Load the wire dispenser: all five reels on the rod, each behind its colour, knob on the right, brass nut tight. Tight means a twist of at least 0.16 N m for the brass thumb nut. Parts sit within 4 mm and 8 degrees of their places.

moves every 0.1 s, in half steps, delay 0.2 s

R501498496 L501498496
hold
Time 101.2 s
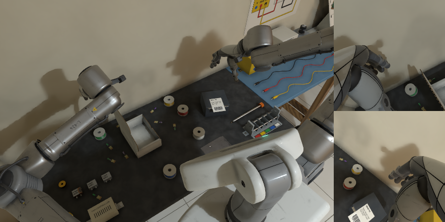C550 R551672444500600500440500580104t509490633i525612635m507613635r489613631e631584374 L430672404500600500560500420103t509510633i525388635m506387635r489387631e399647311

Lr499511501
Lr499545493
Li501500500r500563468
Lr501554444
Lr502525449
hold
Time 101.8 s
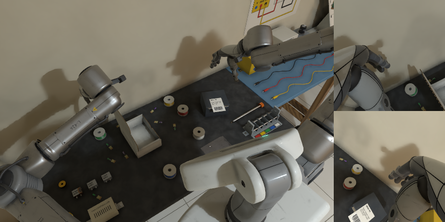C550 R551672444500600500440500580104t509490633i525612635m507613635r489613631e631584374 L430672404500600500560500420103t509510633i525388635m506387635r487443613e398647311

hold
L498500498500502500500t500498501i500501500r500500498
L491510505500512502500t501494501i500504501m500504500
L484524512502522502500t501491501i500507501m500507500
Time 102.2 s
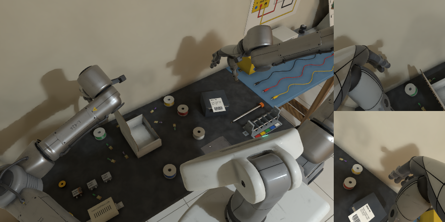C550 R551672444500600500440500580104t509490633i525612635m507613635r489613631e631584374 L430672404500600500560500420103t509510633i526388635m506387635r489456572e398647311

L477538521501536504500t502490500i500510500m500510500
L470548526499546506500t501493500i500504500m500505500
L466554530501550506500i500502499m500505500
L465558532501554506500t499507499m500501500
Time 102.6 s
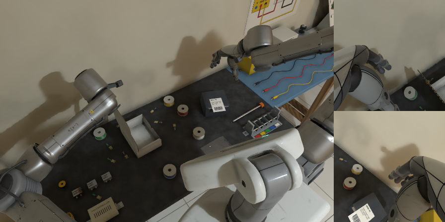C550 R551672444500600500440500580104t509490633i525612635m507613635r489613631e631584374 L426678408497600499542501409086t510499636i526398636m506396635r489456572e397651308

L465562532501556506500t499492501i499510500m500510500r500500498
L466566530503554506500t500499500i500501500m500501500r500500499
L468580524503554506500t500499499i500501500m500501500
L469596518501554506500t500502499
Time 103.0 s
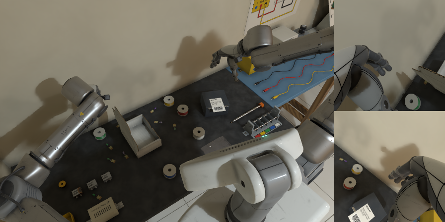C550 R551672444500600500440500580104t509490633i525612635m507613635r489613631e631584374 L419692416492600501503501400079t511498635i525402635m506402635r489456571e397657307

L474608511501550504500t500493501i500505501m500505500
L479612505501542504500t500479500i499511500m500511499r500500497e517542510
L484602500501532504500t500501499i500499500m500499500r500500501e517538510
L488586498502522502500e518536513
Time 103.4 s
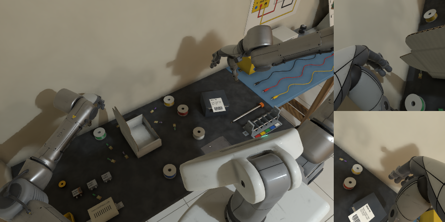C550 R551672444500600500440500580104t509490633i525612635m507613635r489613631e631584374 L413713420489599504466500406075t511494635i525403636m506403635r489456571e399665308

L490564499502512502500t498512499e517530510
L494544499
L496522497
hold
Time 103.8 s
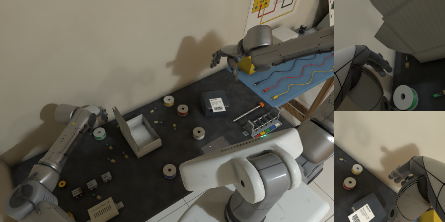C550 R551672444500600500440500580104t509490633i525612635m507613635r489613631e631584374 L411730421488599506453500412080t511497634i525401636m507401635r489456572e402671309

hold
hold
hold
hold
L501496496
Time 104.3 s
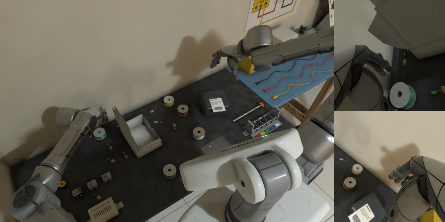C550 R551672444500600500440500580104t509490633i525612635m507613635r489613631e631584374 L410732421488599506453500412081t511498634i525401636m507401635r489456572e402671309

hold
L501496496
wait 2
L496514499500502500500t500498500i500501500m500502500
L494530501t501495500i500504500m500505500
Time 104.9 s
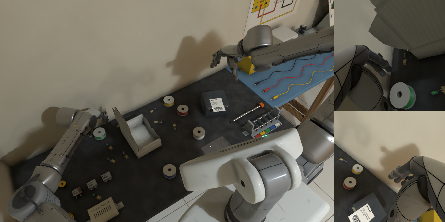C550 R551672444500600500440500580104t509490633i525612635m507613635r489613631e631584374 L410732421488599506453500412081t511498634i525401636m507401635r489456572e402671309

L494540503
L494542503t501495500i500505500m500505500
L496536501502500500500t501495500i500504500m500505500
L496526499t501495500i500505500m500505500
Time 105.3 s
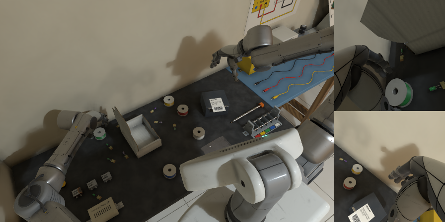C550 R551672444500600500440500580104t509490633i525612635m507613635r489613631e631584374 L409740422488599506452500412071t511493634i525405636m506406635r489456572e405675311

L496514497t501495500i500505500m500505500
Lt501495500i500505500m500505500
Lt501496500i500505500m500505500
Lt501496500i500505500m500505500
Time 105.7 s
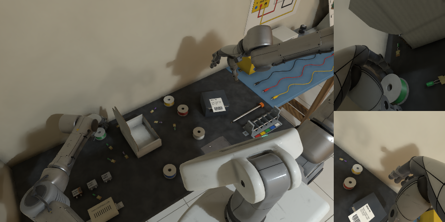C550 R551672444500600500440500580104t509490633i525612635m507613635r489613631e631584374 L408744422488599507452500412059t512487634i525411636m506412635r489456572e406677312

Lt501496500i500505500m500505500
Lt501496500i500505500m500505500
L501498496t500501500i500505500m501500500
Lt500496500i500502500m500502499r500500499
Lt501487498i500504499m500505498r500500497
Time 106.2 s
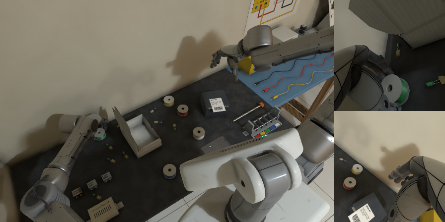C550 R551672444500600500440500580104t509490633i525612635m507613635r489613631e631584374 L408744422488599507452500412051t513484634i525417636m506417636r489456572e406677312

Lt502479497i499507499m500509498
L500494498t501479497i499509499m500509498r500500497
L503470496t501479497i499511499m500511498r500500497
L503442494t501480496i499511498r500500497
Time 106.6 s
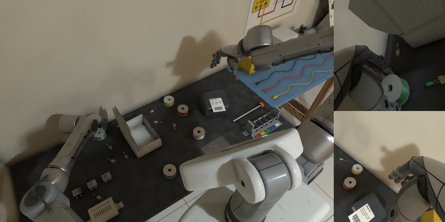C550 R551672444500600500440500580104t509490633i525612635m507613635r489613631e631584374 L408744422488599507452500412049t513482634i526417635m507417635r489456569e406677312

L505410491t501480496r500500497e477454493
L506384489t501480496r500499497e473440492
L510372489t501479496r500499497e476436495
L512368487t501479496r500499497e480434499
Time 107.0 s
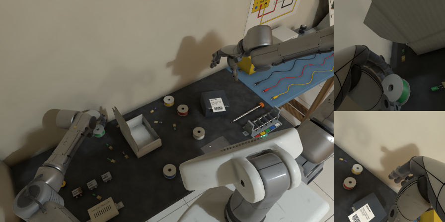C550 R551672444500600500440500580104t509490633i525612635m507613635r489613631e631584374 L409730422487599507452500412048t513482634i526418635m507418635r489456565e401668309

L514368488t501479496r500499497e484432498
L514368488t501479496e488432498
L514374488t501479496r500499498e493432505
L512382486t501479496r500499499
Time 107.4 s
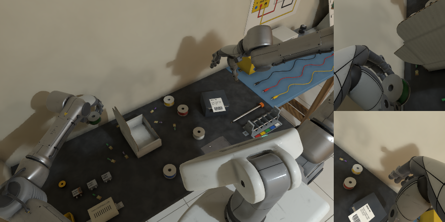C550 R551672444500600500440500580104t509490633i525612635m507613635r489613631e631584374 L412702420487599507452500412048t513482634i526418635m507418635r489455561e397654307

L510402487t501479496
L507424491t501479496
L505458495t501479496
L503484496t501479496
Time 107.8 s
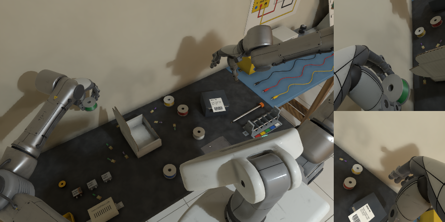C550 R551672444500600500440500580104t509490633i525612635m507613635r489613631e631584374 L414680417487599507452500412048t513482634i526418635m507418635r489454560e396643307

Lt501479496
Lt501479496
Lt501479496 B499499499
Lt501479496 B493494490
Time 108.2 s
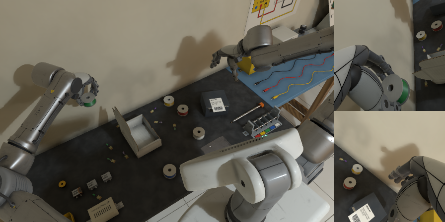C550 R551672444500600500440500580104t509490633i525612635m507613635r489613631e631584374 L415676417488599507452500412048t513482634i526418635m507418635r489454560e396642307

Lt501479496 B482486475
Lt501479496 B470477459
Lt501479496 B461470447
L517490496t501479496 B457468442
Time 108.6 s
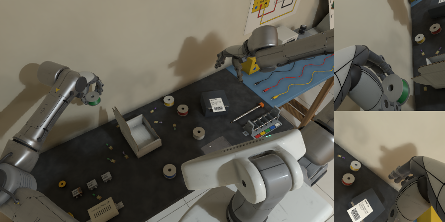C550 R564672442501600499444501583104t509490633i525612635m507613635r489613631e646583365 L426678422489599507448501415048t513482634i526418635m507418635r489454560e407642314

Lt501479496 B459469444
Lt501479496 B466474453
Lt501479496 B476482467
Lt501479496 B489491484
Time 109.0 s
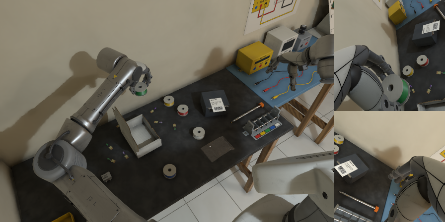C550 R616672428499600500459500591104t509490633i525612635m507613635r489613631e680584341 L477676431489599509434500425048t513482634i526418635m507418635r489454560e435642329

Lt501479496
Lt501479496
Lt501479496
Lt501479496
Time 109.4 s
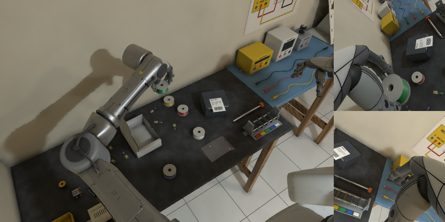C550 R625672424500600500462500593104t509490633i525612635m507613635r489613631e685584336 L486677433490599510431500427048t513482634i526418635m507418635r489454560e440642331

Lt501479496
Lt501479496
Lt501479496
Lt501479496
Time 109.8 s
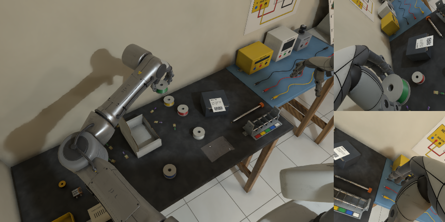C550 R626672424500600500462500593104t509490633i525612635m507613635r489613631e685584336 L487676432490599510431500428048t513482634i526418635m507418635r489454560e440642331

Lt501479496
L501500494t501479496
L509516481t501479496
L515542468t501479496
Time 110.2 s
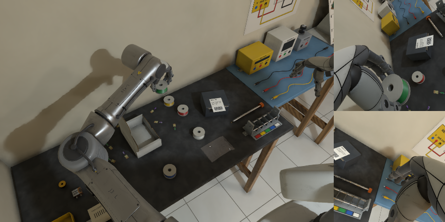C550 R626672424500600500462500593104t509490633i525612635m507613635r489613631e685584336 L486677433490599510431500428048t513482634i526418635m507418635r489454560e440642331

L523572451t501479496
L529592437t501479496
L536604430t501479496
L536606428t501479496i498511498
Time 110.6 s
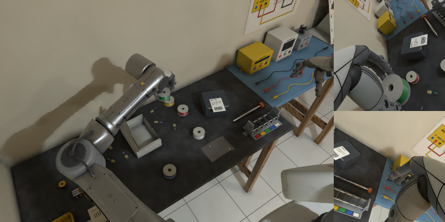C550 R626672424500600500462500593104t509490633i525612635m507613635r489613631e685584336 L491688425490599510431500427048t513482634i526418635m507418635r489454560e435651325

L538608429t501479496
L538608429t501479496
L536608430t501479496
L533606434t501479496e505574466
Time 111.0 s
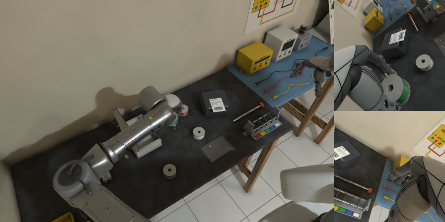C550 R626672424500600500462500593104t509490633i525612635m507613635r489613631e685584336 L499712410490599510431500427048t513482634i525418635m507418635r489454560e432667317

L528600445t501479496e508568469
L520588458t501479496e512562473
L514570474t501479496e513548482
L506550487t501479496
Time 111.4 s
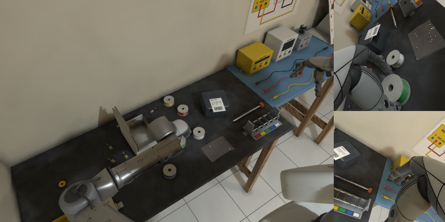C550 R626672424500600500462500593104t509490633i525612635m507613635r489613631e685584336 L505734398490599510431500427048t513482634i525418635m507418635r489454560e434682309

L501526496t501479496
Lt501479496
Lt501479496
Lt501479496
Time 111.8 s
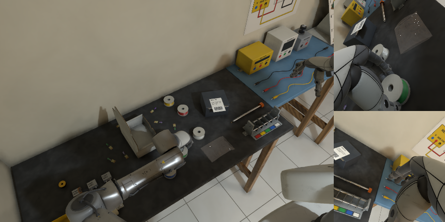C550 R626672424500600500462500593104t509490633i525612635m507613635r489613631e685584336 L507744396490599510431500428048t513482634i525418635m507418635r489454560e435687308

L499498496t500483497i499509499m500508498
Lt500494499i500503499m500503499
L498496498t500501500i500499500m500499500
hold
L500494498i500499500m500499500
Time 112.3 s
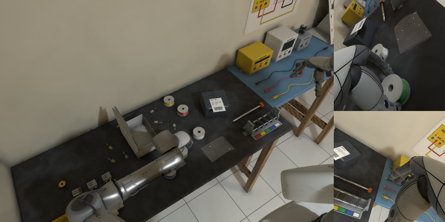C550 R626672424500600500462500593104t509490633i525612635m507613635r489613631e685584336 L506744395490599510431500428050t513484634i526417635m507417635r489454560e435687308

L500494498t500501500i500499500m500499500
L500492498500498500500t500502500i500497500m500497500
L498472498t499506500i500494500m500493500r500501503
L496446497t499508500i500491500m500491500r500502506
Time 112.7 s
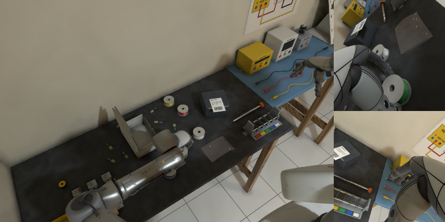C550 R626672424500600500462500593104t509490633i525612635m507613635r489613631e685584336 L507743396490599510432500427053t513485634i526415635m507415635r489454560e435687308

L488416496500494502500t498509500i500490500m500489500r501503507
L480392495501486504500t499508500i500491500m500490500r500502507
L469384492501476506500i500494500r500501505
L457380490501468510500
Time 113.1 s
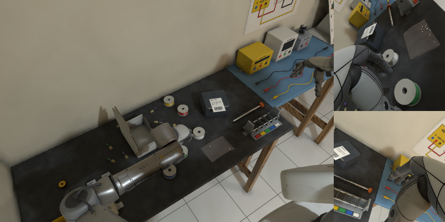C550 R626672424500600500462500593104t509490633i525612635m507613635r489613631e685584336 L504726395488599510435500424075t511495634i526404635m507403636r489457568e431678309

L447384491502462512500r500500502
L439388490502458512500e483428506
L423400487502454514500e480426497
L409412485502452514500
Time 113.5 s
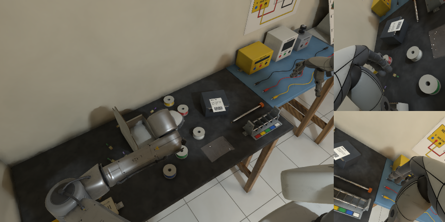C550 R626672424500600500462500593104t509490633i525612635m507613635r489613631e685584336 L493701394478597507458497409081t511497634i526401635m507400635r489457571e427664309

L397428484502452514500
L387444482502454514500
L381462482502456514500
L379470481502456514500
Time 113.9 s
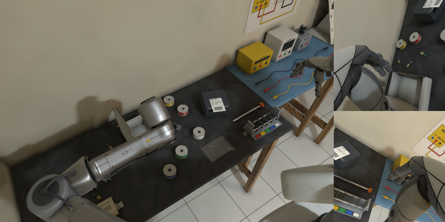C550 R626672424500600500462500593104t509490633i525612635m507613635r489613631e685584336 L472686391468595500492497400081t511497634i526401635m507400635r489457571e422652304

L391476483502460512500
L407478487500466512500
L431484488501476510500
L451490491501482506500e495486489
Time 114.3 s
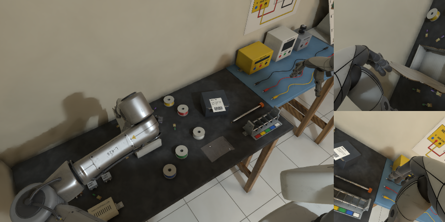C550 R626672424500600500462500593104t509490633i525612635m507613635r489613631e685584336 L448680387461592491521499402081t511497634i526401635m507400635r489457571e419648298

L473494494e498488498
Le500498500
L498498498500500502500
hold
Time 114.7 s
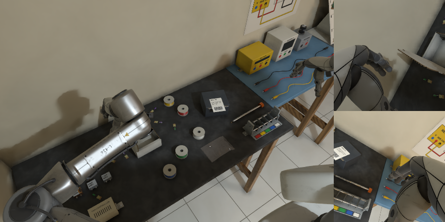C550 R626672424500600500462500593104t509490633i525612635m507613635r489613631e685584336 L442679386460591488528500404081t511497634i526401635m507400635r489457571e418646296

hold
Rr500499500
Rr499481501
Rr499449488
Ri501500500r500434456
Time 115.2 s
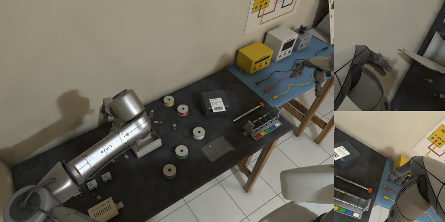C550 R626672424500600500462500593104t509490633i525612635m507613635r488609632e685584336 L442679386459591488529500404081t511497634i526401635m507400635r489457571e418646296

Rr501452446
Rr502481458
hold
Rr501499493
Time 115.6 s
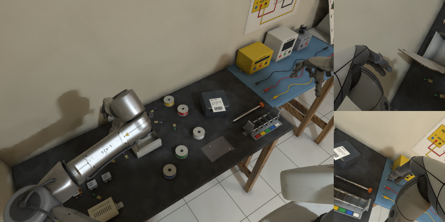C550 R626672424500600500462500593104t509490633i526612635m507613635r489542580e685584336 L442679386459591488528500404081t511497634i526401635m507400635r489457571e418646296

Rr500501495
hold
R502500500499502504500
R505504505501504508500e521526507
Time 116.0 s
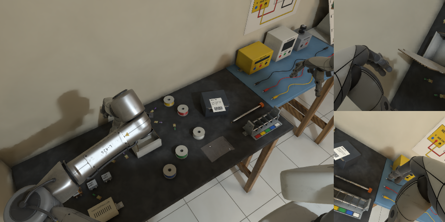C550 R626672424500600500462500593104t509490633i526612635m507613635r489543572e685584336 L442679386459591488528500404081t511497634i526401635m507400635r489457571e418646296

R507508507500504512500e535542509
R507512511500504516500e541556512
R504518515497506520500e544568516
R496526516497506522500e547584523
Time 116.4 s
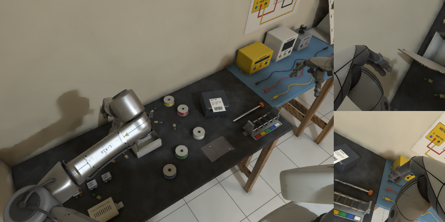C550 R626674426491600500465497594104t509490633i526612635m507613635r489543572e691591337 L442679386459591488528500404081t511497634i526401635m507400635r489457571e418646296

R486534516497506524500e547598529
R473542519494504527500e541612536
R457550518492502529500e532624545
R437556518490498529500e516628557
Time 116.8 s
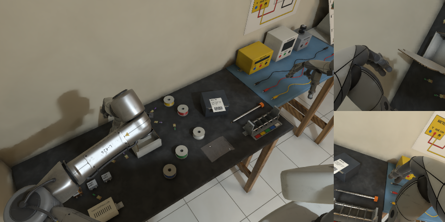C550 R623681430473596497470495595104t509490633i526612635m507613635r489543572e700610342 L442679386459591488528500404081t511497634i526401635m507400635r489457571e418646296

R414558512490496529500e499634566
R392556509488492529500e484634571
R373556501486488526500e462628582
R354548492489484523500e442618585
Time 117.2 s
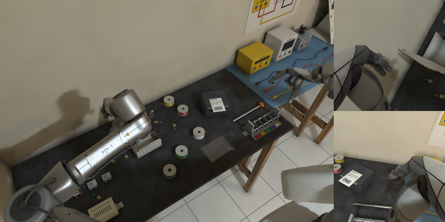C550 R604694434453587487468497595104t509490633i526612635m507613635r489543572e701637355 L442679387459590488528500404081t511497634i526401635m507400635r489457571e418646296

R339540480489480521500e426608585
R333532467489478519500e412598581
R330524456492476515500e401584577
R334516445492476511500e395566570
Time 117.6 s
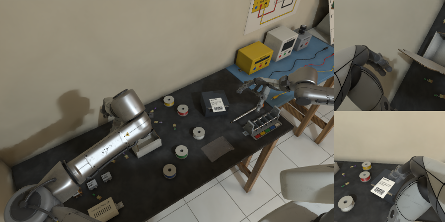C550 R570703430443577471454500589104t509490633i526612635m507613635r489543572e686660373 L442679387459590488529500404081t511497634i526401635m507400635r489457571e418646296

R341508438495476509500e390554564
R356502434497476508500e392542554
R376500434497478504500e401530543
R396498437500482502500e412520534
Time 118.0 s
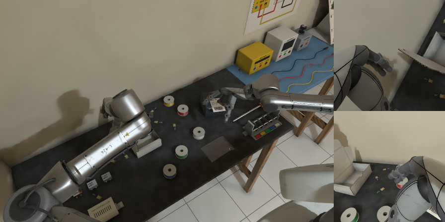C550 R536706417445572457438500579104t509490633i526612635m507613635r489543572e663672387 L441679386459590488529500404081t511497634i526401635m507400635r489457571e418646296

R417496444500484502500e426514526
R438496453500488502500e441510518
R458496466500492502500e458504512
R478496481
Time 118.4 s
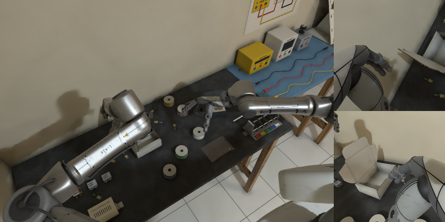C550 R516706405451571449429501570104t509490633i526612635m507613635r489543572e647675393 L441679386459591488529500404081t511497634i526401635m507400635r489457571e418646296

R493498491500498500500
hold
hold
hold
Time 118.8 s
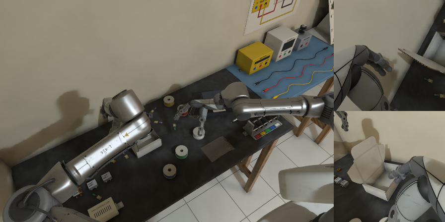C550 R513705403452571448427501568104t509490633i526612635m507613635r489543572e644675394 L441679386459591488528500404081t511497634i526401635m507400635r489457571e418646296

hold
R504496499
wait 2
R503502496t500502501i500499500
R504522499t501506501i500496501m500496500
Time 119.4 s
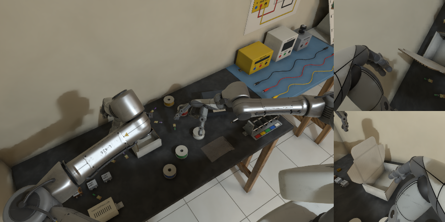C550 R514705403452571448427500569104t509490633i526612635m507613635r489543572e644675394 L441679386459591488529500404081t511497634i526401635m507400635r489457571e418646296

R506548503t501509501i500493501m500493500
R507578505t502510500i500490500m500490500
R509594505t501507500i500496500m500495500
R506594501i500498499m500495500
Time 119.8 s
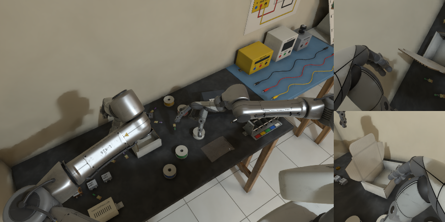C550 R514712403452571448427500568095t510496634i526606636m506608635r489543572e644680392 L441679386459591488528500404081t511497634i526401635m507400635r489457571e418646296

R503580496502500502500t499493499m500499500
R495558489t499508501i499490500m500490500r500500498
R494538487t500501500i500499500m500499500r500500499
R495518491t500501499i500499500m500499500
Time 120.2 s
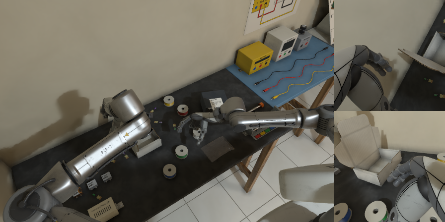C550 R515732404452570448427500568088t510498634i526602635m506602635r489543572e643689388 L441679386459591488528500404081t511497634i526401635m507400635r489457571e418646296

Rt500498499r500500501
Rt500507501i500495501m500495500r500501500
Rt500521500i499489500m500489499r500500497
R500500498t500499500i500499500m500499500r500500501
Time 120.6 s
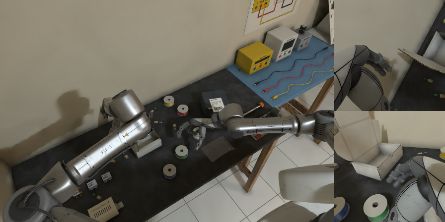C550 R514735402451571448427499568081t511502634i525599635m506599635r489543571e642691387 L441679386459591488528500404081t511497634i526401635m507400635r489457571e418646296

R493510491500502500500t499496498i500499499m501500500
R484522484t499495499i501499500m500499501r500500502
R479530477t500500499m500495500
R477530477500500498500t501505500i500495500m500495500
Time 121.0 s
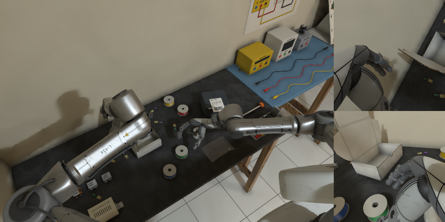C550 R513737401451570449427500569072t511506634i525594635m507595635r489543571e641694386 L441679386459591488529500404081t511497634i526401635m507400635r489457571e418646296

R481526477t501505500i500495500m500495500
R486520482t501505500i500495500m500495500
R493510491t501505500i500495500m500495500
R499502496t501504500i500495500m500495500
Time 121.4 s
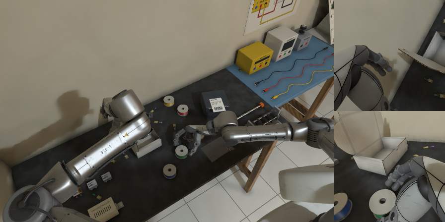C550 R508743397452571448427501569061t512511634i526588635m507588635r489543571e636700383 L441679386459591488528500404081t511497634i526401635m507400635r489457571e418646296

Rt501504500i500495500m500495500
Rt501504500i500495500m500495500
R502498498t500504500i500498500m500498500
Rt501512499i499496499m500496498r500500497
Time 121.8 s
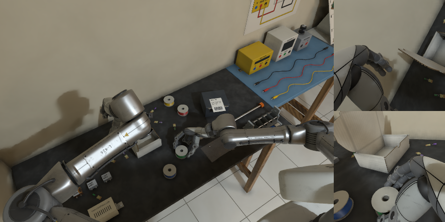C550 R507744396452571449427500569052t513515634i526583636m507583636r489543571e636701383 L441679386459591488528500404081t511497634i526401635m507400635r489457571e418646296

Rt501520497i499492498m500493497
Rt501521496i499491498m500491497r500500497
Rt501521497i499489499m500490498r500500497
Rt501521497r500500497
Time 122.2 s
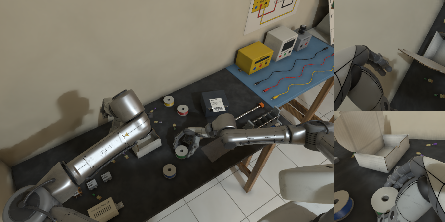C550 R507745396452571449427500569049t513517634i526582635m507582635r489543568e636701383 L441679386459591488528500404081t511497634i526401635m507400635r489457571e418646296

R502494498t501521497r500500497
R504472499502500498500t501521497i499489498r500501497
R510442501505502497500t501521497r500501497e508470517
R523412507512504487500t501521496r500501497
R539392511519504476500t501521496r500501497
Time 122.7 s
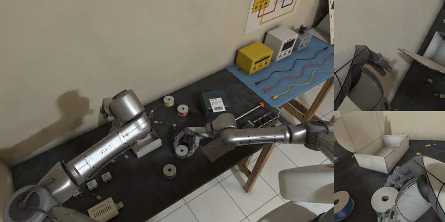C550 R508741397452572449428500569049t513517634i526582636m507582635r489544564e637698384 L441679386459591488528500404081t511497634i526401635m507400635r489457571e418646296

R554388516525504467500t501521496
R569394524530504462500t501521496r500501499
R587416530532506460500t501521496r500501499
R602440534532506458500t501521496
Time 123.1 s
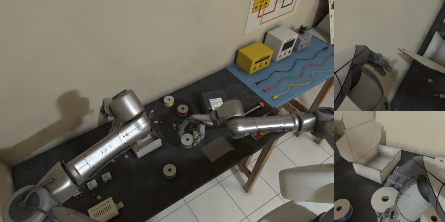C550 R517720400465586463431503572049t513517634i526581636m507582635r489545561e643680392 L441679386459591488529500404081t511497634i526401635m507400635r489457571e418646296

R612464540532506458500t501521496e543414512
R615484542532506460500t501521496e544428502
R617494542530504460500t501521496
R615498542530504460500t501521496
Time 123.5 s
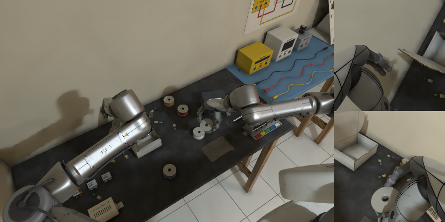C550 R540709409491599487436504577049t513517634i526581636m507582635r489546560e653663394 L441679386459591488528500404081t511497634i526401635m507400635r489457571e418646296

R618500540530506460500t501521496
R618502540530508462500t501521496
R617502542530506462500t501521496e541476481
R617506542530506460500t501521496e539478481
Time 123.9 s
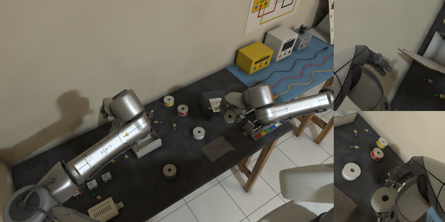C550 R566709419519598509441504580049t513517634i526581636m507582635r489546560e663655391 L441679386459591488528500404081t511497634i526401635m507400635r489457571e418646296

R615512542532506460500t501521496e535486481
R610522539530508460500t501521496
R587540530527506463500t501521496
R560556520522504471500t501521496
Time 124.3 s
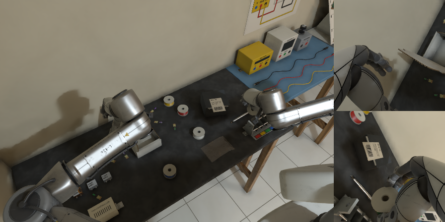C550 R592710429545585528445501584049t513517634i526581636m507582635r489546560e671652386 L442679386459591488528500404081t511497634i526401635m507400635r489457571e418646296

R533558511513504482500t501521496
R516546502507502491500t501521496
R504526499t501521496
Rt501521496
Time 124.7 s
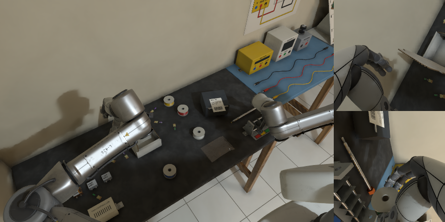C550 R603721434560572536448500586049t513517634i526581636m507582635r489546560e671660385 L442679387459591488528500404081t511497634i526401635m507400635r489457571e418646296

Rt501521496 L501498496
Rt501521496
Rt501521496
Rt501521496
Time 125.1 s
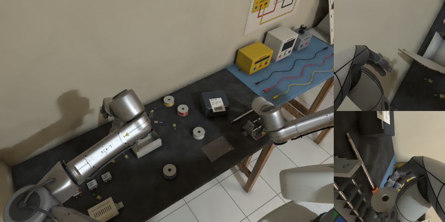C550 R604723434560571537448499585049t513517634i526581636m507582635r489546560e671661385 L442679386459591488528500404081t511497634i526401635m507400635r489457571e418646296

Rt501521496
Rt501521496
Rt501521496
Rt501521496
Rt501521496
Rt501521496
R499508496t501521496
R497526494498500498500t501521496
R497540494t501521496
R497546495500502498500t501521496e483524506
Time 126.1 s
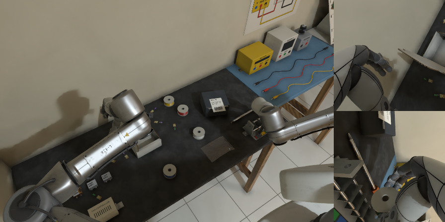C550 R603726434561570537448500585049t513517634i526581636m507582635r489546560e670663385 L442679386459591488528500404081t511497634i526401635m507400635r489457571e418646296

R498542498t501521496
R498532498t501521496
R501520496t501521496
R503508496t501521496
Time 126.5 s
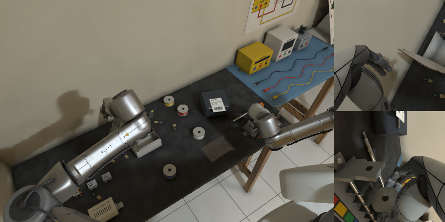C550 R603735433562570536449501586049t513517634i526581636m507582635r489546560e668668386 L442679386459591488528500404081t511497634i526401635m507400635r489457571e418646296

Rt501521496
R500498498t501521496
Rt501521496
Rt500511499i499495499m500495499
R498496498t500501500i500499500m500499500
Rt500499500i500501500m500501500
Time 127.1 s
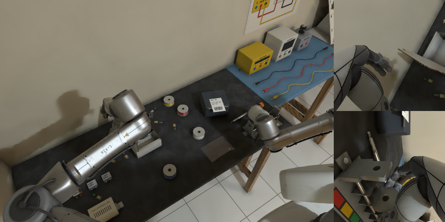C550 R603736433562570536449500586049t513517634i526582636m507582635r489546560e668668385 L442679386459591488529500404081t511497634i526401635m507400635r489457571e418646296

R499496496
R499494496t500500499i500501500m500501500
Rt500499500i500501500m500501500
R493484493t499495500i500505500m500505500r500500501
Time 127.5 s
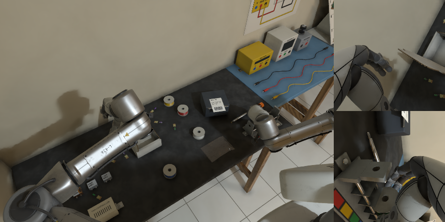C550 R603736433562570536449500586053t513515634i526583636m507583635r489546560e667668386 L442679386459591488528500404081t511497634i526401635m507400635r489457571e418646296

R482462487t499493500i500510500m500509500r500498505
R467436479495498505500t499492500i500512500m500511500r500499506
R451414471488498514500t499491500i500511500m500511500r500499506e490460517
R431420460481496524500t499494500m500508500r500499506e485464518
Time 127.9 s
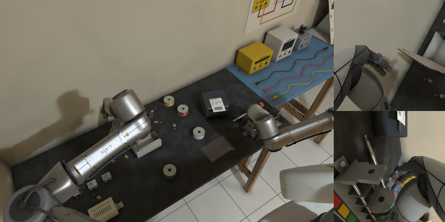C550 R600730431561570536449500586065t512509634i526591636m507590636r489545563e666666387 L442679386459591488529500404081t511497634i526401635m507400635r489457571e418646296

R408448451473494533500r500499505e473484519
R395474445469494538500e467502518
R391490443466494540500e461514517
R391494443468494540500e460520515
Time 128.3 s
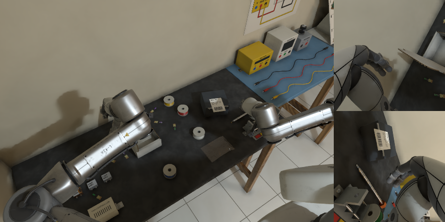C550 R582718422544586526445503583081t511502634i526599636m507600636r489544570e661662391 L442679386459591488529500404081t511497634i526401635m507400635r489457571e418646296

R389496442468494540500
R389496442468494542500
R391498443466494542500
R391500445468494542500
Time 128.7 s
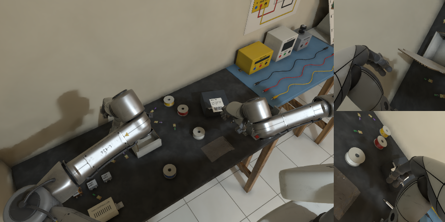C550 R557717409517598505440506580081t511502634i526599636m507600636r489544571e653668393 L441679386459591488529500404081t511497634i526401635m507400635r489457571e418646296

R391502445468494542500e456550498
R391504443468494542500
R391506445468494542500
R395520445468494544500
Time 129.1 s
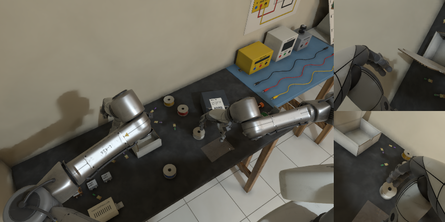C550 R532717397488598481434506575081t511502634i526599636m507600636r489544571e643678393 L441679386459591488528500404081t511497634i526401635m507400635r489457571e418646296

R402542448465494546500
R419562457468494542500
R444574470475496533500
R463570477485498522500
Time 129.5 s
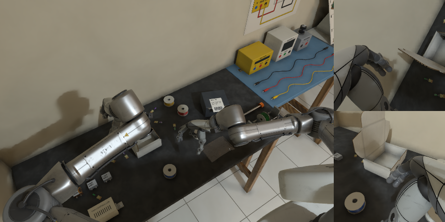C550 R509723385462582457429503570081t511502634i526599636m507600636r489544571e634697386 L441679386459591488528500404081t511497634i526401635m507400635r489457571e418646296

R475552478492500513500
R486532484
R495514491
R501504496500502502500
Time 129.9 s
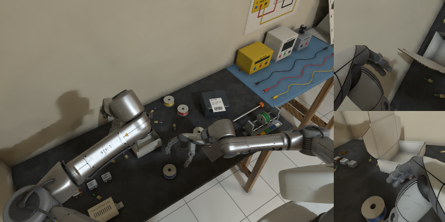C550 R500735379452571448427501568081t511502634i526599636m507600636r489544571e631707378 L441679386459591488528500404081t511497634i526401635m507400635r489457571e418646296

hold
hold
hold
hold
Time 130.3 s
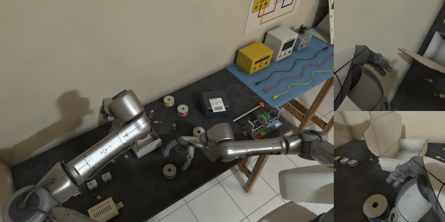C550 R500736379451571449428500569081t511502634i526599636m507600636r489544571e631709377 L441679386459591488529500404081t511497634i526401635m507400635r489457571e418646296

hold
R504498501
hold
R502498498
hold
R501500496t500502500m500498500
R493510491t501506500i500497500m500495500
R486522482
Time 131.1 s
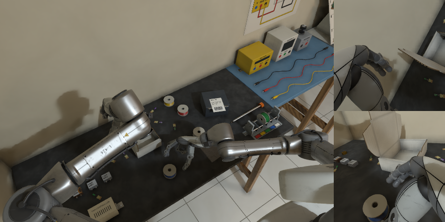C550 R500736379451571449428500569081t511502634i526599636m507600636r489544571e631709377 L441679386459591488528500404081t511497634i526401635m507400635r489457571e418646296

R483528477t501505500i500496500m500495500
R481530475t501505500i500496500m500495500
R483526479t501505500m500495500
R488520484t501505500i500496500m500495500
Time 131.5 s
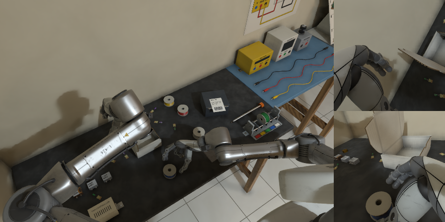C550 R496741375451571449428500569070t512508634i526596636m507594636r489544571e627713373 L441679386459591488529500404081t511497634i526401635m507400635r489457571e418646296

R495510491t501505501i500496500m500495500
R499504496i500496500m500495500
R502498498t501504500i500496500m500495500
Ri500496500m500495500
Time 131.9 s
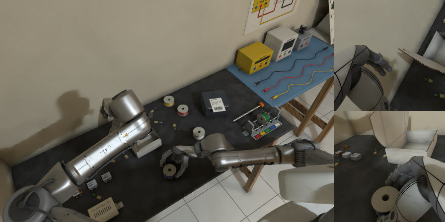C550 R494745373451571449428500569059t513514634i526591636m507588636r489544571e625716371 L441679386459591488528500404081t511497634i526401635m507400635r489457571e418646296

Rt501503500i500495500m500498500
Rt500498500i500495500m500500499
R502500498i500495500
Ri500494500
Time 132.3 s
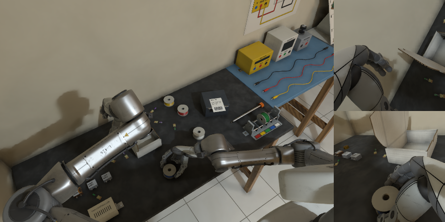C550 R494745373451571449428500569053t513516634i526585636m507585636r489544571e625716371 L441679386459591488528500404081t511497634i526401635m507400635r489457571e418646296

Rt500504500i499498500m500499500
Rt501513499i499496499m500495500r500500498
R502494500t502521497i499493498m500491498r500500497e498490512
R504470501502500498500t501521496i499490498m499491498r500500497
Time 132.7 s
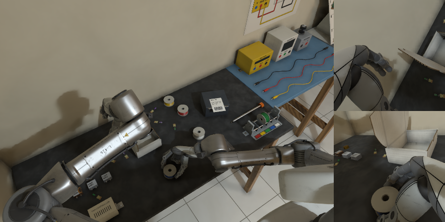C550 R494745373451571449428500569053t513514634i526582636m507584635r489544571e625716371 L441679386459591488528500404081t511497634i526401635m507400635r489457571e418646296

R510440503505500497500t501521496i499488498m499489497r500500497
R523412509510502489500t501520496i499487498r500500497
R538392519515502482500t501520496r500500497
R555386526520502474500t501521496i499488498m500490498r500501497
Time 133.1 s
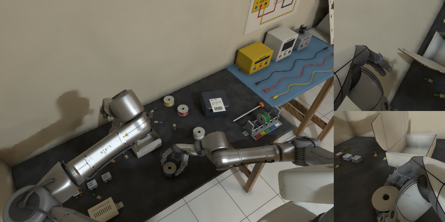C550 R495737374453573451428500569049t513517634i526582635m506583635r489544567e626710377 L441679386459591488528500404081t511497634i526401635m507400635r489457571e418646296

R570394534524504469500t501521496m500491498r500501497e514388575
R585418544527504465500t501521496r500501497
R598442552527504465500t501521496r500501497
R607466557525504465500t501521496
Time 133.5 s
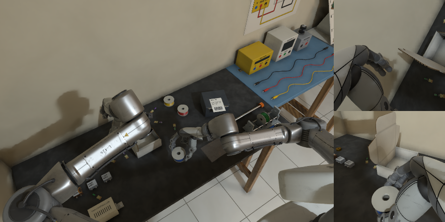C550 R508715381467588465431503572049t513517634i526582635m507582635r489545563e630690390 L441679386459591488529500404081t511497634i526401635m507400635r489457571e418646296

R611482560525504467500t500521496r500501499
R613492560525504467500t500521496
R613498560525504467500t500521496e564438503
R613498560525504467500t500521496e563444497
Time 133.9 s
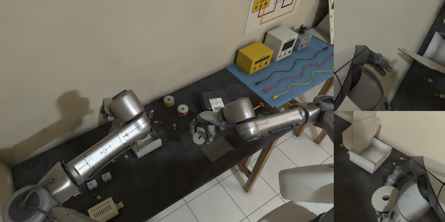C550 R531710394488598484435505576049t513517634i526582635m507582635r489546561e644675394 L441679386459591488528500404081t511497634i526401635m507400635r489457571e418646296

R613498560525504467500t500521496e560446492
R613500560525506467500t500521496
R611500562524506469500t500521496
R611500560524504469500t500521497
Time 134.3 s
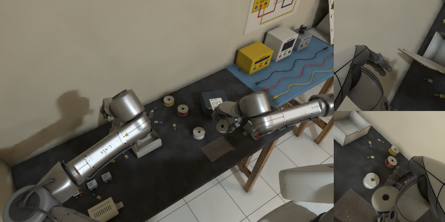C550 R556710407511599502439505579049t513517634i526582635m507582635r489546561e658663392 L441679386459591488528500404081t511497634i526401635m507400635r489457571e418646296

R613502560525504467500t500521497
R613502560525506467500t500521496e550468477
R611502560526506469500t500521496
R609508559526506469500t500521496
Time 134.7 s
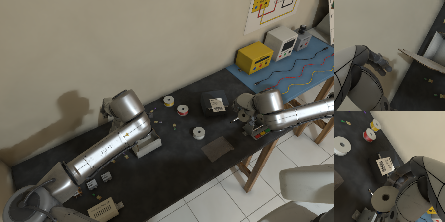C550 R581710421533593518443504582049t513517634i526582635m507582635r489546561e670657387 L442679386459591488528500404081t511497634i526401635m507400635r489457571e418646296

R603520557525506467500t500521496
R583540544522504471500t499521496
R557556528517502478500t499521496
R530556514512502486500t499521496e494532499
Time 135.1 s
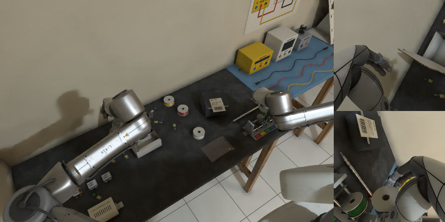C550 R604712435553578532447502585049t513517634i526582635m507582635r489546561e677656381 L442679386459591488528500404081t511497634i526401635m507400635r489457571e418646296

R512544504t499521496e487524504
R502524498t499521496
Rt499521496
Rt499521496
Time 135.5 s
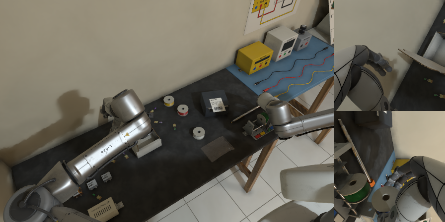C550 R611723438560571536448501585049t513517634i526582635m507582635r489546561e677661381 L442679387459591488528500404081t511497634i526401635m507400635r489457571e418646296

R500498498t499521496
R500502498502500498500t499521496
R500516498t499521496
R498534498503500496500t499521496
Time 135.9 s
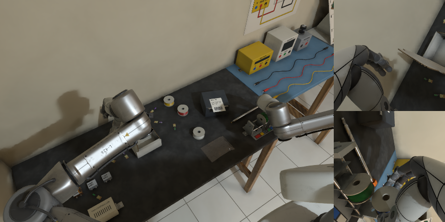C550 R611724438561571537448500585049t513517634i526582635m507582635r489546561e677661381 L442679386459591488528500404081t511497634i526401635m507400635r489457571e418646296

R498544498t499521496
R500546498502500498500t498521496
R501538496t498521496
R501526496t498521496
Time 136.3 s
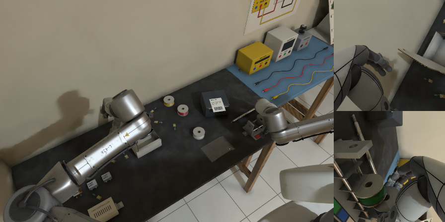C550 R610733438562569538448500585049t513517634i526582635m507582635r489546561e675668381 L442679386459591488528500404081t511497634i526401635m507400635r489457571e418646296

R500514498t498521496
Rt498521496
Rt498521496
Rt498521496
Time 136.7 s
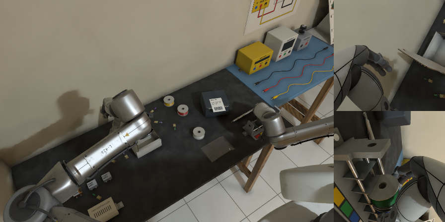C550 R610737438562569538448500585049t513517634i526582635m507582635r489546561e674670380 L442679386459591488529500404081t511497634i526401635m507400635r489457571e418646296

Rt498521496
Rt498521496
Rt498521496
R498496498t498521496
Rt498521496
Rt498521496
Rt497521496
Rt497521496
Rt498511499i499495500m500495499
Rt500501500i500499500m500499500
R499496496t500499500i500501500m500501500
hold
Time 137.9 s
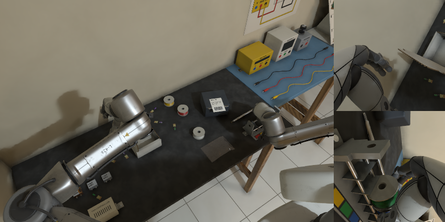C550 R610736438562569538448500585050t513516634i526582636m507583635r489546561e674670381 L442679386459591488528500404081t511497634i526401635m507400635r489457571e418646296

R499496496t500500499i500501500m500501500
R498496498t500499500i500501500m500501500
R493484495t499496500i500505500m500505500
R484462488t499493500i500510500m500508500r500498505e490484513
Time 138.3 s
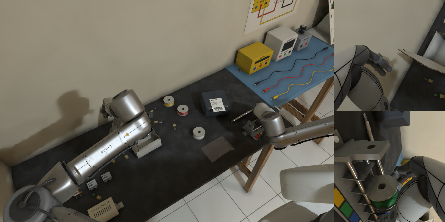C550 R610736437562569538448500585053t513514634i526584636m507584635r489546561e674670381 L442679386459591488528500404081t511497634i526401635m507400635r489457571e418646296

R470436486499502506500t499492500i500511500m500511500r500497507
R457412490498506514500t498491500i500511500m500511500r500497507
R443404502494512525500m500508500r500499506
R429412518493516537500e468472528
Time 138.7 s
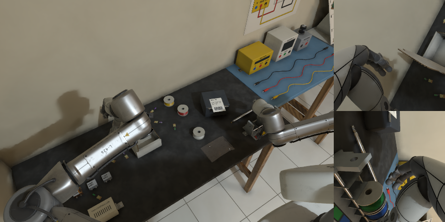C550 R604724436559572537449497586074t511506634i526596636m507596635r489543567e672666383 L442679386459591488529500404081t511497634i526401635m507400635r489457571e418646296

R411434532492518545500
R399460541493518548500
R391480544493518550500r500500501
R389492543493518548500
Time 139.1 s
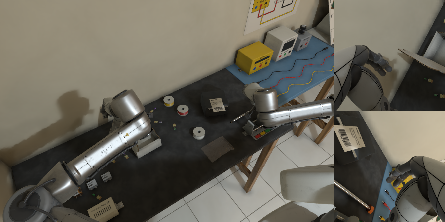C550 R584710442537589526463489592081t511502634i526599636m507600635r489543571e663664389 L442679386459591488529500404081t511497634i526401635m507400635r489457571e418646296

R389496541494516546500
R389498541496516546500e423536518
R389498541495516548500e421536513
R391500542495516548500e422538507
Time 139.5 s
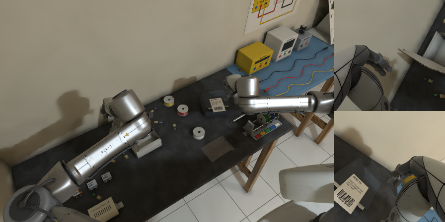C550 R559710451508598517480485597081t511502634i526599636m507600635r489543571e647671394 L441679386459591488528500404081t511497634i526401635m507400635r489457571e418646296

R391502542495518548500
R391504542495518548500
R393514542495518548500
R398530538495520550500
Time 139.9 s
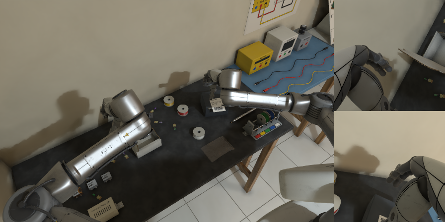C550 R534710461476596512499487599081t511502634i526599636m507600635r489543571e629679396 L441679386459591488529500404081t511497634i526401635m507400635r489457571e418646296

R409556534495520550500e421562471
R425582528497518548500e433568462
R443590520498516544500
R456584514497514534500
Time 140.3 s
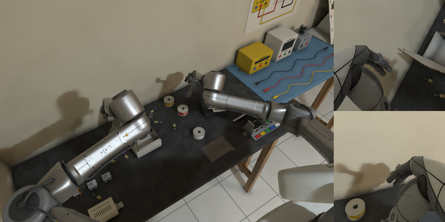C550 R512720469445583513516495599081t511502634i526599636m507600635r489543571e612691391 L441679386459591488528500404081t511497634i526401635m507400635r489457571e418646296

R466568509499510524500
R473548504502506512500
R484530502503504506500
hold
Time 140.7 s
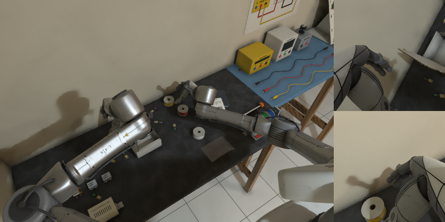C550 R503734472432572515523501597081t511502634i526599636m507600635r489543571e601699384 L441679386459591488529500404081t511497634i526401635m507400635r489457571e418646296

hold
hold
hold
hold
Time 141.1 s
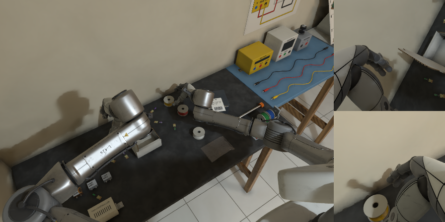C550 R502736472431571517524500597081t511502634i526599636m507600635r489543571e600700383 L441679386459591488528500404081t511497634i526401635m507400635r489457571e418646296

R504500499
hold
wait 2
R492508501t500502500i500497500m500496500
R481520505500498500500t501504500i500496500m500495500
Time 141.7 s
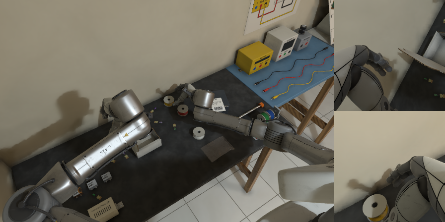C550 R502736472432571517524500597081t511502634i526599636m507600635r489543571e600701383 L441679386459591488528500404081t511497634i526401635m507400635r489457571e418646296

R475528507i500496500m500495500
R473528504t501504500i500496500m500495500
R477524503t501504500i500496500m500495500
R484516502t501504500i500496500m500495500
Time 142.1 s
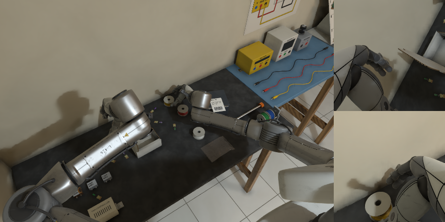C550 R497741474431571516523500597073t511506634i526595636m507595635r489543571e591699381 L441679386459591488529500404081t511497634i526401635m507400635r489457571e418646296

R494508501t501504500i500496500m500495500
R500502498t501504500i500496500m500495500
Rt501504500i500495500m500495500
Rt501505500i500495500m500495500
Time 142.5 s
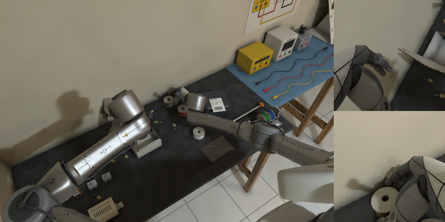C550 R494745474431571516523500597063t512510634i526590636m507588635r489543571e586698380 L441679386459591488528500404081t511497634i526401635m507400635r489457571e418646296

Rt501504500i500495500m500495500
Rt501504500i500495500m500495500
Rt500499500i500495500m501500500
Ri500494500m500501500
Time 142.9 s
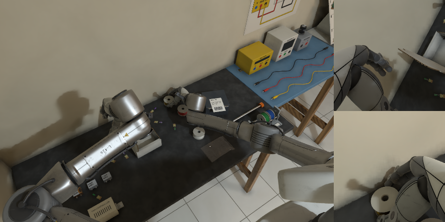C550 R494745474431571516523500597053t513514634i526584636m507583635r489543571e586698380 L441679386459591488528500404081t511497634i526401635m507400635r489457571e418646296

Rt500504500i499498500m500498500
Rt501514499i499496499m499493499r500501498
Rt502522497i499493498m500490497r500500497
Rt502522496i499491498m500490497r500500497
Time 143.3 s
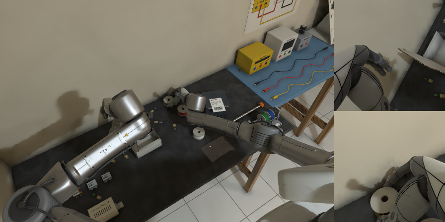C550 R494745474431571516523500597051t513514634i526582636m507582636r489543571e586698380 L441679386459591488529500404081t511497634i526401635m507400635r489457571e418646296

R505484497t502522496i499489498m500489497r500500497
R506460497500500498500t501521496r500500497e516484516
R517430494501496490500t501521496r500500497
R530402486503490478500t501521496r500500497
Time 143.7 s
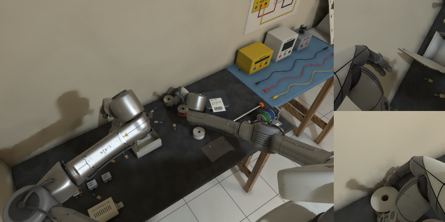C550 R494741474432571516523500597049t513516634i526582635m507582635r489544567e588698381 L441679386460591488528500404081t511497634i526401635m507400635r489457571e418646296

R543390478504486468500t501521496r500501497
R556388473505484460500t501521497r500501497e562440549
R571404465506482454500t501521497r500501497e566436547
R586424459507480450500t501521497e571442538
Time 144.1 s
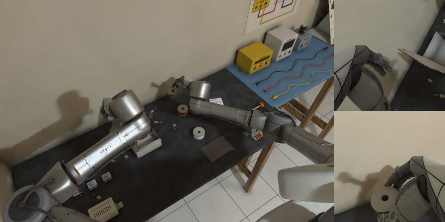C550 R503721470447584514515492599049t513516634i526582635m507581635r489544563e602689390 L441679386460591488528500404081t511497634i526401635m507400635r489457571e418646296

R601450455505480450500t501521496r500501498e577452527
R608470452505480452500t501521496e584460518
R612488449504480454500t501522496r500502499e583468511
R612494449504482454500t501521496e580470505
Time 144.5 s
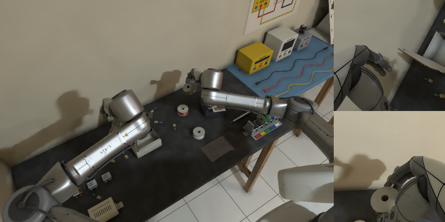C550 R525710461477596515497484599049t513516634i526581635m507581635r489545561e620680396 L441679386460591488528500404081t511497634i526401635m507400635r489457571e418646296

R612496449504482454500t501521496e579468501
R612498449504482454500t501521496e577466499
R612500449504484454500t501521496e574468494
R612500449504484454500t501521496e572468490
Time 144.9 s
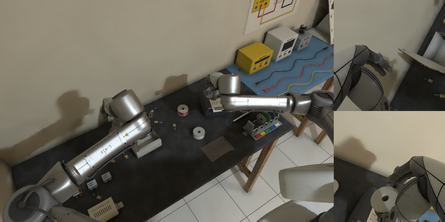C550 R549709450507598519478483596049t513516634i526581635m507581635r489547560e639673396 L441679386460591488528500404081t511497634i526401635m507400635r489457571e418646296

R612500449504484454500t501521496e568466487
R612502447504484454500t501521497e569466483
R610506449506484454500t501521497e568470479
R608514450506484454500t501521497e562476476
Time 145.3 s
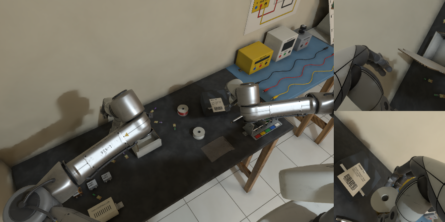C550 R574710439536590526462488592049t513516634i526581635m507581635r489547560e655667392 L441679386459591488528500404081t511497634i526401635m507400635r489457571e418646296

R593530456504484456500t501521496
R567550467503488464500t501521496
R541558479502492474500t501522496
R519550491502496486500t500521496
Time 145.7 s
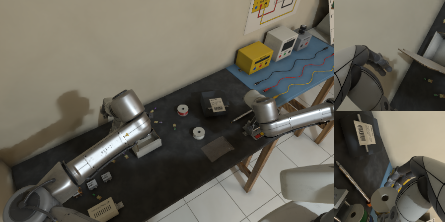C550 R595716431557574535450497586049t513516634i526581635m507581635r489547560e666665387 L442679386459591488529500404081t511497634i526401635m507400635r489457571e418646296

R507532495t500521496
R501512496498500498500t500521496
R501500496t500521496
Rt500521496
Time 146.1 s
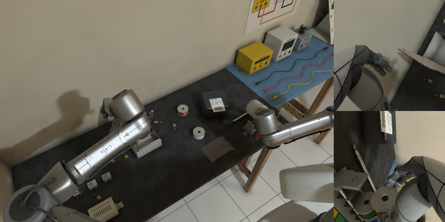C550 R597723429561570537448501585049t513516634i526581635m507581635r489547560e666668386 L442679386459591488528500404081t511497634i526401635m507400635r489457571e418646296

Rt500521496
Rt500521497
Rt500521497
R498496500t500521496
R498496498502500500500t500522496
R498498498t500521496
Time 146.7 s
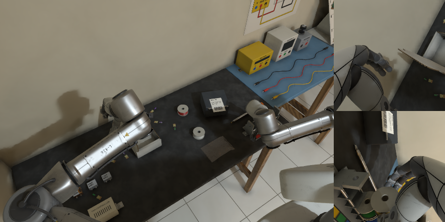C550 R597723430561571536448501585049t513516634i526581635m507581635r489547560e666668386 L442679386459591488528500404081t511497634i526401635m507400635r489457571e418646296

Rt500521496
Rt500521496
R500500498t500521496
R498516498t500521496
R498534498t500521496e488516502
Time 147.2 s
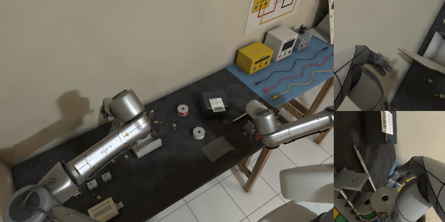C550 R597723430561570537448500585049t513516634i526581635m507581635r489547560e666669386 L442679386459591488528500404081t511497634i526401635m507400635r489457571e418646296

R498544498t500521496
R498542498502500500500t500521497
R501536496t500521497
R501528496t500521496
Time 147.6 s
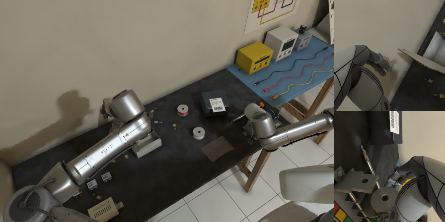C550 R596731430561570537448500585049t513516634i526581635m507581635r489547560e664673386 L442679386459591488528500404081t511497634i526401635m507400635r489457571e418646296

R500514498t500522496
Rt500521496
Rt500521496
Rt500521496
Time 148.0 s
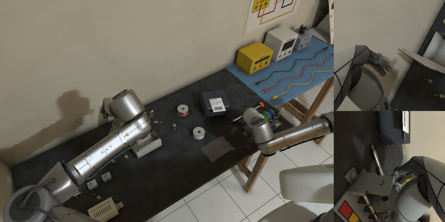C550 R596736429561570537448500586049t513516634i526581635m507581635r489547560e664676385 L442679386459591488528500404081t511497634i526401635m507400635r489457571e418646296

Rt500516498i499492499m499492498
Rt500505500i500497500m500497500
R498496498t500499500i500501500m500501500
hold
R499496496i500501500m500501500
R499496496t500499500i500501500m500501500
R497492495t500497500i500503500m500503500
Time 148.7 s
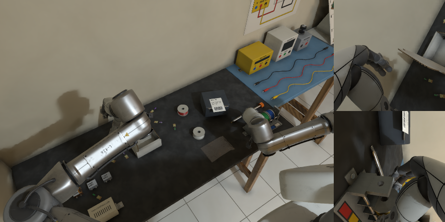C550 R596736429561570537448500585053t513514634i526583635m507583635r489547560e664676385 L442679386459591488528500404081t511497634i526401635m507400635r489457571e418646296

R487474490t499494500i500508500m500508500r500499503
R476454485499502504500t499492500i500510500m500511500r500497506e480488513
R456446480498510518500t499491500i500511500m500512500r500497507e473492517
R440450478495516534500t499493500i500509500m500509500r500498507e472506512
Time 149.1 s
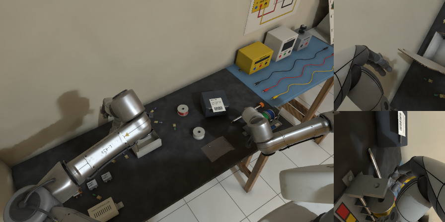C550 R593731428560571537449499586065t512509634i526590636m507590636r489545563e662674387 L442679386459591488529500404081t511497634i526401635m507400635r489457571e418646296

R440466482496520544500r500499505e477520505
R445484488495522548500t500499500
R449494489495522550500m500501500r500500502
R451496489497522550500
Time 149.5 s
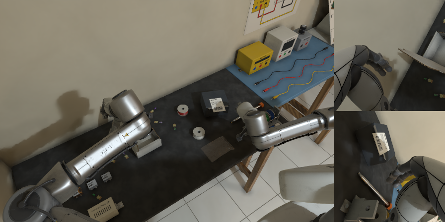C550 R580724424541587527463489592081t511502634i526599636m507599636r489543570e657678388 L441679386459591488528500404081t511497634i526401635m507400635r489457571e418646296

R451498487497520550500
R451498487497520550500e488538484
R449500487497522550500
R449500487495522550500
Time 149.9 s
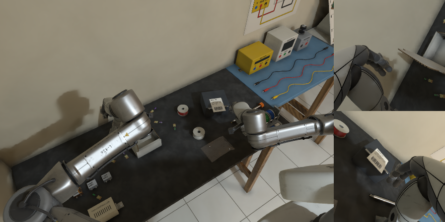C550 R567724421509598520484482597081t511502634i526599636m507599636r489543571e656687385 L441679386459591488528500404081t511497634i526401635m507400635r489457571e418646296

R451502487495522550500
R451502489497522550500
R451504487497522550500e482556467
R454508486497522552500e483556461
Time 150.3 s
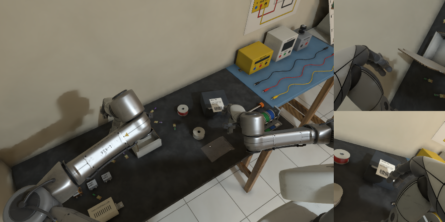C550 R555725419476596518508484598081t511502634i526599636m507599636r489543571e652698379 L441679386459591488529500404081t511497634i526401635m507400635r489457571e418646296

R458516486497520550500
R463526489497520548500
R471534492498518542500
R475542494497516536500
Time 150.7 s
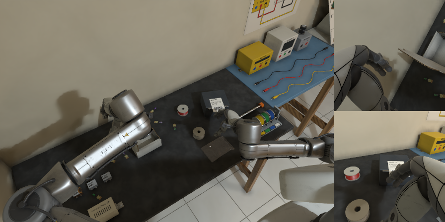C550 R544727417446582521528493596081t511502634i526599636m507599636r489543571e648711369 L441679386459591488528500404081t511497634i526401635m507400635r489457571e418646296

R476538501499510524500e486534468
R479532503500504512500
R488518502
hold
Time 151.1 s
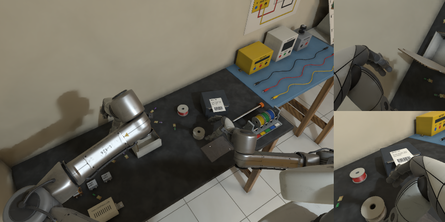C550 R538735417434571525536500593081t511502634i526599636m507599636r489543571e646719361 L441679386459591488528500404081t511497634i526401635m507400635r489457571e418646296

hold
hold
hold
R492510503t500502500i499499500m500498500
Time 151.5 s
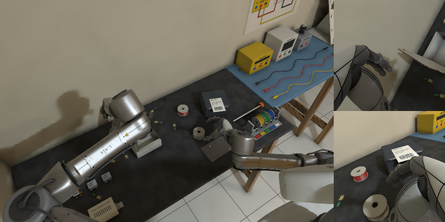C550 R537736417434571525536500593081t511502634i526599636m507599636r489543571e645720361 L441679386459591488528500404081t511497634i526401635m507400635r489457571e418646296

R481522507t501505500i499496500m500495500
R474530511
R472530510t501505500i500496500m500495500
R477524507t501505500i500496500m500495500e473504504
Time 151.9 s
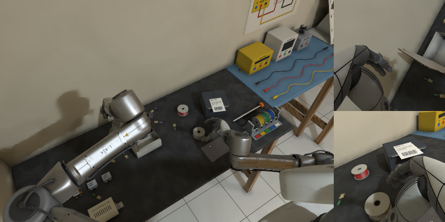C550 R533740419434571525536500593073t511506634i525596636m507595636r489543571e641721360 L441679386459591488529500404081t511497634i526401635m507400635r489457571e418646296

R483516504t501505500i500496500m500495500e479502505
R492510503t501505500i500496500m500495500e488500502
Rt501505500i500496500m500495500e494500501
Ri500496500m500495500
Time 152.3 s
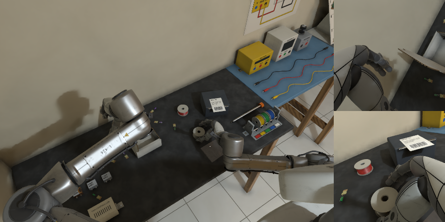C550 R529745421434571525536500593063t512512634i525592636m507590636r489543571e637722361 L441679386459591488528500404081t511497634i526401635m507400635r489457571e418646296

Rt501504500i500496500m500495500
Rt501504500i500495500m500494500
Ri500495500m500494500
R502500498t500499500i500495500m500500499
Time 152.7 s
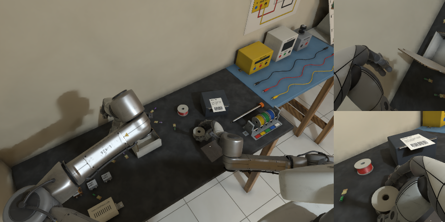C550 R529745421434571525536500593054t513516634i525586636m507584636r489543571e637722361 L441679386459591488528500404081t511497634i526401635m507400635r489457571e418646296

Ri500495500
Rt500501500i500499500m500498499
Rt501510499i500497499m500494499r500500499
R502494498t501518498i500494499m500491499r500500497
R504472499500500498500t502522497i499491499m499489498
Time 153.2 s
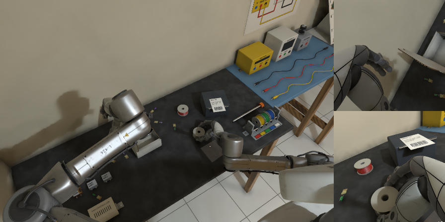C550 R529745421434571525536500593052t513515634i525583636m507583635r489543571e637722361 L441679386459591488528500404081t511497634i526401635m507400635r489457571e418646296

R510444501501498494500t501521497i499491499r500500497e500478528
R522416505503492480500t502521496i499489498m499488497r500500497e508454556
R535396511504486468500t501521496r500500497e512432574
R548390515504482458500t501521496i499490498r500500497e517414581
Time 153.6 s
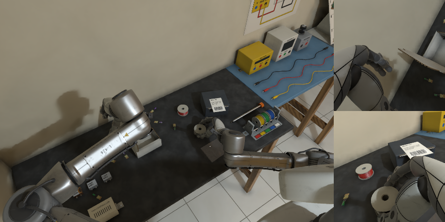C550 R532735421438575524533497594049t513517634i525582635m506582635r489543567e639718366 L441679386459591488528500404081t511497634i526401635m507400635r489457571e418646296

R558398516503478450500t501522496m500489497r500501497e521402580
R570416518503476448500t501522496r500501497e533400567
R582434521505476448500t501522496r500501497e545404551
R593456525505478448500t501522496e558410534
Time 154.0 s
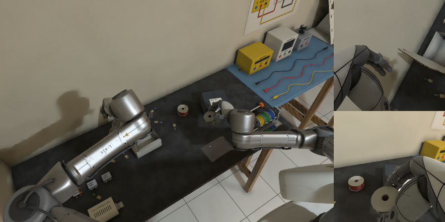C550 R545715424463591519516486598049t513517634i525582635m507581635r489544563e644699382 L441679386459591488528500404081t511497634i526401635m507400635r489457571e418646296

R603476526503478448500t501522496r500501498e566418517
R609490527503478448500t501522496e572424506
R611496527505478448500t501522496r500502499e571426498
R610498525505478450500t501522496
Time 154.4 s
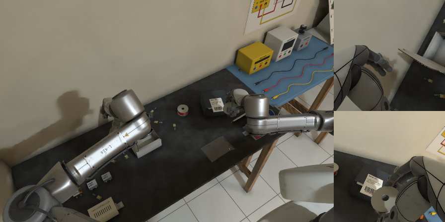C550 R567710430496598519493481598049t513517634i525582635m507581635r489545561e659681386 L441679386459591488528500404081t511497634i526401635m507400635r489457571e418646296

R609496527505478450500t501522496
R610500525503478448500t501522497
R610502525505478450500t501522497e554442477
R604510524505478450500t501522496e548450476
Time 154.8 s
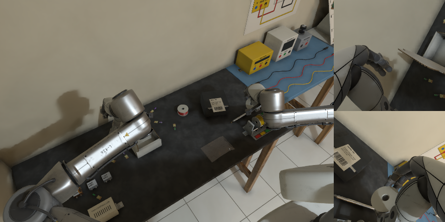C550 R593710436530592525469485594049t513516634i525582635m507581635r489547560e673667382 L442679386459591488528500404081t511497634i526401635m507400635r489457571e418646296

R596520521505480452500t501522496e538466477
R573538514503484460500t501522496
R547554509502486468500t501522496
R524554503503490480500t501522496
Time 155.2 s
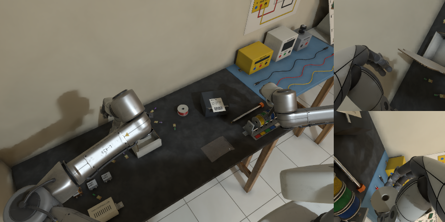C550 R614714441555577533452496588049t513517634i525582635m507581635r489547560e682660377 L442679386459591488528500404081t511497634i526401635m507400635r489457571e418646296

R510540499501496490500t501522496
R503520496t501522496
Rt501522496
Rt501522496
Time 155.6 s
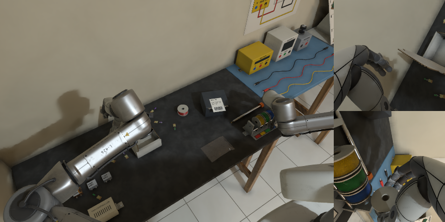C550 R618723442561571536448500585049t513517634i525582635m507581635r489547560e682664376 L442679387459591488528500404081t511497634i526401635m507400635r489457571e418646296

Rt501522496
Rt501522496
Rt501522496
R498508498502500498500t501522496
R496526497503500496500t501522496i499491499
R499540496503500496500t500522496
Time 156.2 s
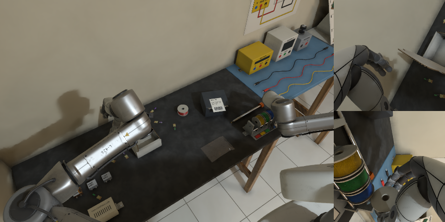C550 R617724442561570537448500585049t513517634i525582635m507581635r489547560e681665376 L442679386459591488528500404081t511497634i526401635m507400635r489457571e418646296

R499544496t500522496
R499540496502500498500t500522496e488526502
R500532498t500522496e492516503
R500520498t500522496
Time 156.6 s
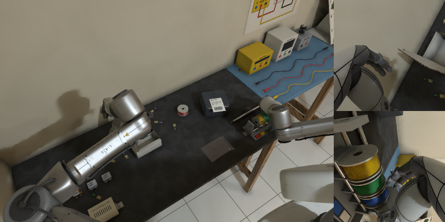C550 R617733442562569538448500586049t513517634i525582635m507582635r489547560e679671376 L442679386459591488528500404081t511497634i526401635m507400635r489457571e418646296

Rt500522496
Rt500522496
Rt500522496
Rt500522496
Rt500511499i500495500m500494499
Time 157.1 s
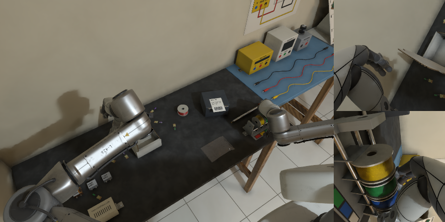C550 R617736442562568538448500586049t513517634i525582636m507582635r489547560e679672376 L442679386459591488529500404081t511497634i526401635m507400635r489457571e418646296

R498496498t500501500i500500501m500499500
Rt500499500i500501500m500501500
R498496498
R499494496t500500499i500501499m500501500
R497494495t500499500i500501500m500501500
R493484493t499496500i500505500m500505500
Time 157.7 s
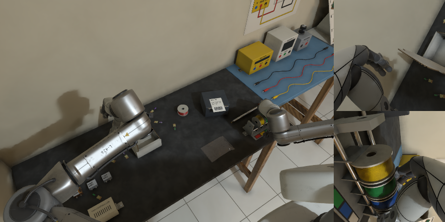C550 R617736442562568538448500586053t513514634i526583636m507583636r489547560e679672376 L442679386459591488529500404081t511497634i526401635m507400635r489457571e418646296

R484462488t499494500i500508500m500509500r500498505
R470436486501504506500t499492500i500511500m500511500r500497507
R456412486506514517500t499491500i500511500m500511500r500498508
R445406490508522527500i500508500m500508500r500499506e468492528
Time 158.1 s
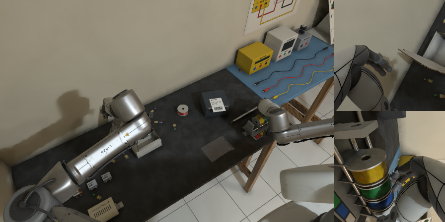C550 R614730440562569538448499586063t512510634i526590636m507590636r489545563e678670377 L442679386459591488529500404081t511497634i526401635m507400635r489457571e418646296

R438418497511528536500e457504530
R427440502512532542500r500500502e441530530
R419464505514534542500r500500501e427548530
R408480506514534542500e409558530
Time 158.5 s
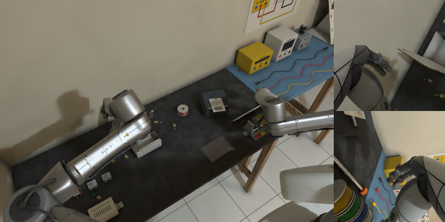C550 R601713439551579533466483592081t511502634i526599636m507599636r489544570e670672383 L442679386459591488529500404081t511497634i526401635m507400635r489457571e418646296

R402490505514532542500e402560525
R402496505514532542500e399558518
R402498505514532542500e395554512
R403498503514532542500e392550505
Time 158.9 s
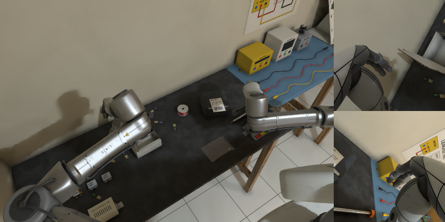C550 R580710441531590531498468595081t511502634i526599636m507599636r489544571e650684388 L441679386459591488528500404081t511497634i526401635m507400635r489457571e418646296

R403498503514532542500e391544501
R403498503514532542500e390540495
R403498503514532542500e390536489
R403502503514532542500e391530483
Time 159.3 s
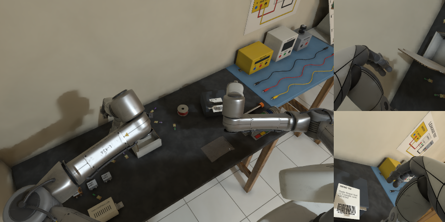C550 R558710442510593535532463587081t511502634i526599636m507599636r489544571e627694389 L441679386459591488529500404081t511497634i526401635m507400635r489457571e418646296

R407508503514532542500e396526478
R415518502516532543500e403526470
R423534500516532543500e414528464
R434554499514532544500e425532457
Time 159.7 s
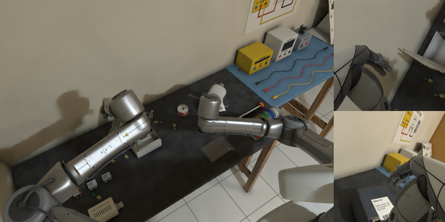C550 R536711444491589545563471572081t511502634i526599636m507599636r489544571e605700384 L441679386459591488529500404081t511497634i526401635m507400635r489457571e418646296

R443570500514532544500e436534453
R453576504513528540500
R461576507511524534500
R472564510509518525500
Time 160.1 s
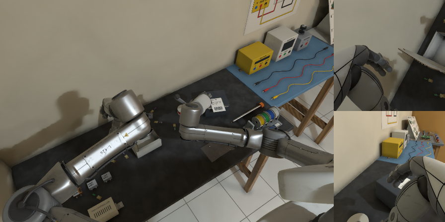C550 R521723445477578558585488551081t511502634i526599636m507599636r489544571e590707374 L441679386459591488529500404081t511497634i526401635m507400635r489457571e418646296

R482546514506510515500
R492526513
R499510506
hold
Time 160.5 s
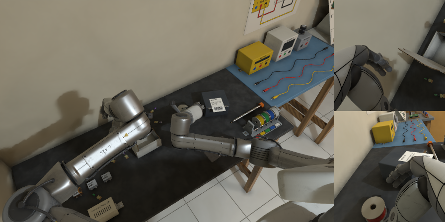C550 R514735448472571565592499540081t511502634i526599636m507599636r489544571e583708369 L441679386459591488529500404081t511497634i526401635m507400635r489457571e418646296

hold
hold
hold
hold
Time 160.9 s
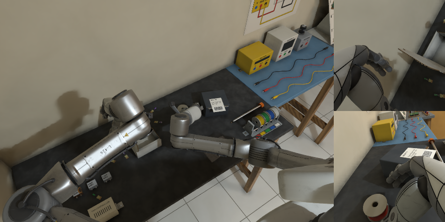C550 R514736449472571565592500540081t511502634i526599636m507599636r489544571e583708369 L441679386459591488528500404081t511497634i526401635m507400635r489457571e418646296

R506498501
hold
hold
hold
R499510508t500502500i500498500m500497500
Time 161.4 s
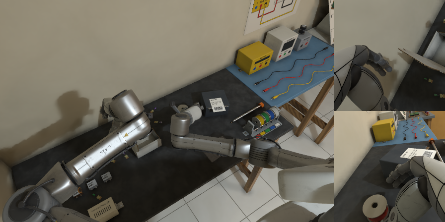C550 R515736449472571565592500540081t511502634i526599636m507599636r489544571e584709370 L441679386459591488529500404081t511497634i526401635m507400635r489457571e418646296

R493522519500500502500t501504500i500496500m500495500
R491528525
R490528527t501504500i500496500m500495500
R493524523t501504500i500496500m500495500
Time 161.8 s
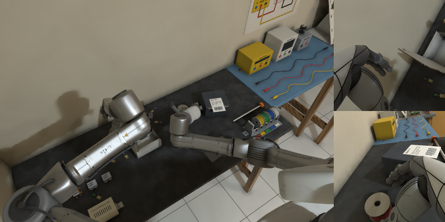C550 R513740453472571565592500540074t511505634i526596636m507595636r489544571e581707369 L441679386459591488529500404081t511497634i526401635m507400635r489457571e418646296

R494516517t501504500m500495500
R497510506t501504500i500496500m500495500
Rt501504500i500496500m500495500
R504498499t501504500i500496500m500495500
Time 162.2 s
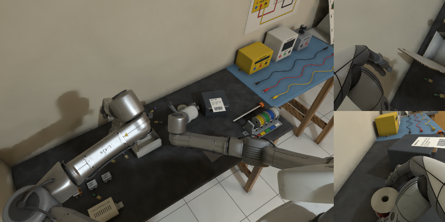C550 R511745457472571565592500540065t512510634i526592636m507589636r489544571e576705369 L441679386459591488528500404081t511497634i526401635m507400635r489457571e418646296

Rt501504500i500496500m500494500
Rt501504500i500495500m500494500
R502498498t501504500i500495500m500494500
Rt500499500i500495500m500499499
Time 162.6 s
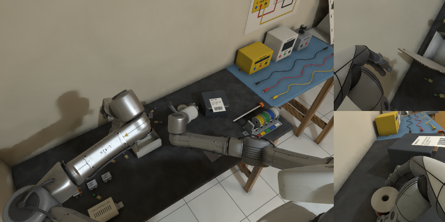C550 R511745457471571565592500540055t513514634i526587636m507583636r489544571e576705369 L441679386459591488528500404081t511497634i526401635m507400635r489457571e418646296

R502496498i500494500
Ri500494500
Rt500501500i500499500
Rt501510499i500497499m500496499r500500499
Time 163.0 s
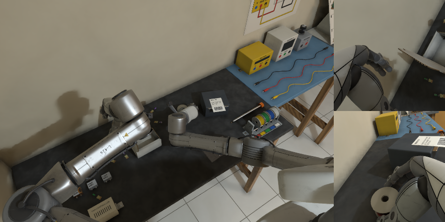C550 R511745457471571565592500540053t512512634i526581636m507582635r489544571e576705369 L441679386459591488528500404081t511497634i526401635m507400635r489457571e418646296

Rt501519498i499494498m500493498r500500497
R504492499t502523497i499490498m500491498
R506468497500498498500t501521497m500491498r500500497e506490513
R511440495499494494500t501521497i499489498m500489498r500500497e519486525
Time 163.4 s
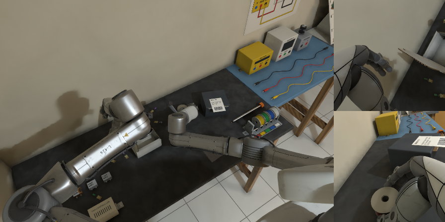C550 R511744457471571565592500540050t513515634i526581635m507581635r489544568e577705369 L441679386459591488528500404081t511497634i526401635m507400635r489457571e418646296

R523414491493484479500t501521497r500500497e536486535
R536400487489474466500t501521497r500500497e549482543
R544400486488468458500t501521496r500501497e554474546
R549408484486466456500t501521496r500501497e554468546
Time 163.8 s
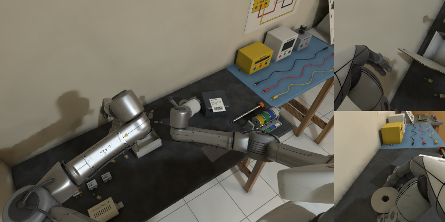C550 R516729455475577558586490551049t513515634i526580635m507581635r489544565e585703376 L441679386460591488528500404081t511497634i526401635m507400635r489457571e418646296

R555424481486464454500t501521496r500501497
R562438478486464454500t501521497
R570456475486464454500t501521497r500501498
R579474470486466454500t501521497r499502499
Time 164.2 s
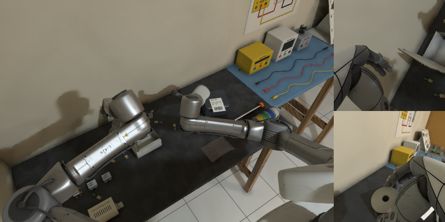C550 R527713450489589545562471572049t513515634i526580635m507581635r489545561e599697385 L441679386460591488528500404081t511497634i526401635m507400635r489457571e418646296

R587488468484466453500t501521497e588478524
R590496466484464453500t501521497e592474521
R592498464484464453500t501521497e593474515
R592498464484466453500t501521497e591472511
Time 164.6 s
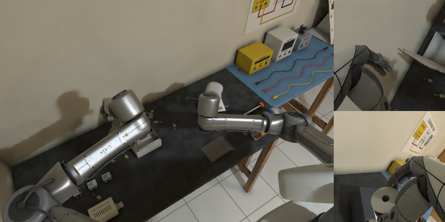C550 R545710443510593536529463588049t513515634i526580635m507581635r489547560e618693390 L441679386460591488528500404081t511497634i526401635m507400635r489457571e418646296

R590500464484466455500t501522497e588466508
R590500464484466455500t501522497
R590500462484466453500t501522497
R590502462484466453500t501521497
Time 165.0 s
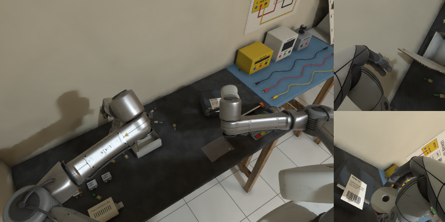C550 R565710435532590531494469595049t513515634i526580635m507581635r488547560e638686391 L441679386460591488528500404081t511497634i526401635m507400635r489457571e418646296

R586510463484464453500t501521497
R577520466486466456500t501521497e570458489
R560536474487470460500t501521497e552470489
R543550482488476468500t501521497e534488489
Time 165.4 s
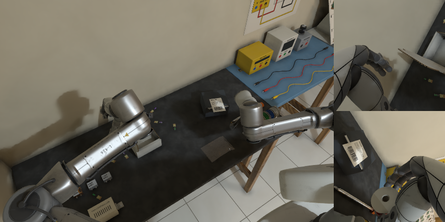C550 R584712428552578534461486591049t513515634i526580635m507581635r488547560e656678389 L442679386459591488528500404081t511497634i526401635m507400635r489457571e418646296

R524552487491486479500t501521497e517506490
R511544493495492489500t501521497e505512493
R505524497t501521497e501508496
Rt501521497e498502500
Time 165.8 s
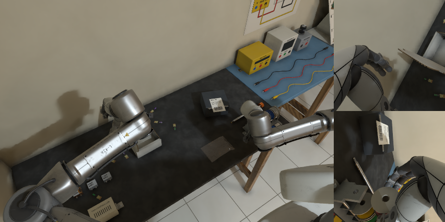C550 R590722426560571537449499586049t513515634i526580635m507581635r488547560e660677386 L441679386459591488529500404081t511497634i526401635m507400635r489457571e418646296

Rt501521497
Rt501521497
Rt501521497
Rt501521497
R500498498t501521497
R499498496t501521497
Rt501521497
Rt501521497
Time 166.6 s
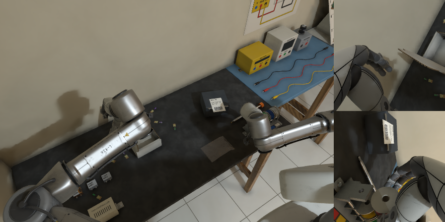C550 R590723425560571537448500586049t513515634i526580635m507581635r488547560e660678386 L441679386459591488528500404081t511497634i526401635m507400635r489457571e418646296

Rt501521497
Rt501521497
R500508500500500498500t501521497
R500528502503500494500t501521497
R500542502503498492500t501521497m499489497
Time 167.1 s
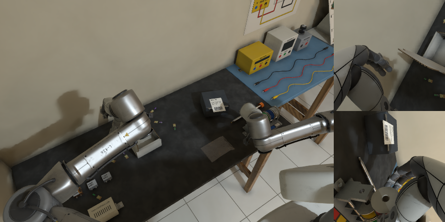C550 R590724425561571537448500586049t513515634i526580635m507581635r488547560e660678386 L442679386459591488528500404081t511497634i526401635m507400635r489457571e418646296

R498550500503498494500t501522497i499492499
R498546500t501522496i499495499m500488496
R500538498t501520497i499494500m500485496
R502522498t499511498i500493499m500487497
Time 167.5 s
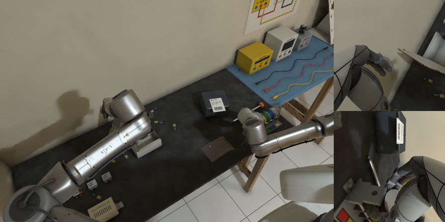C550 R589733426563567538448500585029t515528633i525572634m506576634r488547560e658683385 L441679386459591488529500404081t511497634i526401635m507400635r489457571e418646296

R500508498t498509498i500493499
Rt498510498i500493499m500494499
Rt498511497m500495499
Rt498512497i499493499
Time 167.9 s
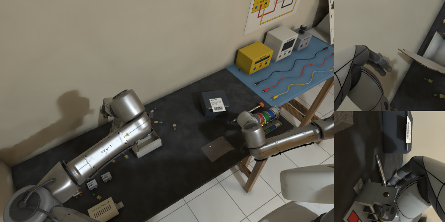C550 R590737426563567538448500585016t516533632i525566634m506565632r488547560e658685384 L442679386459591488528500404081t511497634i526401635m507400635r489457571e418646296

Rt498513497m500496500 Lt500501500i500499500m500501500
Rt497513497i499492498 Lt499503500i497496500m499515497
Rt497514496 Lt499507500i494491500m498539481
Rt497514496i500491497m500497499 Lt499510499i493489499m499546460
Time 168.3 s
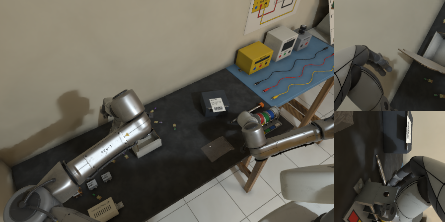C550 R590737426563567539448500585013t516534632i524565634m507561632r488547560e658685384 L442679386459591488528500404081t511499634i525399635m507404635r489457571e418646296

Rt496514496m500497500 Lt499509499i494492499m501535450
Rt496514496m500498500
Rt496514496
Rt495514496 Lt500501500i499500500
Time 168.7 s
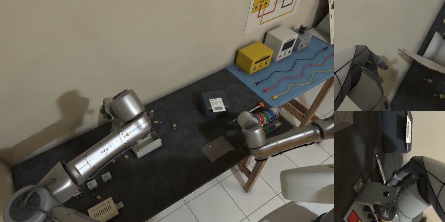C550 R590737426563567539448500585012t516534632i525564634m507560633r488547560e658685384 L442679386459591488528500404073t509509633i517388634m506452584r489457571e418646296

Rt495514496 Lm500500499
Rt497507498i499495499 L489508494500494500500t501494501i499504501
Rt500501500i500499500m500499500 L471522490500486500500t502490501i500508501
R492496497t500499500i500501500m500501500 L448542483500474500500t502488501i500511501
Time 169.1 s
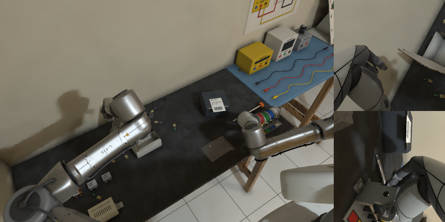C550 R590737426563567539448500585012t516534633i525564634m507560633r488547560e658685384 L441680386460591487530500405072t509509633i516389635m507453581r489457571e418646296

L426560478500464500500t502489500i500510500
R495494495t500501499i500501499m500502500 L411572474500458500500t502490500i500510500
R495492495t500501499m500502500e493494507 L407576471500456502500t502490500i500510500
R489480492t500497500i500505500m500506501e488490511 L405578469502454502500t502491500i500510500
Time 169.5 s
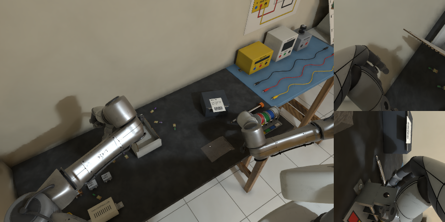C550 R590737426563567538448500585017t515530633i525567635m507561633r488547560e658685384 L426692382465591477552499415050t511494634i516403636m507453580r489457571e417652292

R480460487t499491501i500511501m500516502r500498505 L405576469502454502500t500495500i500503500m500500499
R477434491495500507500t498487501i500516501m500520502r500499505 L403578468500454502500t500501500m500500499e506534503
R483412504489500519500t497484500i500517500m500518501r500499506 L403578470500452502500t500499500i500501500m501500500e509532511
R502418531482502530500t498484500i500512500m500513501r501499506 L407576471502454502500t500498500i500504500m500500501
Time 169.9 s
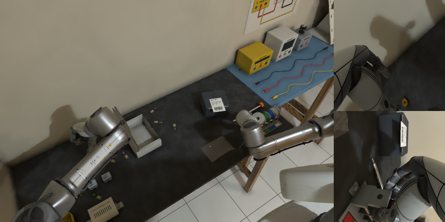C550 R586729424562569538447500585040t514521634i526578635m507576635r489545564e656682386 L406709375474591466578499438039t512487634i516410636m507453580r489457571e417659289

R524446562474502539500i500509500m500511501 L411576472502456502500t501489499i501511499m500500498r500499498
R539472582472500545500t499495500i500505500m500509500r501498504 L423572471500462502500t500501500i500501500m499500500r500499500
R546488591471500547500t500501500r500499502 L439564473500470502500t499500500i500501500
R537492572478500539500 L458546480502480502500t499504500i499496500m500500501r500500501
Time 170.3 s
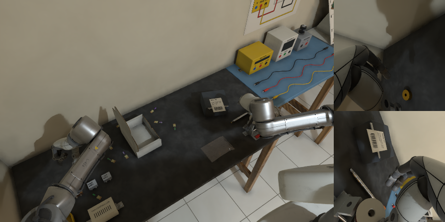C550 R589718435541588524448502585070t511505634i526592635m507592636r490544570e669670384 L387726369487590459594499467030t513481634i517418635m507453579r489456570e420667292

R519494535i500501500 L481520489
R505496507499500508500t500501500
Rt500501500 Li500499500
L500500498
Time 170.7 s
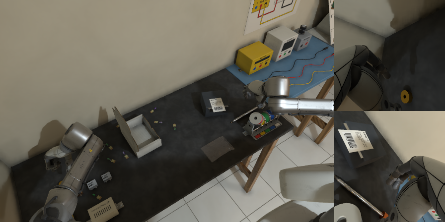C550 R592718445525596514448501585070t512508634i526593635m507594635r489543571e676666381 L381732367490591459597500475035t513485634i516414635m507453580r489456571e421670293

R512508518495500509500t501504500i500496500m500497500 L499508496
R526522548484500528500t501507500i500492500m500493500e518492488 L495520491500498502500
R531538557481502538500t502510500i500490500m500490500 L495522489
R525556542483502532500t502510500i500495500m500490500
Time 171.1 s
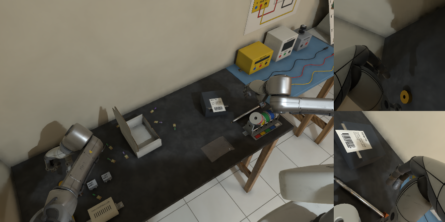C550 R594720449516598509448501585063t512511634i526590635m507591635r489543571e678665379 L380734366490590459597500476036t513485634i516413635m507453580r489456571e421671292

R515562520491500521500t501504500i500495500m500495500
R505552507497500510500t500503500i500496500m500496500
R502534500t499500500i500499500m500499500
Rt500507499i500497499m500496499r500500499
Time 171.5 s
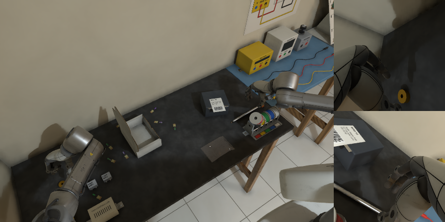C550 R597732455500600500448500585047t513519634i526582635m507582635r489543571e679669377 L380736365489590459597501476036t513485634i516413635m507453580r489456571e421672292

Rt500501500i500499500m500499500r500500501
Rt500504500i500497500m500498500r500500499
Rt500498501i500500501m500501501r500500501
hold
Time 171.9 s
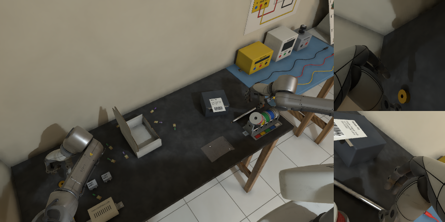C550 R597734455500600500448500586041t514523634i526580635m507579635r489543571e679671377 L380736365489590459597501476036t513485634i516413635m507453580r489456571e421672292

Ri500501500
L502498498
L504498499
hold
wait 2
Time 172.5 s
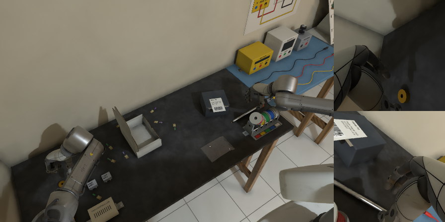C550 R597734455500600500448500586043t514521634i526580635m507580635r489543572e679671377 L381736366489590459597501476036t513485634i516413635m507453580r489456571e421672292

R498516498t501504500i500497500m500496500 L499514492500500498500t500497500i500504500
R496532499t501506500i500495500m500495500 L498530484502498498500t501496500i500505500e503510496
R496542499500498500500m500495500 L497538477i500505500e501512492
R500542500t501505500i500495500m500495500 L497538477t500497500i500505500
R500538498t501504500i500495500m500495500 L498532482i500505500
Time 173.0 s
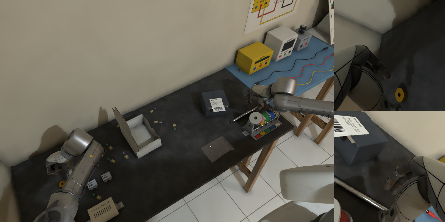C550 R596739455500600500448500585035t514525634i526577635m507576635r489543572e677674377 L380740364490591459597500477031t513483634i516417635m507453580r489456571e421673290

R502528498t501504500i500495500m500495500 L498524486t500498500i500505500
R500514498t501505500i500495500m500495500 L499514490t500497500i500505500
R500504498i500495500m500495500 L501504496t501496500i500505500
Rt501505500i500495500m500495500 L502502498500500498500i500505500
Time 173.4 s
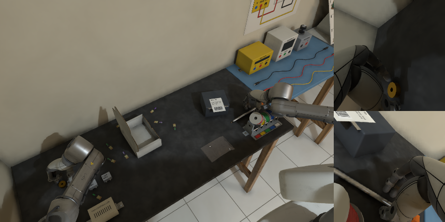C550 R597746455500600500448500585025t515530634i526571635m507570636r489543572e676678376 L379747360490591459597500477026t514480634i516422635m507453580r489456571e421676289

R500500498t501505500i500495500m500495500 Lt500496501i500506500
Rt501506500i500495500m500495500 Lt501496501i501507500
Rt501506500i500495500m500494500 Lt501496500i501507499
Rt501506500i500495500m500494500 Lt501494500i501508500
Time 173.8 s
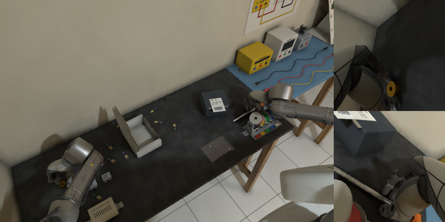C550 R597746455500600500448500585014t516534635i526565635m507564636r489543572e676678376 L379746360490591459597500477021t514476634i516425636m507453580r489456571e421676289

Rt501507500i500495500m500494500 L502504498t501494500i501508500
Rt500502499i500494500m500499499 Li501507500
Rt501507498i499498499m500497498r500500499 Lt500497499i501507498
R500504498t502514495i498496497m499494496r500500497 Lt501490497i502513496m500500498r500500498
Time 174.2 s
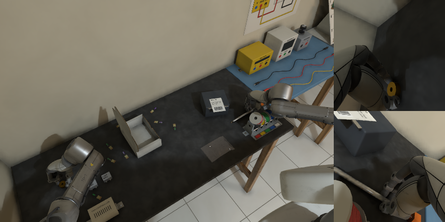C550 R596746455500600500447500585007t516537636i526560636m507560637r489543572e676678376 L379746360490591460597500477014t515471635i516429637m507453580r489456571e422676289

Rt502521493i498493496m499491496 Lt501484495i503519493m500500496r500500497
Rt502521493m499491496r500500497 Lt501482495i503520494r500500497
Rt502520493i499492497r500500497 Lt501482495i503520494m500500497r500500497
R500498500t502519493r500500497 L504498499t501482495m500500497r500500497
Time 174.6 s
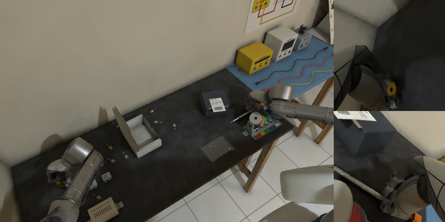C550 R597746455500600500448500585005t516538635i526560635m506559635r489543569e676678376 L379746360490591460597500477012t515470634i516431636m507453577r489456569e422676289

R500484500t502519493r500500497 L510478499503502496500t501482495m500500497r500500497
R498462500t502519493r500500497 L520450501507504495500t501482495m500500497r500499497
R500438500t502519494r500501497 L548424505516508490500t501484496i503517495m500500497r500499497
R500424498t502519494r500501497 L578414509525512483500t501486496i502515495m500500497r500499497e478458457
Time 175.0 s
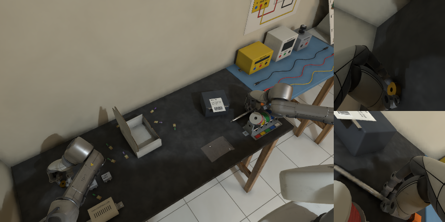C550 R596745455500600500448500585005t517539635i526560635m507559636r489543565e676676376 L381744361491592461597499476012t515471634i516431636m507453574r489456565e420674286

R493414489t502519494 L595418513529514478500t501484496i503517495m500500497r500499497e480460453
R483410479500500502500t502519493r500501498e507452511 L605424516534516474500t502481495i503519494m500500497e484466451
R469426461t501519493 L608428519536518473500t502481495m500499497r500499498
R461444446498498502500t501519493r500501499 L609430517534518472500t502481495r500499499
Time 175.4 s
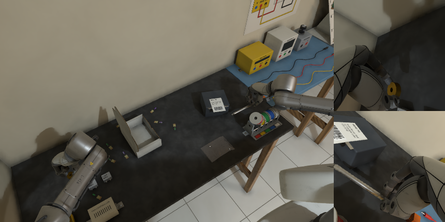C550 R595728454500600500448499585005t517539635i526560635m507559636r489544562e679667378 L398727364500598479594493466013t515471634i516431636m507452570r489455561e415665274

R460458442498498502500t501519493i498491497r500502499 L608430519534518472500t502482495
R463464448497498504500t501519493 L610430519536518473500t502482495
R468472455t501519494 L609432517536516475500t502482495
R475478462498500502500t501519494 L608432519536518475500t502482495e499496480
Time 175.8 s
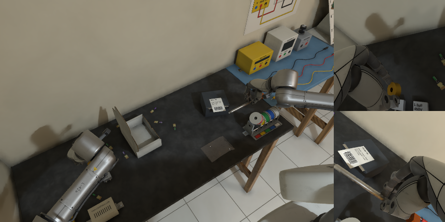C550 R587717444498600500447499585005t517539635i526560635m507559636r489546560e679664378 L422713369517598504586487451013t515471634i517431636m507452568r489453560e414662266

R480482469t501519494 L608432519536518473500t502481495e500502484
R485486476t501519493 L610432519536518473500t502481495e503516492
R492492487t501519493 L610434519536518473500t502482495e504526499
Rt501519493 L610434519536518473500t502482495
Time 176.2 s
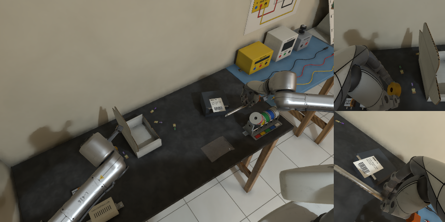C550 R581713436497600499447499585005t516539635i526560635m507559636r489547560e678664379 L446698374536590525577487438013t515471634i517431636m507452568r489453560e414662262

Rt501519493 L610434521538520473500t502482495
Rt501519493 L610434521538520475500t502481495i503518494
Rt501519493 L608436521536518475500t502481495
Rt501519494 L606438521536518475500t502481495
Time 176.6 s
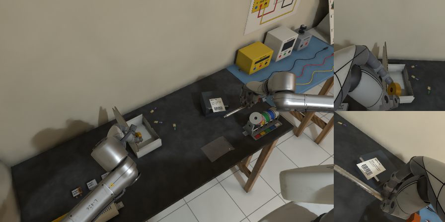C550 R581713435497600498447500585005t517539635i526560635m507559636r489547560e678664379 L470684379556572541566492425013t515471634i517431636m507452568r489453560e416672265

Rt501519494 L596444519534516476500
Rt501519494 L581454515527512480500e534564545
Rt501519493 L561464510520510485500
Rt501519493 L542474506516508490500
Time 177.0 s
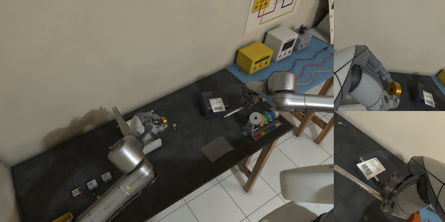C550 R581713436497600498447500585005t516538635i526560635m507559636r489547560e678664379 L492671384571551548555501417013t515471634i517431636m507452568r489453560e423686275

Rt501519493 L522486501509504493500
Rt501519493
Rt501519493
Rt501519493
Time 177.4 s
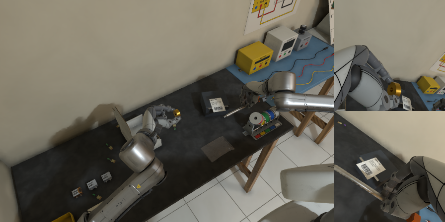C550 R581713436497600498447500585005t517539635i526560635m507559636r489547560e678664379 L500666386577542549552505415013t515471634i517431636m507452568r489453560e426691279

Rt501519494
Rt501519494
Rt501519494 B500497500
Rt501519493 B500489500
Rt501519493 B500478500
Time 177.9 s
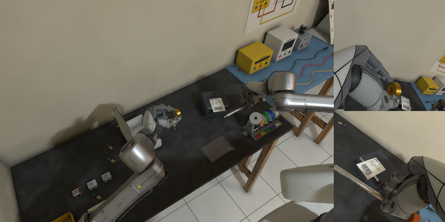C550 R581713436497600498447500585005t516538635i526560635m507559636r489547560e679664379 L500666386577542549552505415013t515471634i517431636m507452568r489453560e426691279

Rt501519493 B500467500
Rt500519493 B500457500
Rt500519493 B500449500
R504498499500500502500t500519493 B500442500
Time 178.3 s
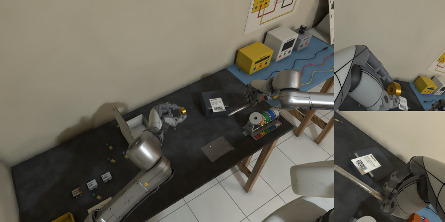C550 R590712439497600499447500585005t517539635i526560635m507559636r489547560e691664384 L509666389577541549552505415013t515471634i517431636m507452568r489453560e439691284

Rt500519493 B500437500
Rt500519493 B499434500
R502498498t500519493 B499434500
Rt500519493 B500436499
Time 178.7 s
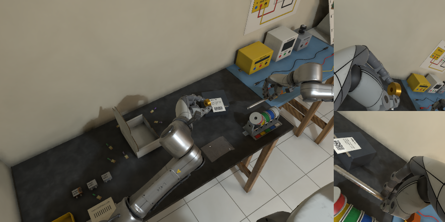C550 R614712449496600498447499585005t517539635i526560635m507559636r489547560e716664394 L533666399577542549552505415013t515471634i517431636m507452568r489453560e463691294

Rt500519493 B500440499
Rt500519493 B500445500
Rt500519493 B500452500
Rt500519493 B500462500
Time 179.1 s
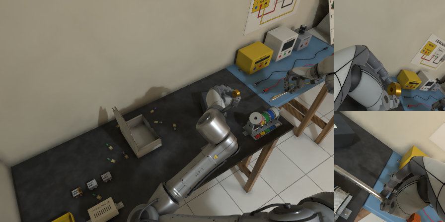C550 R640713459496600498447499585005t517539635i526560635m507559636r489547560e740664403 L560666410577542549552505415013t515471634i517431636m507452568r489453560e488691304

Rt500519493 B500473500
Rt500519493 B500484500
Rt500519493i497491496
Rt500519493
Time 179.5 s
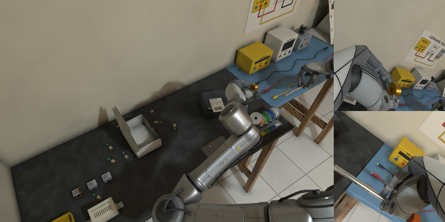C550 R654713465496600498447499585005t517539635i526560635m507559636r489547560e752664408 L574666415577542549552505415013t515471634i517431636m507452568r489453560e499691308

Rt500519493
Rt500519493m500492496
Rt500519493
Rt500519493i499491497
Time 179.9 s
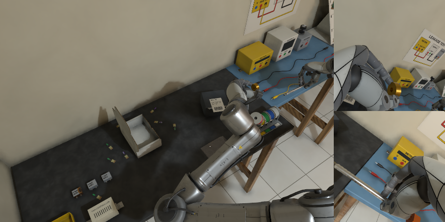C550 R654712465496600498447499585005t517539635i525560635m506559636r489547560e752664408 L573666415577542549552505415013t515471634i517431636m507452568r489453560e500691309

Rt500519493 Lt505481494
Rt499519493 Lt505481494
Rt499519493 Lt505481495
Rt499519493 Lt505482495i502518494
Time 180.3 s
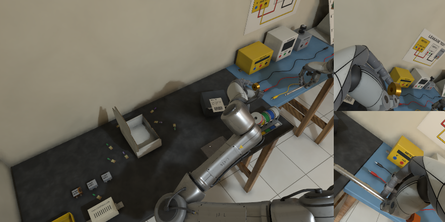C550 R654713465496600498447499585005t517539635i526560635m507559636r489547560e752664408 L574666415577542549552505415013t515471634i517431636m507452568r489453560e500691309

R502504498t499519493 L500508498t505482495
R504522499t499519493 L501530496t505481495
R506544501t499519493 L501558496t505481495
R506562503t499519493 L501586496t505481495
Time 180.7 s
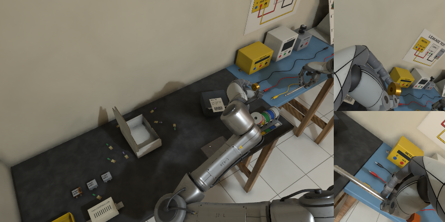C550 R655714465496600498447499585005t517538635i526560635m507559636r489547560e752665408 L573668415577542549552505415013t515471634i516431636m507452568r489453560e500694307

R506570503t499519493 L500606498t505481495
R504566499500498500500t499519493 L500614498t505481495e543564449
R501554496t499519493 L501618496t505481495e545560450
R495534493t499519493 L499620494t505481495e547556452
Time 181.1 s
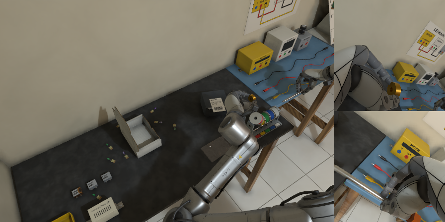C550 R656728466496600498447500585005t517538635i526560635m507559636r489547560e751673406 L573687415577542549552505414013t515471634i516431636m507452568r489453560e508707297

R491518491t499519493 L499620496502498500500t505481495e548552456
R493506495t499519493 L501618496t505481495
R498500498t499519493 L501608496t505481495
Rt499519493 L501594496t505481495
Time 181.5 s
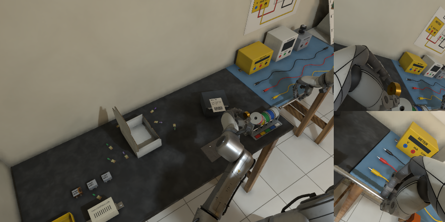C550 R655735465496600498446500584005t517538635i526559635m507559636r489547560e750677405 L573714415576542549552505415013t515471634i516431636m507452568r489453560e519718287

Rt499519493 L499576496t505481495
Rt499519493 L498554498t505481495
Rt499519493 L498534498t505481495
Rt499519493 L500514498t505481495
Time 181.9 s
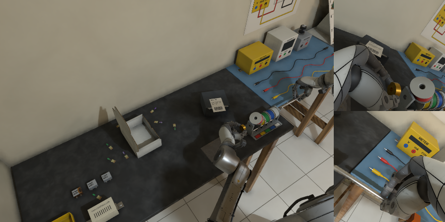C550 R655735465496600498446500584005t517538635i526559635m507559636r489547560e750677405 L573733414576541549552506415013t515471634i516431636m507452568r489453560e526724283

Rt499519493 L500502498500498502500t505481495
Rt499519493 Lt505481495
Rt499519493 Lt505481495
Rt499519493 Lt505481495
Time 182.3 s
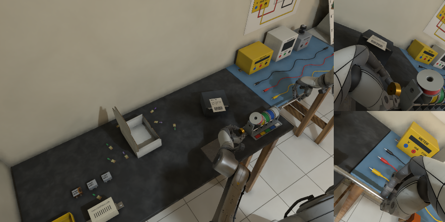C550 R655735465496600498446500584005t517538635i526559635m507559636r489547560e750677405 L573736415576542550553506415013t515471634i516431636m507452568r489453560e527725283

Rt499519493 Lt505481495
Rt499519493 L498498498t505481495
Rt499519493 Lt505481495
Rt499519493 Lt505481495
Rt499519493 Lt505481495
Rt499519493 Lt505481495
Rt499519493 Lt505481495
R497498495t499519493 Lt505481495
R493498495500500498500t499519493 Lt505481495
R491498493t499519493 Lt506481495
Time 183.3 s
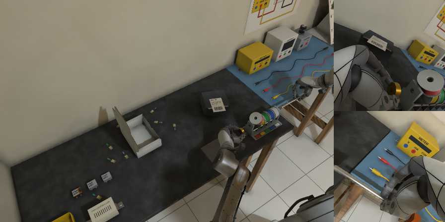C550 R655735465496600498446500584005t517538635i526559635m507559636r489547560e750677405 L573736415576542550553506415013t515471634i516431636m507452568r489453560e527725283

R491496493502500498500t499519493 Lt506481495
R493498493t499519493 Lt506481495
R493498493t499519493 Lt506481495
R491496493t499519493 Lt506481495
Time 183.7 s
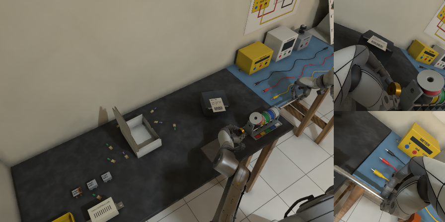C550 R653735464498600499446500584005t517538635i526559635m507559636r489547560e749678406 L573736415576542550553506415013t515471634i516431636m507452568r489453560e527725283

R491496493t499519493 Lt506481495
R493498493t499519493 Lt506481495
R493498493t499519493 Lt506481495
R491496493t499519493 Lt506481495
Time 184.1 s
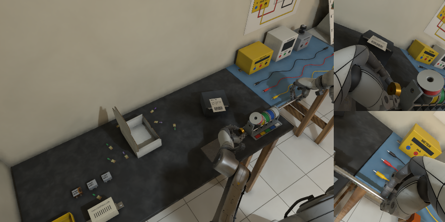C550 R651735463498600499446500584005t517538635i526559635m507559636r489547560e748679406 L573736415576542550553506415013t515471634i516431636m507452568r489453560e527725283

R491496493t499519493 Lt506481495
R493498493t499519493 Lt506481495
R493498493t499519493 Lt506481495
Rt499519493 Lt506481495
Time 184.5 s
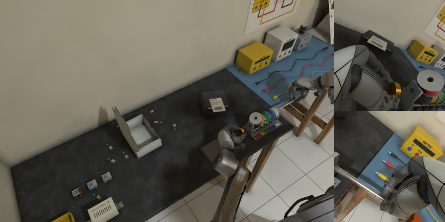C550 R649735462498600499446500584005t517538635i526559635m507559636r489547560e747680406 L573736415576542550553506415013t515471634i516431636m507452568r489453560e527725283

Rt499519493 Lt506481495
Rt499519493 Lt506481495
Rt499519493 Lt506481495
R499496496t499519493 Lt506481495
R484496488t499519493 Lt506481495
R465498477t499519493 Lt506481495
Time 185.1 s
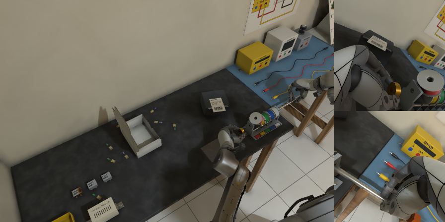C550 R649735461498600499446500584005t517538635i526560635m507559636r489547560e746680406 L573736415576542550553506415013t515471634i516431636m507452568r489453560e527725283

R454498469500498498500t499519494 Lt506481495
R450498467t499519494 Lt506481495
R448496467t499519493e460520515 Lt506481495
R450498465t499519493e460518515 Lt506481495
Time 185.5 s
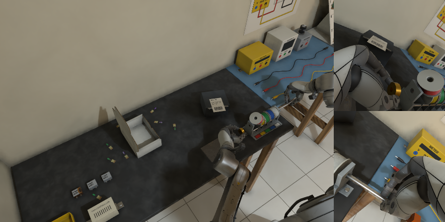C550 R640735456498600499445500584005t516538635i526559635m507559636r489547560e740685409 L573736415576542550553506415013t515471634i516431636m507452568r489453560e527725283

R456498468t499519493e462516513 Lt506481495
R461498472t499519493 Lt506481495
R474496482t499519494 Lt506481495
R491498493t499519494 Lt506481495
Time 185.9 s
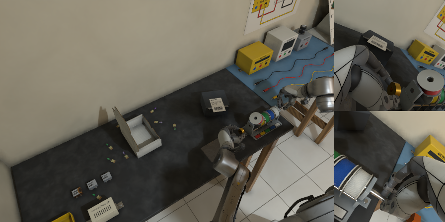C550 R630735450499600499446500584005t516538635i526560635m507559636r489547560e732688411 L573736415576542550553506415013t515471634i516431636m507452568r489453560e527725283

Rt499519493 Lt506481495
Rt499519493 Lt506481495
Rt499516494i498493497m499493497 L499498496t506481495
Rt499507498i499497499m500497499 L483496492t506481495
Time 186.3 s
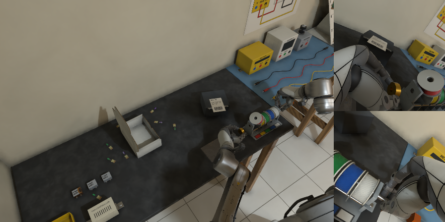C550 R629735449498600499445500584005t516539635i526560635m507559636r489547560e731689411 L573736415576542550553506415013t515471634i516431636m507452568r489453560e527725283

Rt500499500i500501500m500501500 L465494487t506481495
R500496498 L452494483t506481495
Ri500501500m500501500 L444492482t506481495
Rt500499500i500501500m500501500 L442492482t505483495i502516495
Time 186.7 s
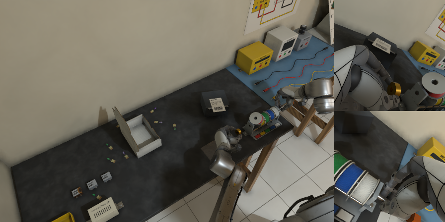C550 R629735449498600499445500584008t516537635i526561636m507561636r489547560e731689411 L567735412576542550553506415013t515471634i516431636m507452568r489453560e522721280

R502494498t500498500i500502500m500502500 L442492480t505488497i501511497
R500472498t499495500i500505500m500507500r500499502 L442492480t504491498i501508498
R499446496t499493499i500508500m500509499r500497506 L444492482t504491498m500500501
R489420490t499492499i500511500m500511499r500497507 L454492486t504491498r500500501
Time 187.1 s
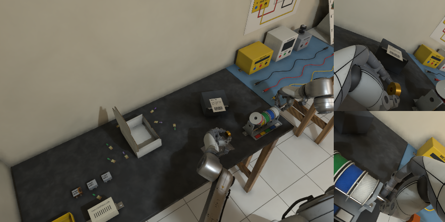C550 R629733449498600499445500584013t516534635i526563635m507563636r489547561e732688412 L554734409576542550553506415013t515471634i516430636m507452568r489453560e514712275

R474404480t499491499i500511500m499511500r500498507 L465494487t504491498
R452412467498502500500t498490500i500512500m499511500r500499505e446466539 L479496491t504491498
R428434452498502502500t498490500i500511500m500511500r500500504e422484538 Lt504491498i501510497
R411460443t498489500i500511500m500511500r500500502e403502531 Lt504491498
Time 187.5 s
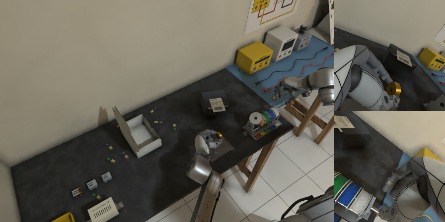C550 R623715445498600499446500584037t514524634i526577636m507577635r489544569e726681418 L546733406576542550553506415013t515470634i516430636m507452568r489453561e509706273

R405480440t498489500i500511500m500511500 Lt504491498
R409494443500502502500t498489500i500511500m500511500 Lt504491499i501510498
R418506448t498489500i500511500m500511500 Lt504491499
R441516462t499492500i500509500m500509500 Lt504491498
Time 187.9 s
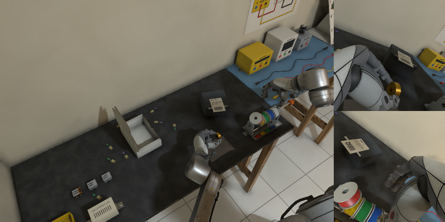C550 R603710434497600498447500585064t512511634i526591636m507591635r489544571e704683423 L545733406576542550553506415013t515471634i516430636m507452568r489453561e509706273

R463522473i500505500m500505500 Lt504491498
R484518486 Lt504491498
Lt504491498
Lt504491498
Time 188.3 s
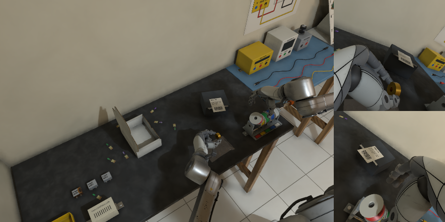C550 R593714428497600498447500585081t511503634i526599636m507599635r489544571e694687422 L545733406576542550553506415013t515470634i516430636m507452568r489453561e509706273

Lt504491498
Lt504491498
Lt504491498
Lt504491498
R504498501 L506498501t504491498
Lt504491498
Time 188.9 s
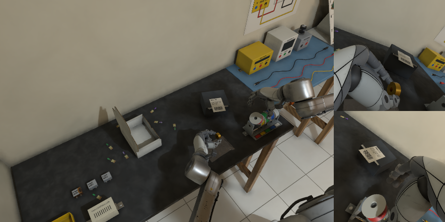C550 R593714428496600498447500585081t511503634i526599636m507599635r489544571e694687422 L545733406576542550553506415013t515470634i516430636m507452568r489453561e509706273

Lt504491498
Lt504491498
Lt504491498
R502504498t500501500i500498500m500497500 Lt504491498
R503520496t501503500i500496500m500495500e503506496 Lt504491498
R501534494m500495500e503512494 Lt504491498
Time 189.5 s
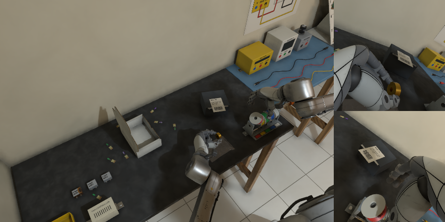C550 R594714428496600498447500585081t511503634i526599636m507599635r489544571e694687422 L546733407576542550553506415013t515470634i516430636m507452568r489453561e509706273

R501542496502500500500t501503500i500496500m500495500 Lt504492498
R501542496t501503500i500496500m500495500 Lt504492498
R503536496t501503500i500496500m500495500 Lt504491498
R502524498t501503500i500496500m500495500 Lt504491498
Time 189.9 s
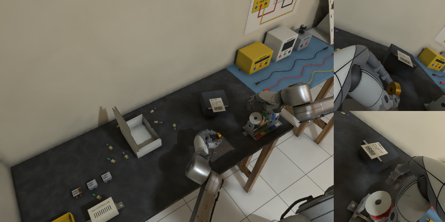C550 R593722427497600499447499585072t511506634i526595636m507593635r489544571e695691420 L546733407576542550553506415013t515470634i516430636m507452568r489453561e509706273

R502512498t501504500i500496500m500495500 Lt504491498
Rt501504500i500495500m500495500 Lt504491498
R502498498t501504500i500495500m500495500 Lt504491498
Rt501504500i500495500m500495500 Lt504491498
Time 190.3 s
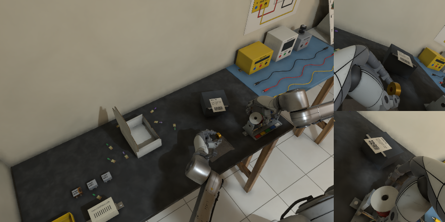C550 R593727427497600499447499585062t512510634i526589636m507587635r489544571e695693419 L546733407576542550553506415013t515471634i516430636m507452568r489453561e509706273

Rt501504500i500495500m500495500 Lt504491498
Rt501504500i500495500m500495500 Lt504491498
Rt500499500i500494500m500500499 Lt504491498
Ri500494500 Lt504491498
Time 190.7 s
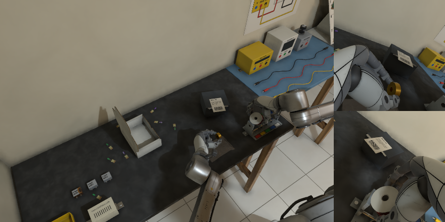C550 R593727427496600499447499585053t512514634i526583636m507582636r489544571e695693419 L546733407576542550553506415013t515470634i516430636m507452568r489453561e509706273

Rt500507499i500498499m500496499 Lt504491498
Rt501517498i499496499m500493499r500500497 Lt504491498
Rt502524497i499493498m500490498 Lt504491498
Rt502522497i499491498m500490497r500500497 Lt504491498
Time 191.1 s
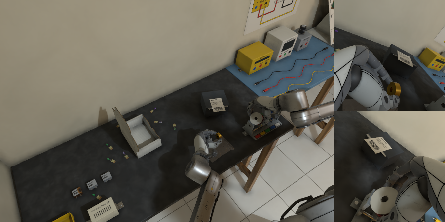C550 R593727427496600499447499585052t512513634i526580635m507581635r489544571e695693419 L546733407576542550553506415013t515470634i516430636m507452568r489453561e509706273

R502488498500500498500t501522497i499489498m499488497r500500497 Lt504491498
R502468498503500496500t501521497r500500497 Lt504491498
R500460498505500493500t501521496r500500497 Lt504491498
R497472495510500483500t501522496r500501497 Lt504491498
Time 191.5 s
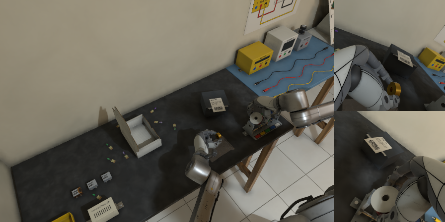C550 R593725427498600499447500585049t513515634i526580635m507581635r489544567e694692420 L546733407576542550553506415013t515470634i516430636m507452568r489453561e509706273

R495490493513500478500t501522496r500501497 Lt504491498
R495498495515502476500t501522496r500501497 Lt504491498
R495500493516500474500t501522497e447476507 Lt504491498
R495498493516500474500t501522497r500501498 Lt504491498
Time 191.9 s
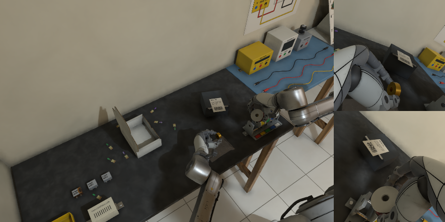C550 R593721427510599507447499585049t513515634i526580635m506581635r489545563e685687422 L546733407576542550553506415013t515470634i516430636m507452568r489453561e509706273

R495498493515500476500t501522497 Lt504491498
R495500495515500476500t501522497r500502499 Lt504491498
R495502495515500476500t501522496e447474501 Lt504491498
R495502493515502476500t501522496e447460505 Lt504491498
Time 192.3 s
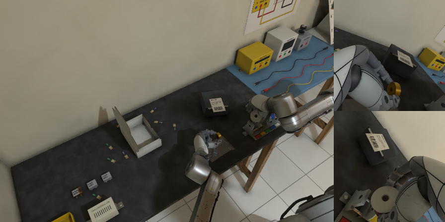C550 R592721426528594518447500585049t513515634i526580635m506581635r489546561e674683422 L546733407576542550553506415013t515470634i516430636m507452568r489453561e509706273

R497500494515502476500t501522497e447456503 Lt504492498
R497500494513500476500t501522497e445454501 Lt504492498
R495502493513500476500t501522497e443438502 Lt504491498
R495502495513500478500t501522497e439430500 Lt504491498
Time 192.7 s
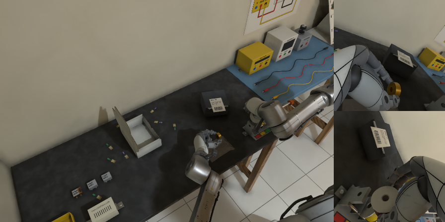C550 R591721426545585528448499585049t513515634i526580635m506581635r489547560e663674423 L546733407576542550553506415013t515471634i516430636m507452568r489453561e509706273

R497500495513500482500t501522497e448434497 Lt504491498
R499498496508500485500t501522497e457456492 Lt504491498
R500498498505500491500t501522497e475472494 Lt504491498
R502498498503500496500t501522497 Lt504491498
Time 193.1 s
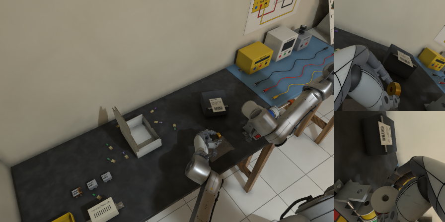C550 R590722425558573536448500585049t513515634i526580635m506581635r489547560e652661422 L546733407576542550553506415013t515471634i516430636m507452568r489453561e509706273

Rt501522497m500488497 Lt504491498
Rt501522497 Lt504491498
Rt501522496 Lt504492498
R502506498500500498500t501522496e492498497 Lt504492498
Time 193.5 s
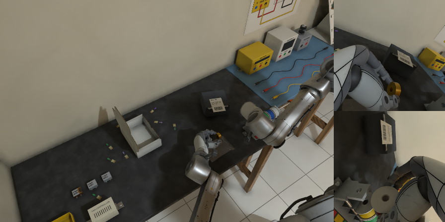C550 R590722425560571537448500585049t513515634i526580635m507581635r489547560e650660422 L546733407576542550553506415013t515471634i516430636m507452568r489453561e509706273

R500526500503502494500t501522496e481494491 Lt504492499
R500542500505502495500t501522497e470492486 Lt504491499
R500548500505502495500t501522497e466492483 Lt504491499
R500548500t501522497e470494484 Lt504491498
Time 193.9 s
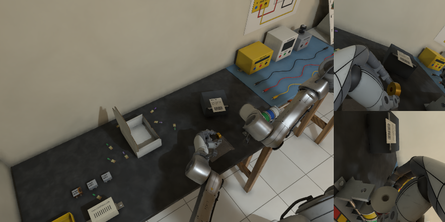C550 R590727425563568538449500586049t513515634i526580635m507581635r489547560e646659420 L546733407576542550553506415013t515471634i516430636m507452568r489453561e509706273

R500538500t501522497i499491499e474490486 Lt504491498
R502524498t501522497e481486491 Lt504491498
R504512499t501522497e492494497 Lt504491498
Rt500522496e500498500 Lt504491498
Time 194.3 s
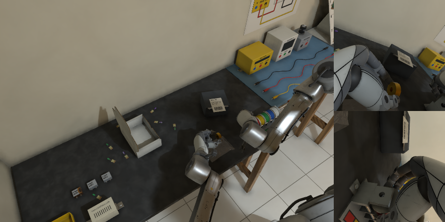C550 R590736426564567538449500586049t513515634i526580635m507581635r489547560e641657418 L546733407576542550553506415013t515471634i516430636m507452568r489453561e509706273

Rt500522496 Lt504491498
Rt500522496 Lt504491498
R502498498t500513498i499494499m500493498 Lt504491498
Rt500502500i500499500m500499500 L502496498t504491498
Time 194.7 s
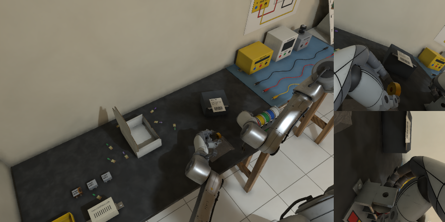C550 R590736426564567538449500586050t513514634i526580636m507581635r489547560e641657418 L546733407576542550553506415013t515471634i516430636m507452568r489453561e509706273

R501496496t500499500i500501500m500501500 Lt504491498
L502496498t504491498
R503496496t500499500i500501500m500501500 Lt504491498
R503496496i500501500m500501500 L502496498t504491498
Rt499496500i500504500m500504500 Lt504491498
Rt499494500i500511500m500509500r500498504 L502496498t504491498
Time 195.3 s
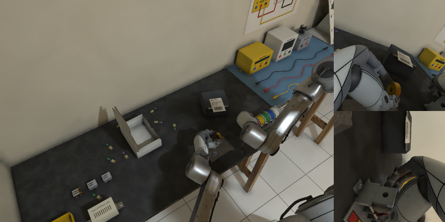C550 R590736425564567538449500586054t512513634i526582636m507583635r489547560e640656418 L546733407576542550553506415013t515471634i516430636m507452568r489453561e509706273

R499488496t499492500i499512500m500511500r500499505e490486497 Lt504491498
R491464491t499492500i499512500m500511500r500499506e479454493 L502496498t504491498
R493440491497500504500t499491500i500510500m500511500r500499506e490426501 Lt504491498
R508418501490500515500t499494500r500499505e527416524 L502496498t504491498
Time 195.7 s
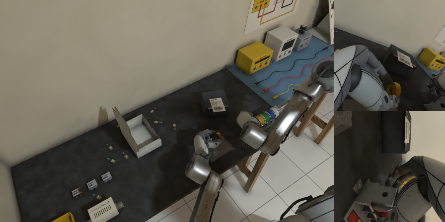C550 R589734425564567538449500586071t511506634i526593636m507593636r489546564e638652417 L546733406576542550553506415013t515471634i516430636m507452568r489453561e509706273

R534412517482500526500t500498500r500498504e580420547 L504496501t504491498
R560426535477500535500 L506494501t504491498
R578448547474500541500 L514496502t504492498
R588472552472498543500t500501500 L529502506t504492498
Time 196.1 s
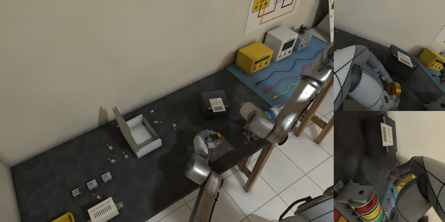C550 R592718426554578532448500586086t510499634i526601636m507602636r489544570e654635426 L545732406576542550553506415013t515471634i516430636m507452568r489453561e509705273

R593488555472498543500e698496531 L545504510500502500500t504491498
R595498556474500541500 L555506512t504491498
R595506556474500541500 L559508512t504491498e529536524
R593516557474498541500 L563508515t504491498i502511497e533538525
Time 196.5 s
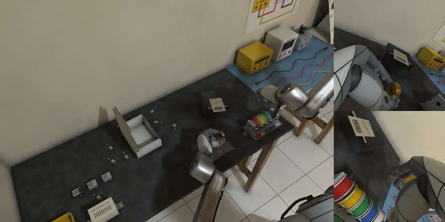C550 R609714437526595516447500585085t510500634i526602636m507602636r489543571e695634432 L552733408576542549552506415013t515471634i516430636m507452568r489453561e513711276

R586532552479498533500 L560506516t504489498i502513496e537540527
R565554539487500520500 L560506516t504487497i502515495r500500499e539538528
R543564524495500509500 L552506515t504485496i502516495e535532527
R524556513 L538504515t505482496i503516495m500500499e529524524
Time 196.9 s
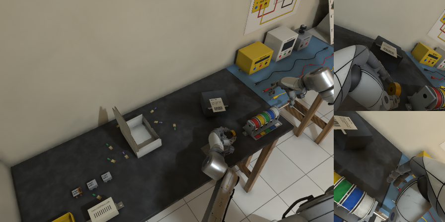C550 R626719447501600500446501584085t510500634i526602636m507602636r489543571e725640426 L566735412576542549552506415013t515471634i516431636m507452568r489453561e521720280

R515538508 L527500512500502500500t505481495i503518494e519516521
Lt505481495
R502504498 L504496499500500500500t505482495
Lt505482495
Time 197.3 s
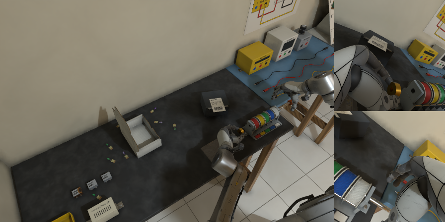C550 R631730450499600498446501584085t510500634i526602636m507602636r489543571e728645425 L573736415577542549551506414013t515471634i517431636m507452568r489453560e525724284

R500498498 Lt505482495
Lt505482495
Lt505482495
R498498498 L498500498t505482495
Lt505482495
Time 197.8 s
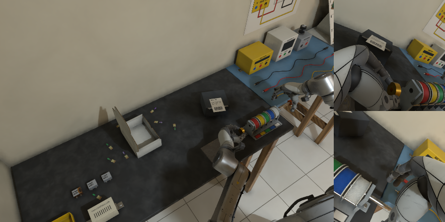C550 R631730450498600499446500584085t510500634i526602636m507602636r489543571e728645425 L574736415576542549552505414013t515471634i516431636m507452567r489453560e526724284

Lt505482495
Lt505482495
Lt505482495
Lt505482495
Rt500499500i499501500m500496499 Lt505482495
Rt499497500i496505500m499480493 Lt505482495
Rt499493500i493508499m499454473 Lt505482495
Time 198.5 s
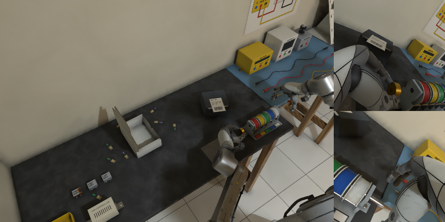C550 R630730450498600499446500584085t510500634i526602636m507601635r489543571e728645425 L573736415576542549552505414013t515471634i516431636m507452567r489453560e526724283

Rt499491499i493508498m500453456 Lt505482495
Rt499493499i496505499m499469457 Lt505482495
Rm500489476 Lt505482495
Ri498501500m501497489 Lt505482495
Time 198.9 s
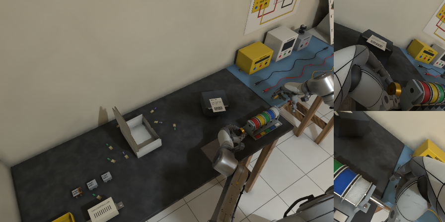C550 R630730450498600499446500584073t509491633i519611634m506549593r489543571e728645425 L573736415576542549552505414013t515471634i516431636m507452567r489453560e526724283

Rm501499494 Lt505482495
R500498498498500502500t500503501i498499500 Lt505482495
R506500501493502505500t501506501i499496501 Lt505482495
R511502506485504508500t502509501i500493501 Lt505482495
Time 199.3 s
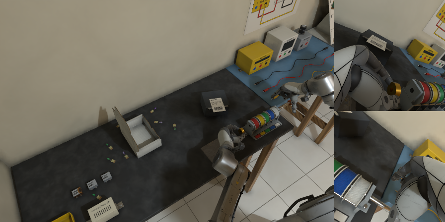C550 R630730450498600498446501584073t509490633i517612634m507547581r489543571e728645425 L573736415576542549552505414013t515471634i516431636m507452567r489453560e526724283

R517506510476504511500t502511500i500491501 Lt505482495
R520510513470504514500t502509500i500490500 Lt505482495
R522512513466506515500t502509500i500490500 Lt505482495
R522512515465508517500t502509500i500489500 Lt506482495
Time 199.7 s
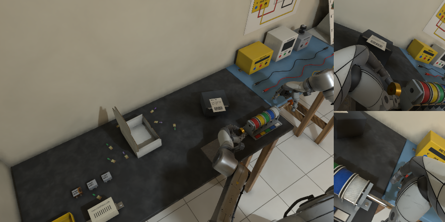C550 R633731452490598482448511585055t511503634i516601636m507547580r489543571e732644423 L573736415576542549552505414013t515471634i516431636m507452567r489453560e526724283

R522510515465510517500t502510500i500489500 Lt506482495
R520508513466512513500t502510500i500489500 Lt506482495
R517506510468516510500t502510500i500489500e479472509 Lt506482495
R511504508469520506500t502509500i500494500 Lt506482495
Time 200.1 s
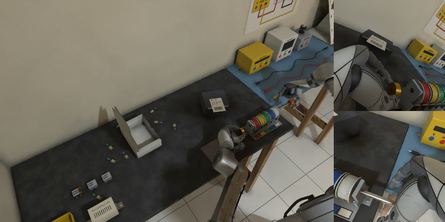C550 R637734454476588458452527583037t513514634i516587636m507547580r489543571e733639423 L573736415576542549552505414013t515471634i516431636m507452567r489453560e526724283

R511502508469524504500t501507500i500495500 Lt506482495
R511502506469524502500t499498500i500497500 Lt506482495
R510502503469524502500t500503499i501490498m500500498r500500499 Lt506482495
R510504501467524502500t500499500i500498500m500501500r500500501 Lt506481495
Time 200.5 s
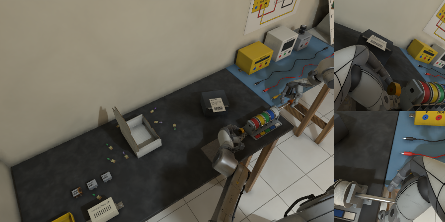C550 R639735456464575444464544582025t514522634i516580636m507547580r489543571e730636424 L573736415576542549552505414013t515471634i516431636m507452567r489453560e526723283

R510504501467522502500t500501500i500498500 Lt506481495
R510502503469522502500t500508499i500494499m500500499r500500499 Lt506481495
R510502503469524502500t500502500i499501500m500500501r500501500 Lt506482495
R510502503469524502500 Lt506482495
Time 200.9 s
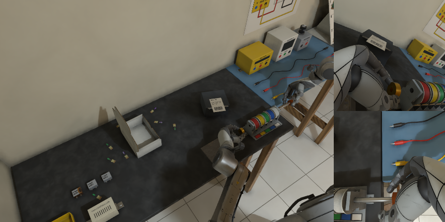C550 R641735456452559435477563574022t514523634i517575635m507547580r489543571e731641424 L573736415576542549552505414013t515471634i516431636m507452567r489453560e526723283

R510504501469524502500r500500501 Lt506481495
R510504501467524502500i500502500 Lt506481495
R510504503467524504500 Lt506481495
R510504503469522504500 Lt506481495
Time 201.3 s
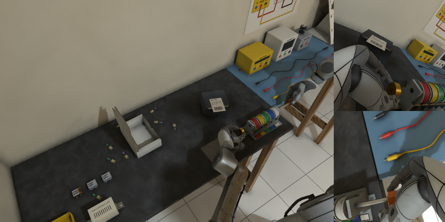C550 R642735457439542433488579561022t514524634i516577635m507547581r489544571e732645424 L573736415576542549552505414013t515471634i516431636m507452567r489453560e526723283

R510504501469522502500 Lt506481495
R510504499469524502500 Lt506481495
R510504499469524504500e498518500 Lt506481495
R510504499469522504500e500526498 Lt506481495
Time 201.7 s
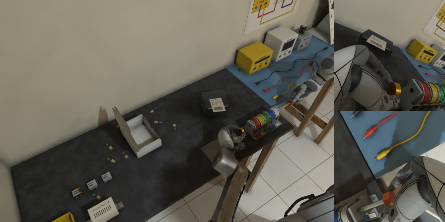C550 R644736458427525437495591542022t514524634i516577635m507547581r489543572e732650423 L573736415576542549552505414013t515471634i516431636m507452567r489453560e526723283

R508502501471520502500e507534493 Lt506481495
R508502499476518501500e509534491 Lt506481495
R506500497482514502500e507530493 Lt506481495
R504500499486512502500 Lt506481495
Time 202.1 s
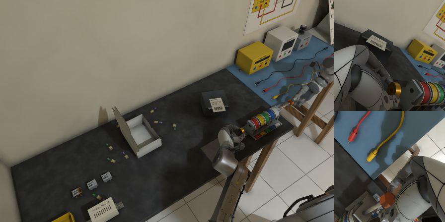C550 R645737459417511445499598522022t514524634i516577635m507547581r489543572e734656421 L573736415576542549552505414013t515471634i516431636m507452567r489453560e525724283

Lt506481495
Lt506481495i502517495
R501498496500500500500 Lt506481495
R501498496 Lt506481495
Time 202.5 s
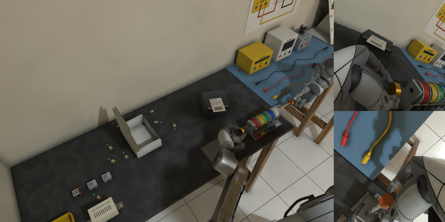C550 R646737459414507449499599516022t514524634i516577635m507547581r489543572e735658421 L573736415576542549552505414013t515471634i516431636m507452567r489453560e526724283

Lt506482495i503518494
Lt506482495
Lt506482495
R499498496 Lt506482495
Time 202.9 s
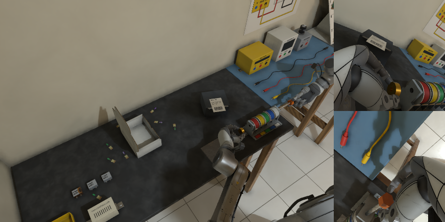C550 R646737459414507450499599516022t514524634i516577635m507547581r489543572e735658420 L573736415576542549552505414012t515470634i516431636m507452567r489453560e526724283

Lt506482495
Lt506482495
Lt506482495
Lt506482495
Rt500503500i500498500 Lt506482495
Rt501505500i500496500 Lt506482495
Ri500496500 Lt506482495
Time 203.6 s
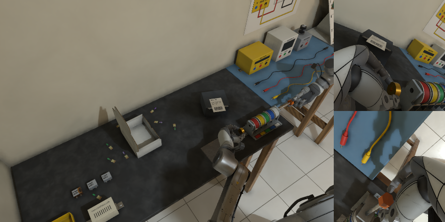C550 R646737459414507449499599516022t514524634i516577635m507547581r489543572e736658420 L573736415576542549552505414012t515470634i516431636m507452567r489453560e526724283

Rt501504500i500496500 Lt506482495
Rt501503500i500496500 Lt506482495
Rt501503500i500496500 Lt506482495
Rt501503500i500496500 Lt506482495
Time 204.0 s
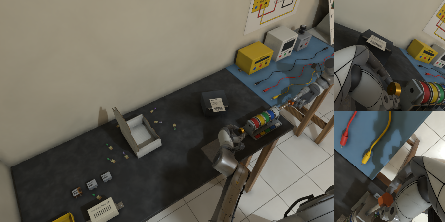C550 R646737459414507449499599516014t515530634i517572635m507547581r489543572e736658420 L573736415576542549552505414012t515470634i516431636m507452567r489453560e526724283

Rt500501500i500496500 Lt506482495
Rt500498500i500495500 Lt506482495
Rt500504499i500496499m500500499 Lt506482495
Rt502518495i503484495m500500497r500500497 Lt506482495
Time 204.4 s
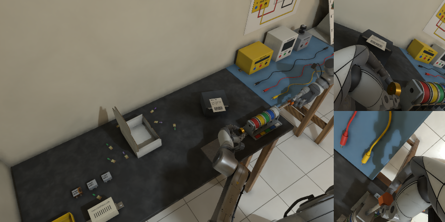C550 R646737459414507449499599516012t515530634i516569636m507547581r489543572e736658420 L573736415576542549552505414012t515470634i516431636m507452567r489453560e526724283

Rt504532489i505474489m500500496 Lt506482495
Rt504535486i506469486r500500497 Lt506482495
Rt504534486i504467484m500500497r500500497 Lt506482495
Rt504533486m500500497r500500497 Lt506482495
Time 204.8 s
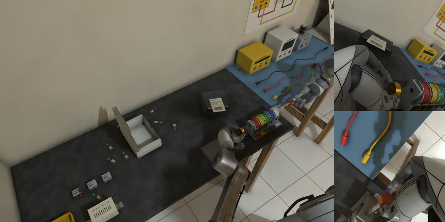C550 R646737459414507449499599516007t516534634i521567636m507547577r489544569e736658420 L573736415576542549552505414012t515470634i516431636m507452567r489453560e526724283

Rt504534486m500500497r500500497 Lt506482495
Rt504534486m500500497r500500497 Lt506482495
R493498495498500498500t504534486m500500497r500501497 Lt506482495
R480498487491500495500t504534485m500500497r500501497 Lt506482495
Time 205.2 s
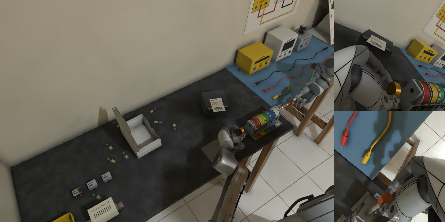C550 R646737459414507449499599516008t516533634i517567635m507547573r489544565e736658420 L573736415576542549552505414012t515470634i516431636m507452567r489453560e526724283

R465500477487500492500t504534485m500500497r500501497 Lt506482495
R457500474485498490500t504534486m500500497r500501498 Lt506482495
R457502474487498490500t504534486m500501497 Lt506482495
R461506474493500495500t504534486r500502499 Lt506482495
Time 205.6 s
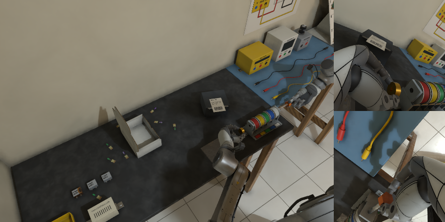C550 R640737455414507449503600507008t516534634i517567635m507547570r489545561e731657423 L573736415576542549552505414012t515470634i516431636m507452567r489453560e526724283

R470506480t504534486 Lt506482495
R482506487t504535485i505469485 Lt506482495
Rt505535485 Lt506482495
R495504495500500498500t505536485i505470486 Lt506482495
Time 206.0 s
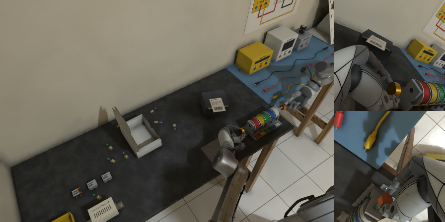C550 R634737452415506448505600503009t515532634i518565635m507548568r489547560e728658424 L574736415576542549551506414012t515470634i516431636m507452567r489453560e526724283

Rt505536485i505471486 Lt506482495
Rt505536485 Lt506482495
Rt505536485 Lt506482495
R491502493t505536485 Lt506482495
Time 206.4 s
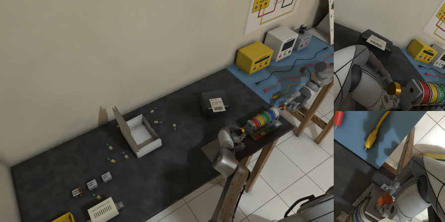C550 R634737452415506448505600503009t515531634i517565635m507548568r489547560e728658424 L573736415576542549552505414012t515470634i516431636m507452567r489453560e526724284

R487502490t505536485 Lt506482495
R485504490t505536485 Lt506482495
R487504490t505536485 Lt506482495
R487502490t505537485 Lt506482495
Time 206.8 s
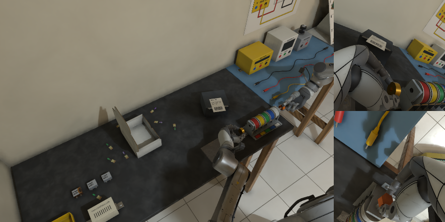C550 R632737451415506448505600503009t515531634i517565635m507548568r489547560e728658424 L573736415576542549552506414012t515470634i516431636m507452567r489453560e526724283

R487502492t505537485 Lt506482495
R487502492t505536485 Lt506482495
R489500492t505536485 Lt506482495
R489500492t505536485 Lt506482495
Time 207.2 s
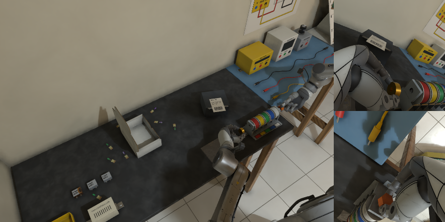C550 R631737450415506448505600503009t515531634i517565635m507548568r489547560e727658424 L573736415576542549552505414012t515470634i516431636m507452567r489453560e526724283

R489500492t505536485 Lt506482495
R489498492t505536485 Lt506482495
R489498492t505536485 Lt506482495
R487496492t505536485 Lt506482495
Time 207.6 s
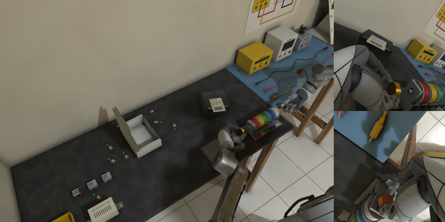C550 R629737449415506448506600503009t515532634i517565635m507548568r489547560e727658425 L573736415576542549552505414012t515470634i516431636m507452567r489453560e526724283

R487496492t505536485 L498498498t506482495
Rt505536485 Lt506482495
Rt505535485 Lt506482495
Rt505535485 Lt506482495
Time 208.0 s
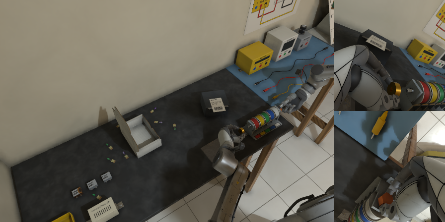C550 R628737448415506448506600503009t516533634i517566635m507548568r489547560e726657425 L573736415576542549552505414012t515470634i516431636m507452567r489453560e526724283

R496498497t505535485i506469486 Lt506482495
Rt505535486 L500498498498500498500t506482495
Rt505535486 L500500500493500495500t506482495
Rt505535485 L502500500487500492500t506482495
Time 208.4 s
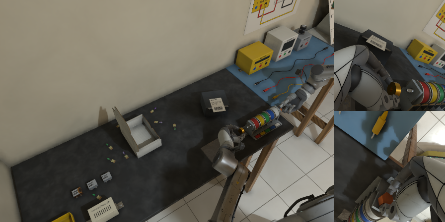C550 R628737448415506448506600503008t516533634i517566635m507548568r489547560e726657425 L573736415577542549552505414012t515470634i516431636m507452567r489453560e525723284

Rt505535485 L502500500485500490500t506482495
Rt505535485 L502498502485498490500t506482495
Rt505534485 L502498502485498490500t506482495
Rt505534485 L502498500485500490500t506482495
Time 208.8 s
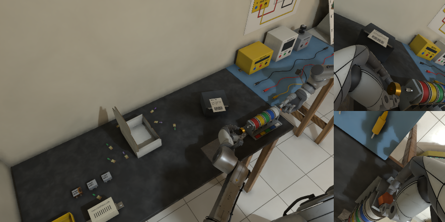C550 R628737448415506448506600503008t516533634i517567635m507548568r489547560e726657425 L574736415579541545552492415012t515470634i516431636m507452567r489453560e522721287

Rt505534485 L502498502485500490500t506482495
Rt505534485 L502500502483500492500t506482495
Rt505534485 L502500502483500492500t506482495
Rt505534485 L502498502485500490500t506482495
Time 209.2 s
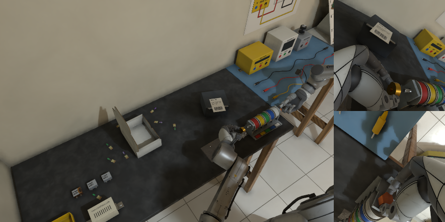C550 R628737448415506448506600503008t516533634i517567635m507548568r489547560e726657425 L575736416582540540551478417012t515470634i516431636m507452567r489453560e519718290

Rt504534485 L502498502485500490500t506482495
Rt504534485 L502498500485500490500t506482495
Rt504534485i506468485 L504500501485498490500t506482495
Rt504534485 L504498503485498490500t506482495
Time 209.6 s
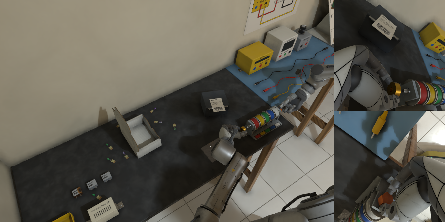C550 R628737448415506448506600503008t516533634i517567635m507548568r489547560e726657425 L576736417585538536549465420012t515470634i516431636m507452567r489453560e515715294

Rt505534486 L504498503485500490500t506482495e482478526
Rt505534486 L504500503485500492500t506482495
Rt505534486 L504500503485500492500t506482495
Rt505534485 L505498505485500490500t506482495
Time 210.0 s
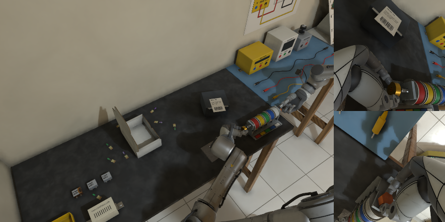C550 R628737448415506448506600503008t516533634i517567635m507548568r489547560e726657425 L577736417587536533547453425012t515470634i516431636m507452567r489453560e513712298

Rt505534485 L509498505487500492500t506482495
Rt505534486 L509500505491500495500t506482495
Rt505534486 L506500503t506482495
Rt505534485 Lt506482495
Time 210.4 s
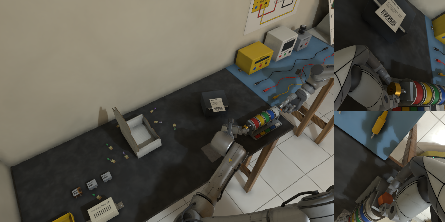C550 R628737448415506448506600503008t516533634i517567635m507548568r489547560e726657425 L579736419590533530544443430012t515470634i516431636m507452567r489453560e512710303

Rt505534485 Lt506482495
Rt505534485 Lt506482495
Rt505534486 Lt506482495
Rt505534486 Lt506482495
Rt505534486 L502498500t506482495
Rt505534485 L504498503t506482495
Rt505534485 L508498503t506482495
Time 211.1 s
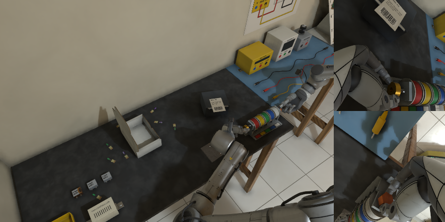C550 R628737448415506448506600503008t516533634i517567635m507548568r489547560e726657425 L579737419590533529544443431012t515470634i516431636m507452567r489453560e512710303

Rt505534486 L508498503t506482495
Rt505534486 L509498505t506482495
Rt505534486 L509498505t506482495
Rt505534486 L508498503t506482495
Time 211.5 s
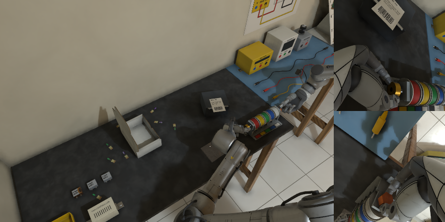C550 R628737448415506448506600503008t516533634i517567635m507548568r489547560e726657425 L581737420590533529544443431013t515470634i516431636m507452567r489453560e513711305

Rt505534485 L508500503t506481495
Rt505534485 L510500503t506481495
R500498498500500500500t505534486 L498498498t506481495
Rt505534486 Lt506481495
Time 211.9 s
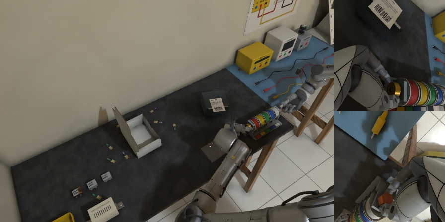C550 R628737448415507448506600503008t516533634i517567635m507548568r489547560e726657425 L582737421590533530544443431013t515471634i516431636m507452567r489453560e514712306

Rt505534486 Lt506481495
R498498498t505534485 Lt506481495
Rt505534486 Lt506481495
Rt505534486 Lt506481495
Rt505534486 Lt507481495
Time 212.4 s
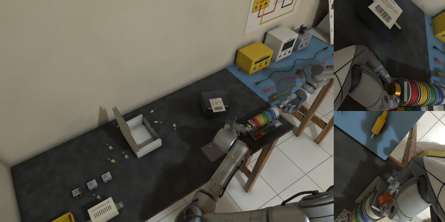C550 R628737448415506448506600503008t516533634i517567635m507548568r489547560e727657425 L582736421590533529544443431013t515471634i516431636m507452567r489453560e514712305

Rt505534486 L502500498t507481495
Rt505534486 L502498500504500503500t507481495
Rt505534486 L504498499519500511500t507481495
Rt505534486 L505496497535500521500t507481495
Rt505534485 L505496495545500526500t507481495
Rt505534485 L505498495547500529500t507481495
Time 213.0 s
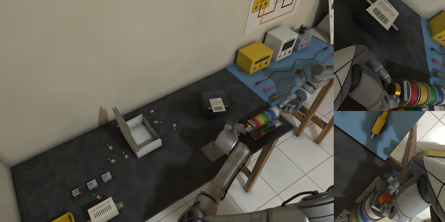C550 R628737448415506448506600503008t516533634i517567635m507548568r489547560e727657425 L582736421587536534548456424013t515471634i516431636m507452567r489453560e517716302

Rt505534485 L505498495547498527500t507481495
Rt505534486 L505498495547498527500t507481495
Rt505534486 L505498495547500527500t507481495
Rt505534486 L505500497547500527500t507481495
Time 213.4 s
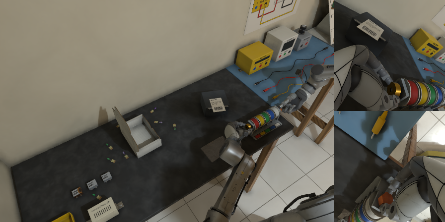C550 R628737448415506448506600503008t516533634i517567635m507548568r489547560e727657425 L582736421579540547553494415013t515471634i516431636m507452567r489453560e529726292

Rt505534486 L505500495549500527500t507481495
Rt505534486 L505500495545500524500t507481494
Rt505534486 L505500497528500514500t507481494
Rt505534486 Lt507481495
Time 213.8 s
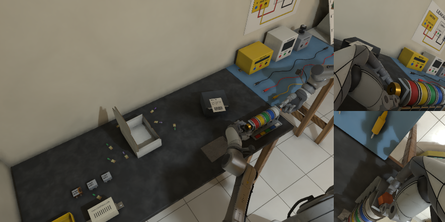C550 R628737448415506448506600503008t516533634i517567635m507548568r489547560e726657425 L582736420571537559550533420013t515471634i516431636m507452567r489453560e545734285

Rt506534486 L502500498502498500500t507481495
Rt506534486 Lt507481495
Rt506534486 Lt507481495
Rt506534486 Lt505486497i502513497
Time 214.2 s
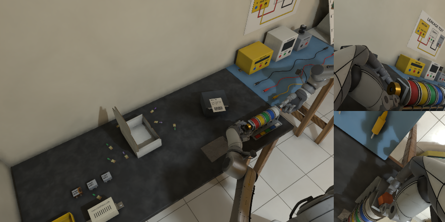C550 R628737448415506448506600503008t516533634i517567635m507548568r489547560e726657425 L582736420570536562550537422012t515470634i516431636m507452567r489453560e548736284

L500498500496502501500t502495499i501505499
L500496500492502501500t500501500i500499500
L500498500490500499500
L500498498490500497500i500499500
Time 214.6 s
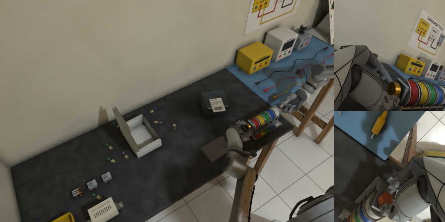C550 R628737448415506448506600503008t516533634i517567635m507548568r489547560e726657425 L582736420570538560549535420014t515472634i516430636m507452567r489453560e545735285

L498498498487500494500t500501500i500499500
L498498500483500490500t500503500i500497500
L498500500480500487500t499507500i500492500m500501503r500501503e455478520
L498498500480502487500t499509500i500490500m500501506r500501506
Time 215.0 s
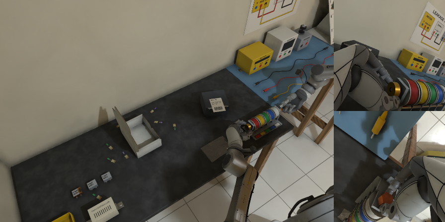C550 R628737448415506448506600503008t516533634i517567635m507548568r489547560e726657425 L582736420572541556551525417017t515473634i516428636m507452567r489453560e541733286

L496498499480502487500i500492500m500500508r500501507
L498498500479500489500t499503500m500500507r500501506
L500498500479500489500m500500506r500501505
L500498498481500489500m500501504r500502504
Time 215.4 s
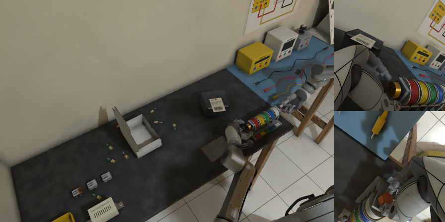C550 R628737448415506448506600503008t516533634i517567635m507548568r489547560e726657425 L582736421576542550552507415030t513481634i516418636m507452575r489455567e531728290

L504498488489500492500m500500503
L509500481
L509500481
L508496485
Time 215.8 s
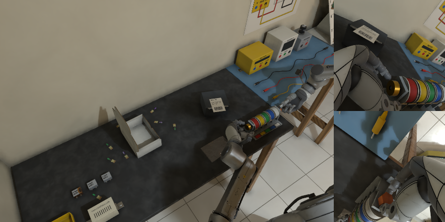C550 R628737448415506448506600503008t516533634i517567635m507548568r489547560e726657425 L583737419578542546552496415030t513481634i516418636m507453580r489457571e529726291

L508486489i500500499
L508474487i500503499
L511472479i501505499
L516482474i501508499
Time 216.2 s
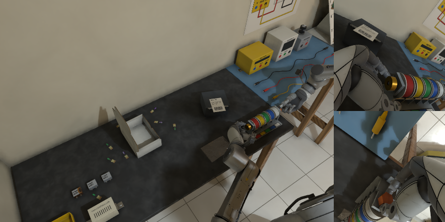C550 R628737448415506448506600503008t516533634i517567635m507548568r489547560e727657425 L585734416578542546552496415033t513481634i515412636m507453580r489457571e529726289

L518496470i501510499
L518508470i500511499
L516524474i499515499
L513538480i499518499
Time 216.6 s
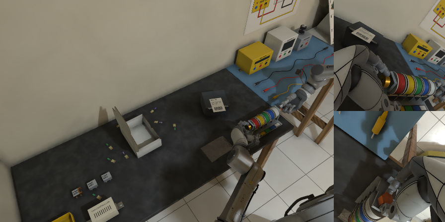C550 R628737448415506448506600503008t516533634i517567635m507548568r489547560e726657425 L587731412578542547552498415035t513481634i519408635m507453580r489457571e531727285

L505542495i498510499
L495532507i499498501
L490522515i499494501
L485514520i499491501
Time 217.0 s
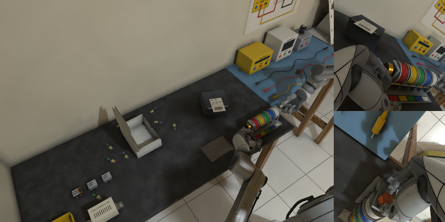C550 R628737448415506448506600503008t516533634i518567635m507548568r489547560e726657425 L589739410578542546552497415025t513481634i517426634m507453580r489457571e534729282

L484500526i499490501
L484488528i499489501e477486535
L487476522i500490501
L492468513i501494500
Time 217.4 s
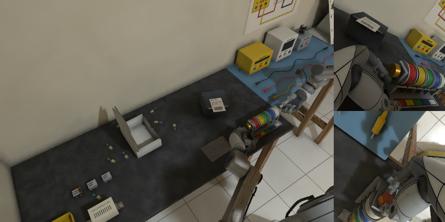C550 R628737448415506448506600503008t516533634i518567635m507548568r489547560e726657425 L586740415578542546552496415029t513481634i515418635m507453580r489457571e532728287

L498466502
L503466490i501501500
L509474481i501503500
L514484474i500505500
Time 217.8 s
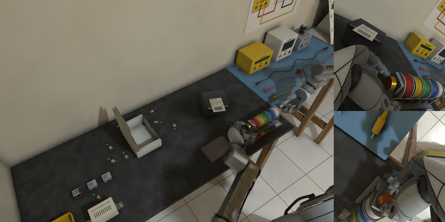C550 R628737448415506448506600503008t516533634i517567635m507548568r489547560e726657425 L585734416578542546552496415033t513481634i516411635m507453580r489457571e529726289

L518496470i500507500
L518508472i499509500
L515524476i499513500
L513536482i499519499
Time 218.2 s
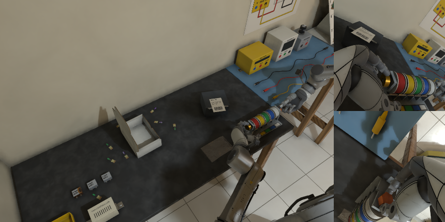C550 R628737448415506448506600503008t516533634i517567635m507548568r489547560e726657425 L588731412578542547552498415037t513481634i519404636m507453580r489457571e531727285

L509544491i496525499
L504550501i494530498
L498550512i491534497
L495548520i490537496
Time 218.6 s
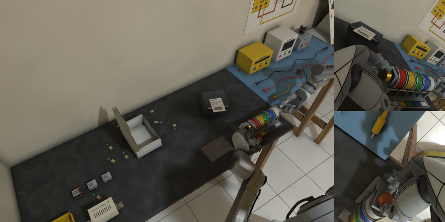C550 R628737447415507448506600503008t516533634i517567635m507548568r489547560e726657425 L588734410577540549553502415039t513481634i526399636m507453580r489457571e535729282

L493540523i489538495
L495516522i494544495
L492476515i502523495
L495462509i500512497e468478530
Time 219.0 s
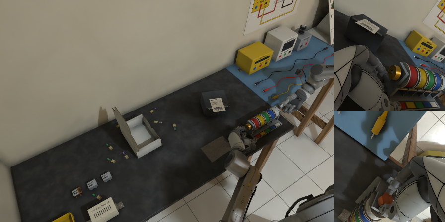C550 R628737448415506448506600502009t516533634i517566635m507548568r489547560e727657425 L585741416578542547552497415023t513481634i516431633m507453580r489457571e533729286

L501456504i498501499
L506444497i498497500
L512438487i497494501
L515438482i498496500
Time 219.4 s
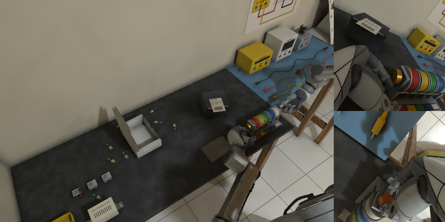C550 R628737448415506448506600502009t516533634i517566635m507548568r489547560e727657424 L585739415578544544553492415022t513481634i516432634m507453580r489457571e529726288

L517446480i499499499
L519454478i500504498
L517468480
Rt508535485i506469485 L512482486i502514498
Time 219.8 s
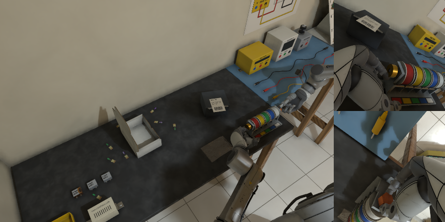C550 R628737448415506448506600502008t516533634i517566635m507548568r489547560e727657425 L588738411578544543553489416033t513481634i513411635m507453580r489457571e530727285

L505498497i501511499
L493532507i500498501
L487526518i500494502
L485516524i501493501
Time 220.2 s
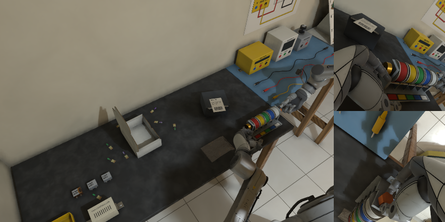C550 R628737447415506448506600503008t516534634i516567635m507548568r489547560e726657425 L589739410578542546552496415026t513481634i516424634m507453580r489457571e533728283

L482502528i500490501
L484488528i501489501
L487476522i501490501
L492470513i501494501
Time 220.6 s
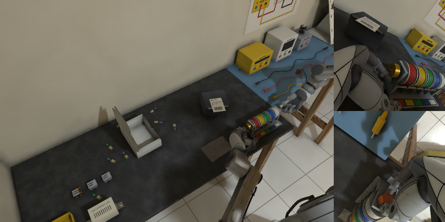C550 R628737448415506448506600503008t516534634i516567635m507548568r489547560e726657425 L586740415578542546552496415029t513481634i516419635m507453580r489457571e532728287

L497478506
Li500501500
L498498498i500504500
Li500505500
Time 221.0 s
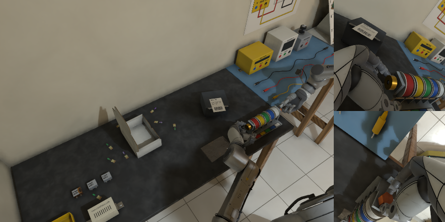C550 R628737448415506448506600503008t516534634i516567635m507548568r489547560e726657425 L585736418578542546552497415032t513481634i517412636m507453580r489457571e530727290

hold
Li500505499
L501492494
L502478488i500505499e486490502
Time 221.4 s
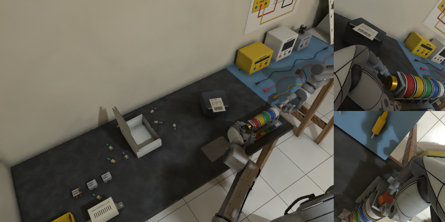C550 R628737448415506448506600503008t516534634i516567635m507548568r489547560e726657425 L585736418578542546552497415031t513481634i516414636m507453580r489457571e530727290

L504472482i500506499
L511476475i500508499
L516488470i500510499
L519500468i500512499
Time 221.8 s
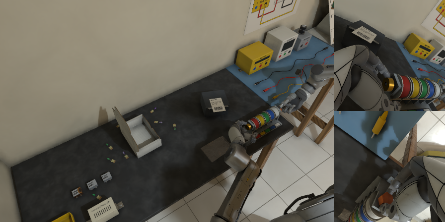C550 R628737448415506448506600503008t516533634i516567635m507548568r489547560e727657425 L586732415578542546552497415033t513481634i516411635m507453580r489457571e528726288

L518516470i500514499
L515532476i499518499
L510542487i497516499
L500532502i499500500
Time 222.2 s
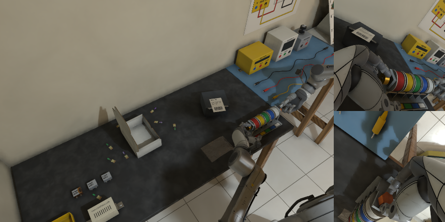C550 R628737448415506448506600503008t516534634i516567635m507548568r489547560e726657425 L589734409578542547552498415027t513481634i517423635m507453580r489457571e532728283

L490526511i499493501
L485520518i500492501
L485506522i500492501
L484494526i500490501
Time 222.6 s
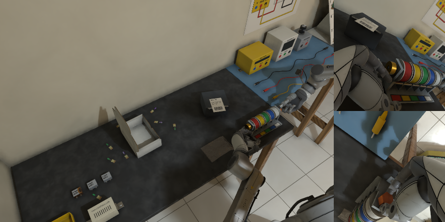C550 R628737448415506448506600503008t516534634i516567635m507548568r489547560e726657425 L587741412578542546552497415026t513481634i516425635m507453580r489457571e533729284

L485482524i500489501
L489470519i500491501
L495464507i501496500
L501464496i501500500
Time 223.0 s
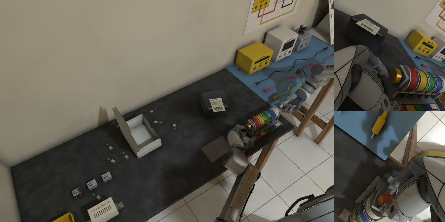C550 R628737448415506448506600503008t516533634i516567635m507548568r489547560e726657425 L585738417578542546552496415032t513481634i516413636m507453580r489457571e530727289

L506472485i501502499e488492502
L513478478i500504500
L516490472i500505500
L518502470i500508500
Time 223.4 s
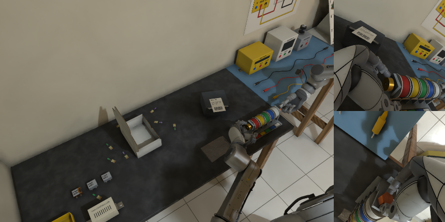C550 R628737448415506448506600503008t516533634i516567635m507548568r489547560e727657425 L586732415578542546552497415034t513481634i517410635m507453580r489457571e528725288

L516516474i499511499
L515530478i499516499
L510540485i497521499
L505548495i495527499
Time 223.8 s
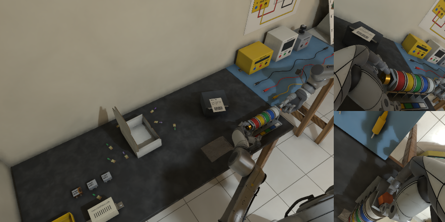C550 R628737448415506448506600503008t516534634i516567635m507548568r489547560e726657425 L588732410578541548552499415038t513481634i521400635m507453580r489457571e532728283

L501550506i492532498
L496550516i491535497
L493544523i490537496
L493530523i490543495
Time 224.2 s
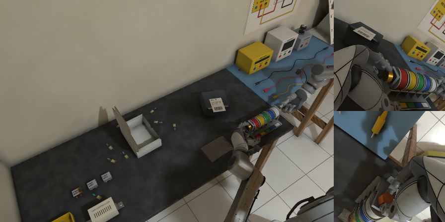C550 R628737447415506448506600503008t516534634i516567635m507548568r489547560e726658425 L586736412577540549553503415039t513481634i526398635m507453580r489457571e534729283

L492486517i502531494
L494468511i501515496
L499458508i499505498
L502448502i497494502
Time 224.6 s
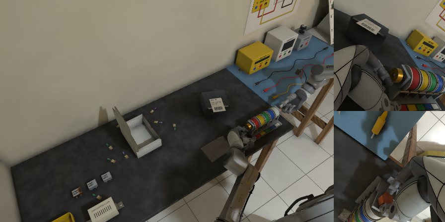C550 R628737448415506448506600503008t516533634i517567635m507548568r489547560e727657425 L585740416578542546552496415017t513481634i518442630m507453580r489457571e531727288

L503458492i495481507e483486510
L511478481i494477506
L515490476i494477505
Rt506534486 L518502474i495479502
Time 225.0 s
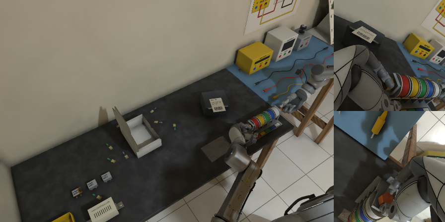C550 R628737448415506448506600503008t516533634i517567635m507548568r489547560e726657425 L586732414578542546552496415021t513481634i517435633m507453580r489457571e528725288

L515514476i496483501
L511528481i497487500
L503536492i497489500
L496538501i498489500
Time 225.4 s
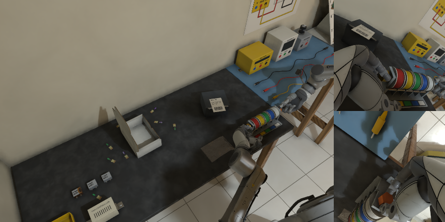C550 R628737448415506448506600503008t516533634i517567635m507548568r489547560e726657425 L589734410578542546552497415029t513481634i515419635m507453580r489457571e532728283

L490532513
L485522524
L484508528i499489501
L484494528
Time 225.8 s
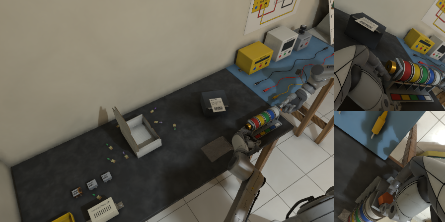C550 R628737448415506448506600503008t516533634i517567635m507548568r489547560e726658425 L588741411578542546552496415031t513481634i514415635m507453580r489457571e533729284

L485484522i501498500
L488474516i502506500
L493468505i502509500
Rt506534485 L501466496e480486511
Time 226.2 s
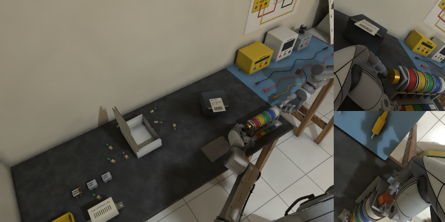C550 R628737448415506448506600503008t516533634i517567635m507548568r489547560e726657425 L585738417578542546552496415034t513481634i515409635m507453580r489457571e530727289

Rt505534486 L508472487i501506500e488490502
Rt505534485 L513478478i501507500
Rt505534486 L516488470i501508499
Rt505534486 L519502468i501510499
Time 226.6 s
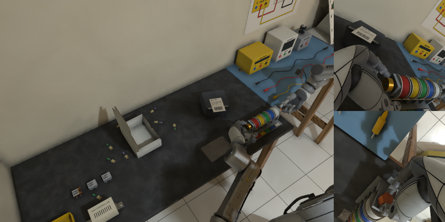C550 R628737448415506448506600503008t516533634i517567635m507548568r489547560e727657425 L586732415578542546552497415033t513481634i516411636m507453580r489457571e528725289

Rt505534486 L518518472i500512499
Rt505534486 L515532478i499516499
Rt505534486 L510544487i497516499
Rt505534486 L500536502i498503500
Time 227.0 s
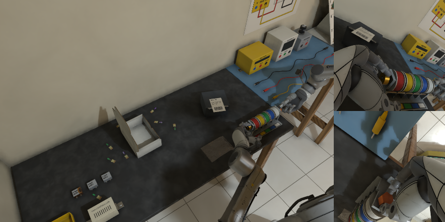C550 R628737447415506448506600503008t516533634i517567635m507548568r489547560e726657425 L589734410578542547552498415028t513481634i518420635m507453580r489457571e532727283

Rt505534485 L492526511i499496500
Rt505534485 L487518518i499493501
Rt505534486 L483508524i499490501
Rt505534486 L482496528i499488501
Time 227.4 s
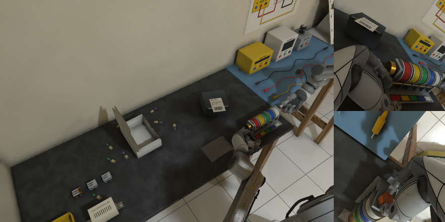C550 R628737448415506448506600503008t516533634i517567635m507548568r489547560e726657425 L588740412578542546552497415025t513481634i517426634m507453580r489457571e533728284

Rt505534486 L485482524i500488501
Rt505534486 L489470519i501490500
Rt505534486 L495472509
Rt505534486 L498486502i501500500
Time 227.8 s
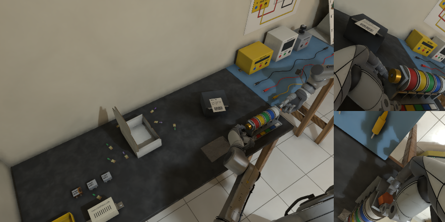C550 R628737448415506448506600503008t516533634i517567635m507548568r489547560e726657425 L585738417578542546552496415032t513481634i516413636m507453580r489457571e530726289

Rt505534486 Li500504500
Rt505534486 Li500505500
Rt505534486 Li500505500
Rt505534486 L501492494
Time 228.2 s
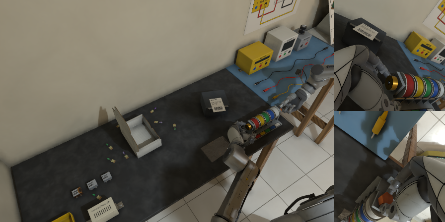C550 R628737448415506448506600503008t516533634i517567635m507548568r489547560e726657425 L585736417578542546552497415032t513481634i516414635m507453580r489457571e529726290

Rt505534486 L503480490i500504500
Rt505534486 L508474485i500505500
Rt505534486 L513476476i501507500e493496493
Rt505534486 L518488470i501509500
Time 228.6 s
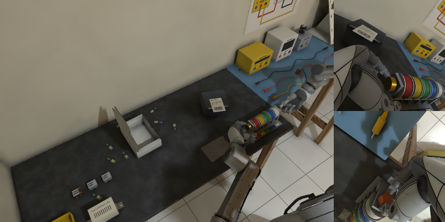C550 R628737448415506448506600503008t516533634i517567635m507548568r489547560e727657425 L585733416578542546552497415033t513481634i516412636m507453580r489457571e529726289

Rt505534486 L519502468i501512499
Rt505534486 L518516472i499514499
Rt505534486 L515530476i499518498
Rt505534486i506468485 L512544486i497518498
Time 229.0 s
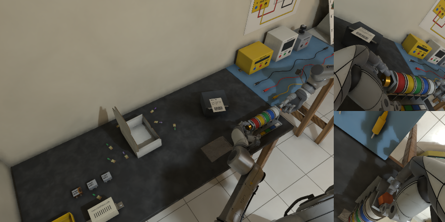C550 R628737448415506448506600503008t516533634i517567635m507548568r489547560e726657425 L588731411578541547552499415034t513481634i520409636m507453580r489457571e530727285

Rt505534486 L502538502i498504499
Rt505534486 L492526511i499495501
Rt505534486 L485518518i499492501
Rt505534486 L483508522i500491501
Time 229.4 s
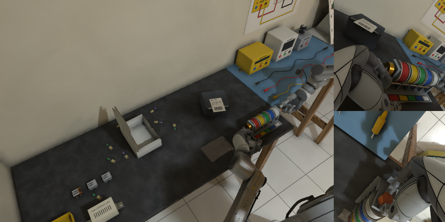C550 R628737448415506448506600503008t516533634i518567635m507548568r489547560e726657425 L589740411578542546552497415026t513481634i517426634m507453580r489457571e533729283

Rt505534486 L482496526i500489501
Rt505534486 L485482524i500489501
Rt505534486 L489470519i500491501
Rt505534486 L497466508
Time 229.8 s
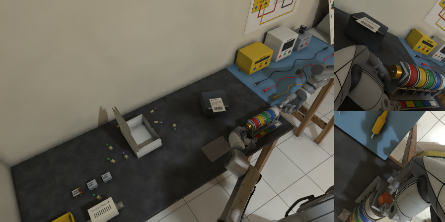C550 R628737448415506448506600503008t516533634i518567635m507548568r489547560e726657425 L585740416578542546552496415030t513481634i515416635m507453580r489457571e531727288

Rt505534486 L503466496i501500500
Rt505534486 L506470485i501502500
Rt505534486 L511476477i501505500e493494493
Rt505534486 L516490472i500506500
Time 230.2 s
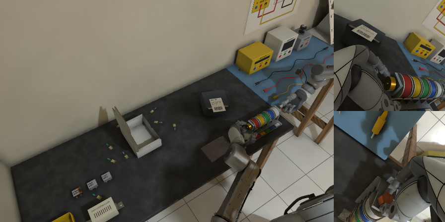C550 R628737448415506448506600503008t516533634i518567635m507548568r489547560e726657425 L585733416578542546552497415033t513481634i516411636m507453580r489457571e528726289

Rt505534486 L518504470i500508499
Rt505534486 L516516472i499511499
Rt505534486 L513530478i499517499
Rt505534486 L510540487i496522499
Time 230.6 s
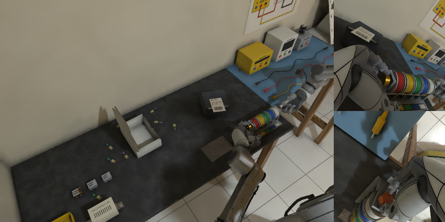C550 R628737448415506448506600503008t516533634i518567635m507548568r489547560e726657425 L588732411578541547552498415037t513481634i520402636m507453580r489457571e530727285

Rt505534486 L505548497i494527498
Rt505534486 L501552506i492531498
Rt505534486 L496552516i491535497
Rt505534486 L493546521i489537496
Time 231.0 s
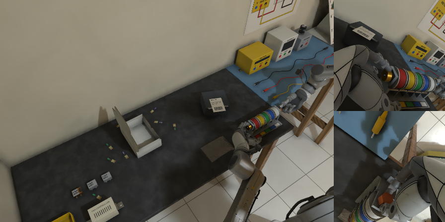C550 R628737447415506448506600503008t516533634i518567635m507548568r489547560e726657425 L588735411577540549553503415038t513481634i527401635m507453580r489457571e534729283

Rt505534486 L493530521i490543495
Rt506535485 L492486517i502530494
L492468513i500513496
L497464510i499505498
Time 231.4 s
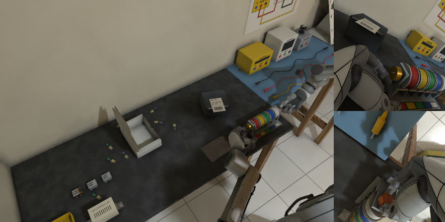C550 R628737448415506448506600503008t516533634i518566635m507548568r489547560e727657425 L585741416578542546552497415021t513481634i517435632m507453580r489457571e531728287

Li497493502
L497480506i494481506
Li493474508
Li492467508
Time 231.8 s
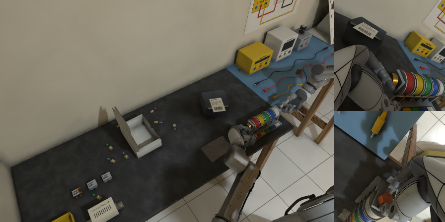C550 R628737447415506448506600503008t516534634i518567635m507548568r489547560e726657425 L585737416578542546552496415014t513481634i520449627m507453580r489457571e529726289

Li492461508
L494498511t501495500i491461508
L487498520i491456508
L482498530496500499500i491451507
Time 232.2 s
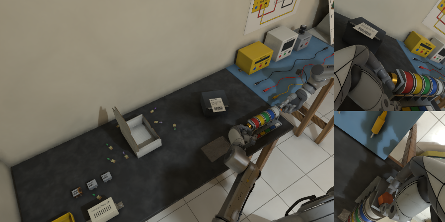C550 R628737447415507448506600503008t516534634i518567635m507548568r489547560e726657425 L585736416579542546552496414014t513481634i519447628m507453580r489457571e529726289

L481498532479498489500i490444506e457466551
L484500530465498479500i489438506
L487506524457500476500i489435507
L489512519455500476500
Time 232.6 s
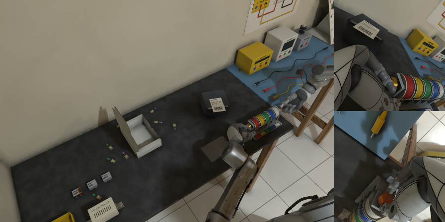C550 R628737447415507448506600503008t516534634i518567635m507548568r489547560e726658425 L584735419582540540551481416005t514476634i521457625m507453580r489457571e521720296

L492516513453500475500i490433507
L496518512457500478500i490433507
L501516506471500488500
Li491436506
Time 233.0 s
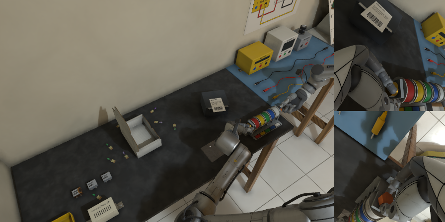C550 R628737448415507448506600503008t516533634i518567635m507548568r489547560e726658425 L582734421589534529544448427006t514476634i520454627m507453580r489457571e511708306

hold
Li492438505
hold
Rt504534486 Lt500497500i498487500
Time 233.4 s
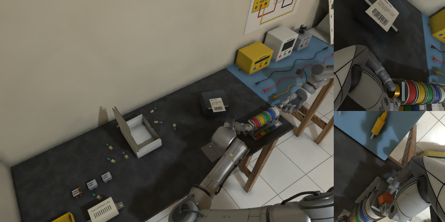C550 R628737448415507448506600503008t516534634i518567635m507548568r489547560e726657425 L581736420590535527543443430025t514476634i515418636m507453580r489457571e510706308

Rt504534486 Lt501494500i504502500
Rt504534486 L497498495t501493500i504507501
Rt504534486 Lt501496500i503504500
Rt504534486 L500500498t499504500i501508501
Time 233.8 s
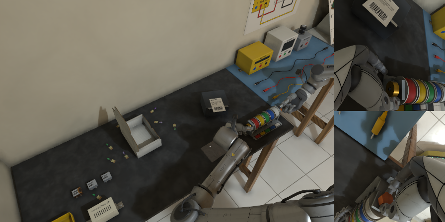C550 R628737448415506448506600503008t516533634i518567635m507548568r489547560e727657425 L583736421590535526543443430029t515472634i515399635m507453580r489457571e511707308

Rt504534486 Li500508501
Rt504534486 Li500506500
Rt504534486 Lt499504500i500504500
Rt504534486 Li500504500
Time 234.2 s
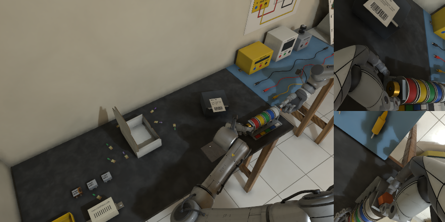C550 R628737448415506448506600503008t516533634i518567635m507548568r489547560e727657425 L583737421590535526543443430028t514475634i516408636m507453580r489457571e511708308

Rt504534486 Li500505500
Rt504534486 L500498498502500500500t500501500i500505500
Rt504534486 L500498498515500508500t500501500i500505500
Rt504534486 L501496496533500521500i500505500
Rt504534486 L503496494543500526500i500505500
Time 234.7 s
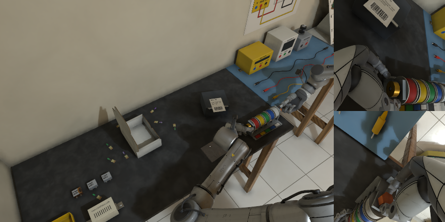C550 R628737448415506448506600503008t516533634i518567635m507548568r489547560e727657425 L583736421590535527543445429028t514478634i516414635m507453580r489457571e512709307

Rt504534486 L505498493545500526500i500505500
Rt504534485 L503500492547500527500i500505500
Rt504534486 L503498494547498527500i500505500e563556454
Rt504534486 L503500494547498527500i500505500
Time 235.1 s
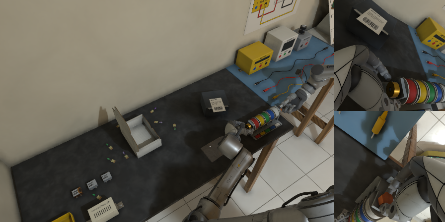C550 R628737448415506448506600503008t516533634i518567635m507548568r489547560e727657425 L583736421582542538550478416026t514478634i516420636m507453580r489457571e522720297

Rt504534486 L503500494547500527500i500505500
Rt504534486 L503502494547500527500i500505500
Rt504534486 L503502494547500525500i500506500
Rt504534486 L503502494532500517500i500506500
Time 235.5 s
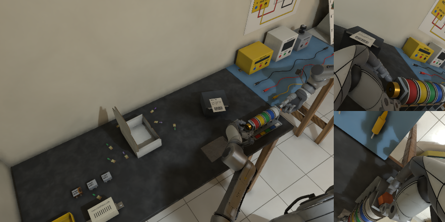C550 R628737448415506448506600503008t516533634i518567635m507548568r489547560e726657425 L583736421574543553551517415023t514479634i516426636m507453580r489457571e536730288

Rt504534486 Li500506500
Rt504534486 Lt501490498i501509497m500500499r500500499
Rt504534486 Lt502474494i504524491m500500497r500499497
Rt504534486 Lt504460486i507537481m500500496r500500497
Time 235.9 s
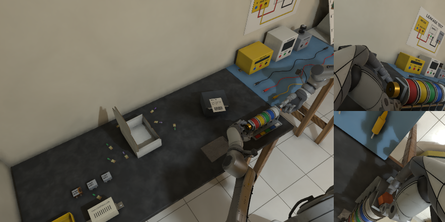C550 R628737448415506448506600503008t516533634i518567635m507548568r489547560e726657425 L583736421569540560548537420021t514478634i516430636m507453580r489457571e544734285

Rt504534486 L500498498t505459482i509542476r500500497
Rt504534486 Lt505459481i509544475m500500497r500500497
Rt504534486 Lt505459481m500500497r500500497
Rt504534486 Lt505459481m500500497r500500497
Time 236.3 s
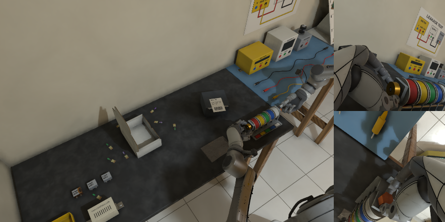C550 R628737448415506448506600503008t516533634i518567635m507548568r489547560e726657425 L583736421569539560548537420011t515470633i517432635m507453576r489457568e545735285

Rt504534486 Lt505459481m500500497r500499497
Rt504534486 Lt502478493i504524491m500500499r500500499
Rt504534486 L501498496496500497500t500500499i500501500m500500502r500500502
Rt504534486 L501498496495500495500t500501500i500499500
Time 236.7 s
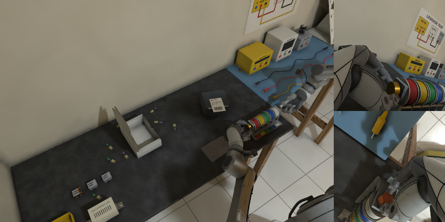C550 R628737448415506448506600503008t516533634i518567635m507548568r489547560e726657425 L583736421569539560548537420011t515470633i517432635m507452573r489456564e545735285

Rt504534486 L500498498493500495500
Rt504534486 L500500498493500495500i500500499
Rt504534486 L500500498492500497500t500501500
Rt504534486 L498498498483500492500t499504500i500496500
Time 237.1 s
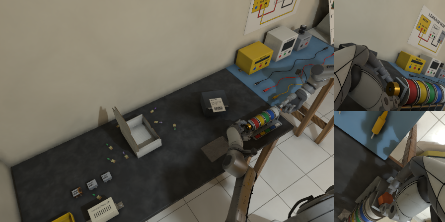C550 R628737448415506448506600503008t516533634i518567635m507548568r489547560e726657425 L583736421571540559549532419015t515472634i517429635m507452575r489456566e542733286

Rt504534486 L498498502469500480500t499505500i500494500m500500502r500500502
Rt504534486 L496498501457500472500i499493500r500500504
Rt504534486 L496498501451500471500t500501500i500497500m499501504
Rt504534486 L496498501451500473500r500500503
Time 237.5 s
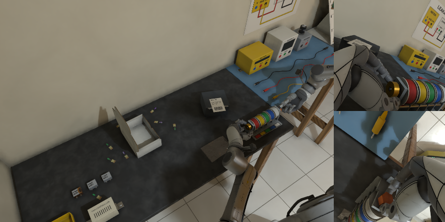C550 R628737448415506448506600503008t516533634i518567635m507548568r489547560e726657425 L583736421575541552552512415021t514476634i517424635m507452576r489456567e532728291

Rt504534486 L498498502451500473500i500501500m499500503
Rt504534486 L498498502451502471500e429430561
Rt504534486 L496498501451502471500
Rt504534486 L494498501461502478500
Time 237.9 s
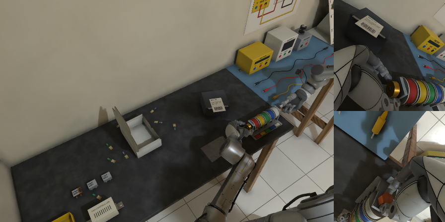C550 R628737448415506448506600503008t516533634i518567635m507548568r489547560e726657425 L583736421584539537550470419022t514476633i517422635m506453579r489456571e517716301

Rt504534485
Rt504534485
Rt504534485
Rt504534486 L500500498500500500500
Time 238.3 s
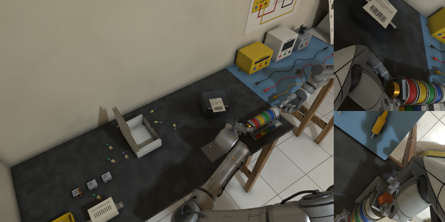C550 R628737448415506448506600503008t516533634i518567635m507548568r489547560e727657425 L583736421589535528544447427022t514476633i517422635m506453580r489456571e511708307

Rt504534486 L500500498t500498500i500502500
Rt504534486 Lt501497500i500504500
Rt504534486 L499498496t501497501
Rt504534486 L500498498i499504500
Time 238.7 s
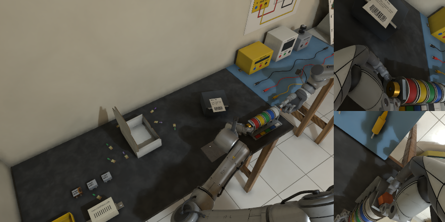C550 R628737448415506448506600503008t516533634i518567635m507548568r489547560e727657425 L583736421589535528544447427021t514475633i517422635m506453580r489456571e511708307

Rt504534486 Lt500497500i499504500
Rt504534486 Lt501496500i500504500
Rt504534486 Lt501495500i500505500
Rt504534485 Lt500501500i500505500
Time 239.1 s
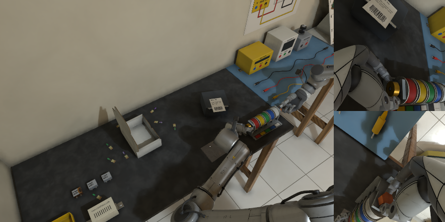C550 R628737448415506448506600503008t516533634i518567635m507548568r489547560e727657425 L583736421589535528544447427016t515472634i516427635m506453580r489456571e511708307

Rt504534485 Lt501493498i501507498
Rt504534486 Lt502475492i504524491m500500498r500500498
Rt504534486 L501498496507500505500t505459482i507538481m500500496r500500497
Rt504534485 L501498496522500515500t506455478i508542477r500500497
Rt505534485 L501496494533500521500t506456478m500500497r500500497
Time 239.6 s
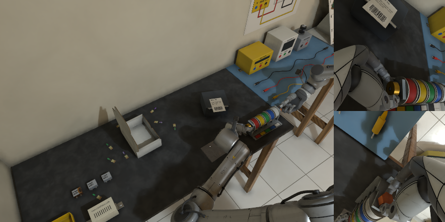C550 R628737448415506448506600503008t516533634i518567635m507548568r489547560e727657425 L583737421589536529545449426011t515469634i517430635m506453578r489456569e512709306

Rt505534485 L501496494537500521500t506456478m500500497r500500497
Rt505534486 L501498496530500518500t505458479i508543477m500500497r500500497
Rt505534486 L501498496515500508500t505458479m500500497r500499497
Rt505534486 L500500498506500501500t505458479m500500497r500499497
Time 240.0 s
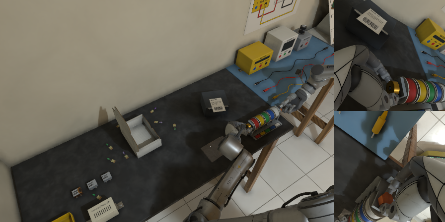C550 R628737448415506448506600503008t516533634i518567635m507548568r489547560e727657425 L583736421583542538550475417010t516467633i517429635m506453574r489456566e519718299

Rt505534486 Lt505459480m500500497r500499497
Rt505534485 Lt505458480m500500497r500499497
Rt505534486 L498498498507500505500t505458480m500500497
Rt505534485 L500498498522500513500t505458480m500499498r500499499
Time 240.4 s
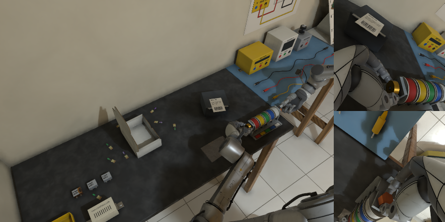C550 R628737448415506448506600503008t516533634i518567635m507548568r489547560e726657425 L583736421583541539550477417010t516467633i517429635m507453570r489455562e520719298

Rt505534485 L501498496532500519500t505458479m500499498r500499499
Rt505534485 L501498494534500519500t505458479
Rt505534486 L501500496528500516500t505458479
Rt505534486 Lt505458479
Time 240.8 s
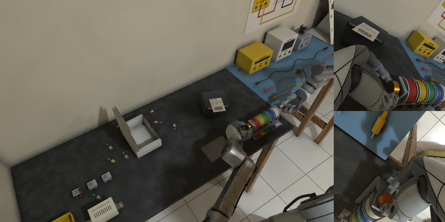C550 R628737448415506448506600503008t516533634i518567635m507548568r489547560e726657425 L583736421578543547552500414010t516467633i516429635m507452568r489454560e528725293

Rt505534486 Lt505458479
Rt505534485 Lt505458479
Rt505534485 Lt505458479
Rt505534485 L500498498507500505500t505458479
Rt505534485 L501498496522500513500t505458479
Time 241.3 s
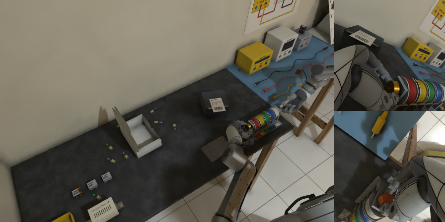C550 R628737448415506448506600503008t516533634i518567635m507548568r489547560e726657425 L583736421576542549552507415010t516467633i516429635m507452567r489454560e531727291

Rt505534485 L501500496532500519500t505458479
Rt505534485 L501500496535500521500t505458479
Rt505534485 L501500496528500516500t505458479
Rt505534485 Lt505458479
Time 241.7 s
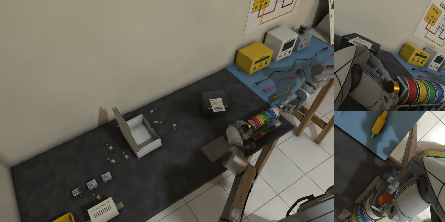C550 R628737448415506448506600503008t516533634i518567635m507548568r489547560e726657425 L583736421572541556550526417010t516467633i516429635m507452567r489454560e541733286

Rt505534486 Lt505458479
Rt505534485 Lt505459480
Rt505534485 Lt505459480
Rt505534485 Lt502477492i504524491
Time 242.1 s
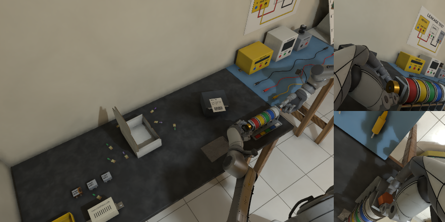C550 R628737448415506448506600503008t516533634i518567635m507548568r489547560e726657425 L583737420570540560548536420010t516467633i516429635m507452567r489454560e545735285

Rt505534485 L498498500496500497500t500499500i500501500
Rt505534485 L498498500495500495500t500501500i500499500
Rt505534485 L498498500495500495500i500499500
Rt505534485 L500498498492500497500t500499499i500499500
Rt505534485 L500498498492500497500t500499499i500499500
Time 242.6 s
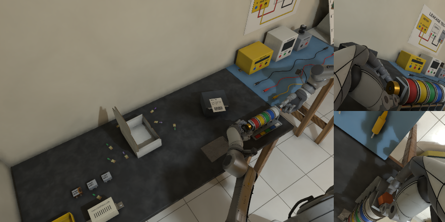C550 R628737448415506448506600503008t516533634i518567635m507548568r489547560e726657425 L583736421571540559549532419014t515471634i516428635m507452567r489454560e543734286

Rt505534485 L498498500483500490500t500503500i500495500m500500501r500500501e461480517
Rt505534485 L498498502467500479500t499507500i500492500m500501506r500502505
Rt505534486 L496498501453500471500t499508501i500494500m500502508r500503507
Rt505534485 L496498501450500469500t499504500i500498500m500502508r500503507
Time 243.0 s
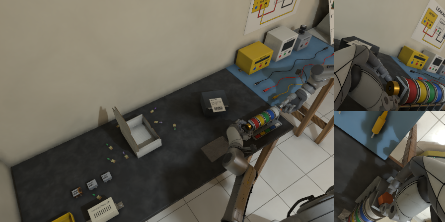C550 R628737448415506448506600503008t516533634i518567635m507548568r489547560e726657425 L583737421574541553551515416019t515473633i516423635m507452569r489454562e535730289

Rt505534485 L498498500461500476500i500502500m500500506r500501506e429446547
Rt505534485 L498496500479502491500t500499500m500499505r500500504
Rt505534485 L498496498494502499500
Rt505534485 Lr500500501
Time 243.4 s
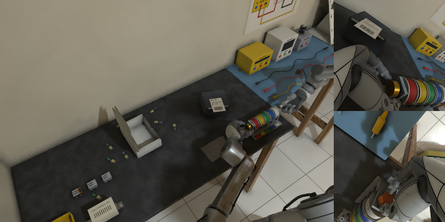C550 R628737448415506448506600503008t516533634i518567635m507548568r489547560e727657425 L583737421581541541551483416023t514477634i517421635m507453578r489457570e521720297

Rt505534485 Lr500500501
Rt505534485 L498498500500500500500t500498500i499503500
Rt505534485 Lt501496500i500504500
Rt505534485 Li500505500
Rt505534485 Lt501496500i500505500
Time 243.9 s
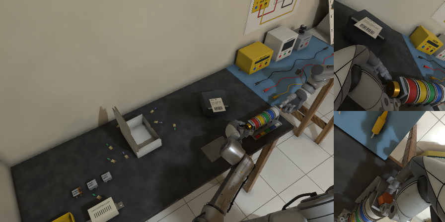C550 R628737448415506448506600503008t516533634i518567635m507548568r489547560e726657425 L583736421581542541551483416022t514476634i516423635m507453580r489457571e520719297

Rt505534485 Li500505500
Rt505534485 Lt501497500i500505500
Rt505534485 Lt500501500i500505500
Rt505534485 Lt501494499i501507498
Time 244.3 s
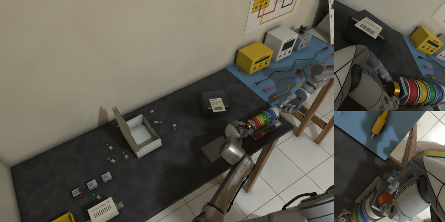C550 R628737448415506448506600503008t516533634i518567635m507548568r489547560e726657425 L583736421581542541551483416015t515472634i516428636m507453580r489457571e520719297

Rt505534485 Lt502476492i504524491m500500498r500500497
Rt505534485 Lt505460483i507538481m500500496
Rt505534485 L500498498507500505500t506456479i508541477r500500497
Rt505534485 L501496496522500513500t506456479i508542477m500500497r500500497
Rt505534485 L501498494533500521500t505457479m500500497r500500497
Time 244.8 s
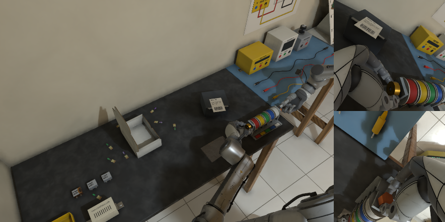C550 R628737448415506448506600503008t516533634i518567635m507548568r489547560e727657425 L583737421581542541551484416011t515470633i517431635m507453577r489457569e521720297

Rt505534485 L503498494537500523500t505457479m500500497r500500497
Rt505534485 L503498494530500516500t505457479m500500497r500499497
Rt505534485 L501500496515500506500t505458480m500500497r500499497
Rt505534485 Lt505458480m500500497r500499497
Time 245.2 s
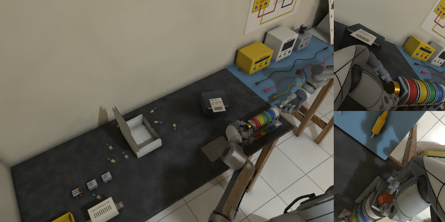C550 R628737448415506448506600503008t516533634i518567635m507548568r489547560e727657425 L583736421575543551551511415011t515469633i516430635m507453574r489457565e532728290

Rt506534485 Lt505458480m500500497r500499497
Rt506534485 Lt505458480m500500497
Rt506534485 Lt502477492i504524491m500500499r500499500
Rt506534485 L500498498496500497500t500501500i500501500m500500502r500501502
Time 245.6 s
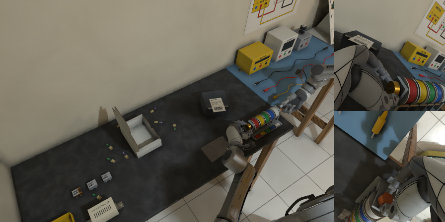C550 R628737448415506448506600503008t516533634i518567635m507548568r489547560e726657425 L583736421574542552551515415011t516468633i516430635m507452570r489455561e533729289

Rt506534485 L500498498494500497500i500499500m500500502
L500498498492500497500i500499500
L500498498493500495500t500500499
L500498498493500495500i500499500
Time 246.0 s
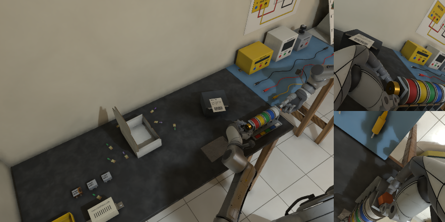C550 R628737448415506448506600503008t516533634i518567635m507548568r489547560e726657425 L583736421575542551552512415014t515471634i516428635m507453571r489456563e532728290

L498498500483500490500t499504500i500496500m500500501
L498500502467500479500t499507501i500493500m500500505r500500504
L495500503453500471500t499505501r500501506
L496498501448502469500i500498500m500500506r500501506
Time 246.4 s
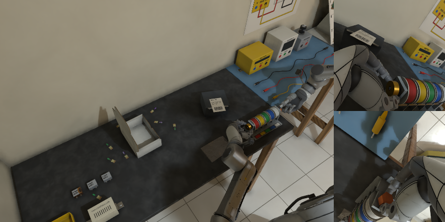C550 R628737448415506448506600503008t516533634i518567635m507548568r489547560e726657425 L583736421578542547552499415017t515473633i516425635m507453571r489456563e525723294

L496498499459502476500i500501500m500500505r500500504
L498498500479500491500r500500503
L500498498494500499500
hold
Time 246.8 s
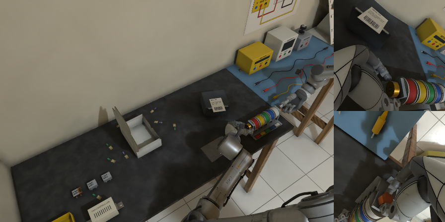C550 R628737448415506448506600503008t516533634i518567635m507548568r489547560e727657425 L583737421586538534548463421023t514477634i516422635m507453578r489457570e515714303

Lm500500501
L498498498t500497500i500503500
L498498498498500498500t501496500i500505500
Li500505500
Lt501496500i500505500
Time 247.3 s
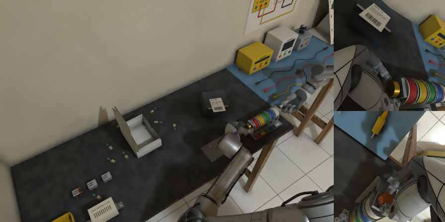C550 R628737448415506448506600503008t516533634i518567635m507548568r489547560e727657425 L583737421586539533548462421021t514475634i516423635m507453580r489457571e515713303

L500500498i500505500
Lt500497500i500505500
Lt499500500i500502500
Lt501483495i502517494m500500498r500500498
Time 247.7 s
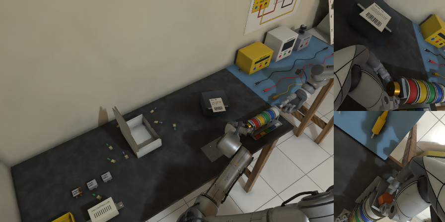C550 R628737448415506448506600503008t516533634i518567635m507548568r489547560e727657425 L583737421586538533548461422014t515472634i516429636m507453580r489457571e515713303

Lt504466487i506533485m500500496r500500497
Lt506456479i509543476r500500497
L501498496507500505500t505457479m500500497r500500497e502502498
L501496496522500515500t505456479m500500497r500500497
L503496494533500521500t505457480i509543477m500500497r500500497
L503498494537500521500t505458480m500500497r500499497
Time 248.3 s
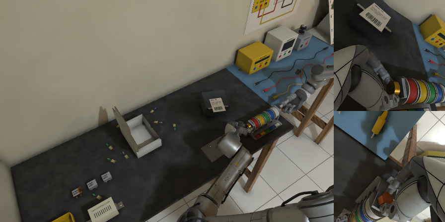C550 R628737448415506448506600503008t516533634i518567635m507548568r489547560e727657425 L583737421585540535549465420010t515469633i516431635m507453576r489457567e516715301

L501498496530500518500t505458480i509544476m500500497r500499497
L501498496515500508500t505459480m500500497r500499497
Lt505459480m500500497r500499497
Lt505459480m500500497
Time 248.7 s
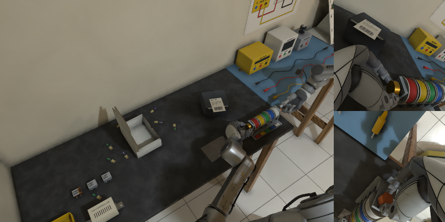C550 R628737448415506448506600503008t516533634i518567635m507548568r489547560e726657425 L583737421579543544552491415010t516468633i516430635m507453572r489456564e524722295

L500498498502500500500t505459480m500499497r500499498
Lt505459480r500498499
Lt504459480
L500498498507500505500t504459480
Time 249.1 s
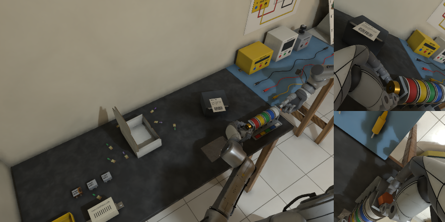C550 R628737448415506448506600503008t516533634i518567635m507548568r489547560e727657425 L583737421579542544552492415010t516468633i516430635m507452568r489455561e524723295

L500498498520500513500t504459480
L501498496532500519500t504459480
L503498494535500521500t504459480
L503498494526500516500t504459480
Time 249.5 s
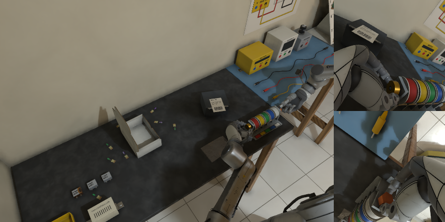C550 R628737448415506448506600503008t516533634i518567635m507548568r489547560e727657425 L583736421576543549552504415011t516468633i516430635m507452568r489453560e530727291

L501498496513500506500t504459480
Lt504459480
Lt504459480
Lt504459480
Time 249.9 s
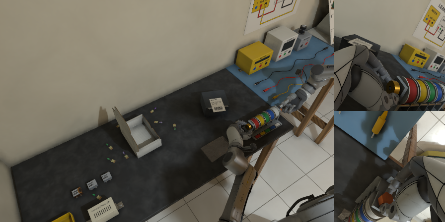C550 R628737448415506448506600503008t516533634i518567635m507548568r489547560e726657425 L583737420573541555551522417011t516468633i516430635m507452568r489453560e537731288

Lt504459480
Lt504459480
L498496498t504459480
Lt504459480
Lt504459480
Lt504459480
Lt504459480
Lt502468487i506535484
L498496498498500500500t500489497i502513497
L498498498494500497500t500501500i500499500
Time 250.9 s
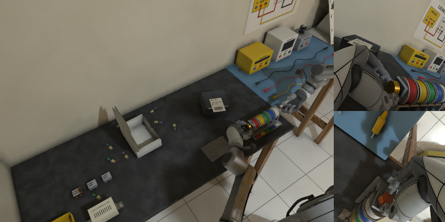C550 R628737448415506448506600503008t516533634i518567635m507548568r489547560e726657425 L583736421573541555551521417011t516468633i517430635m507452568r489453560e537731288

L500498498495502495500i499499500
L500498498495502495500i500499500
L500498498493500495500t500500499i500499500
L498498498489500494500t500502500i500498500
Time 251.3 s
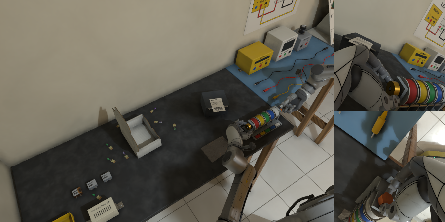C550 R628737448415506448506600503008t516533634i518567635m507548568r489547560e726657425 L583736421574541553551517416015t515471634i516428636m507452568r489453560e534729289

L498498500476500485500t499507500i500494500m500501504r500501503
L498498502459500474500t499506501i500493500m500501506r500503506e427448546
L497500504451500471500i500496500m499500506r500503507
L496500501453500473500i500500499m499500507r500502507
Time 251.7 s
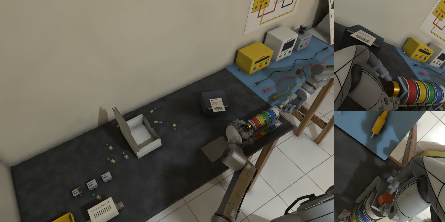C550 R628737448415506448506600503008t516533634i518567635m507548568r489547560e726657425 L583736421579541546552495415022t514476634i516422636m507453571r489455563e526724294

L496498499470502484500t500499500i500502500m499500506
L498496498t500499500m500501505r500500503
Lm500500502
L500498498498500502500m500500502r500500501
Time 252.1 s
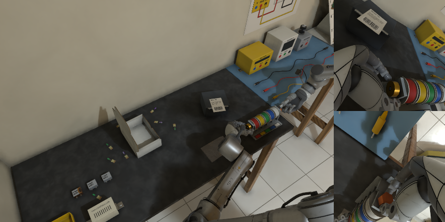C550 R628737448415506448506600503008t516533634i518567635m507548568r489547560e727657425 L583736421584540536549469419022t514476634i516422636m506453579r489457570e516715301

hold
L500498498500500500500
Lt500499500i500502500
L498498498502500500500t501495500i500506500
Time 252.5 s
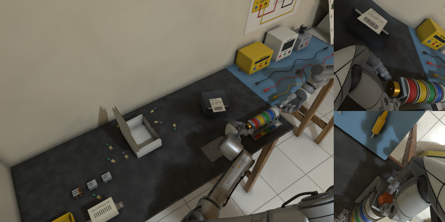C550 R628737448415506448506600503008t516533634i518567635m507548568r489547560e727657425 L583736421584540536550469419022t514476634i517422636m507453580r489457571e516715301

hold
L498500500t501496500i500506500
L500500500t501496500i500506500
Lt500501500i500506500
Lt501493499i501509498
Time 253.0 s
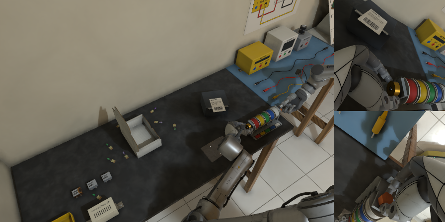C550 R628737448415506448506600503008t516533634i518567635m507548568r489547560e727657425 L583736421584540536550470419015t515472634i517428636m507453580r489457571e516715301

Lt502475492i504525490m500500497r500500498
Lt505459483i507539480r500500497
Lt506455478i509543476m500500496r500500497
L500498498504500503500t506455478i509543476m500500497r500500497
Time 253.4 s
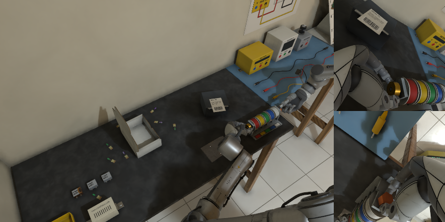C550 R628737448415506448506600503008t516533634i518567635m507548568r489547560e727657425 L583737421584540536550469419011t515470634i517431635m507453578r489456569e516715301

L501496496517500510500t506455478m500500497r500500497
L503498496530500518500t505456478i509544475m500500497r500500497
L503498496535500521500t505457479m500500497r500499497
L501498494535500521500t505457479m500500497r500499497
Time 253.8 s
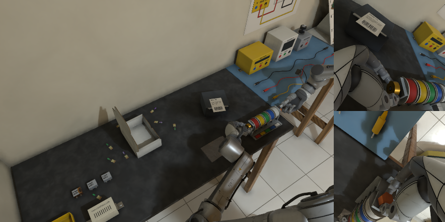C550 R628737448415506448506600503008t516533634i518567635m507548568r489547560e727657425 L583736421581542541551483416010t516468634i516430635m507453575r489456566e521719297

L501498496522500513500t505457479i509545475m500500497r500499497
L500498498510500503500t505457479m500500497r500499497
Lt505457479m500500497
Lt505457479m500499497r500499499
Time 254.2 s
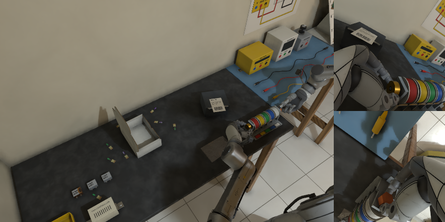C550 R628737448415506448506600503008t516533634i518567635m507548568r489547560e726657425 L583736421577543548552502414010t516468634i516430635m507453571r489455562e528725292

L500498498504500503500t505457479r500499499
L500498498519500511500t505457479m500499499
L501498496534500519500t505457479
L501498496526500516500t505457479
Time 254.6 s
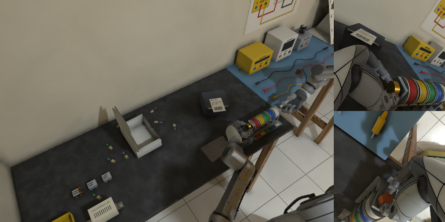C550 R628737448415506448506600503008t516533634i518567635m507548568r489547560e727657425 L583736421576542550552509415011t516468634i516430635m507452568r489454560e531727291

Lt505457479
L500498498t504457479
Lt504457479
L500498498504500501500t504457479
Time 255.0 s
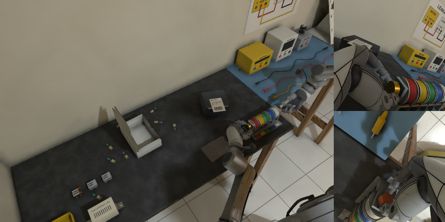C550 R628737448415506448506600503008t516533634i518567635m507548568r489547560e726657425 L583736421573541555550522416011t516468634i516430635m507452568r489454560e537731288

L500498498517500508500t504457479
L501498496526500516500t504457479
L501500496520500513500t504457479
Lt504457479
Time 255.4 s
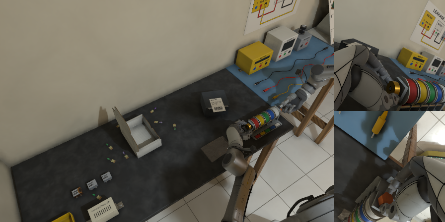C550 R628737448415506448506600503008t516533634i518567635m507548568r489547560e726657425 L583736421570540559549534419011t516468634i516430635m507452568r489454560e543734286

L500498498t504457479
Lt504457479
Lt503467486i507536483
L500498498498500498500t500488497i502513497
L498498500494500497500t500501500i500499500
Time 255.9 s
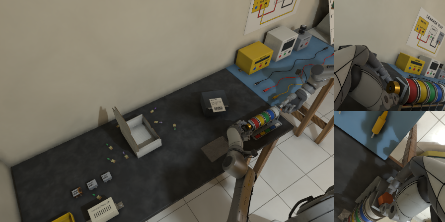C550 R628737448415506448506600503008t516533634i518567635m507548568r489547560e726657425 L583736421569539560548537421011t516468634i516430635m507452568r489454560e545735285

L498498500493500495500
L500498498493500495500i500499500
L500498498494500497500t500499500i500499500
L498498500491500495500t500501500i500497500
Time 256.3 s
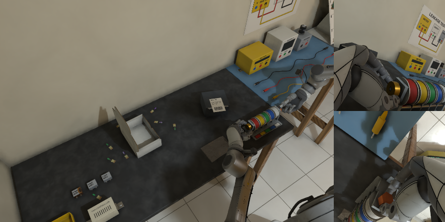C550 R628737448415506448506600503008t516533634i518567635m507548568r489547560e726657425 L583736421571540559549532419015t515471634i516428636m507452568r489454560e542734286

L498498502474500482500t499506500i500493500m500501504r500501503e438466528
L497496504455500472500t499507500m500501506r500502506
L496498501446500468500t499505500i500497500m500500506r500503507
L496500499444502468500t500501500m500500507r500502507
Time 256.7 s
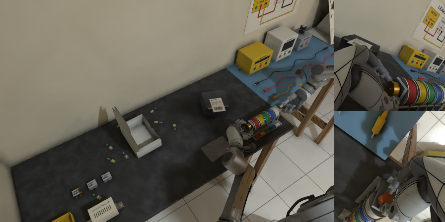C550 R628737448415506448506600503008t516533634i518567635m507548568r489547560e726657425 L583736421576541551552510415022t514476634i516422636m507453571r489455563e531727291

L496500501444502468500m500500506r500501505
L495498503444502468500m500501504
L496498501444502468500m500500502r500500502
L496500501448500471500m500500502
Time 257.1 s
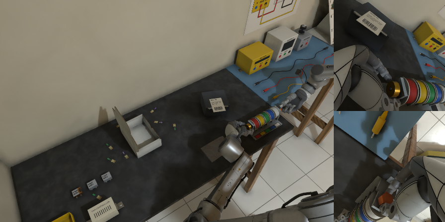C550 R628737448415506448506600503008t516533634i518567635m507548568r489547560e726657425 L583737421586538534548462421023t514477634i516422636m507453579r489457570e514712303

L496498499468500483500
L498496500489502494500
hold
hold
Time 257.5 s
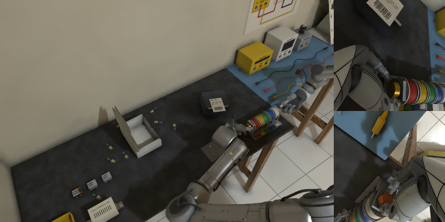C550 R628737448415506448506600503008t516533634i518567635m507548568r489547560e727657425 L583737421591532525541438433023t514477634i516421636m507453580r489457571e507702311

L500498498500500502500
hold
L500498498t501497500i500505500
L498500498t501495500i500506500
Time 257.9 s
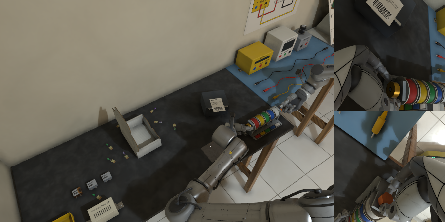C550 R628737448415506448506600503008t516533634i518567635m507548568r489547560e727657425 L583736421591533525541438433023t514477634i516422636m507453580r489457571e507702311

L498500498498500498500i500506500
L500498498t501496500i500506499
L502498498500500500500t500497500i500506499
Lt500499500i500506500
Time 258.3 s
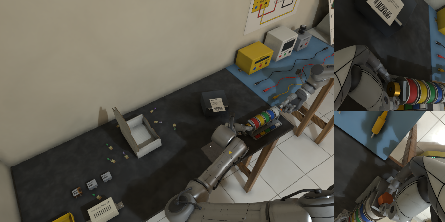C550 R628737448415506448506600503008t516533634i518567635m507548568r489547560e727657425 L583737421591532525540437434015t515472634i516428636m507453580r489457571e507701312

L500498498t501485496i502516495m500500498r500499499
Lt503468488i505531487m500500496r500500497
Lt506455479i509542476
Lt505457479m500500497r500500497
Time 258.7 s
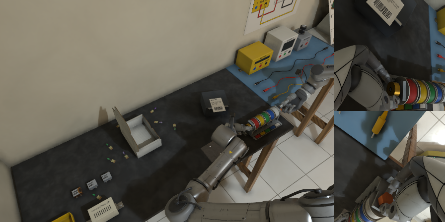C550 R628737448415506448506600503008t516533634i518567635m507548568r489547560e727657425 L583737421591533525540437434012t515470634i518431635m507453579r489456570e507701312

L502494498509500505500t506456478i505542476m500500497r500500497
L501496496524502513500t506456479m500500497r500500497
L501496496533502521500t506457479m500500497r500500497
L501498496537500523500t505458479m500500497r500499497
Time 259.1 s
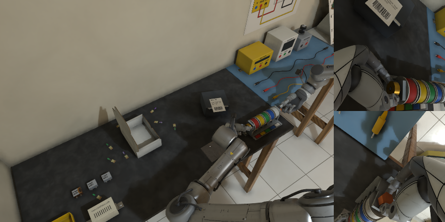C550 R628737448415506448506600503008t516533634i518567635m507548568r489547560e727657425 L583736421590535527543444429010t516468633i516430635m507453574r489457566e508704309

L501498496530498516500t505458479m500500497r500499497
L501498496515498508500t505458479m500500497r500499497
Lt505458480i509544476m500500497r500499498
Lt505458480m500499497r500499498
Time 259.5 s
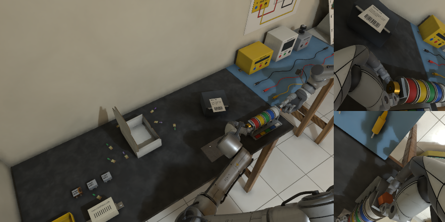C550 R628737448415506448506600503008t516533634i518567635m507548568r489547560e726657425 L583736421585540534549465420010t516468633i516430635m507453571r489456562e514712303

Lt505459480r500498499
L500498498508500503500t505458480
L500498498522500513500t505458480
L501498496532500519500t505459480
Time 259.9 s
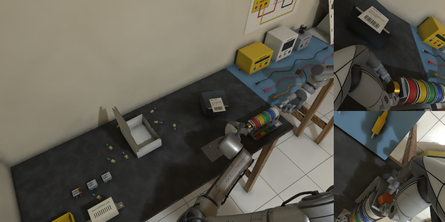C550 R628737448415506448506600503008t516533634i518567635m507548568r489547560e726657425 L583736421584540535549468419011t516468633i517430635m507452568r489454561e515713302

Rt508535485 L501498496533500521500t505458480
L501498496526500516500t505458480
L501498496515500506500t505458480
Lt505459480
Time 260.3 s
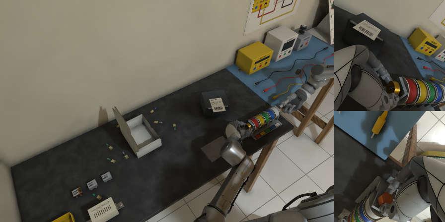C550 R628737448415506448506600503008t516533634i518567635m507548568r489547560e726657425 L583736421579543544552493415011t516468633i517430635m507452568r489453561e523721295

Lt505459480
Lt505459480
L500498498507500505500t505459480
L500498498520500513500t505459480
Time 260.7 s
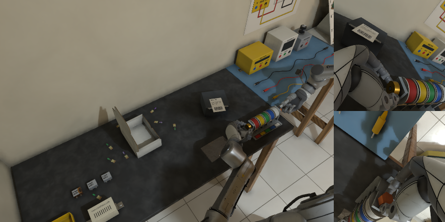C550 R628737448415506448506600503008t516533634i518567635m507548568r489547560e726657425 L583736421579542545552495415011t516468633i517430635m507452568r489453561e524722294

L501498496532500519500t505458480
L501498494535500521500t505458480
L501498496526498516500t505459480
L501498496513498506500t504459480
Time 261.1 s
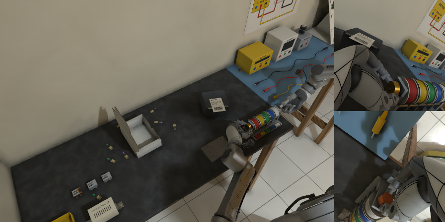C550 R628737448415506448506600503008t516533634i518567635m507548568r489547560e726657425 L583736421574542553551518416011t516468633i517430635m507452568r489453561e534729289

L500500498504500501500t505458480
Lt504459480
L498498498t504458480
Lt502478492i504525491
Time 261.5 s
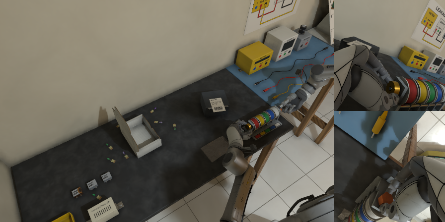C550 R628737448415506448506600503008t516533634i518567635m507548568r489547560e726657425 L583736421572541556550524417011t516468633i517430635m507452568r489453561e538731287

L498498498496500497500t500501500i500501500
L500498498495500495500i500499500e478490511
L500498498493500495500i500499500e478488511
L498498498493500495500t500499500i500499500
L498498498493500495500t500500499
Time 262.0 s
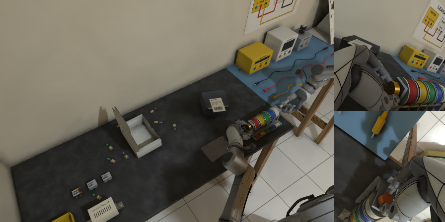C550 R628737448415506448506600503008t516533634i518567635m507548568r489547560e726657425 L583736421573541555551521417014t515471634i516428635m507452568r489453561e535730289

L498498500483500490500t499504500i500496500m500500501
Rt508535485 L498498502467500479500t499507500i500493500m500501506r500502505
Rt508535485 L497498504453500473500t499505501r500503507
Rt508535485 L498498502450502471500i500498500m500500506r500503507
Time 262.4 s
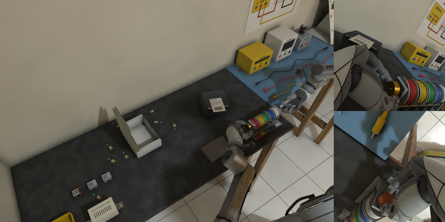C550 R628737448415506448506600503008t516533634i518567635m507548568r489547560e726657425 L583736421576541550552508415018t515473633i516426635m507452568r489453561e528725292

Rt508535485 L496498499461502476500m499500506r500501506
Rt508535485 L496498497481500489500t500499500m499500506
Rt508535485 L498498498494500499500
Rt508535485 Lm500500502r500500501
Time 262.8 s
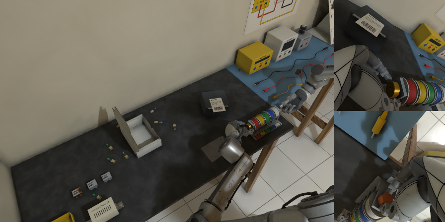C550 R628737448415506448506600503008t516533634i518567635m507548568r489547560e726657425 L583736421584540538550473418023t514477634i516422636m507453577r489457569e516715300

Rt508535485
Rt508535485 Lm500500501
Rt508535485
Rt508535485 L500500498
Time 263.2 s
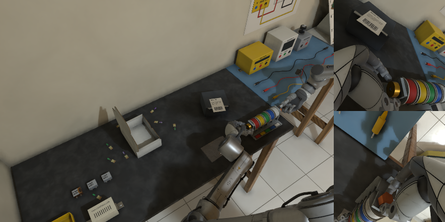C550 R628737448415506448506600503008t516533634i518567635m507548568r489547560e726657425 L583736421584541537550472418022t514476634i516422636m507453580r489457571e516715301

Rt508535485
Rt508535485
Rt508535485
Rt508535485
Rt508535485 Lt500499500i500502500
Rt509535485 Lt501495500i500505500
Rt509535485 L498500498498500500500i500505500
Rt509535485 Lt501496500i500505500
Rt509535485 L500498498t501496500i500505500
Rt509535485 Lt500501500i500505500
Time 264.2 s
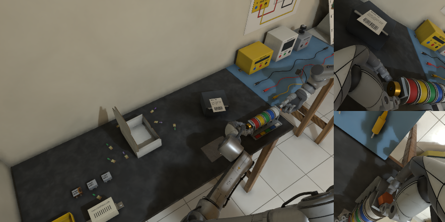C550 R628737448415506448506600503008t516533634i518567635m507548568r489547560e726657425 L583737421584541537550471418016t515472634i517426636m507453580r489457571e516714301

Rt509535485 Li500506500
Rt509535485 Lt501484496i502517495m500500499r500500499
Rt509535485 Lt504466488i506532486m500500496r500500497
Rt509535485 L502498498t506454478i509543475
Rt509535485 L500498498504500501500t506456478i509542476m500500497r500500497
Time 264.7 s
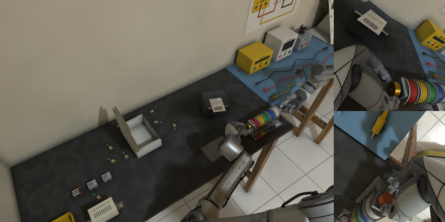C550 R628737448415506448506600503008t516533634i518567635m507548568r489547560e727657425 L583737421584541537550471418012t515471634i516431636m507453580r489457571e516714301

Rt509535485 L501498496517500508500t506455478i509543476m500500497r500500497e514516488
Rt509535485 L503498496530500518500t505456479m500500497r500500497
Rt509535485 L503498496535500523500t505457479i509544475m500500497r500500497
Rt509535485 L501498496535500521500t505457479m500500497r500499497
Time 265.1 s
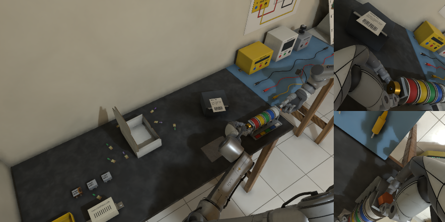C550 R628737448415506448506600503008t516533634i518567635m507548568r489547560e727657425 L583737421582541540551480416010t516468634i516430635m507453575r489457566e519718298

Rt509535485 L501498496522500513500t505457479m500500497r500499497
Rt509535485 L500498498510500503500t505457479m500500497r500499497
Rt509535485 Lt505457479i509545475m500500497r500499498
Rt509535485 L500498498t505457479m500499497
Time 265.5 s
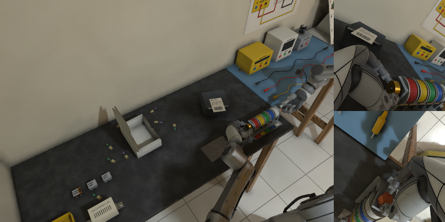C550 R628737448415506448506600503008t516533634i518567635m507548568r489547560e726657425 L583737421577543548552503415010t516468634i517430635m507453571r489456563e527724293

Rt509535485 L500498498502500502500t505457479r500498499
Rt509535485 L500498498515500508500t505457479
Rt509535485 L501498496528500516500t505457479
Rt509535485i505469486 L503498494533500521500t505457479
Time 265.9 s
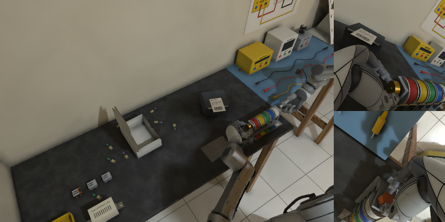C550 R628737448415506448506600503008t516533634i518567635m507548568r489547560e727657425 L583737421576543549552505415011t516468634i516430635m507452568r489454561e529726291

Rt509535485 L503500496532500519500t505457479
Rt509535485 L501500496521500511500t505457479
Rt509535485 Lt505457479
Rt509535485 Lt504457479
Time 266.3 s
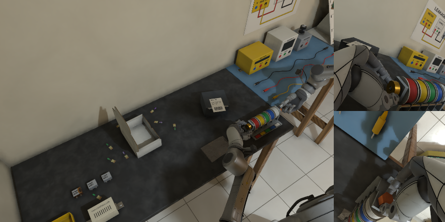C550 R628737448415506448506600503008t516533634i517567635m507548568r489547560e726657425 L583737421571540558549531419011t516468634i516430635m507452568r489453560e541733286

Rt509535485 Lt504457479
Rt509535485 Lt504457479
Rt509535485 Lt504457479
Rt508535485 Lt504457479
Rt508535485 L500496498t504457479
Rt508535485 Lt504457479
Rt508535485 L500496498502500500500t504457479
Rt508535485 Lt504457479
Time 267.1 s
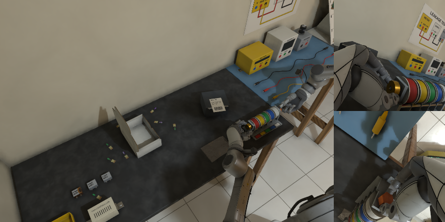C550 R628737448415506448506600503008t516533634i517567635m507548568r489547560e726657425 L583737421570540559549532419011t516468634i516430635m507452568r489453560e541733286

Lt504457479
L500498498498500500500t501477492i504525491
L498498498496500497500t500499500i500501500
L498496500495500495500t500501500i500499500
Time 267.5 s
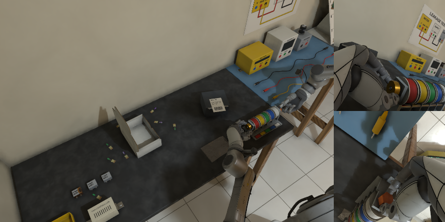C550 R628737448415506448506600503008t516533634i517567635m507548568r489547560e726657425 L583737421570540559549532419011t515468634i516430635m507452568r489453560e542733286

L500496500493500495500i500499500
L500498498492500497500i500499500
L498500498494500497500t500499500
L498498500485500490500t499503500i500495500m500500501
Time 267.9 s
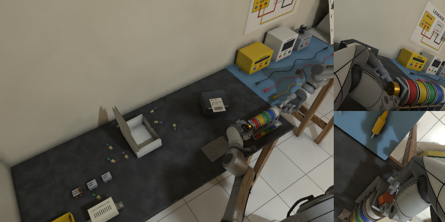C550 R628737448415506448506600503008t516533634i517567635m507548568r489547560e726657425 L583736421572541557550527418015t515471634i516428635m507452568r489453560e538732287

L498498502467500479500t499507500i501492500m500500502r500502505
L496498501453500471500t499507500i500493500m500502508r500503507
L496498501450500471500t499503500i500498500m500502508r500503507e405426560
L498498500461502478500i500502500m500501508r500501506
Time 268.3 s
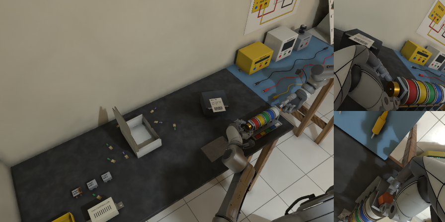C550 R628737448415506448506600503008t516533634i517567635m507548568r489547560e726657425 L583736421577541548552501415024t514477634i517421636m507452571r489455565e527725293

L496498499479502491500t500499500i500502500m500499505
L498498498t500499500r500500503
hold
Lm500500501
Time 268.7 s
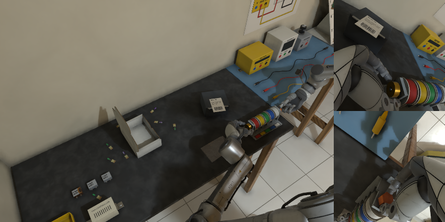C550 R628737448415506448506600503008t516533634i517567635m507548568r489547560e726657425 L583736421582541540551480416023t514477634i516422636m507453579r489457571e517716299

L500498498500500500500t501497500i500504500
L498498498498500498500t501495500i500505500
Li500505500
L500498500t501496500i500506500
Lt501496500i500506500
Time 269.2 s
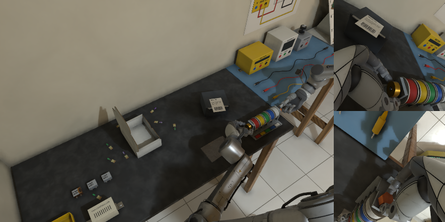C550 R628737448415506448506600503008t516533634i517567635m507548568r489547560e726657425 L583736421582541539551479416017t515473634i517426636m507453580r489457571e517716299

Lt500501500i500506500
Lt501493499i501508498
Lt502475492i504525490m500500497r500499497
Lt505458482i507538480r500500497
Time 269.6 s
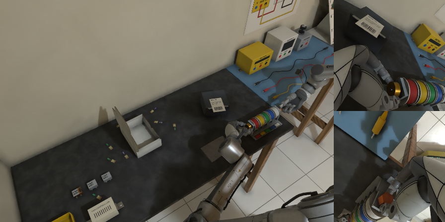C550 R628737448415506448506600503008t516533634i517567635m507548568r489547560e726657425 L583736421582541539551479416013t515472634i517431636m507453580r489457571e517716300

Lt506454478i509542477m500500496r500500497
L501498496509500505500t506454477i509542476m500500497r500500497
L503496496524500515500t506455478m500500497r500500497
L503498494533500521500t505456478i509543476m500500497r500500497
L501498496537500521500t505457479m500500497r500499497
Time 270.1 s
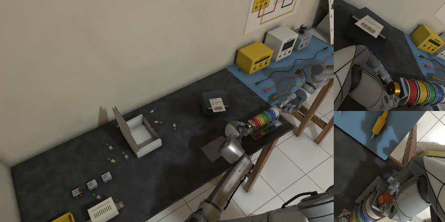C550 R628737448415506448506600503008t516533634i517567635m507548568r489547560e727657425 L583736421581542541551485415011t515469634i516431635m507453575r489456567e520719297

L501500496530500516500t505457479m500500497r500499497
L501500496515498508500t505457479i509545475m500500497r500499497
Lt505457479m500500497r500499497
Lt505457479m500500497
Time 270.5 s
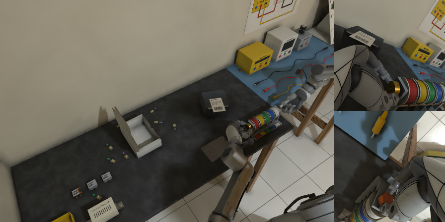C550 R628737448415506448506600503008t516533634i517567635m507548568r489547560e726657425 L583736421575542551551511415010t516468634i516430635m507453572r489455563e530727291

Lt505457479m500499498r500499499
L500498500511500506500t505457479m500499498r500499499
L500496498530502516500t505457479
L501498496532500519500t505457479
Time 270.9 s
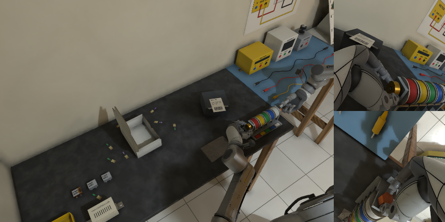C550 R628737448415506448506600503008t516533634i517567635m507548568r489547560e726657425 L583736421574542552552513415011t515468634i517430635m507452568r489454561e532728290

Rt506534485i506468485 L501500496517500510500t505457479
L500498498t505457479
Lt505457479
Lt505457479
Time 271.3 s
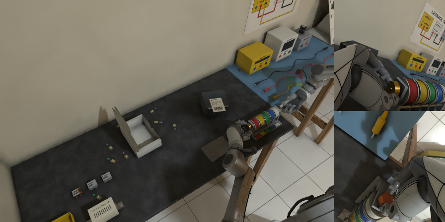C550 R628737448415506448506600503008t516533634i517567635m507548568r489547560e726657425 L583736421571541558549531419011t515468634i517430635m507452567r489454560e540732286

L500498498498500498500t502477492i504525491
L500498498496500497500t500501500i500501500
L500498498494500497500i500499500
L500498498493500495500
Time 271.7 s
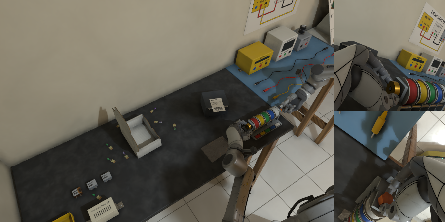C550 R628737448415506448506600503008t516533634i517567635m507548568r489547560e726657425 L583736421571540558550530418012t515469634i517431635m507452567r489454560e540732287

L500498500489500492500t500499500i500499500
L498498500480500487500t500500499i500499500
L498498502472500482500t500503500i500496500m500500501r500500501e435460531
L498498502470500482500t500504500i500495500m500501506r500502505
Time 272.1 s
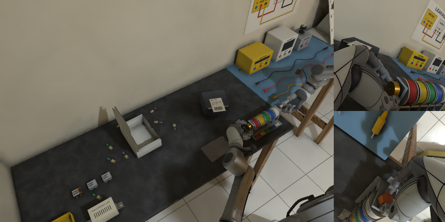C550 R628737448415506448506600503008t516533634i517567635m507548568r489547560e726657425 L583736421573541555551521417015t515472634i517428636m507452567r489454560e534729289

L498498500470500482500m500502508r500503507
L498500500468502481500t500501500i499500500m500502508r500503507
L498498500468502483500t500499500m499500507r500501506
L496498499470500484500r500500504
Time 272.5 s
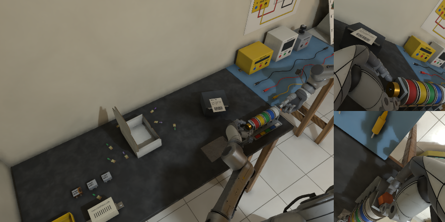C550 R628737448415506448506600503008t516533634i517567635m507548568r489547560e726657425 L583736421579541546552495415020t514475634i517423636m507453574r489456566e522720296

L496498499470500484500
L498500500470502484500r500500501
L498498502470502482500r500500501
L498498500470500482500m500500501
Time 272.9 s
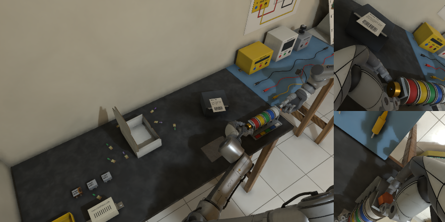C550 R628737448415506448506600503008t516533634i517567635m507548568r489547560e726657425 L583736421584540536550469419019t515474634i516424636m506453579r489457570e513711303

L498498500470500484500
L498500500470502484500
L498500502470502484500e470444544
L498500500468500481500
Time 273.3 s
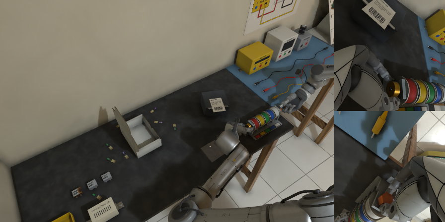C550 R628737448415506448506600503008t516533634i517567635m507548568r489547560e726657425 L583736421590535528543445428019t515474634i516424636m507454580r489457571e507702310

L498500500476500487500
hold
L500496500498502500500
L500498498
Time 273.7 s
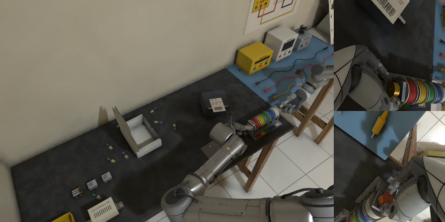C550 R628737448415506448506600503008t516533634i517567635m507548568r489547560e727657425 L583737421593529522536428440019t515474634i516424636m507454580r489457571e503695316

hold
Lt500498501i500505500
L499496496t500496501i500506500
Li500506500
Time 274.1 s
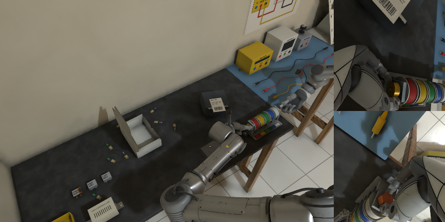C550 R628737448415506448506600503008t516533634i517567635m507548568r489547560e727657425 L583737421593529521536428440018t515474634i516425636m507454580r489457571e503694316

Lt501494500i501507500
Lt500498499i500503499
Lt501489497i502512497m500499499r500500499
L503498496511500508500t502480494i503521493m500500497r500500497
L503496496533500521500t503473491i505527490
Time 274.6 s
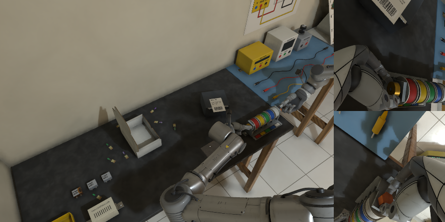C550 R628737448415506448506600503008t516533634i517567635m507548568r489547560e727657425 L582736421593529521536428440013t515471635i516429636m507453580r489457571e503694316

L503494494549500529500t502474491m500500497r500500497
L503494492554500532500t503473491i504527490m500500497r500500497
L503494494556498532500t503474491i501527489m500500497r500500497
L505496495558500532500t503474491m500500497r500500497
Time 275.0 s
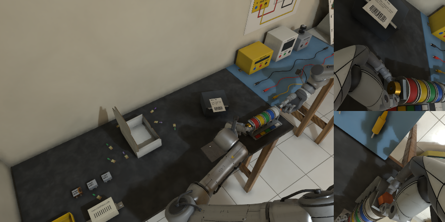C550 R628737448415506448506600503008t516533634i518567635m507548568r489547560e727657425 L582736421587539531547457423011t515469634i521430636m507453576r489457567e509706306

L505496493558500532500t503474491m500500497r500499497
L503498492556500532500t503474491m500500497r500499497
L503498494556498532500t504474491m500500497r500499497
L503498494556500532500t504473491m500500497
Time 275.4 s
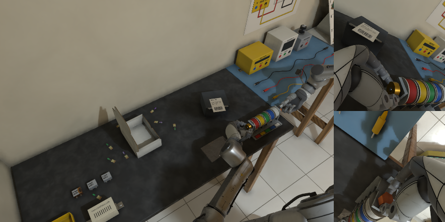C550 R628737448415506448506600503008t516533634i518567635m507548568r489547560e727657425 L583736421577543548551503414011t515469634i516430636m507453572r489456563e525723293

L501500492545500524500t504473491i505526490m500499497r500499498
L501502496t504473491
L500500498506498501500t503473491r500498499
Lt503473491m500499499
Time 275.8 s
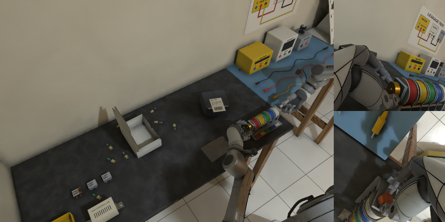C550 R628737448415506448506600503008t516533634i518567635m507548568r489547560e726657425 L583736420569540560548537420011t515469634i519431636m507452568r489455561e543734285

Lt504473491
Lt502486496i500514496
L498496498496500497500t500501500i499500500m500501501r500501500
L498498498495502495500i500499500
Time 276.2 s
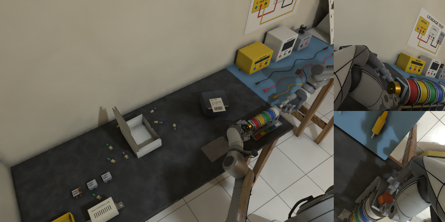C550 R628737448415506448506600503008t516533634i518567635m507548568r489547560e726657425 L583736420569539561549537421012t515469634i519430636m507451568r489453560e544734285

L498498498495502495500
L498498498487500492500t500500499i501500500
L500498500476500487500i501499500e440470524
L498498502470500482500t500504500i501496500r500500501
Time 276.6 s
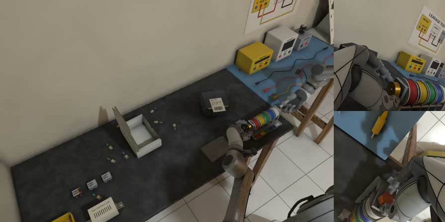C550 R628737448415506448506600503008t516533634i518567635m507548568r489547560e726657425 L583736420571540558550530419015t515472634i519428636m507452569r489454560e540732286

L496498501468500481500i499496499m500501505r500502505
L498498500468500481500i498497499m500500506r500501506e430450539
L498498500468500481500t500499500i497499500m500500507r500501506
L496498501468500481500t500499500i498500500m500500507r500501506
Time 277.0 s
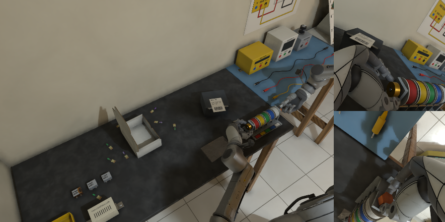C550 R628737448415506448506600503008t516533634i518567635m507548568r489547560e726657425 L583736421577542549552503415020t514475634i518424635m507453573r489456564e526724293

L496498501468502481500i499501500
L498498500468502481500
L498498500466500481500r500500501
L498498500466500481500m500500501r500500501
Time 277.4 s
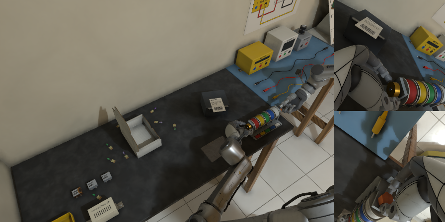C550 R628737448415506448506600503008t516533634i518567635m507548568r489547560e726657425 L583736421583540539550476417019t514474634i517424635m507453579r489457570e515714301

L498498502468502481500
L498500502468502481500
L496500501468502483500
L498500500468502483500
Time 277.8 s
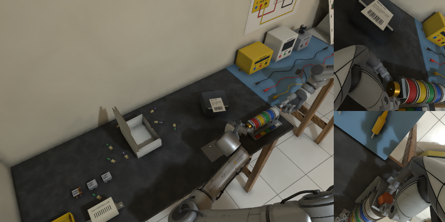C550 R628737448415506448506600503008t516533634i518567635m507548568r489547560e727657425 L583736421589535529545449426019t514474634i517424635m507453580r489457571e507703309

L498498500468500481500
L498498500476500487500e481454536
L498498498487500494500
hold
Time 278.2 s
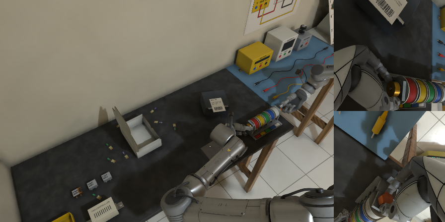C550 R628737448415506448506600503008t516533634i518567635m507548568r489547560e727657425 L583736421593529522537429440019t514474634i517424635m507453580r489457571e502693316

hold
hold
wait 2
L500500498
hold
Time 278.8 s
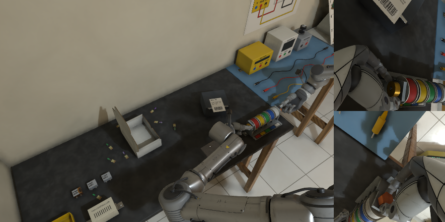C550 R628737448415506448506600503008t516533634i518567635m507548568r489547560e727657425 L582736421593529522536428441019t514474634i517424635m507453580r489457571e502692317

L500500498
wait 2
L500500498t500498500i499502500
Lt501495500i500505500
L500500498t501495500i500505500
Lt501495500i500506500
Lt500499500i500501500
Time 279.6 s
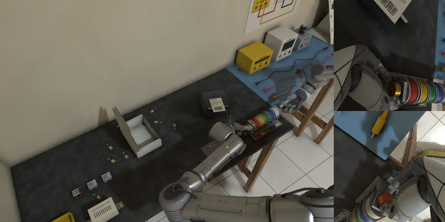C550 R628737448415506448506600503008t516533634i518567635m507548568r489547560e727657425 L582737421593529522536428441015t515472634i516427636m507453580r489457571e502692317

L500500498504500503500t501490497i501510497m500500499r500500499
L502498498522500513500t502480494i503519494m500500497r500500497
L503496496543500526500t503473491i504525491m500500496
L503494494554500532500t503474491i504523491r500500497
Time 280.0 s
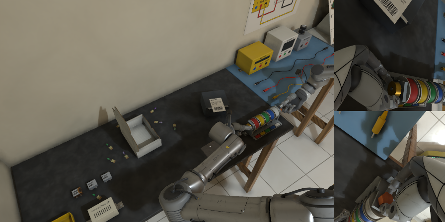C550 R628737448415506448506600503008t516533634i518567635m507548568r489547560e727657425 L582737421593531522538431439013t515471634i516430635m507453580r489457571e503695315

L503494494556500534500t502474491i504524491m500500497r500500497
L503496494556500532500t502475491m500500497r500500497
L503496492556500532500t502475492m500500497r500500497
L503496492556498532500t502475492m500500497r500499497
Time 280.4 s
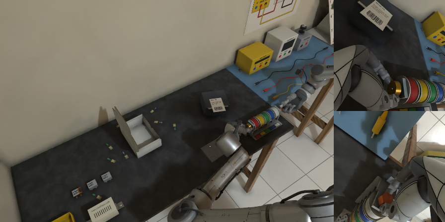C550 R628737448415506448506600503008t516533634i518567635m507548568r489547560e727657425 L583737421584541535549468419011t515469634i516430635m507453575r489457567e513712302

L503498494556498530500t502475492m500500497r500499497
L503498494556500530500t502475491m500500497r500499497
L503500492554500530500t502475491m500500497r500499498
L503500494534500519500t502475491m500499497r500499498
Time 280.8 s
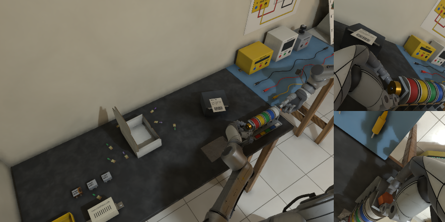C550 R628737448415506448506600503008t516533634i518567635m507548568r489547560e727657425 L583737421574542552551515415011t515469634i516430635m507453571r489456563e533729289

Lt502475492r500498499
Lt502476492m500499499
Lt502476492m500499499
Lt501481495i503519494
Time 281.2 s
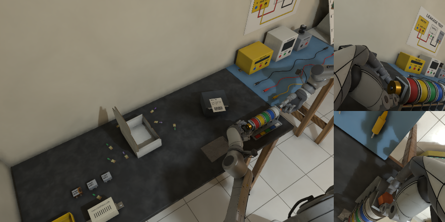C550 R628737448415506448506600503008t516533634i518567635m507548568r489547560e726657425 L583737421569540560548537420011t515469634i516430635m507452568r489454561e543734285

L501498496498500498500t500494499i501507499
L501498496496500497500t500501500i500499500m500501501
L500498498494500497500
L498498498491500495500i500500499
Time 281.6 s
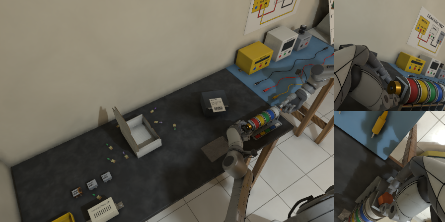C550 R628737448415506448506600503008t516533634i518567635m507548568r489547560e727657425 L583737420570539560548535420013t515470634i516428636m507452567r489453561e543734285

L498498500484500488500t500501500
L498498502474500484500t499503500i500498500
L498498500468500481500e422452536
L498498500466500481500
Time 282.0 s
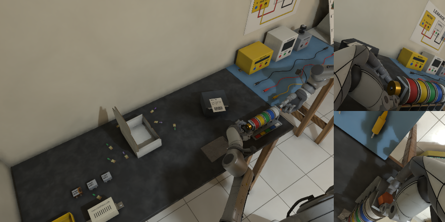C550 R628737448415506448506600503008t516533634i518567635m507548568r489547560e726657425 L583737421573541555551521417016t515472634i516427635m507452568r489453561e535730288

L496498501466500481500m500501504r500502504
L496498501468500481500m500500506r500501506
L498498500468500481500m500501508r500501506
L498498500468502481500m499500506r500501506
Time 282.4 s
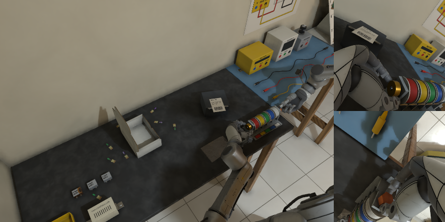C550 R628737448415506448506600503008t516533634i518567635m507548568r489547560e726657425 L583737421579542545552493415018t515473634i516425635m507453572r489455564e521720296

L498498500468502481500m499500505r500502505
L496498501468500481500
L498498502466500481500m500500502
L498498502466502481500m500499502e457436549
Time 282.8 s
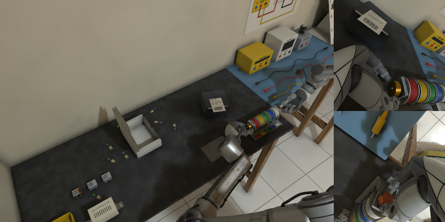C550 R628737448415506448506600503008t516533634i518567635m507548568r489547560e726657425 L583737421585539535549466420018t515474634i516424636m507454578r489457571e512710303

L498500500468502481500
L498500500468502481500
L498498502468500483500
L496498501470500484500
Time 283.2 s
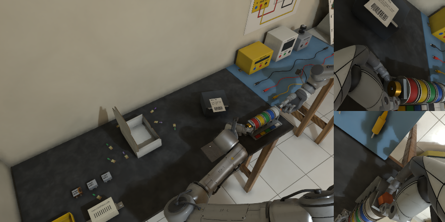C550 R628737448415506448506600503008t516533634i518567635m507548568r489547560e727657425 L583737421591533526541440431018t515474634i516424636m507453580r489457571e504698312

L498498500481502489500e486458530
hold
hold
hold
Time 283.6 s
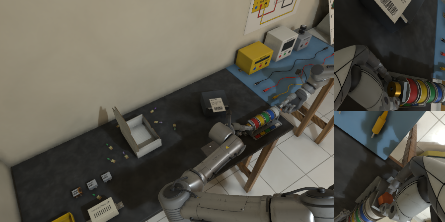C550 R628737448415506448506600503008t516533634i518567635m507548568r489547560e726657425 L583737421593529521536428441018t515474634i516424636m507453580r489457571e501690317

Lt500499500i500502500
L499498496t501495500i500506500
L501500496
Lt500499500i500506500
Lt500499500i500502500
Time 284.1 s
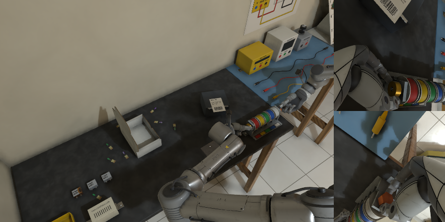C550 R628737448415506448506600503008t516533634i518567635m507548568r489547560e726657425 L582737421593529521536428440014t515471634i516428636m507453580r489457571e501690317

L500498500504500503500t501490497i502510497m500500499r500500499
L502496498522500513500t502479494i503519493m500500496r500500497
L503494496543500526500t503473491i504525490
L503494494552498531500t503474491i504524491m500500497r500500497
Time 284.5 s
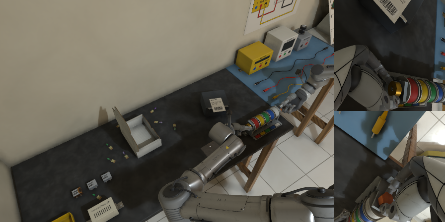C550 R628737448415506448506600503008t516533634i518567635m507548568r489547560e727657425 L583737421592532523539434436012t515471634i517431635m507453579r489457570e502693315

L503496492556498532500t502475492m500500497r500500497
L503496492556500532500t502475492m500500497r500500497
L503496494556500532500t502476492m500500497r500500497
L503496494556498532500t502476492m500500497r500499497e585586439
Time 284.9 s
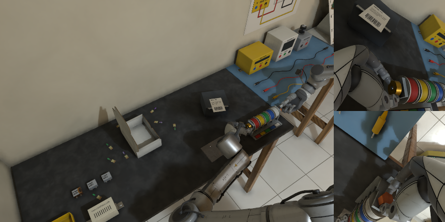C550 R628737448415506448506600503008t516533634i518567635m507548568r489547560e727657425 L583737421583542537550474417011t515469634i517431635m507452575r489457566e513711302

L503496492556498530500t502475492m500500497r500499497
L505498493556500530500t502475492m500500497
L503498492552500529500t502476492m500500497r500499498
L503500492534500519500t502476492m500499497
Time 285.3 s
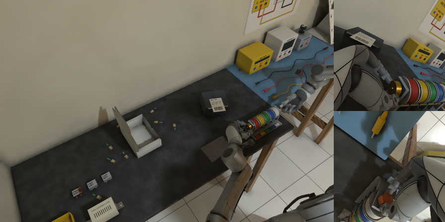C550 R628737448415506448506600503008t516533634i518567635m507548568r489547560e727657425 L583737421573542554550521416011t515469634i517430635m507452571r489456562e532728289

Lt502476492r500499499
L501498496504500499500t502477492r500498499
Lt502477492
Lt502477492
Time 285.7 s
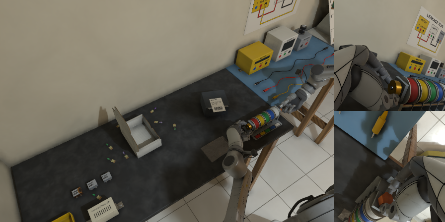C550 R628737448415506448506600503008t516533634i518567635m507548568r489547560e726657425 L583737420569540560548537421011t515468634i516430635m507451568r489454561e543734285

L500498498500500500500t502477492
Lt502477492
Lt502477492i504525490
Lt502477492
L500498498t502477492
Lt502477492
Lt502477492
Lt502477492
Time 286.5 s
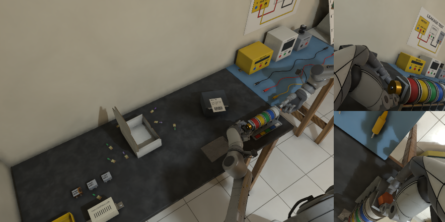C550 R628737448415506448506600503008t516533634i518567635m507548568r489547560e726657425 L583737421569539561548537421011t515469634i516430635m507451568r489453560e543734285

Lt501478493i504524492
L501498496498500500500t501489497i502512497
L501496496496500497500t500501500i500500501
L501496496495500495500i500500499
L500498498495500495500i500500499
L500496500487500492500t500501500i500500499
L498496500478500485500
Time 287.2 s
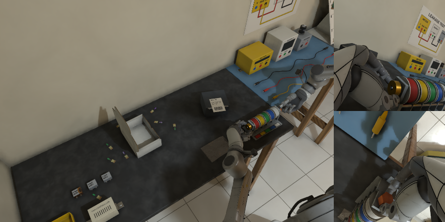C550 R628737448415506448506600503008t516533634i518567635m507548568r489547560e726657425 L583737420570540559549534420014t515470634i516427636m507451568r489453560e541733286

L496498499470500482500t499503500i500499500
L496498499468500481500
L498498502466502481500t500501500i501499500
L498498502466502481500i500499500m500501503r500501503
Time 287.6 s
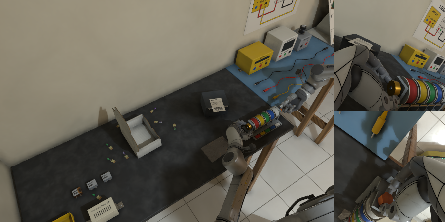C550 R628737448415506448506600503008t516533634i518567635m507548568r489547560e726657425 L583737420574541552552514416017t515472634i516426635m507451568r489453560e528725291

L498498500468500481500t500501500m500501505r500502504
L498498500468500481500t500501500m500501507r500501506e446446543
L498498500468502481500m500501507r500501506
L496498501468502481500m500500506r500501505
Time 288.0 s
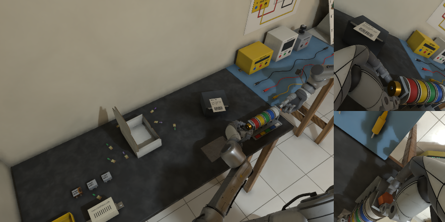C550 R628737448415506448506600503008t516533634i518567635m507548568r489547560e726657425 L583737420581541542552485416018t515473634i516425635m507453572r489455563e516715299

L498498502468500481500m500500505r500502504
L498498502466500481500r500501503
L498500500466502481500
L498500500468502481500
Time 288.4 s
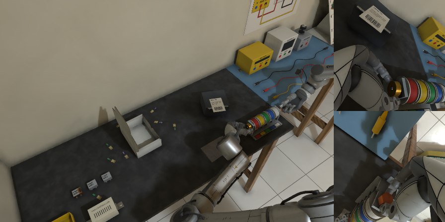C550 R628737448415506448506600503008t516533634i518567635m507548568r489547560e727657425 L583737421587537533547458422018t515474634i516425635m507453579r489456570e508704307

L498500502468500483500e471438547
L498498502468500483500
L498498500478502487500
L498498498489502494500
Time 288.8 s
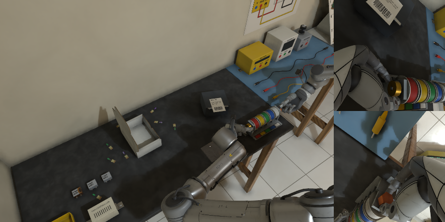C550 R628737448415506448506600503008t516533634i518567635m507548568r489547560e727657425 L583737421592531524539434436018t515474634i516425635m507453580r489456571e502692316

hold
hold
Lt500501500
L500498498t500497500i500503500
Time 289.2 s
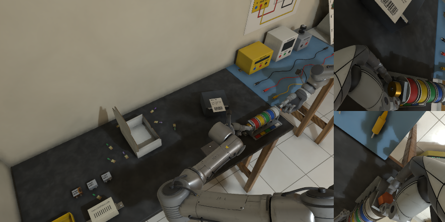C550 R628737448415506448506600503008t516533634i518567635m507548568r489547560e727657425 L582737421593529521536428441018t515474634i516425635m507453580r489456571e501689318

Lt500496500i500504500
Li500505500
Lt500501500i500505500
Lt500501500i500501500
L502498498504500503500t501491498i502509498m500500499r500500499
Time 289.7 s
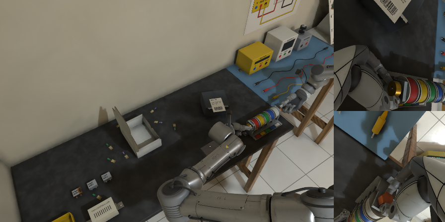C550 R628737448415506448506600503008t516533634i518567635m507548568r489547560e727657425 L582737421593529521536428441015t515472634i516428636m507453580r489456571e501689318

L502496498522500513500t502480495i503518494m500500497r500500497
L503494496543500526500t502474492i504524491m500500496
L503494494554500532500t502476492r500500497
L503494494556498532500t502476492i504525491m500500497r500500497
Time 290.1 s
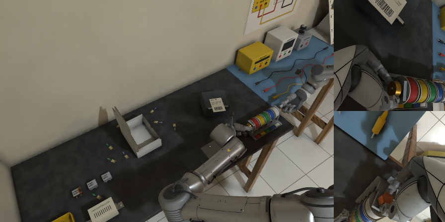C550 R628737448415506448506600503008t516533634i518567635m507548568r489547560e727657425 L583737421590535526542442430012t515470634i516430635m507453577r489456569e503696313

L503496494556498532500t502477493m500500497r500500497
L503496494556500532500t502477493m500500497r500500497
L505496495558500532500t502476493m500500497r500499497
L505498493558500532500t502476492m500500497r500499497
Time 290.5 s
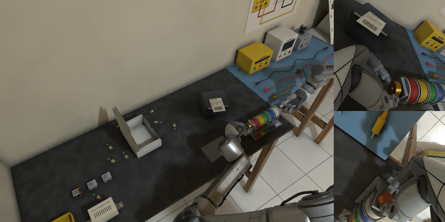C550 R628737448415506448506600503008t516533634i518567635m507548568r489547560e727657425 L583736421581543541551485415011t515469634i516430635m507453573r489456565e516715299

L503498492558498532500t502476492m500500497r500499497
L503500494553498527500t502476492m500500497
L503500494534500517500t502476492m500499498r500499498
Lt502476492m500499498
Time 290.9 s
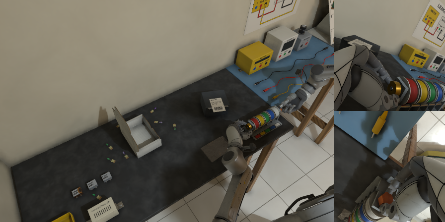C550 R628737448415506448506600503008t516534634i518567635m507548568r489547560e727657425 L583736421570541558549532419011t515470634i516430635m507453570r489455562e539732287

Lt502476492m500499499r500498499
Lt502476492
Lt501482495i503519494
L501498496498500498500t500494499i501507499r500501500
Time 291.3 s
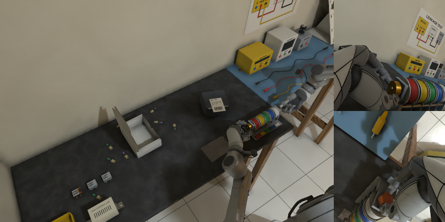C550 R628737448415506448506600503008t516533634i518567635m507548568r489547560e727657425 L583737420570539560548537421012t515469634i516430635m507452568r489453560e543734285

L500498498494500497500t500501500i500499500
L500498498492500497500
L500498498491500495500t500501500
L498496500483500490500i500500499
L498498502474500484500t499503500i500498500e429460531
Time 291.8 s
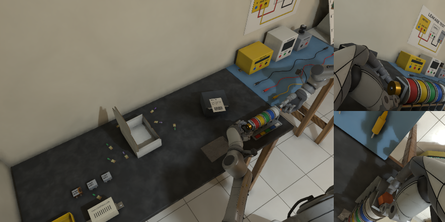C550 R628737448415506448506600503008t516533634i518567635m507548568r489547560e726657425 L583737420570540559549533419015t515471634i516427636m507452568r489454560e539732286

L498498500468500481500
L496498499466500481500
L498498500468500481500m500501505r500502505
L498498502468500481500m500501506r500501506
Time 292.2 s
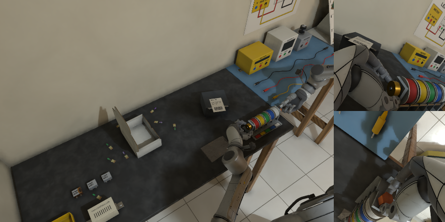C550 R628737448415506448506600503008t516533634i518567635m507548568r489547560e726657425 L583736420575542551552511415018t515474634i516426636m507452568r489454560e525723293

L498498502468500481500m499500506r500500507
L498498500468502481500m499500503r500501506e443440547
L498498500466502481500m500500502r500501505
L496500501466500481500m500500502
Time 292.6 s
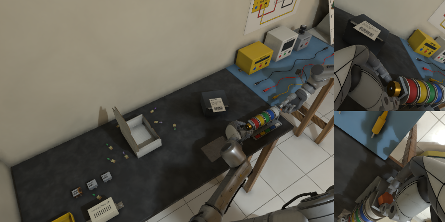C550 R628737448415506448506600503008t516533634i518567635m507548568r489547560e726657425 L583737421581541541551483416019t515474634i516425636m507453574r489455567e514713301

L498498502468500481500m500500502
L498498500468502481500m500500502
L498498500468502481500m500500502
L496500501468500483500m500500502
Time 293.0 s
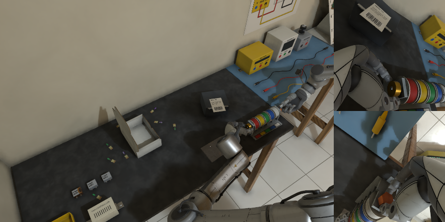C550 R628737448415506448506600503008t516533634i518567635m507548568r489547560e727657425 L583737421587537532547455424018t515474634i516425636m507453576r489456571e506701309

L496500501468500483500m500500502e473432549
L498498500470502484500m500500502
L498498500481502489500m500500502
hold
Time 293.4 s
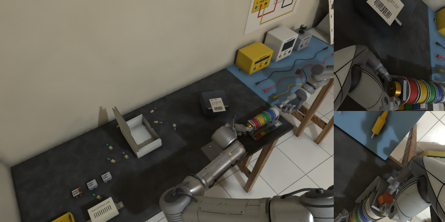C550 R628737448415506448506600503008t516533634i518567635m507548568r489547560e727657425 L583737421592531524539433437018t515474634i516425636m507453578r489456571e501689318

hold
hold
Lt500499500i500503500
Lt501496500i501506500
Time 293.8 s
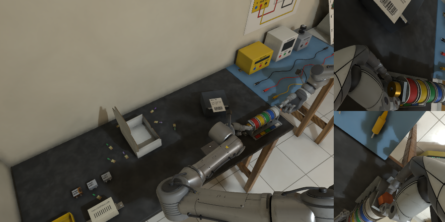C550 R628737448415506448506600503008t516533634i518567635m507548568r489547560e727657425 L583737421593529521536428440018t515474634i516425636m507454580r489456571e500687319

hold
Lt500496500i500506499
Lt501493499i501509498
Lt502475492i504526490m500500498r500500498
Lt505460482i508539480m500500496r500500497
Lt506456478i509543476r500500497
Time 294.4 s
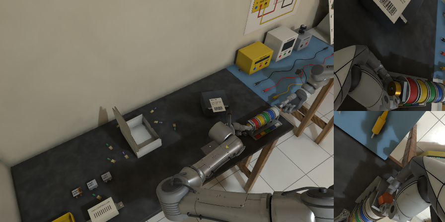C550 R628737448415506448506600503008t516533634i518567635m507548568r489547560e727657425 L583737421593529521536428440012t515471634i517430635m507453579r489456571e500687319

Lt506456478i509543476m500500497r500500497
Lt505457479m500500497r500500497
L500500500t505457479m500500497r500500497
Lt505458479i509545475m500500497r500499497
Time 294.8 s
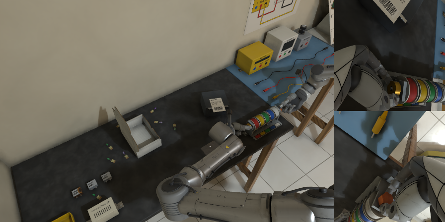C550 R628737448415506448506600503008t516533634i518567635m507548568r489547560e727657425 L583737421593529521536428440010t516468634i516430635m507453575r489456566e500687319

Lt505457479m500500497r500499497
Lt505457479i509544476m500500497r500499497
Lt505457479m500500497r500499497
Lt505457479m500499497
L500498498502500502500t505457479r500499499
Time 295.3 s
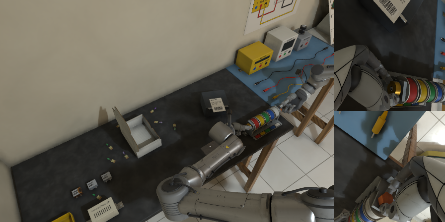C550 R628737448415506448506600503008t516533634i518567635m507548568r489547560e727657425 L583737421593529521536428440010t515469634i517431635m507453571r489455562e500687319

L502498498519500511500t505457479m500499499r500499499
L503496496535500521500t505457479
L503496494545500526500t505457479
L503498496547498527500t504458479i509545475
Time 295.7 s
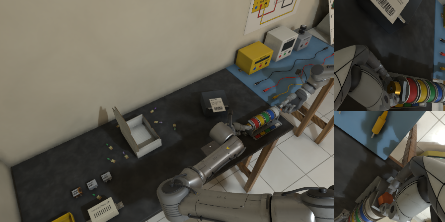C550 R628737448415506448506600503008t516533634i518567635m507548568r489547560e727657425 L583737421592533524540436434011t515469634i516430635m507452568r489454560e502693315

L503498496547498527500t504458479
L503498494547500527500t505458479
L505496497547500527500t505458479
L505496497549500527500t505458479
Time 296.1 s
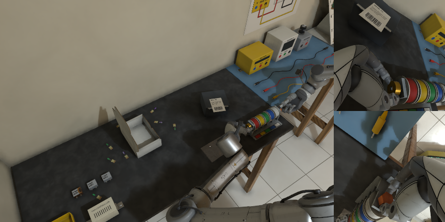C550 R628737448415506448506600503008t516533634i518567635m507548568r489547560e727657425 L583737421584541536550470418011t516468634i517430635m507452568r489454560e511710303

L503498494549500525500t504458479
L505498495547500525500t504458479
L505498495547500527500t504458479
L503500494543500524500t504458479
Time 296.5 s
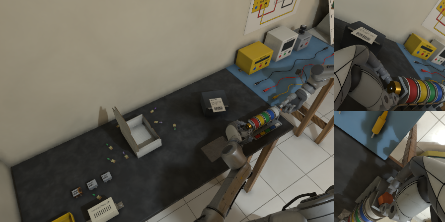C550 R628737448415506448506600503008t516533634i518567635m507548568r489547560e727657425 L583736421575543550551510415011t516468633i517430635m507452568r489454560e528725291

L503500496528498514500t504458479
Lt504458479
L500498498t504458479
Lt504458479
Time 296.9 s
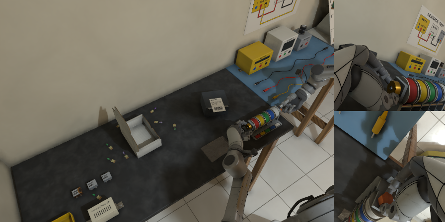C550 R628737448415506448506600503008t516533634i518567635m507548568r489547560e726657425 L583736421569539561548538421010t516468633i517430635m507452568r489454560e543734285

Lt502468487i506536484
L500498498496500497500t501488497i502513497
L500496500494500497500t500501500i500499500
L500496500494502497500
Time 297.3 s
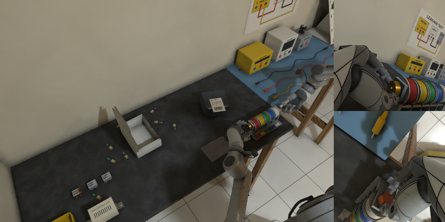C550 R628737448415506448506600503008t516533634i518567635m507548568r489547560e726657425 L583737421569539561549537421011t515468634i517430635m507452568r489454560e543734285

L500498498493502495500i500499500
L500498498493500495500t500499500i500499500
L498498500491500495500t500501500i500497500
L498498502478500487500t499507500i500493500m500501503r500501503e436464527
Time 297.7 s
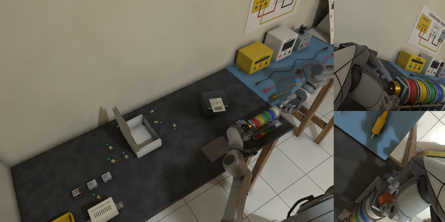C550 R628737448415506448506600503008t516533634i518567635m507548568r489547560e726657425 L583736421571540558549531419015t515471634i517428636m507452568r489454560e539732287

L498498502463500477500t499508500m500501506r500501506
L496498501457500474500t499505500i499497500m499500506r500501507
L496498501455500474500t500501500i500501500m499500507r500501506e409422558
L498498502455502474500t500499500i500501500m499500506r500501505
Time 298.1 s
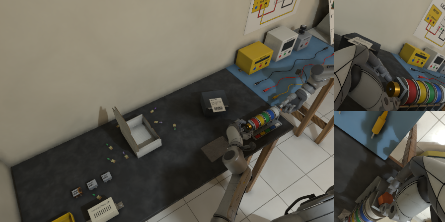C550 R628737448415506448506600503008t516533634i518567635m507548568r489547560e726657425 L583736421576541550552508415024t514477634i517421636m507453572r489455564e523722294

L496498501455502474500m500501504r500502504
L496500499455500476500t500499500m500500502
L496500499455500476500m500500502
L498498502455502476500e451408566
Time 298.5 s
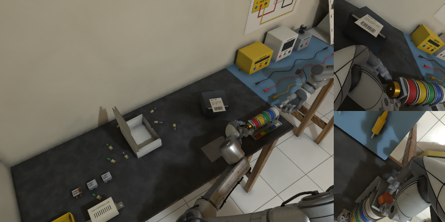C550 R628737448415506448506600503008t516533634i518567635m507548568r489547560e726657425 L583737421584539537549470419023t514477634i517422636m507454579r489456571e509706306

L498498502457502476500
L498498500474502486500
L500498498490502497500
hold
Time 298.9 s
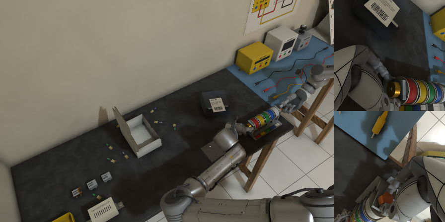C550 R628737448415506448506600503008t516533634i518567635m507548568r489547560e727657425 L583737421591532526541438433023t514477634i517421636m507454580r489457571e501691316

hold
L498498498t500499500i499503500
Lt501496500i500506500
hold
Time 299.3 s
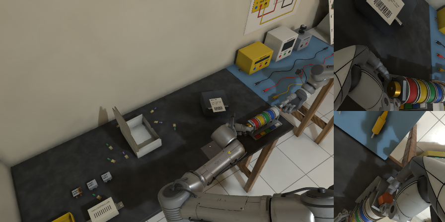C550 R628737448415506448506600503008t516533634i518567635m507548568r489547560e727657425 L583737421591533524540436434023t514477634i517422636m507454580r489457571e501690316

L502498500t501496500i500507499
Lt501497500i500506499
Lt501497500i500505500
Lt501494499i501506499
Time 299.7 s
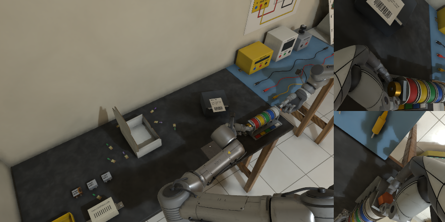C550 R628737448415506448506600503008t516533634i518567635m507548568r489547560e727657425 L583737421591533524540437434015t515473634i517428635m507454580r489457571e501690317

Lt502476493i504523492m500500497r500499498
Lt505461483i507537481r500500497
L500498498502500500500t505456479i507541477m500500496r500500497
L501498496517500510500t506456479i508542477m500500497r500500497
L501496494533500521500t505456479i508542477m500500497r500500497
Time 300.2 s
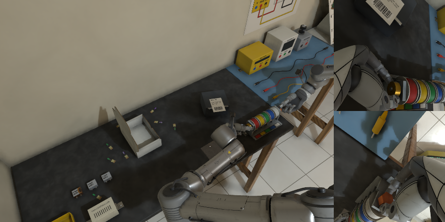C550 R628737448415506448506600503008t516533634i518567635m507548568r489547560e727657425 L583737421591533524540437434011t515470634i517431635m507453578r489457569e501690317

L501496494541500524500t505457479m500500497r500500497
L503498494543500524500t505458479i509543476m500500497r500499497
L501498494543500524500t505458480i509544476m500500497r500499497
L501498494539498524500t505458480m500500497r500499497e549566454
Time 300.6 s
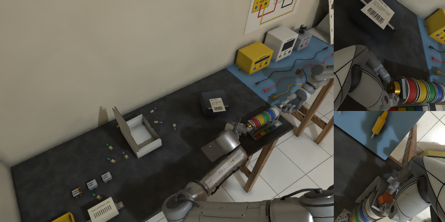C550 R628737448415506448506600503008t516533634i518567635m507548568r489547560e727657425 L583736421586539532547460422010t516468633i517430635m507453574r489457565e508704307

L501500496526498514500t505459480m500500497r500499497
Lt505458480m500500497
Lt505458480m500499498r500499499
L498500498500500500500t505458480m500499498r500498499
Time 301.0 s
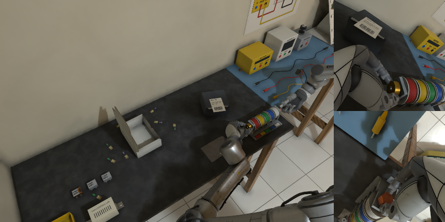C550 R628737448415506448506600503008t516533634i518567635m507548568r489547560e726657425 L583736421581542542551485416010t516468633i516430635m507453570r489455561e514713300

L498500498502500502500t505458480m500498499
L500498498515500508500t505458480
L501498496528500516500t504458480
L501498494533500521500t504458480
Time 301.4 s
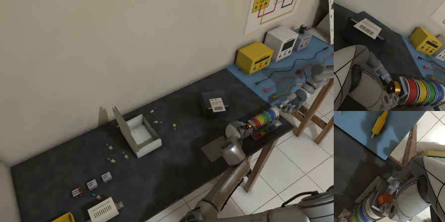C550 R628737448415506448506600503008t516533634i518567635m507548568r489547560e726657425 L583736421580542543552488415011t516468633i516430635m507452568r489453560e516715299

L501498496534500519500t504458480
L501500496521500511500t504459480
Lt504458480
L500500498502500500500t504459480
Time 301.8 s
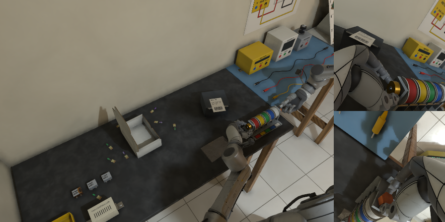C550 R628737448415506448506600503008t516533634i518567635m507548568r489547560e726657425 L583736421575542552551513415011t516468633i516430635m507451568r489453560e527725292

Lt504459480
L500498498504500503500t504459480
L500498498521500511500t504459480
L501498496536500519500t504459480i509545475
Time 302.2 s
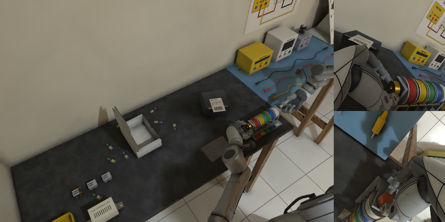C550 R628737448415506448506600503008t516533634i518567635m507548568r489547560e726657425 L583736421574542552551515415011t516468633i516430635m507451568r489453560e528725291

Rt508535485 L501500494526500516500t504459480
Lt504459480
Lt503460481
L498498498502500500500t503460481
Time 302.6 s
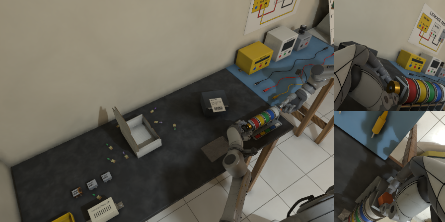C550 R628737448415506448505600503008t516533634i518567635m507548568r489547560e726657425 L583737421570540559549534419011t516467633i516429635m507451568r489453560e540732286

Lt502469488i507536484
L498498500498500498500t500489497i502513497
L498498500496500497500t500501500i500499500
L498498500494500497500
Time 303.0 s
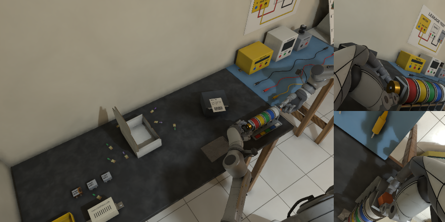C550 R628737448415506448505600503008t516533634i518567635m507548568r489547560e727657425 L583737421570540559549534419011t516468633i516429635m507451568r489453560e540732287

Rt509535485 L498498500494500497500i500499500
Rt508535485 L498498500495500495500t500500499i500499500
Rt508535485 L498498500491500495500t500501500i500497500
Rt508534485 L498496502476500485500t499506500i500494500m500501503r500502503e433460531
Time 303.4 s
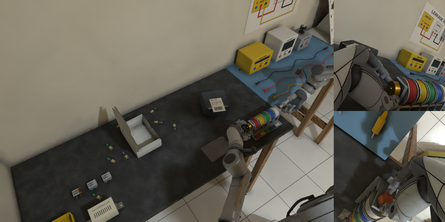C550 R628737448415506448506600503008t516533634i518567635m507548568r489547560e726657425 L583736421571540557550529418015t515471634i516427635m507451568r489453560e536730288

Rt508534485 L498496502461500476500t499506500i500495500m500502507r500503507
Rt508535485 L496498501455500474500t499505500i500498500m500502508r500503507
Rt508535485 L496500501453500471500t500501501m500501508r500502507e411414562
Rt508535485 L498500502451502471500m500500502
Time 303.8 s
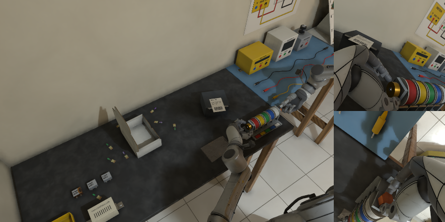C550 R628737448415506448506600503008t516533634i518567635m507548568r489547560e726657425 L583736421577542549552504415022t514476633i516422635m507453573r489456565e520719296

Rt508534485 L498498502451502473500m500500502r500500503
Rt508535485 L496498501451502473500m500500502
Rt508535485 L496500501451502473500r500500501
Rt508535485 L496500501451502473500m500499502r500500501
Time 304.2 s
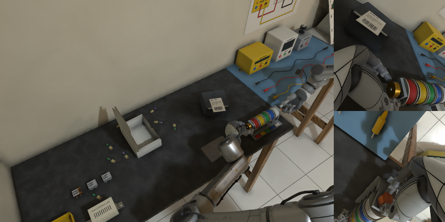C550 R628737448415506448506600503008t516533634i518567635m507548568r489547560e726657425 L583737421586538535548464420022t514476634i516422635m507453577r489457570e506701309

Rt508535485 L498498502455502476500
Rt508535485 L498498500472502486500
Rt508535485
Rt508535485
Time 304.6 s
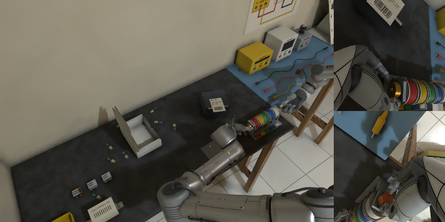C550 R628737448415506448506600503008t516533634i518567635m507548568r489547560e727657425 L583737421593530523538431438022t514476634i516422635m507453580r489457571e499685320

Rt508535485
Rt508534485 L502498498500500500500
Rt508535485
Rt508535485 L500498498498500498500t501496500i500504500
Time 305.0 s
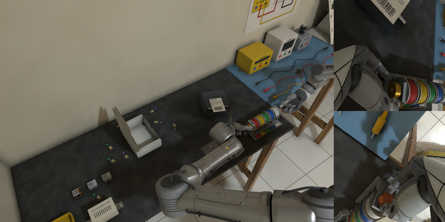C550 R628737448415506448506600503008t516533634i518567635m507548568r489547560e727657425 L582737421593530522537430439022t514476634i516422635m507453580r489457571e499684321

Rt509535485 L498498498491500495500t501494500i500505500
Rt508535485 L498500500489500494500i500505500
Rt508535485 Lt501495500i500506500
Rt509535485 Lt500500499i500505500
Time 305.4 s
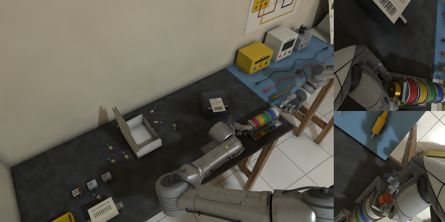C550 R628737448415506448506600503008t516534634i518567635m507548568r489547560e727657425 L582737421594528521535426442017t515472634i516425636m507453580r489457571e499681323

Rt509535485 L500498498i500506500
Rt509534485 Li500503500
Rt509535485 Lt502481496i503517495m500500499r500500499
Rt509535485 Lt504464487i506532485m500500496r500500497
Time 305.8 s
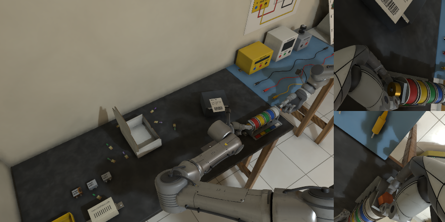C550 R628737448415506448506600503008t516533634i518567635m507548568r489547560e727657425 L582737421594528520535425444015t515473634i516431636m507453580r489457571e499681323

Rt509535485 Lt506452478i509543476
Rt509535485 L500498498506500503500t506454478i508542476m500500497r500500497
Rt509535485 L500496498515500508500t506454478i508542476m500500497r500500497
Rt509535485 L500496498522500513500t506454478m500500497r500500497
Rt509535485 L500498498524500513500t506455478m500500497r500500497
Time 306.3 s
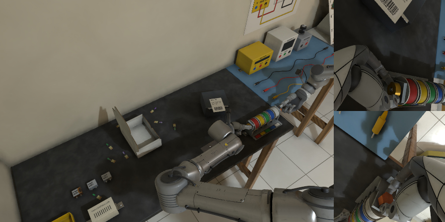C550 R628737448415506448506600503008t516533634i518567635m507548568r489547560e727657425 L583737421593529521536427441011t515470634i517432635m507453576r489457568e499684321

Rt509535485 L500498498521500511500t506455478i509544475m500500497r500499497e511532479
Rt509535485 Lt506456478m500500497r500499497
Rt509535485 Lt506456479m500500497r500499497
Rt509535485 Lt505456479m500500497
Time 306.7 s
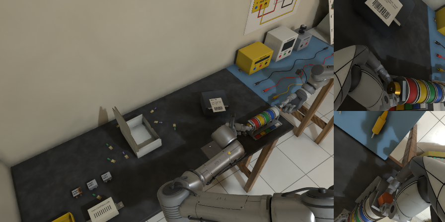C550 R628737447415506448505600503008t516533634i518567635m507548568r489547560e727657425 L583736421591534525542440432011t515469634i516431635m507452572r489456564e501690317

Rt509535485 Lt505456479m500499497r500499498
Rt509535485 L500500500506500503500t505456479
Rt509535485 L500500498513500508500t505456479r500498499
Rt509535485 L500500498515500508500t505456479
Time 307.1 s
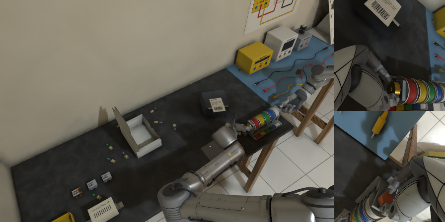C550 R628737448415506448505600503008t516533634i518567635m507548568r489547560e727657425 L583736421591534525542440431011t515469634i516431635m507452568r489455561e501690316

Rt509535485 L498500500509500505500t505456479
Rt509535485 L498500500t505457479
Rt509535485 Lt505457479
Rt509535485 Lt505457479
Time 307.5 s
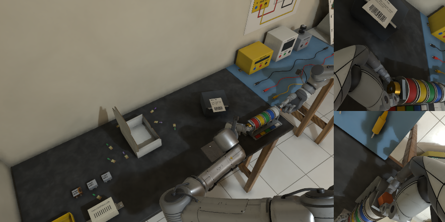C550 R628737447415506448505600503008t516533634i518567635m507548568r489547560e727657425 L583736421589536528544447427011t515469634i516430635m507451568r489453560e502694314

Rt509535485 L498500500506500503500t505457479
Rt509535485 L500500500513500508500t505457479
Rt510535485 L500500498515500508500t505457479
Rt510535485 L498500498509498505500t505457479
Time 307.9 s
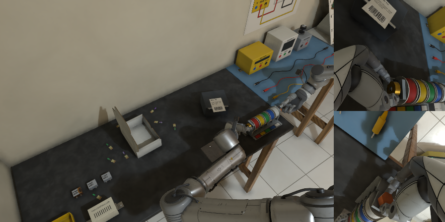C550 R628737448415506448505600503008t516533634i518567635m507548568r489547560e727657425 L583736421588537529545451425011t515469634i516431635m507451568r489453560e503696312

Rt510535485 L498500500t505457479i510545474
Rt510535485 Lt505457479
Rt510535485 Lt505457479
Rt505518494i501483494 Lt502477493i505525491
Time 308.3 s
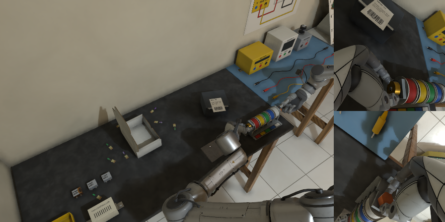C550 R628737447415506448505600504008t516533634i518567635m507548568r489547560e727657425 L583736421587538531547454424011t515468633i516430635m507451568r489453560e504698311

R500498500t500501500i500499500 Lt500501500i500500501
R502498500t500499500i500501500 L496500499i500499500
L496500497
R512494504t500500499i500500499 L489494490t500499499i499499499
R529484512i500501500 L474484480i499498500
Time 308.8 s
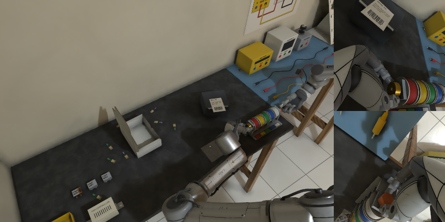C550 R628737448415506448506600503012t515531634i518569636m507548568r489547560e727657425 L582736421587538531547455424015t515472634i517429636m507451568r489453560e504698311

R538466515t499496500i500504500m500500501 L470466472t500503499i500495500m500500501
R537442509t499493501i500507500m500499506r500498505 L476444468t499507500i500492500m500500502r500502505e464446483
R530428502i499506500m500498508 L484430472t499506501i500494500m500502508r500503507e465440489
R523428497i498503500m500498508r500499506 L489428478500502500500i500497500m499501509r500503507
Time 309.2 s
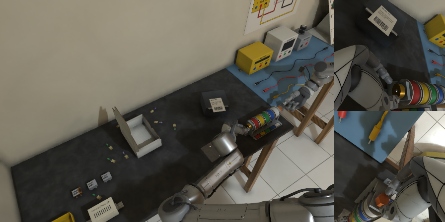C550 R634732451415507449506600503015t515530634i518572636m507548568r489547560e732653423 L577732417587538532547455424017t515472633i516426635m507451568r489453560e499691306

R517440494t500499500m499500506r500499506 L494440483m499501508r500501506
R513454496m499501504r500499505 L498454488m500500505
R508470497m500500502r500499504 L499470490r500500503
Rm500500502 L501484494m500500502
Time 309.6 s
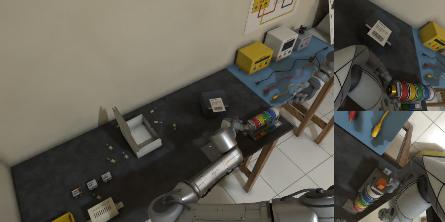C550 R638718450414507449506600503021t514525634i516577636m507546578r489544568e738645421 L575718413587538531547455424024t514477634i516421635m506453577r489457569e494682304

R500494498
hold
hold
hold
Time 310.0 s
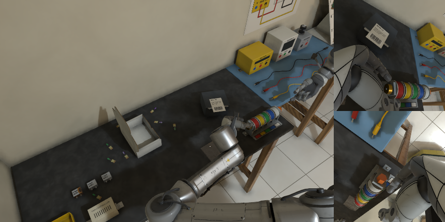C550 R639716450415507448506600503020t514525634i516577636m507546580r489544571e738644420 L575715412587538531547455424024t514477634i516421635m507453580r489457571e493680304

hold
hold
hold
hold
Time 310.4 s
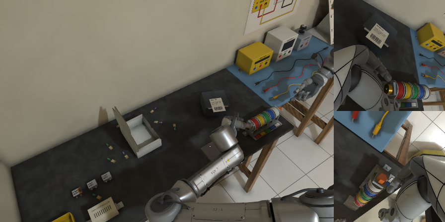C550 R639716450415507448506600503020t514525634i516577636m507546580r489544571e738644420 L575715412587538531546455424024t514477634i516421635m507453580r489457571e493680304

hold
hold
hold
hold
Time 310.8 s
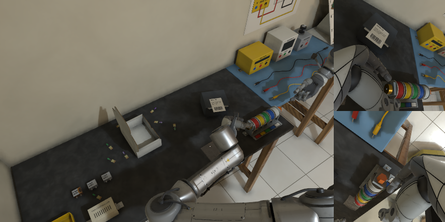C550 R639716450415507448506600503020t514525634i516577636m507546580r489544571e738644420 L575715412587538531546455424024t514477634i516421635m507453580r489457571e493680304

done
